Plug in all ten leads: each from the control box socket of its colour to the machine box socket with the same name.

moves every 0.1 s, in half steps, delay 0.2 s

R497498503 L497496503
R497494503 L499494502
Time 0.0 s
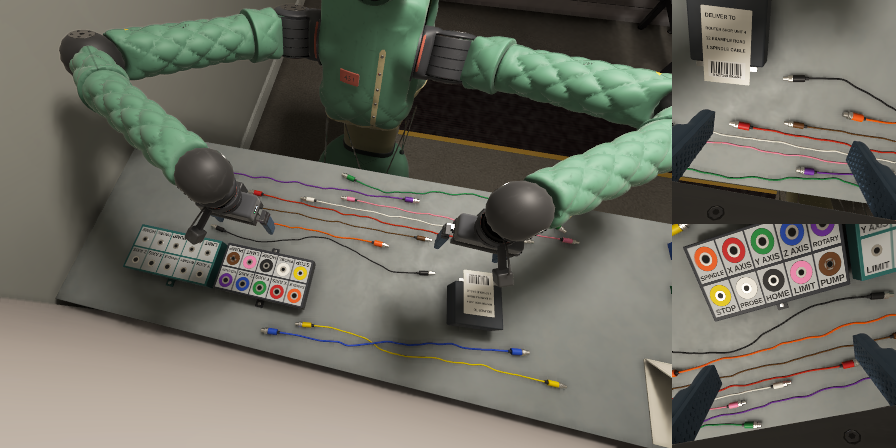C570 R444662309500600500404500528110e359626401 L563662290500600500404500528110e672627351

R499490502e505498491 L500488503e492494491
R500482503e505490491 L499480504e492484491
R500472503e503480490 L499472504e492474491
R499466504e503474490 L497466503e492468491
R497460503e505466491 L499458502e492462491
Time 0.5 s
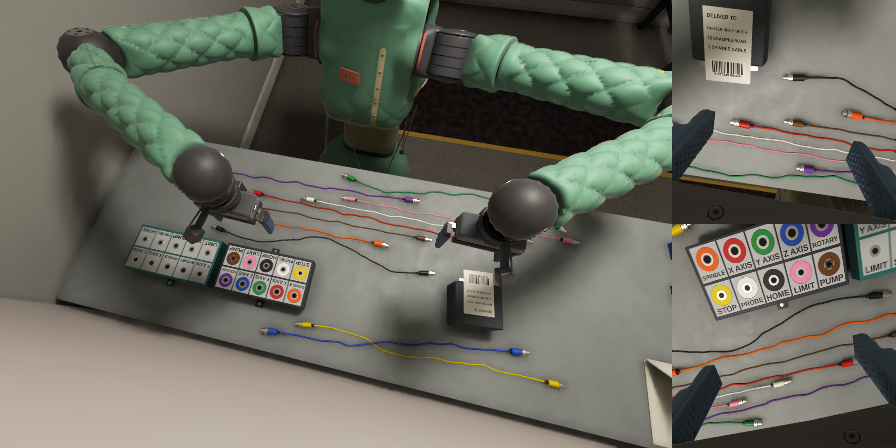C570 R444660309500600500404500528110e359624401 L563660290500600500404500528110e672626351

R497452503e505462491 L499452502e491458492
R497444503e506462489 L499446504e489456491
R500444503e506462489 L499444504e489456491
R500452503e506464489 L497450503e491458490
R500458503e503464490 L499456502e491460490
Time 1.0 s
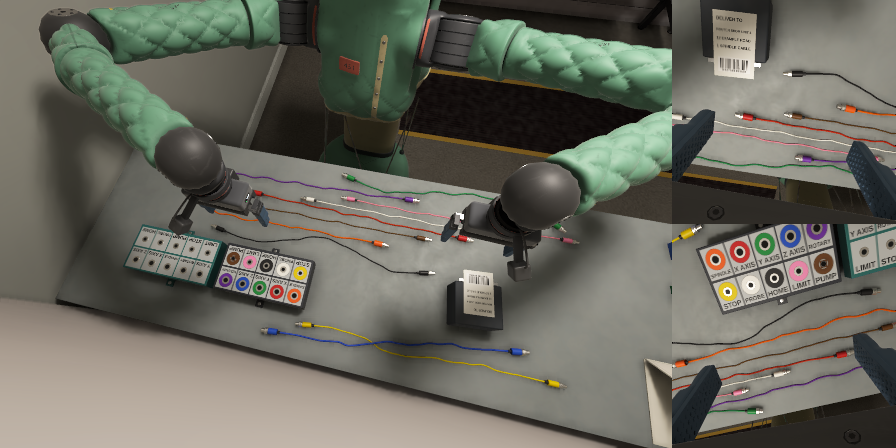C570 R444648309500600500404500528110e359614401 L563648290500600500404500528110e672615351

R497458503e503462490 L499456502e491458490
R497456503e503462490 L497456503e492456491
R497450503e505460491 L497450503e489454491
R499452504e505462491 L499450504e489456491
R499456504e505466491 L499456504e492462491
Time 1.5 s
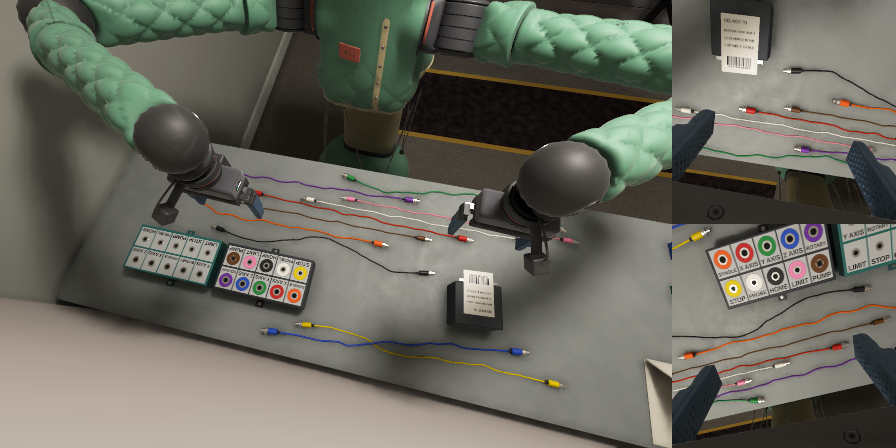C570 R444637309500600500404500528110e359603401 L563637290500600500404500528110e672604351

R500458503e505466488 L497458503e491462490
R499458502e505464488 L499458502e491460490
R497454503e503462490 L499452502e491456490
R497454503e503462490 L499452504e492456491
R499452504e505460491 L498450506e489454491
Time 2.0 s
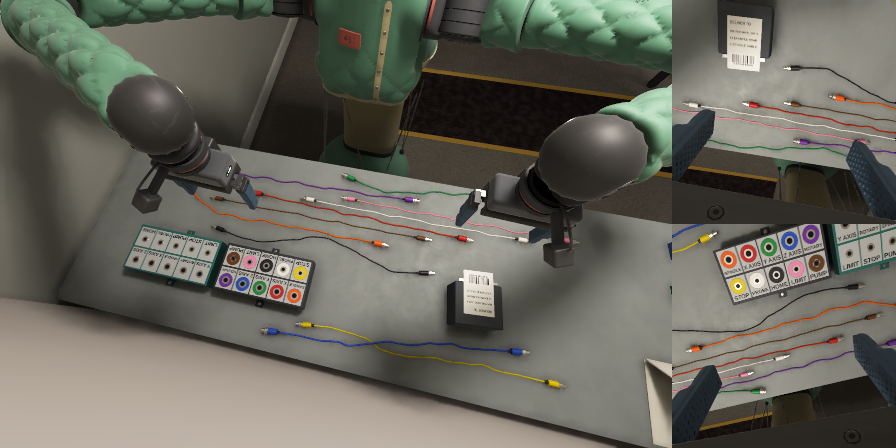C570 R444626309500600500404500528110e359592401 L563626290500600500404500528110e672593351

R499456504e506464489 L499454504e489458491
R499456504e505466488 L499456502e491460490
R499454502e505464488 L499454502e491458490
R499456502e505462488 L497456503e491458490
R497454503e506462489 L499452504e491456490
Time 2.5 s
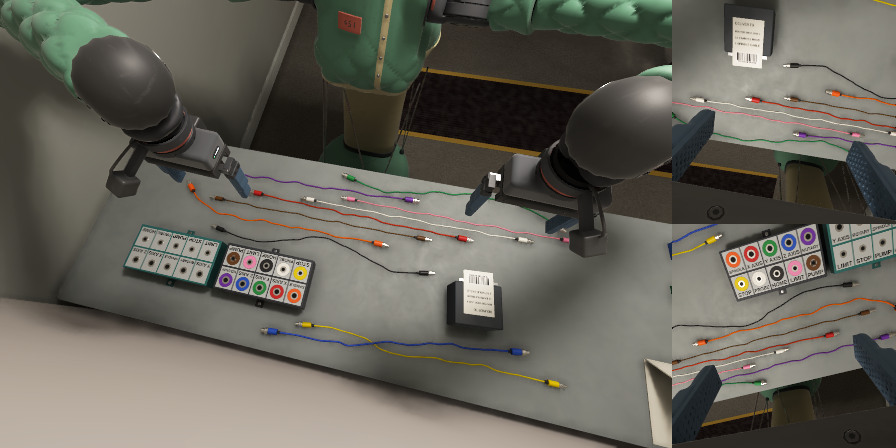C570 R444613309500600500404500528110e359578401 L563613290500600500404500528110e672580351

R499454504e503462490 L499454504e491456490
R499452504e505462488 L499452504e491456490
R499452504e506460489 L497452503e489454488
R497452503e506460489 L497450503e488454490
R497454503e506462489 L497452503e488456490
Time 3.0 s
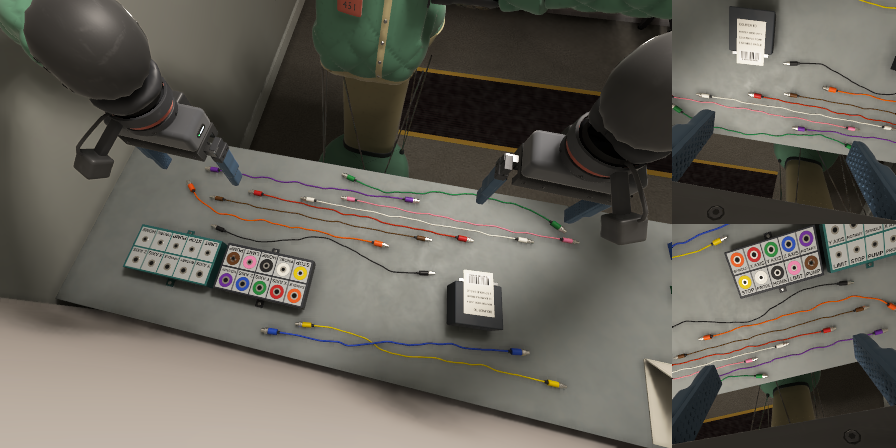C570 R444602309500600500404500528110e359567401 L563602290500600500404500528110e672568351

R497458503e505466488 L499456504e491460490
R499456504e505464488 L499456504e491458490
R499452504e505462488 L497454503e491456490
R499450504e506460489 L497450503e489454488
R497454503e505462488 L499452504e489456488
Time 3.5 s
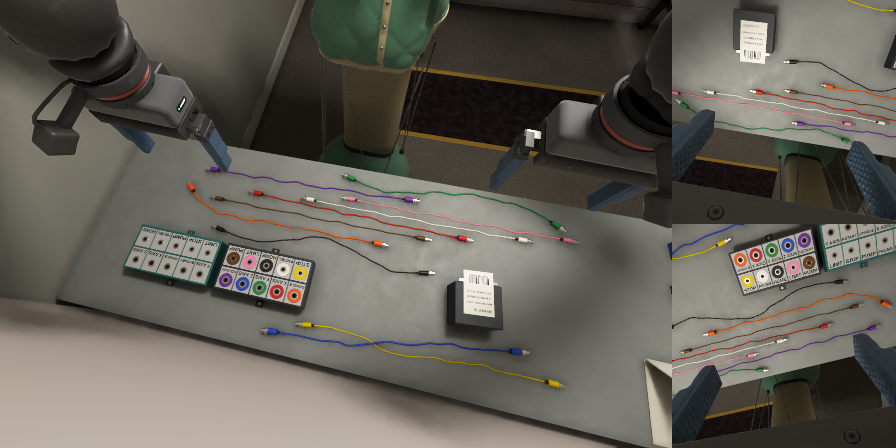C570 R444592309500600500404500528110e359558401 L563592290500600500404500528110e672559351

R497458503e505462488 L499458504e491456490
R499466504e505466488 L497466503e491460490
R499474504e505478488 L497474503e489470488
R497484503e505490488 L499482504e489484488
hold
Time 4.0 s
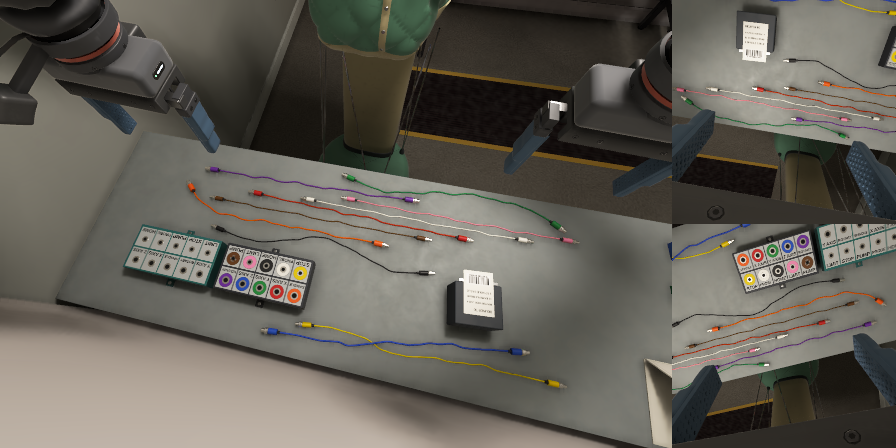C570 R444582309500600500404500528110e359546402 L563582290500600500404500528110e672548351

R499494502
L497494503
hold
hold
hold
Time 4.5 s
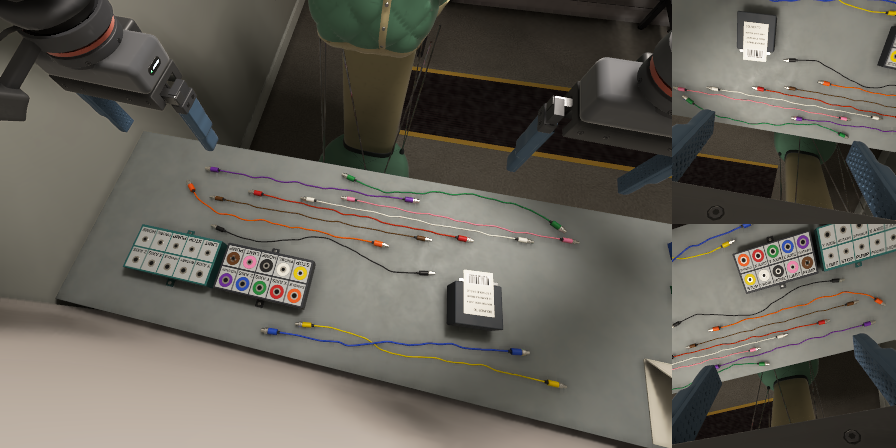C570 R444581309500600500404500528110e359544401 L563581290500600500404500528110e672546351

B499506502
B497515505
B495526509
B494536512
B493544515
B492549517
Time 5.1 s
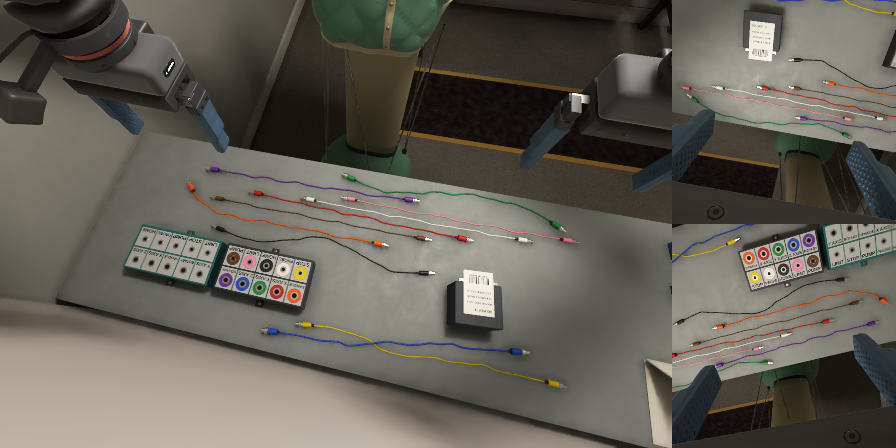C570 R450581308501600500404501526110e365544399 L569580291501600500404501526110e680546353

B491550518
B491548517
B492544515
B493538513
B495529510
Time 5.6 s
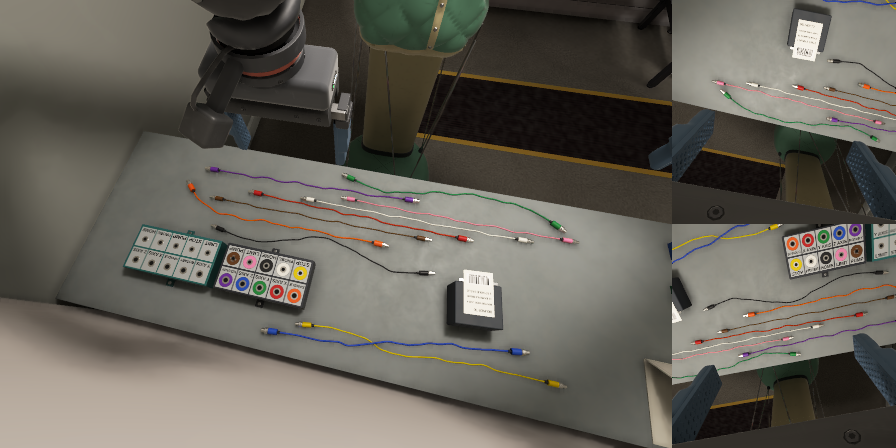C570 R487580301499600500402499521110e394544387 L607581291499600500402499521110e711546360

B497518507
hold
hold
hold
hold
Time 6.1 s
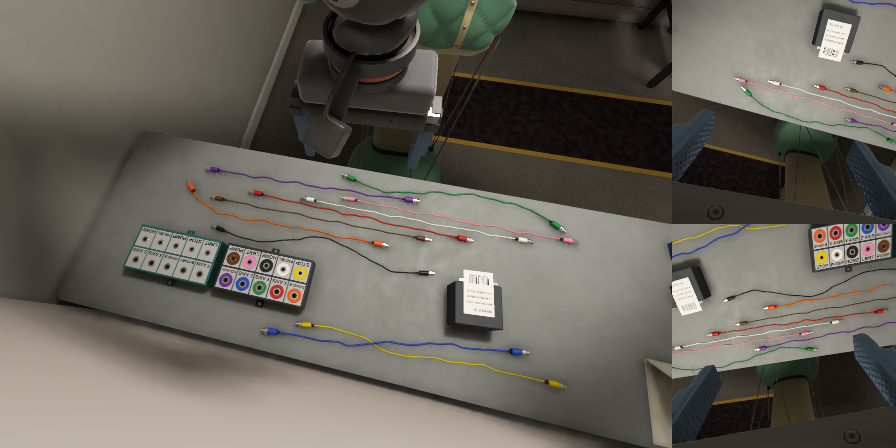C570 R505580299500600500402500518110e409545383 L625581292500600500402500518110e726545363

hold
hold
hold
hold
hold
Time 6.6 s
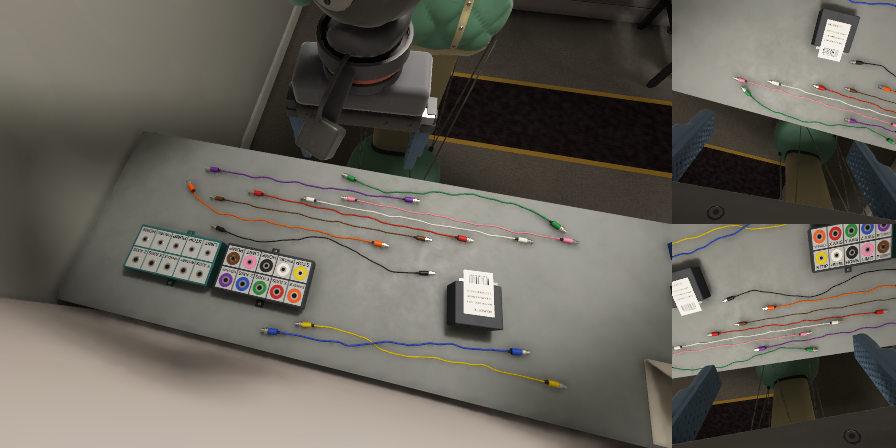C570 R504581299500600500402500518110e410544382 L624581292500600500402500518110e727546364

hold
R509500502499502492460 L483512514500502500460
R527500502498504483460 L471532528501504498460
R541502500499508473460 L457552539504512493460
R547504500500512466460 L446562546506522489460
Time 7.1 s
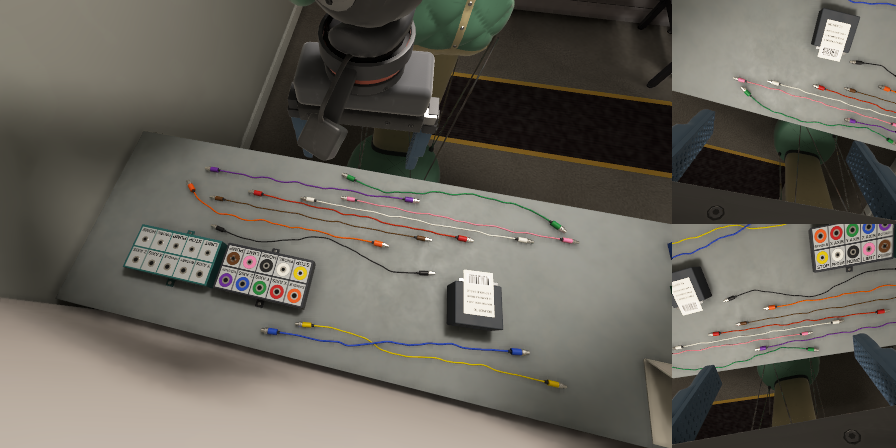C570 R505581299504600500402504519104e409546382 L622583293500600500402500518098e726547363

R545506499499514463460 L442566548509530486460e453494450
R543504499501516462465 L445560548510534485479e447492448
R541498500502516460500 L447556545511534483500e439490445
R539496504504516461500 L451554543511534483500
R537490502505516463500e488542498 L453554544511536483500
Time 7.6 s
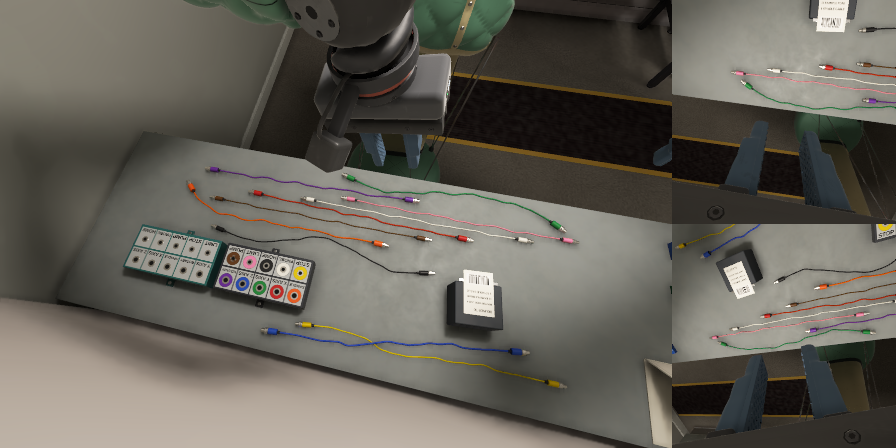C570 R517582298530595498409529528027e407553381 L611598303510599505408508538027e719545355

R534490500507518464500e490538500 L454554543510536485500
R533486498508520462500 L451556543508536484500
R525486498507518464500 L453556541510534482500
R521484497507518464500 L451554540511534483500
R518482494509520464500 L450558542511534483500e411506441
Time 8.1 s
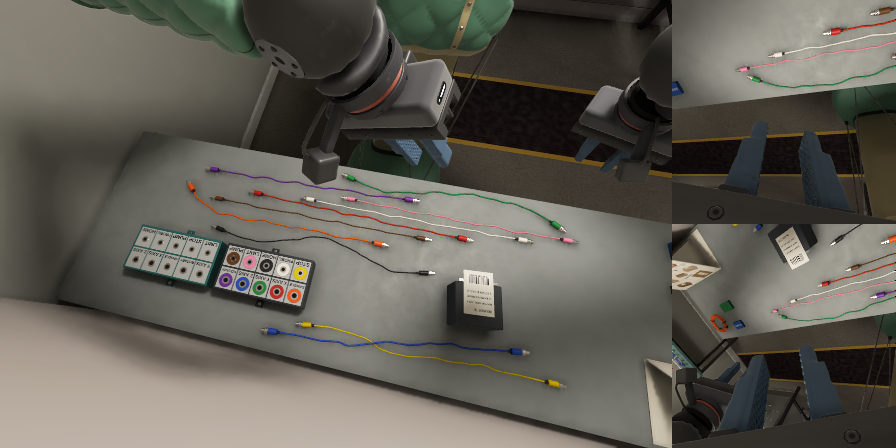C570 R526581297559580496429555544027e402563383 L598613314527596508426515566027e704544342

R515480494511520465500 L451556543510534485500
R511478493510520466500 L453554541510534485500
R508480494510520466500 L455554541511536483500
R505478491513520466500e487540510 L454556540511536483500
R502478488513520466500e492532506 L453556541510534485500
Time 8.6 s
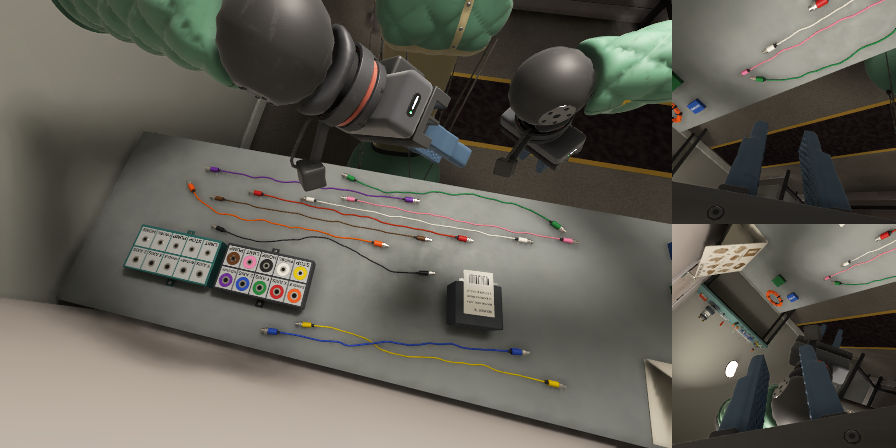C570 R530577295580559490457568559027e398572386 L585628323544590506453517586027e683545329

R499478486513522466500 L453558541510534485500e388520459
R493480486514522467500 L454558540510534485500e372492472
R489478485514522467500 L454556540511536483500e367492475
R484480484514522467500 L453554541510536485500
R481482482514522467500 L453558541510536485500
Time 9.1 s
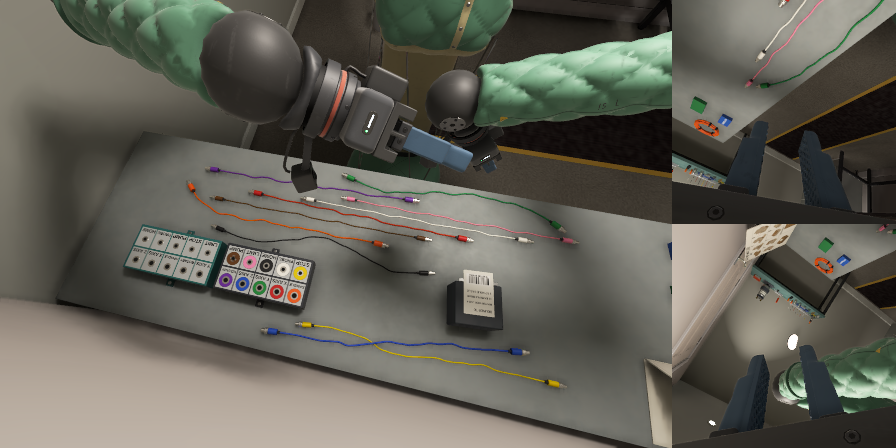C570 R529571291592533478494567574027e393581393 L571645334559581497488512599027e648546317

R480486481516522469500 L453558541510534485500
R477486478516522469500 L450564544510532485500
R471486479516522469500 L451562543507526488500
R467490480514522470500 L455552538504518493500
R464494481516522472500 L467538530503508497500e433536499
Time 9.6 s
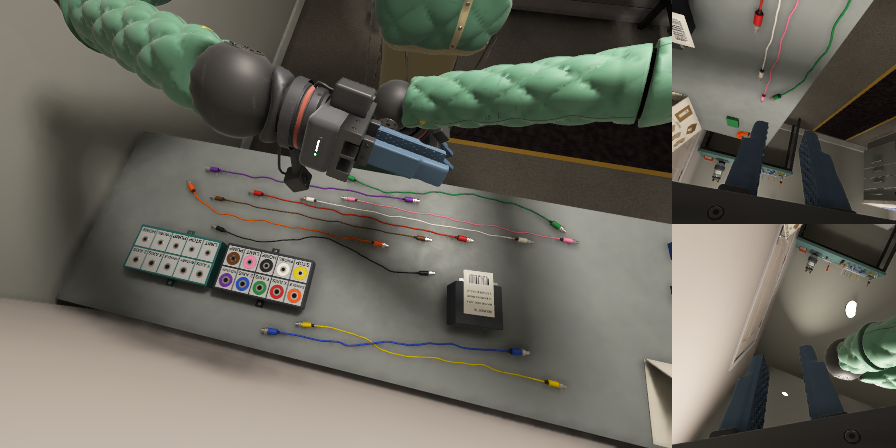C570 R523568286592513464524555580027e390587397 L559660344567573486517503598027e624555313

R460496480517524470500 L478528523e456528500
R458498481516524472500 L491512511
R454502480516524472500
R450504479516524472500 L504496501500502500500
R447508479517524470500
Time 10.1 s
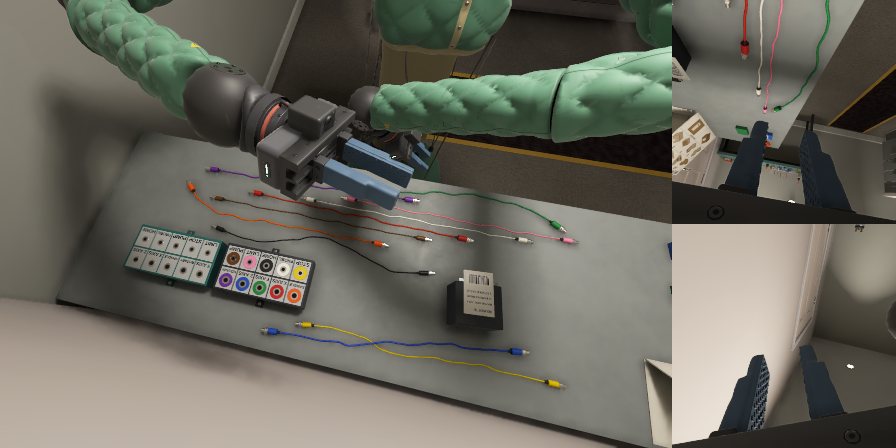C570 R512568280584496446552532579027e386591404 L551669350569571482525500597027e608563312

R442510483516526472500
R437514484517526473500
R436518486517526473500
R435524488517526473500 L503498503
R436526489516526474500
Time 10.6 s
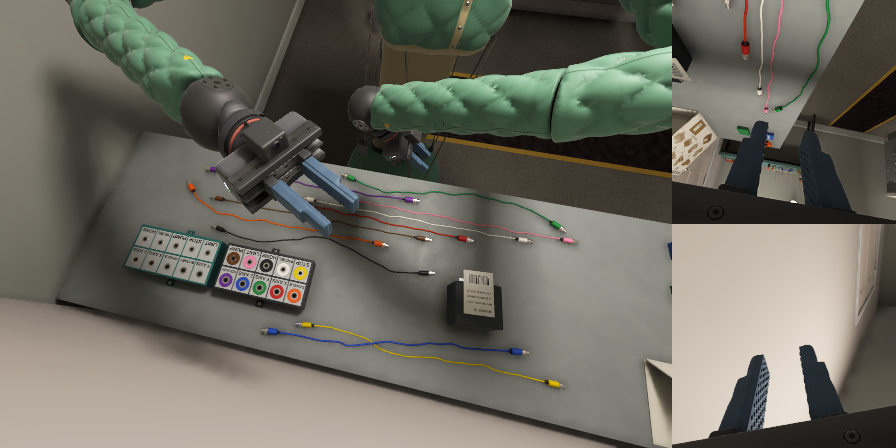C570 R495571274565485426575502566027e381594414 L551669350569570482526500597027e608563312

R432530491516526474500
R430534494518528476500
R426538498518530476500
R425540503516530477500
R425546505518528478500
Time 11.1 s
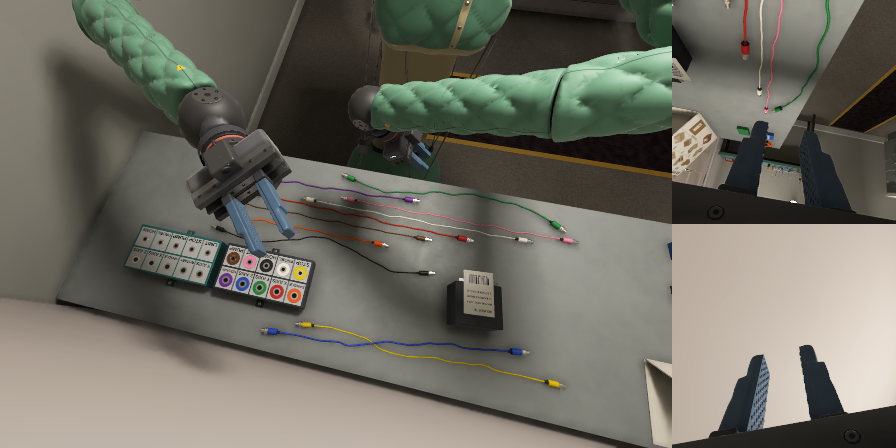C570 R478579271545485412585476547027e379594421 L551669350569571482526500597027e608563312

R425546508518528478500
R424550513518530478500
R422558519519532480500
R424560523518532481500
R424560528520532483500
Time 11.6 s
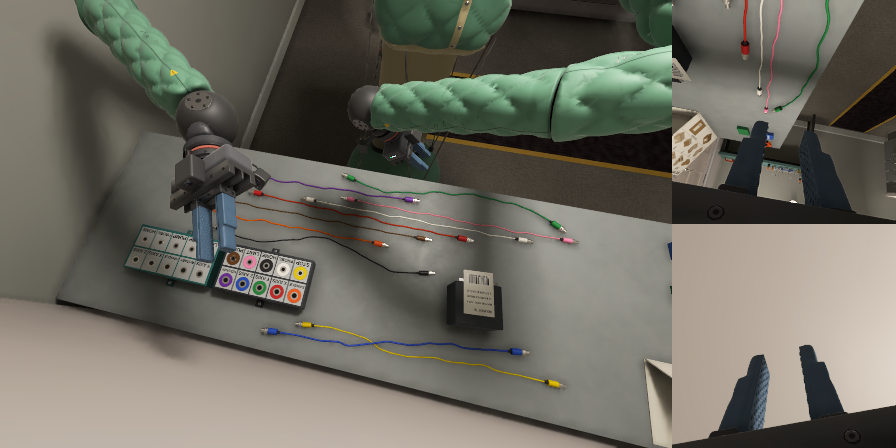C570 R457592272518494402586453519027e376595430 L551669350569570482526500597027e608563312

R423566533520532483500
R427564538518532484500
R427570544521532484500
R429568551523532485500
R431568555521532487500
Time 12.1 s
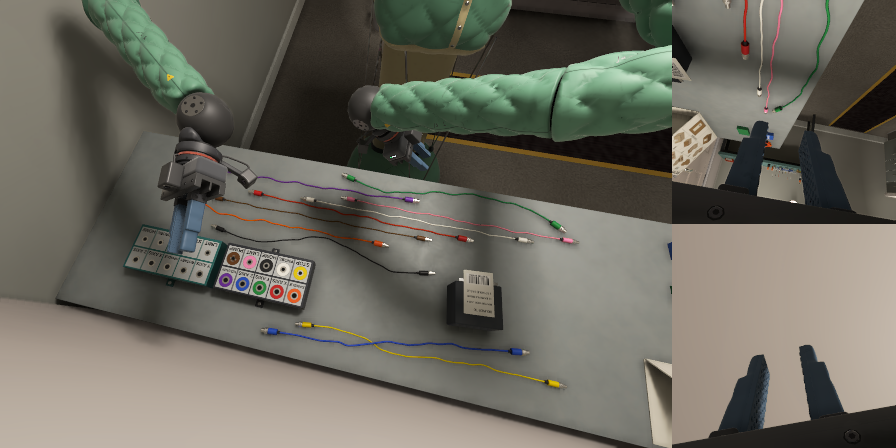C570 R437609279490510401578439485027e374597439 L551669350569571482526500597027e608563312

R433570562521534487500
R437570567521534487500
R442566569522532489500
R448560569520530491500
R459548559519526493500
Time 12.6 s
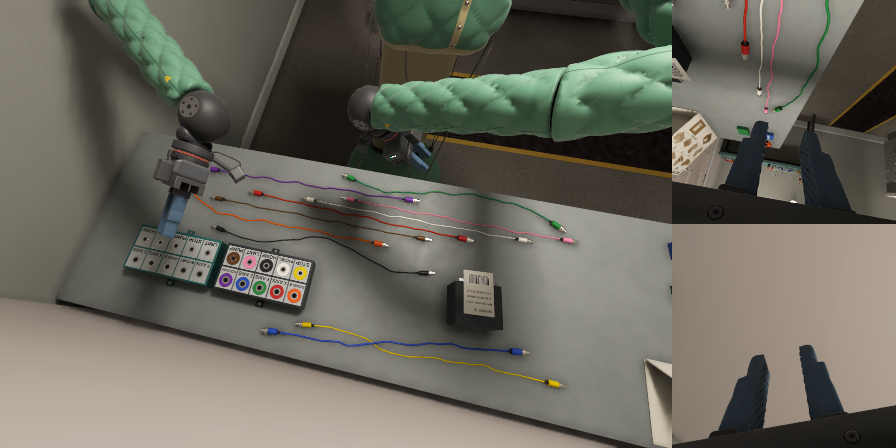C570 R417630295463534413559437450027e372597451 L551669350569571482526500597027e608563312

R472534547514518496500
R485518527507510498500
hold
R503496503
hold
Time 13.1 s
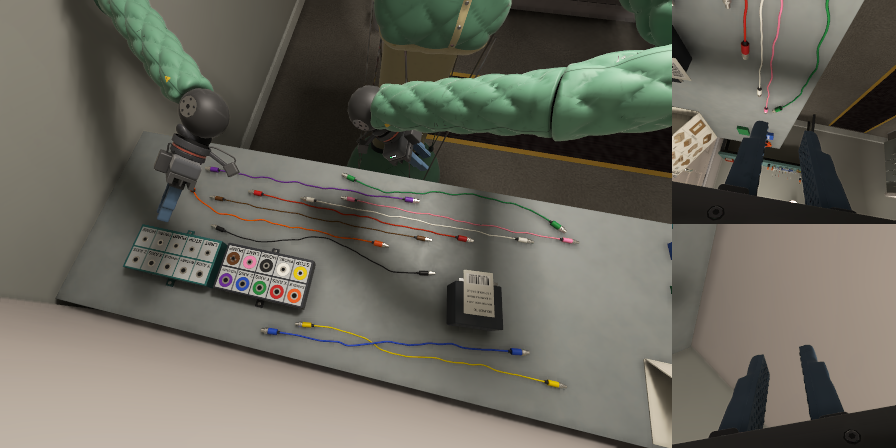C570 R408640306451545425547441434027e372597456 L551669350569570482526500597027e608563312

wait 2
R504494501
R506492502 L505496504
hold
L505496504
hold
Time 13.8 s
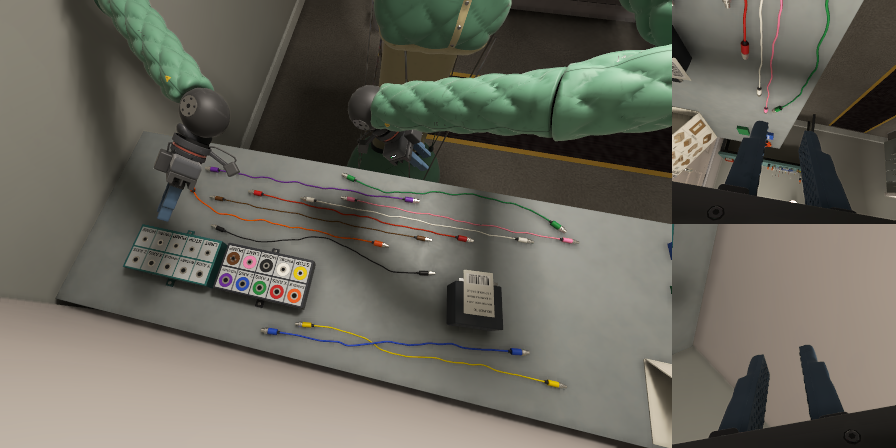C570 R408640306451545425547441434027e372597456 L551669350569570482526500597027e609563312

hold
R500512518501502498500 L502506501
R496528536503502500500 L503518503
R490548556506506499500 L503530503
R484560572508510499500 L503536503
R483570582514514499500 L503538503
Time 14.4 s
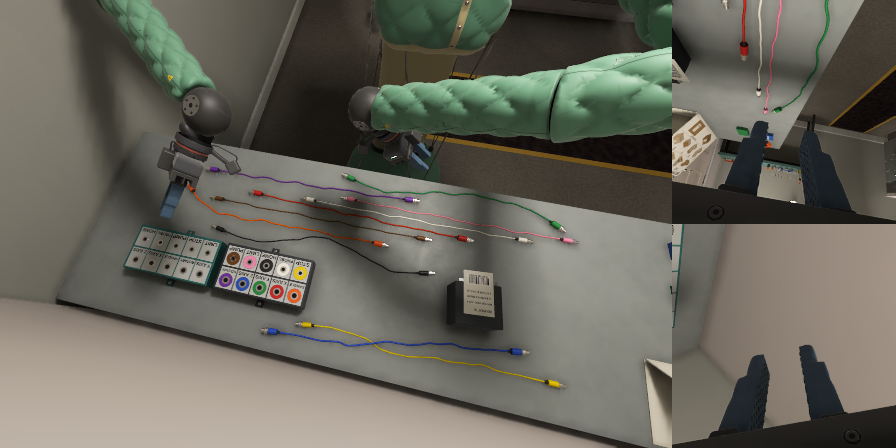C570 R408643310451546426546442433027e372597458 L551671350569570482526500597027e608564312

R482572587517520498500 L503540503
R484574588520522498500 L504542501
R482576587520522498500 L503542500
R482574587520522498500 L503540503
R484574588520524498500 L503540503
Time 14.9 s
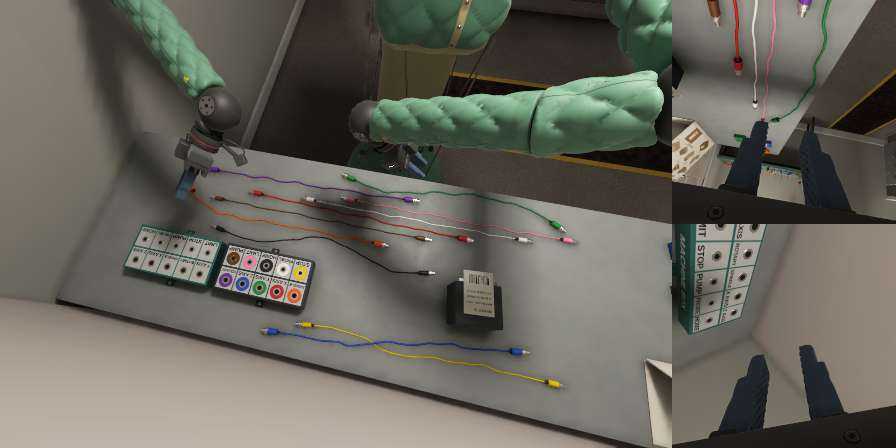C570 R402663332441556442533451419027e372597469 L552683350569570482526500597027e606574311

R482572587523524498500 L503540503
R482572587523524498500e501504496 L503540503499498502500e485530503
R483574590523526498500 L503540503
R481572588523528498500 L503542503
R482574587524528496500 L502544504
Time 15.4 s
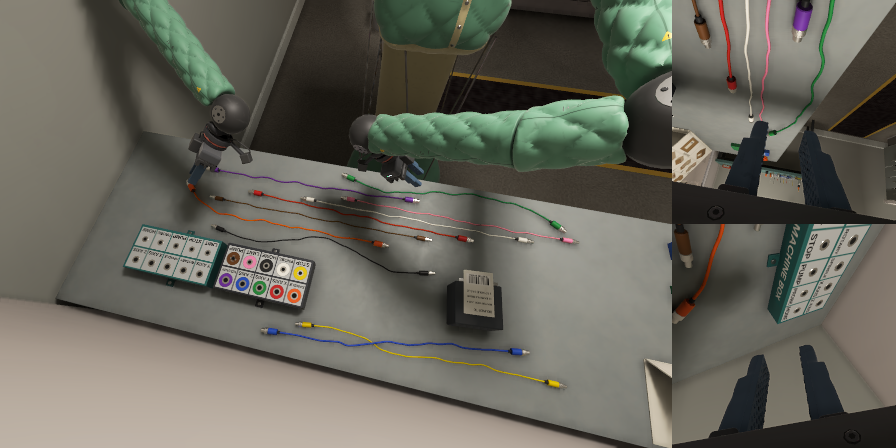C570 R397681352433565464517466408027e372598471 L552693351569570482525500597027e604580310

R485572581524528496500 L502542501
R486570577525528498500 L503544503
R488564568525528498500 L503542503
R491556558523524498500 L502538501
R493546546518520497500 L502534501
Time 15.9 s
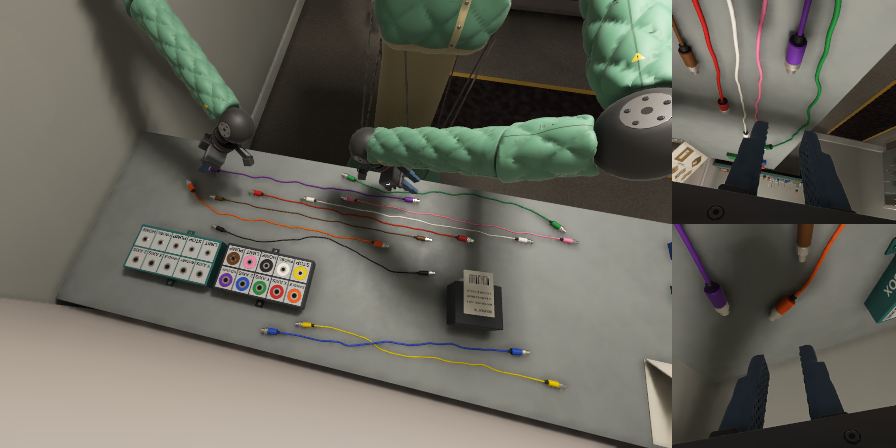C570 R392703376429571499490488401027e372602469 L552706351569570482525500597027e601591311

R496536536513514497500 L503530503e487520503
R499526523506508499500 L503524503
R500514513503504500500 L503514503
hold
hold
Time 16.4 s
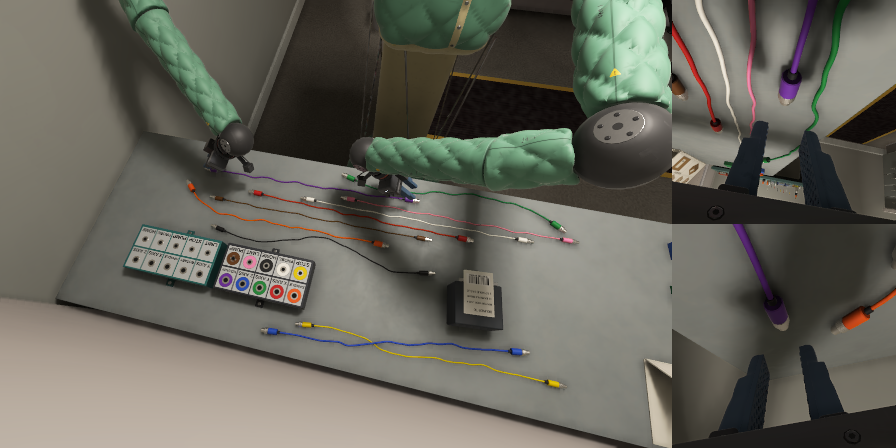C570 R390713385432571516477500403027e372605466 L552714351569571482525500597027e599595311

L502496501
hold
hold
hold
R502498501 L500498500
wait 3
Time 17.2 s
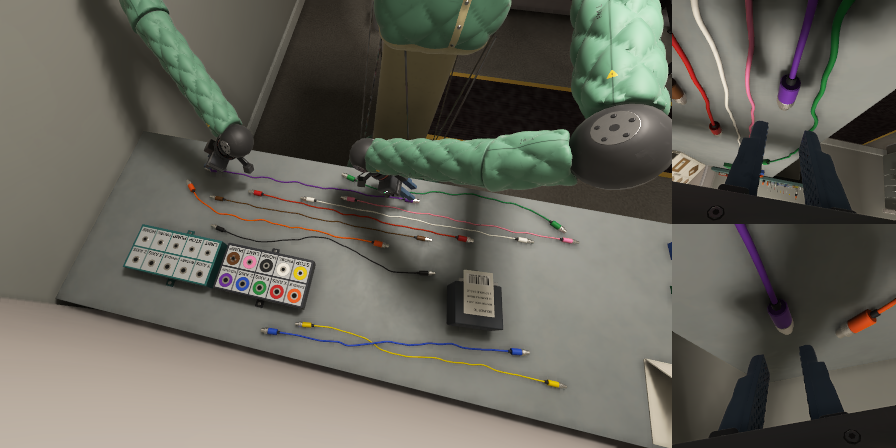C570 R390714385432571517476501403027e372605465 L552714351568571482525500597027e599596311

R500516497499496502497 L504518498502494501496
R497536495497492503500 L505538497502490501500
R498542496 L505546497
R500536500500496500500 L502538501500498500500
R502526501e503514474 L500526503
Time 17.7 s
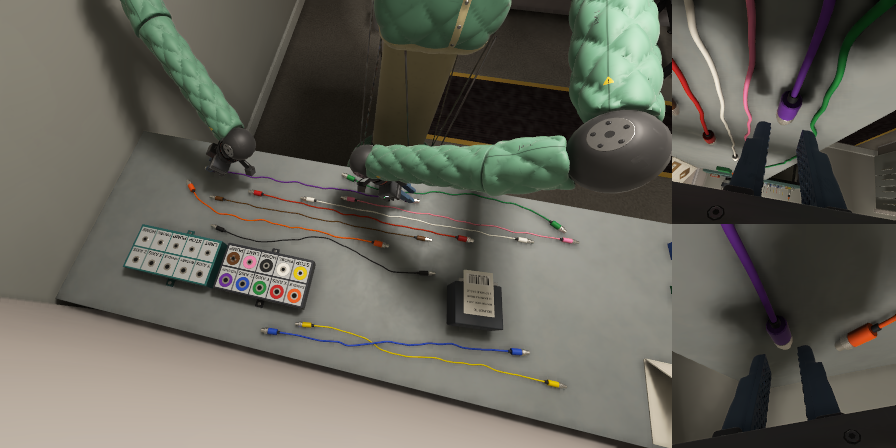C570 R389721384430570514479499402024e373608463 L552721350569571486521500598023e600601311

R500514503e502508478 L502514504
L503506503
hold
hold
R503498503500500500476 L503500500500500500476
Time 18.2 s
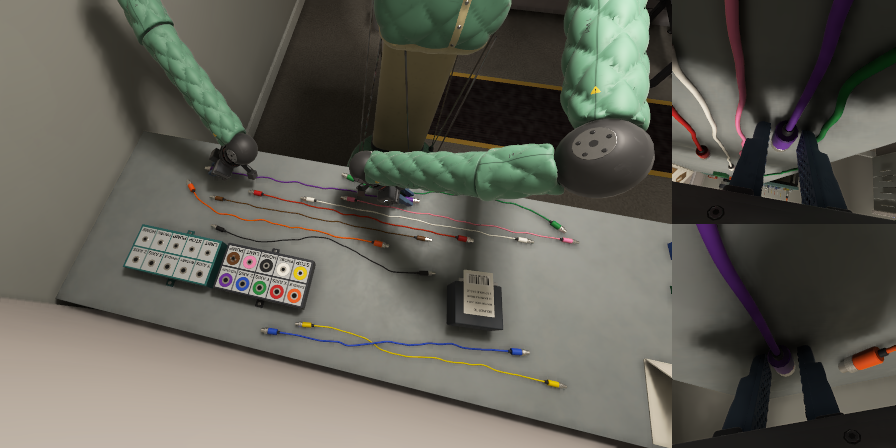C570 R389725384431571514480500402023e373609461 L552725350569571486521500598024e599604312

hold
hold
hold
hold
hold
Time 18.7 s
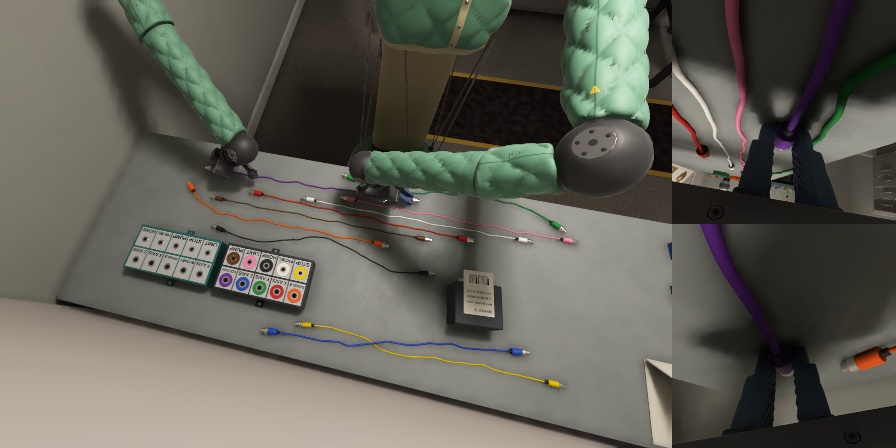C570 R389725385430570514480500402016e373609461 L552725350569571486521500598015e598604312

R504476495 L497478500
R505450494 L491452498
R503420487498502499500 L481422492499498504500e501448496
R497404482497504497500 L472406484499496504500e501434496
R488396467493506496500 L460396470496494507500e503430497
R478402458489508494500 L452402458494492511500e510434498
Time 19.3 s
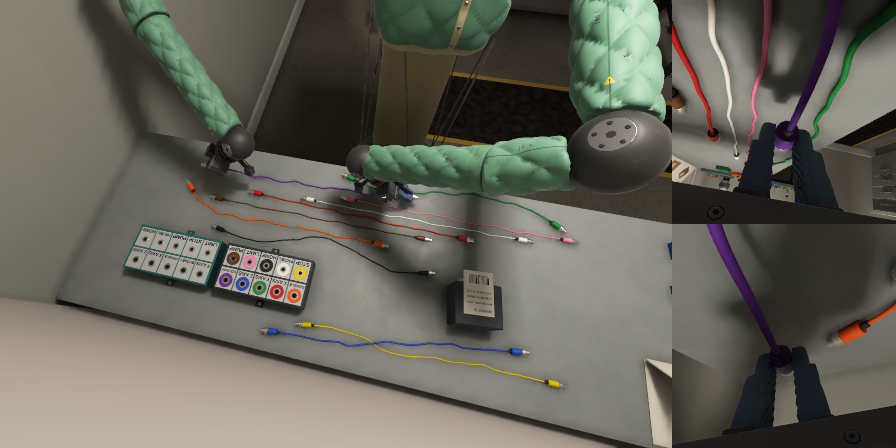C570 R389714382431571514480499402016e372606464 L549714349568572486520501598015e599598311

R469414446486512488500 L446414450493490515500e508446499
R460418438483514486500 L439420439492488519500e510452500
R457428436483514486500 L437432435491486521500e510462500
R454436430480514486500 L433436431488486524500e510470500
R450440425479516485500 L431442427488486524500e502478501
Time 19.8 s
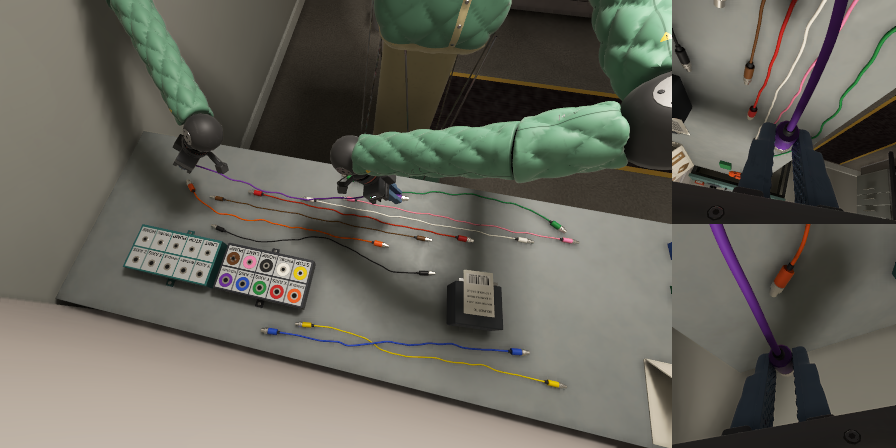C570 R380690367441580511468490406016e372598470 L533690334559580488509509599015e604579310

R447446422479516485500 L429450423488486524500e496484502
R449456424482514485500 L429458423489486522500e485496503
R447460420482514485500 L426462420489486522500e479502503
R447466417482514485500 L424470419492486522500e473510504
R447470414482516485500 L421472416494486523500e468516504
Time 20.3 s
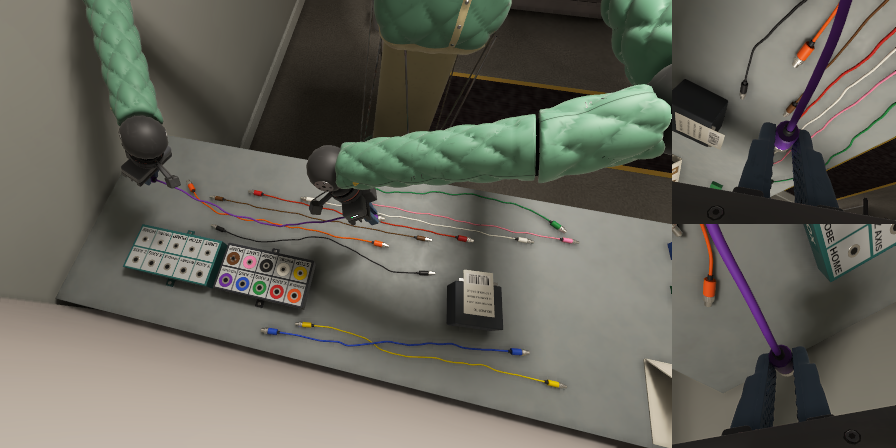C570 R368679349453588505455481413016e372596467 L516678315545588486495518598015e605574311

R451476415484516484500 L420478418495484522500e461522506
R453478416490516484500 L419482419498484522500e452532507
R454482415491516482500 L417486421501484521500e441542508
R459486414494518482500 L415490424502484520500e437546513
R466492419497520482500 L413494430505482519500e423554517
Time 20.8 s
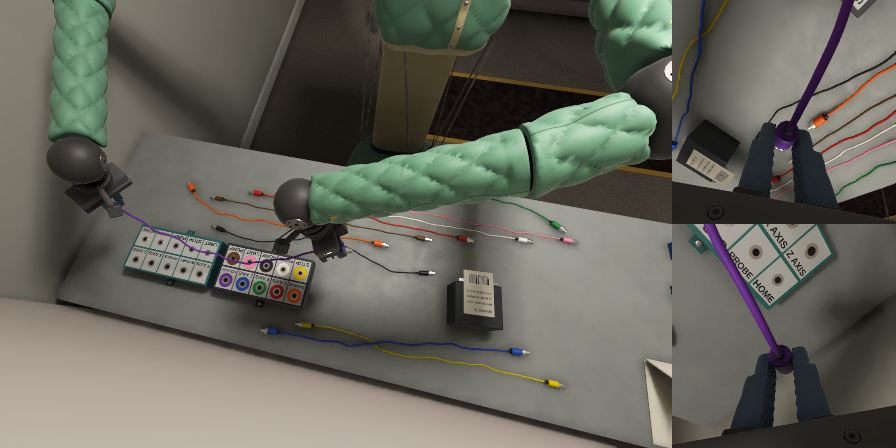C570 R354673326467594500440479423016e372598454 L494673293530595488477519595015e599576312

R474494421498520480500 L409498435506480521500e411558522
R485494425498524480500 L402500442506478521500
R498498431498526480500 L398504454506476521500
R513502438494528479500 L392504467502472523500
R526506446488530483500 L394510480496470523500e386558553
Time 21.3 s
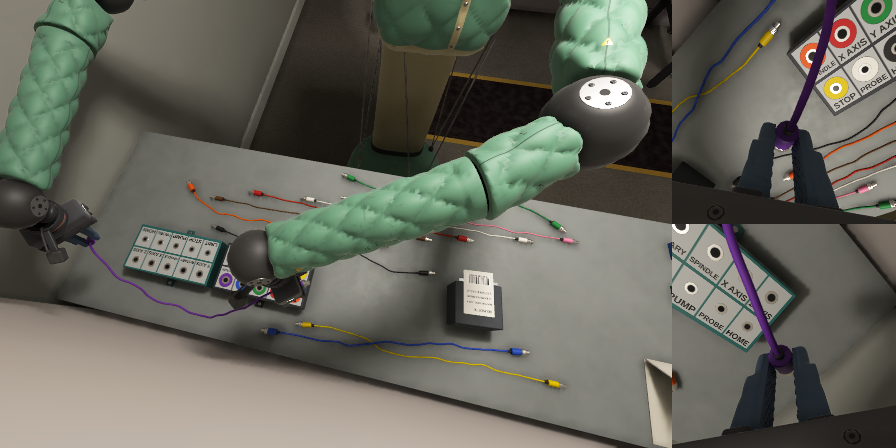C570 R346672304486599503423491437016e376601431 L470672275514599498458508590015e583586315

R540510461483532483500 L399514497491470524500e398546553
R550512471477530486500 L407514509485472524500e414538548
R554514482473528488500 L418516518480474525500e434532539
R554514488469524490500 L428520524477476525500e446530531
R555520494466522490500e493518533 L434524526475478524500e452528530
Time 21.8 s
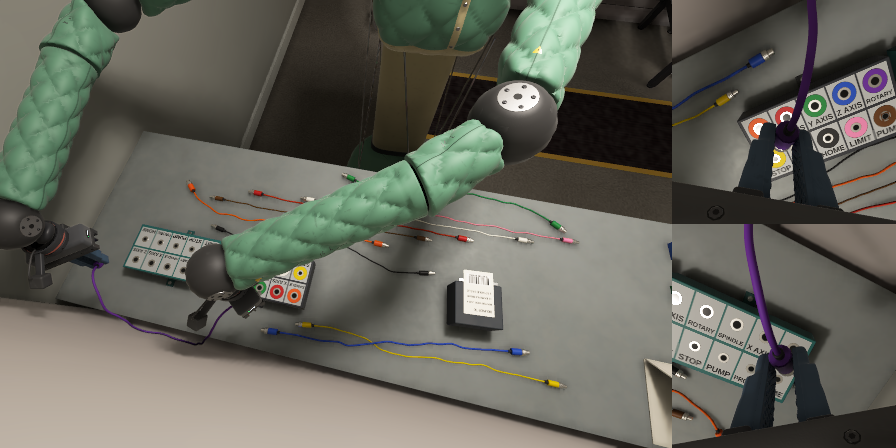C570 R355676292500600491408497461016e379605422 L443675271495600493435502576015e563594324

R551522498465520492500 L441524527474480522500e457524530
R550520500465520492500 L449522527472482524500e460520524
R551526504465520492500 L453526531471482525500e462518523
R549528507462518492500 L458528532470482524500
R548530508462516492500 L460530532471484523500e457538530
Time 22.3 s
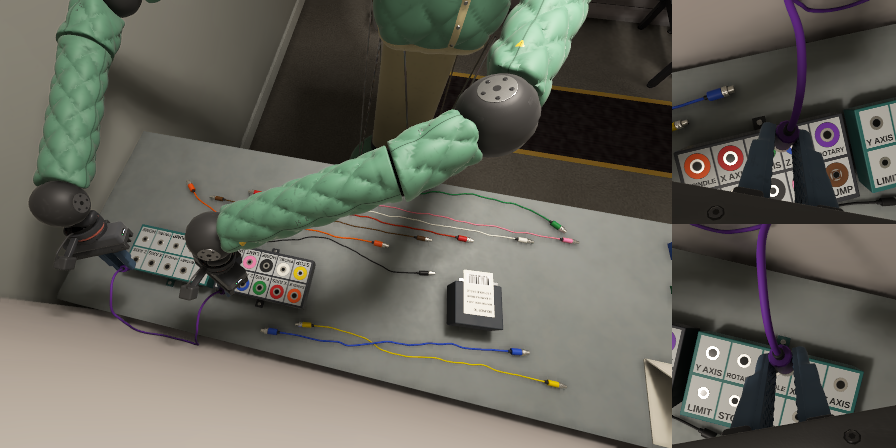C570 R368682291503593462402496481016e376607436 L427682276479592468421503562015e558594327

R549542512462516492500 L462542533471484523500e463572532
R548552514464514493500 L465554536472486524500e468602533
R545562514471510494500 L472562534476490519500e472622537
R534564515480504496500 L483564527483494512500e472610539
R523556514490502500500 L495556519489496507500
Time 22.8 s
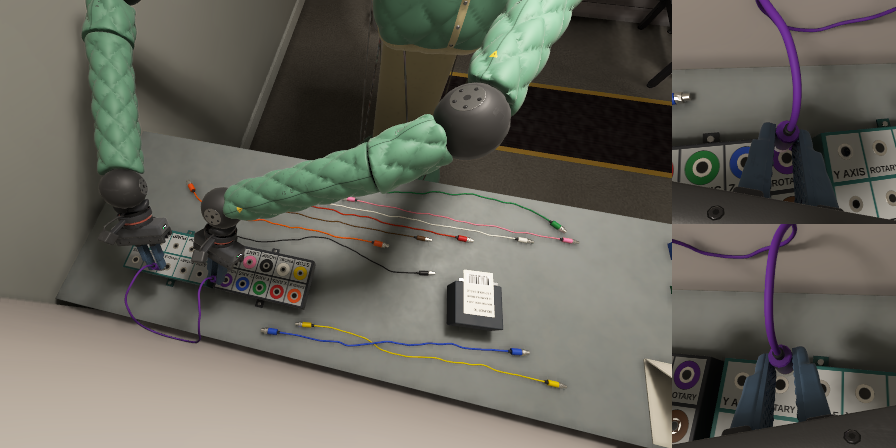C570 R380695293502574433400499497016e374611450 L416695285467574442413500549015e553608332

R512538510 L500538513
R506514505 L502516507
R503502505500500500500
hold
hold
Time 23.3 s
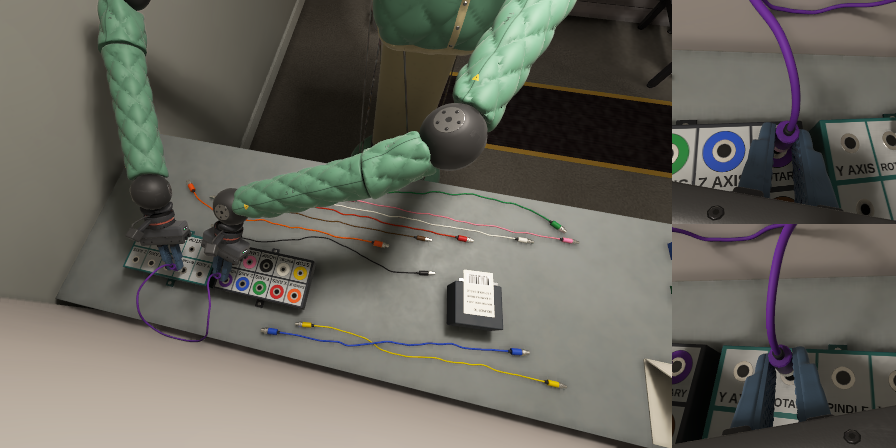C570 R383704295501571430400500498016e374614451 L414705288466570438412500548015e551618335

hold
hold
R504496501 L504496501
R506496502 L506496502
R506496502
hold
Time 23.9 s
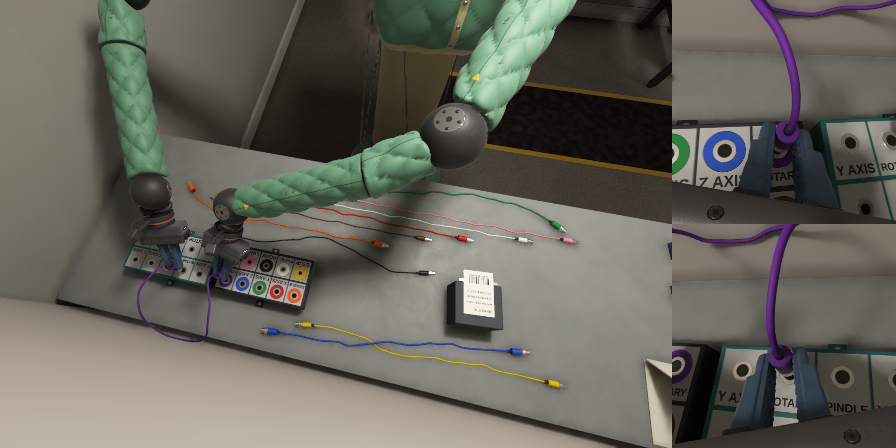C570 R383704295502571430400500498016e374614451 L414705288466571438412500548015e551618335

hold
R505506504499500502500 L502506501499502502500
R505516504497500500500 L500514500496502502500e485542524
R505518504497500500500 L502516501e487552525
R503512503 L503512503e485544524
R506510502 L503510503499500502500
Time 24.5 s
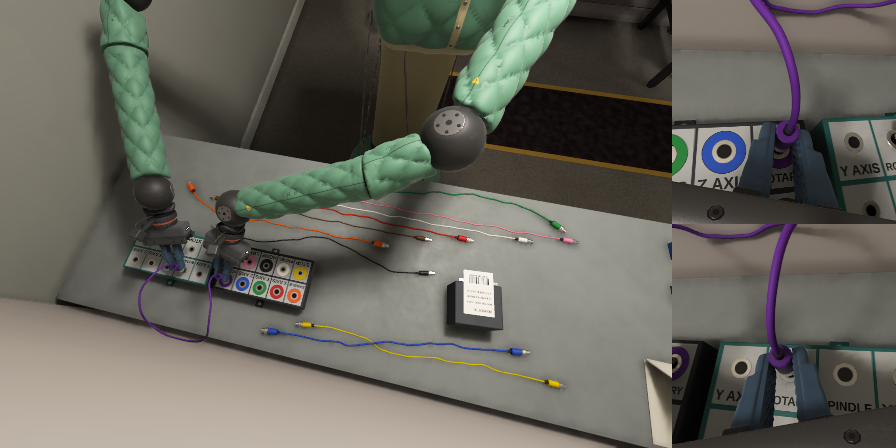C570 R383707295502570429400500498016e375615451 L414707288465569437413500548015e552620335

R506510502 L502510504
hold
R504506501 L502506501
hold
hold
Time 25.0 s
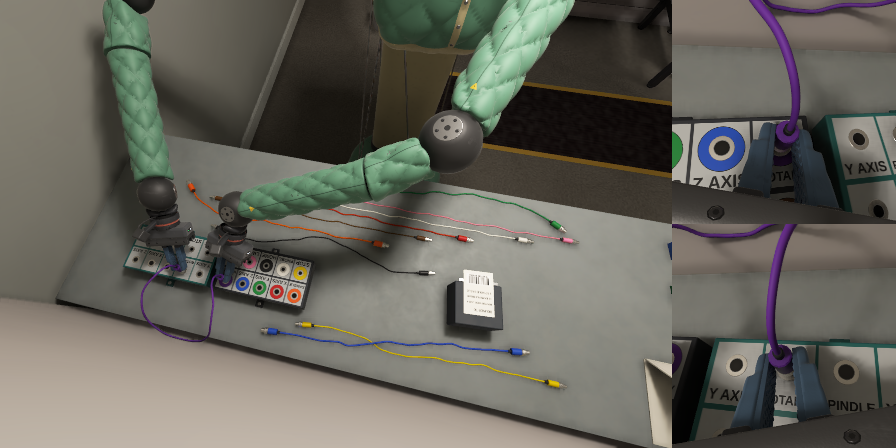C570 R383709296501570428400500498016e375616450 L414709288465568436413500548015e552625336

R504508501 L502508501
R504514501 L502514501
R504518501 L502518501
R504522501 L503522500
L502518501
R504516501
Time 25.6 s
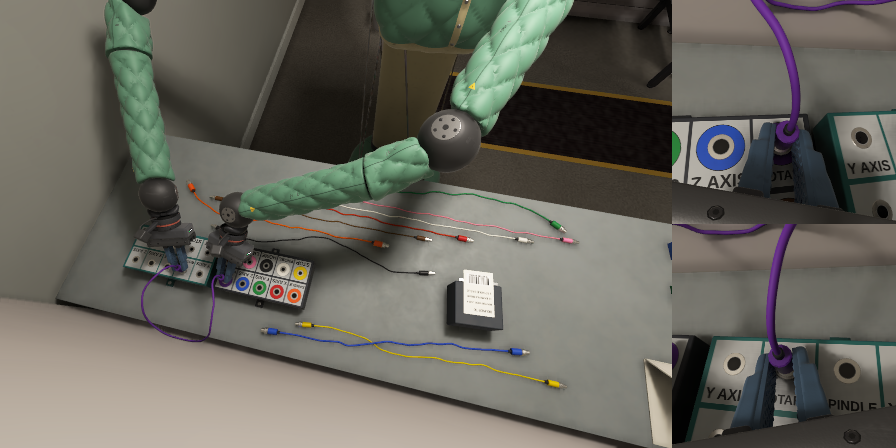C570 R383711296501569428400500498016e375618449 L414711288465568436412500548016e551627337

hold
hold
R504508501 L503508500
R504500501503500500514 L503500500504500498519
R504498501 L503498500
hold
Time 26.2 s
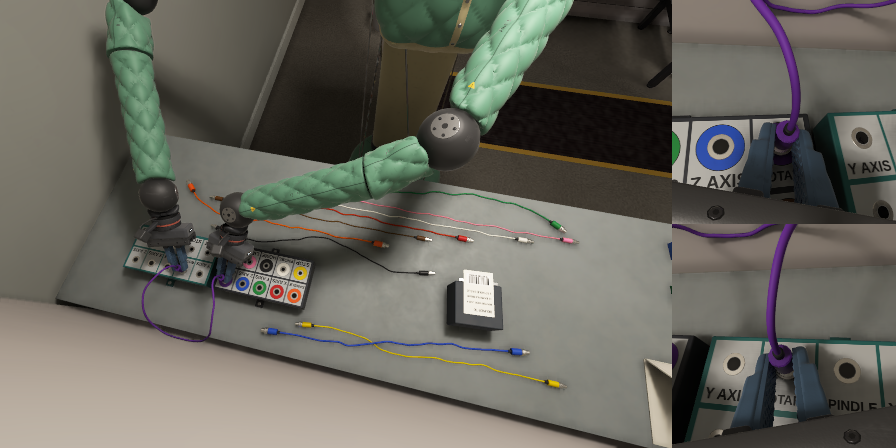C570 R383711296501569428400500498016e375618449 L414711288464568436412500548015e551627338

hold
R507488511 L507490511
R507480526 L516480524
R505472544502500501500 L525472539e504490493
R505458551506494505500 L528458544504502495500e509476486
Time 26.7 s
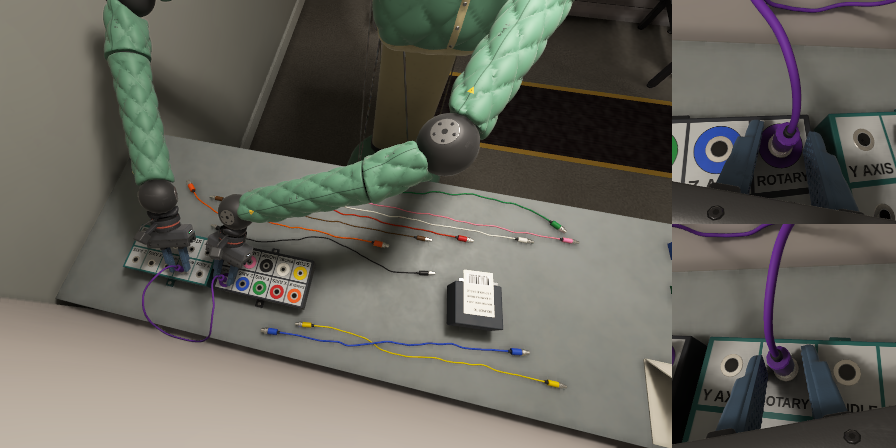C570 R383711295502570429400500498030e375617450 L414711288465569437412500548034e552626336

R503448547512490510500 L528448539509506486500e506468487
R503446537519484518500 L527448530514510480500e500466490
R507458526523480522500 L527456520518512476500
R507466516525478523500 L531466513519512474500
R508470512526480525500 L534470510519512474500
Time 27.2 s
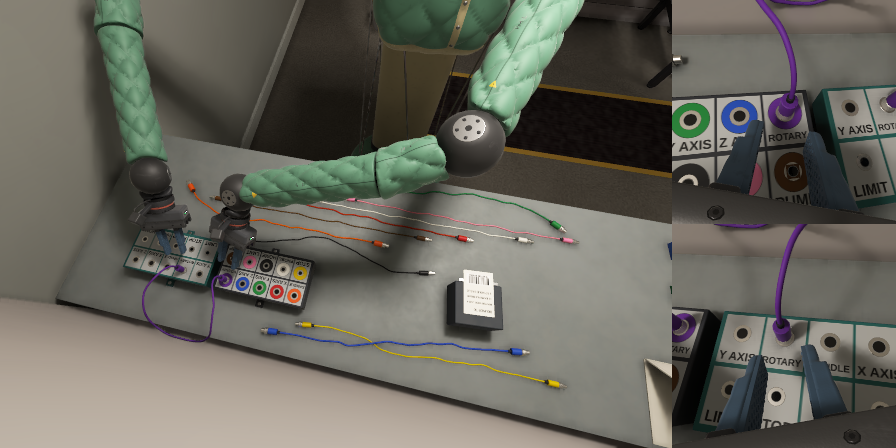C570 R383701306500576434401493491030e373608459 L420701297468575442415504552034e558617330

R512470507526480525500 L539472506520512475500
R515470504526478525500 L547468503520514475500
R516472500525480523500 L557472498519514474500e505484494
R519472495525480523500 L563472493519514474500e506482492
R525472489525480523500 L574472486519512474500
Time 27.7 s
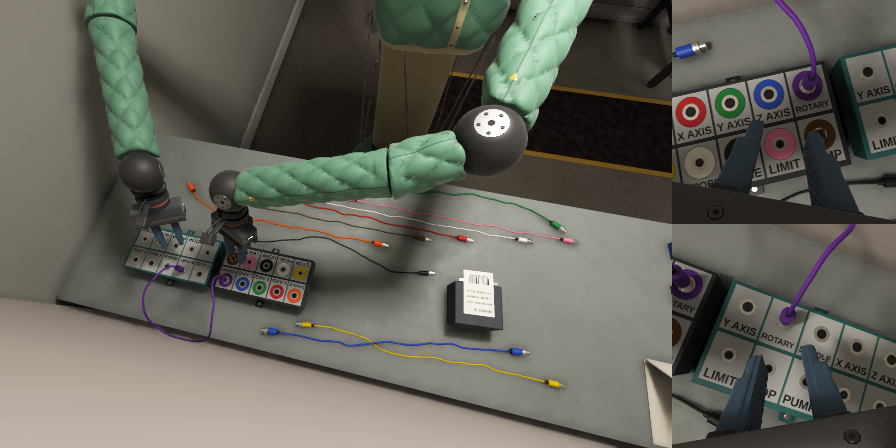C570 R385693309493589455409475466030e373606454 L431693299482590461424513564034e564608325

R528472485526480525500 L585474479519512474500
R534474478525480523500e513508422 L594474477519512474500
R535474474525480523500 L605476470519512474500
R537476471525480523500 L613478467519512474500e544490482
R540478471523480522500 L615480465518512476500e545490483
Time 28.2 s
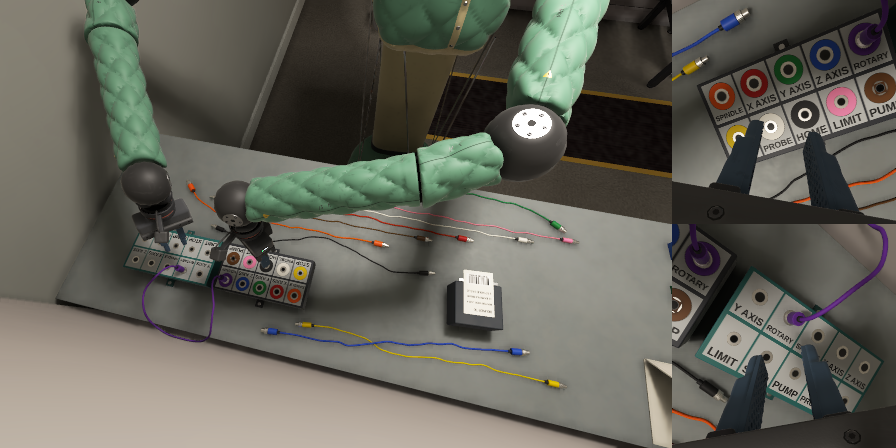C570 R391687305482594471422468447030e374607443 L448687295499597476435517574034e573604320

R538480469522482521500 L613480464515510479500e542492483
R540482468520484519500 L616482464515510479500e547496484
R541484466520484519500 L616486464514510480500e548496486
R541486466519484518500 L617488462514508480500e544498487
R541488466517486517500 L617490462514508480500e547502490
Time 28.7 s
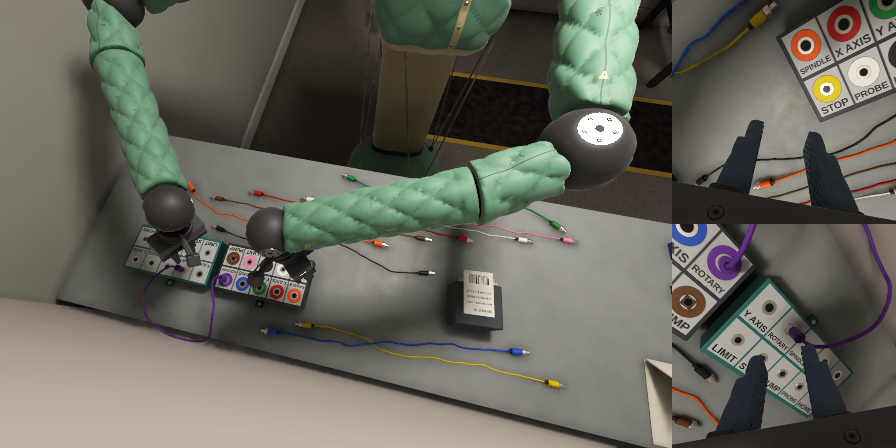C570 R401682296466593487440468426030e380609420 L480682285518598492448517584034e594598312

R540490468516488516500 L613490464513508482500e543500492
R539490465516488516500 L614490462511508483500e543500492
R541490466514488514500 L613492464510508485500e545500493
R541496466514488514500 L615498465510508485500e544502495
R541496466514488514500 L616496464510506485500e541504495
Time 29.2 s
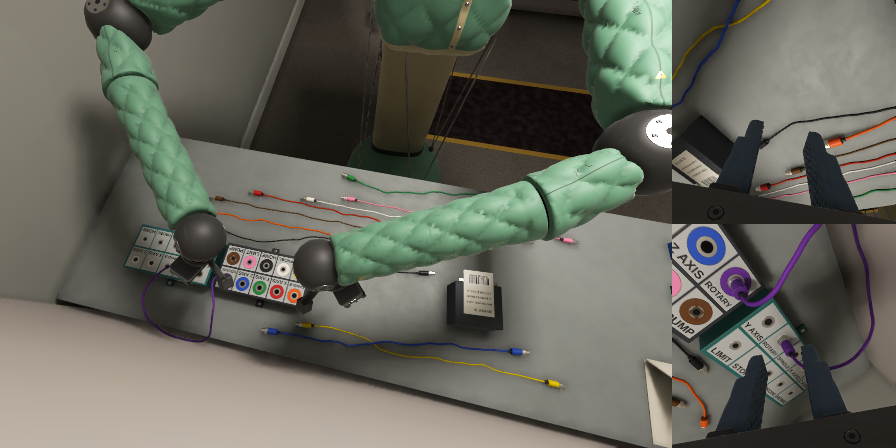C570 R410680288455589495454472416030e386609406 L507680275532595500456515588034e609595309

R539496465514488514500 L616496461510506485500e539506496
R541500466515488513500 L617502462510506485500e543506499
R542502465514488514500 L616502461510508485500e537506499
R542504465514488514500 L614502462510508485500e536506501
R541508466513488513500 L613510464510508485500e530510501
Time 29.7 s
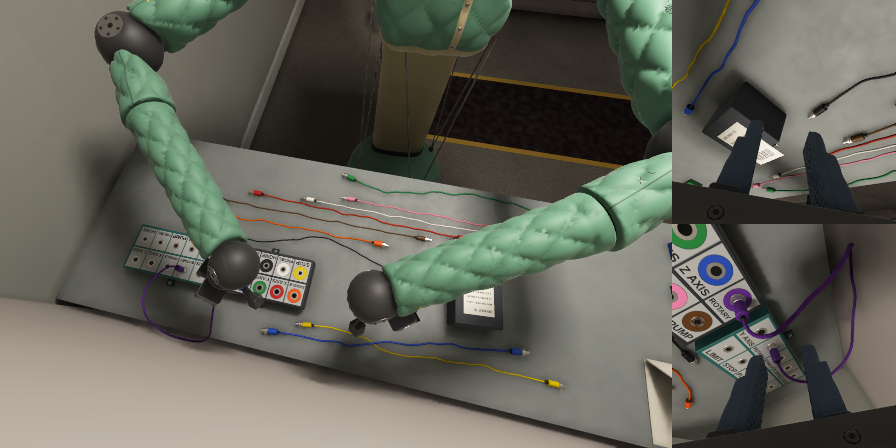C570 R420681278444583501466478408030e396609390 L537681266544590506463511592034e626593308

R540510468513488513500 L612512463510506485500e523514501
R541516466513488513500 L612518463510506485500e522516502
R539522465514488514500 L610522464512508486500e517522501
R538528467515488513500 L610528464512508486500e512522502
R538534469514488512500 L606536466509506486500
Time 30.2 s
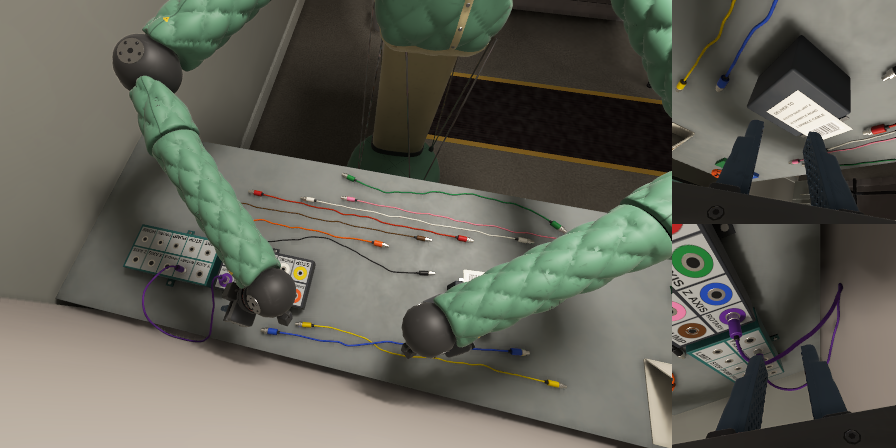C570 R430684269434575504479487403030e407610376 L566684256556582511470507595034e639592309

R537540471511490512500 L602542468507506488500
R537552471509490510500 L601552469507506488500
R534560471506492508500 L592560470506506489500e495550503
R530568476506494505500 L584566471504504493500e487552503
R525568482505496504500 L568566478503502497500e485554503
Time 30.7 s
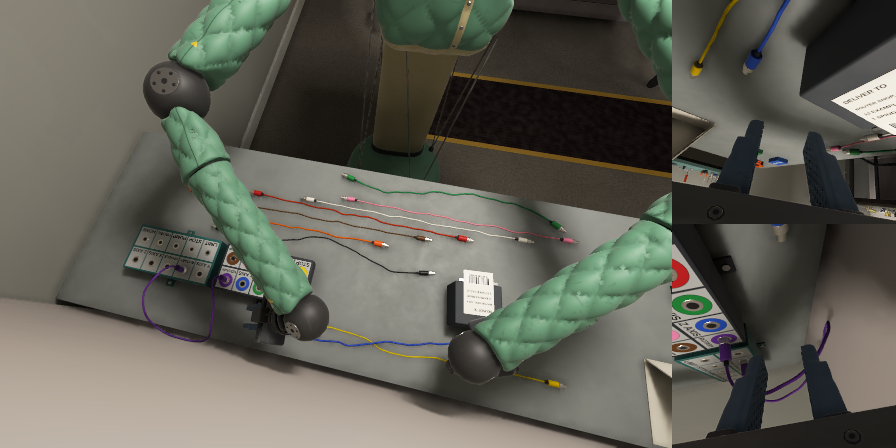C570 R441696259426567506490497401030e425617361 L595697246567573515477501597034e647599310

R520560485 L554562485501502498500e477554502
R514548493 L535548493
R508532496 L522532495498500499500
R503514500 L508516499
hold
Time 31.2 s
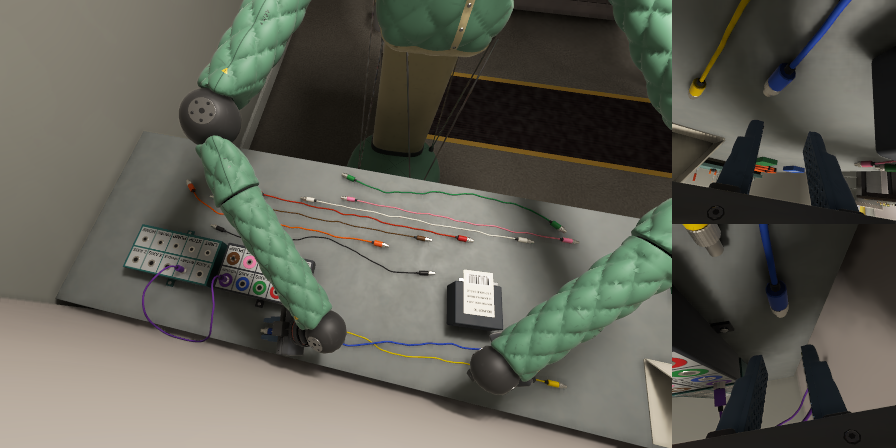C570 R446712255424565506492500400030e435625356 L610713241569571516479499598034e648607311

hold
hold
R500498503502500501500
hold
L499498504
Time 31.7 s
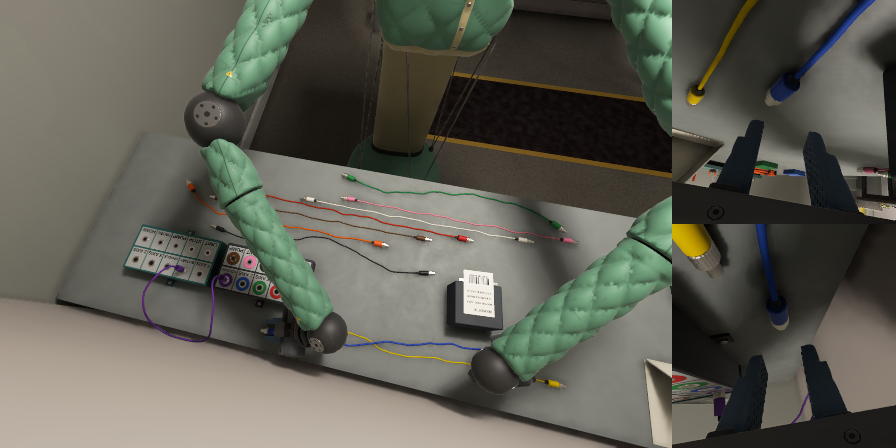C570 R446714255424565506492500400030e435626356 L610714240569571516478500598034e648608311

hold
hold
hold
R501518498498498490496 L501518496500502500496
R501538496497496482500 L502538488500504500500
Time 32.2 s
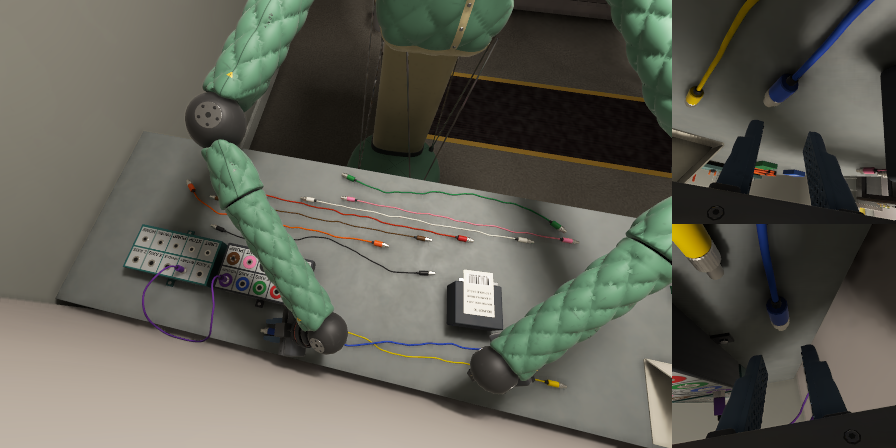C570 R446714255424564506492500400030e435626356 L610714241569571515479500598034e648608311

R498546499 L502546491
R500534500 L500534497
R503524503 L500524503
R502512504498500499500 L502514504
R502504504 L503504503
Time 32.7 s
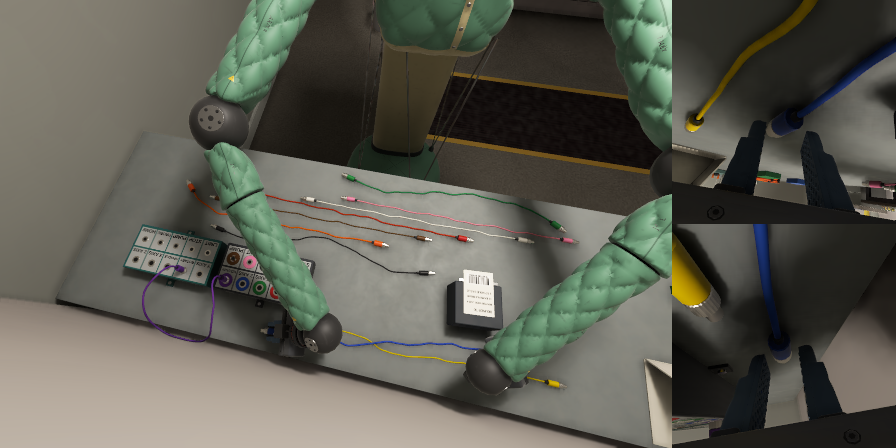C570 R446723254429570504494500400026e436631357 L610723239569571515480499598030e644615312

hold
hold
R502498501500500500474 L502500501500500500469
hold
R502496501
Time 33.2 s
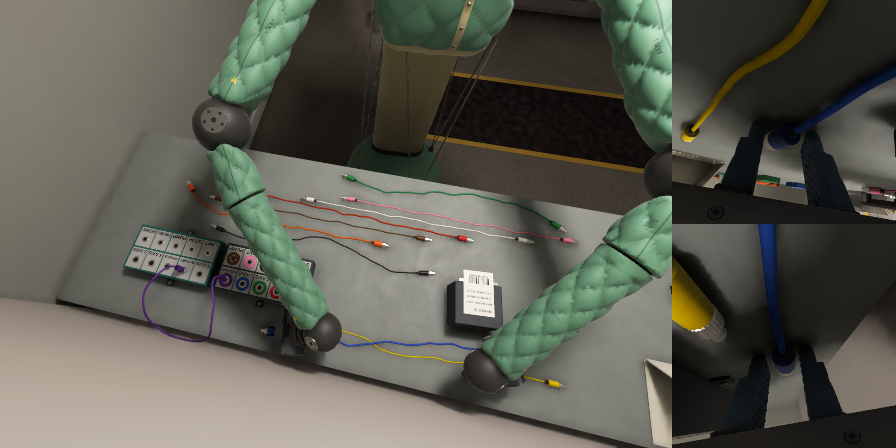C570 R446725254430571504494499400026e436632358 L610725239569571514480500598030e643616312

L502500504
hold
hold
hold
hold
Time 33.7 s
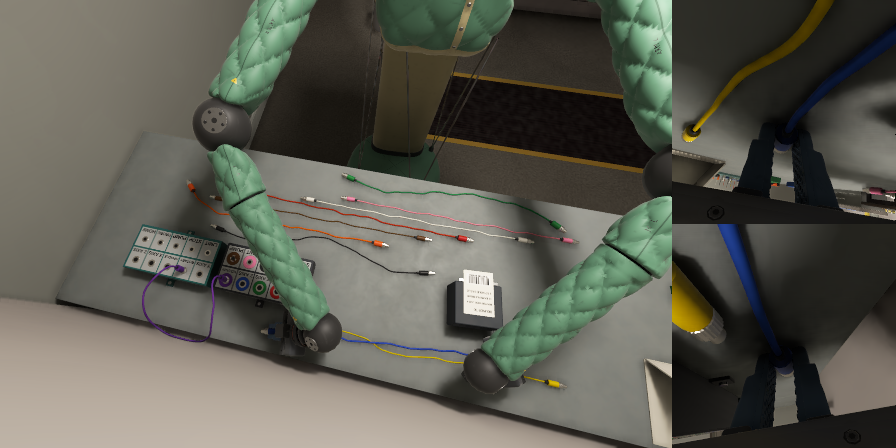C570 R446725254430571504494499400016e436632358 L610725238569571514480500598016e643616312

hold
hold
R497496503
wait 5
R502474504 L501476506e478502498
R502448504 L498450506e488486495
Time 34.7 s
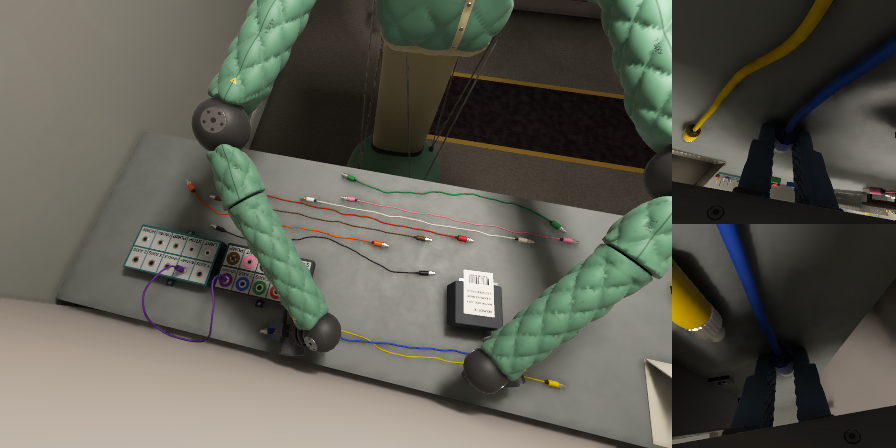C570 R446725254430571504494499400016e436632358 L610725238569571514480500598016e643615312

R500416503e496464489 L493416502e495466493
R499398504e491456490 L491398505500500500500e495458493
R495386506e485452496 L483386504e495450493
R491390511500502500500e484458500 L479390506499498502500e492456494
R483390512498504499500e481458505 L468390507e485458496
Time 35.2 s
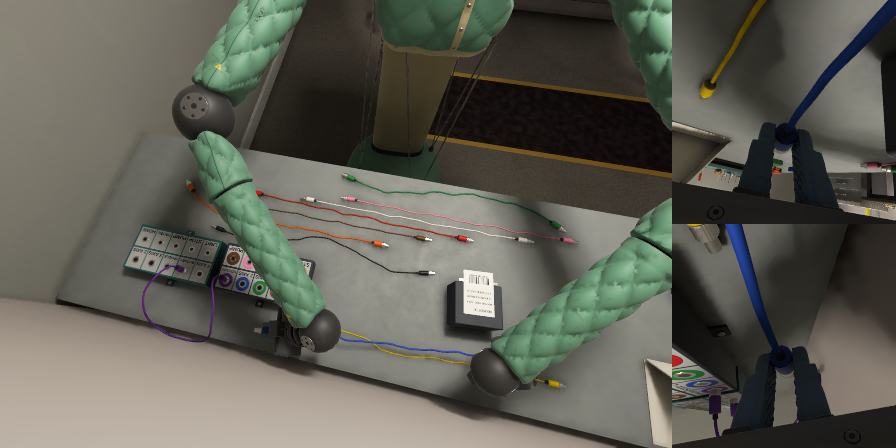C570 R446707254430571504494499400016e430623359 L608707239569571514481500598016e648605311

R476392514497504495500e475460511 L460392508497498503500e482460493
R465400517495506493500e469462518 L447398511496496505500e475464495
R454404524492508494500e465464523 L439404511495494509500e468468497
R443416528489510491500 L426416514493494512500e461476494
R435424532489512488500 L418426518491494514500
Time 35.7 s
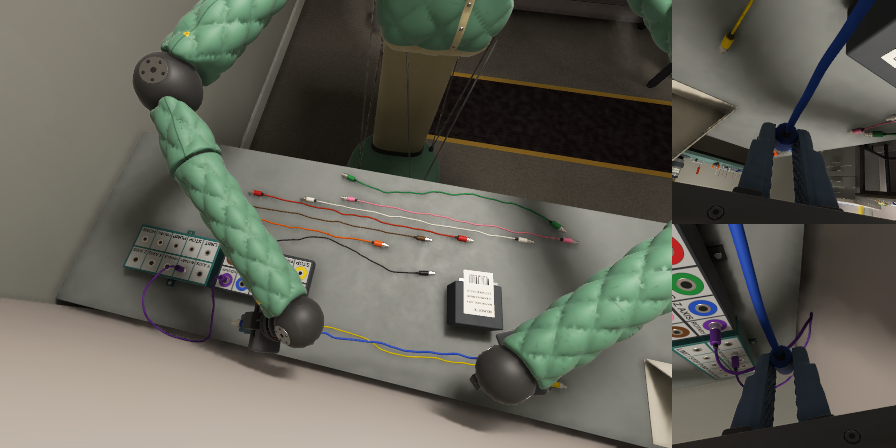C570 R439681258432573504490496401016e419609364 L598680240566574513478502598016e651589310

R424440535486514486500 L405442520488492514500
R418452539484514484500 L400454521489490517500e445502494
R411464541483516486500 L396464522487490518500e443504494
R411470541483516486500 L393470523487490518500e437506494
R407476543483516483500 L390478523486490520500e434510495
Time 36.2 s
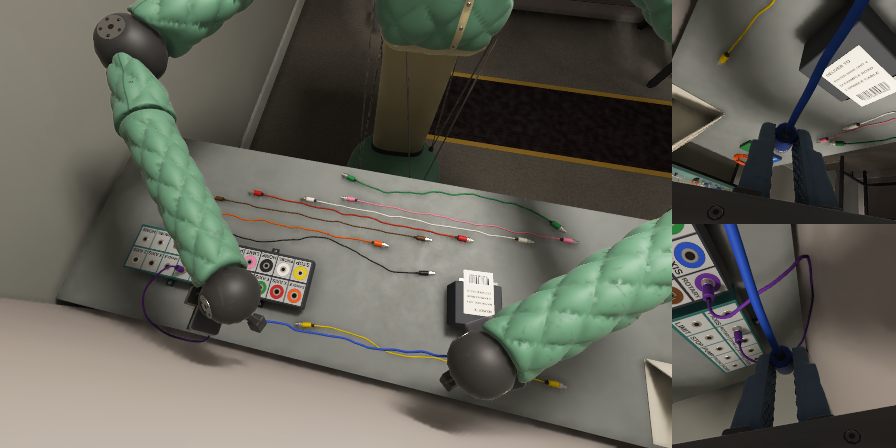C570 R420665266442581501478486403016e402602380 L574665244555583510471508595016e645582310

R410478540483514483500 L393480523487492518500e431514495
R407480540484516484500 L391482524487492518500e430516497
R407482540484516484500 L390486526487490518500e424516497
R409486541487516484500 L390486526490490518500e420518499
R407486540488516483500 L389488527493490518500e412520500
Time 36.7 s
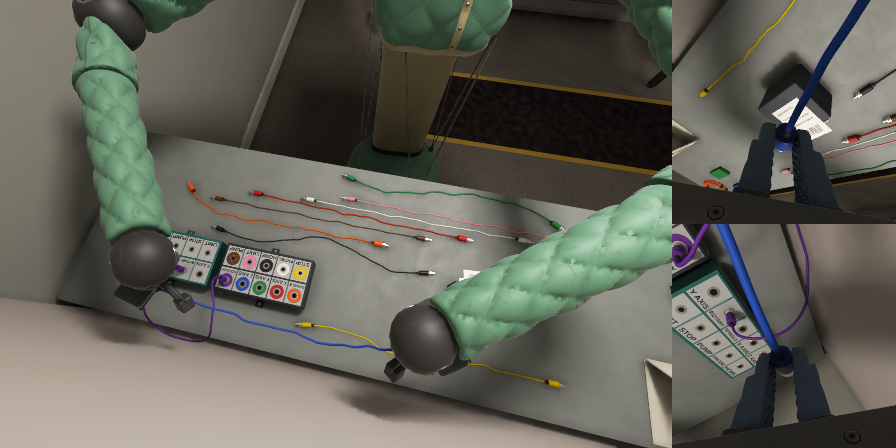C570 R395660276454589496462477411016e389601400 L544660250541591504462514591016e633581309

R410488540493516484500 L390490526497490516500
R411488538497516482500 L393492525500490516500
R411490538500518482500 L392494527503490515500
R412492536501520480500e500500500 L389494527504488514500e392530514
R415494536503520481500 L390496529507488514500e388528519
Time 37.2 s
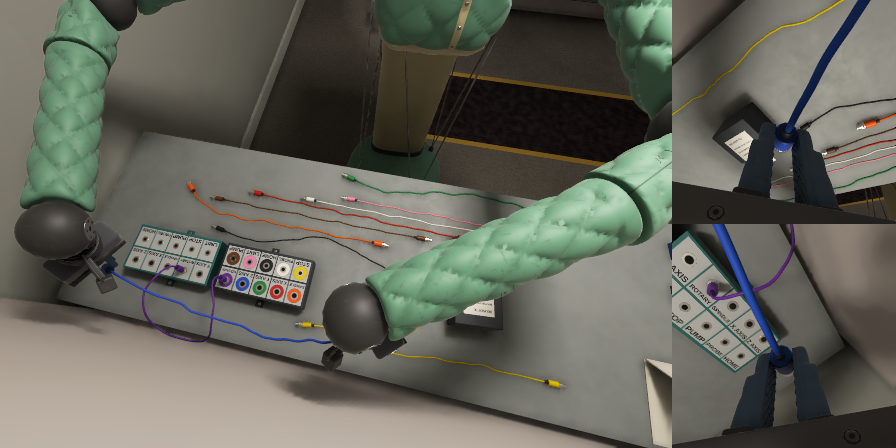C570 R367658287470595497443480420016e381600417 L511658257526596504450509586016e612585309

R417494535505522481500 L388496532507486514500e383532522
R423498533505524481500 L392500530507484514500e383536528
R428502531504528480500 L389504530507484514500e375536534
R437508529500528482500 L393508528504482514500
R444512526498530483500 L392516533498480514500
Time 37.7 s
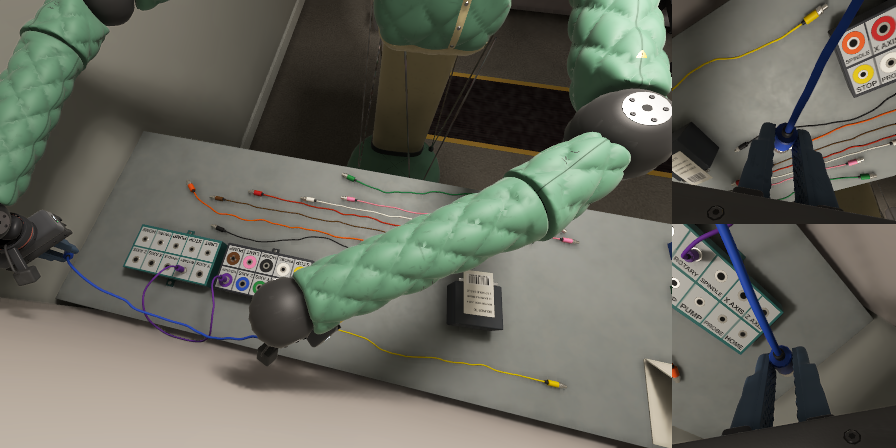C570 R345658295488599505425494434016e380599418 L482658263514598514439498579016e588589314

R454516521492532485500 L398518532490480518500
R468522517485532487500 L409522531485480518500e429528532
R479524516478530489500 L419526529479480519500e439522527
R490528515474528491500 L429526526473482519500e454520521
R498528512471526494500 L438528524472484521500e463522516
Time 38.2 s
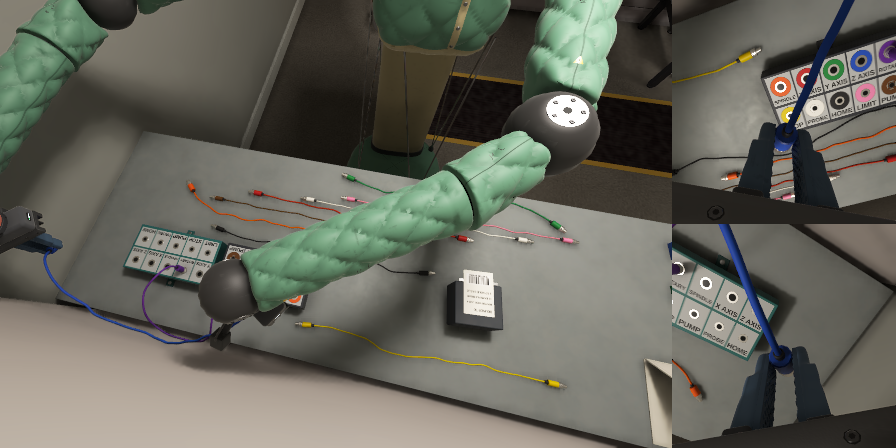C570 R334664299502600499411501455016e380602419 L457664270499600508428494569016e576594318

R508532509468524494500 L444532524471486520500
R513532506467520493500 L451534522469486518500
R516536506467520493500 L455536523468486520500
R520536504465520495500 L461536519468488520500
R523538506465518495500 L464538522468490520500
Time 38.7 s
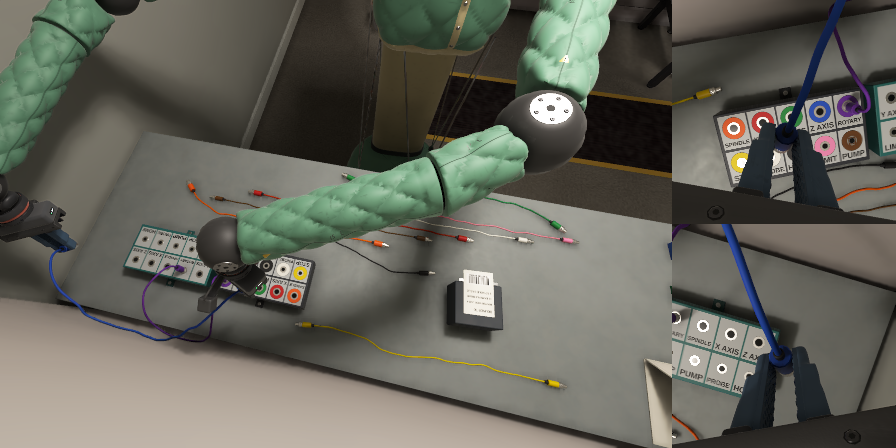C570 R334673301505596472403498475016e376606436 L441673276484597481419498559016e572596319

R528542507464516493500 L466540522468490520500e463522519
R528546507464516493500 L466544522468490520500e457524524
R532558508464516493500 L467556524466490519500
R534568510465512495500 L468568526468492517500
R529574509474508497500 L476572522476494514500
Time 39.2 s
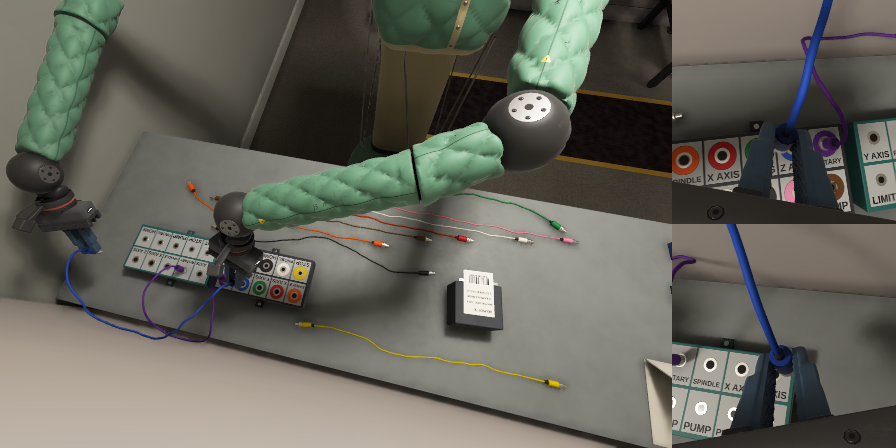C570 R340685302503582443400498492016e373608452 L431684280471583452414499551016e569598321

R524572509480506499500 L483570520484496510500e456566534
R516552506e505532481 L495554512491498505500e466550529
R511536506 L501536508
R506510502 L505514504
R507502504500500500500
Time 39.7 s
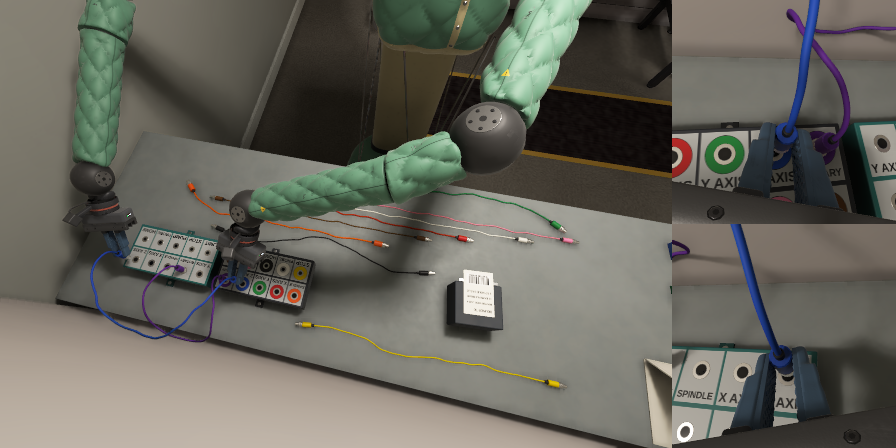C570 R345703304501570429400500498016e374612457 L426702285466571438412500548016e561610327

hold
R503494503
hold
hold
R506494499 L504496501
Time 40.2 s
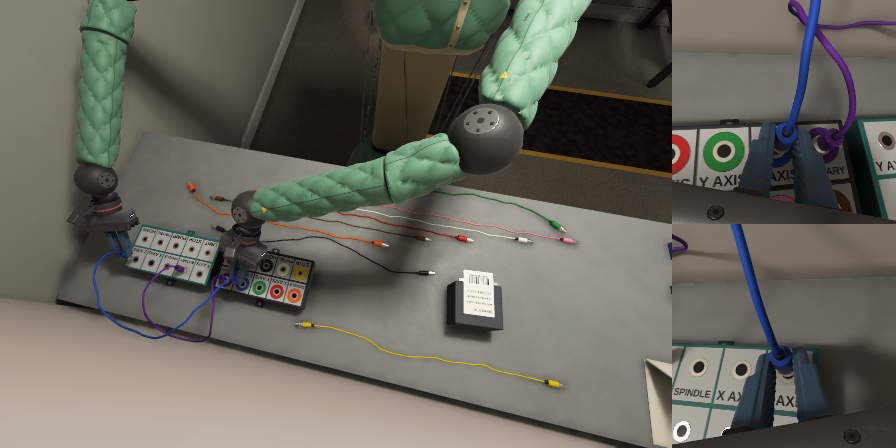C570 R346704305501570429400500498016e374613457 L426703285466571438412500548016e561611327

hold
R506494499
L504496501
hold
hold
R504504501497498500500 L503508503499500502500
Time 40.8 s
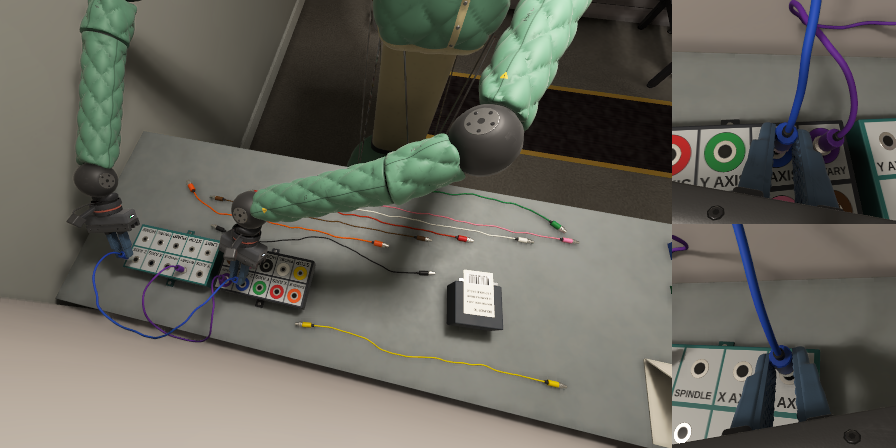C570 R346704304501570429400500498016e374613457 L426703285466571438412500548016e561611327

R506514502 L504516501497500503500e490546515
R506518502 L504518501e492554516
R503512503 L504514501e492550516
R503510503 L502510501
R503508503 L503510503
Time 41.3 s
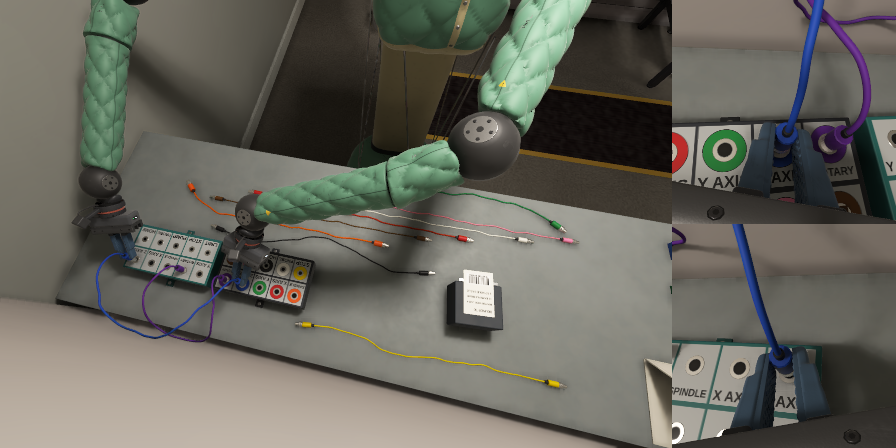C570 R346708304502570428400500497016e374615456 L426707285466570438412500548016e563617327

L502506501
R503504500 L502506501
hold
hold
R503506500 L503510503
R503512500 L503516503
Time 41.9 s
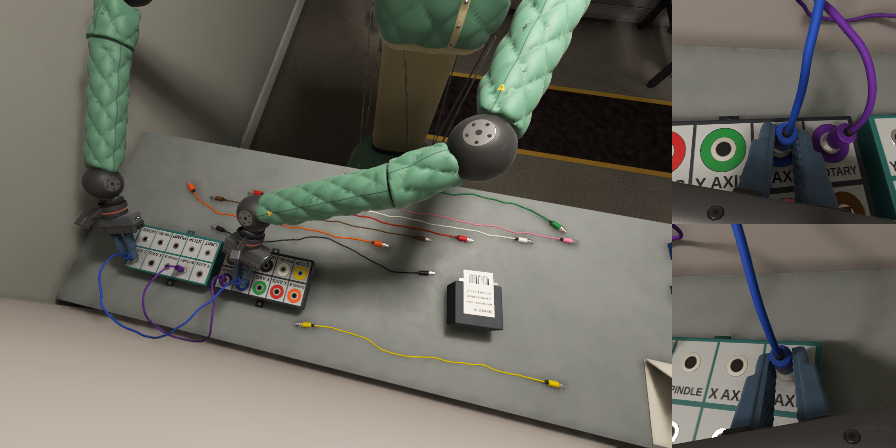C570 R346709304502569428400500497016e374616456 L427708285465570437412500548016e562619328

R503518500 L503520503
R503522500 L502524501
L502524501
hold
hold
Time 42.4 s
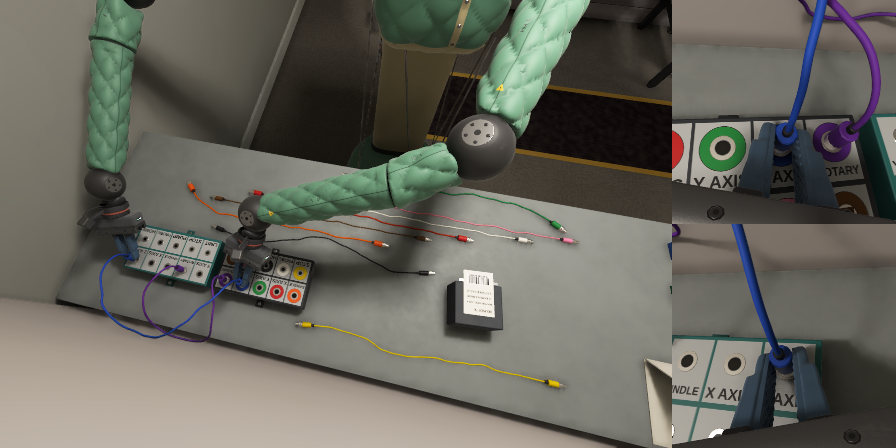C570 R346710304502569427400500497016e375618455 L426709285465569436412500548016e562621329

R503504500 L503508503
R503498500502500501512 L503502503503500497512
R503496500 L503500503
hold
hold
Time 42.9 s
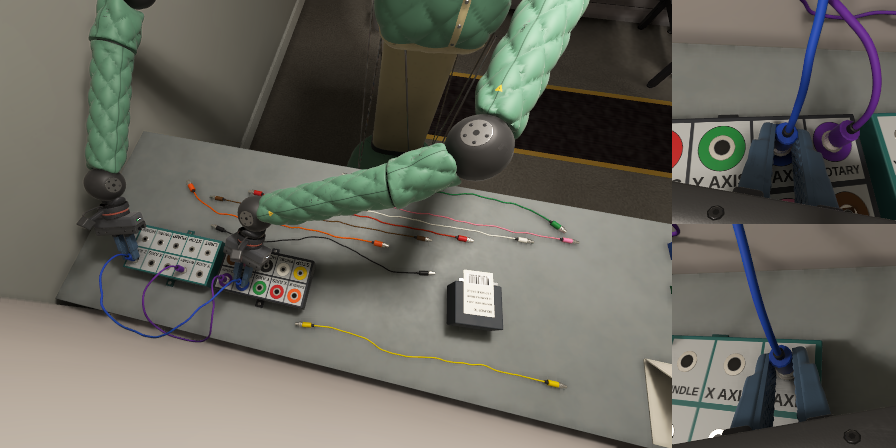C570 R346710304502569428400500497016e375617455 L426710285465569436412500548021e562621329

R506484508 L509486508
R507478526 L516482524e495498503
R505474544502500501500 L523476538501502498500e503490497
R502472554509496505500 L528474544502508491500e506482492
R504474548514490509500 L529476540504512483500e502476494
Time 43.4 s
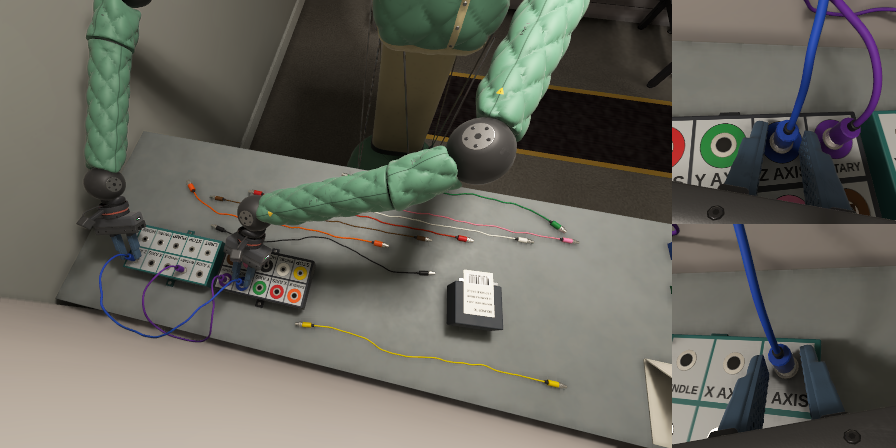C570 R346709307502569428400500497028e374613460 L428708287466570437412500548027e565618326

R508480538520488514500 L529482534506518477500e495472496
R510484529523486516500 L528484526507522472500
R516486524526484516500 L530488520507524470500
R519488524526484516500 L536490517506524468500
R525488523526484516500 L542490519507522470500
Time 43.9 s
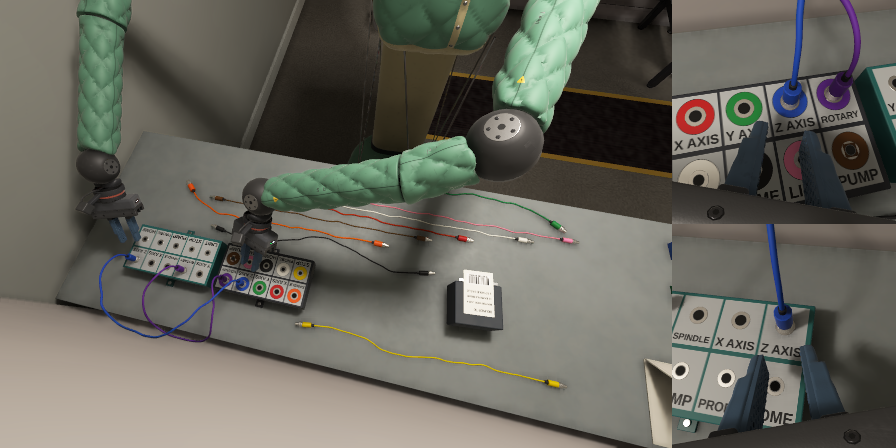C570 R347704317500579439401490487028e372607465 L435704296471578445422513561027e568608323

R529488524524484518500 L550488518507522470500
R536488525524484518500 L557490516507522470500e500476497
R541490526526484516500 L567490517506524468500
R549488525526484516500 L577492517506524468500
R558492527526484516500 L588494516507524470500e523478488
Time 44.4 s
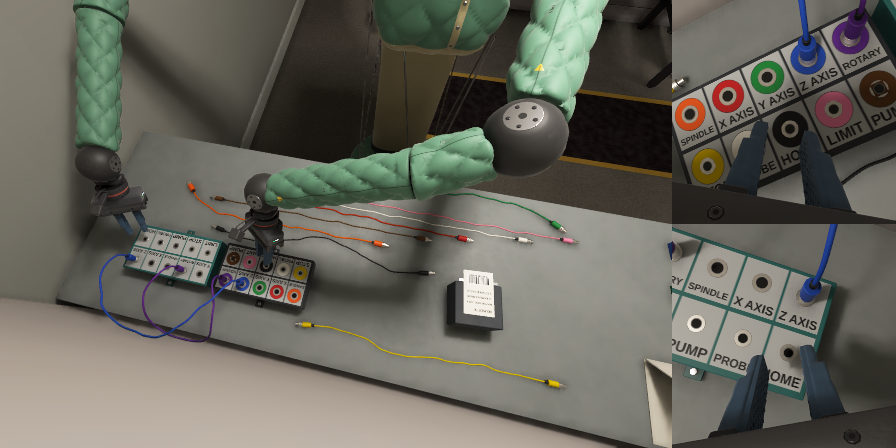C570 R353703323495590456406481472028e372605465 L445702300482587454439527575027e571600320

R568492528524484518500 L597494515507522470500
R575492529524484518500 L607492516507522470500
R579492530524486515500 L615496518507522470500e542478483
R582494529524486515500e502518476 L618494515506520471500e544474485
R582496529523486514500e503514466 L618496515505520473500e546474486
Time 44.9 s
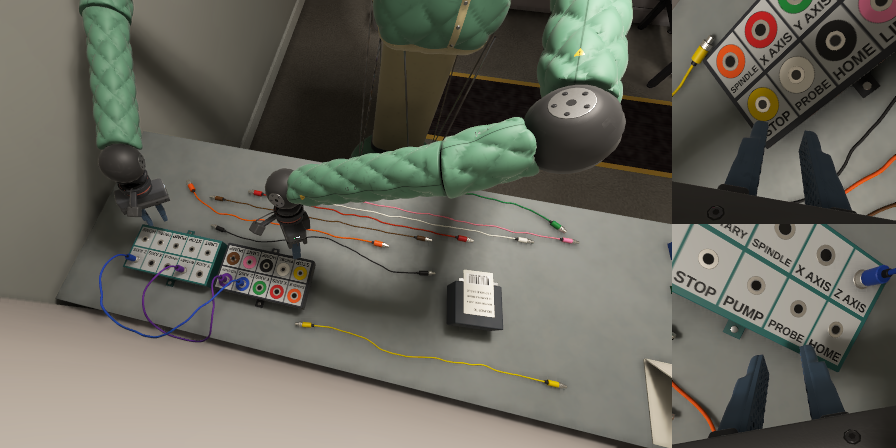C570 R368701330486596475415476454028e372605463 L468701304497592461465535587027e582590316

R584496528520488514500 L618498515506518474500e550478487
R582494527518490513500 L619496513506516477500e551478488
R586496528519488511500 L621498514506516477500e553478489
R585496526518488510500 L619498513505516478500e552480491
R582496527517490511500 L616498513504514480500e550480493
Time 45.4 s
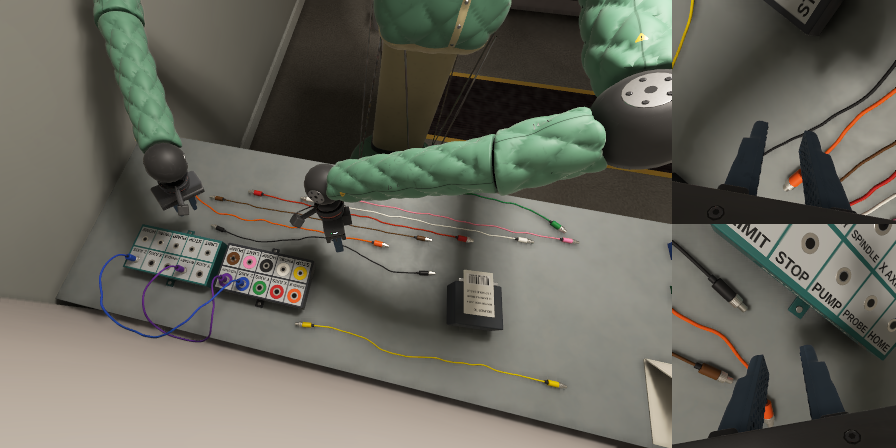C570 R391700338475596492425476439028e373607457 L501700308514593466492535593027e601579311

R582498527515492510500 L616496513503512481500e549482494
R585498526515490510500 L621498514504514480500e547482497
R582496527515490510500 L618498512504514480500e552486497
R585498529515492510500 L616498513503512481500e576518493
R585498526514492509500 L618498512503512484500e592530493
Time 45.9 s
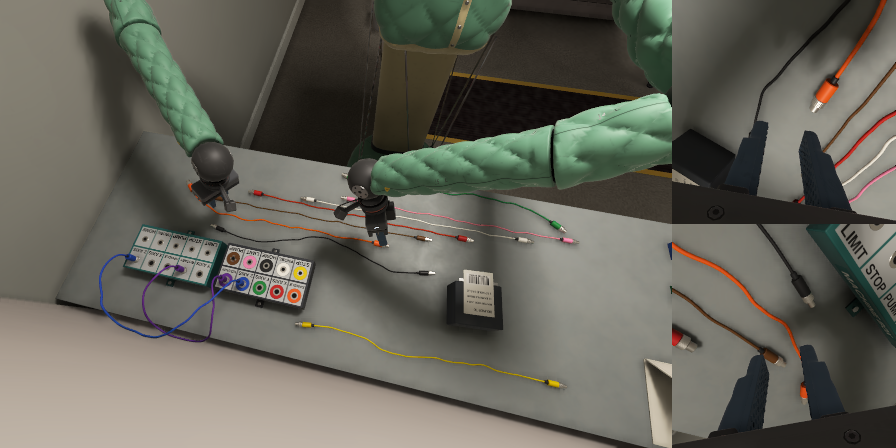C570 R410700343467594502433478430028e374611451 L528700311524591467509532594027e613573310

R583500525514492509500 L616502513503512484500e600538495
R585498526514492509500 L619500513504512483500e607548500
R584500528514492509500 L618500515504510483500e604550506
R582500527514492509500 L613500514503510484500e600540511
R584500528514492509500 L615500515503512484500e604536516
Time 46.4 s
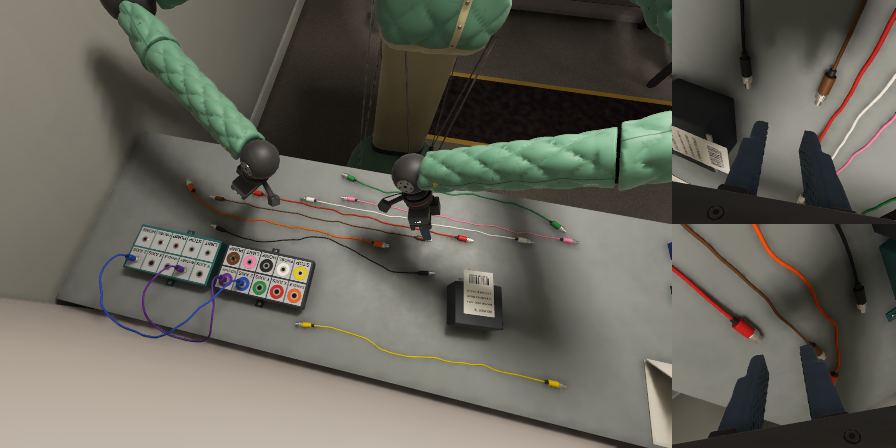C570 R432700350459590511440482422028e377618439 L558701314534588466524527593027e639578309

R580500525514492509500 L613502514503512484500e601540522
R585504526514492509500e530530423 L618504515503512484500e603536526
R583502525512492507500e533506413 L615502512503512484500e591518529
R583500525512492507500e539488400 L616502513503512484500e598524535
R584508528514492509500e543492395 L615510515503512484500e593524538
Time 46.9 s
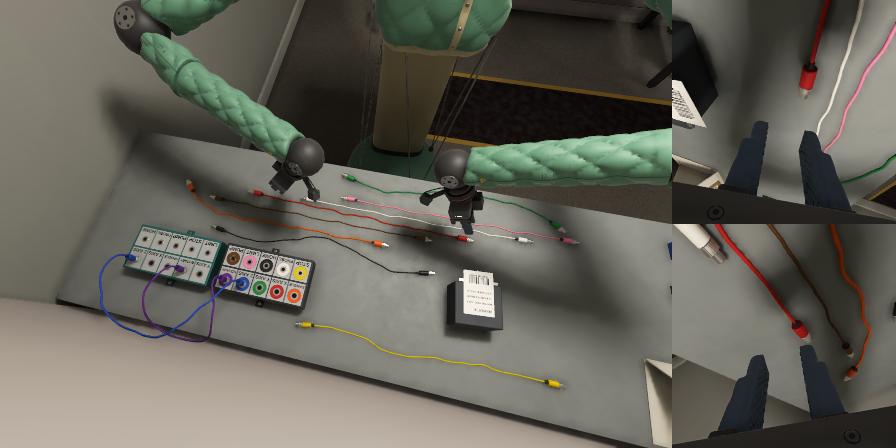C570 R455701358450585518448487415028e385626419 L590701318543583464539519590027e673587316

R583506525514492509500e548486389 L618508515504512483500e598526545
R583506525514492509500e558486387 L615506512503512481500e594522550
R582510527514494509500e565484385 L613510514503512484500e599532559
R582512527512494507500e573482384 L613514514502512486500e603534570
R582516527512494507500e580480385 L613516514502510486500e611546582
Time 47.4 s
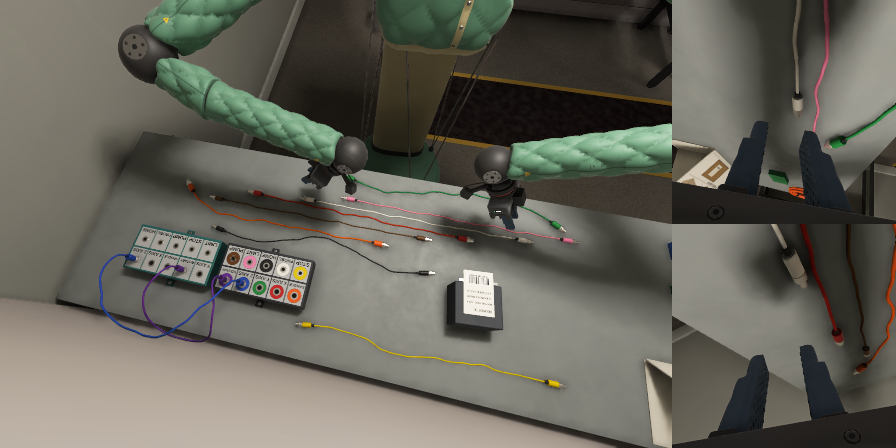C570 R474703363443579522455493411028e394624398 L617704321550578462549510586027e694592326

R582520527511494506500e589480387 L613520514503508487500e610552596
R579522524509494505500e594480393 L608522514502508488500e600546599
R567524522507496504500e590476408 L593524513501506493500e577534582
R554526519e585472420 L575526513499504494500e557530569
R535524514503500500500e565476440 L553522508e541524554
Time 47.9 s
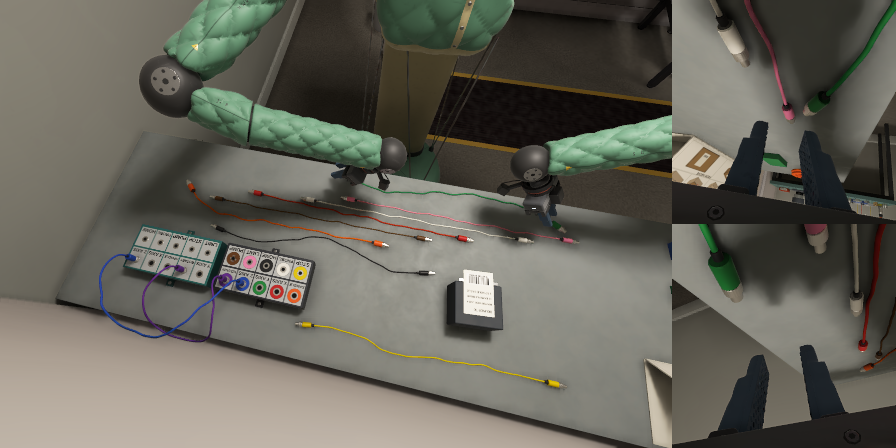C570 R495708370436572526461498408028e416619369 L646709324556573460558501582027e723603349

R522518508e542490465 L532514506500502497500e523516532
R511510506e523496482 L513506503
Re511502493 L503500503
hold
hold
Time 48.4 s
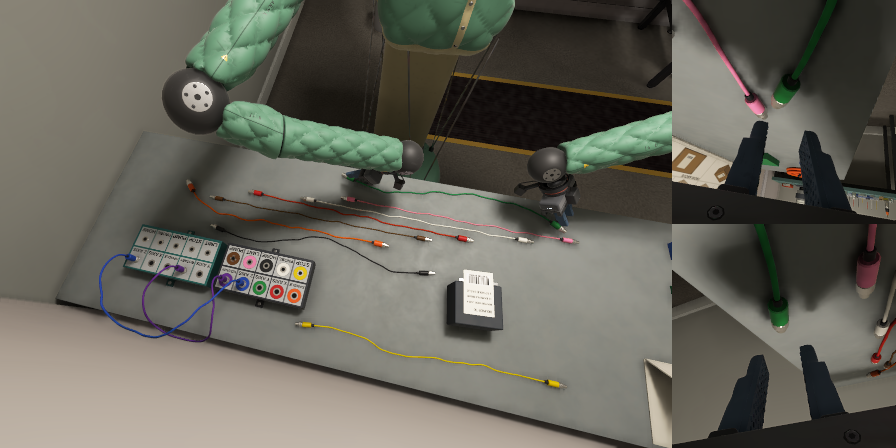C570 R504714373435571527462500408028e430614356 L660714326557571458559499580027e733607362

hold
hold
R496498502 L497496503
R495500503 L495496503
R495500503
hold
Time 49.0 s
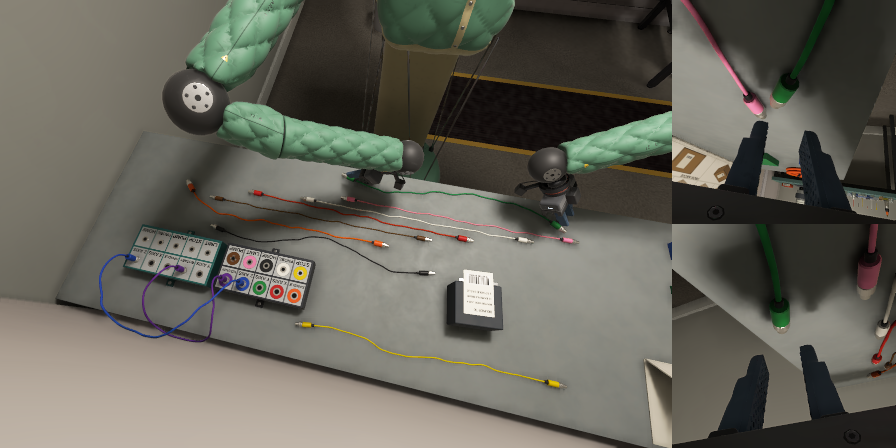C570 R505714373435571527462500408028e430614356 L660714326557571459559499580027e733607363

L497498503
hold
R499500502499500502496 L499498502500502500496
R499508502499506502500 L498506499500506500500e499510502
R497518500500510500500 L497516497499514502500e501518508
R497524500500514500500 L495524496497520500500e505522512
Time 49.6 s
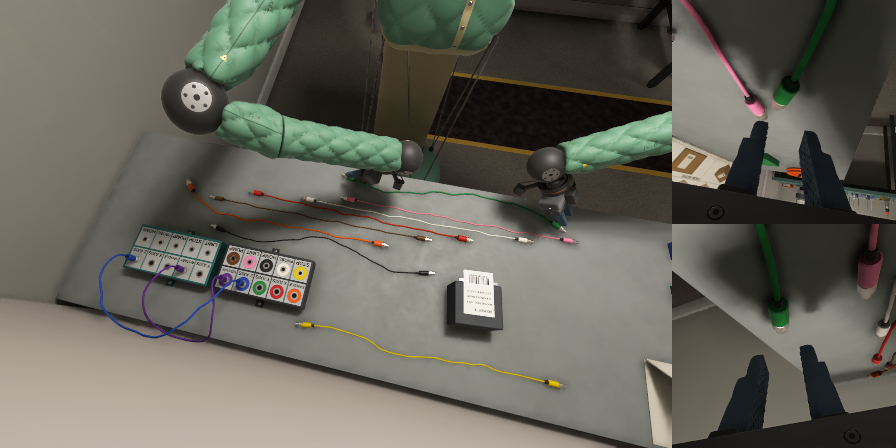C570 R504714373435571527462500408028e430614356 L659714326557571458560499580027e733607362

R497528500500514500500 L497524495497520500500e504516508
R499532502500510500500 L498528499500512500500e494516498
R499532502 L499530502500504500500
R499526502 L499524502
R497516503 L499514502
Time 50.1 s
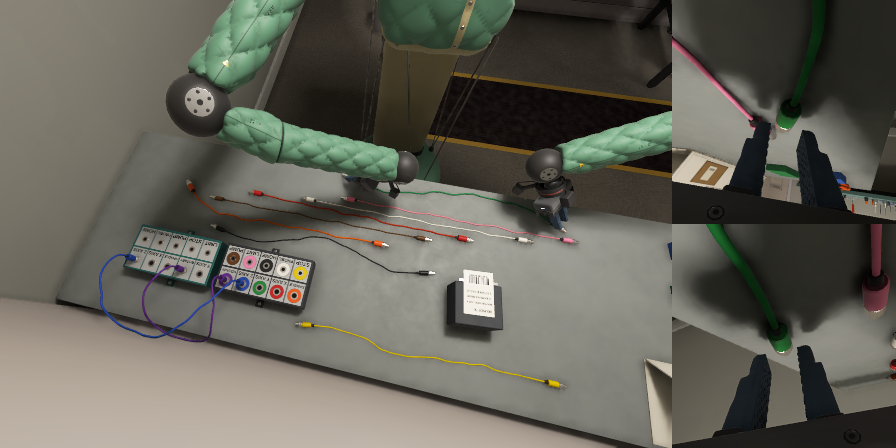C570 R504721373438570534452500412024e429619358 L659721325550571451570500572023e734611365

hold
L497500503
R499500502498500499476 L497500503500500500476
hold
hold
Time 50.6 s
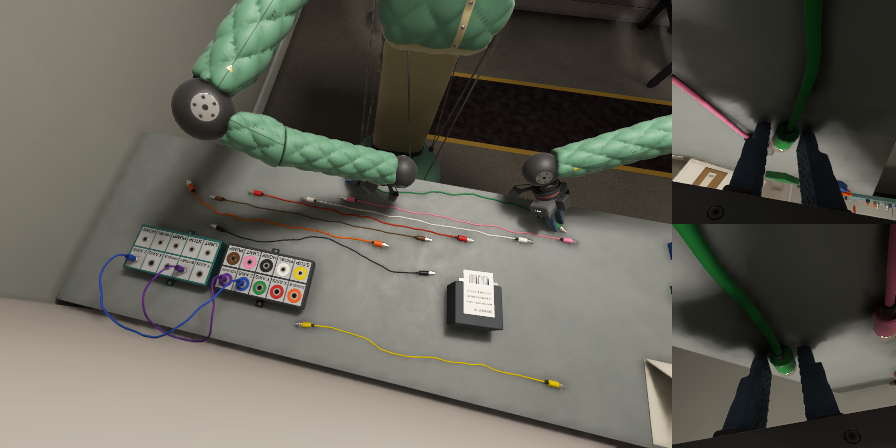C570 R504725372438570534452500412023e430621358 L659725325551570450570500571024e733613364

hold
hold
hold
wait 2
R497478500 L494478501
R494452498 L487452500
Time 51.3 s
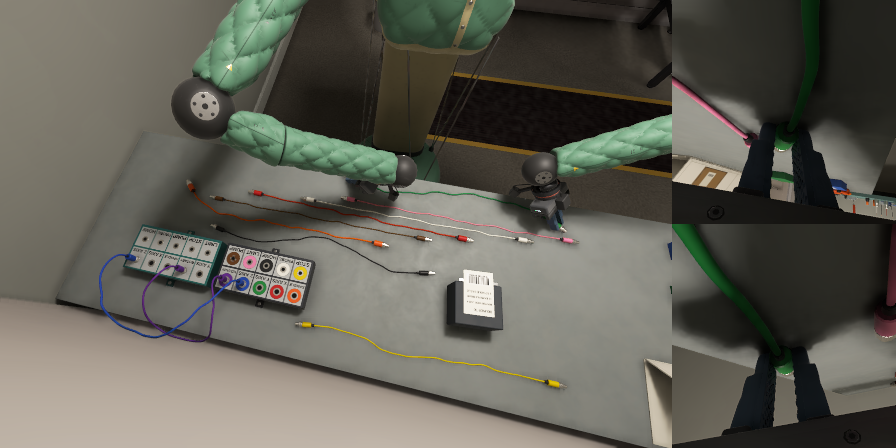C570 R504725373438570534452500412016e430621358 L659725325551570450570500572015e733614364

R484422492 L475422495500498503500
R472406487497502500500 L462404492e500468490
R457402480494504498500e450422526 L448400488499496504500e489470475
R446406474493504496500e442420535 L434404482498492509500e475476464
R436412468491506495500e436422548 L427410476498490512500e465480455
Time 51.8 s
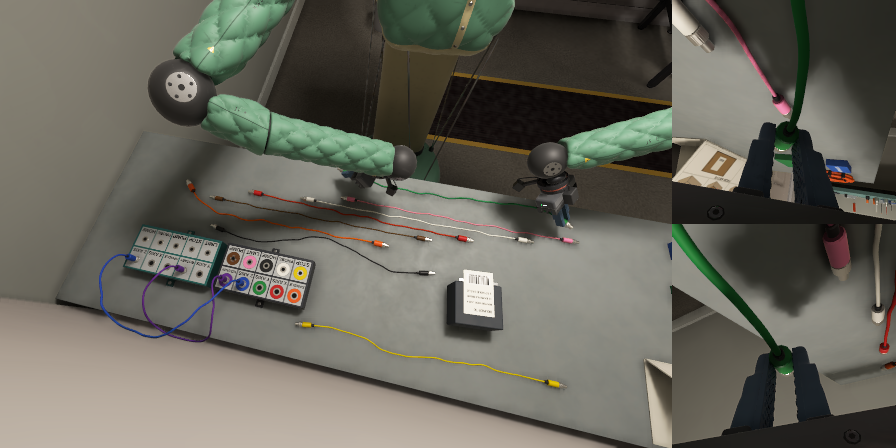C570 R498706369439572533451498413016e421608362 L651706323549572451569502572015e734607363

R432420467491506495500 L424418473498490512500
R427422463489506494500 L416422472497488513500
R424428463488508493500 L414428472497486516500
R418430461486508491500 L409430469497486519500
R414436460485508493500 L408436467496486517500e437488438
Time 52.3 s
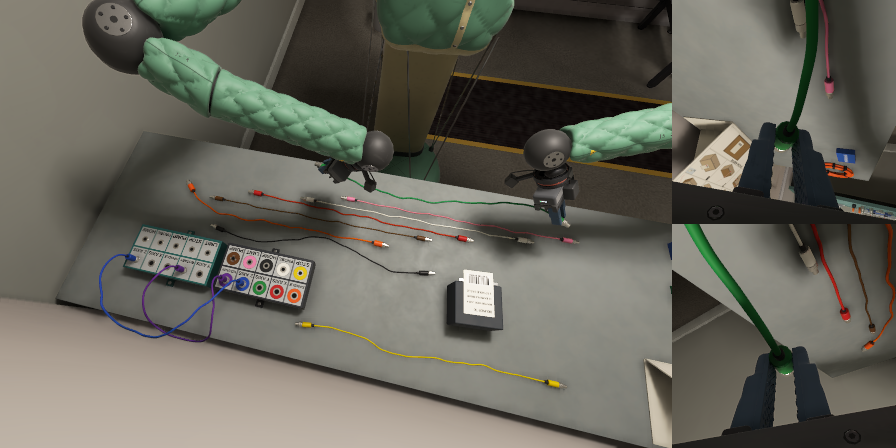C570 R483688360444577530447494416016e406593374 L633687316546576454561510578015e727603355

R412440458485508493500 L404440465496486517500e433490437
R411444454485508493500 L403444464497486516500e426492436
R411450454485508493500 L402450465499486517500e423492439
R409452453485508493500 L399452462497486519500
R408458455486508491500e469484568 L400456461496488517500
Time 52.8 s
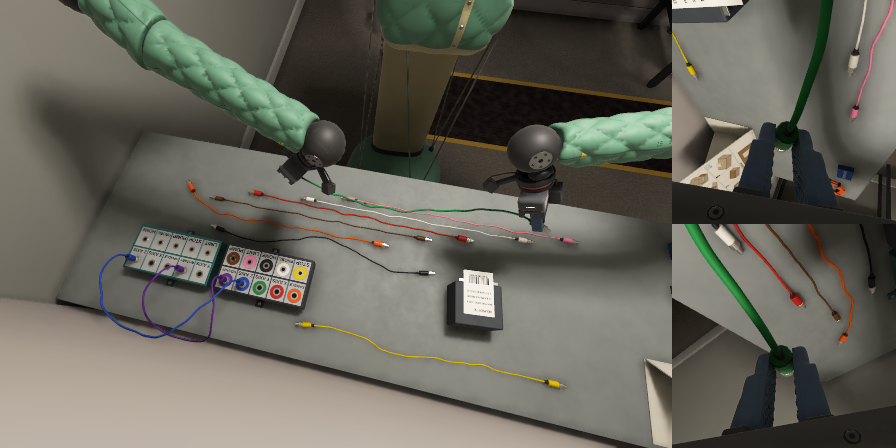C570 R458671347453585523439488422016e387580403 L606671305539582458547521586015e708600336

R405460452486508491500 L398460460496488517500
R406464453485506493500 L400466461497488516500
R406468450485506493500 L398470460499486517500
R407468449487508494500 L397470458499486517500
R407474449488508493500 L397474458499486517500
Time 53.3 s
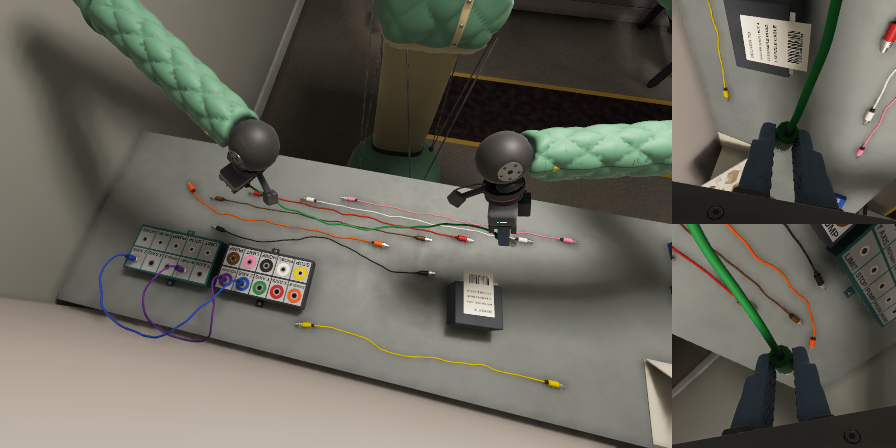C570 R436663336461591516433484427016e380578419 L582662296532586460534528590015e692600326

R410478451491508492500e497498513 L398480460499488517500
R409478450491508492500e499498507 L395482460502486517500e406510466
R410480451491508492500e501500498 L395484460504486517500e403508469
R412482453492508491500e502502491 L395482460504486517500
R415486452495508491500e506500477 L396488463506486515500
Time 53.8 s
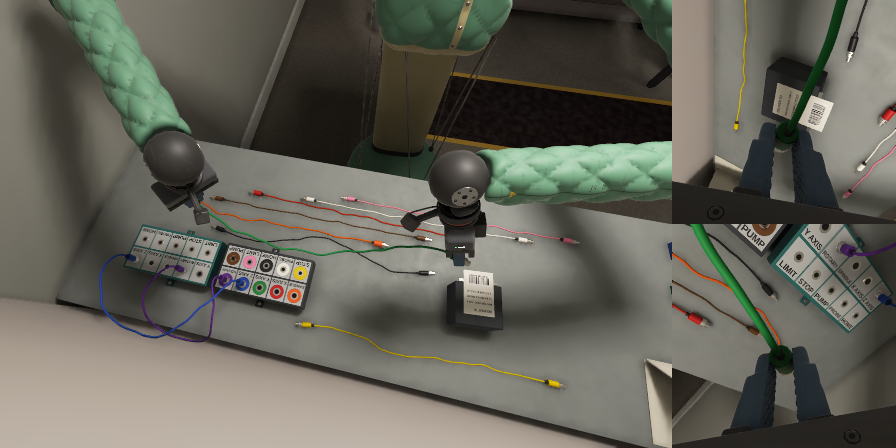C570 R409657320470595510426484435016e377578430 L551657283523591466516531594015e665602314

R417490452495510491500 L397490464506484515500
R420492452496510489500 L394496464508482515500
R423492452498510490500 L393494463508482515500
R427494453498512490500 L390498466510482516500
R433496455496512489500 L391498469510480516500e382516498
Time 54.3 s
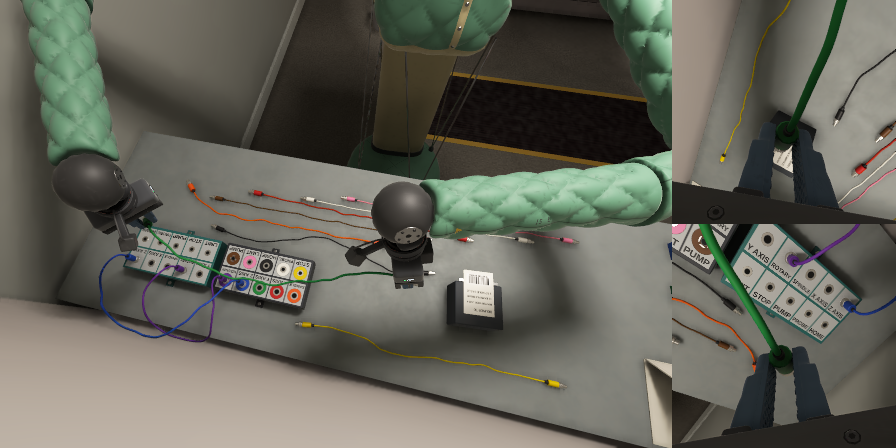C570 R388656309480597509420489441016e377578428 L526655273517595474500526597015e645605310

R441500459496514489500 L391502475510478516500
R448502459496514489500 L389504478509476518500
R459506461495516488500e521514440 L389510483507472516500
R471510463492518488500e520516444 L388512488506470518500
R488512467486520488500e515518460 L390516495503468521500
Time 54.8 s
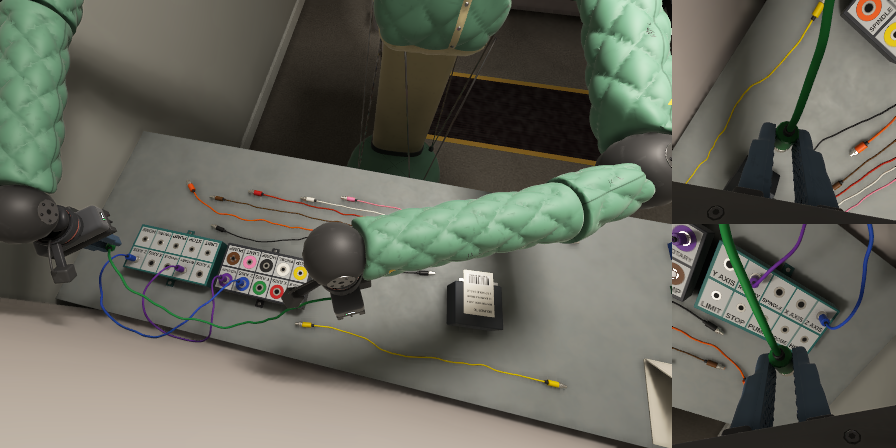C570 R372657296491599509413497451016e380580419 L497656265507599486478515596015e618609310

R500518474482520490500e509524474 L399520502499466523500
R514522483478520492500e502524491 L407526511494466523500
R523528488475520492500 L416530516489468522500
R532530493471518494500 L428530518485470521500
R538534495468518494500 L437536523484472523500
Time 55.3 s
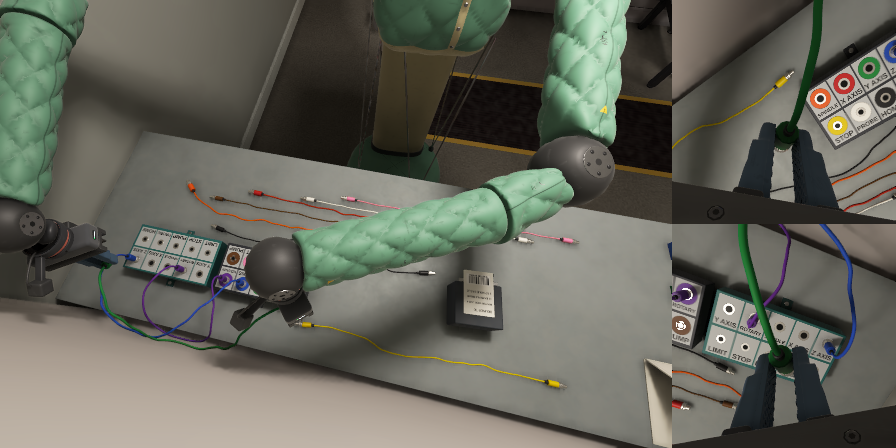C570 R370663289501600495405500468016e380583417 L469663265493599486448508585015e595615314

R541536498465516495500 L443538525481472523500e462538521
R543540502464516493500 L446542528480474525500e465540520
R540542505465514495500 L450540526478476523500
R540546508465514495500 L456546528478476526500
R543550507463514495500e495526522 L457550530478476526500
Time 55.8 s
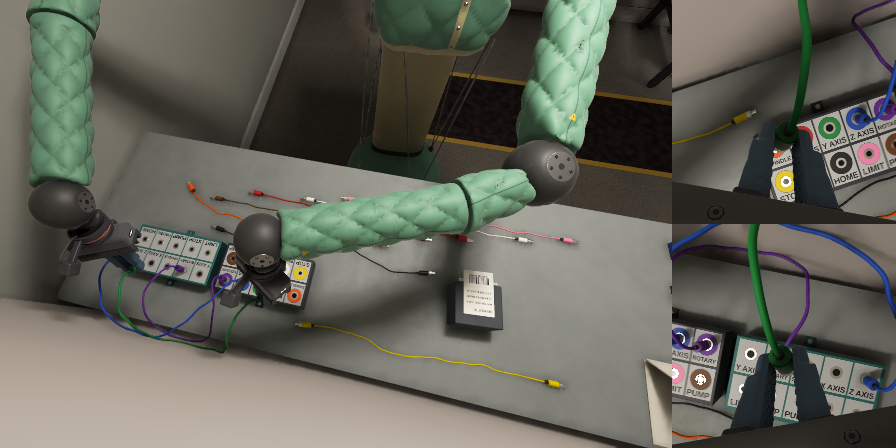C570 R379673288504594467401498483016e376589429 L453673270480592468428508568015e588624318

R543552507463512495500 L462556531477478525500
R544566513463512495500 L462566533477480525500
R546578517464510496500 L465578536478484523500e467566540
R540580518473506498500 L474578531482488519500e468558538
R531572516483502499500 L484572526488494511500e472548534
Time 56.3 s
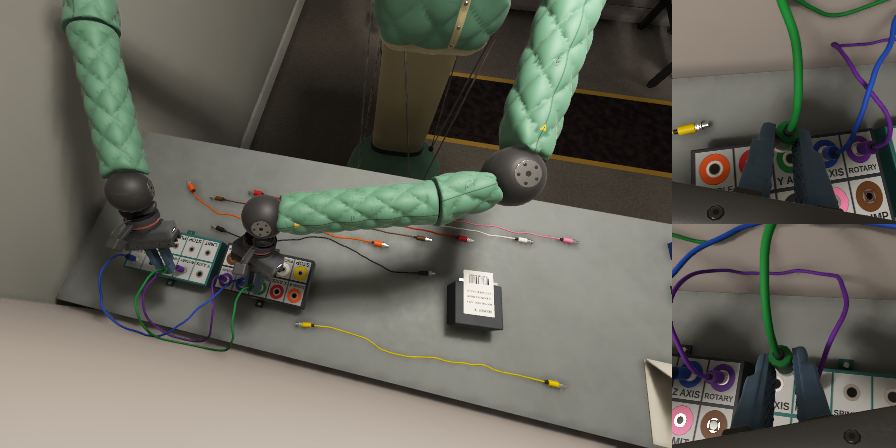C570 R389688290502579438400499496016e374595440 L441689278469578446414502551015e585638324

R519556511491502498500 L496556517493498505500e475536526
R511540509 L501538511
R506516505 L505514504
L505504504
hold
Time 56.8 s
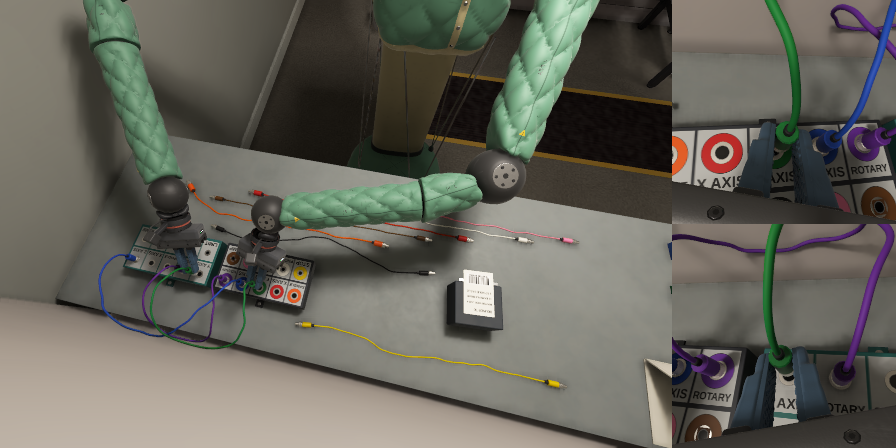C570 R394704292502571430400500498016e374603441 L438704282466571438412500548015e582649330

hold
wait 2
R506496502
R507496501 L506496499
R507496501
hold
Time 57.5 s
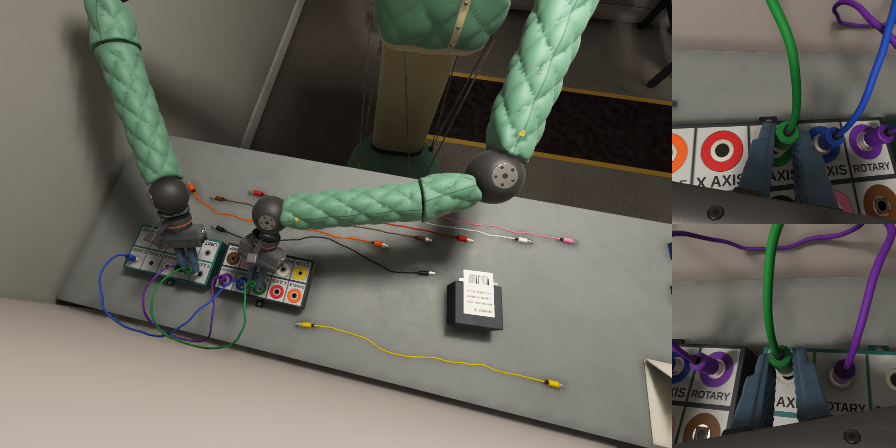C570 R395704292502571430400500498016e374603441 L438704282467571439412500548015e582649331

hold
hold
R503508505499498502500 L503506503499500502500
R505518507496498502500 L503514503
R503522505 L503518503
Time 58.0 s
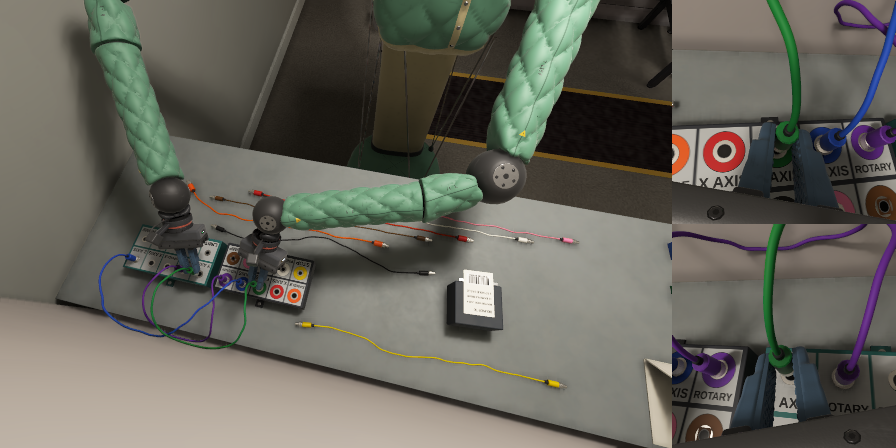C570 R395704292502571430400500498016e374603441 L438704282466571438412500548015e582649330

R503516503 L502514501499500502500
R504514501 L502514501
R505518504 L503516503
R503524503 L503522503
R503526503 L503524503
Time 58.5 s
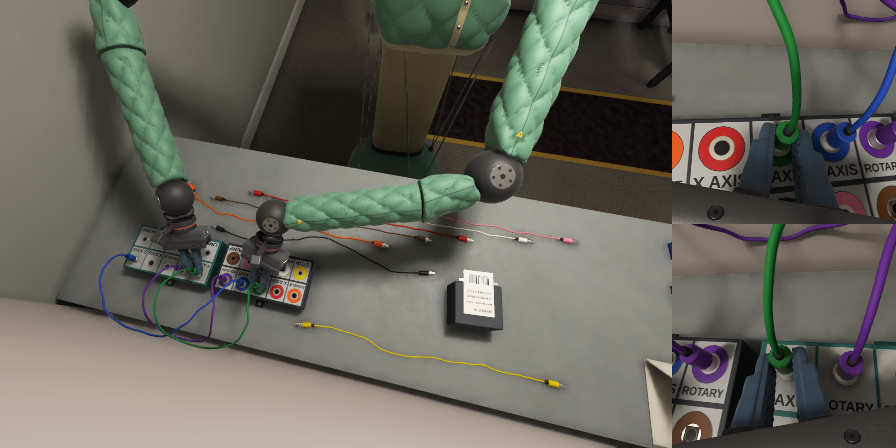C570 R395709293502570428400500497016e375606441 L438709282466570438412500548015e582652332

R503524503 L502522501e480502509
hold
hold
R503508503 L503508503
R503502503504500501512 L503500503503500497512
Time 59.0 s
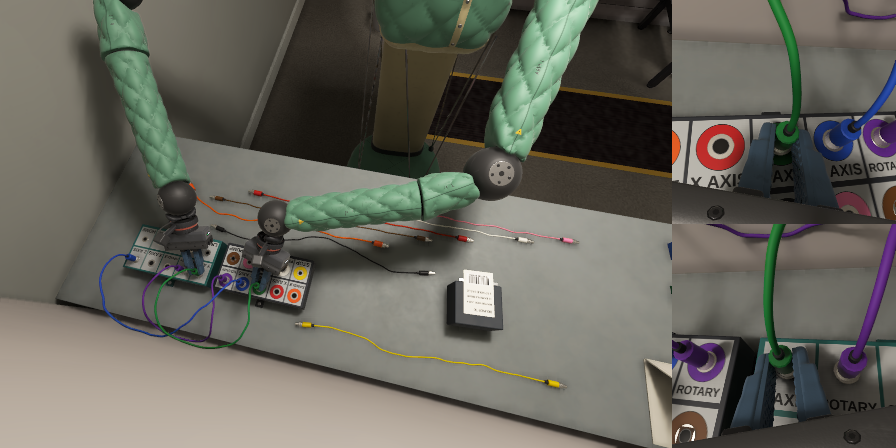C570 R395711293502569427400499497016e375608440 L438710282465569437412499548015e582652332

R503500503 L503498503
hold
hold
R505492507 L505490507
R505482525 L515482523
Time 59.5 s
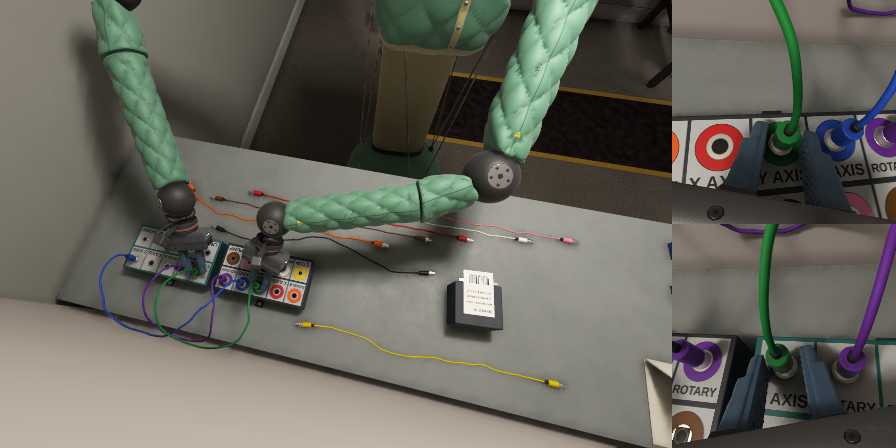C570 R395712292502570429400499497028e375608440 L438711282466570437412500548027e582652332

R504476545502500501500 L525476539
R504472555508496506500e493470520 L528472547504506493500
R503472552514488512500 L528474544508512484500
R502478541520484517500 L527478533510516475500e494466485
R504488532524482518500 L524486525513518472500e486462486
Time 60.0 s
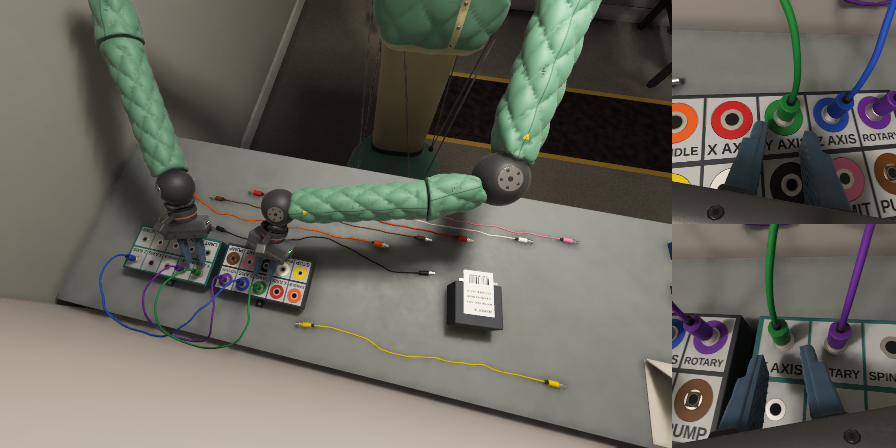C570 R395707301501572431400496495028e373604447 L443707289467572439413502550027e587652331

R505488525526480519500 L525486520513520469500
R507488526527480520500 L529488519513520469500
R510488526526480522500 L534486518513520469500
R510488526526480522500 L539488519514520470500
R511490527525480520500 L547490518513520472500
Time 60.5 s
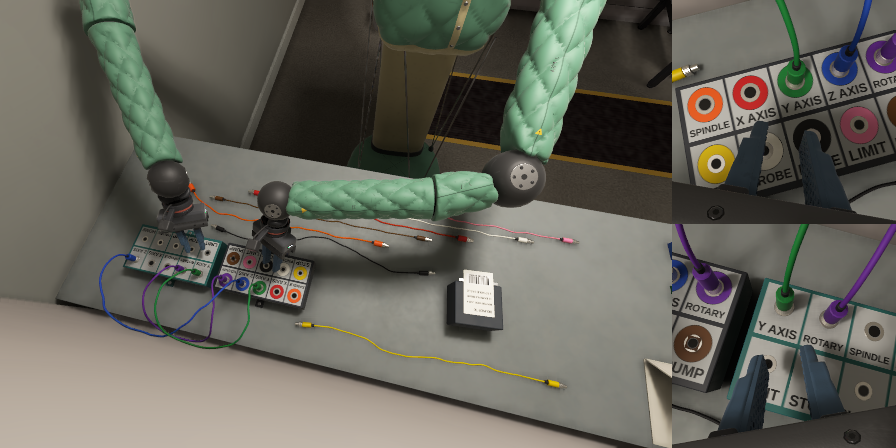C570 R395704309498585448405483476028e373597448 L449704295478586453426517565027e588644326

R513490529526480522500 L554490516513520469500
R514490530526480522500 L561490514513520469500e502472488
R515490528526480519500 L565492515513520469500e505472488
R517492532526482519500 L574492514511520471500e515480489
R522492536526480522500 L584492518513520469500e520482488
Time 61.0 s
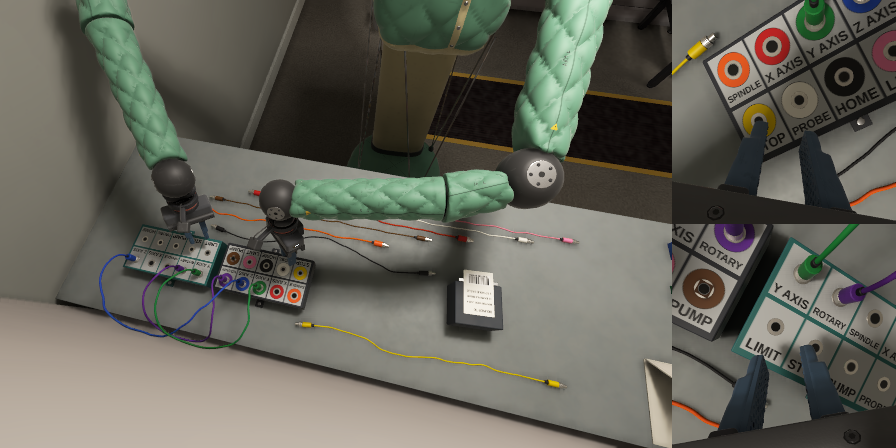C570 R398702316488594467415473454028e373594444 L462702299495594466445526579027e591636322

R523492538526480522500 L594494515514520470500e527482486
R526494537525480520500 L598494517514518470500
R526494540525482520500 L607496516511518471500
R528496541525482520500 L611496517511520471500
R530496543525482520500e510494456 L617496516511518471500e550482487
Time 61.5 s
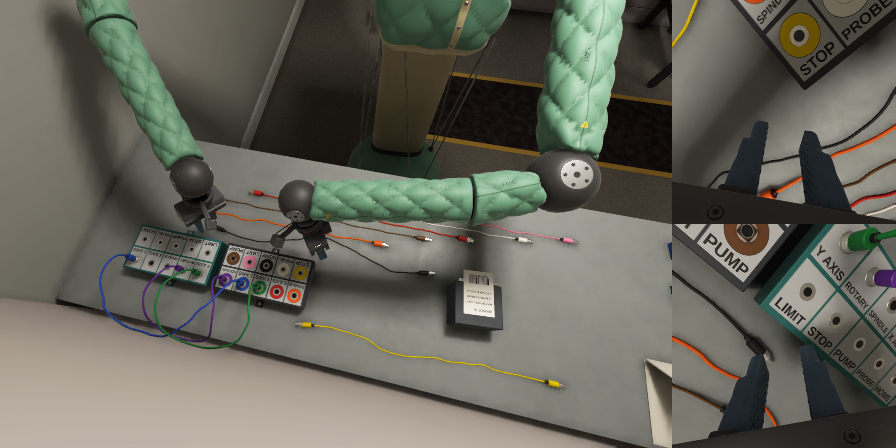C570 R403701325475596485431472434028e374592439 L485701303515596476468528591027e601630317

R530496543523482519500e510494456 L619496516511518471500e551482488
R530496543522484518500e509496461 L617498516512516473500e555486491
R531498544521484515500 L615500518510516475500e550464487
R530500543521484515500 L615500518509514476500e547446484
R530500543520484517500 L619498516509514476500e542430483
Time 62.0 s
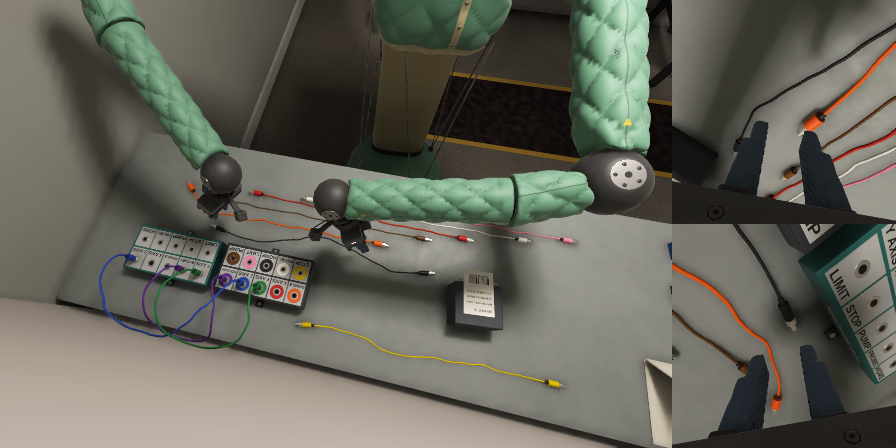C570 R410701335460592499447476419028e375590433 L514701308535592482490523597027e618625313

R531502541520486517500e509516464 L619502516509514476500e540434486
R531502541518486515500e510526469 L618502515509514476500e539444491
R530506543520486517500e510526466 L617506516509514476500e532440493
R531506541518486515500e513516459 L617508516509514476500e532450496
R531510541518486515500 L614510516511516478500e537470499
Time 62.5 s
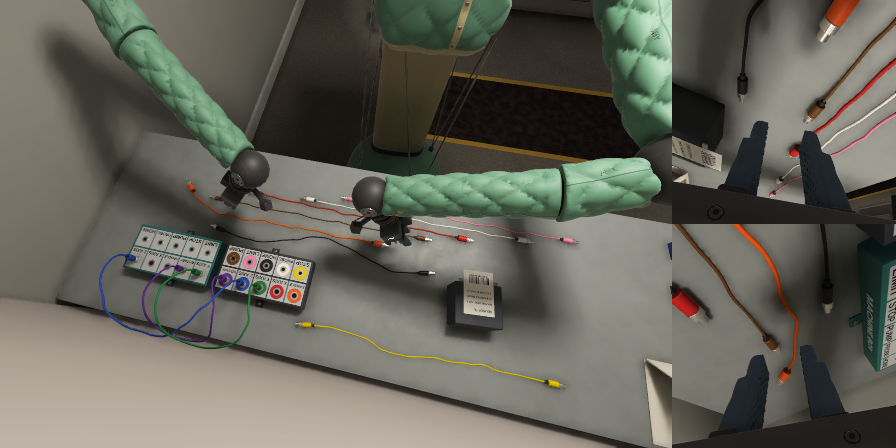C570 R418702347445583509463486408028e377594426 L547702312552583483509514599027e634605309

R531516541518486515500 L614516516511514478500e541494503
R529522540518486515500 L615522515508514478500e543500505
R528526539515488513500 L608528514507512482500e542506506
R524530533512490510500 L592532514506508487500e539510506
R521532528508494506500 L574532512503504490500
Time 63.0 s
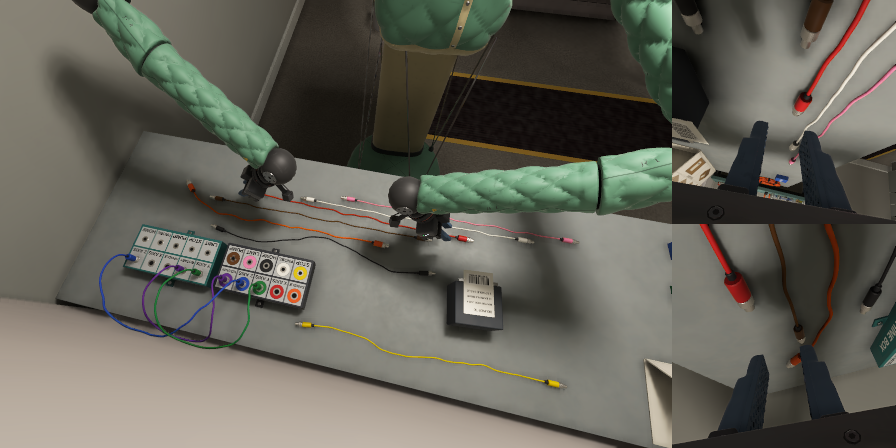C570 R424707356434574514475496403028e380596418 L573706316564574482523504597027e644600310

R515530520 L552530509502502494500
R508522515502500501500 L533522507501502498500
R504510508 L517510504
hold
L502498501
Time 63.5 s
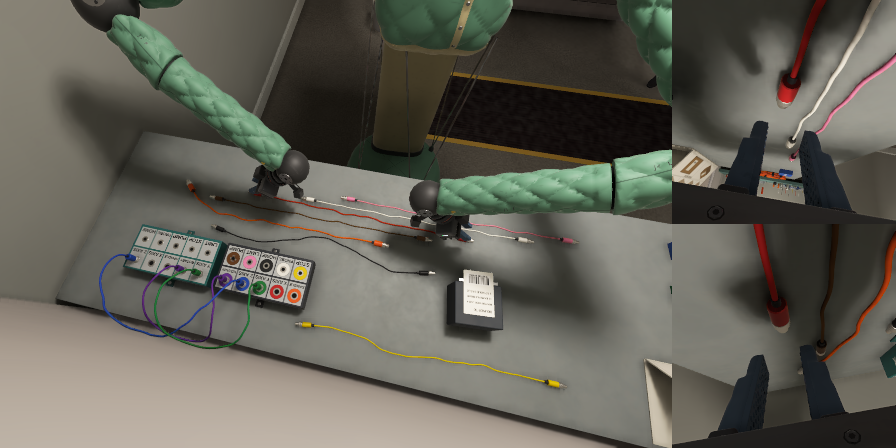C570 R428714362431571515479500402028e383601412 L588714318568571482526500596027e654603312

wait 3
L502498501
hold
hold
R498518499500504500496 L501520498498504499496
R497538497500510500500 L501542496498506499500
R500544497 L501548496
R501536498 L501538496500502500500
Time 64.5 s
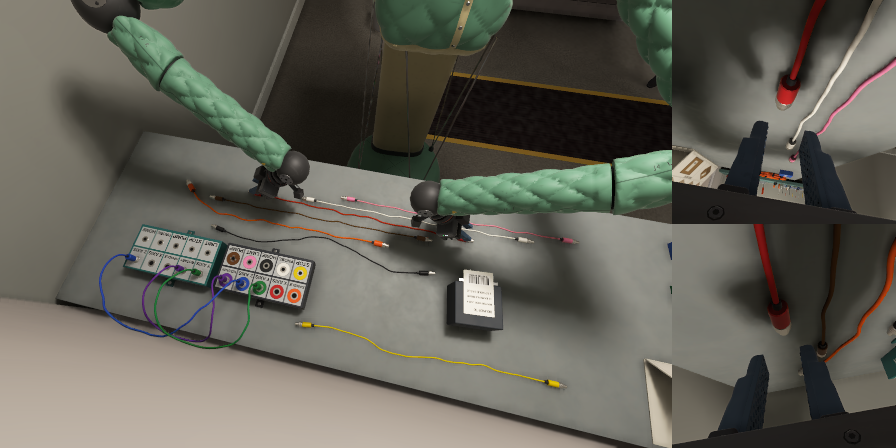C570 R428716361431571516478500402028e383602412 L588715317568571481527500596027e653604312

R502524501 L502526501
R502514504e510508482 L502514504
L502506504
L503502503
hold
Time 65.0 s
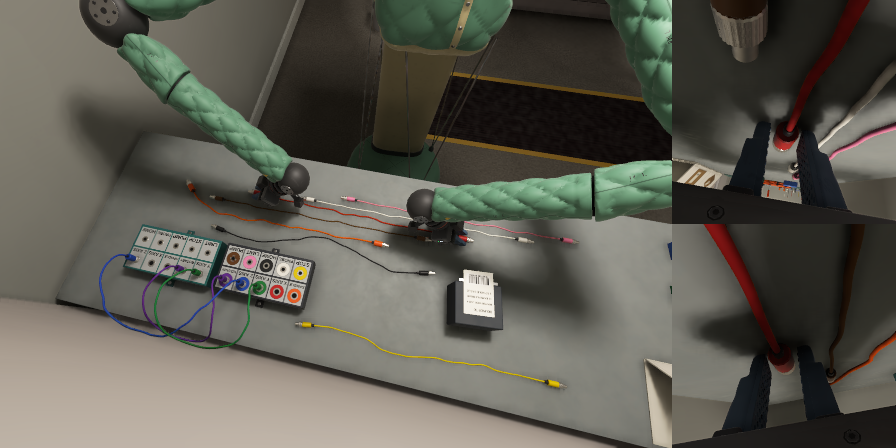C570 R427725361432571518475500403024e385606408 L588725317568570479529500596023e650610312

R502498501500500500477 L503502503500500500477
hold
hold
L502502501500500503500
hold
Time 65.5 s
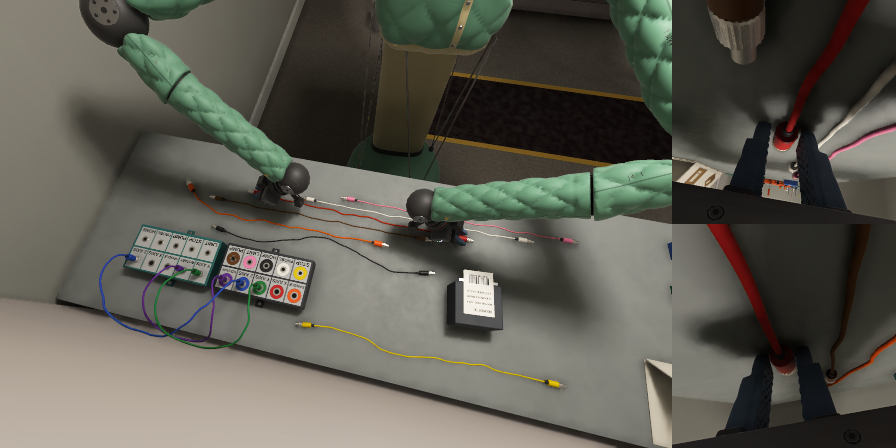C570 R428725361432571518475500403016e385606408 L588725317568570479529500596016e650610312

hold
hold
hold
R504476498 L499480502e494488498
R504450495 L492454501e494470495
R499422492498502499500 L481422497
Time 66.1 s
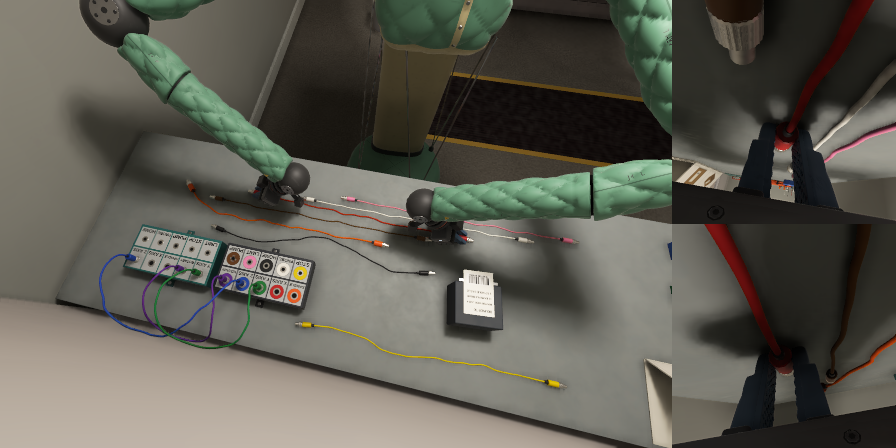C570 R428724361432571518475500403016e385605408 L588724317568570479529500596015e650609312

R492406488497502497500 L470406496499498504500
R480398481495504496500e481456539 L456400490496494507500
R469398474491506495500e482450540 L447400485495492509500
R459404468488508493500e483456546 L440406476495490512500
R451412465486510491500 L436412473496490515500
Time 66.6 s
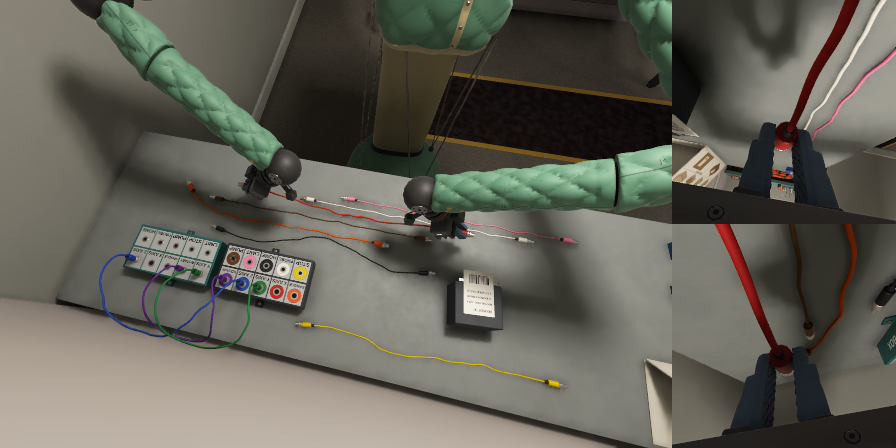C570 R424701356435574517472497404016e380594419 L578701314565573480526504596015e650596310

R444416461486512488500 L430416468493488518500e475464495
R439418457485514487500 L424418466492486519500e460444495
R433426455482514487500 L420428465491486521500e447432495
R428434456482514487500 L416434464491486521500e449452496
R424434450480512486500 L411436460489486522500e456474497
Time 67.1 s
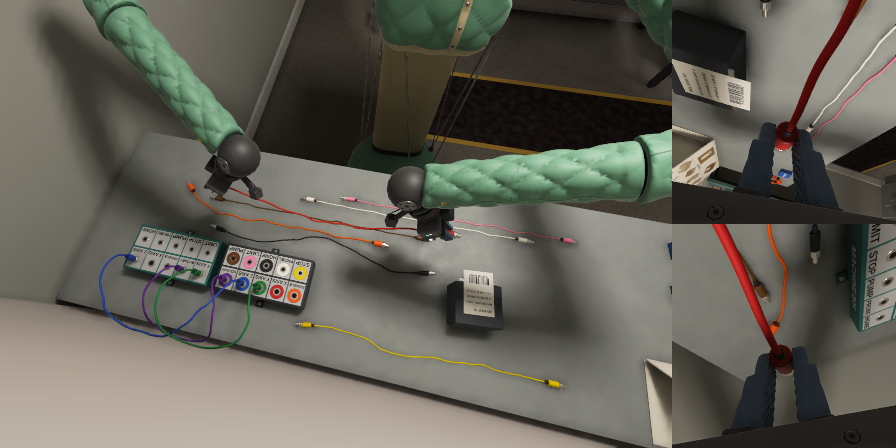C570 R409681345445582514461489409016e375587436 L559681306555581482514512598015e643582310

R424446450482512487500 L414452460492486522500e459498497
R421448445482514487500 L407452452491486524500e446500496
R418454442482514487500 L404456449492484522500e443502497
R417464444483514486500 L402466452495486522500e434510498
R415468445487514484500 L403470454498486522500
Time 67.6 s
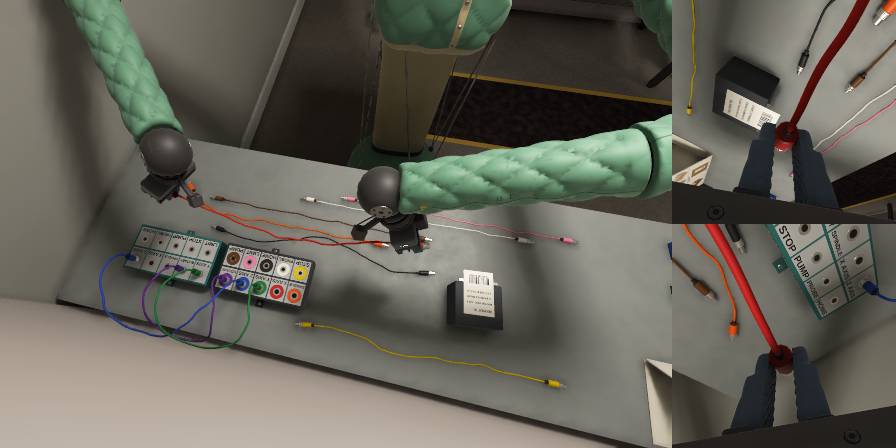C570 R390668332456589507449481416016e373584444 L537668295543589482499521598015e635577309

R414472444493516484500 L399474453502484520500
R415478445497516482500 L401482454506482518500
R417482444501518480500 L399488453512482517500e405538504
R421486445505520481500 L402490452514480517500e404538509
R425490446508522481500 L401494457517476517500e393550513
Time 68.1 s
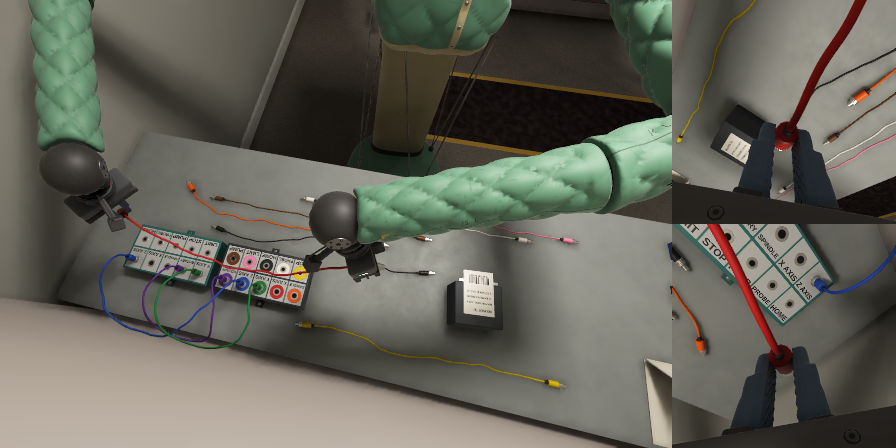C570 R365662316473596506434487426016e374583438 L508662280528595491479515597015e615582309

R432496451511524481500 L405500460521474515500e385554519
R439500457511526481500 L408504467521472515500e380552525
R450504461508528484500 L414506472517470514500
R463508469502530486500 L420514483508468515500
R478514476496532486500 L430520491502466517500e417560528
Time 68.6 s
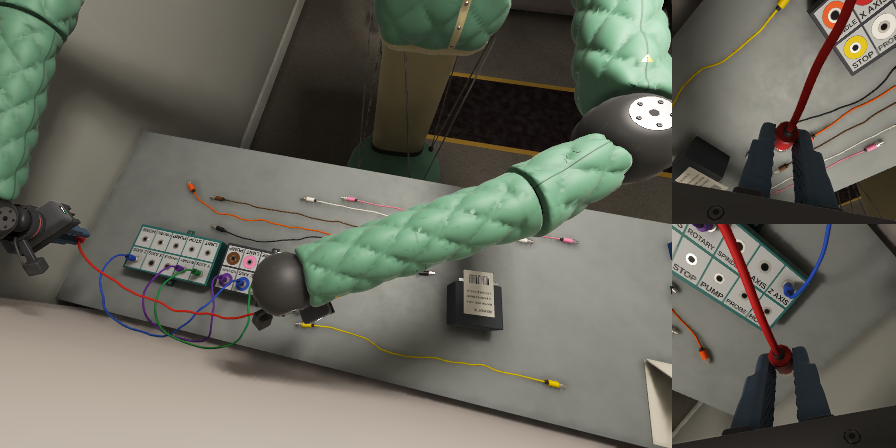C570 R348662303492598518420505441016e379582419 L485662270516598512458496591015e596590312

R492518488485532490500 L442524501493468518500
R504522493477530494500 L452526507485468518500
R511522499470526496500 L461526512477472518500
R516526500468524497500 L469526513475476518500
R517528501466522497500e486522533 L471530513472478518500
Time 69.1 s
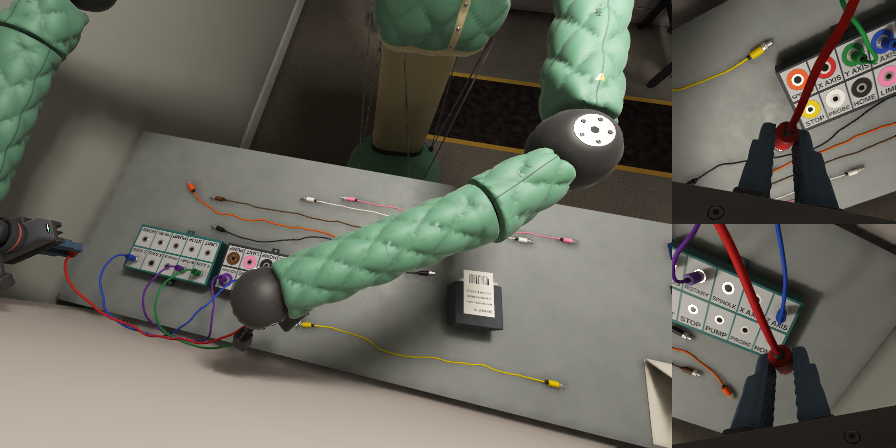C570 R344668298506600508407509464016e382587413 L468668268499600510435492576015e586599315

R520530501466520497500 L473530511470480517500
R522528502464518499500 L476530514470482517500e492512504
R523530504463516498500 L477530515471482520500
R523532506463516498500 L479530516469482521500
R523532506463514498500 L480532517469484521500
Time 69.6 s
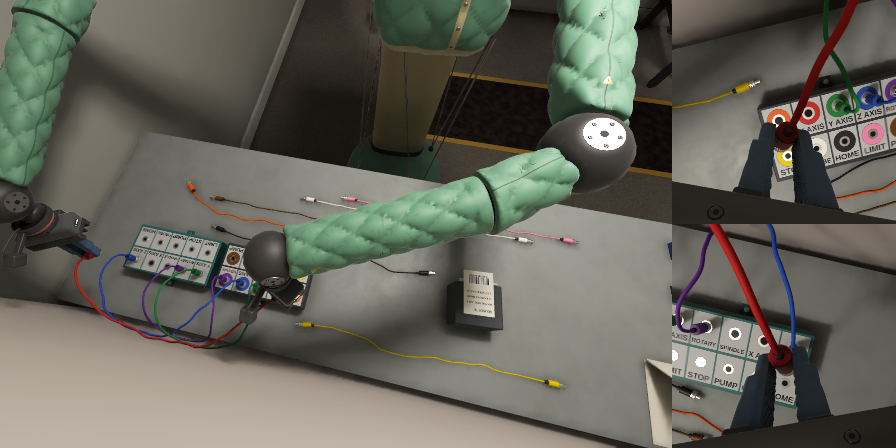C570 R348676298507597477402502480016e376591430 L460676271484597483423499564015e591601314

R526534506463514498500 L480534517469486518500
R526540506461512496500 L482540516469486518500
R528552507461512496500 L482552519468486520500e473544514
R526560509463510498500 L483560520469488521500e469552516
R527566512469508500500 L485564521474492515500
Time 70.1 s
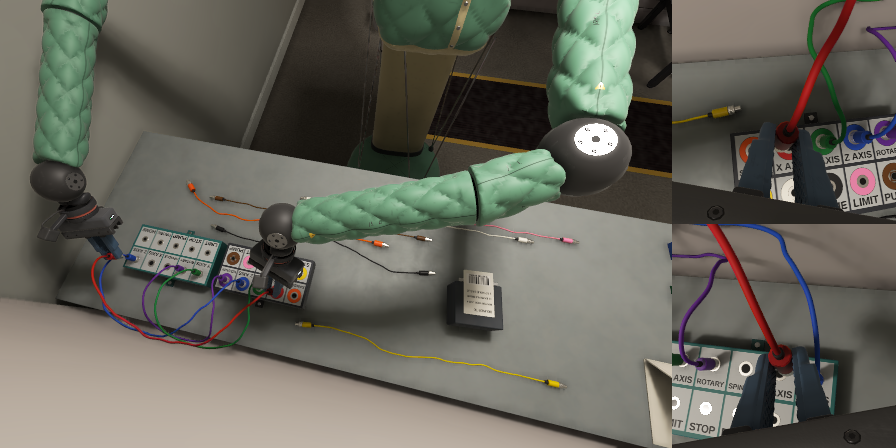C570 R354688299504582442400500494016e373597449 L454688276471582451414501551015e591606314

R523566514479504501500 L489566519481496510500
R516552508489502501500 L495552512489498507500
R511536506 L502538507
R509516505 L503516505
L503502503
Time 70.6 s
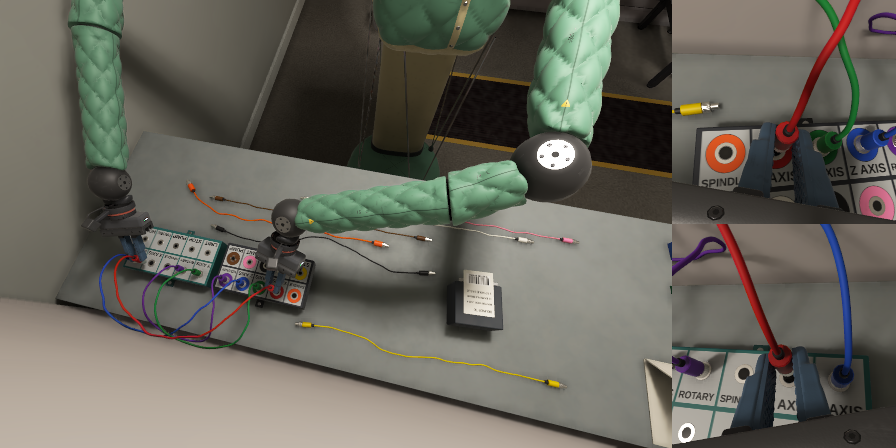C570 R358703301502571429400500497016e373601451 L450703279467572439412500548015e588617317

Le481504507
hold
R504494501
hold
hold
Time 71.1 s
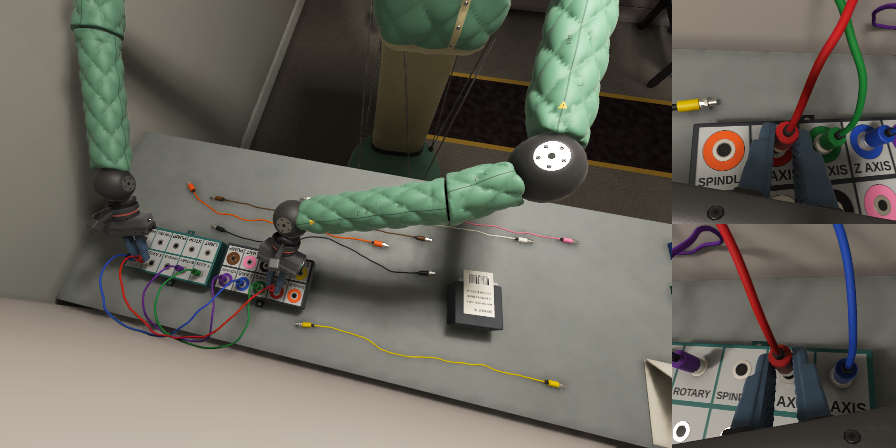C570 R358705301502571429400500497016e373602451 L450704279467572439412500548015e588618317

L503496503
R506494502497500500500 L503498503
R507504504 L504504501
R507512504497500500500 L503512500501502498500
R509514502 L503514500
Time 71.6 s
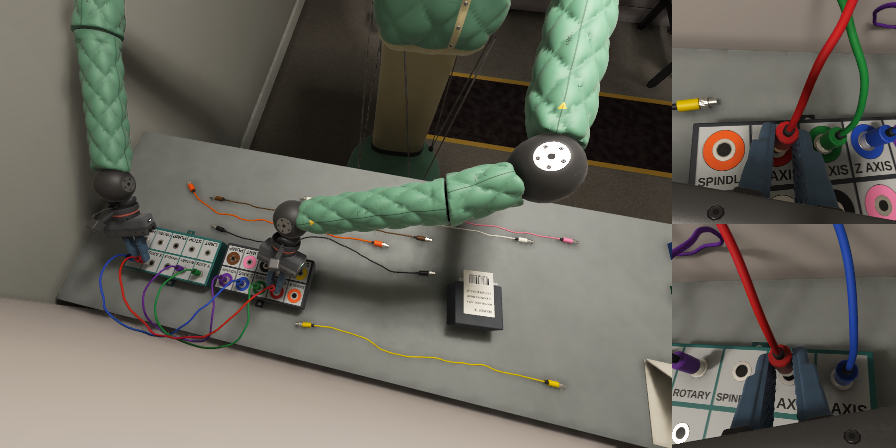C570 R358705301502570429400500497016e373602451 L451705279467572439412500548015e588619317

R507512501 L502514501
R507508501 L503512503
R507508504 L503510503
Re505510473 L503508503
R506506499
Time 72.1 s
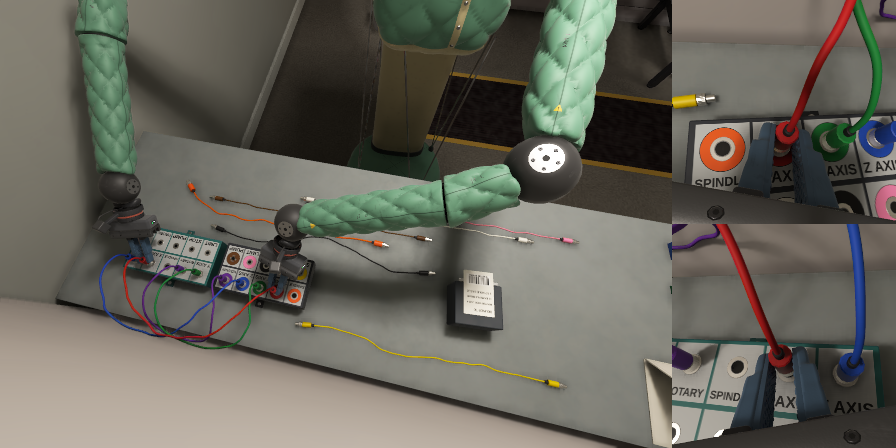C570 R359709301502569428400500497016e373604449 L451708279466572439412500548015e587621318

hold
hold
R506506499 L503510503
R506510499 L503516503e477512509
R507516501 L503520503
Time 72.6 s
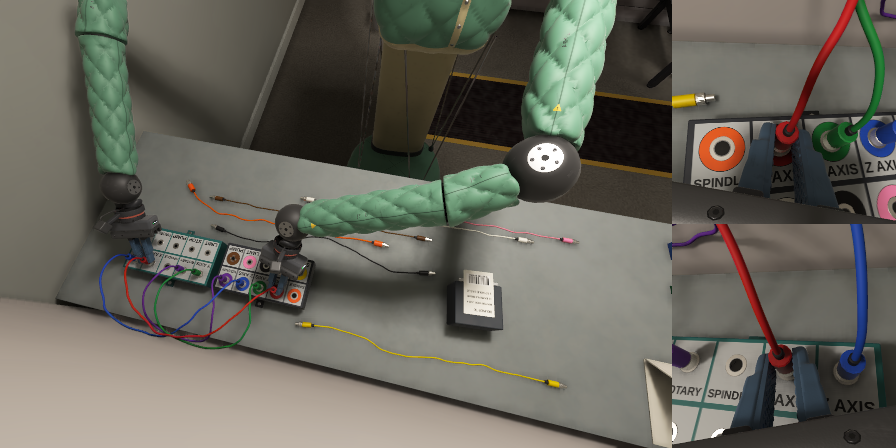C570 R359710301502569428400500497016e373603448 L451709279466572439412500548015e587622318

R506518499 L502522501
R507514501 L502518501
hold
hold
R507506501 L502508501
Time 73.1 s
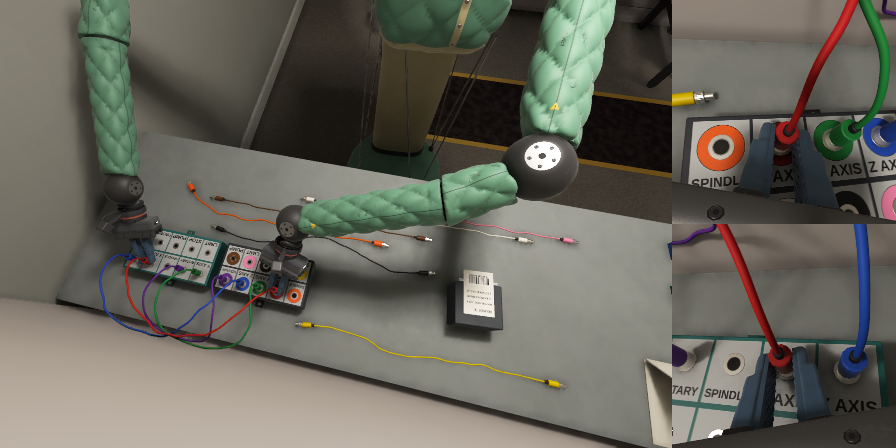C570 R359711301502569427400500498016e373605448 L451710279466571439412500548015e586622319

R506498499503500500512 L502502501504500498512
L503500503
R507496501
hold
R508486509 L505490507
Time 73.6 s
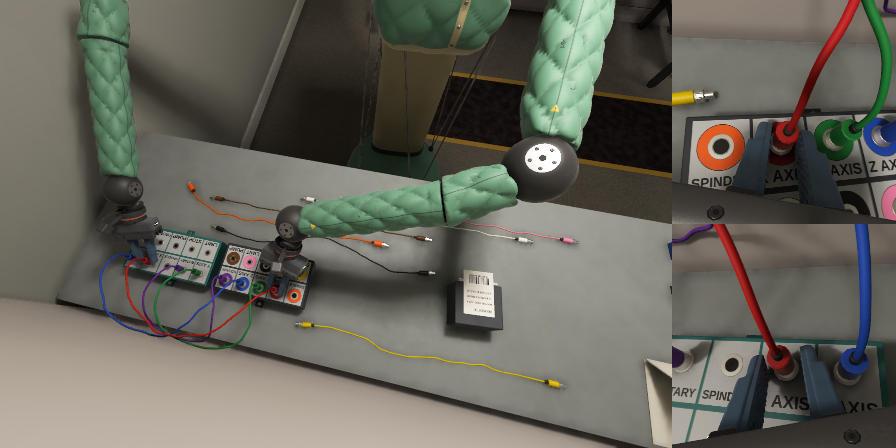C570 R358712301502570428400500498028e373605447 L451711279467572440412500548027e587622318

R507478526 L515480523
R507472545502500501500 L525476539501500498500e503492497
R505470554507498504500 L528474547502506491500e502480494
R505472551516496506500 L528474544507512482500e497472495
R504478539525494508500 L523480535509516476500e487466497
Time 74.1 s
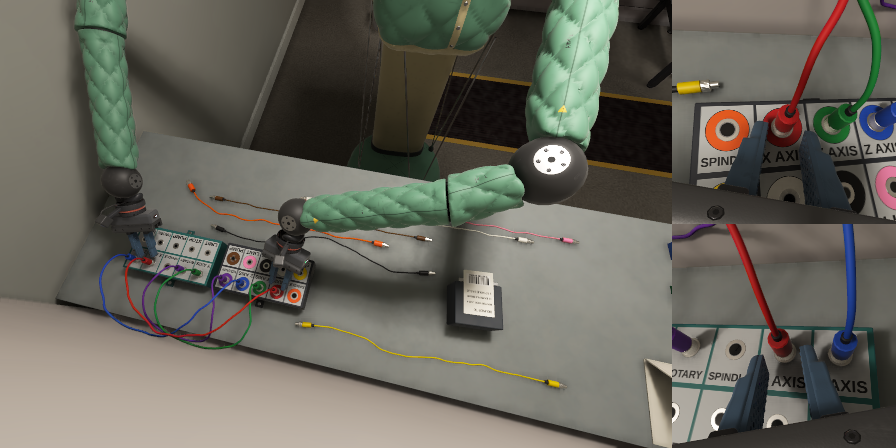C570 R358708307502570429400500497028e373602453 L453708284467573440413500549027e589620317

R506484531529492509500 L519486524512518473500
R504488527531490510500 L519488518514520470500
R504488527531490510500 L520488519514520470500
R505486525529492509500 L522488521511520471500
R505486528529492509500 L525488520511520471500
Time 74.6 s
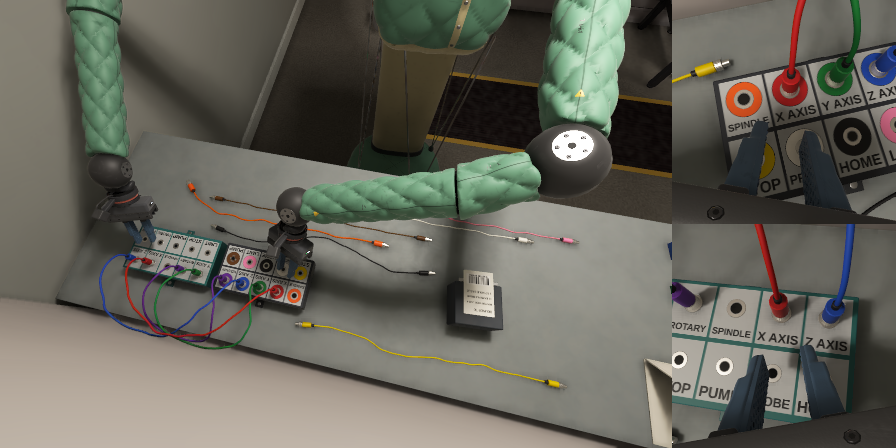C570 R358705316500585447401494490028e372598458 L459704291477585452423514562027e590610315

R507488529531492510500 L527488517513522469500e471480507
R508490528531492510500 L530490514513520469500e471482507
R508492528529492509500e505498457 L531492516511520471500e474488507
R508492530529492509500 L534492518511520471500e478496508
R511488530531492510500 L537490518511520471500e478492508
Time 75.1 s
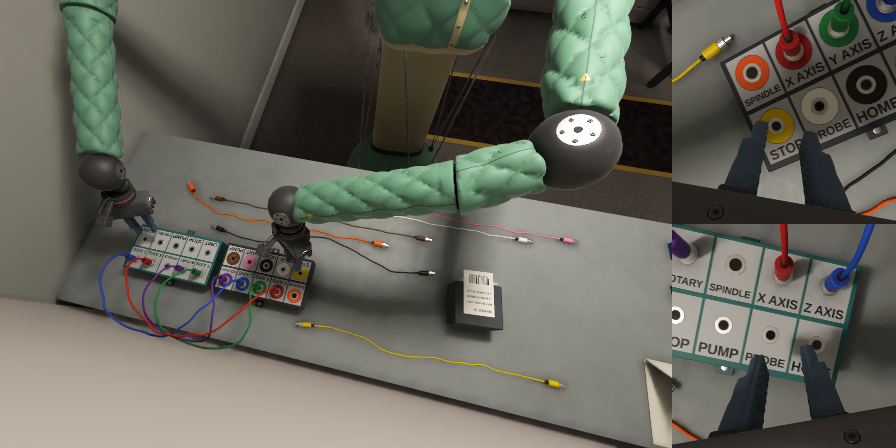C570 R359703323496595471403489480028e372596455 L465702295493593465442525577027e587601315

R513492534531492510500 L543494517511520471500
R512492536531490510500 L546494517513520469500
R512492539529490509500 L548492517513520469500
R514494540529492509500 L550496518513520472500
R517494542531492510500 L556496518511520471500
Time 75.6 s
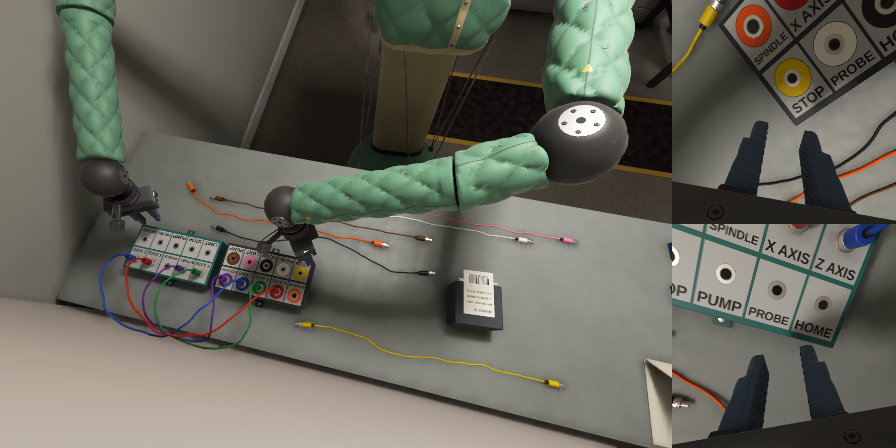C570 R361701331489599496406488469028e372594451 L475701299513596475464528589027e585597315

R517494542531492510500 L560496519511520471500e486500504
R517496545531492510500e507502464 L563496521511520471500e485496503
R517496551531492510500e505500463 L567498522513520469500e489498504
R519496552531492510500 L570498522513520469500e489500504
R521500553531492510500 L572502523513520469500
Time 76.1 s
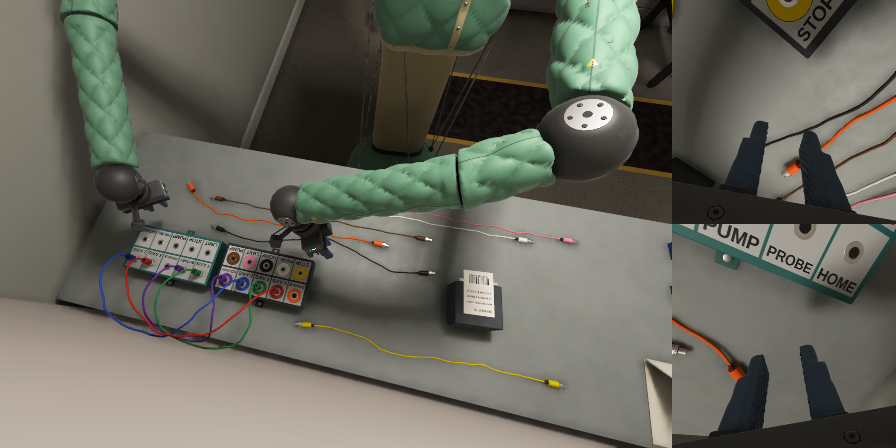C570 R365701342479596521409489459028e373594447 L489701304533592481488524596027e586594314

R521502553529492509500 L572504523511520471500
R519506555530492507500 L572508523511520471500
R518508554529492509500 L570510522511520471500
R521516553531492510500 L572516523511520471500e486514504
R522524552529492509500 L569524523511520471500e482518506
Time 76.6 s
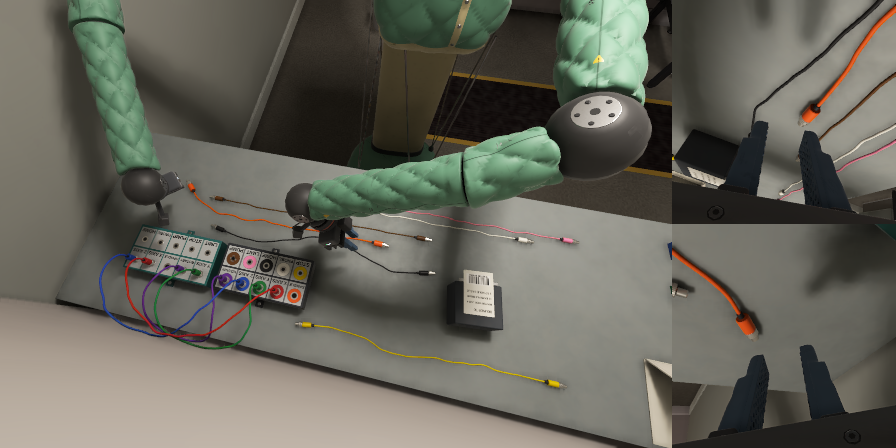C570 R369702355470585543413495450028e373594444 L508702310554583483512513598027e588592314

R519534547525492508500 L564534520509516476500e485524506
R515540541518496507500 L556540518507512482500
R513540531510498503500 L543540515
R507528519 L524530509501502496500
R504512511 L512514505
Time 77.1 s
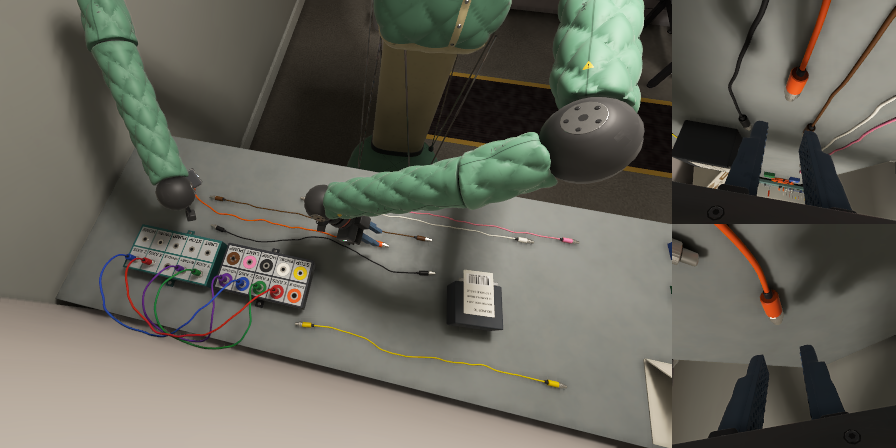C570 R374711367461572558417500445028e374597438 L523711315567571480528500596027e588594314

R502502504500500500500
hold
hold
R499518502500502500496 L501518496502506501496
R493538502502504501500 L499538492502512501500
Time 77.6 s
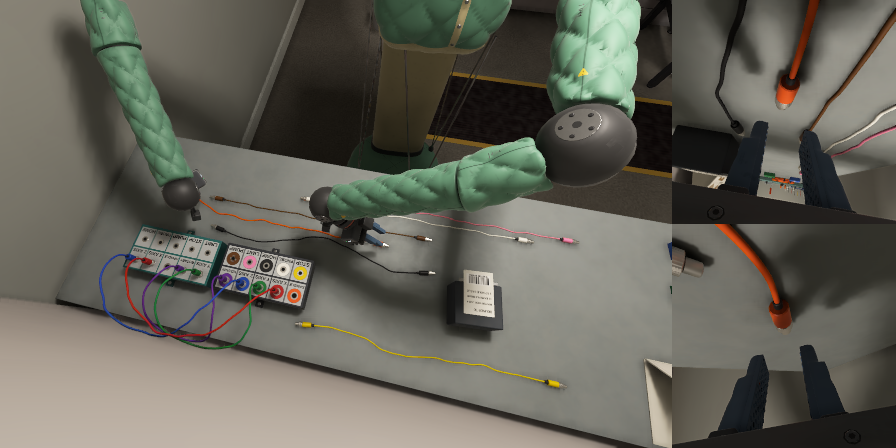C570 R374714369461571558417500444028e375599437 L525714315568571480528500596027e588597314

R493544502502504501500 L501544493500510500500
R497534500 L501534498
R502524501 L502524501
R505514504 L503514503
L503506503
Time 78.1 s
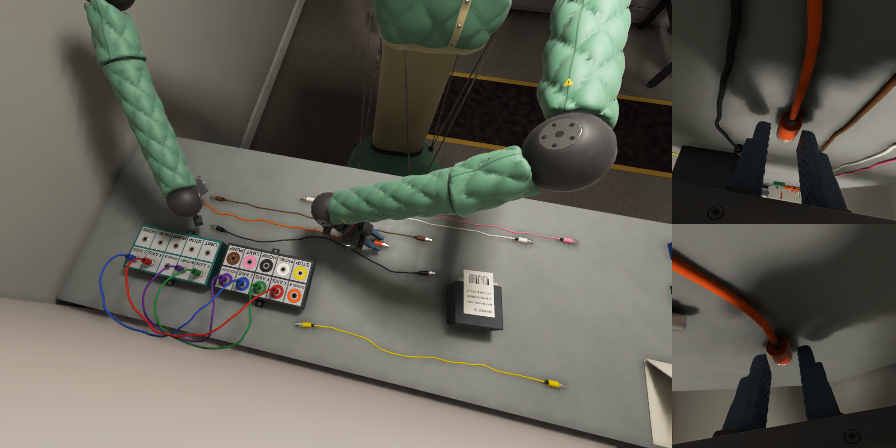C570 R372724369462570560416500446024e376602433 L525723314567571477533499594023e586603315

R503498503 L503500503e482508506
Re505504478 Le489506504
R502498501500500500476 L503500503500500500476
hold
hold
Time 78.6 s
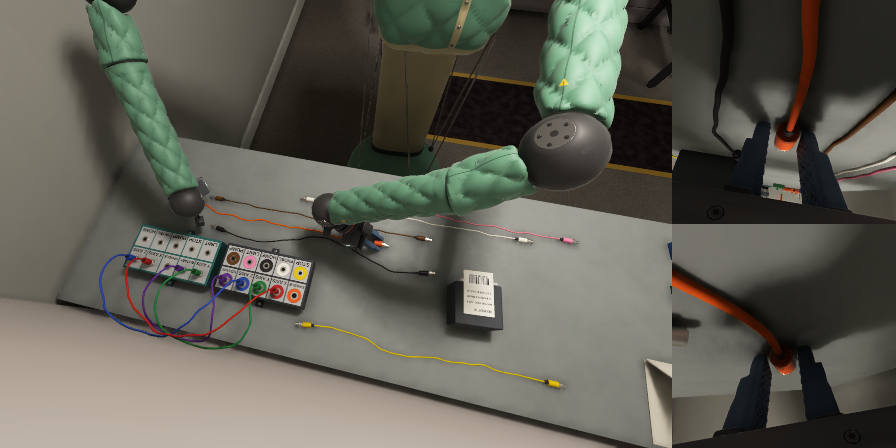C570 R373725369462571560416500446023e376603432 L525725314567571477533500594024e585604315

hold
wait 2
R503474500 L502476501
R503448497 L499450502
R502416491497500500500 L493416496500498503500e501452496
R500396484496502499500 L489398494498496506500
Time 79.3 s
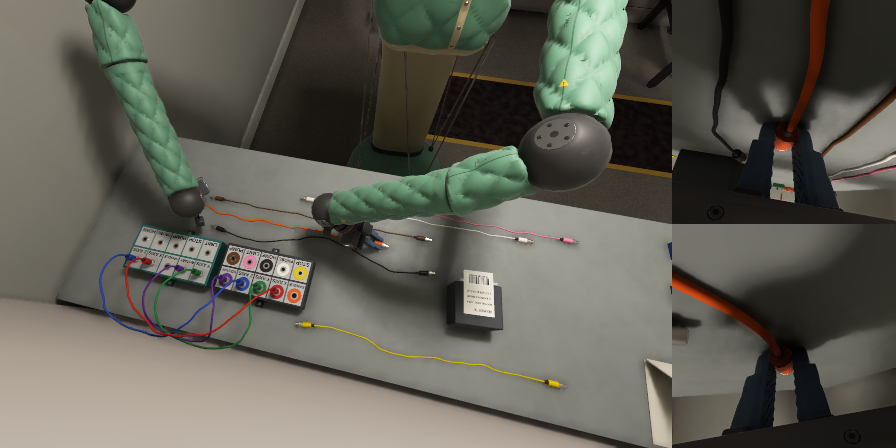C570 R373724369462570560416500446016e376602432 L525724314567571477533500594015e585603315

R496388473491502498500 L485390487496494507500
R491388464490504497500e497490503 L481390479495492512500e515442494
R487392453485504496500e497474503 L476392470494488516500e519444495
R482398446481506495500e499472502 L473398467493486520500e521448497
R480402439477506494500e500476497 L469406462491484524500e523454498
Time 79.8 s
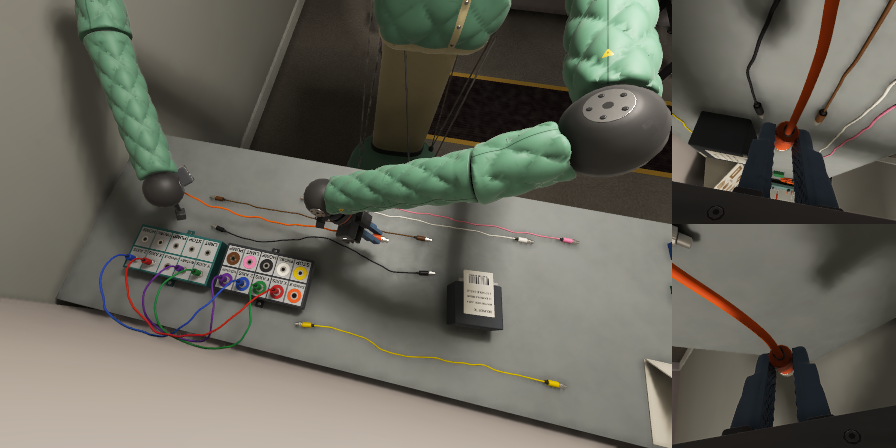C570 R371696361465575555415498448016e373593442 L520696310562575478529505596015e593583313

R477408434474508494500e502482491 L466408456488482527500
R473414426472508493500e504480480 L461414450489480529500
R470420418471508491500 L458422444489478529500
R469432412471508491500 L455434439490478531500
R467444408472508490500 L453446432492478532500
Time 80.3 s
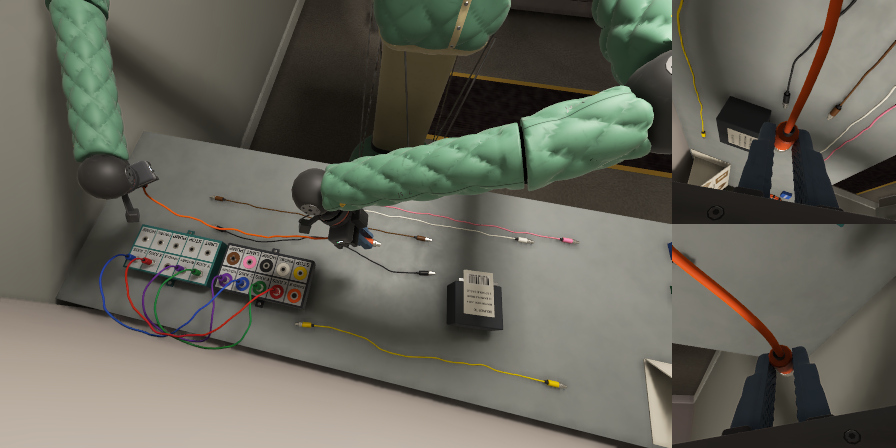C570 R365675346472587541412494454016e373588445 L512675300549585479513517598015e600572312

R466456404478510489500 L448456428497476532500e493516499
R466466404485510487500 L447468430504474529500e482528500
R470478410492510485500 L450480435511474527500
R475486417496512486500e532504386 L452488439516474524500
R482492431500512487500e537506390 L456496450517472520500
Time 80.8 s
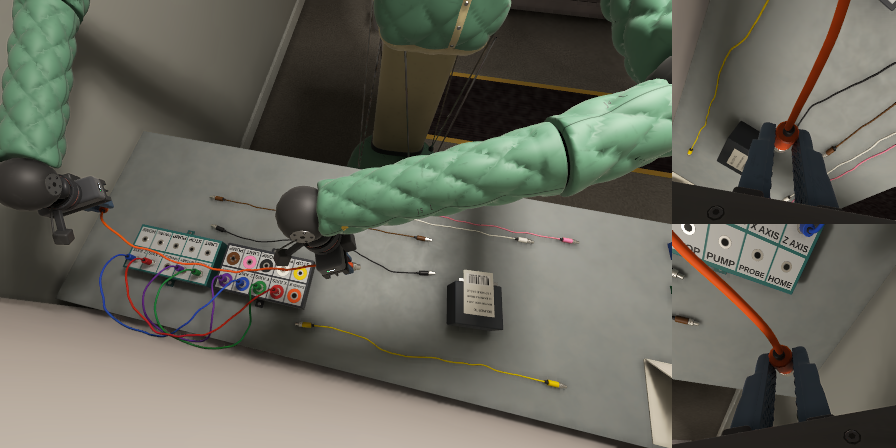C570 R355662319486596524407496464016e376585429 L497662280527595486483519597015e603573311

R487498440500512487500e538514391 L458502460517470520500
R496506452497514487500e536524410 L462508471513468519500
R504508461493516489500e531522422 L461508478510466519500
R510514472486516491500 L462518489502466520500
R514518480480514493500 L467520496493468520500
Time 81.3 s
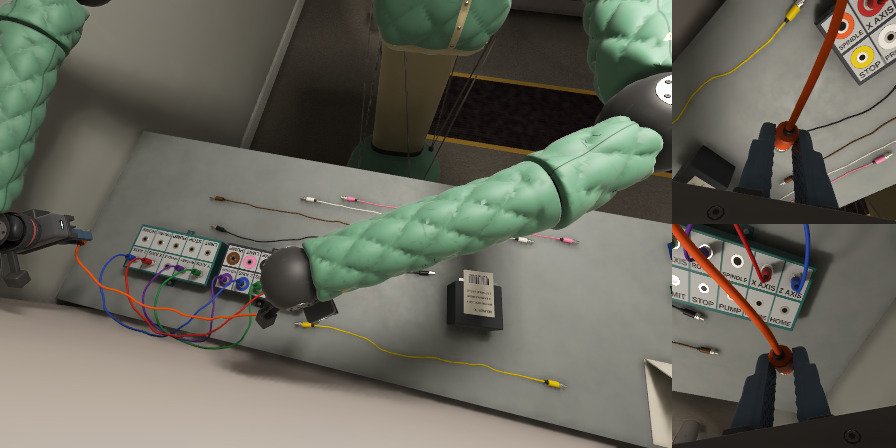C570 R351662302500597524404507474016e382586413 L487662268512599504459501591015e598581311

R519522487470514496500 L472522503486470520500
R524526494466514497500 L474528507481472520500
R525528498464512499500 L474528510476474519500e492516501
R527530496462510499500 L475528511472476521500
R525532498460510501500 L475530511472478521500
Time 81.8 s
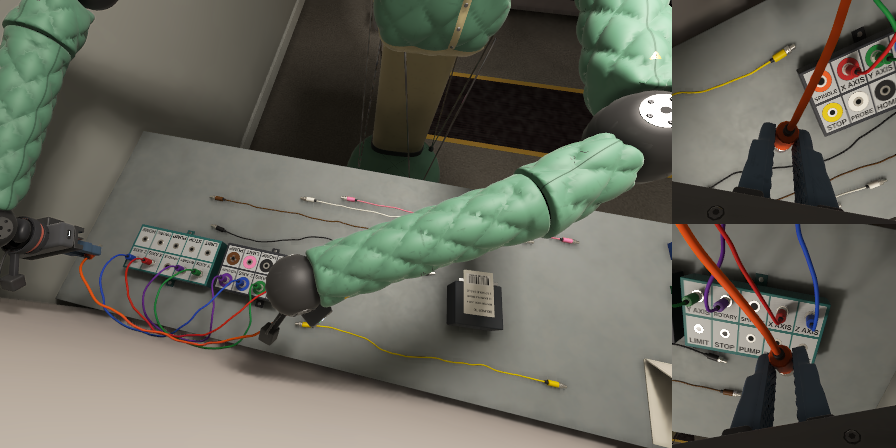C570 R355669297508600501401508486016e378591422 L477669267492600497433497575015e600588311

R526532500460508501500 L480532512472480521500
R528534500459508502500 L479534513472482521500
R529536503459508502500 L480536515469482521500
R529538503460508501500e495520537 L479538516469484521500e472524503
R527542505459506500500e496518530 L480542517469484521500e468536507
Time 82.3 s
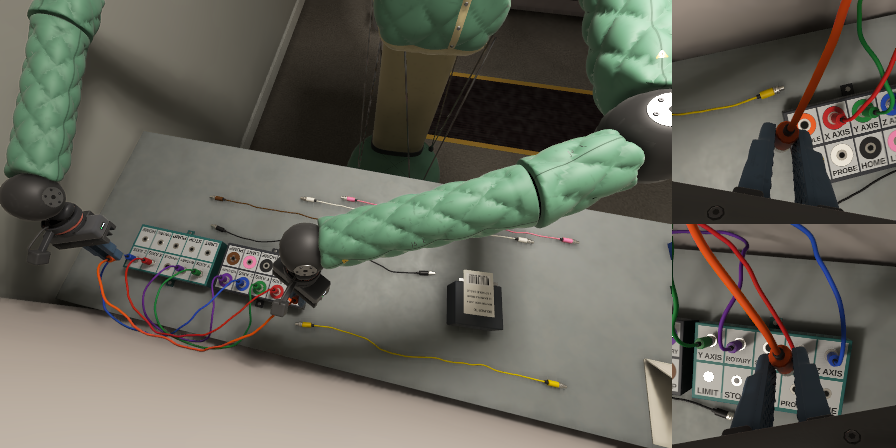C570 R361678296506595469400504492016e374595437 L471677269479594472422501562015e602588310

R530552504457504501500 L480552517469486521500e467554509
R531564510459504502500 L481564520471486523500e465572510
R531568510469504503500 L483568520477490518500e469578513
R525570510479502501500 L487570518483494512500e467578514
R516556508489500501500 L497554510489498507500e471560513
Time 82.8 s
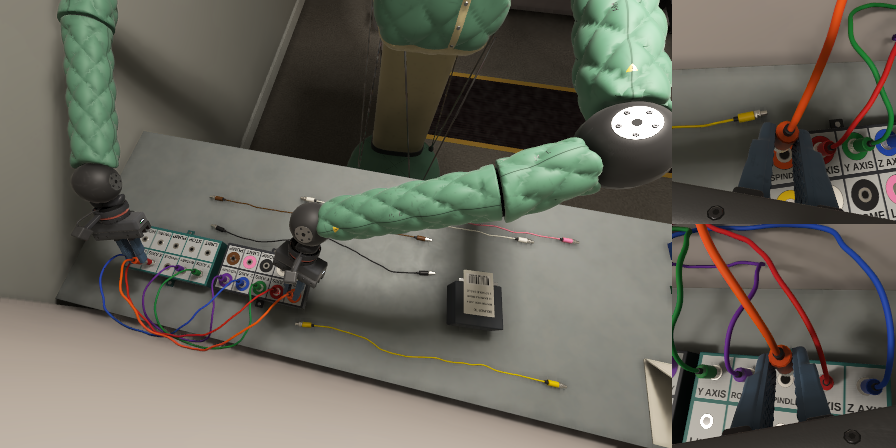C570 R368691297503578438400501496016e373598449 L465691273469577445413501550015e598596311

R509540508 L501538508
R506514505 L502514504497500500500
hold
hold
hold
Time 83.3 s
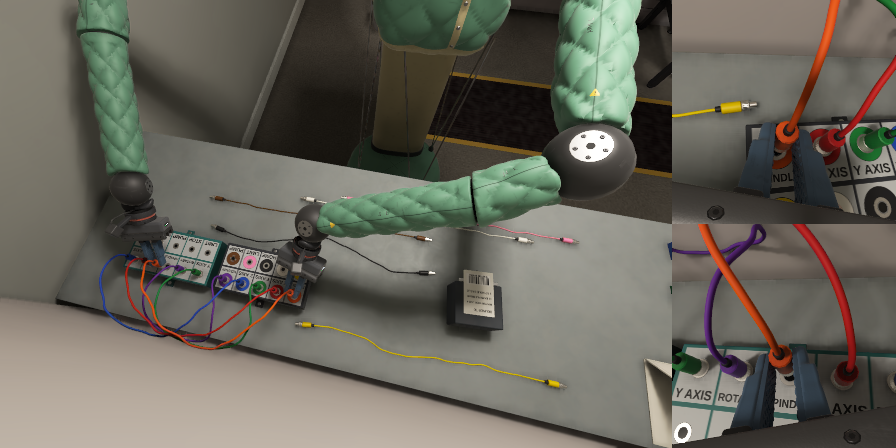C570 R370705298502571430400500497016e373602449 L463704276466571438412500548015e595607313

hold
hold
R507496501 L504496501
R509494502
R509494502
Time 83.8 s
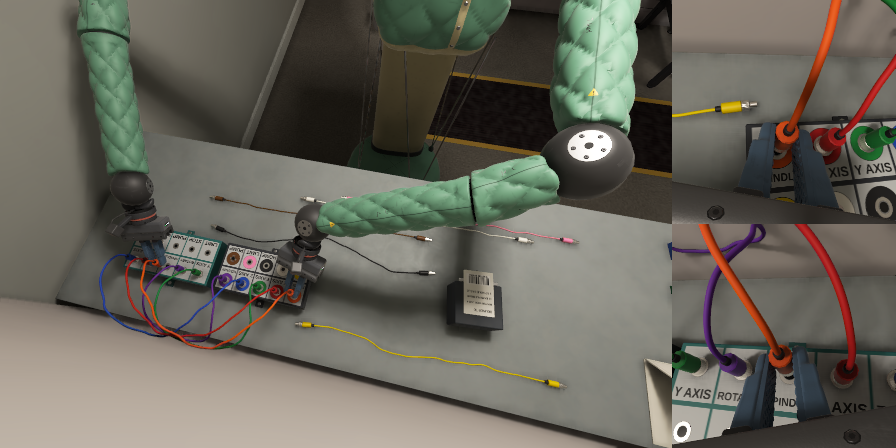C570 R370704298502571430400500497016e373602449 L463704276466570437412500548015e595607313

hold
hold
hold
R505508504497500500500 L502506501503500500500
R503518505 L502516501
R503518505 L502518501503500500500
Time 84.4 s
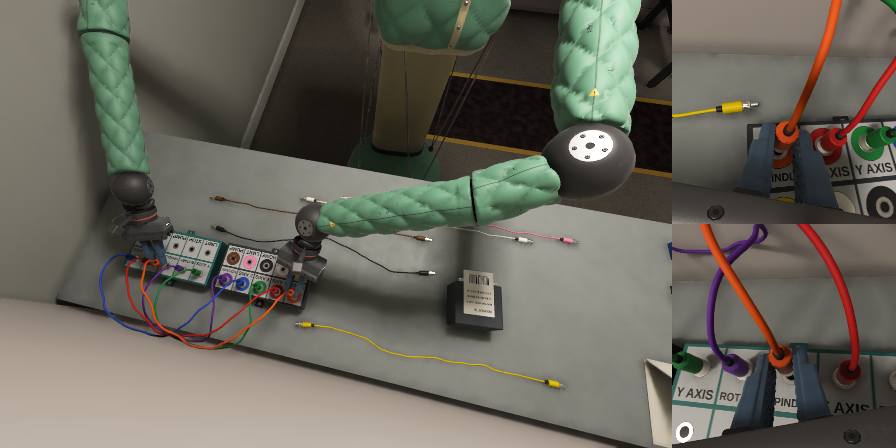C570 R371705298502571430400500497016e373603449 L463705276466571438412500548015e595607313

R505512504 L502514501
R507510504 L503512503
R507508504 L503510503
R506508502 L503508503
hold
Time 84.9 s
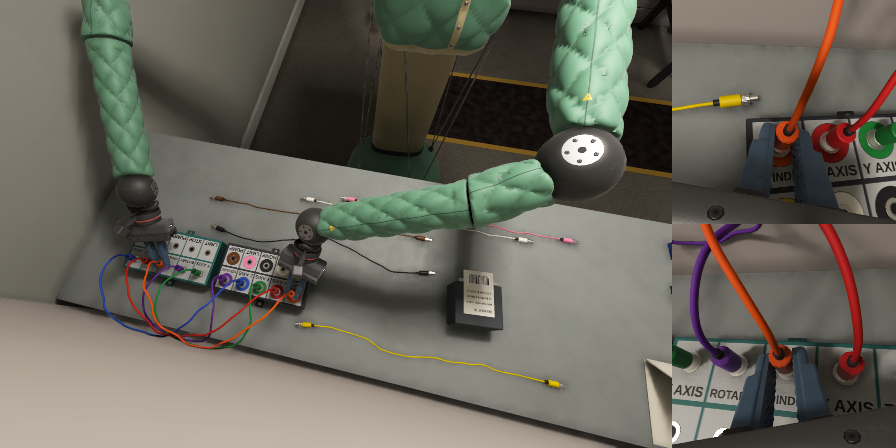C570 R371709299502570429400500497016e373604447 L463709276466571439412500548015e595611314

L502502501
hold
R506504502 L502502501
R506510502 L502508501e479508506
R506514502 L502512501
R506520502 L502516501
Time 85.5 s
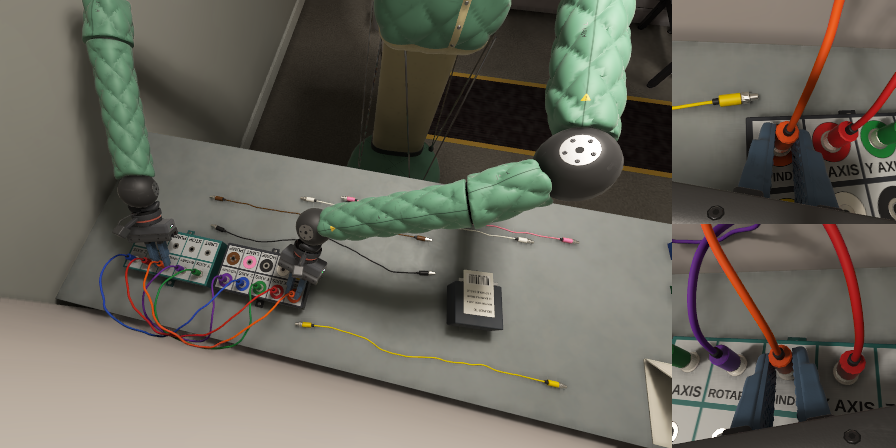C570 R371709298502570429400500497016e373605447 L463709276466571439412500548015e594611314

R507522504 L502518501
R507518504 L502516501
R507516504
hold
hold
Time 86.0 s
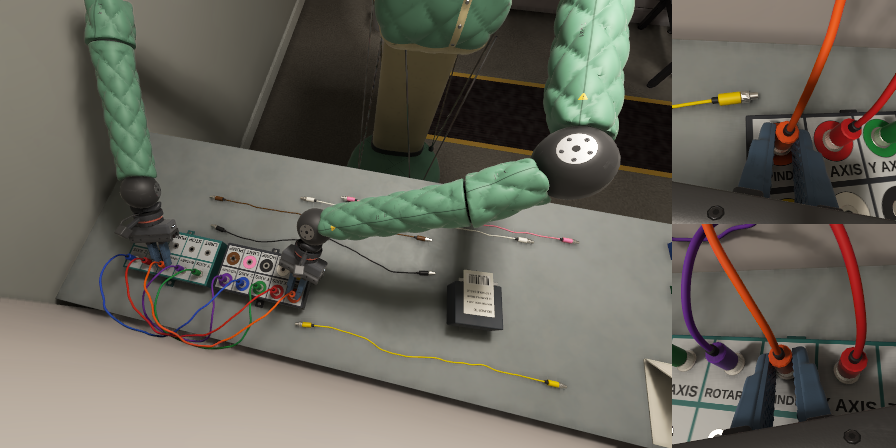C570 R371711298502569428400500497016e374606446 L463710276466570438412500548015e593612314

R506508502 L502508501
R506500502503500500518 L502500501504500498512
hold
L502498501
hold
R508488509 L508488506
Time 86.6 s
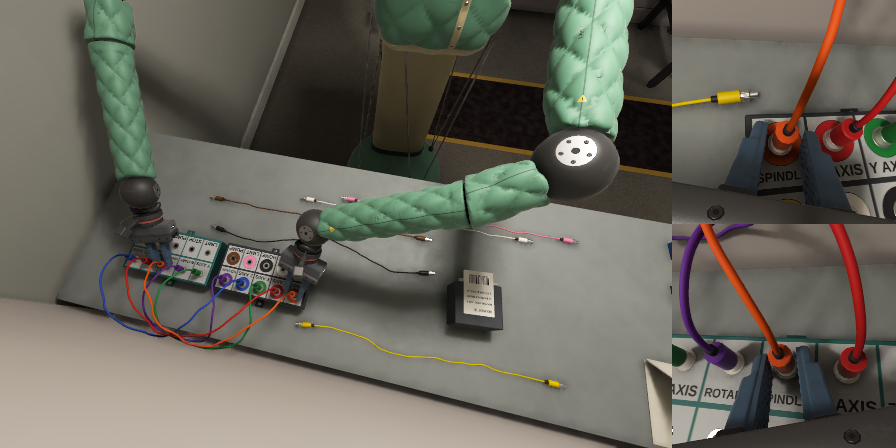C570 R371711298502570429400500497032e374606447 L462711276467571439412500548027e594612314

R508480528 L518482523
R506474546502500501500 L525476539501502498500e505486497
R504472555506494508500 L528472547505506491500
R502474551513488513500 L528474544508510484500
R504480539519482518500 L523480535512514479500
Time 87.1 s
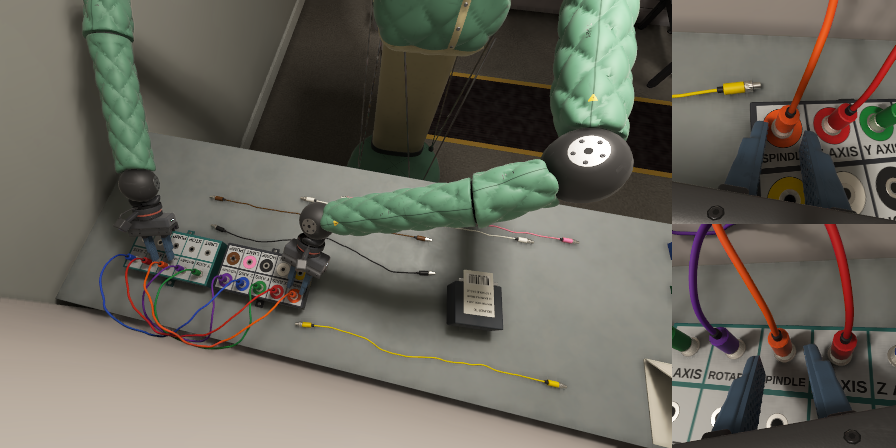C570 R370708304501571429400499497034e373604452 L465708281466572440413500549027e597610313

R505486528523480522500 L521488525513516475500
R506488521525476523500 L520488517516518472500e472456503
R506488521525476523500e500492474 L523490516516518472500e472462505
R506486521525478523500 L524488515516516472500e475472505
R507484519524478525500 L530486514516518472500e478476505
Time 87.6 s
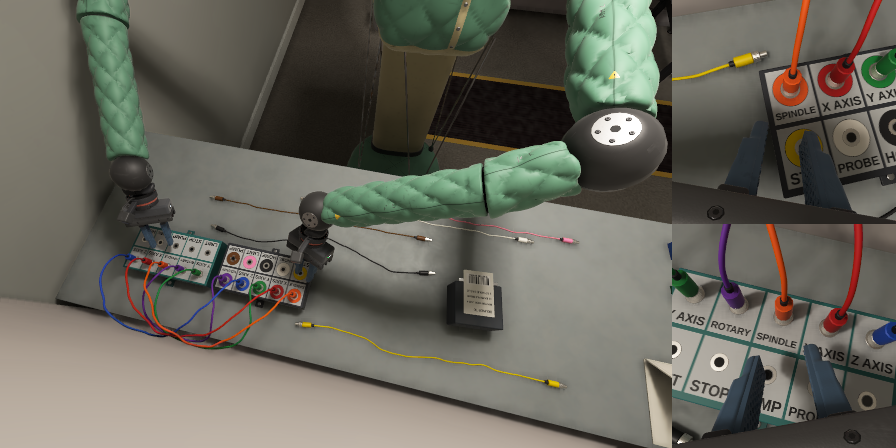C570 R371705312499582443404484478034e372600457 L471704288476585453421512561027e597598312

R512492520525478523500 L533492514516518472500
R513488516523478522500 L535490511515518473500
R513492516523478522500 L539494509516516472500
R514490514524478525500 L545492506514516470500
R515490513524478525500 L548492508513518472500
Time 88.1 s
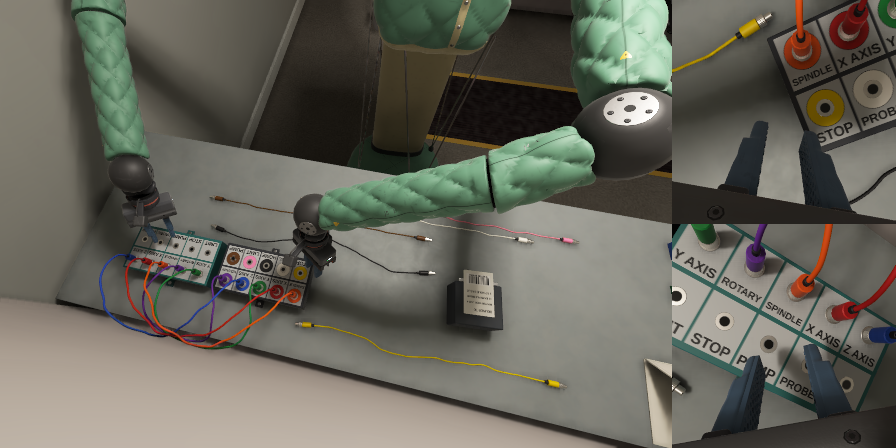C570 R372702317490592461416472454034e372597455 L479702291492594468437520575027e595589312

R517492514525478523500e504506467 L553492508515518473500e490500502
R521492515523478522500e506504455 L557492503515516473500e491502505
R524494515523478522500e506498453 L560494503516516472500e490504502
R523494514524478525500 L567496504514518470500
R525494513524478525500 L571496502513518472500
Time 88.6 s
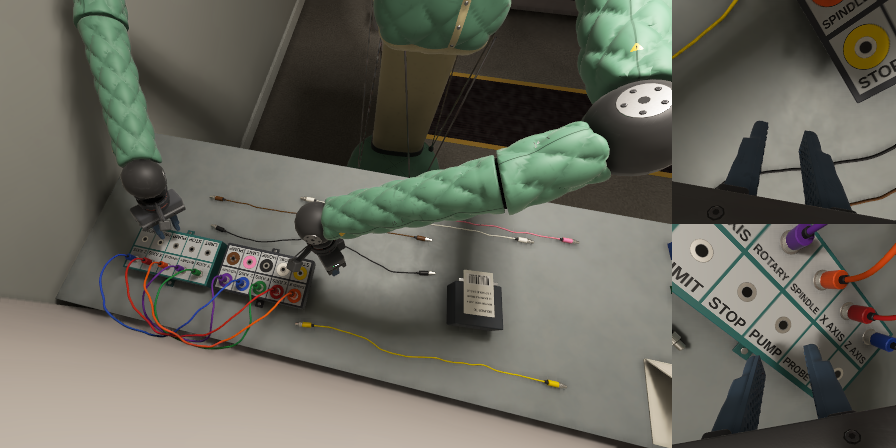C570 R376701320477595477434468432034e373597449 L492701292512597480455523586027e596585312

R530496514523478522500 L576496503515516473500
R531496516525478523500 L581498502516516472500e503504500
R531496516525478523500 L584498502514518470500
R531498516522478524500 L587498502513518472500
R534502518522476524500 L592500501514516470500
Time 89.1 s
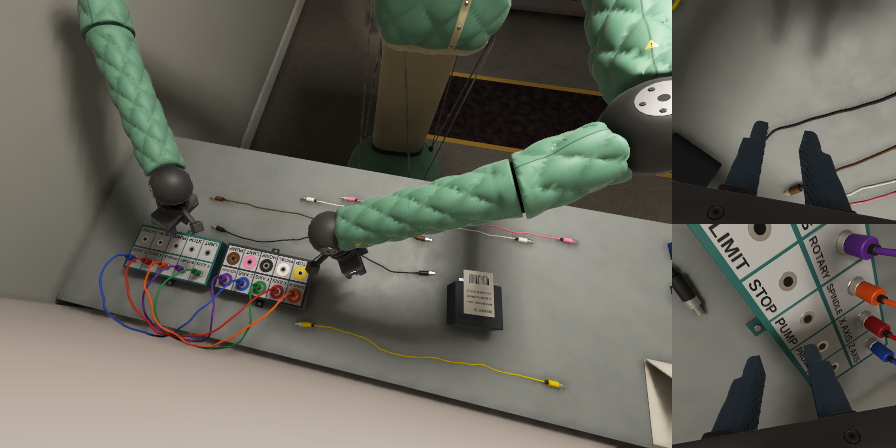C570 R384701324458591492459473413034e374597439 L513701292536593490477519595027e600582311

R536502517525478523500 L594502500516516472500e507510498
R536504517525478523500 L592506501515518473500e501510498
R537510515524478525500e517506436 L592510501515518473500e517530496
R534518518524478525500 L591518503514516470500e528554495
R537524515523478522500 L592526501513516472500e517552496
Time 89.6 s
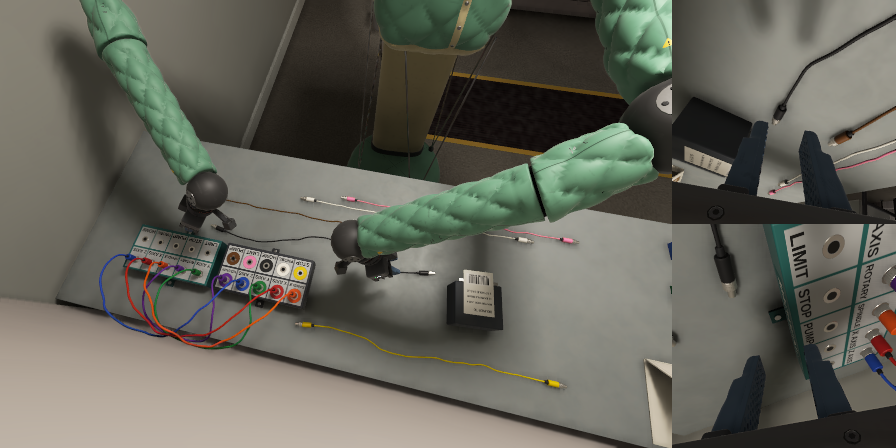C570 R391702328443582499480485403034e376597431 L534702292555583494495511599027e606581310

R533536514519482518500 L584536502511514478500e504538498
R525540513513488513500 L570540501508510484500
R518538513508494506500 L547536503505506491500
R512526507503498503500 L527526502
R507514504 L513516503
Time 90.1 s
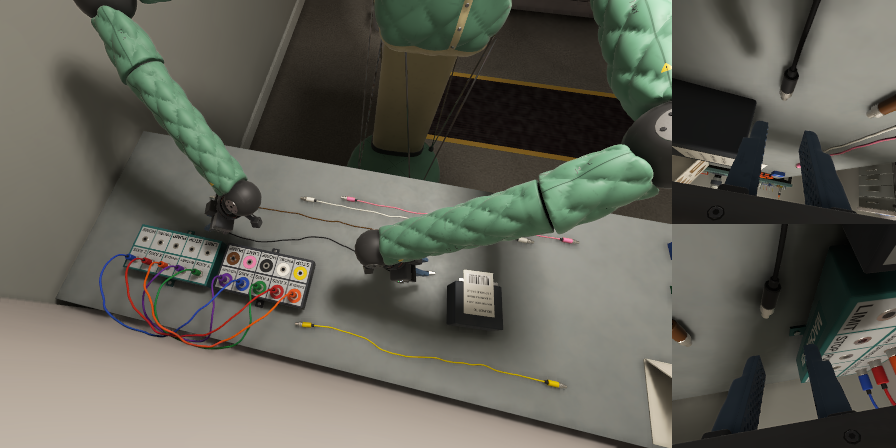C570 R399712331430571502497500400034e380601419 L555712292570571495508500600027e613590309

hold
hold
L503496503
hold
hold
R500496503
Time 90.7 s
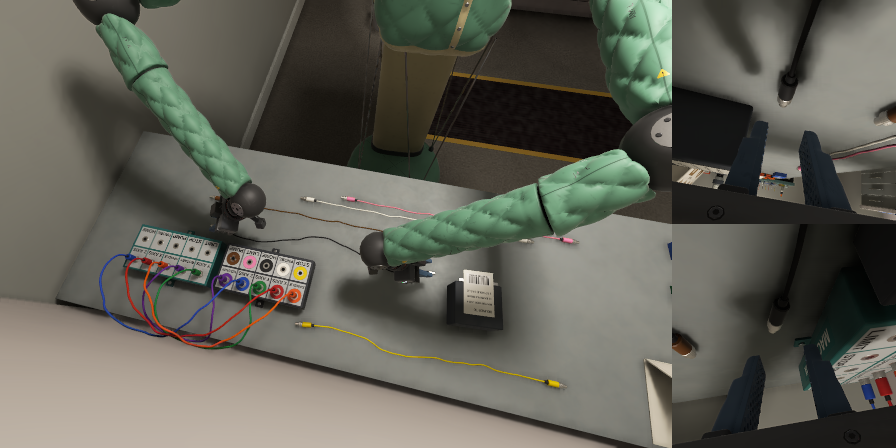C570 R400714331430571502498500400034e381602417 L557714293570571495508500600027e614592309

R497496503 L500498503
hold
hold
hold
R504518498502504501496 L504518495498500499493
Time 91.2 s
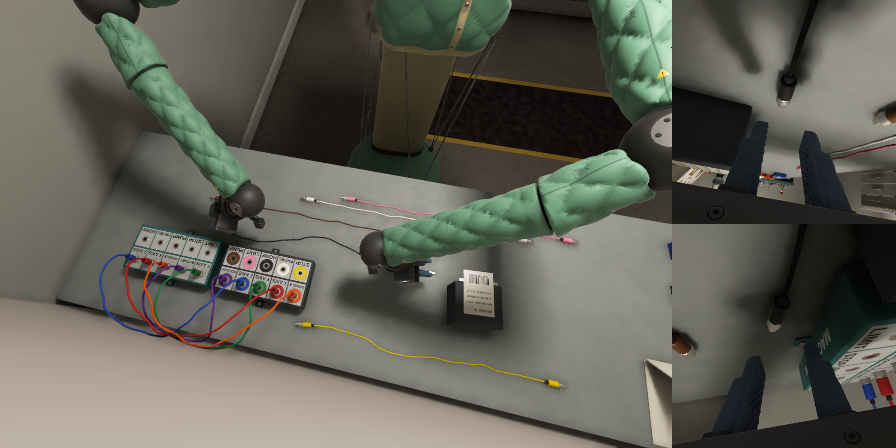C570 R399714332430571502498500400034e380602418 L557714293570571495508500600027e614592309

R505538497502506501500e521522455 L505540491498502499500e490558502
R505544497e520524457 L504546493e501574506
R504534498 L504538498e496566505
R502524504 L503526503e491542505
R502512504 L502512504e486526504
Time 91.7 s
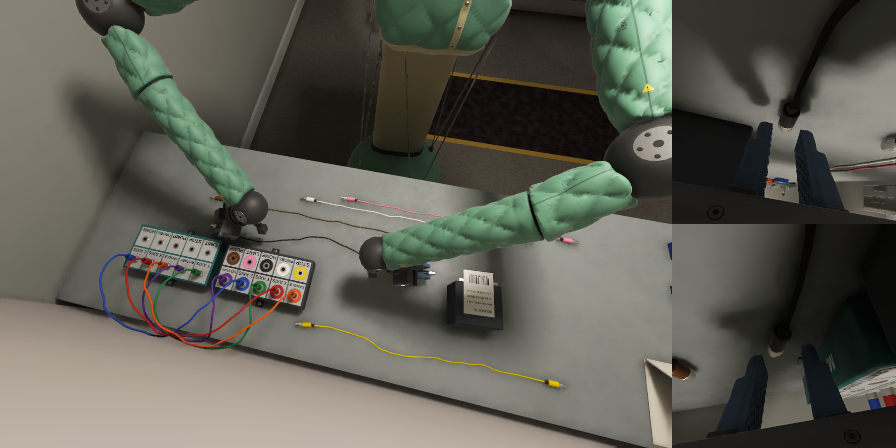C570 R400722331429571504495501400030e383605413 L557722291571571494508500600020e614599309

R502502501 L502504504e489518504
R503500503 Le485514503
hold
R502498501500500500470 L502500501500500500480
hold
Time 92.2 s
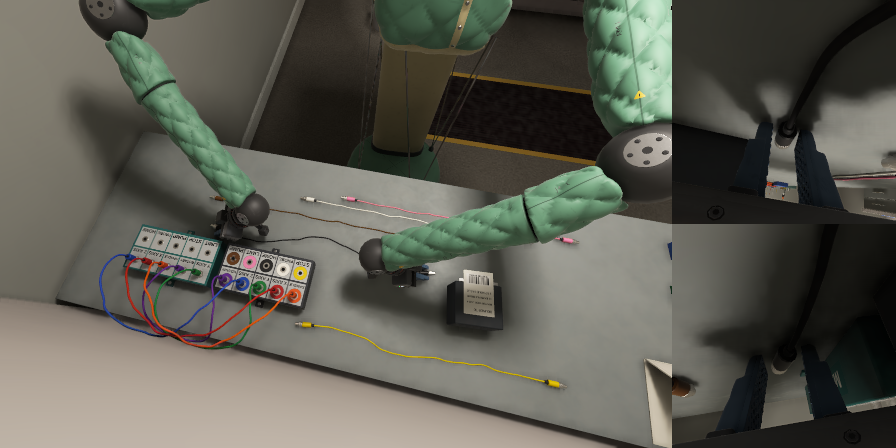C570 R400725331429571504495500400030e383607412 L557725291571570494509500600020e614603310

L503500503
hold
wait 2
R502476501 L500478500
R500450500 L497452500
R497418497498502499500 L489420501500498503500
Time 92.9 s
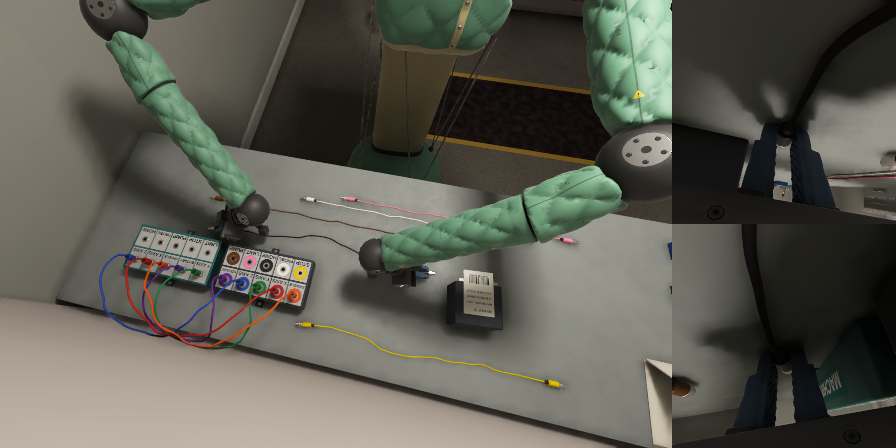C570 R400725331429571504495500400013e384607412 L557725292571570494509500600013e614603310

R488400498496504499500e486462523 L479402501499496504500e498450499
R481392495494506495500 L468392497496496507500e491442498
R471394491492508494500 L460394495495494509500
R463400488489510491500 L451402493493492512500
R456402484486512488500 L444406490492490516500
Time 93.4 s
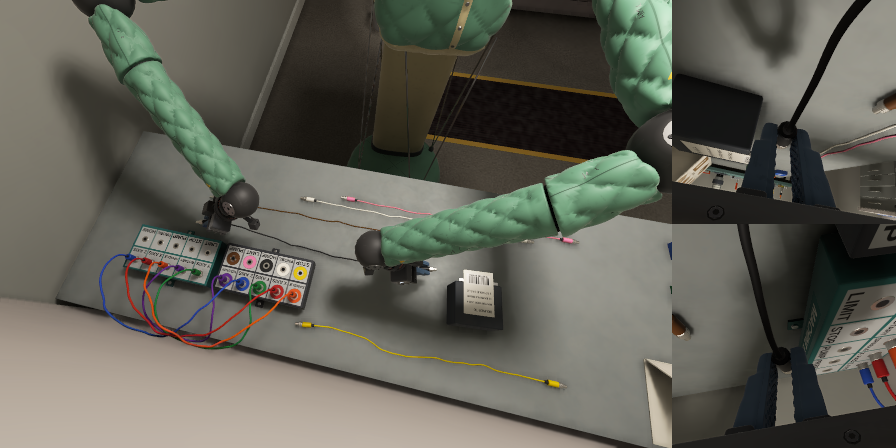C570 R397703329432573503492497400013e378596423 L551703291568573494507502600013e617588309

R450410485484516484500 L436410489490488518500e479464503
R447412482481518482500 L432414488489486522500e476466504
R441416480480518481500 L423416486488484524500e475470505
R435420478478520482500 L420422483487484525500
R430430475478520479500e500486518 L413432480485484527500
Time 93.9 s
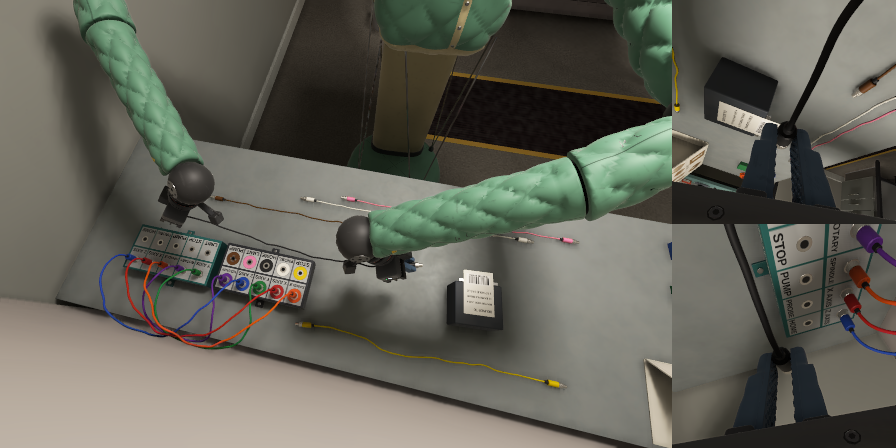C570 R385682325441581502480487403013e375591435 L536682288558581494497510599013e616578309

R426438470477522478500 L407440477485484527500
R425448469482522477500 L407452475491482526500
R425458469486524476500 L404460475497482526500e442518507
R423468467493526474500 L404470475504480524500e431530508
R431478471502526473500 L406478479511480522500e424540510
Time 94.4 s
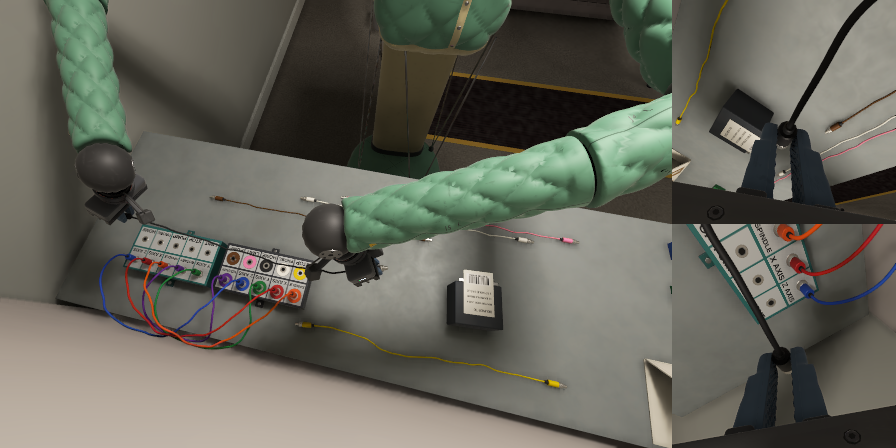C570 R367666318457590496458477412013e373588443 L513665282539592492479518596013e610573310

R438484474509524474500 L415490484516480518500e420550512
R444490480512526476500 L421494486517480517500e418554515
R452494483512528479500 L424496491517478514500e414554519
R459498487513528482500 L429500495517476511500e410558524
R464500491510530482500 L429504501514476512500e412554528
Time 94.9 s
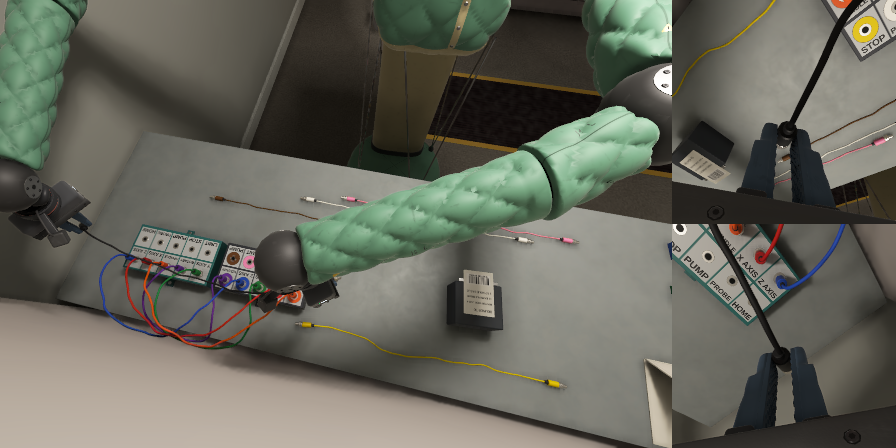C570 R348661310481598506435492425013e375586432 L488661276523597507459503591013e595580312

R470506496506532484500 L431510505507474514500e416546526
R476512501497534485500 L430514512498472514500
R483512504489534488500 L436514514492472516500
R491516508482532493500 L445518519484476516500
R500518510477528496500e495518512 L455520520479478516500
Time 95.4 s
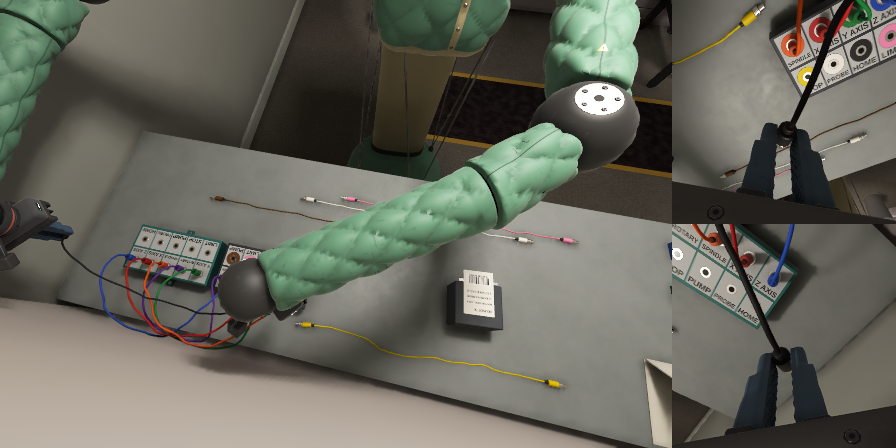C570 R338664307501599515416509446013e379589420 L469663275509598520439490579013e581588316

R507520511471526497500 L461522522475478518500
R511520512468524497500 L466522522472480518500
R513522513468520497500 L470524524470482517500e485502506
R515522513467518496500 L471524525470484517500
R518524515466518497500 L474524525469486518500
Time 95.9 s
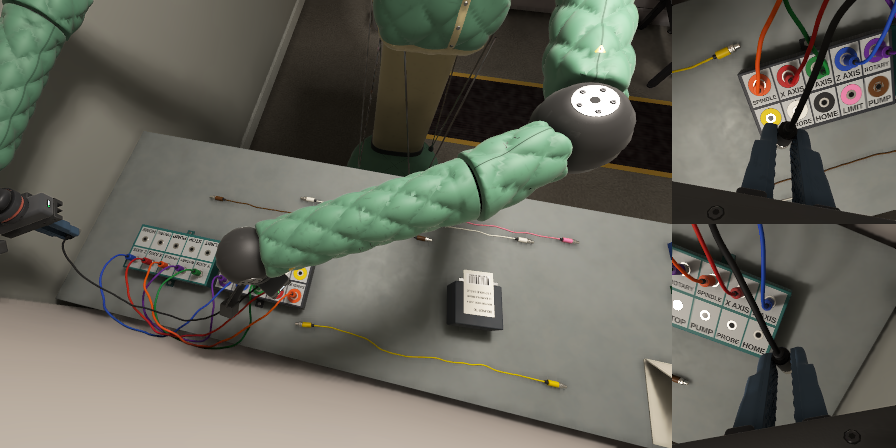C570 R337670309507600493405504468013e375592433 L456670280492600500426494567013e582589316

R521524515464518496500 L475526526469486518500
R523528516464518496500 L480528527469486518500
R523530516464516496500 L480532527469488518500e466502513
R524534518464514496500 L481536529468488520500
R527540520464514496500 L483542530468488520500
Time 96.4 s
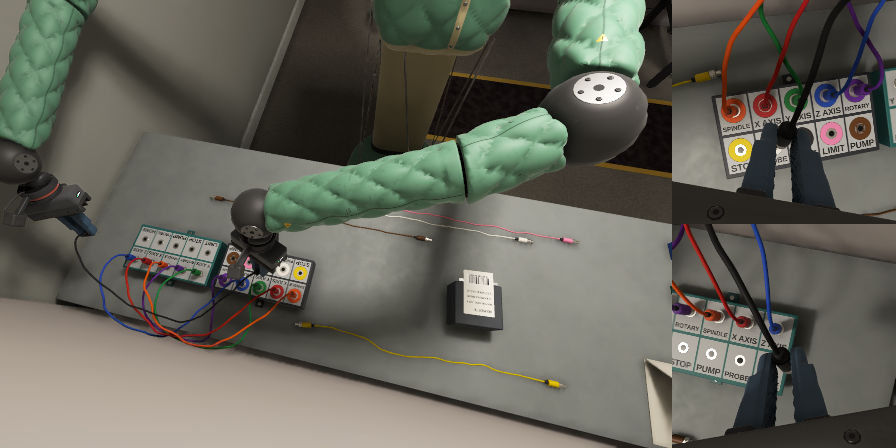C570 R341677312506592462401499483013e372595453 L449677286479593471418499557013e581585316

R531556523464514496500 L485560534468490520500
R531566523464510496500 L483570536468492517500
R526572522473506498500 L490572531477494512500
R519568521484504500500 L495568525486496507500e477598515
R514554514 L503556515492498504500e491590511
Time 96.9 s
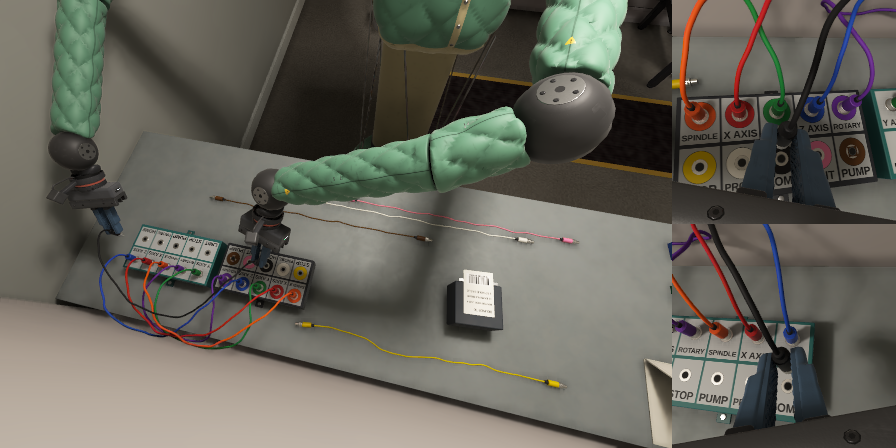C570 R348692317503574433400500496013e372597468 L443693295468575442413500549013e573593319

R511534509497500500500e500516472 L505540509e491562511
R509512505 L503514505
hold
hold
R503494503
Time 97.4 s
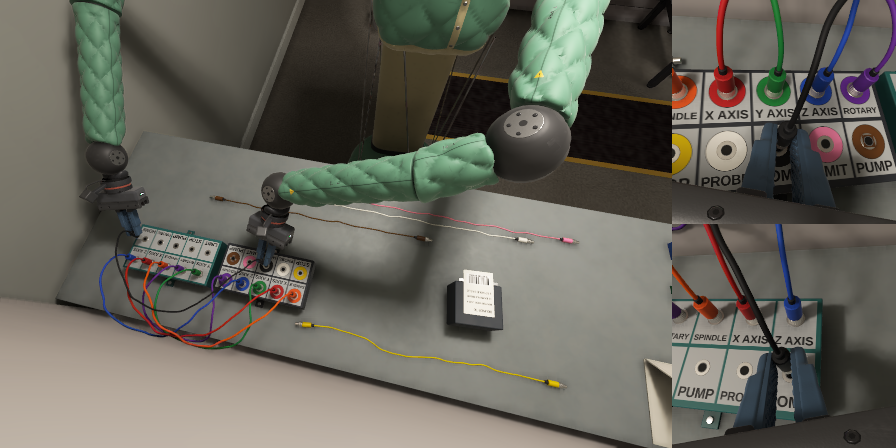C570 R350703320502571429400500497013e372599467 L443704298467572439412500548013e573604320

hold
hold
hold
L504496501
L504496501
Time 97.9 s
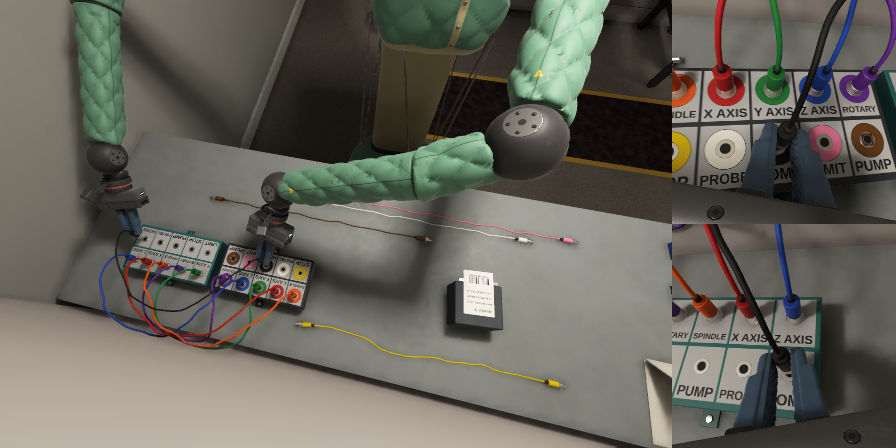C570 R350704320502571429400500497013e372599467 L442704298467572439412500548013e573604320

hold
hold
R506504502 L502506501497500503500
R509512502 L500514500493500505500
R509514502 L502518501
R507510501500502500500 L502514501
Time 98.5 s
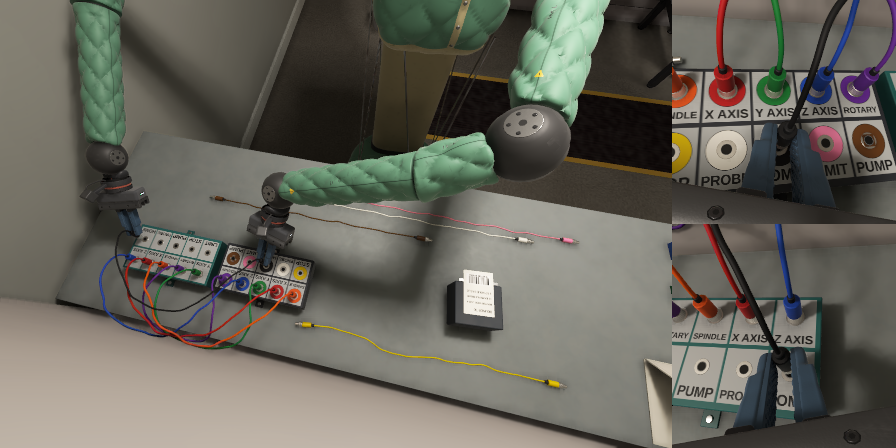C570 R350704320502571429400500497013e372599467 L443705298466571438412500548013e573605320

R506510502 L503512500
R506508502 L503510503e487516510
Le484514510
hold
hold
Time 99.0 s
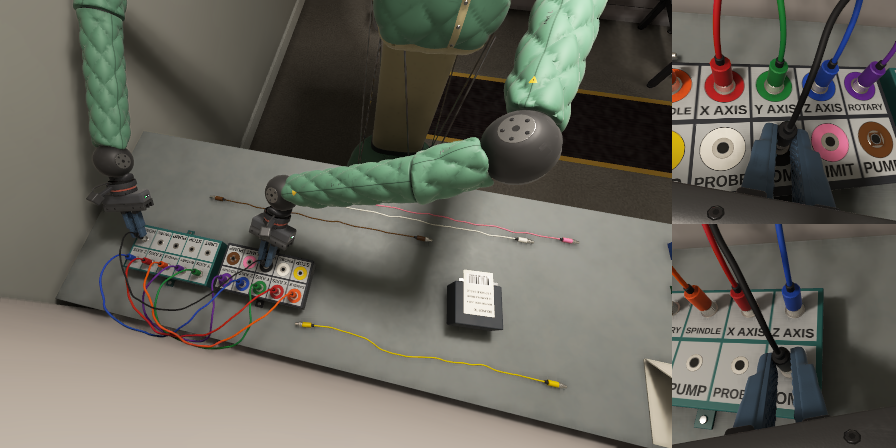C570 R350708320501570429400500498013e372600465 L443709298465569436412500548013e572609321

hold
R504504501 L503508500
R504510501 L503514500
R504514501 L502518501
R504516501 L502518501e494540511
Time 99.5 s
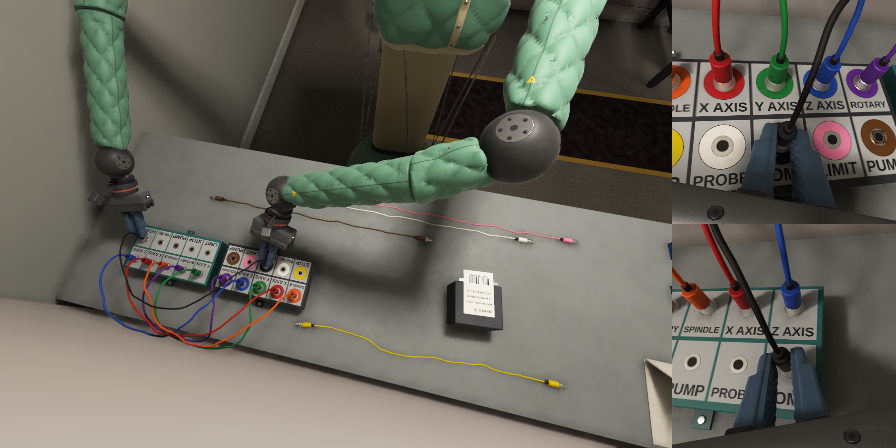C570 R350709320502570429400500498013e372601465 L443710298465569436412500548013e572609321

L502516501
hold
hold
R506504502 L503508500
R506498502504500501511 L503500500504500498512
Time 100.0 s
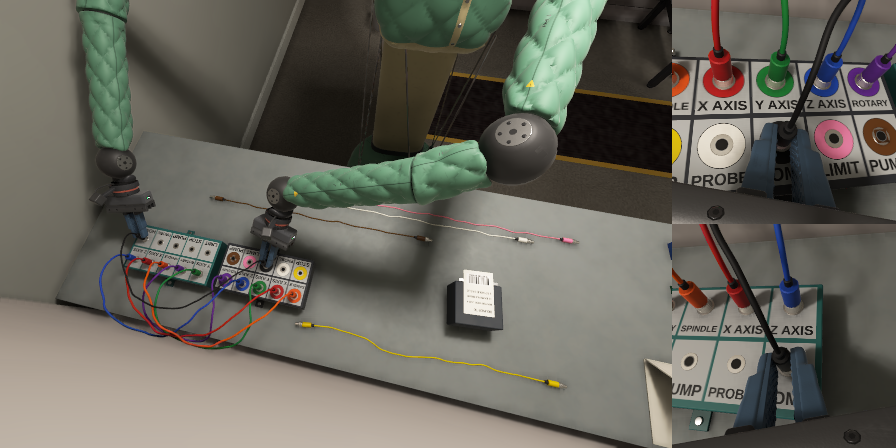C570 R350710320501569428400500498013e372601464 L443710298465568436412500548013e573612322

R507496501 L503498500
hold
L502496501
R505488507 L505490507
R505478525 L515482523
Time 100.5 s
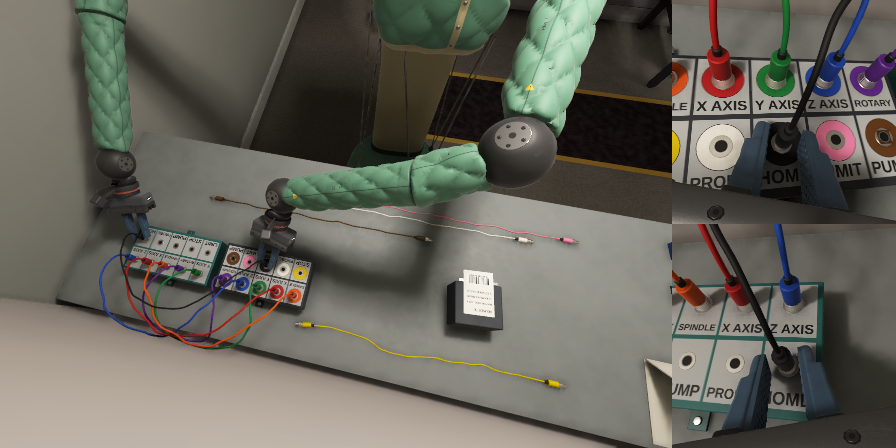C570 R350711320501571429400500498024e372601464 L442711297466569437412500548025e573612321

R505472544502498501500 L525476539500502500500e503490497
R506468552506494505500 L530472548504506493500
R507472550514488512500 L528474544507512482500
R509478539522484518500 L527480533510516475500
R510484529526482519500 L528486523513518472500
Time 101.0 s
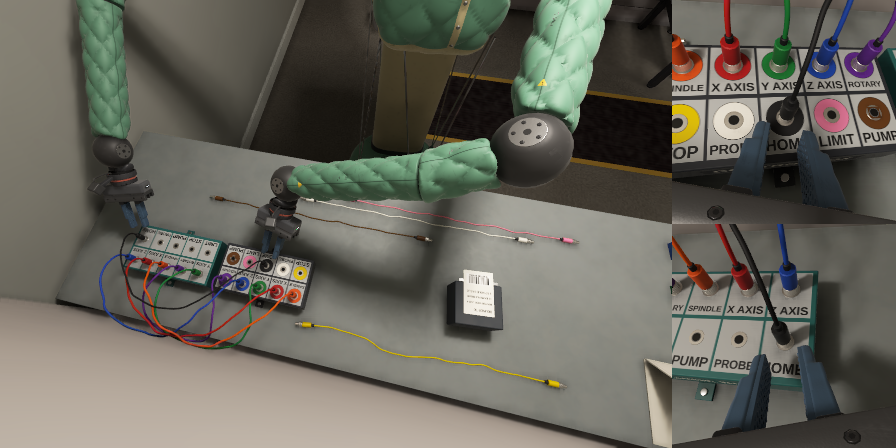C570 R350705330501574433400496494024e372597474 L448706306467573440414503552025e577606319

R512488523527480520500 L533488517516520469500e486460501
R518488523527480520500 L537488518514520467500
R525488520527480520500 L544488516513520469500
R530488520526480522500 L553490515513520469500
R537488518526480522500 L561488511514520470500
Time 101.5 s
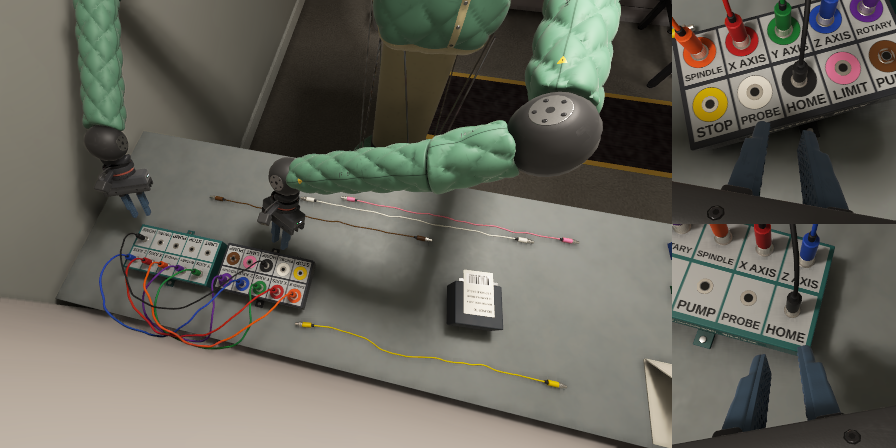C570 R353703335497586450404483476024e372595475 L455704310478585453426517565025e577596318

R543490517527480520500 L569490513516520469500e509478495
R550492515526482519500e499510470 L580492507514518467500e515478494
R558494515526482519500e498506462 L589492506513518469500e522480495
R568494515527480520500 L603494508513520469500e532482490
R575492513526480522500 L613492505513520469500e541484488
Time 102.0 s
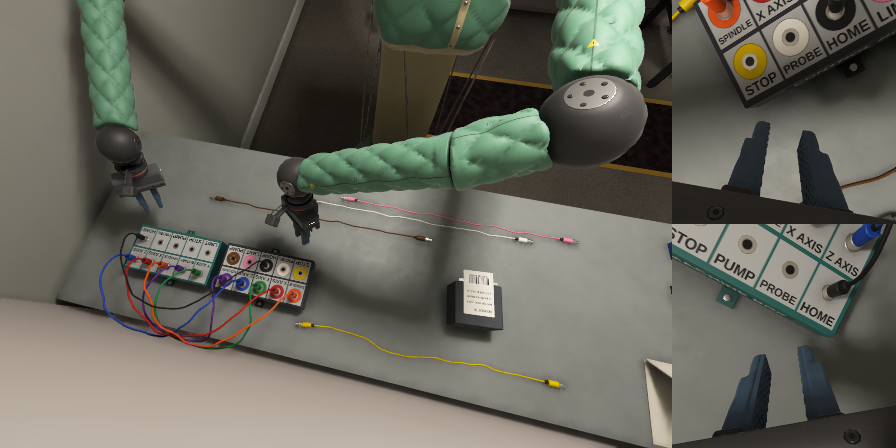C570 R363701340488594469415474455024e372595473 L472702313496594467445526580025e583587315

R578496516525480520500 L618494505514518470500e547486487
R581494515524482518500 L622494503514518470500e549484488
R579496514523484516500 L622498503512516473500e547488490
R581496512523484516500 L622498503509516474500e546488491
R579496511520486517500 L619496500509514476500e545488493
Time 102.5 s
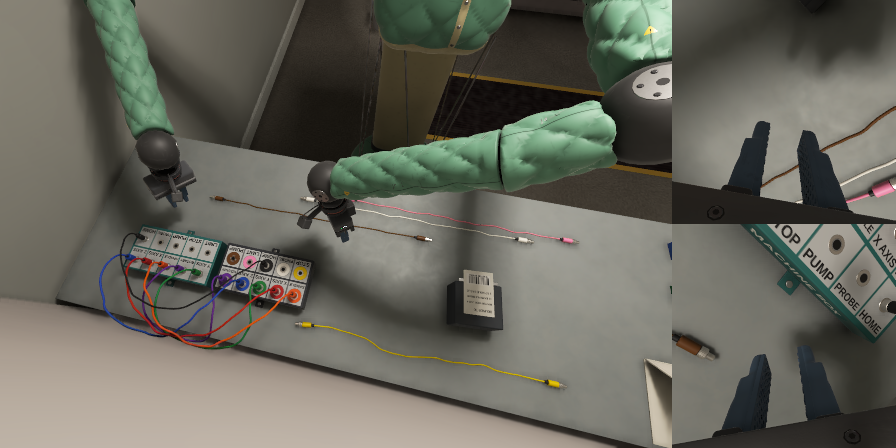C570 R382700343474596488429473435024e372596465 L501701314515596478467526591025e596579312

R581500512518486515500 L621498502509514476500e553490492
R581498512518486513500 L621496502509512476500e552490494
R583496512518488513500 L621498502508512478500e551488495
R582498511517488514500 L621500502508512481500e568512494
R582500511515488513500 L621498502508512481500e584528492
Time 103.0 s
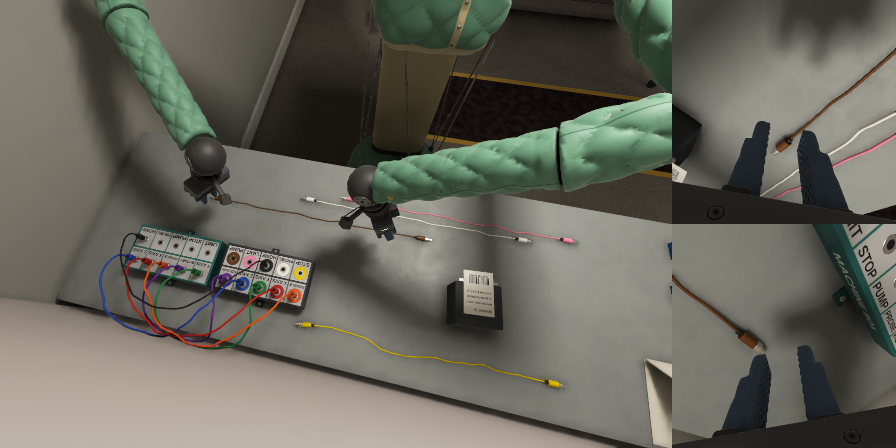C570 R403700346462593500442476422024e372599453 L532700315533593483484523596025e613573310

R582500511517488511500 L619500500508510481500e593544494
R580498510517488511500 L618500502508510481500e589540499
R579502511515490510500 L617504503507512482500e588544503
R578502513514490512500 L617502503507512482500e587540508
R578504513515488513500 L617502503508510481500e592544511
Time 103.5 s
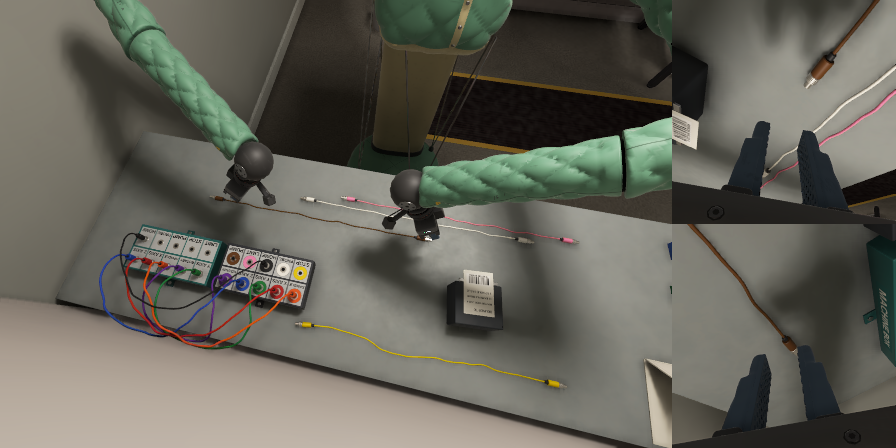C570 R426701349451587509454483413024e376603432 L566701315547587485500517599025e642579309

R581506512515488513500 L618504502508510481500e591544516
R580506510517490511500 L617508501507512482500e572522516
R582510511517488511500 L617510501507512482500e555500515
R580512510515488513500e550524399 L618512502508512481500e567514522
R579516511514490512500e557510391 L617514503508512481500e579534524
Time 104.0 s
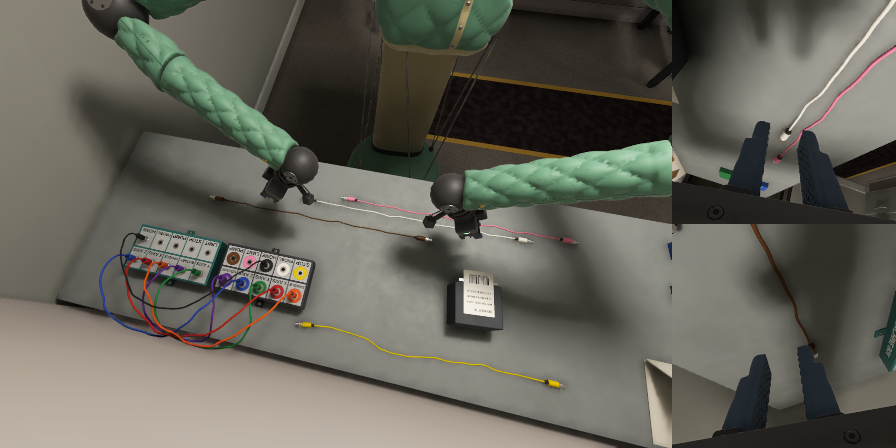C570 R446703351440579514465491407024e384610411 L596703315559580486512509599025e664584314

R578520510512492510500e562504391 L615522502506510484500
R578524510512492507500e565498393 L611526501504508485500
R568528509511494506500e561508411 L597528502503506490500e567534529
R553528508506496505500e551522436 L577528504502504494500e565546531
R538526508e536528460 L559526505501502496500e546534526
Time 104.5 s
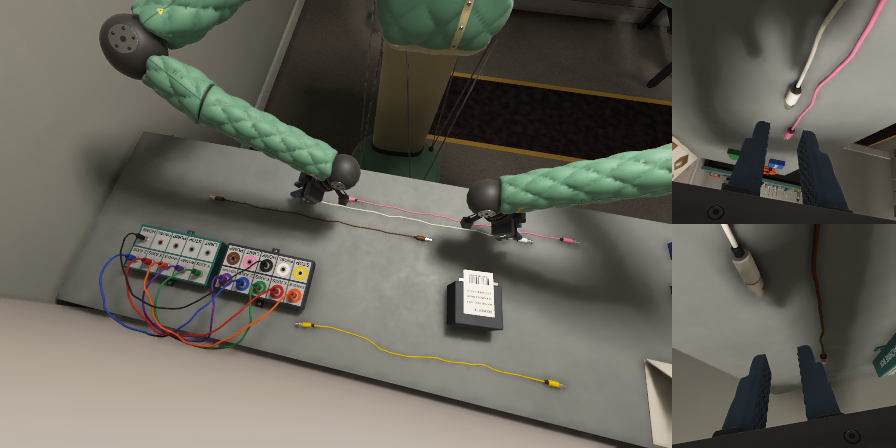C570 R464708354433572517473498404024e396610390 L622709315567572485520501598025e680588319

R525520508 L534520503e515514507
R509510505 L514508502e500506500
Le494506498
hold
hold
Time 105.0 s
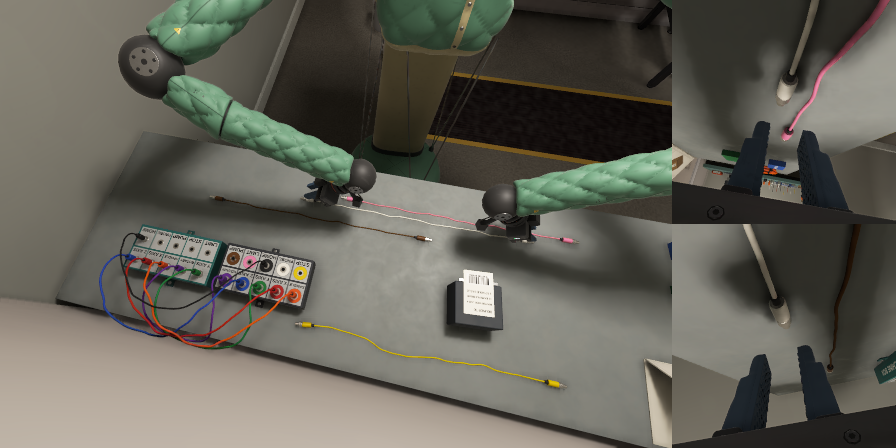C570 R471714355431571518474499403024e404615381 L633714316569571485522500598025e692594325

hold
R502498501
L497498503
R499500502 L496498505
hold
hold
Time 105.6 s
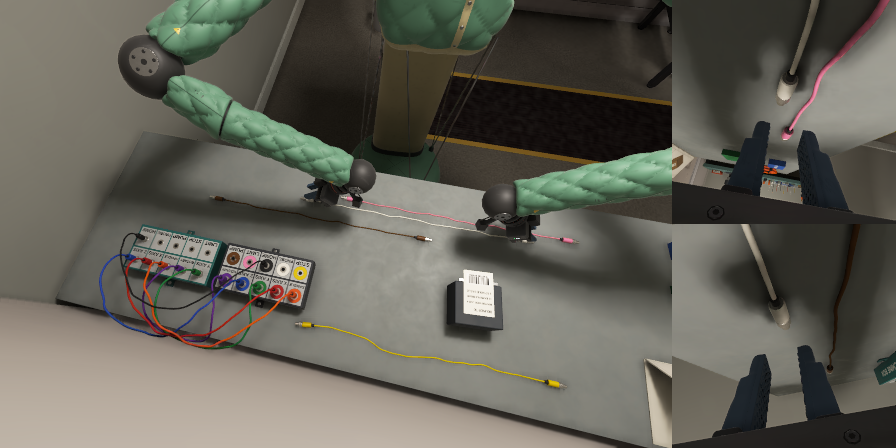C570 R471714355431571518474499403024e404615381 L633714316569571485522500598025e691594325

hold
R498520499503498500497 L500518497500502500496e497530500
R497540497503496500500 L499540492e502554504
R497546497 L501546493e497556503
R500534500 L501536496
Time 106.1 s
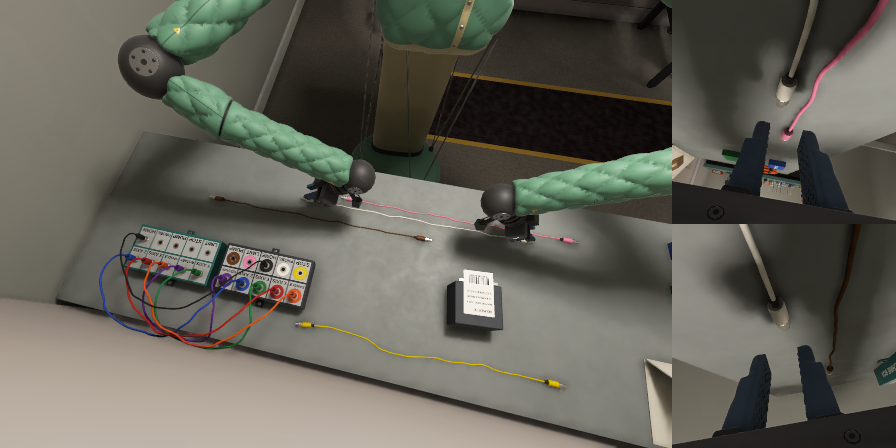C570 R471715354432571518475500403024e404615381 L632715316569571484522500597024e691596325

R499526502 L502526501
R500516503 L500516503
R500506503
hold
hold
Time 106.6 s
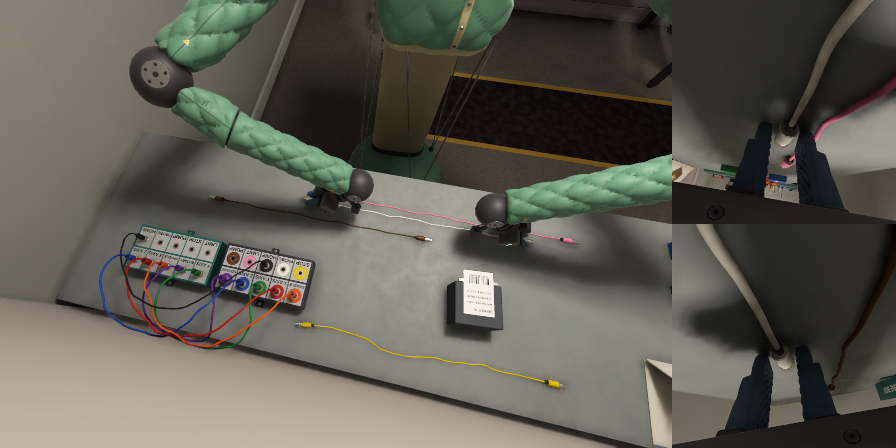C570 R470725354431570518476501403021e406620380 L632725314569571484523500597021e691605326

R499500502500500500479 L500500503500500500479
hold
R500500503
hold
hold
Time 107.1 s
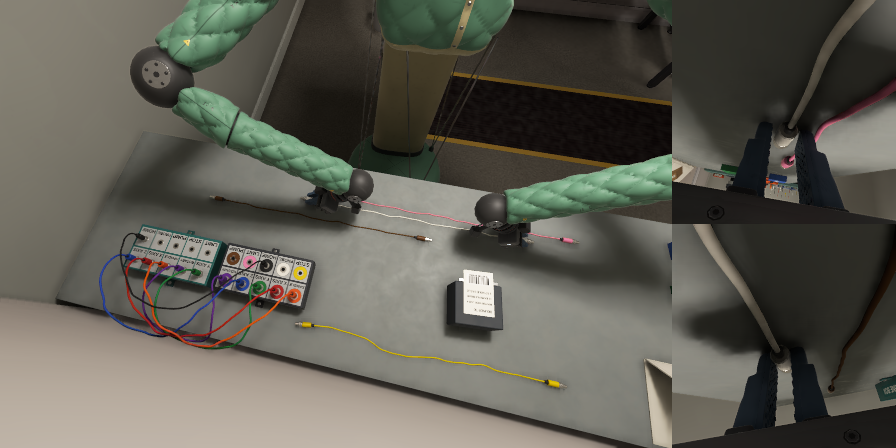C570 R470725354431570517476500403013e406620380 L632725314569570484523500597018e691605326

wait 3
R502476501 L493478502
R500452500 L486452501
R494422495498502499500 L472422500500500503500
R481406492497502497500e473444517 L460406498499498504500e492454494
R467404486495504496500 L445402494498496506500e482456487
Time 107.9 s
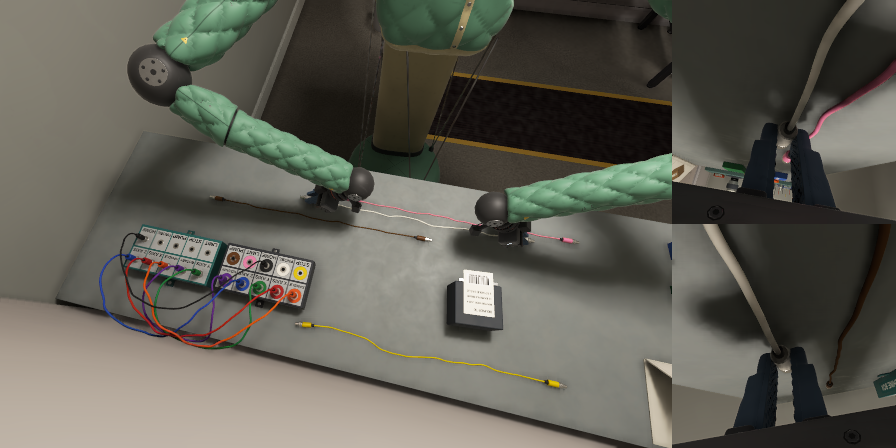C570 R470721353431571517476501403013e405618380 L631721314569571484523500597013e691603326

R454406483494506495500 L435404488496494507500e472460484
R443412478491508492500 L423412483495492509500e468468482
R437418476488508493500 L419418482494492511500e463470479
R431428477486510491500 L416426479493490515500
R427428476485512490500 L413428477493488518500
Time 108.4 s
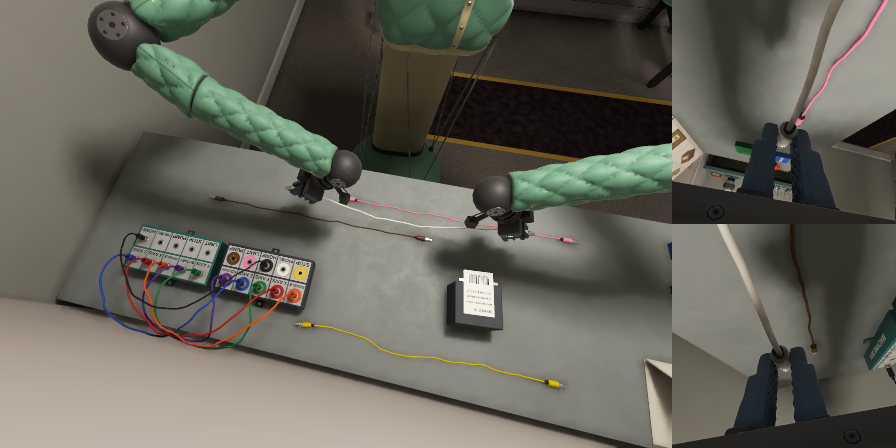C570 R461697349435575516472497404013e394603391 L616697311565575485519504598013e688591323

R421434473486512488500 L408436476493488518500e453484479
R416434469483512489500 L404438475492488516500e442480475
R413442470483512489500 L400444474490488518500
R412450471485510490500 L401450472492490519500
R410452467485510490500 L399454471493490518500
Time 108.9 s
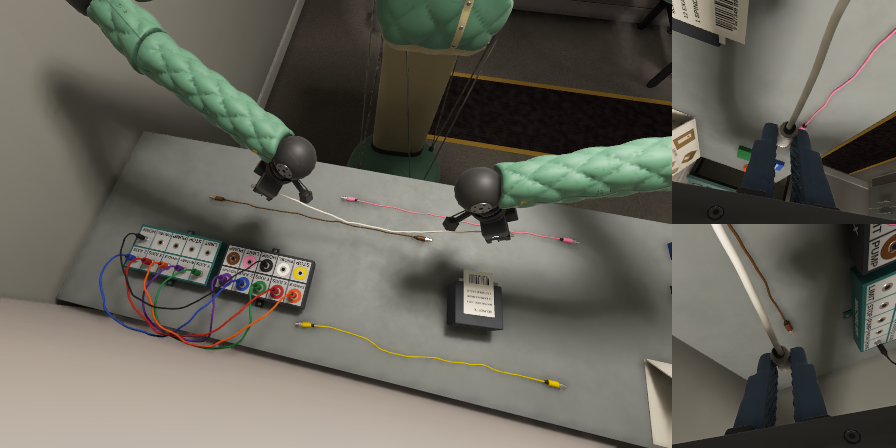C570 R441679341445582512462488408013e382592413 L592679305555582486508512599013e678585318

R410456467485510490500e483488551 L399460471493488518500e430498478
R406460466486512488500e489486548 L395464470492488519500e420498478
R403464466486512488500e491490539 L393466469492490519500
R405470468486512488500 L393472469494490516500
R406472466489512488500 L393474469497488516500
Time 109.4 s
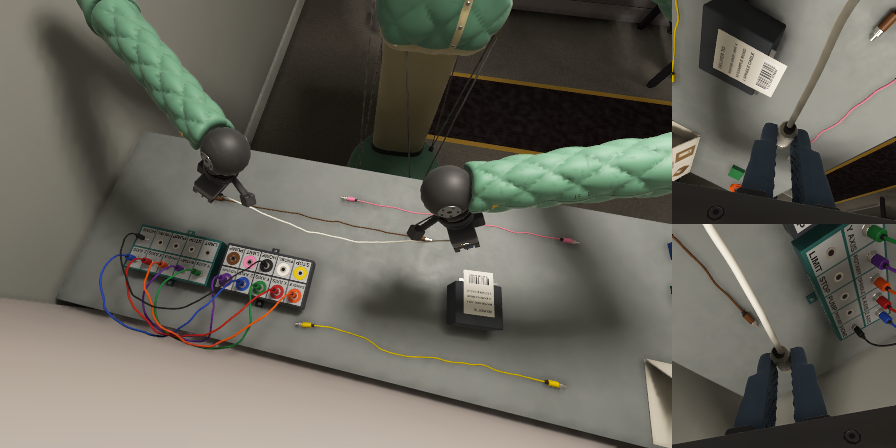C570 R417668333455589507451481415013e375588433 L565668297543589485495519598013e662582313

R404476465492512488500 L392478467500488516500
R404480465496512486500 L393482469503488515500e411516488
R404482465499512486500e503496481 L391486469506486515500e405522492
R408486467502514486500e507492467 L392488470508486515500e400528492
R408486467504516485500 L392488470511484515500e396530497
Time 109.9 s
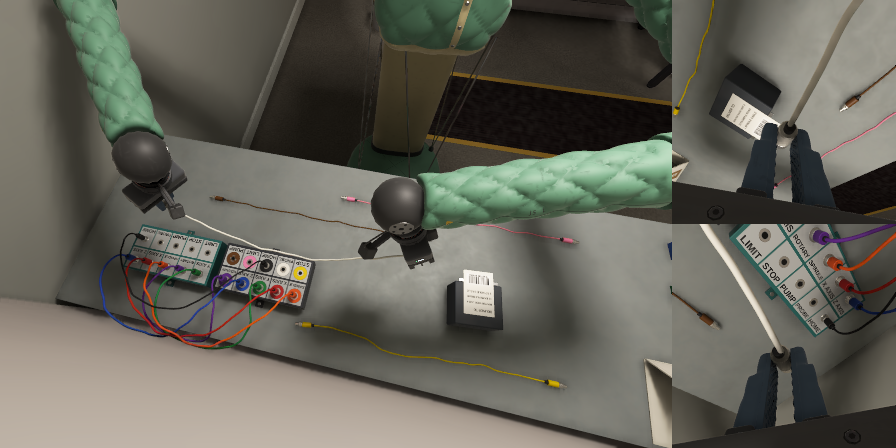C570 R391663323467594504439482423013e374588441 L536663288532594488482519597013e642584309

R409492469506516484500 L394494471513484513500e388532500
R412492466508518484500 L391496475515482513500e381536505
R415496468510520482500 L390498476517480511500e380540512
R419498469510526482500 L389502478517476514500e377544517
R428504474508528484500 L390506482514472514500e374544523
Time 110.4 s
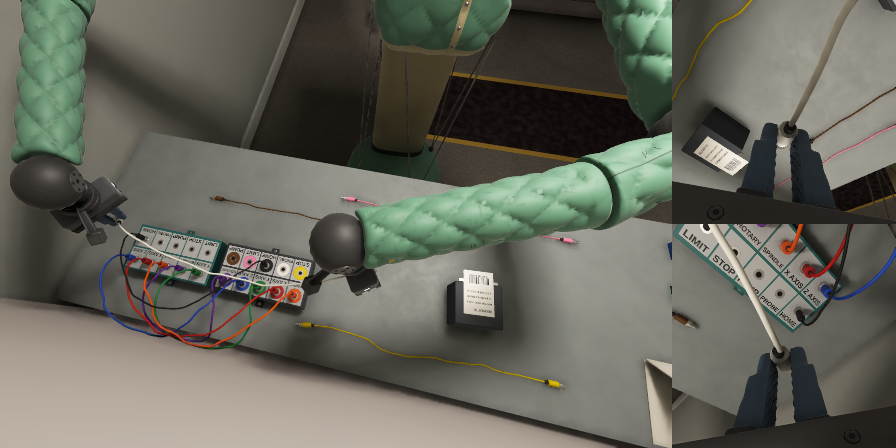C570 R366661314482598512427496432013e375586433 L507661279522597503466505594013e618590308

R443506478502532486500 L397510490510466516500e390538526
R457512485493534486500 L408516499502464517500
R478520495484532492500 L428520508490468518500
R494518501477530494500 L443522515480470517500
R508520506471526497500 L459522518475474518500
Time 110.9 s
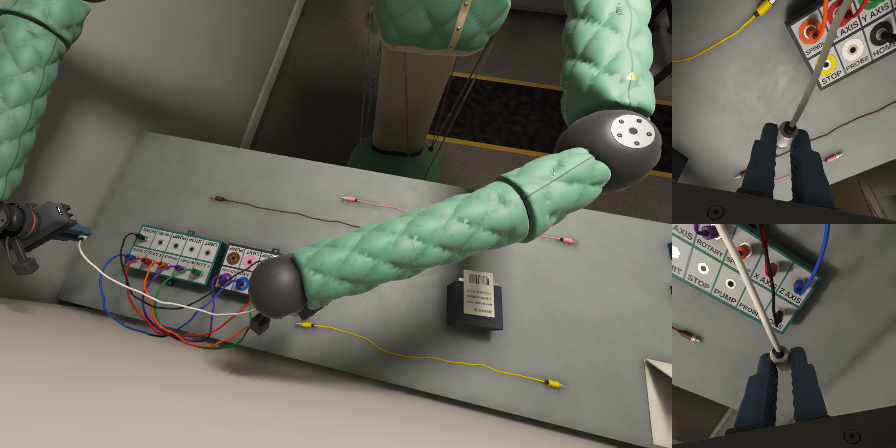C570 R348664306502598518412511453013e379588420 L478664275507598518443489582013e594598312

R512522510467524499500 L466524519472476518500
R518524510466522497500 L469526521471480520500
R518526510464518496500 L471528523471482520500e497514503
R521526509463516498500 L476530522469482518500
R523528514463516498500 L478526523469482518500
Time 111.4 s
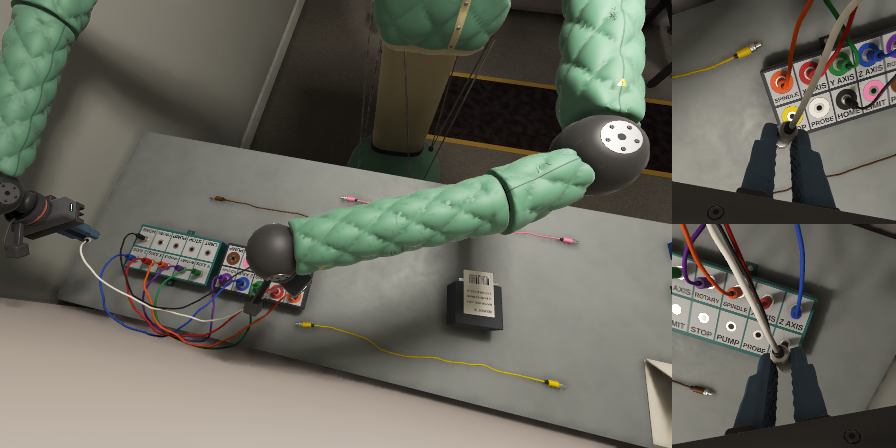C570 R349671307507599492404505473013e375592435 L466670279489599495427495568013e595601312

R526530516463516498500 L480530527468484520500
R526530516463516498500 L481530526471486520500
R526536516463514498500 L483536527471486520500
R527544517461512496500 L483544530468486520500
R531558523461512496500 L482558534468488520500e467548514
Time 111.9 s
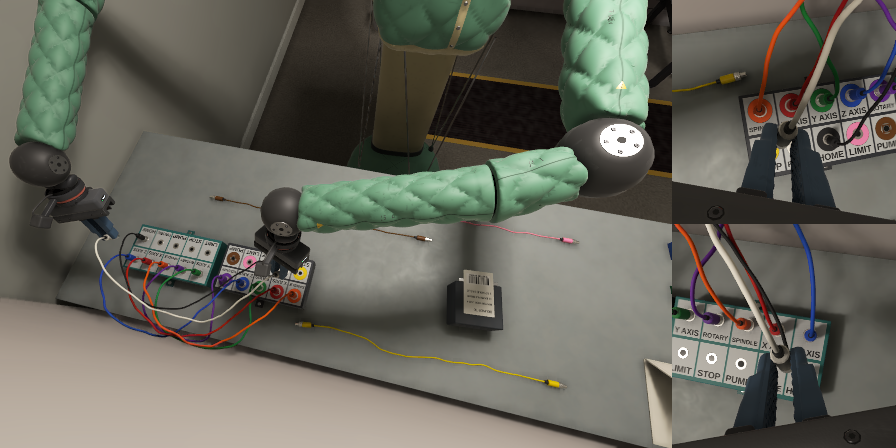C570 R355680311505590456401500488013e372595458 L459680285475590463417500556013e597605312

R531568526463510498500 L483568536469490518500e466560519
R528574523472506500500 L489574532476494514500e466568522
R520570519483502502500 L495570527484496510500e472564521
R517556514492502501500 L500556516
R511538512 L504538508496500502500
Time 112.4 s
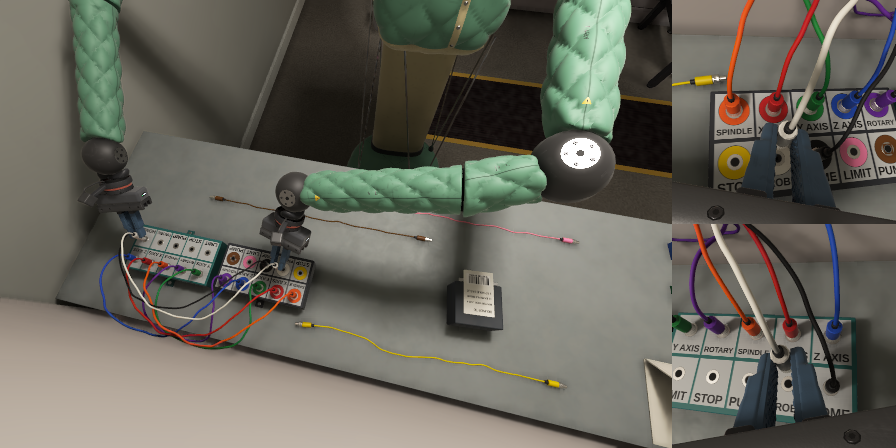C570 R360695315502574432400500496013e372598466 L455695293467574441413500549013e593615315

R508516506 L503516505
hold
L503496503
hold
hold
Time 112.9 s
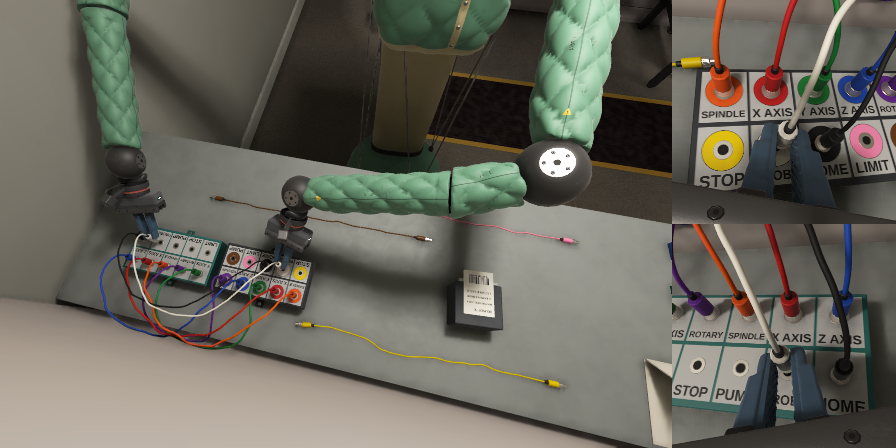C570 R362705317502571430400500497013e372600466 L454705295466571438412500548013e592622317

hold
L504496501
L506496499
hold
hold
hold
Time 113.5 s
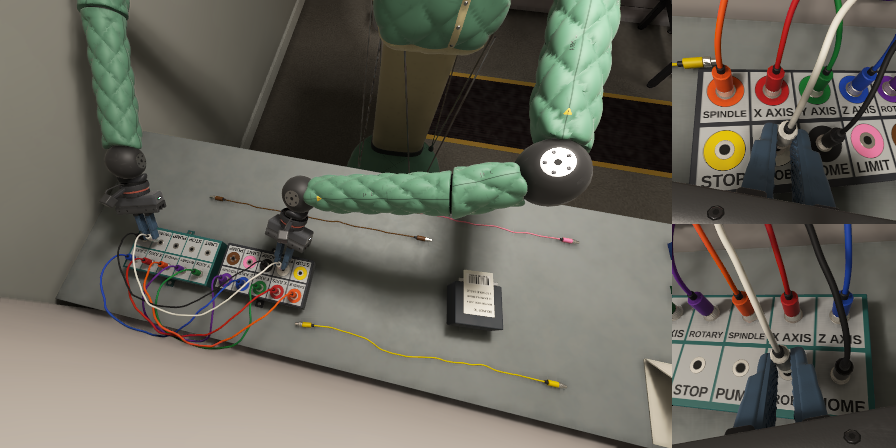C570 R362705317502571430400500497013e372600465 L455704295466571438412500548013e592622317

R507504501 L502506501
R510514500 L500516503499500502500
R510518500 L502520504
R506514502 L503514503e482514509
R505512504 L503514503e482512509
R505516504 L503516503e482514509
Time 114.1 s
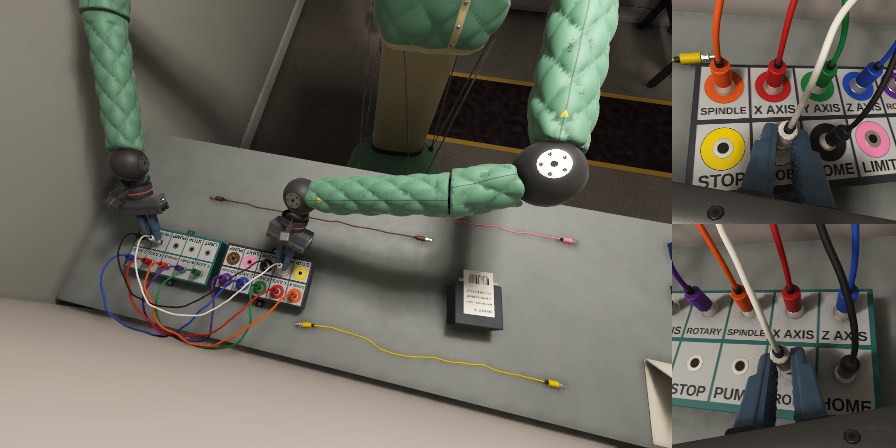C570 R362708317502571430400500497013e372601464 L454708295466570438412500548013e592624317

R506522502500500500500e501512467 L503522503
R506522502 L502522501
R507516501 L502518501
hold
hold
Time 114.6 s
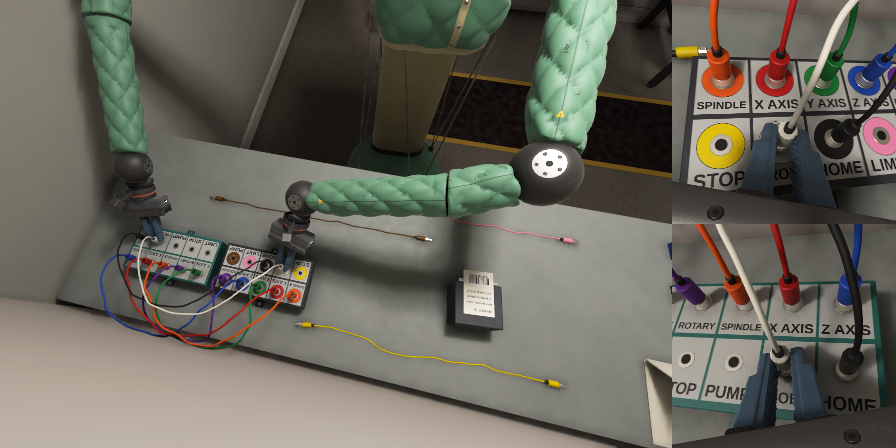C570 R362711317502570428400500497013e372601462 L455711295465569437412500548013e591626318

R507506501 L502508501
R507500501504500501512 L502500501504500498512
R507498501
R506498502503500500500 L502496501
hold
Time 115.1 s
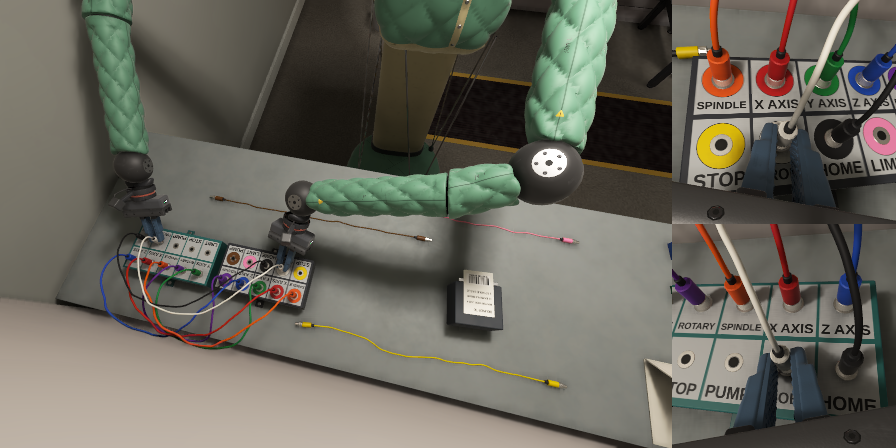C570 R362711317502570429400500497013e372601462 L455711295465570437412500548021e591626318

R508486509 L508488509
R510480526 L516484524
R507472545 L523474538e501494498
R505452554503496505500 L525460542502504494500e504474493
R509436549508492509500 L523450538505508488500e498460490
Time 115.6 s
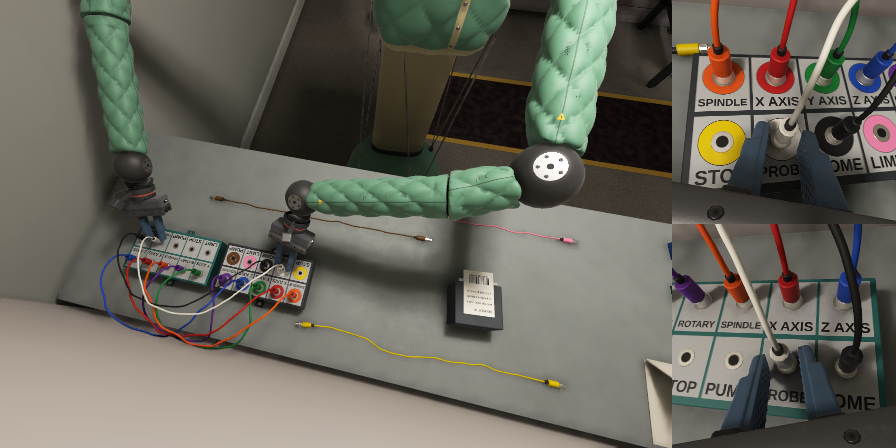C570 R362710319502571430400500497025e372600464 L455710296466570438412500548025e593626318

R512436539517486514500 L524452528509512479500
R516446524523480519500 L525458520512516473500
R524456509525478520500 L527462512511520471500
R530464499523478522500 L530468507514520470500
R539464491525478523500 L536470501514520470500e495446493
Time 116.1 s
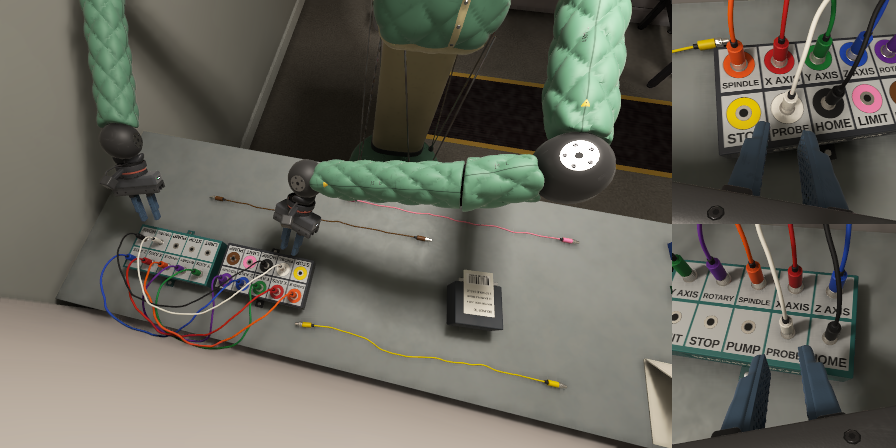C570 R364697330501578437401491487025e372595477 L461699304471578445417508555025e596614314

R548464483525478523500 L542470496513520469500
R561464470525480520500 L549472491511518471500
R572466464525480520500 L556472486514518470500
R581468453523480522500 L561476480513518472500
R588472448522480521500e503504393 L564476476512518473500e514470496
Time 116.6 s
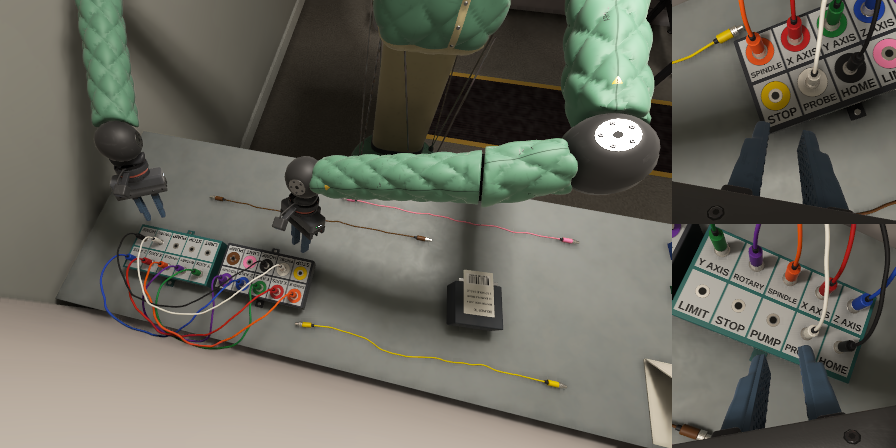C570 R374689326495589455409477465025e372595470 L471692304484590458433521571025e598600312

R593476445520482519500 L570478472512516473500e517472496
R592476446519484518500 L568478471510516475500
R590480448518486515500 L570482469508514478500
R594480446517486514500 L568482468508512481500e522486495
R596484447515486513500 L569484467508512481500
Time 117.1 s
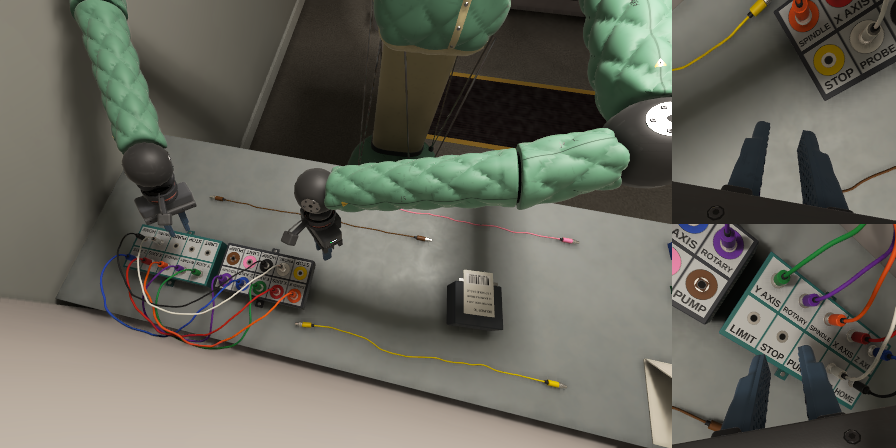C570 R396682313484595471422470445025e373596447 L487687298501595470451526583025e606590310

R599486447514486514500 L571484465508512481500
R595490449514488514500 L571490468507512482500e520492498
R596490447513488513500 L571486465507510482500
R599490447514488512500e551506379 L572486464507510482500
R597492448514488512500e557502381 L575488463506510484500
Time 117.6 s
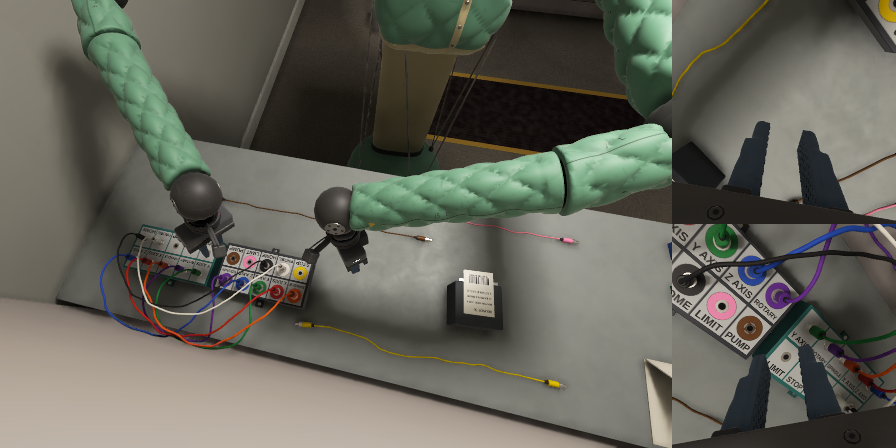C570 R423679297474595483434470431025e382596413 L507684288515596477466527590025e617583309

R596492450513488513500e563502383 L576490462507510485500
R598496451513488513500e569504386 L580488460507510485500
R596498450513488513500e575508388 L584492458507512482500
R596500450514488512500e581508390 L588490454507512482500
R596502450514488512500e590506388 L593492450507512482500
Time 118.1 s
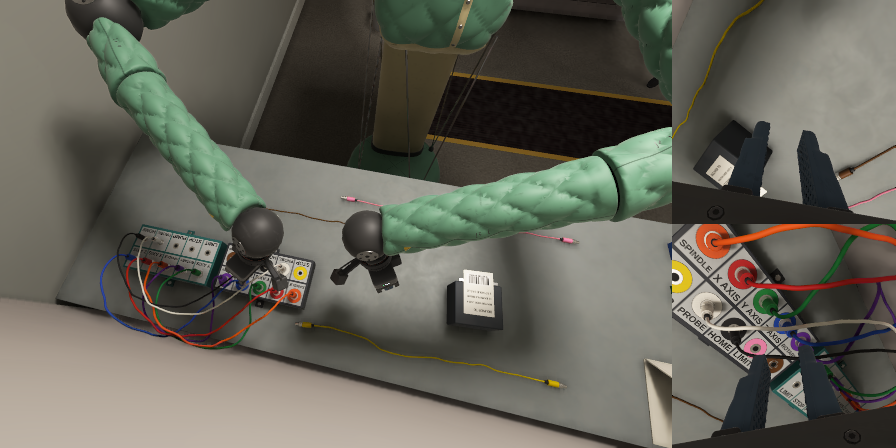C570 R445678284466594490444472422025e394595391 L524682278526595481477525594025e626580308

R591504450513488513500 L597494448507510482500
R585506454513488513500 L602492447507510482500e530500501
R579510459514488512500 L604494446507512482500e527498502
R568512463514488512500 L602498447507512482500e524502502
R557516466513488513500 L600500448507510482500e520510501
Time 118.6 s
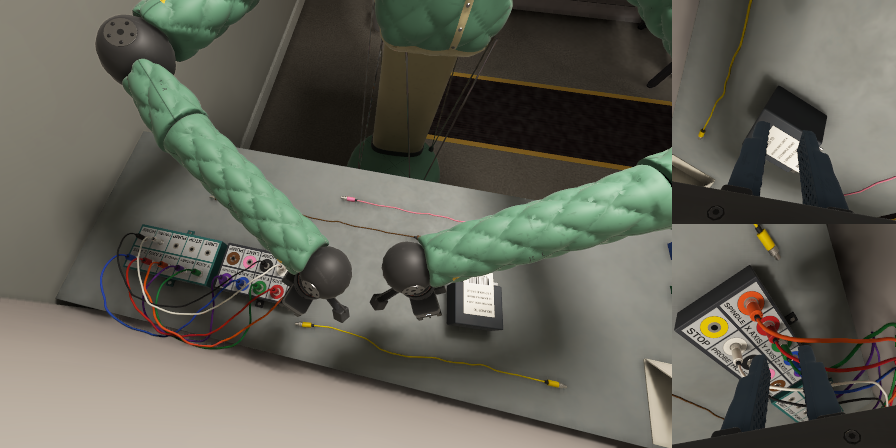C570 R471681270455589498457477412025e418596363 L551680263540590484492521598025e640576310

R544518472513488513500 L599502447506510484500e520512501
R536522475513488513500 L602506447506512484500e520516501
R528524479513488513500 L602508447506512484500e516518500
R520528483513486513500 L602510447507510482500e513522500
R509530486513486513500 L599516447507510482500e514542499
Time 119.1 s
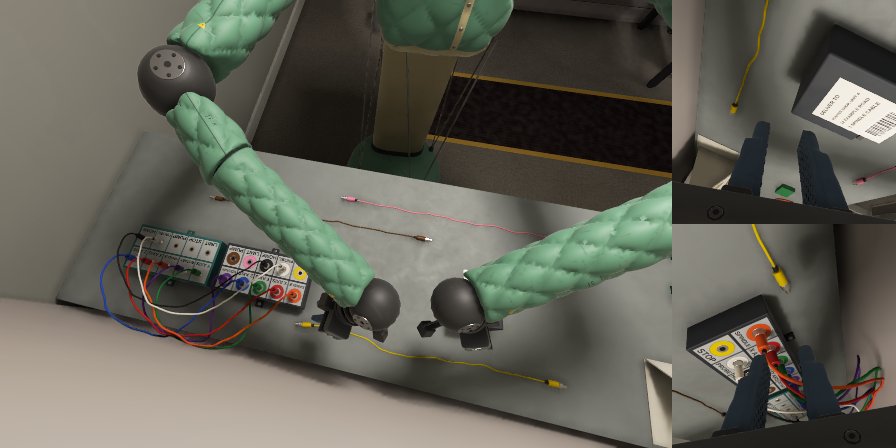C570 R483685262447584503468484407025e433598352 L575682250550585485504515599025e648575311

R499534492514488512500 L597524448507512482500e517558498
R492538494514488512500 L596530450507512482500e511556499
R483540496511488512500e538524485 L593536450506510484500e503554497
R476544498509490510500e538538485 L586542452504510485500e506572499
R467546502511492509500e532544490 L587552455503508487500e503580500
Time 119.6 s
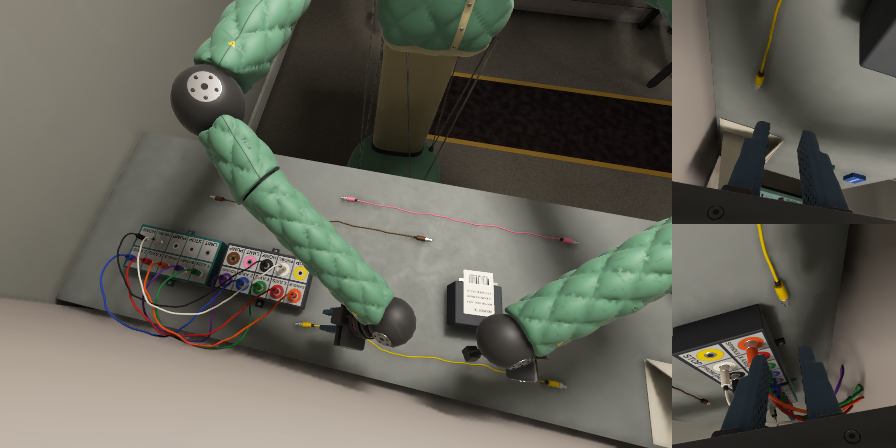C570 R485694258437577507480493402025e444601346 L601688236561578485516507599025e656581312

R463546503509494508500e525542495 L580558457503508490500
R456550505505494507500e518540497 L572568461502506491500
R458544507502496504500 L556566471
R464536506502498501500 L541560479500502497500e482584503
R472524505 L526544488e480576502
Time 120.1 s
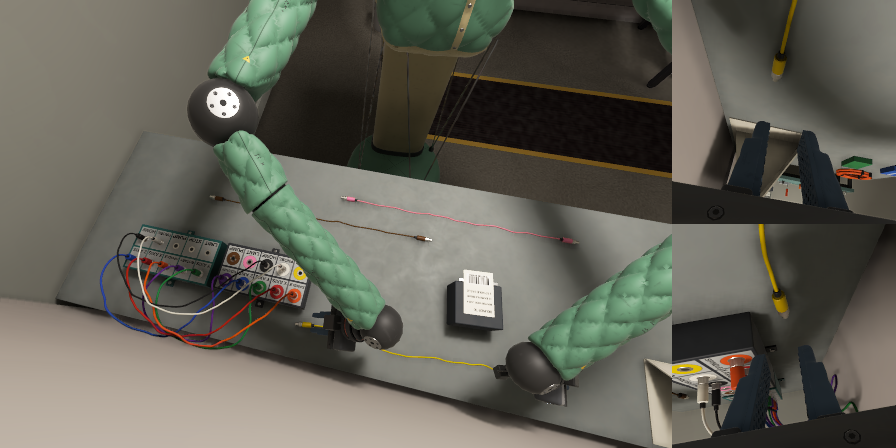C570 R475709258430571508488499401025e447609345 L624705223568571484523500597025e660597313

R479516506 L518534494e477562502
L507514498e473538498
R495500503
hold
hold
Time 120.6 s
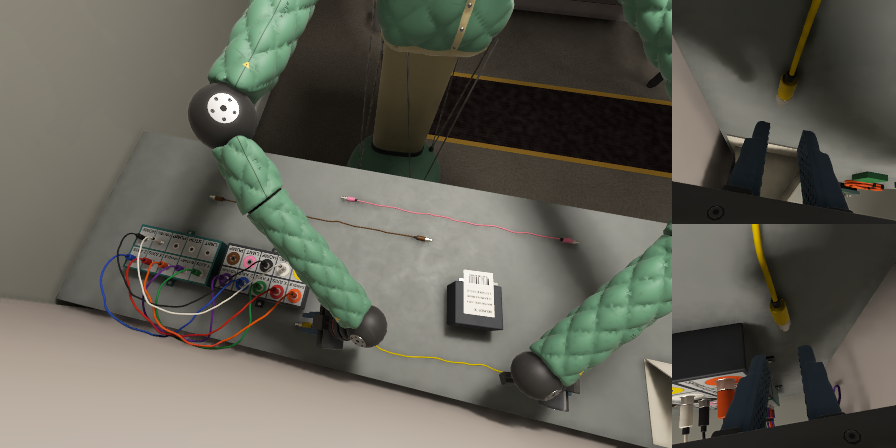C570 R470714259430571508489500401025e446611346 L630715220569571484524500597025e661606314

hold
hold
L497496503
L495496506
R497496503
hold
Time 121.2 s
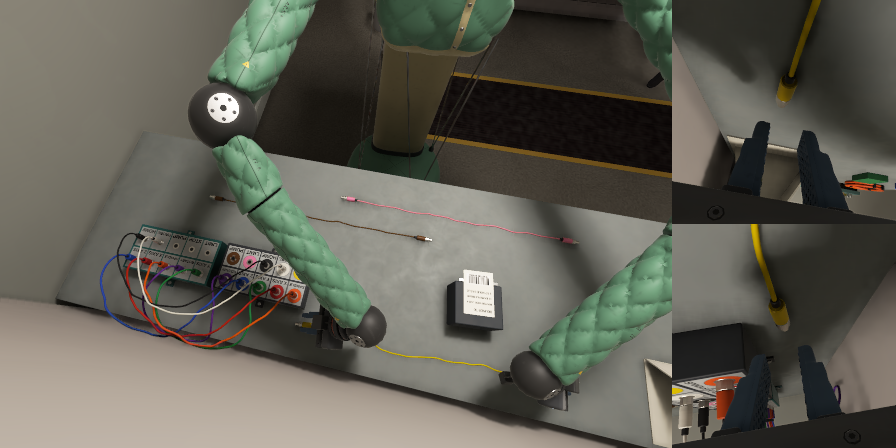C570 R470714259430571508489500401025e446611346 L630714220568571483524500597025e660606314

hold
hold
R497520500500498500496 L501516496501500498496
R494540498 L500536490501498498500
R493548499 L501544493
R497538500 L498536499
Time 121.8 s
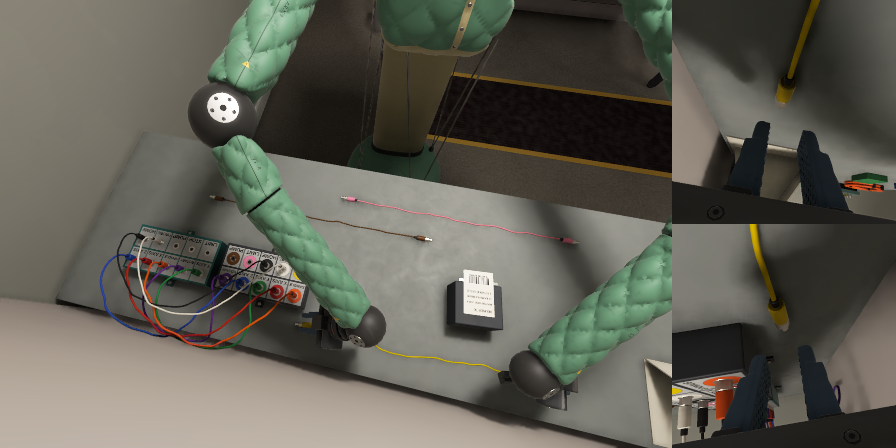C570 R470715258430571507489500401025e446612346 L630716220569571483524500597025e659607314

R500524503 L500522503
R502512504 L499512504
R499504504 L499502504
hold
hold
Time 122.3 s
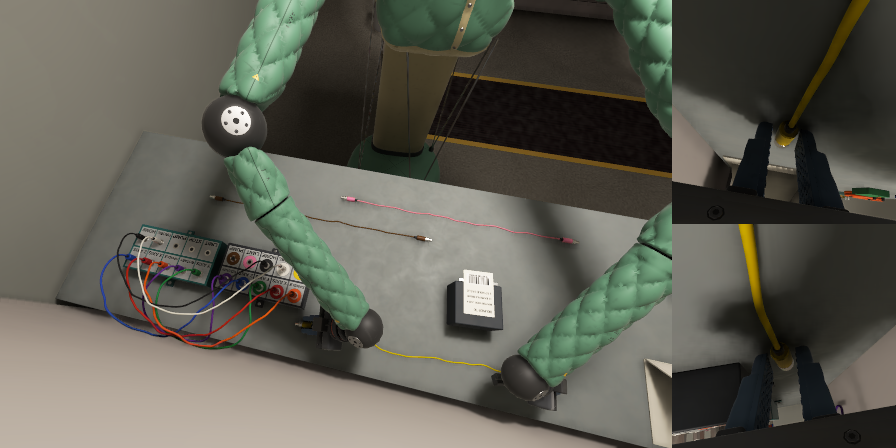C570 R469725258430571507490500401021e449618346 L630725219569571484523499597021e655614314

R499498502500500500479 L497498503500500500479
hold
hold
hold
hold
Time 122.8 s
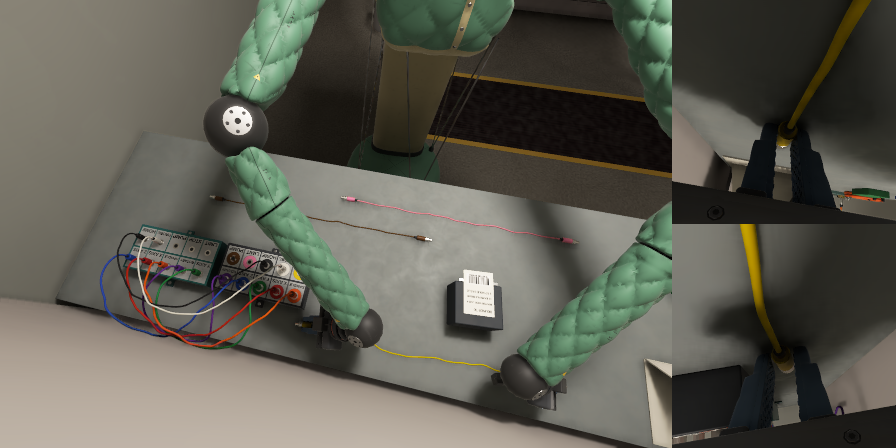C570 R469725258430571507490500401013e449618346 L630725219569570484523500597013e655614314

hold
R517482498 L513484500
R535464493 L525466498
R554440488e542484478 L540438492499500502500e514476499
R561424489498502499500e540476476 L545420493499498502500e520466501
R561404489495504496500e531466479 L543400492498496506500e529458503
R548396493492506494500e516464487 L535394495496494507500e533458504
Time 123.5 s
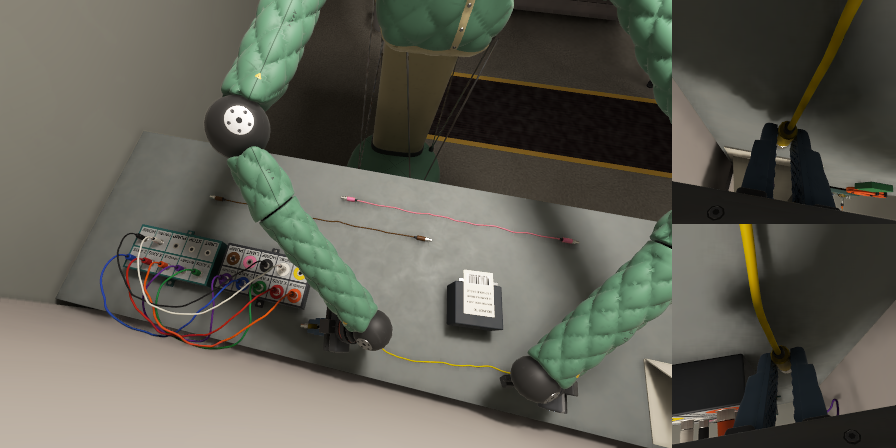C570 R475719256430571507490500401013e451615344 L634719218569571484523500597013e660609314

R528388497489510491500e495458496 L518388500494492513500e533456507
R509390502487512487500e478458505 L501386506492488516500e526456509
R485392508483516483500e456460518 L481390510491484521500
R466398513480518481500e439464530 L459394515491484524500
R444410521480520481500e430468541 L438408521490482525500
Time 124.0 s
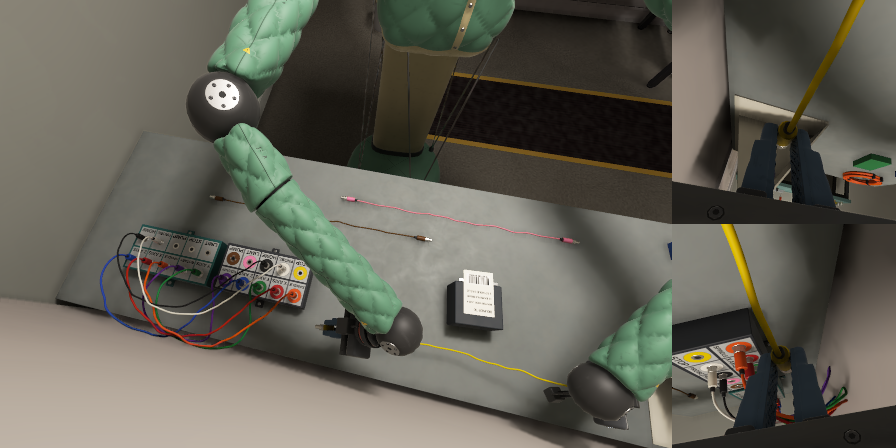C570 R486693254435576506483493402013e448601344 L641693217563576484517506598013e675592317

R429422526480520481500e425474547 L420420527490482525500
R415434528480518481500 L406434531490484525500
R411456532483516483500 L398454538492486522500
R402458533484516484500 L391458537492486522500
R404468534487516484500e433500562 L391468537495486519500e451502480
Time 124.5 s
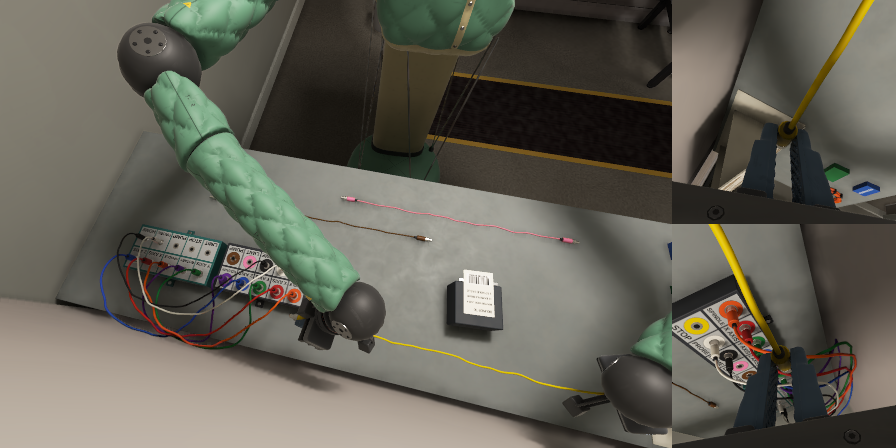C570 R470670260451587500464479409013e419590362 L622670223545588485497519598013e681582320

R398474535490516484500e438500563 L390474539497486519500
R400476536493514484500e445504561 L387474539500486516500
R400478536497514485500e451508556 L389480540504488514500
R402482536500514484500e459510549 L391484540507488514500
R402484536502514486500e466508544 L391484540507488514500
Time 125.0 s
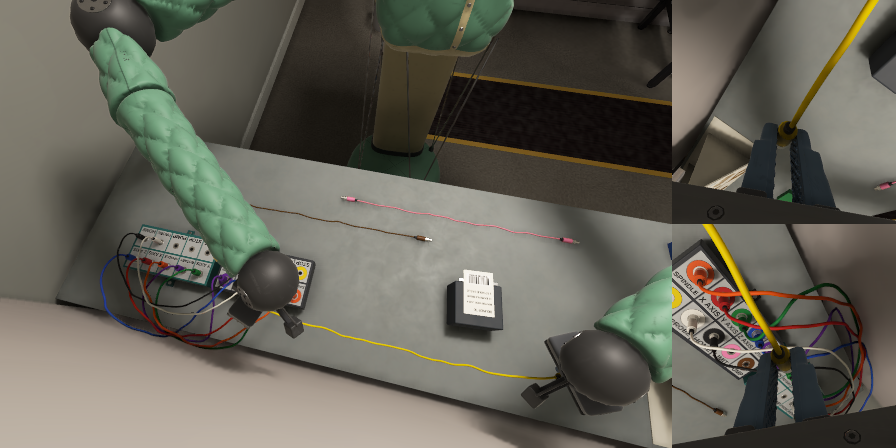C570 R444663268464593497449477417013e400588381 L593662232533593487482520596013e672581316

R402484536503514487500e470508543 L391486540508488512500
R405486536506514487500e476508535 L393486538509488510500
R405486536506514487500e480508530 L391488540512486510500
R404486537506514487500e483508527 L390488541512486510500
R407488537506514487500e488508521 L395490542511486509500
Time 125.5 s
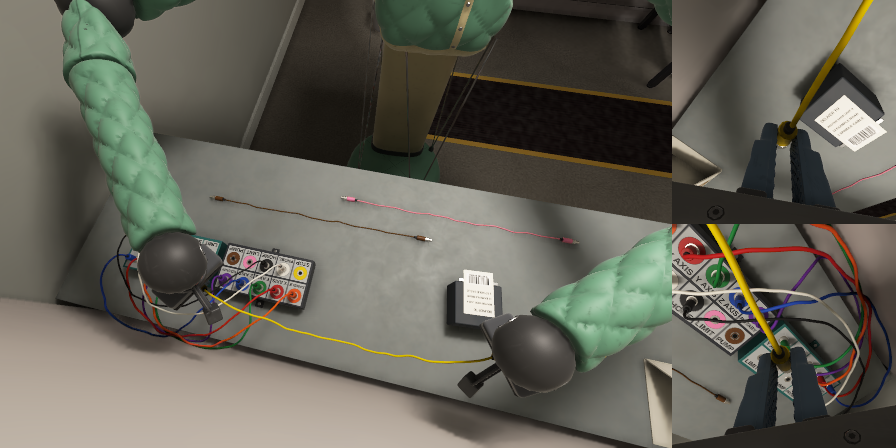C570 R420660276475597503437486423013e391588394 L567659240525597496471512595013e659582312

R410488537507516488500e492510516 L396490541511486509500
R410488537507518488500e494510513 L393492541511484509500
R412492536505518488500e495512509 L393494541509484508500
R414492535503520490500e496508507 L391494540508482509500
R417496535500520490500 L390496541505482509500
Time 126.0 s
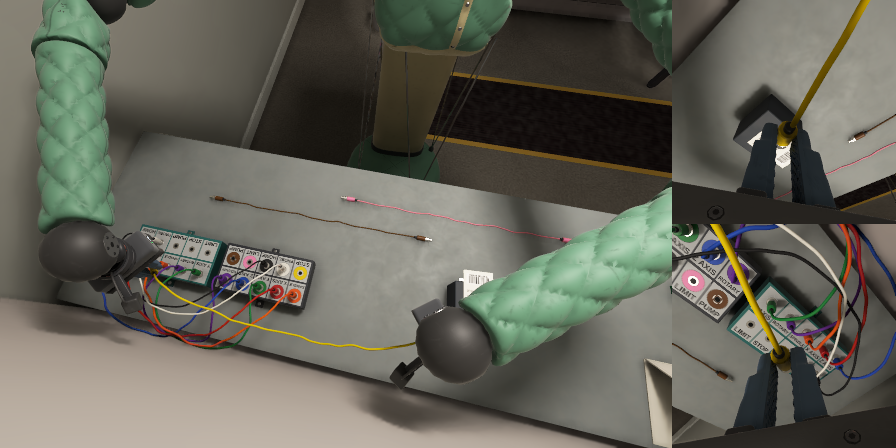C570 R395658285488599511426499433013e385589405 L538657250517598509458499591013e639586309

R423496533498522490500 L394498540502480510500
R428500531495526491500 L390502541497476513500e411528504
R440506528488528493500 L396508538490474515500e421522504
R458510522480528493500 L405512536485474518500e441520505
R476516519474526494500 L419518534479476519500e459524505
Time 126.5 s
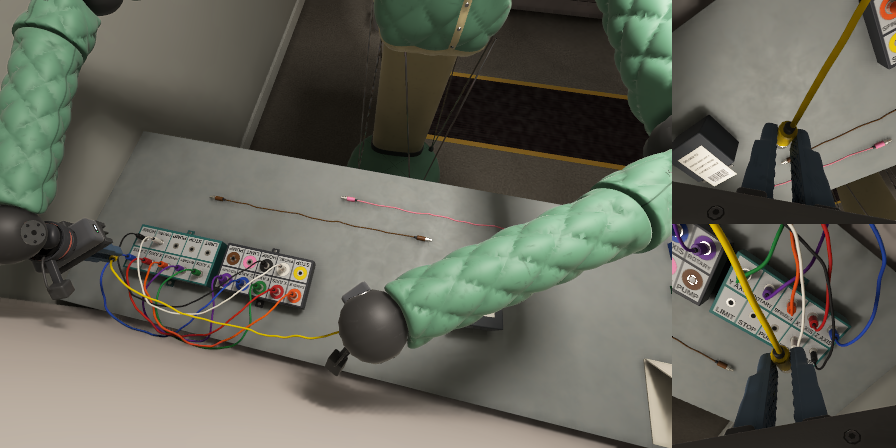C570 R373658293501599512415507449013e381590414 L509658260507599514443492582013e620591308

R493516515470526496500 L433516530475476518500e468518504
R506522515467524496500 L443524531472478518500e476520504
R514524514467522496500 L453526528471480520500e485518503
R520528514467518496500 L459528528471482520500
R524526512464518496500 L462526531471484520500
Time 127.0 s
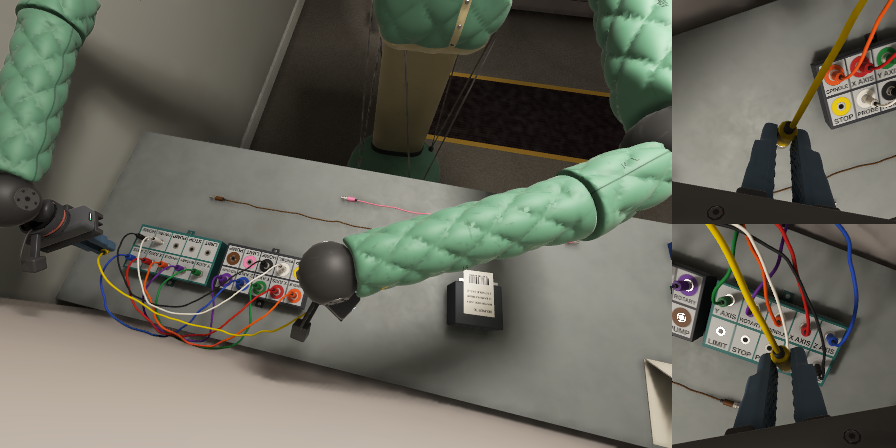C570 R367663297506599488405502469013e376593431 L487663268490599494427497568013e614592309

R530534517464518496500 L463536535471484520500
R535536521464518496500 L465538536468484520500
R539540522463516495500 L465542542468486520500
R544550526463514495500 L466550544469488521500e468546507
R548564530463512495500 L466564550469488521500e460562511
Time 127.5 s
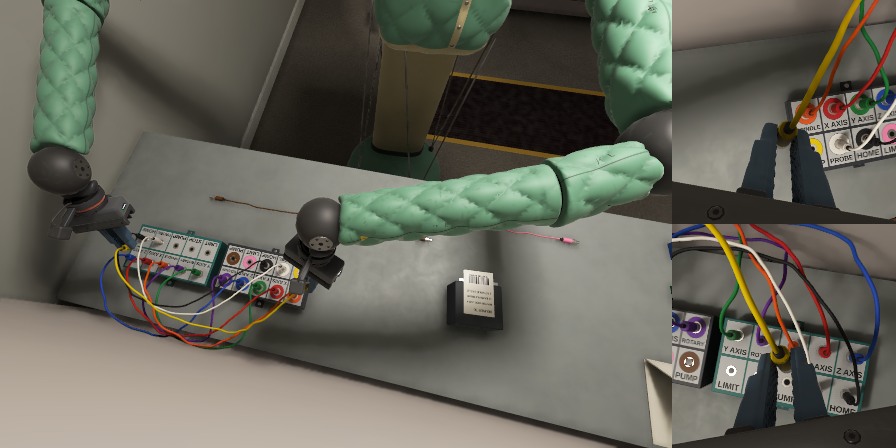C570 R373672301505591458401498486013e372596450 L476672276477591466418500557013e613596309

R547576531468510497500 L472578549473490517500e454572514
R544586531473508498500 L475586549477492515500e453582519
R535584527483504499500 L485584537484496510500e463578519
R523574522490500500500 L493574528491498505500e469566518
R516556516 L500556516e477550515
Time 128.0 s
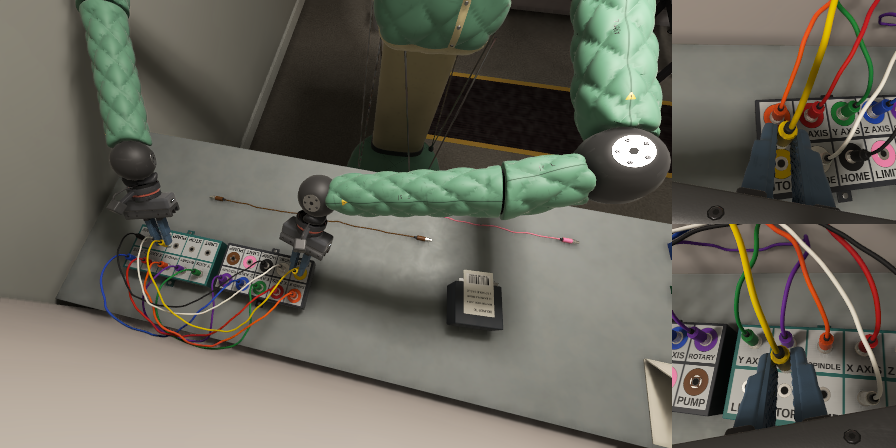C570 R383690308502574433400499497013e372599462 L468690288468575442413500548013e606610311

R509536510 L504538511e481532510
R506516505 L505516507
hold
L502496501
hold
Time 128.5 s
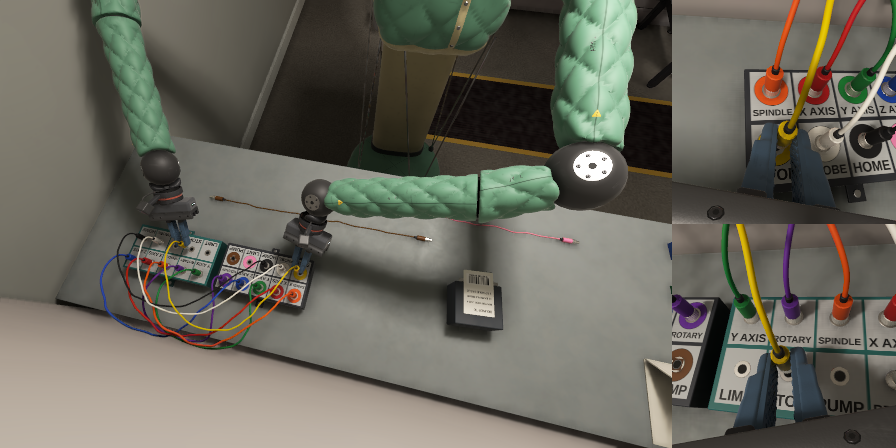C570 R386704311502571429400500497013e372603461 L466704292467572439412500548013e603620314

R503498503
hold
R506498502 L504496501
R509498502 L507496501
hold
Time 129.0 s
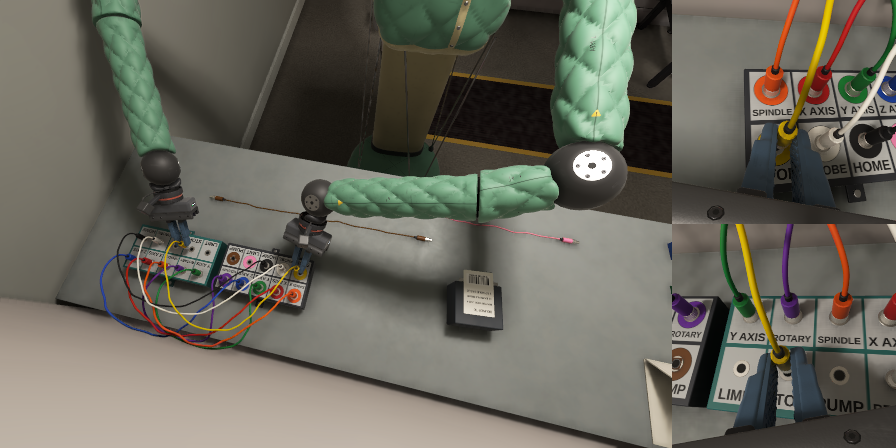C570 R386704311502571430400500497013e372603461 L466704292467572439412500548013e603620314

hold
hold
R503506503498502499500 L502508501496500502500
R503516503 L500518503
R504520501 L500520503496502502500
R503516500 L502516501
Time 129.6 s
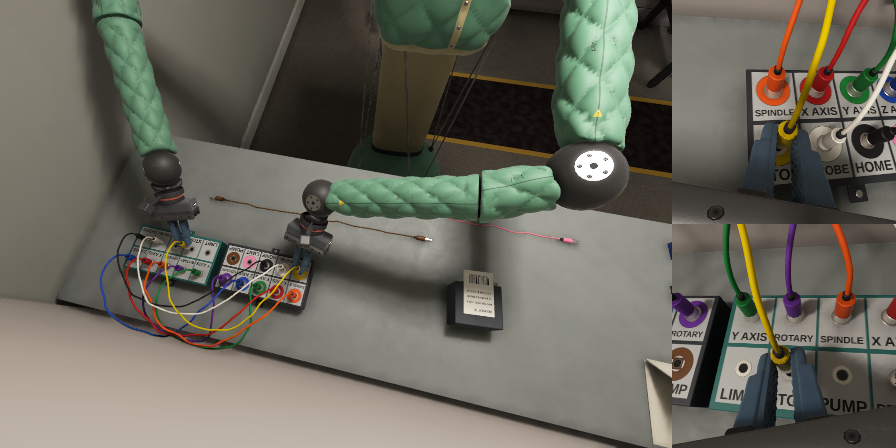C570 R387705311502571429400500498013e372603461 L467705292466571438412500548013e604621314

R503516503 L503516500
R503518505 L503518503e484516507
R503526503 L502522501e481516507
R504526501 L502522501e484516507
R504520501 L502518501e486514507
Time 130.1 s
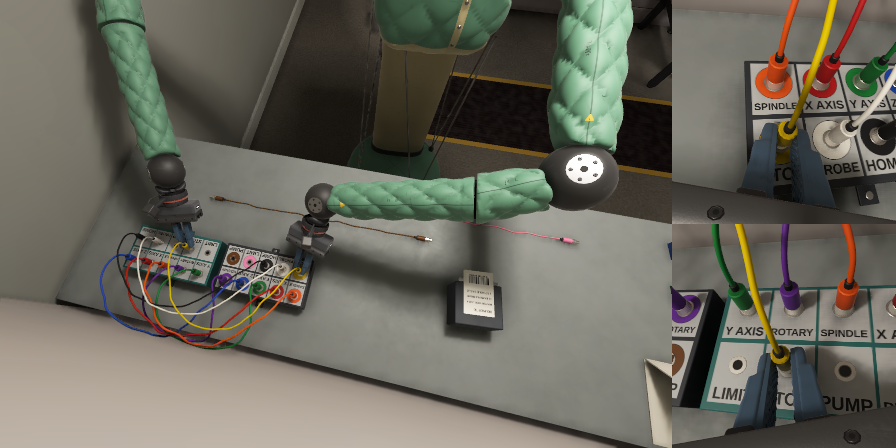C570 R387710311502570428400500498013e373606459 L467710292465569437413500548013e603625315

hold
hold
hold
R504508501 L502508501
R504500501503500500512 L502502501504500498512
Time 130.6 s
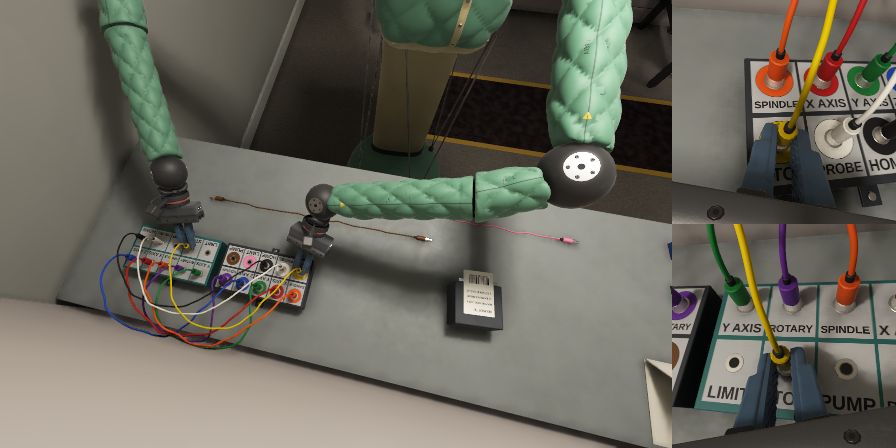C570 R387710311501569428400500498013e373607458 L467710292465568436412500548013e603625315

R504498501 L502500501
hold
hold
R506490508 L506490508
R505482528 L516482524
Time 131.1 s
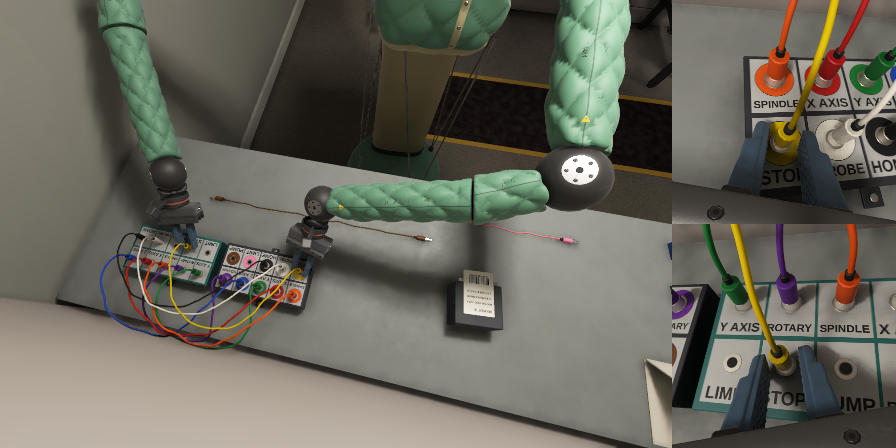C570 R386711311502570429400501498025e373606459 L466712291466570437412500548025e603625315

R504476545502500501500 L525476539e505490497
R501472552508496506500 L527474546502506491500e502478494
R502474551514488512500 L527474543507512482500e496466492
R501480540520484517500 L524480533510516475500e489454491
R504486529523482519500 L522486524513518472500
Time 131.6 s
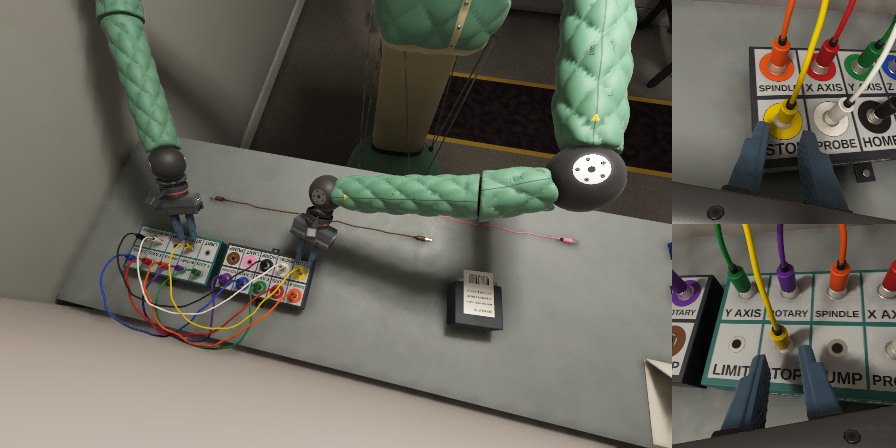C570 R386707318501572430400499497025e372602465 L470708298466571438413501550025e606622314

R504488524526480519500 L519486518513520469500
R504488524527478520500 L523488516513520469500
R504488524527480520500 L526488519513520469500
R505488522526480522500 L530488517514520470500
R505490522526480522500e500500466 L531488516513520469500e476466501
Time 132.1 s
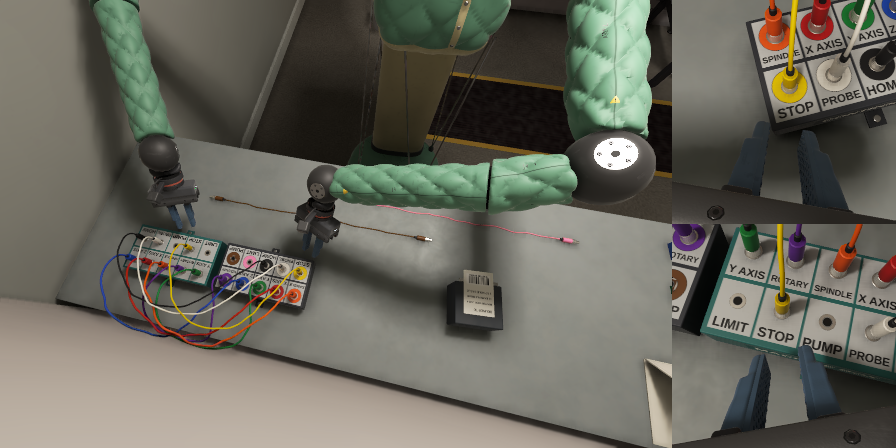C570 R386704326499584446404485479025e372599468 L475704304476584451425516564025e604609311

R505490519526480522500 L534490513513520469500e479466501
R505490519525482520500 L537492512513520469500e475472502
R506492524526482519500 L542494512513518469500
R508490522525480520500 L547490513513520469500
R508492522526480522500 L552492512514520470500
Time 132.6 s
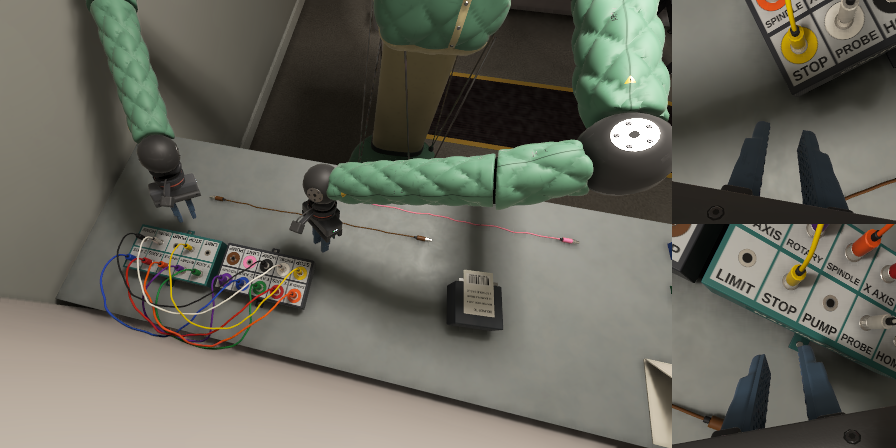C570 R387702331490593466413475457025e372598465 L483702308493593464444526578025e602599311

R508494522526480522500 L558492512514520470500
R509494523526482519500 L559494510513518469500e492486501
R511494525525482520500e503508459 L564496511513520469500e490484500
R511494525525480520500 L567496514513520469500
R511492525526480522500 L572492510511520471500
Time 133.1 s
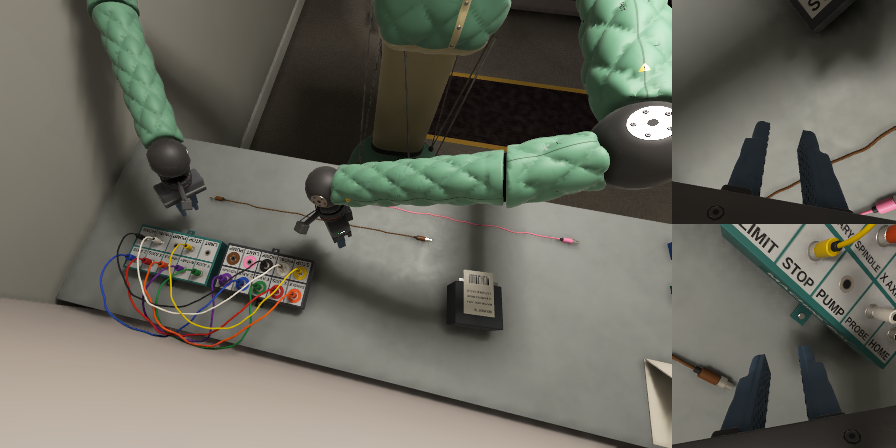C570 R388701338475596487429473435025e372600458 L498701311516596476468528591025e603592310

R514500530527480520500 L581502512513520469500
R514498530526480522500 L583498509513518469500e504494498
R513498531525482520500e501504470 L585498511511518471500e503490500
R514500530525482520500e505512460 L588500513511520471500e501492498
R514502530526480522500 L589504514513520469500
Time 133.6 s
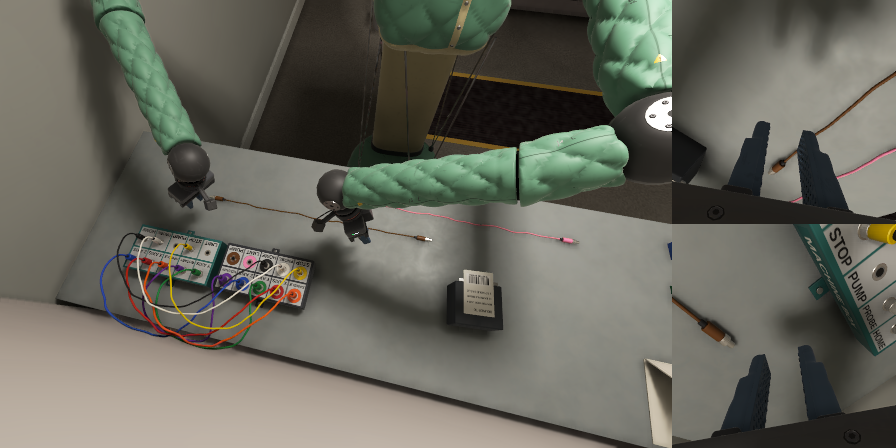C570 R391701344460592501446477419025e372600453 L515701313535592482490522597025e606588310

R516506531526480522500 L591504513511520468500
R514512533526482522500 L591512513513520469500
R516520531526482519500 L591520513513520469500e497510500
R514526530526482519500 L589528512511518471500e494514501
R513534529518484515500e506518468 L576534511509514476500e494524501
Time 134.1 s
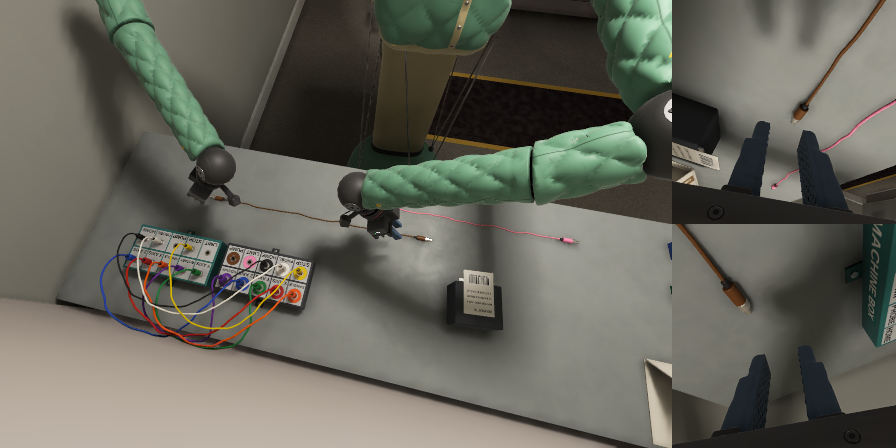C570 R394703352441580513466490406025e374603444 L541703317558580484515509598025e611585309

R512538523512490510500e510518459 L565538510506510484500e500530497
R509536518508494506500e510518466 L546538507503506490500e498532496
R506528508 L527528505e500528500
R503514505 L513514503e497518500
L505504504e494508501
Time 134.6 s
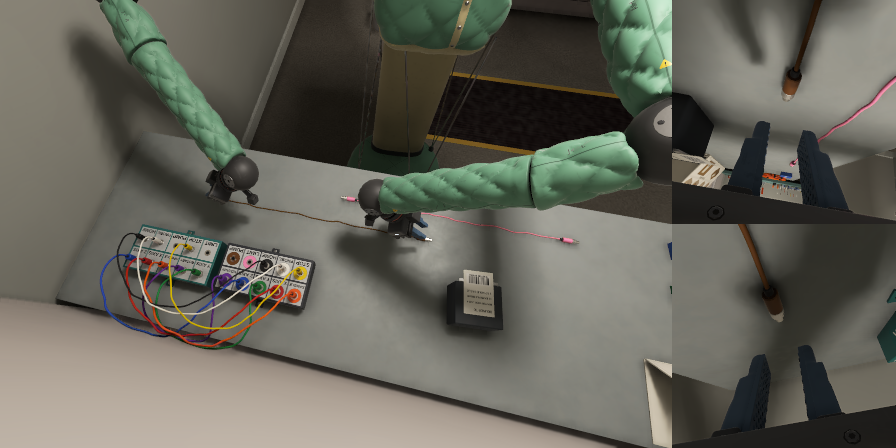C570 R396712357432571516476499403025e375606439 L556712319568571482526500597025e612589309

hold
hold
hold
hold
hold
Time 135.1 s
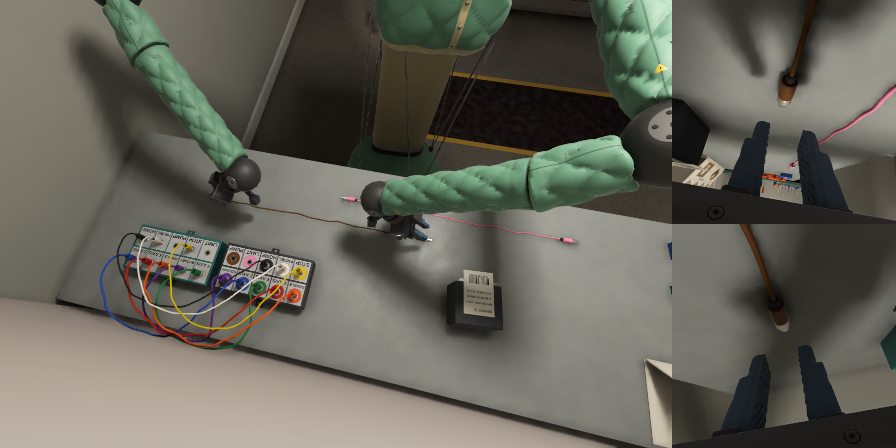C570 R397714358432571516477499403025e375607439 L558714319568571482526500597025e612590309

R502494501
hold
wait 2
R500518500502500501496 L503518497500504500496
R497540497502498501500 L504538493500506500500
R498546499502498501500 L504544495
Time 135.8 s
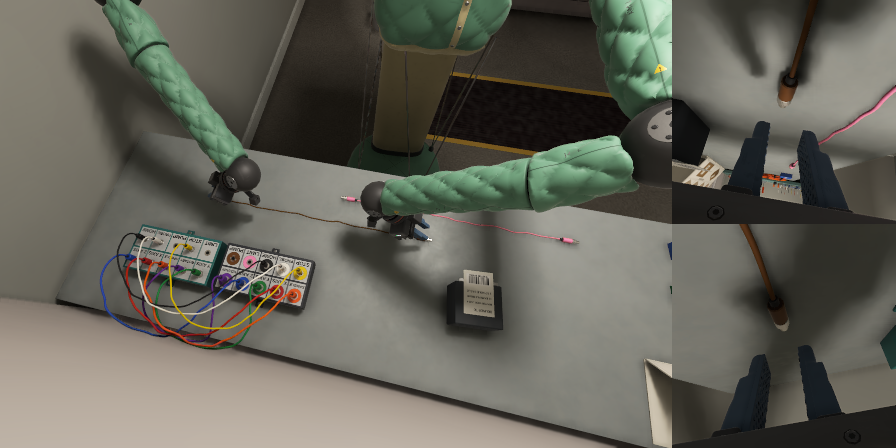C570 R396714358432571516477499403025e375608438 L558715319568571482526500597025e612591309

R501534498 L503534497e500550503
R502524501 L502526501e512550502
R503512503 L503516503e514544502
R505504504 L503506503e503530503
hold
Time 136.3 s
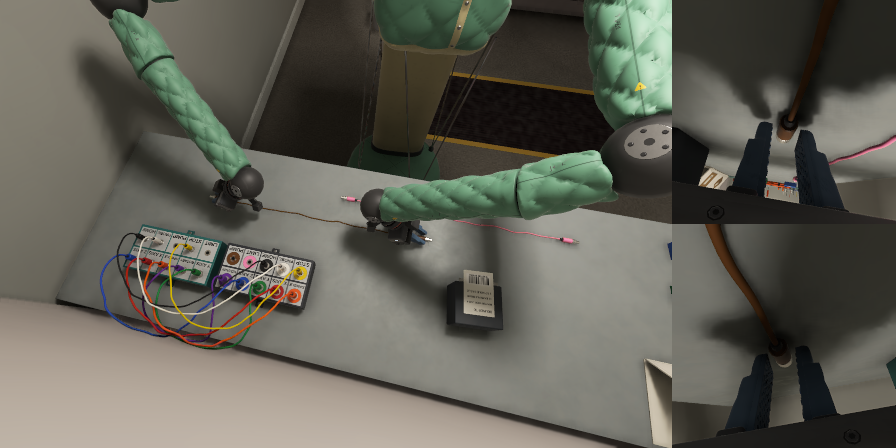C570 R396725357431571516477500403021e377612434 L558724318568571481528499596021e613601309

hold
R502498501500500500479 L502500501500500500479
hold
hold
L503500503
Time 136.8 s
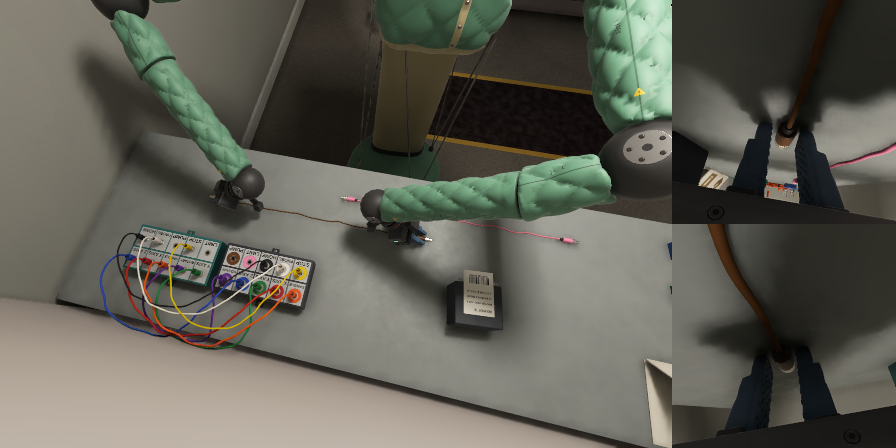C570 R396725357431571516477500403021e377611434 L558725318568570480528500596020e613602309

hold
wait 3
R503476500 L499478504
R504450498 L493452502
R502418491 L481420497499500502500
R497402487496502499500 L474402494499498504500e497444497
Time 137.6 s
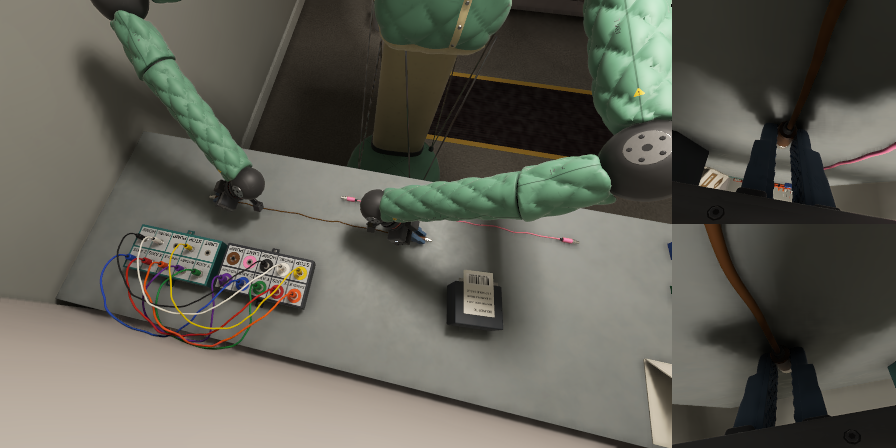C570 R396724357431571516478500403013e377611434 L557724318568571480528500596013e614602309

R488392483495504496500 L463392488496496507500e497436497
R478394476492508494500 L457394483497492510500
R470398470491510492500e492466522 L452402476495490512500
R464400465486510491500e495468519 L447402469494490513500
R459404461485512490500e495470519 L442406467493488518500
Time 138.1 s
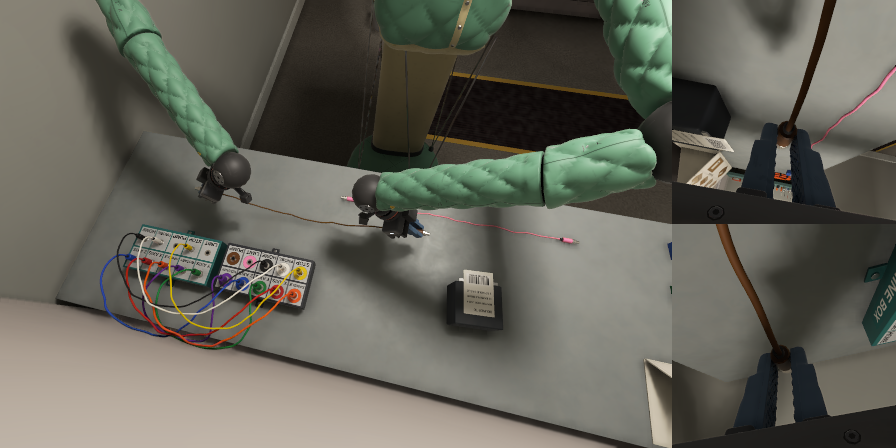C570 R393698352434574516474497404013e373601444 L548698315564574481524503597013e616584309

R454412462483514486500 L438412464491486521500
R449412455482514485500 L435414459489486522500e486468504
R446418452480514486500 L432420457491486521500e481474505
R444426448480514486500 L427428453491484524500e475480505
R441434443480514486500 L424434447491484524500e471490504
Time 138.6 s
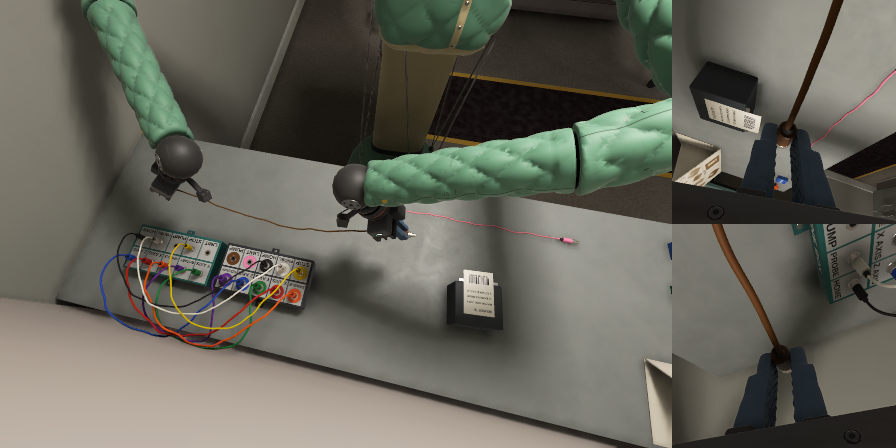C570 R381675341445583511462487408013e372594451 L532675304553583482512514598013e616572310

R436438436479516485500 L421440442490484525500e465494505
R436446436480518483500 L419450441491484526500e458504504
R436456434481518482500 L413458438493482528500e452514504
R437462432484518482500 L411464439497482526500
R438472433490518481500 L409474440501480524500
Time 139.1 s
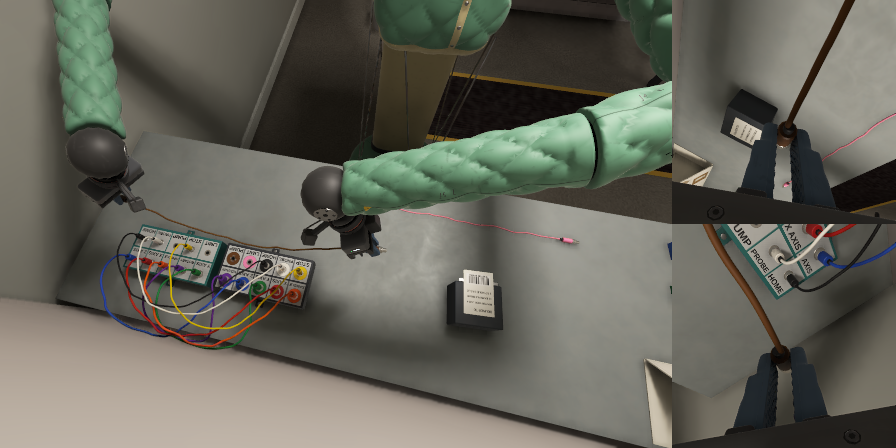C570 R364660325459591503446479418013e372591448 L510660289537591482493522597013e610569311

R443478431494520479500 L405482442504480524500
R448486434495522478500e521502400 L400490445506478524500e408548514
R457492439497524479500 L398496454508476522500e397550521
R467494446497526479500 L392498465508474522500e386558528
R480500455497526479500 L391502477508472522500e383556535
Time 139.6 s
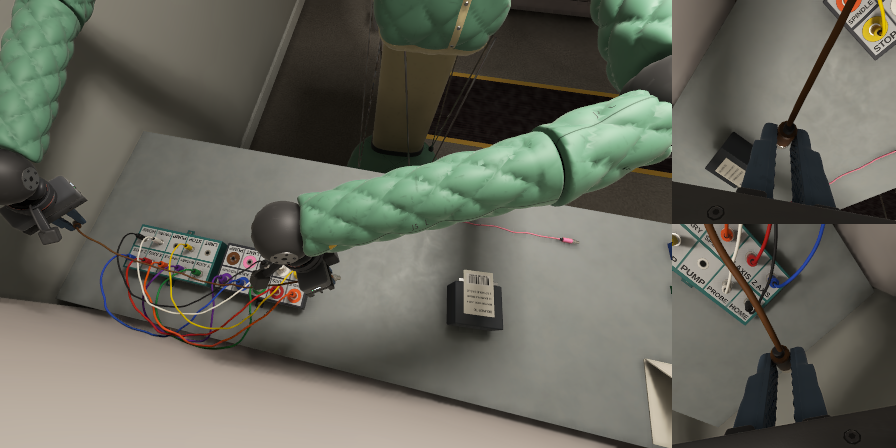C570 R348655306479598503429486431013e376591430 L485655273520598491470515594013e592577313

R494504464493528481500 L388508490504470524500
R507510472488530483500 L388512503498470524500
R518512484482530485500 L395518517491470524500
R528514492477528486500 L403520526485470524500e417534537
R534520503473526488500 L414524535481472523500
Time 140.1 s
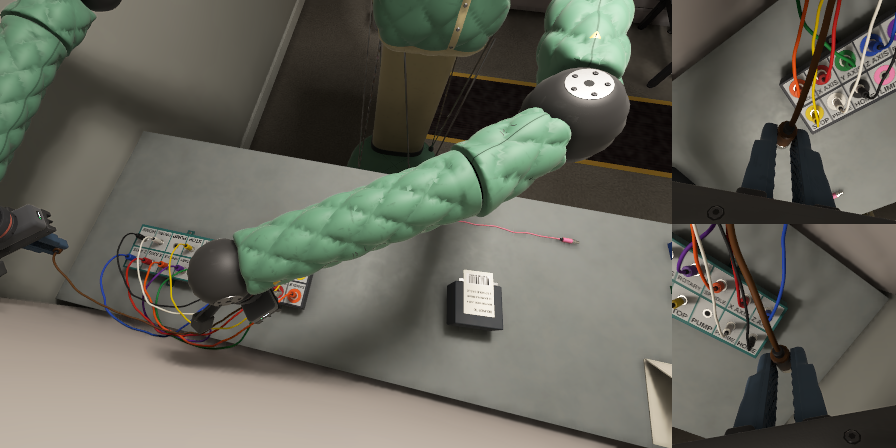C570 R344657296496600501414497450013e379593421 L458657268504600498447504585013e574585319

R538520508469524490500 L424522541478476523500
R541526516468522492500 L437528544476478522500
R544528519467520493500 L443528546475480524500e461518519
R546528523465518492500e489514561 L450530547474480522500
R546532526465518492500e492512563 L455532548472482524500
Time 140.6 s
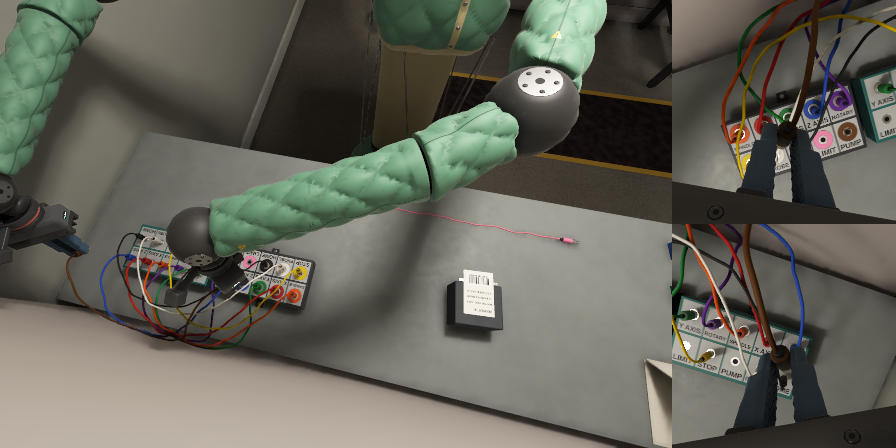C570 R352663296503597477404496472013e375597435 L436663276486597480428504569013e565588323

R545536530465516492500e493506562 L461538553472482524500
R550546534465516492500e495512559 L464544556472482524500
R549556538465514492500e496514554 L468558557474484522500e454550530
R548570540467512493500 L473568558475488521500e461586525
R545586540471510494500 L480588559479490519500e465612526
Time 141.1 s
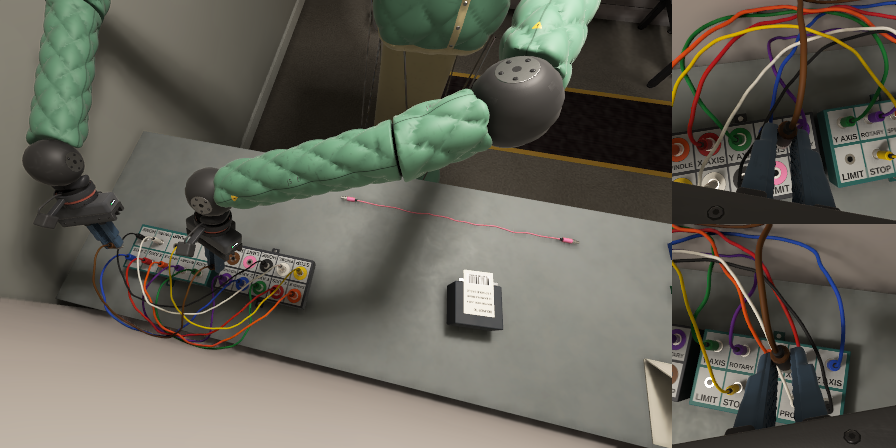C570 R364673303503585448401497489013e372598456 L424673289473585454417503555013e560587326

R539590535478506498500 L487590547483492514500e473624529
R530588530487502500500 L495588537e474612531
R519574524494500501500 L500574526495498503500e483598530
R513556516 L503554518e488588527
R509536510 L505538512
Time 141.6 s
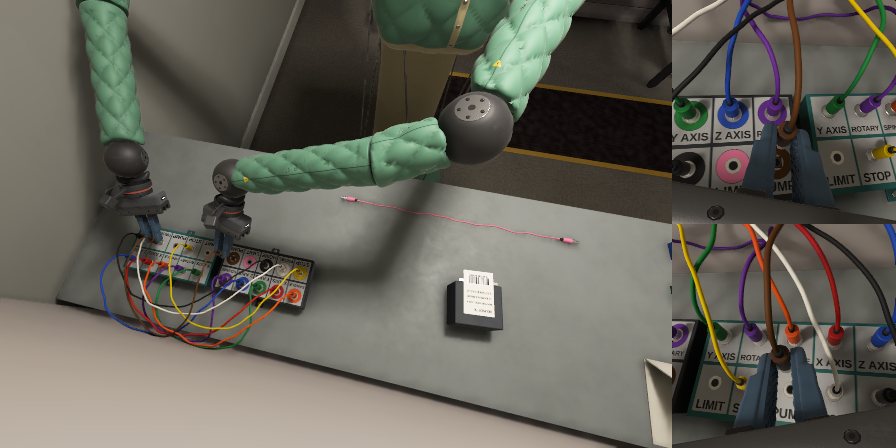C570 R373695312502572430400500497013e372600465 L418695301467572439412500548013e555609330

R508518506 L505518507
hold
hold
hold
hold
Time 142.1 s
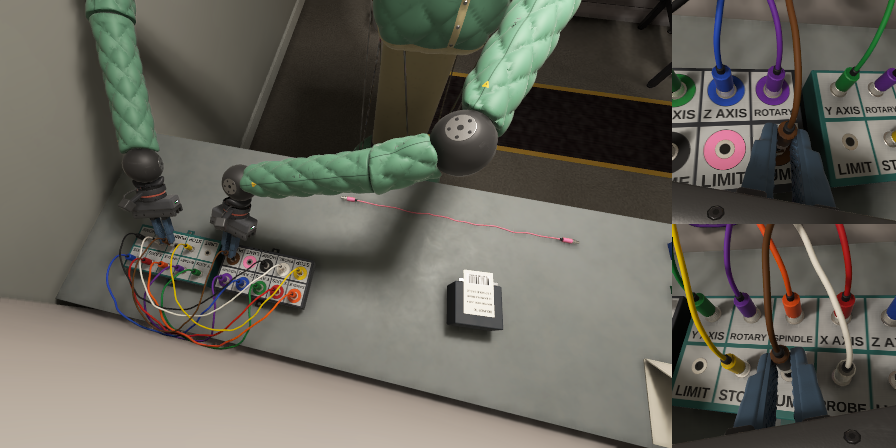C570 R374704314502571430400500497013e372602464 L418704304467571438412500547013e556620332

hold
hold
hold
hold
hold
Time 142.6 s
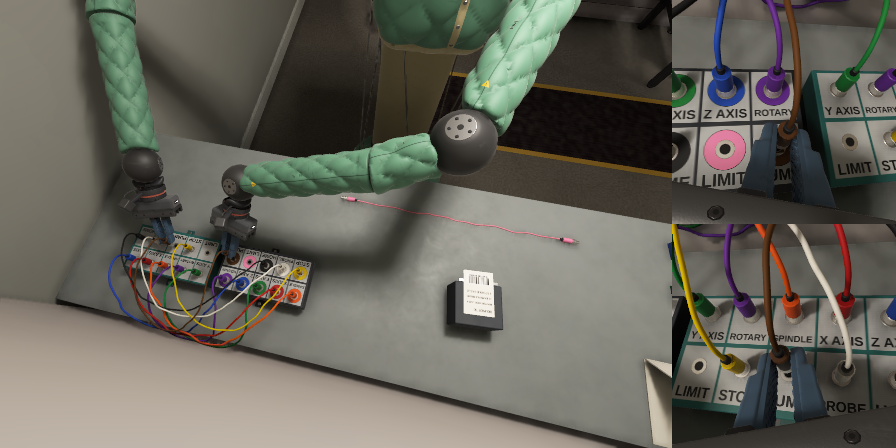C570 R374704314502571430400500497013e372602464 L418704304467571438412500547013e556620332

hold
hold
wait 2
R507506504497502500500 L503506500499502502500
R509516505 L503516500
R507520504 L503520500
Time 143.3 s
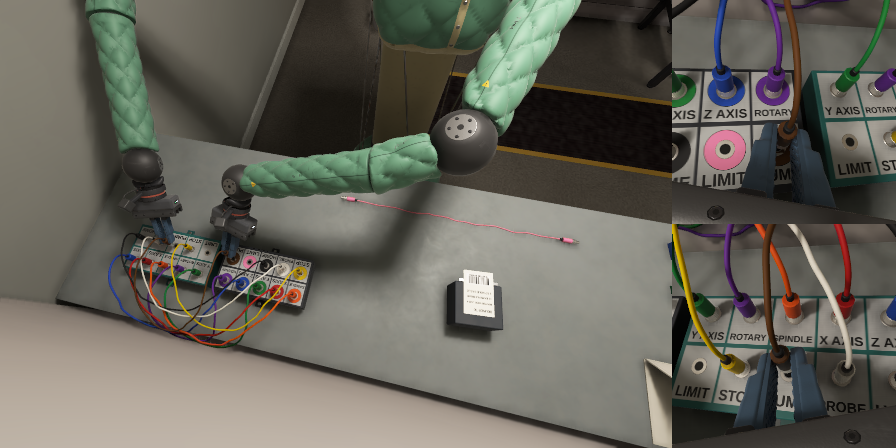C570 R374704314502571430400500497013e372602464 L418704304467571438412500548013e556620332

R505516504 L502514501
R505516504 L503514503
R507518504 L503518503
R506524502 L503526503
R506524502 L502522501
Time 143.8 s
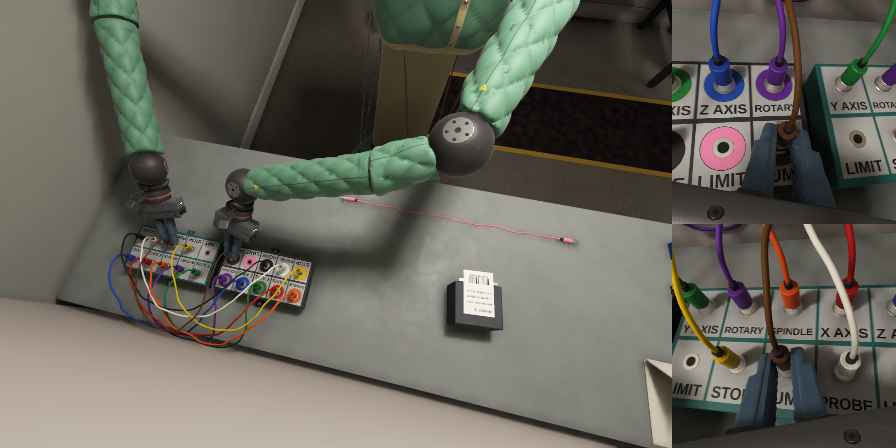C570 R374709314502570428400500498013e372604463 L418709303465570438412500548013e556623333

L502518501
R506516502503500500500
hold
hold
R506506502 L502508501e487506510
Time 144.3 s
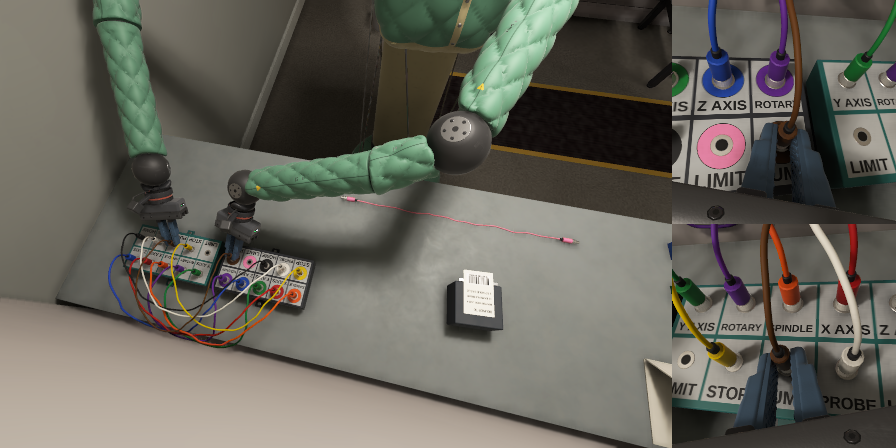C570 R374711314501569428400500498013e372605461 L418710303465569437412500548013e555625334

R506500502503500500512 L502500501504500498512e489500507
R506498502 Le488504508
L504498501
L504496501
R508490506 L509488505
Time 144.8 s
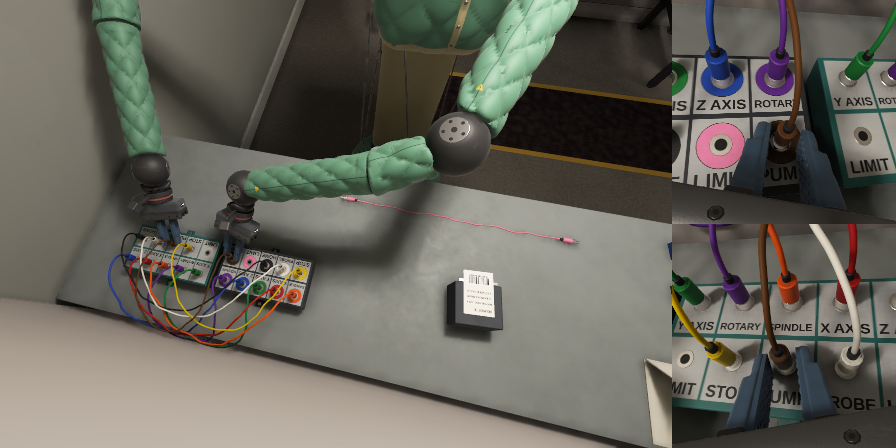C570 R374712314502570429400500498025e372605462 L418711303466571438412500548025e555625334

R508480525 L516482524
R507474545502500501500 L525476539501502498500
R506472555508494506500 L528474547505506491500e502484494
R506474552515488513500 L531474544507512482500e501474493
R508480540522484518500 L532478534510516475500e497472495
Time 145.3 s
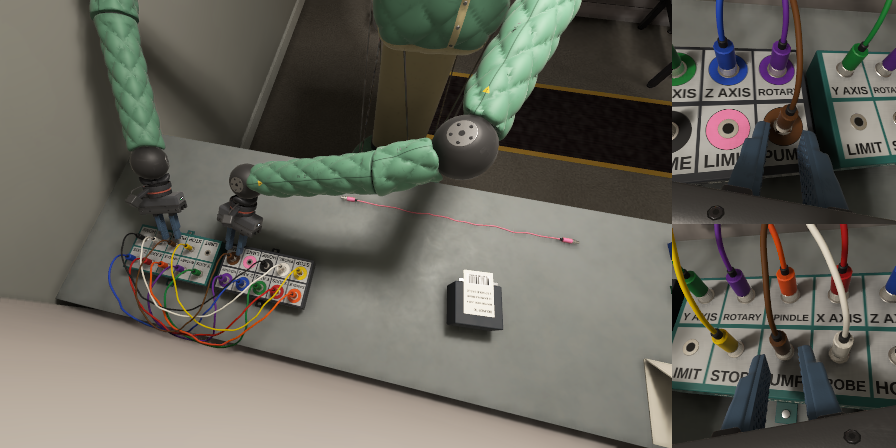C570 R374707321501572430400498496025e372601469 L422708310466572440413501550025e559621331

R513486529525482520500 L532484524513518472500e495476496
R516488524525480520500 L536488517514520470500
R521486522527478520500 L544488516514520470500
R523488522527480520500 L555488512513520469500
R530488520526480522500 L565488512513520469500
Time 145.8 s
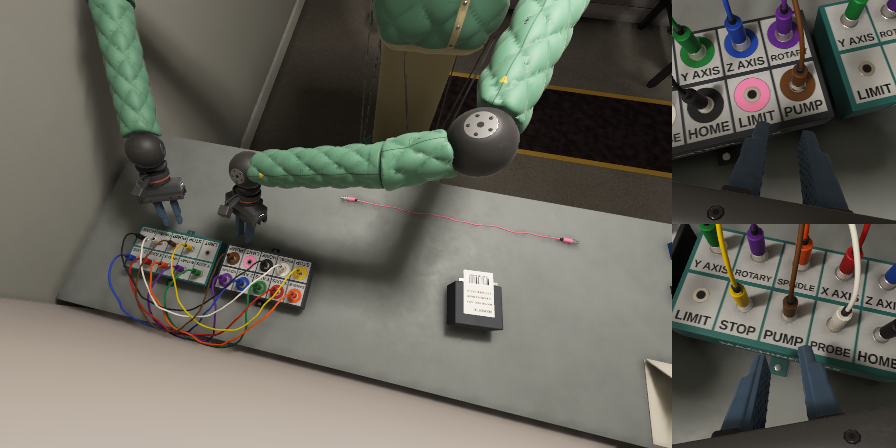C570 R376704329499583444403485480025e372598472 L429704315475584452423514563025e561614328

R539490519526480522500 L576490511514520470500e516482487
R544490519526480522500 L587490508514518470500e524478484
R554490516525480520500 L603490505513518469500e535480480
R561492517525480520500 L613494505513520469500e548488477
R564492517525482520500 L621492502513518472500e555486475
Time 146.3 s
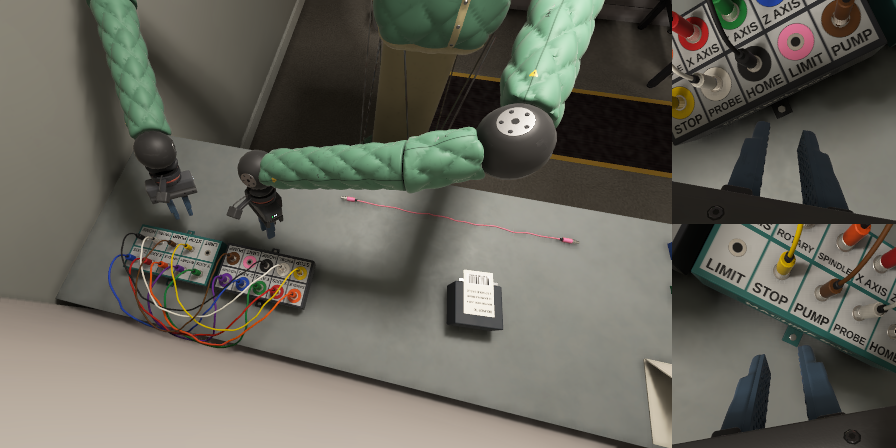C570 R385702334490593464413474458025e372598468 L448702318492593465441524577025e569606322

R564494517524484518500 L621494502512516473500e559484476
R567494514521484515500 L623494499510516475500e560486477
R564494514518486515500 L619496500511514478500e561490480
R565494512517486514500 L621496499511512478500e565486481
R567496514517488514500 L622496497509512479500e564486483
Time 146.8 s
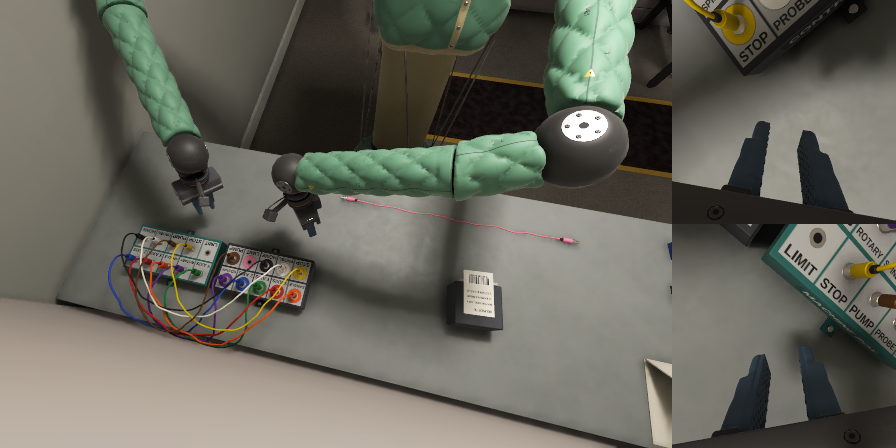C570 R401701337479596481425472440025e372601460 L478701318510596475461527588025e587599314

R565496512517488514500e507516438 L622496497507512480500e564486486
R564496511515488513500 L619498498508510481500e559488489
R568494509514488512500 L622496497508510481500e563484490
R568498512515490510500 L622500497507510482500e567486491
R567498514515490510500 L622500497506510484500e569486492
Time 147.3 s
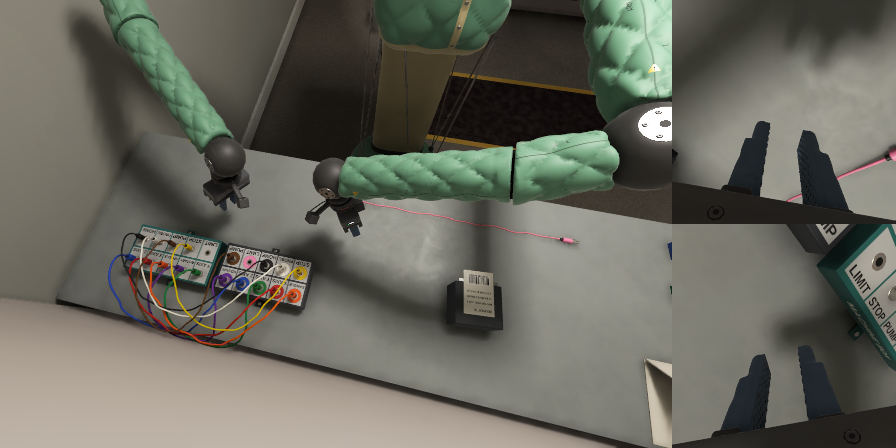C570 R418700340469595492436473428025e373604448 L509700318524595481475525593025e606593310

R565496512514490512500 L619496498506510484500
R565496510512490510500 L618496499507510485500
R566498511512490510500 L621498499507510485500e571488499
R566498511512490510500 L619498498507508485500e566484502
R566498511512492510500 L618498496506508484500e564484504
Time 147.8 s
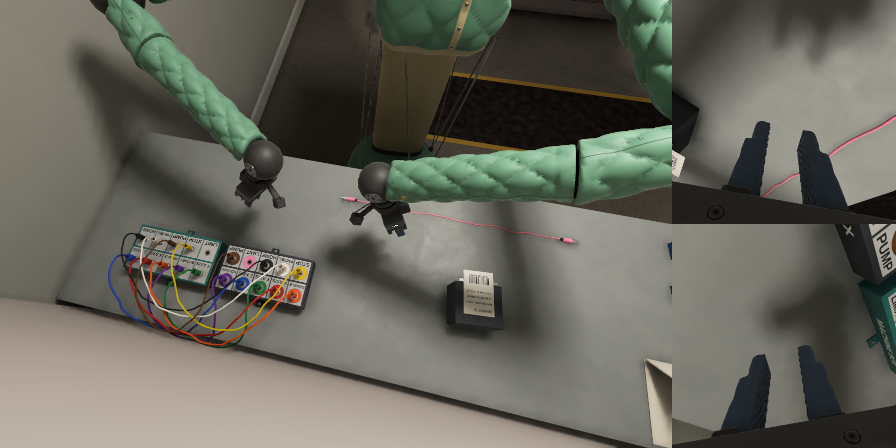C570 R434701343460592500446476419025e376609434 L540701317535592484487522597025e627588308

R567504514512492510500 L618502499506508484500e567494507
R566496511511490509500 L619496498506508487500e570482509
R566498511511490509500 L618498499506508487500e576490511
R565500512511492509500 L618500499506508487500e595522517
R566502511512492510500 L619502498506510487500e597528521
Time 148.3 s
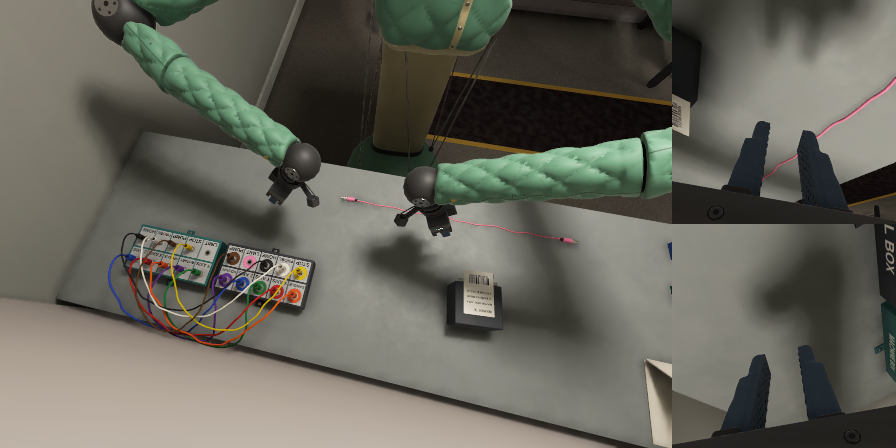C570 R451701345452588505455481413025e382614418 L570701316545588486497517598025e647582310

R568500509512492510500 L619502498506510487500e587516523
R566504511512492507500e545500415 L616504498504508485500e589524524
R565504512512490507500e551480404 L618504499506508484500e591524529
R565504510512490510500e558468395 L618506499507508485500e578508534
R566506511512490510500e567464392 L616506498506510487500e580512538
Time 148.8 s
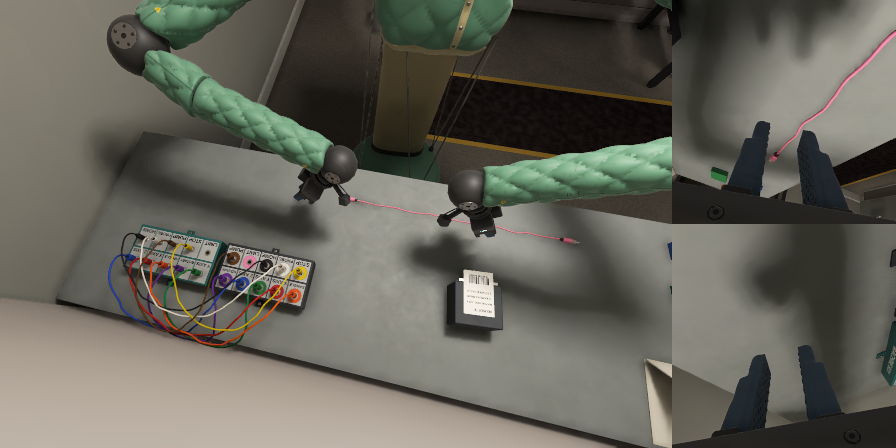C570 R468702348445583510463487408025e391618401 L600702316554583486507512599025e672585316

R565508510512492510500e574458390 L616508498504510485500e586526543
R565508512511492509500e580458395 L618510499504508485500
R565512512511492509500e583472403 L616512498506508487500e581520546
R564514511512492507500e579496420 L613514498505508488500e585526555
R564522511511494506500e577514432 L614522501505506488500e588542563
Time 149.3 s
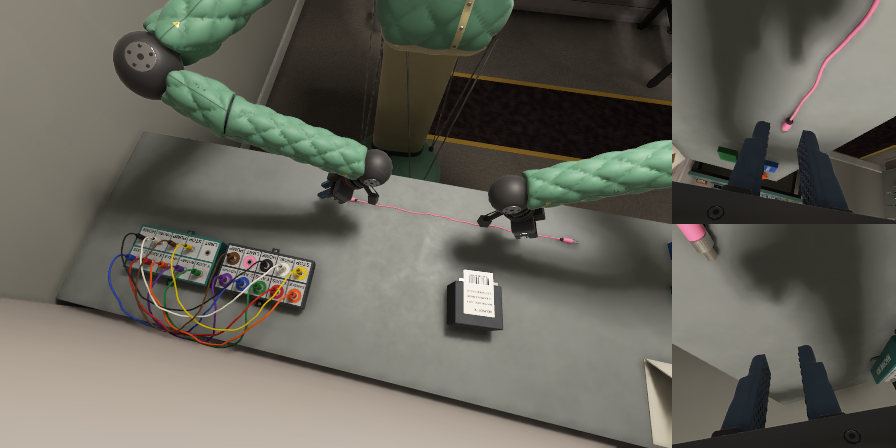C570 R484705351436576513473493404025e408608375 L630705315563576486516505599025e696589327

R561522511506496505500e580500432 L608520499503506490500e575536563
R554526511505496504500e574504442 L597524500e565534557
R542526509503496503500e556518461 L578524500501504496500e553534552
R528524507 L556520502e535530537
R516518506 L534514503
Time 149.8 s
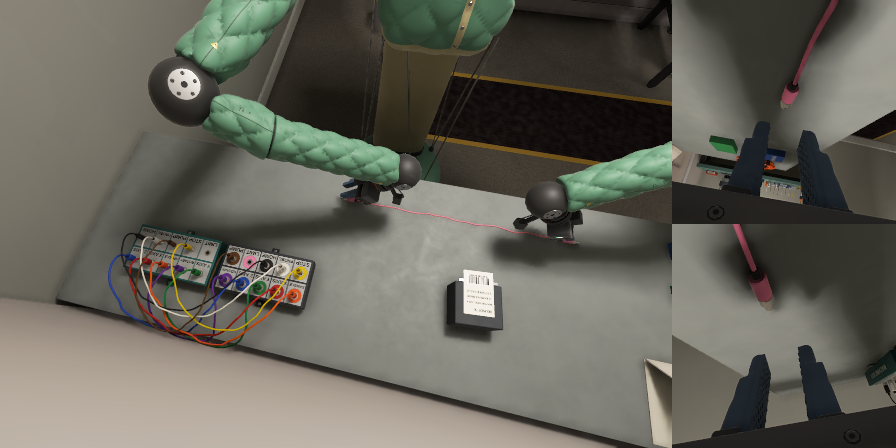C570 R501711353431571515478499402025e430609355 L660712314568572485522500598025e721598347

R507508504501500498500 L514504502498500499500
hold
L499498502
hold
hold
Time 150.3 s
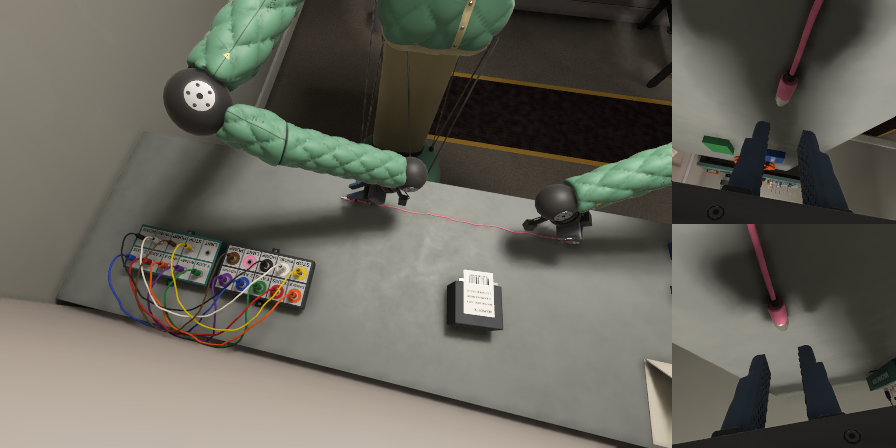C570 R503714354431571515478500402025e433611354 L665714315569571485522500598025e724599351

hold
R497498503 L495496503
R495500503
L495496503
R497498503
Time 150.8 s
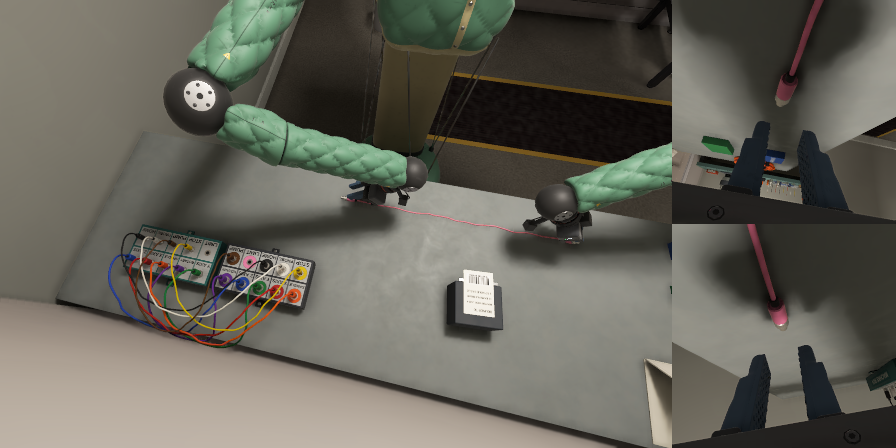C570 R503714354431571515478500402025e433611354 L665714315569571485522500598025e724599351

hold
hold
R500520500500502500496 L500520497500502500496
R498540499502504501500 L501540493498504499500e482536487
R496546499 L501546493e488548495
R497538500 L501536498e491540498
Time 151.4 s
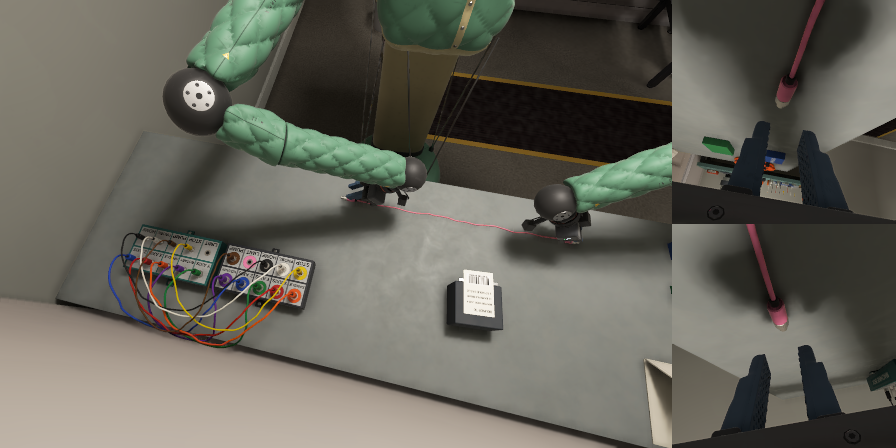C570 R503715354431571515478500403025e433612354 L664716314569571485522500597025e724600350

R499526502 L500524503
R499516504 L497512503
L497504503
hold
hold
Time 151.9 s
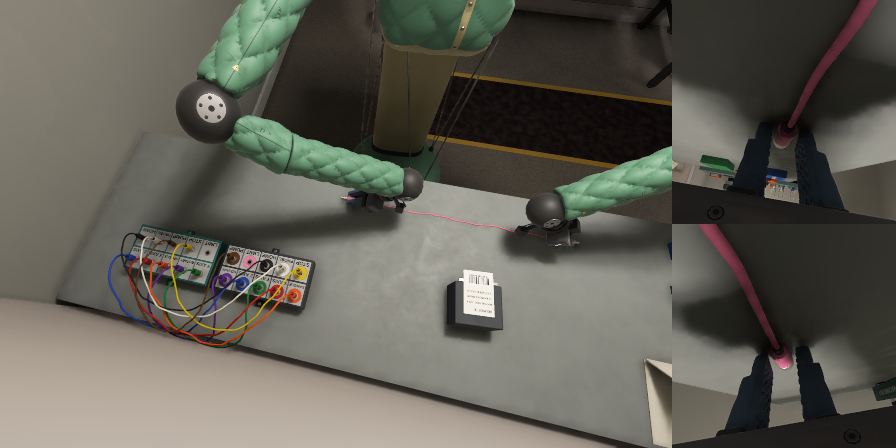C570 R503724353431570517476500403021e435618354 L665725313569571483524500597021e722608350

R500500500500500500479 L499500502502500501479
hold
hold
hold
hold
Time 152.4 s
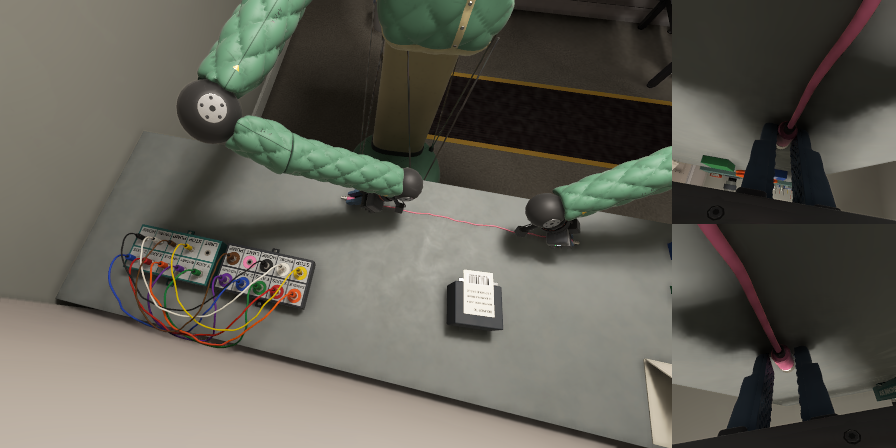C570 R503725353431570517476500403013e435618354 L664725313569571483524500597013e722608350

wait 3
R502476501 L493478505
R498452499498500499500 L486452504
R489424494 L470422499499498502500
R476410491497502497500e468436510 L456408497e492466485
R463402485495504496500e454426521 L438400490497496503500e484466476
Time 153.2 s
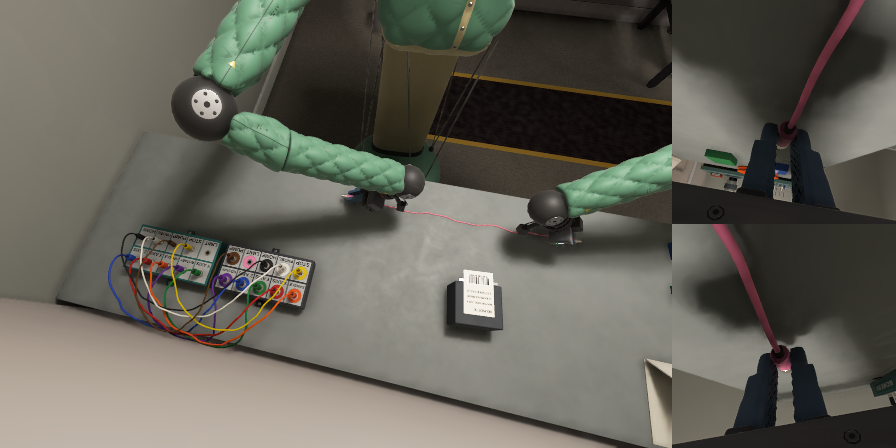C570 R503719352431571517476500403013e434615354 L663719313568571484524500597013e723606350

R449408481494506495500e445428532 L429406488498494506500e475470471
R440414479492506494500 L422414482495494509500e466478466
R434418476491506492500 L417418478494494511500e463480464
R430424475489508494500 L413424480495492512500e458480460
R424428473488510493500 L411428478494490513500e452482458
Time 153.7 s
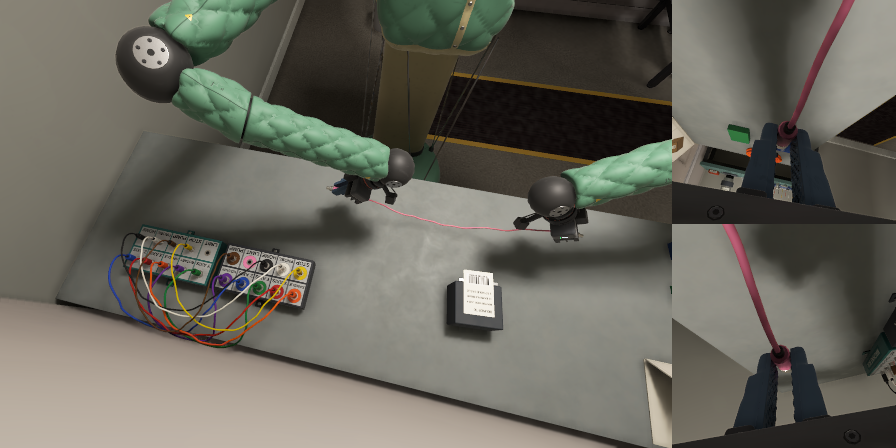C570 R491695347435575515473496404013e420597362 L646696309565574484520504598013e720598346

R418432471488510490500 L405432476493490515500e446486455
R415436471488510490500 L402436473493490515500e440488453
R412442471486510491500 L400440474493490515500e430468447
R411444470486510491500 L398442472493490515500
R408448467488510490500 L397448471493490515500e420466449
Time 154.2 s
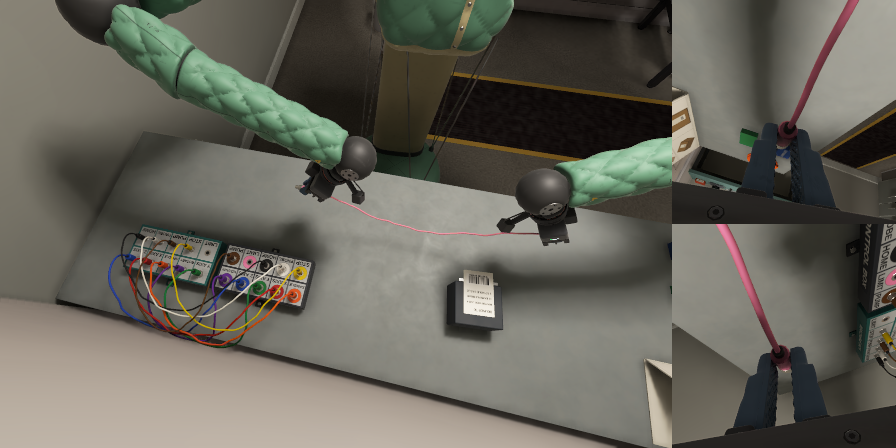C570 R469677338444582512463488408013e397581386 L619677302556582485509512599013e706591334

R406452466488510490500 L394454471494490516500e420476452
R408458467486510491500 L397456471494490516500
R409460466486510491500 L397462471494492516500
R409464466486508491500 L395466470493492515500
R407464465486508491500 L393468469493490515500e410500461
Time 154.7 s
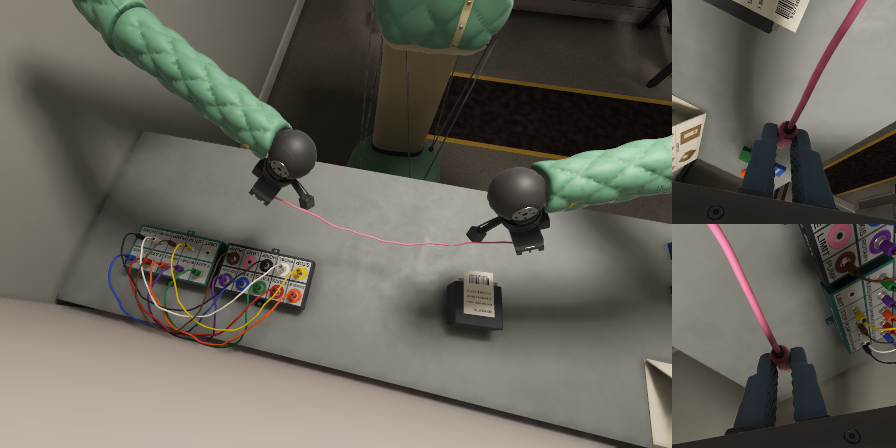C570 R447667330452587508454482413013e386577405 L594666294547587485499517598013e691585325

R407468465488510493500e483496546 L393470469494490513500
R407472465489510491500e489498532 L392472467496492515500
R409474463491510490500e490498528 L392476467496492515500
R409482466492510491500e492504522 L393484469496490515500
R413480464492510491500e497504510 L395484470498490514500
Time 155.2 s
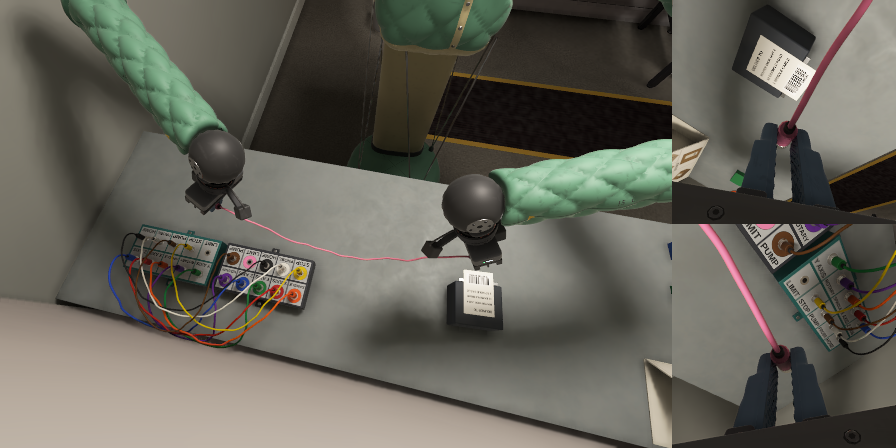C570 R422659320460592503445479419013e379577422 L565659285537592484489521597013e670583316

R413480464493510489500e500502500 L391482469501490514500
R413484464496510489500 L389486470501490514500
R414488465496510489500 L388490472501490514500
R420490465496512489500 L392492473503488513500
R424490466497512487500 L391494475504488511500
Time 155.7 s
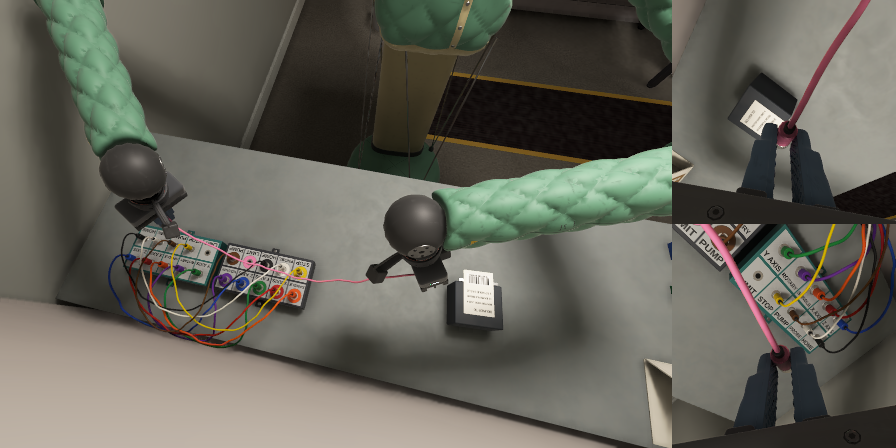C570 R398656310470595502436481426013e377578429 L536655276527595488477519595013e647585310

R427490466499512489500 L390494476504488514500
R432494467499514489500e514502455 L390496479504488514500e382520504
R439496467497514487500e515502450 L389498480504486514500
R446496468497516487500 L388498482504484514500
R455498470497518487500 L388502488504482514500
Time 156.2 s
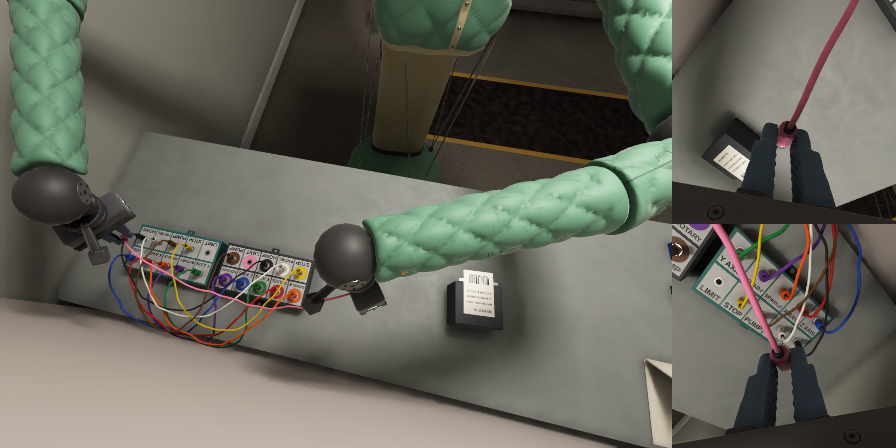C570 R378655300482598504425489434013e378579425 L506655269518598495465512593013e622590308

R465500471497520487500 L386502491503480515500
R476504475495520488500 L386506496500478516500
R489508478490522487500 L385510503496478517500
R508508484482524487500 L389514514489476519500
R522514489479526488500 L396518522486474523500
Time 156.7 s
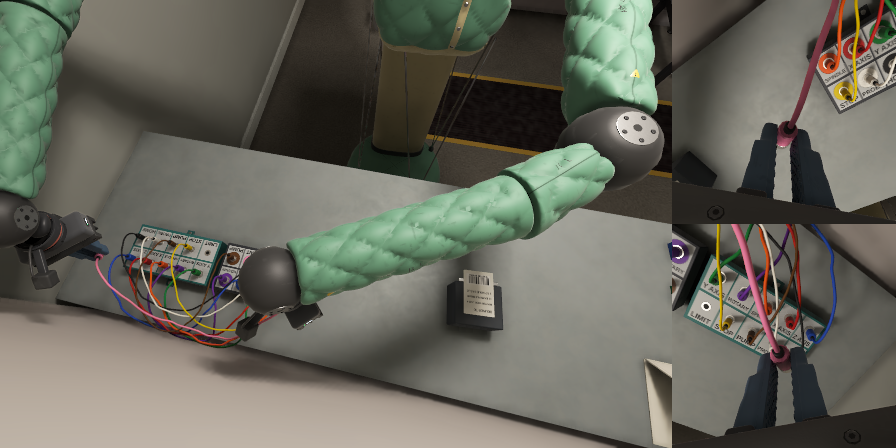C570 R367657291496600501413497450013e380581418 L472657266504600500446503584013e590597313

R534518500475526490500 L408520530481474523500
R543522505469526490500e490520531 L418524536477476525500e448528522
R547526513468522492500 L431526542475478524500e462524518
R548524517467520493500 L443526544474478522500
R549528522465520492500 L449528546472480524500
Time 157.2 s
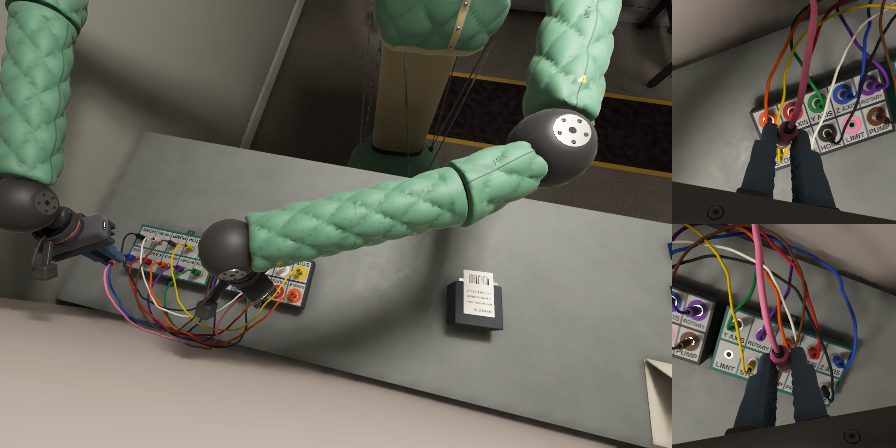C570 R374663290503598481405497470013e377584426 L450662272488598484430503571013e580602317

R549532525464520491500 L453534550472482524500
R550540531465518492500 L458538554472482524500
R550544531464516493500 L462544555472484524500
R552558535464514493500 L467556556472486524500e465542520
R552570541467512493500 L473570558474486522500
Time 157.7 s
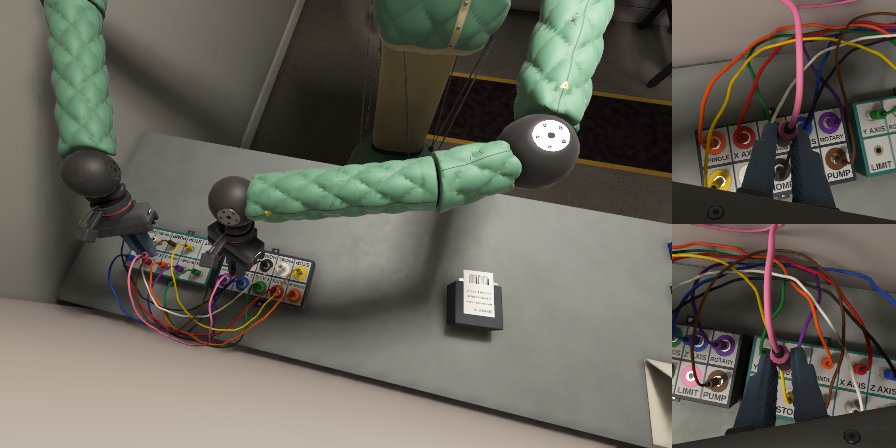C570 R386672296503587451401497488013e373589444 L437672284474587458417503556013e577607319

R548586542473508495500 L478586557477490518500
R537588536480506496500 L486588548483494512500e463572535
R530590530487504497500 L492590540489496507500e466566534
R521578522493502499500 L501578527495498503500e474552528
R513558516 L504558517
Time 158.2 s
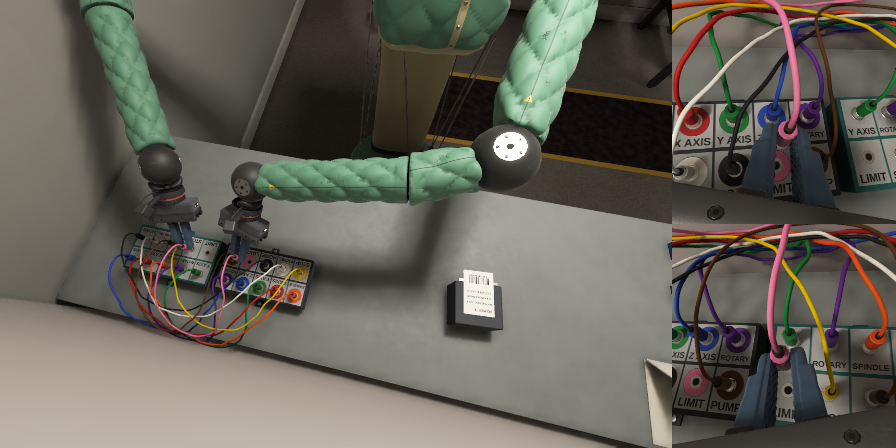C570 R397692306502573431400500498013e372596456 L430693298467572439412500548013e572620323

R508538509 L504536511
R505516507 L504516508
hold
hold
hold
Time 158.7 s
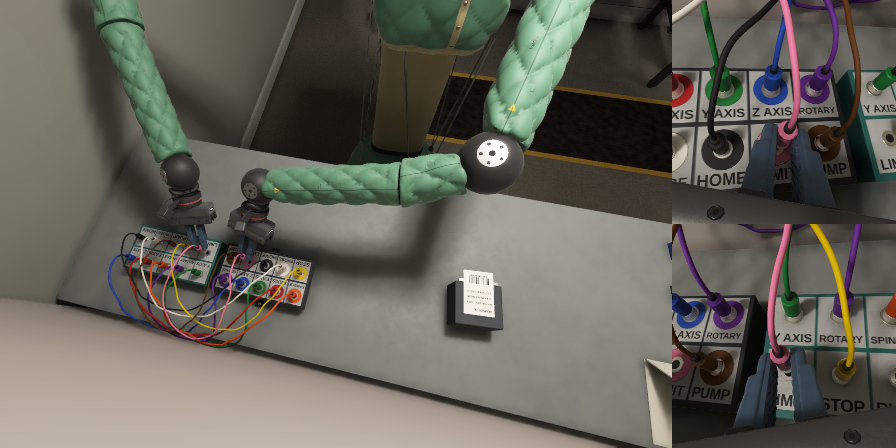C570 R398705308502571430400500498013e372601454 L430705301466571438412500548013e570629327

hold
hold
R504496501 L503496500
R506496499 L506496499
hold
L504496501
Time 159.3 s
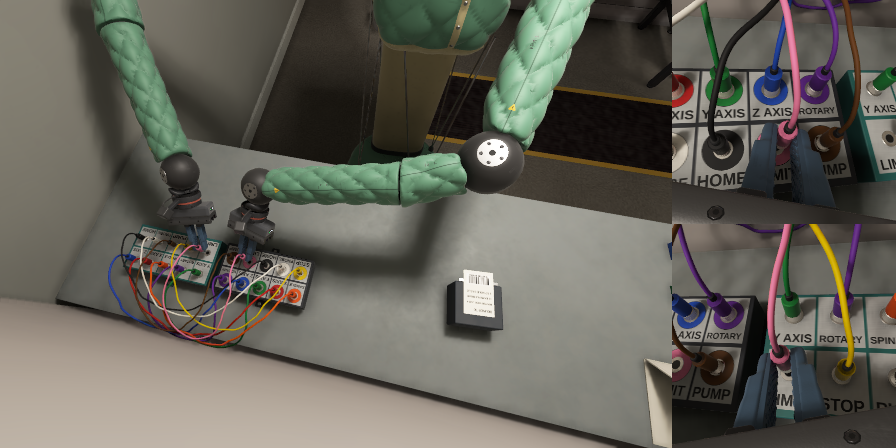C570 R399704308502571430400500498013e372601454 L430704301466571438412500548013e570629327

hold
hold
R503508505 L503506503499500502500
R503518505502498501500 L503516503
R505520504 L502518501499500502500
R503516503 L502516501
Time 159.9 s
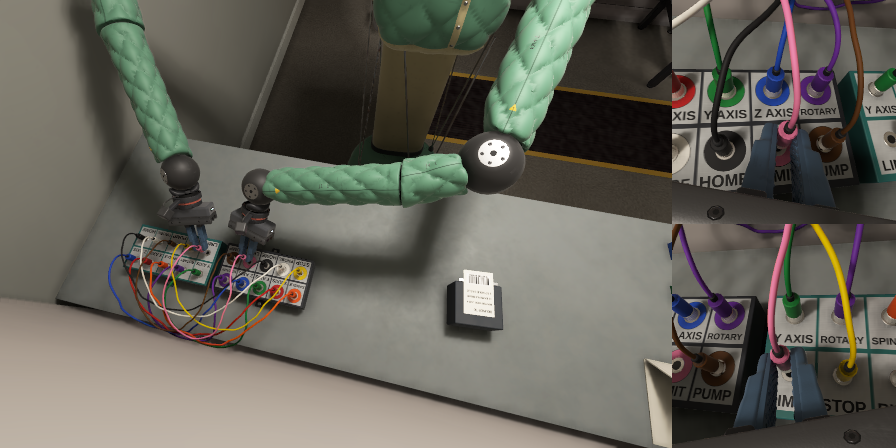C570 R399705308501571430400500498013e372602454 L430705301466571438412500548013e571629327

R503516503e503508474 L503516503e484512513
R503516503e503508474 L503516503
R503520503e504512470 L503520503
R503524503 L503522503
R503524503 L502520501
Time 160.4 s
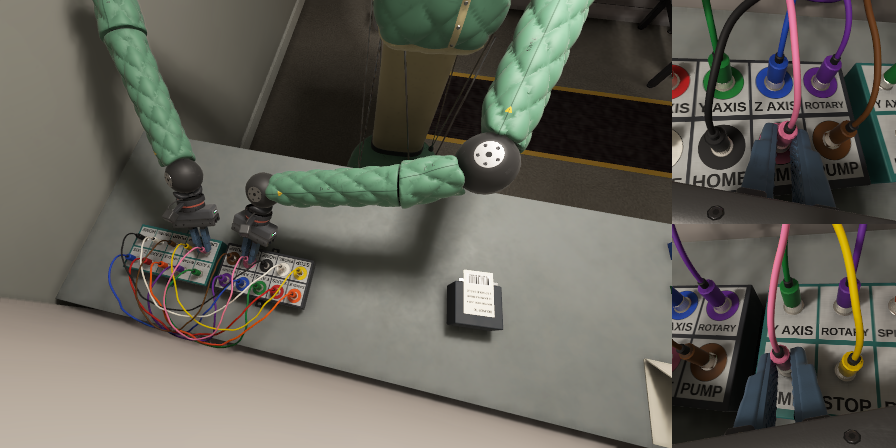C570 R399709308502571430400500497013e373603452 L430709301465570437412500548013e570632328

hold
hold
R503508503 L502508501
R503500503503500500512 L502500501504500498512
hold
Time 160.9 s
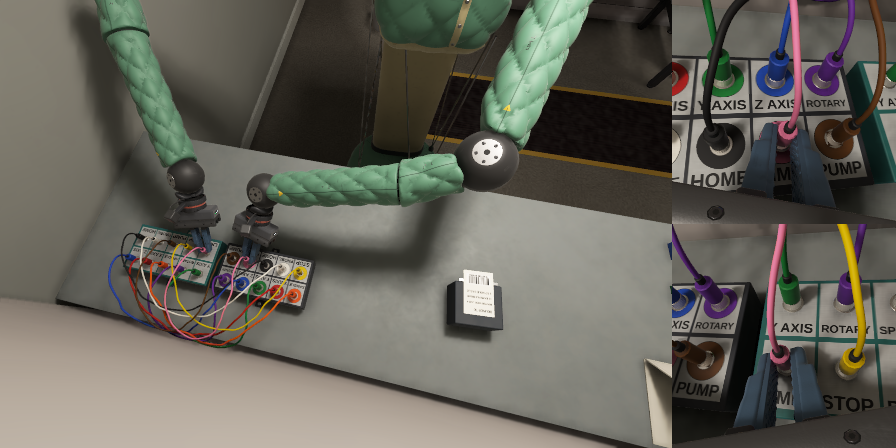C570 R399711308502571429400500497013e373604451 L430711301465569437412500548013e569633329

L503498503
hold
R505488509 L508488506
R507482526 L516484521
R504478548 L525478542e507500498
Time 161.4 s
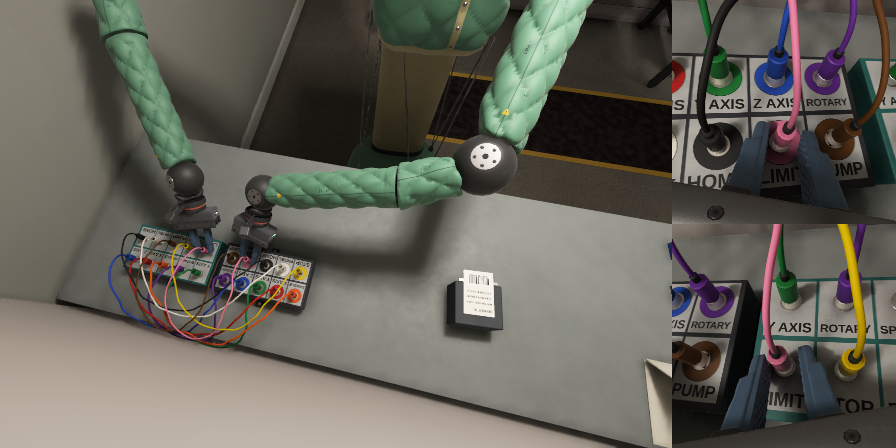C570 R398712308502572430400500497025e373603452 L430711300466571438412500548025e570633328

R501470574506500499500 L537470565504500498500e515494492
R500462594510500500500 L544462581508500496500e517488488
R501458602513500500500 L551456589511500493500e519486487
R503456606513500500535 L553454593511500493535e517488488
R503460593511500499500 L547460581509500495500e512492492
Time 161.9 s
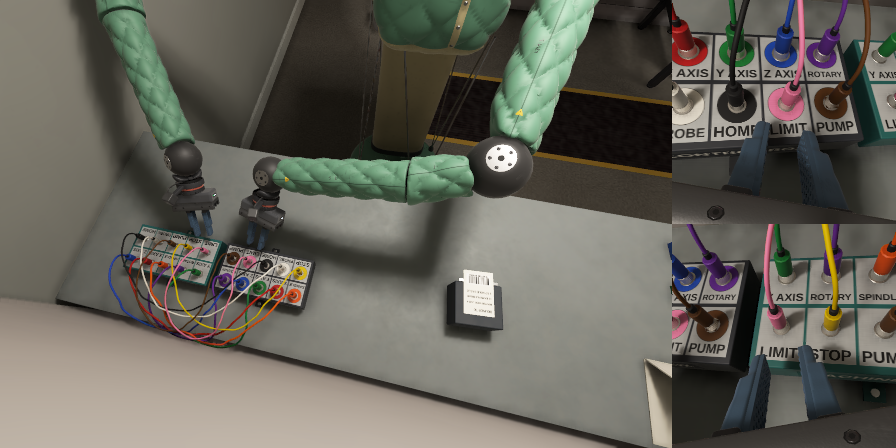C570 R398705322502574433400500497025e372598465 L437706312467572440412499548025e576630325

R502466579508500499500 L539466569507500495500e507494495
R501474558 L530474551505500497500e501498498
R499482538 L520482535
R502490520502500501500 L512490517
hold
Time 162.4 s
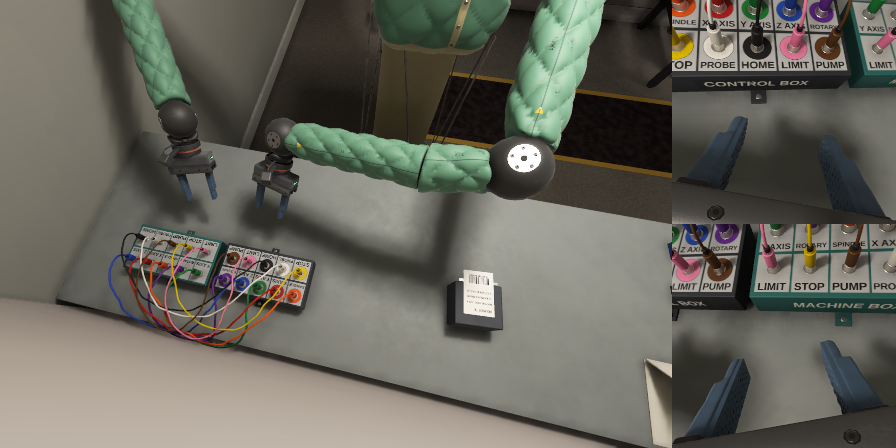C570 R398696345502579439400500498060e373592489 L448696333470578445412500548060e582627321

hold
hold
hold
hold
hold
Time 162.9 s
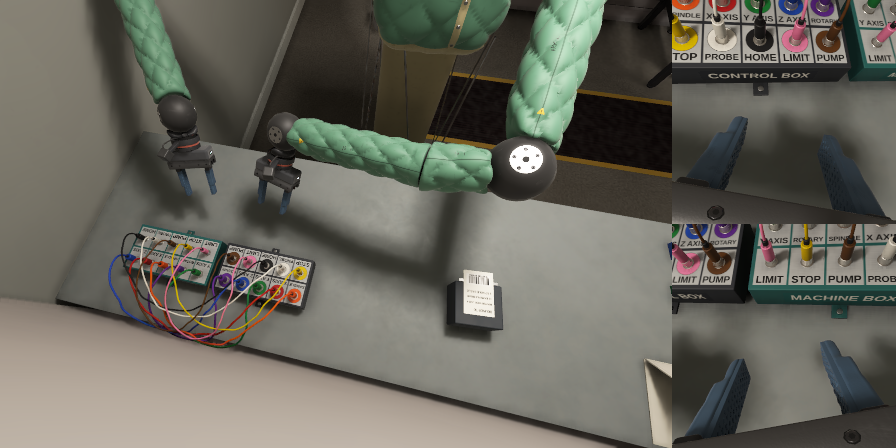C570 R398695347501580439400499498060e374592490 L448695334470578446412500548060e582627321

R503496503 L502496504
hold
hold
hold
hold
hold
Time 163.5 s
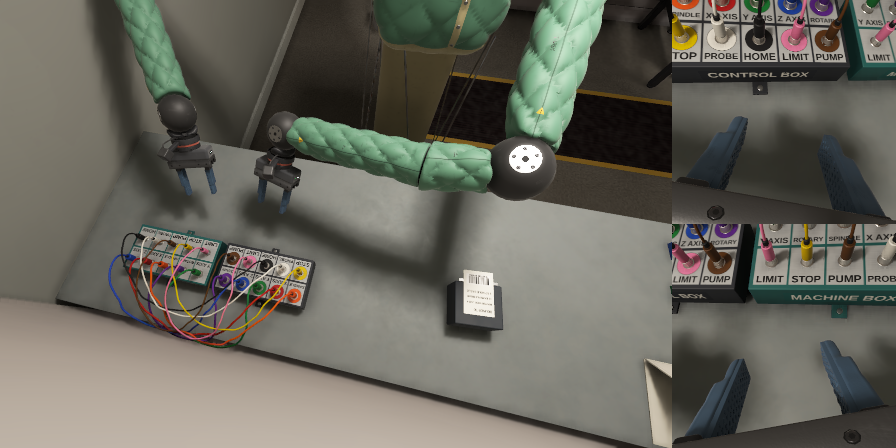C570 R398695347501579439400499498060e374592490 L448695334470578446412500548060e582627321

hold
hold
hold
hold
hold
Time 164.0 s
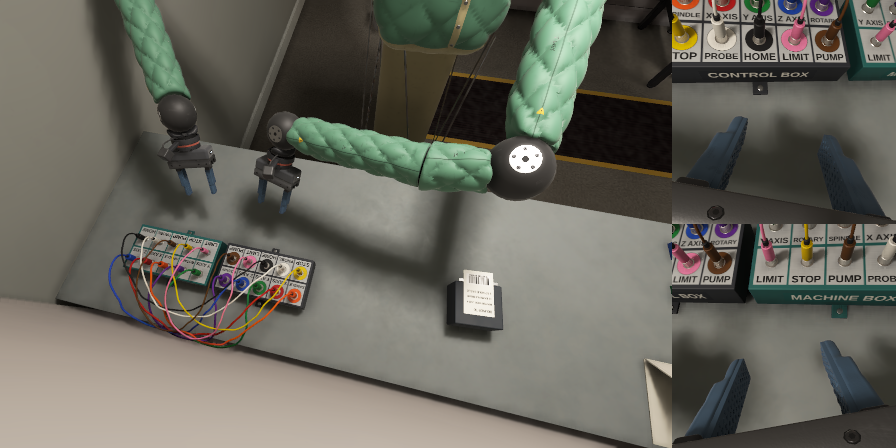C570 R398695347501579439400499498060e374592490 L448695334470578446412500548060e582627321

done
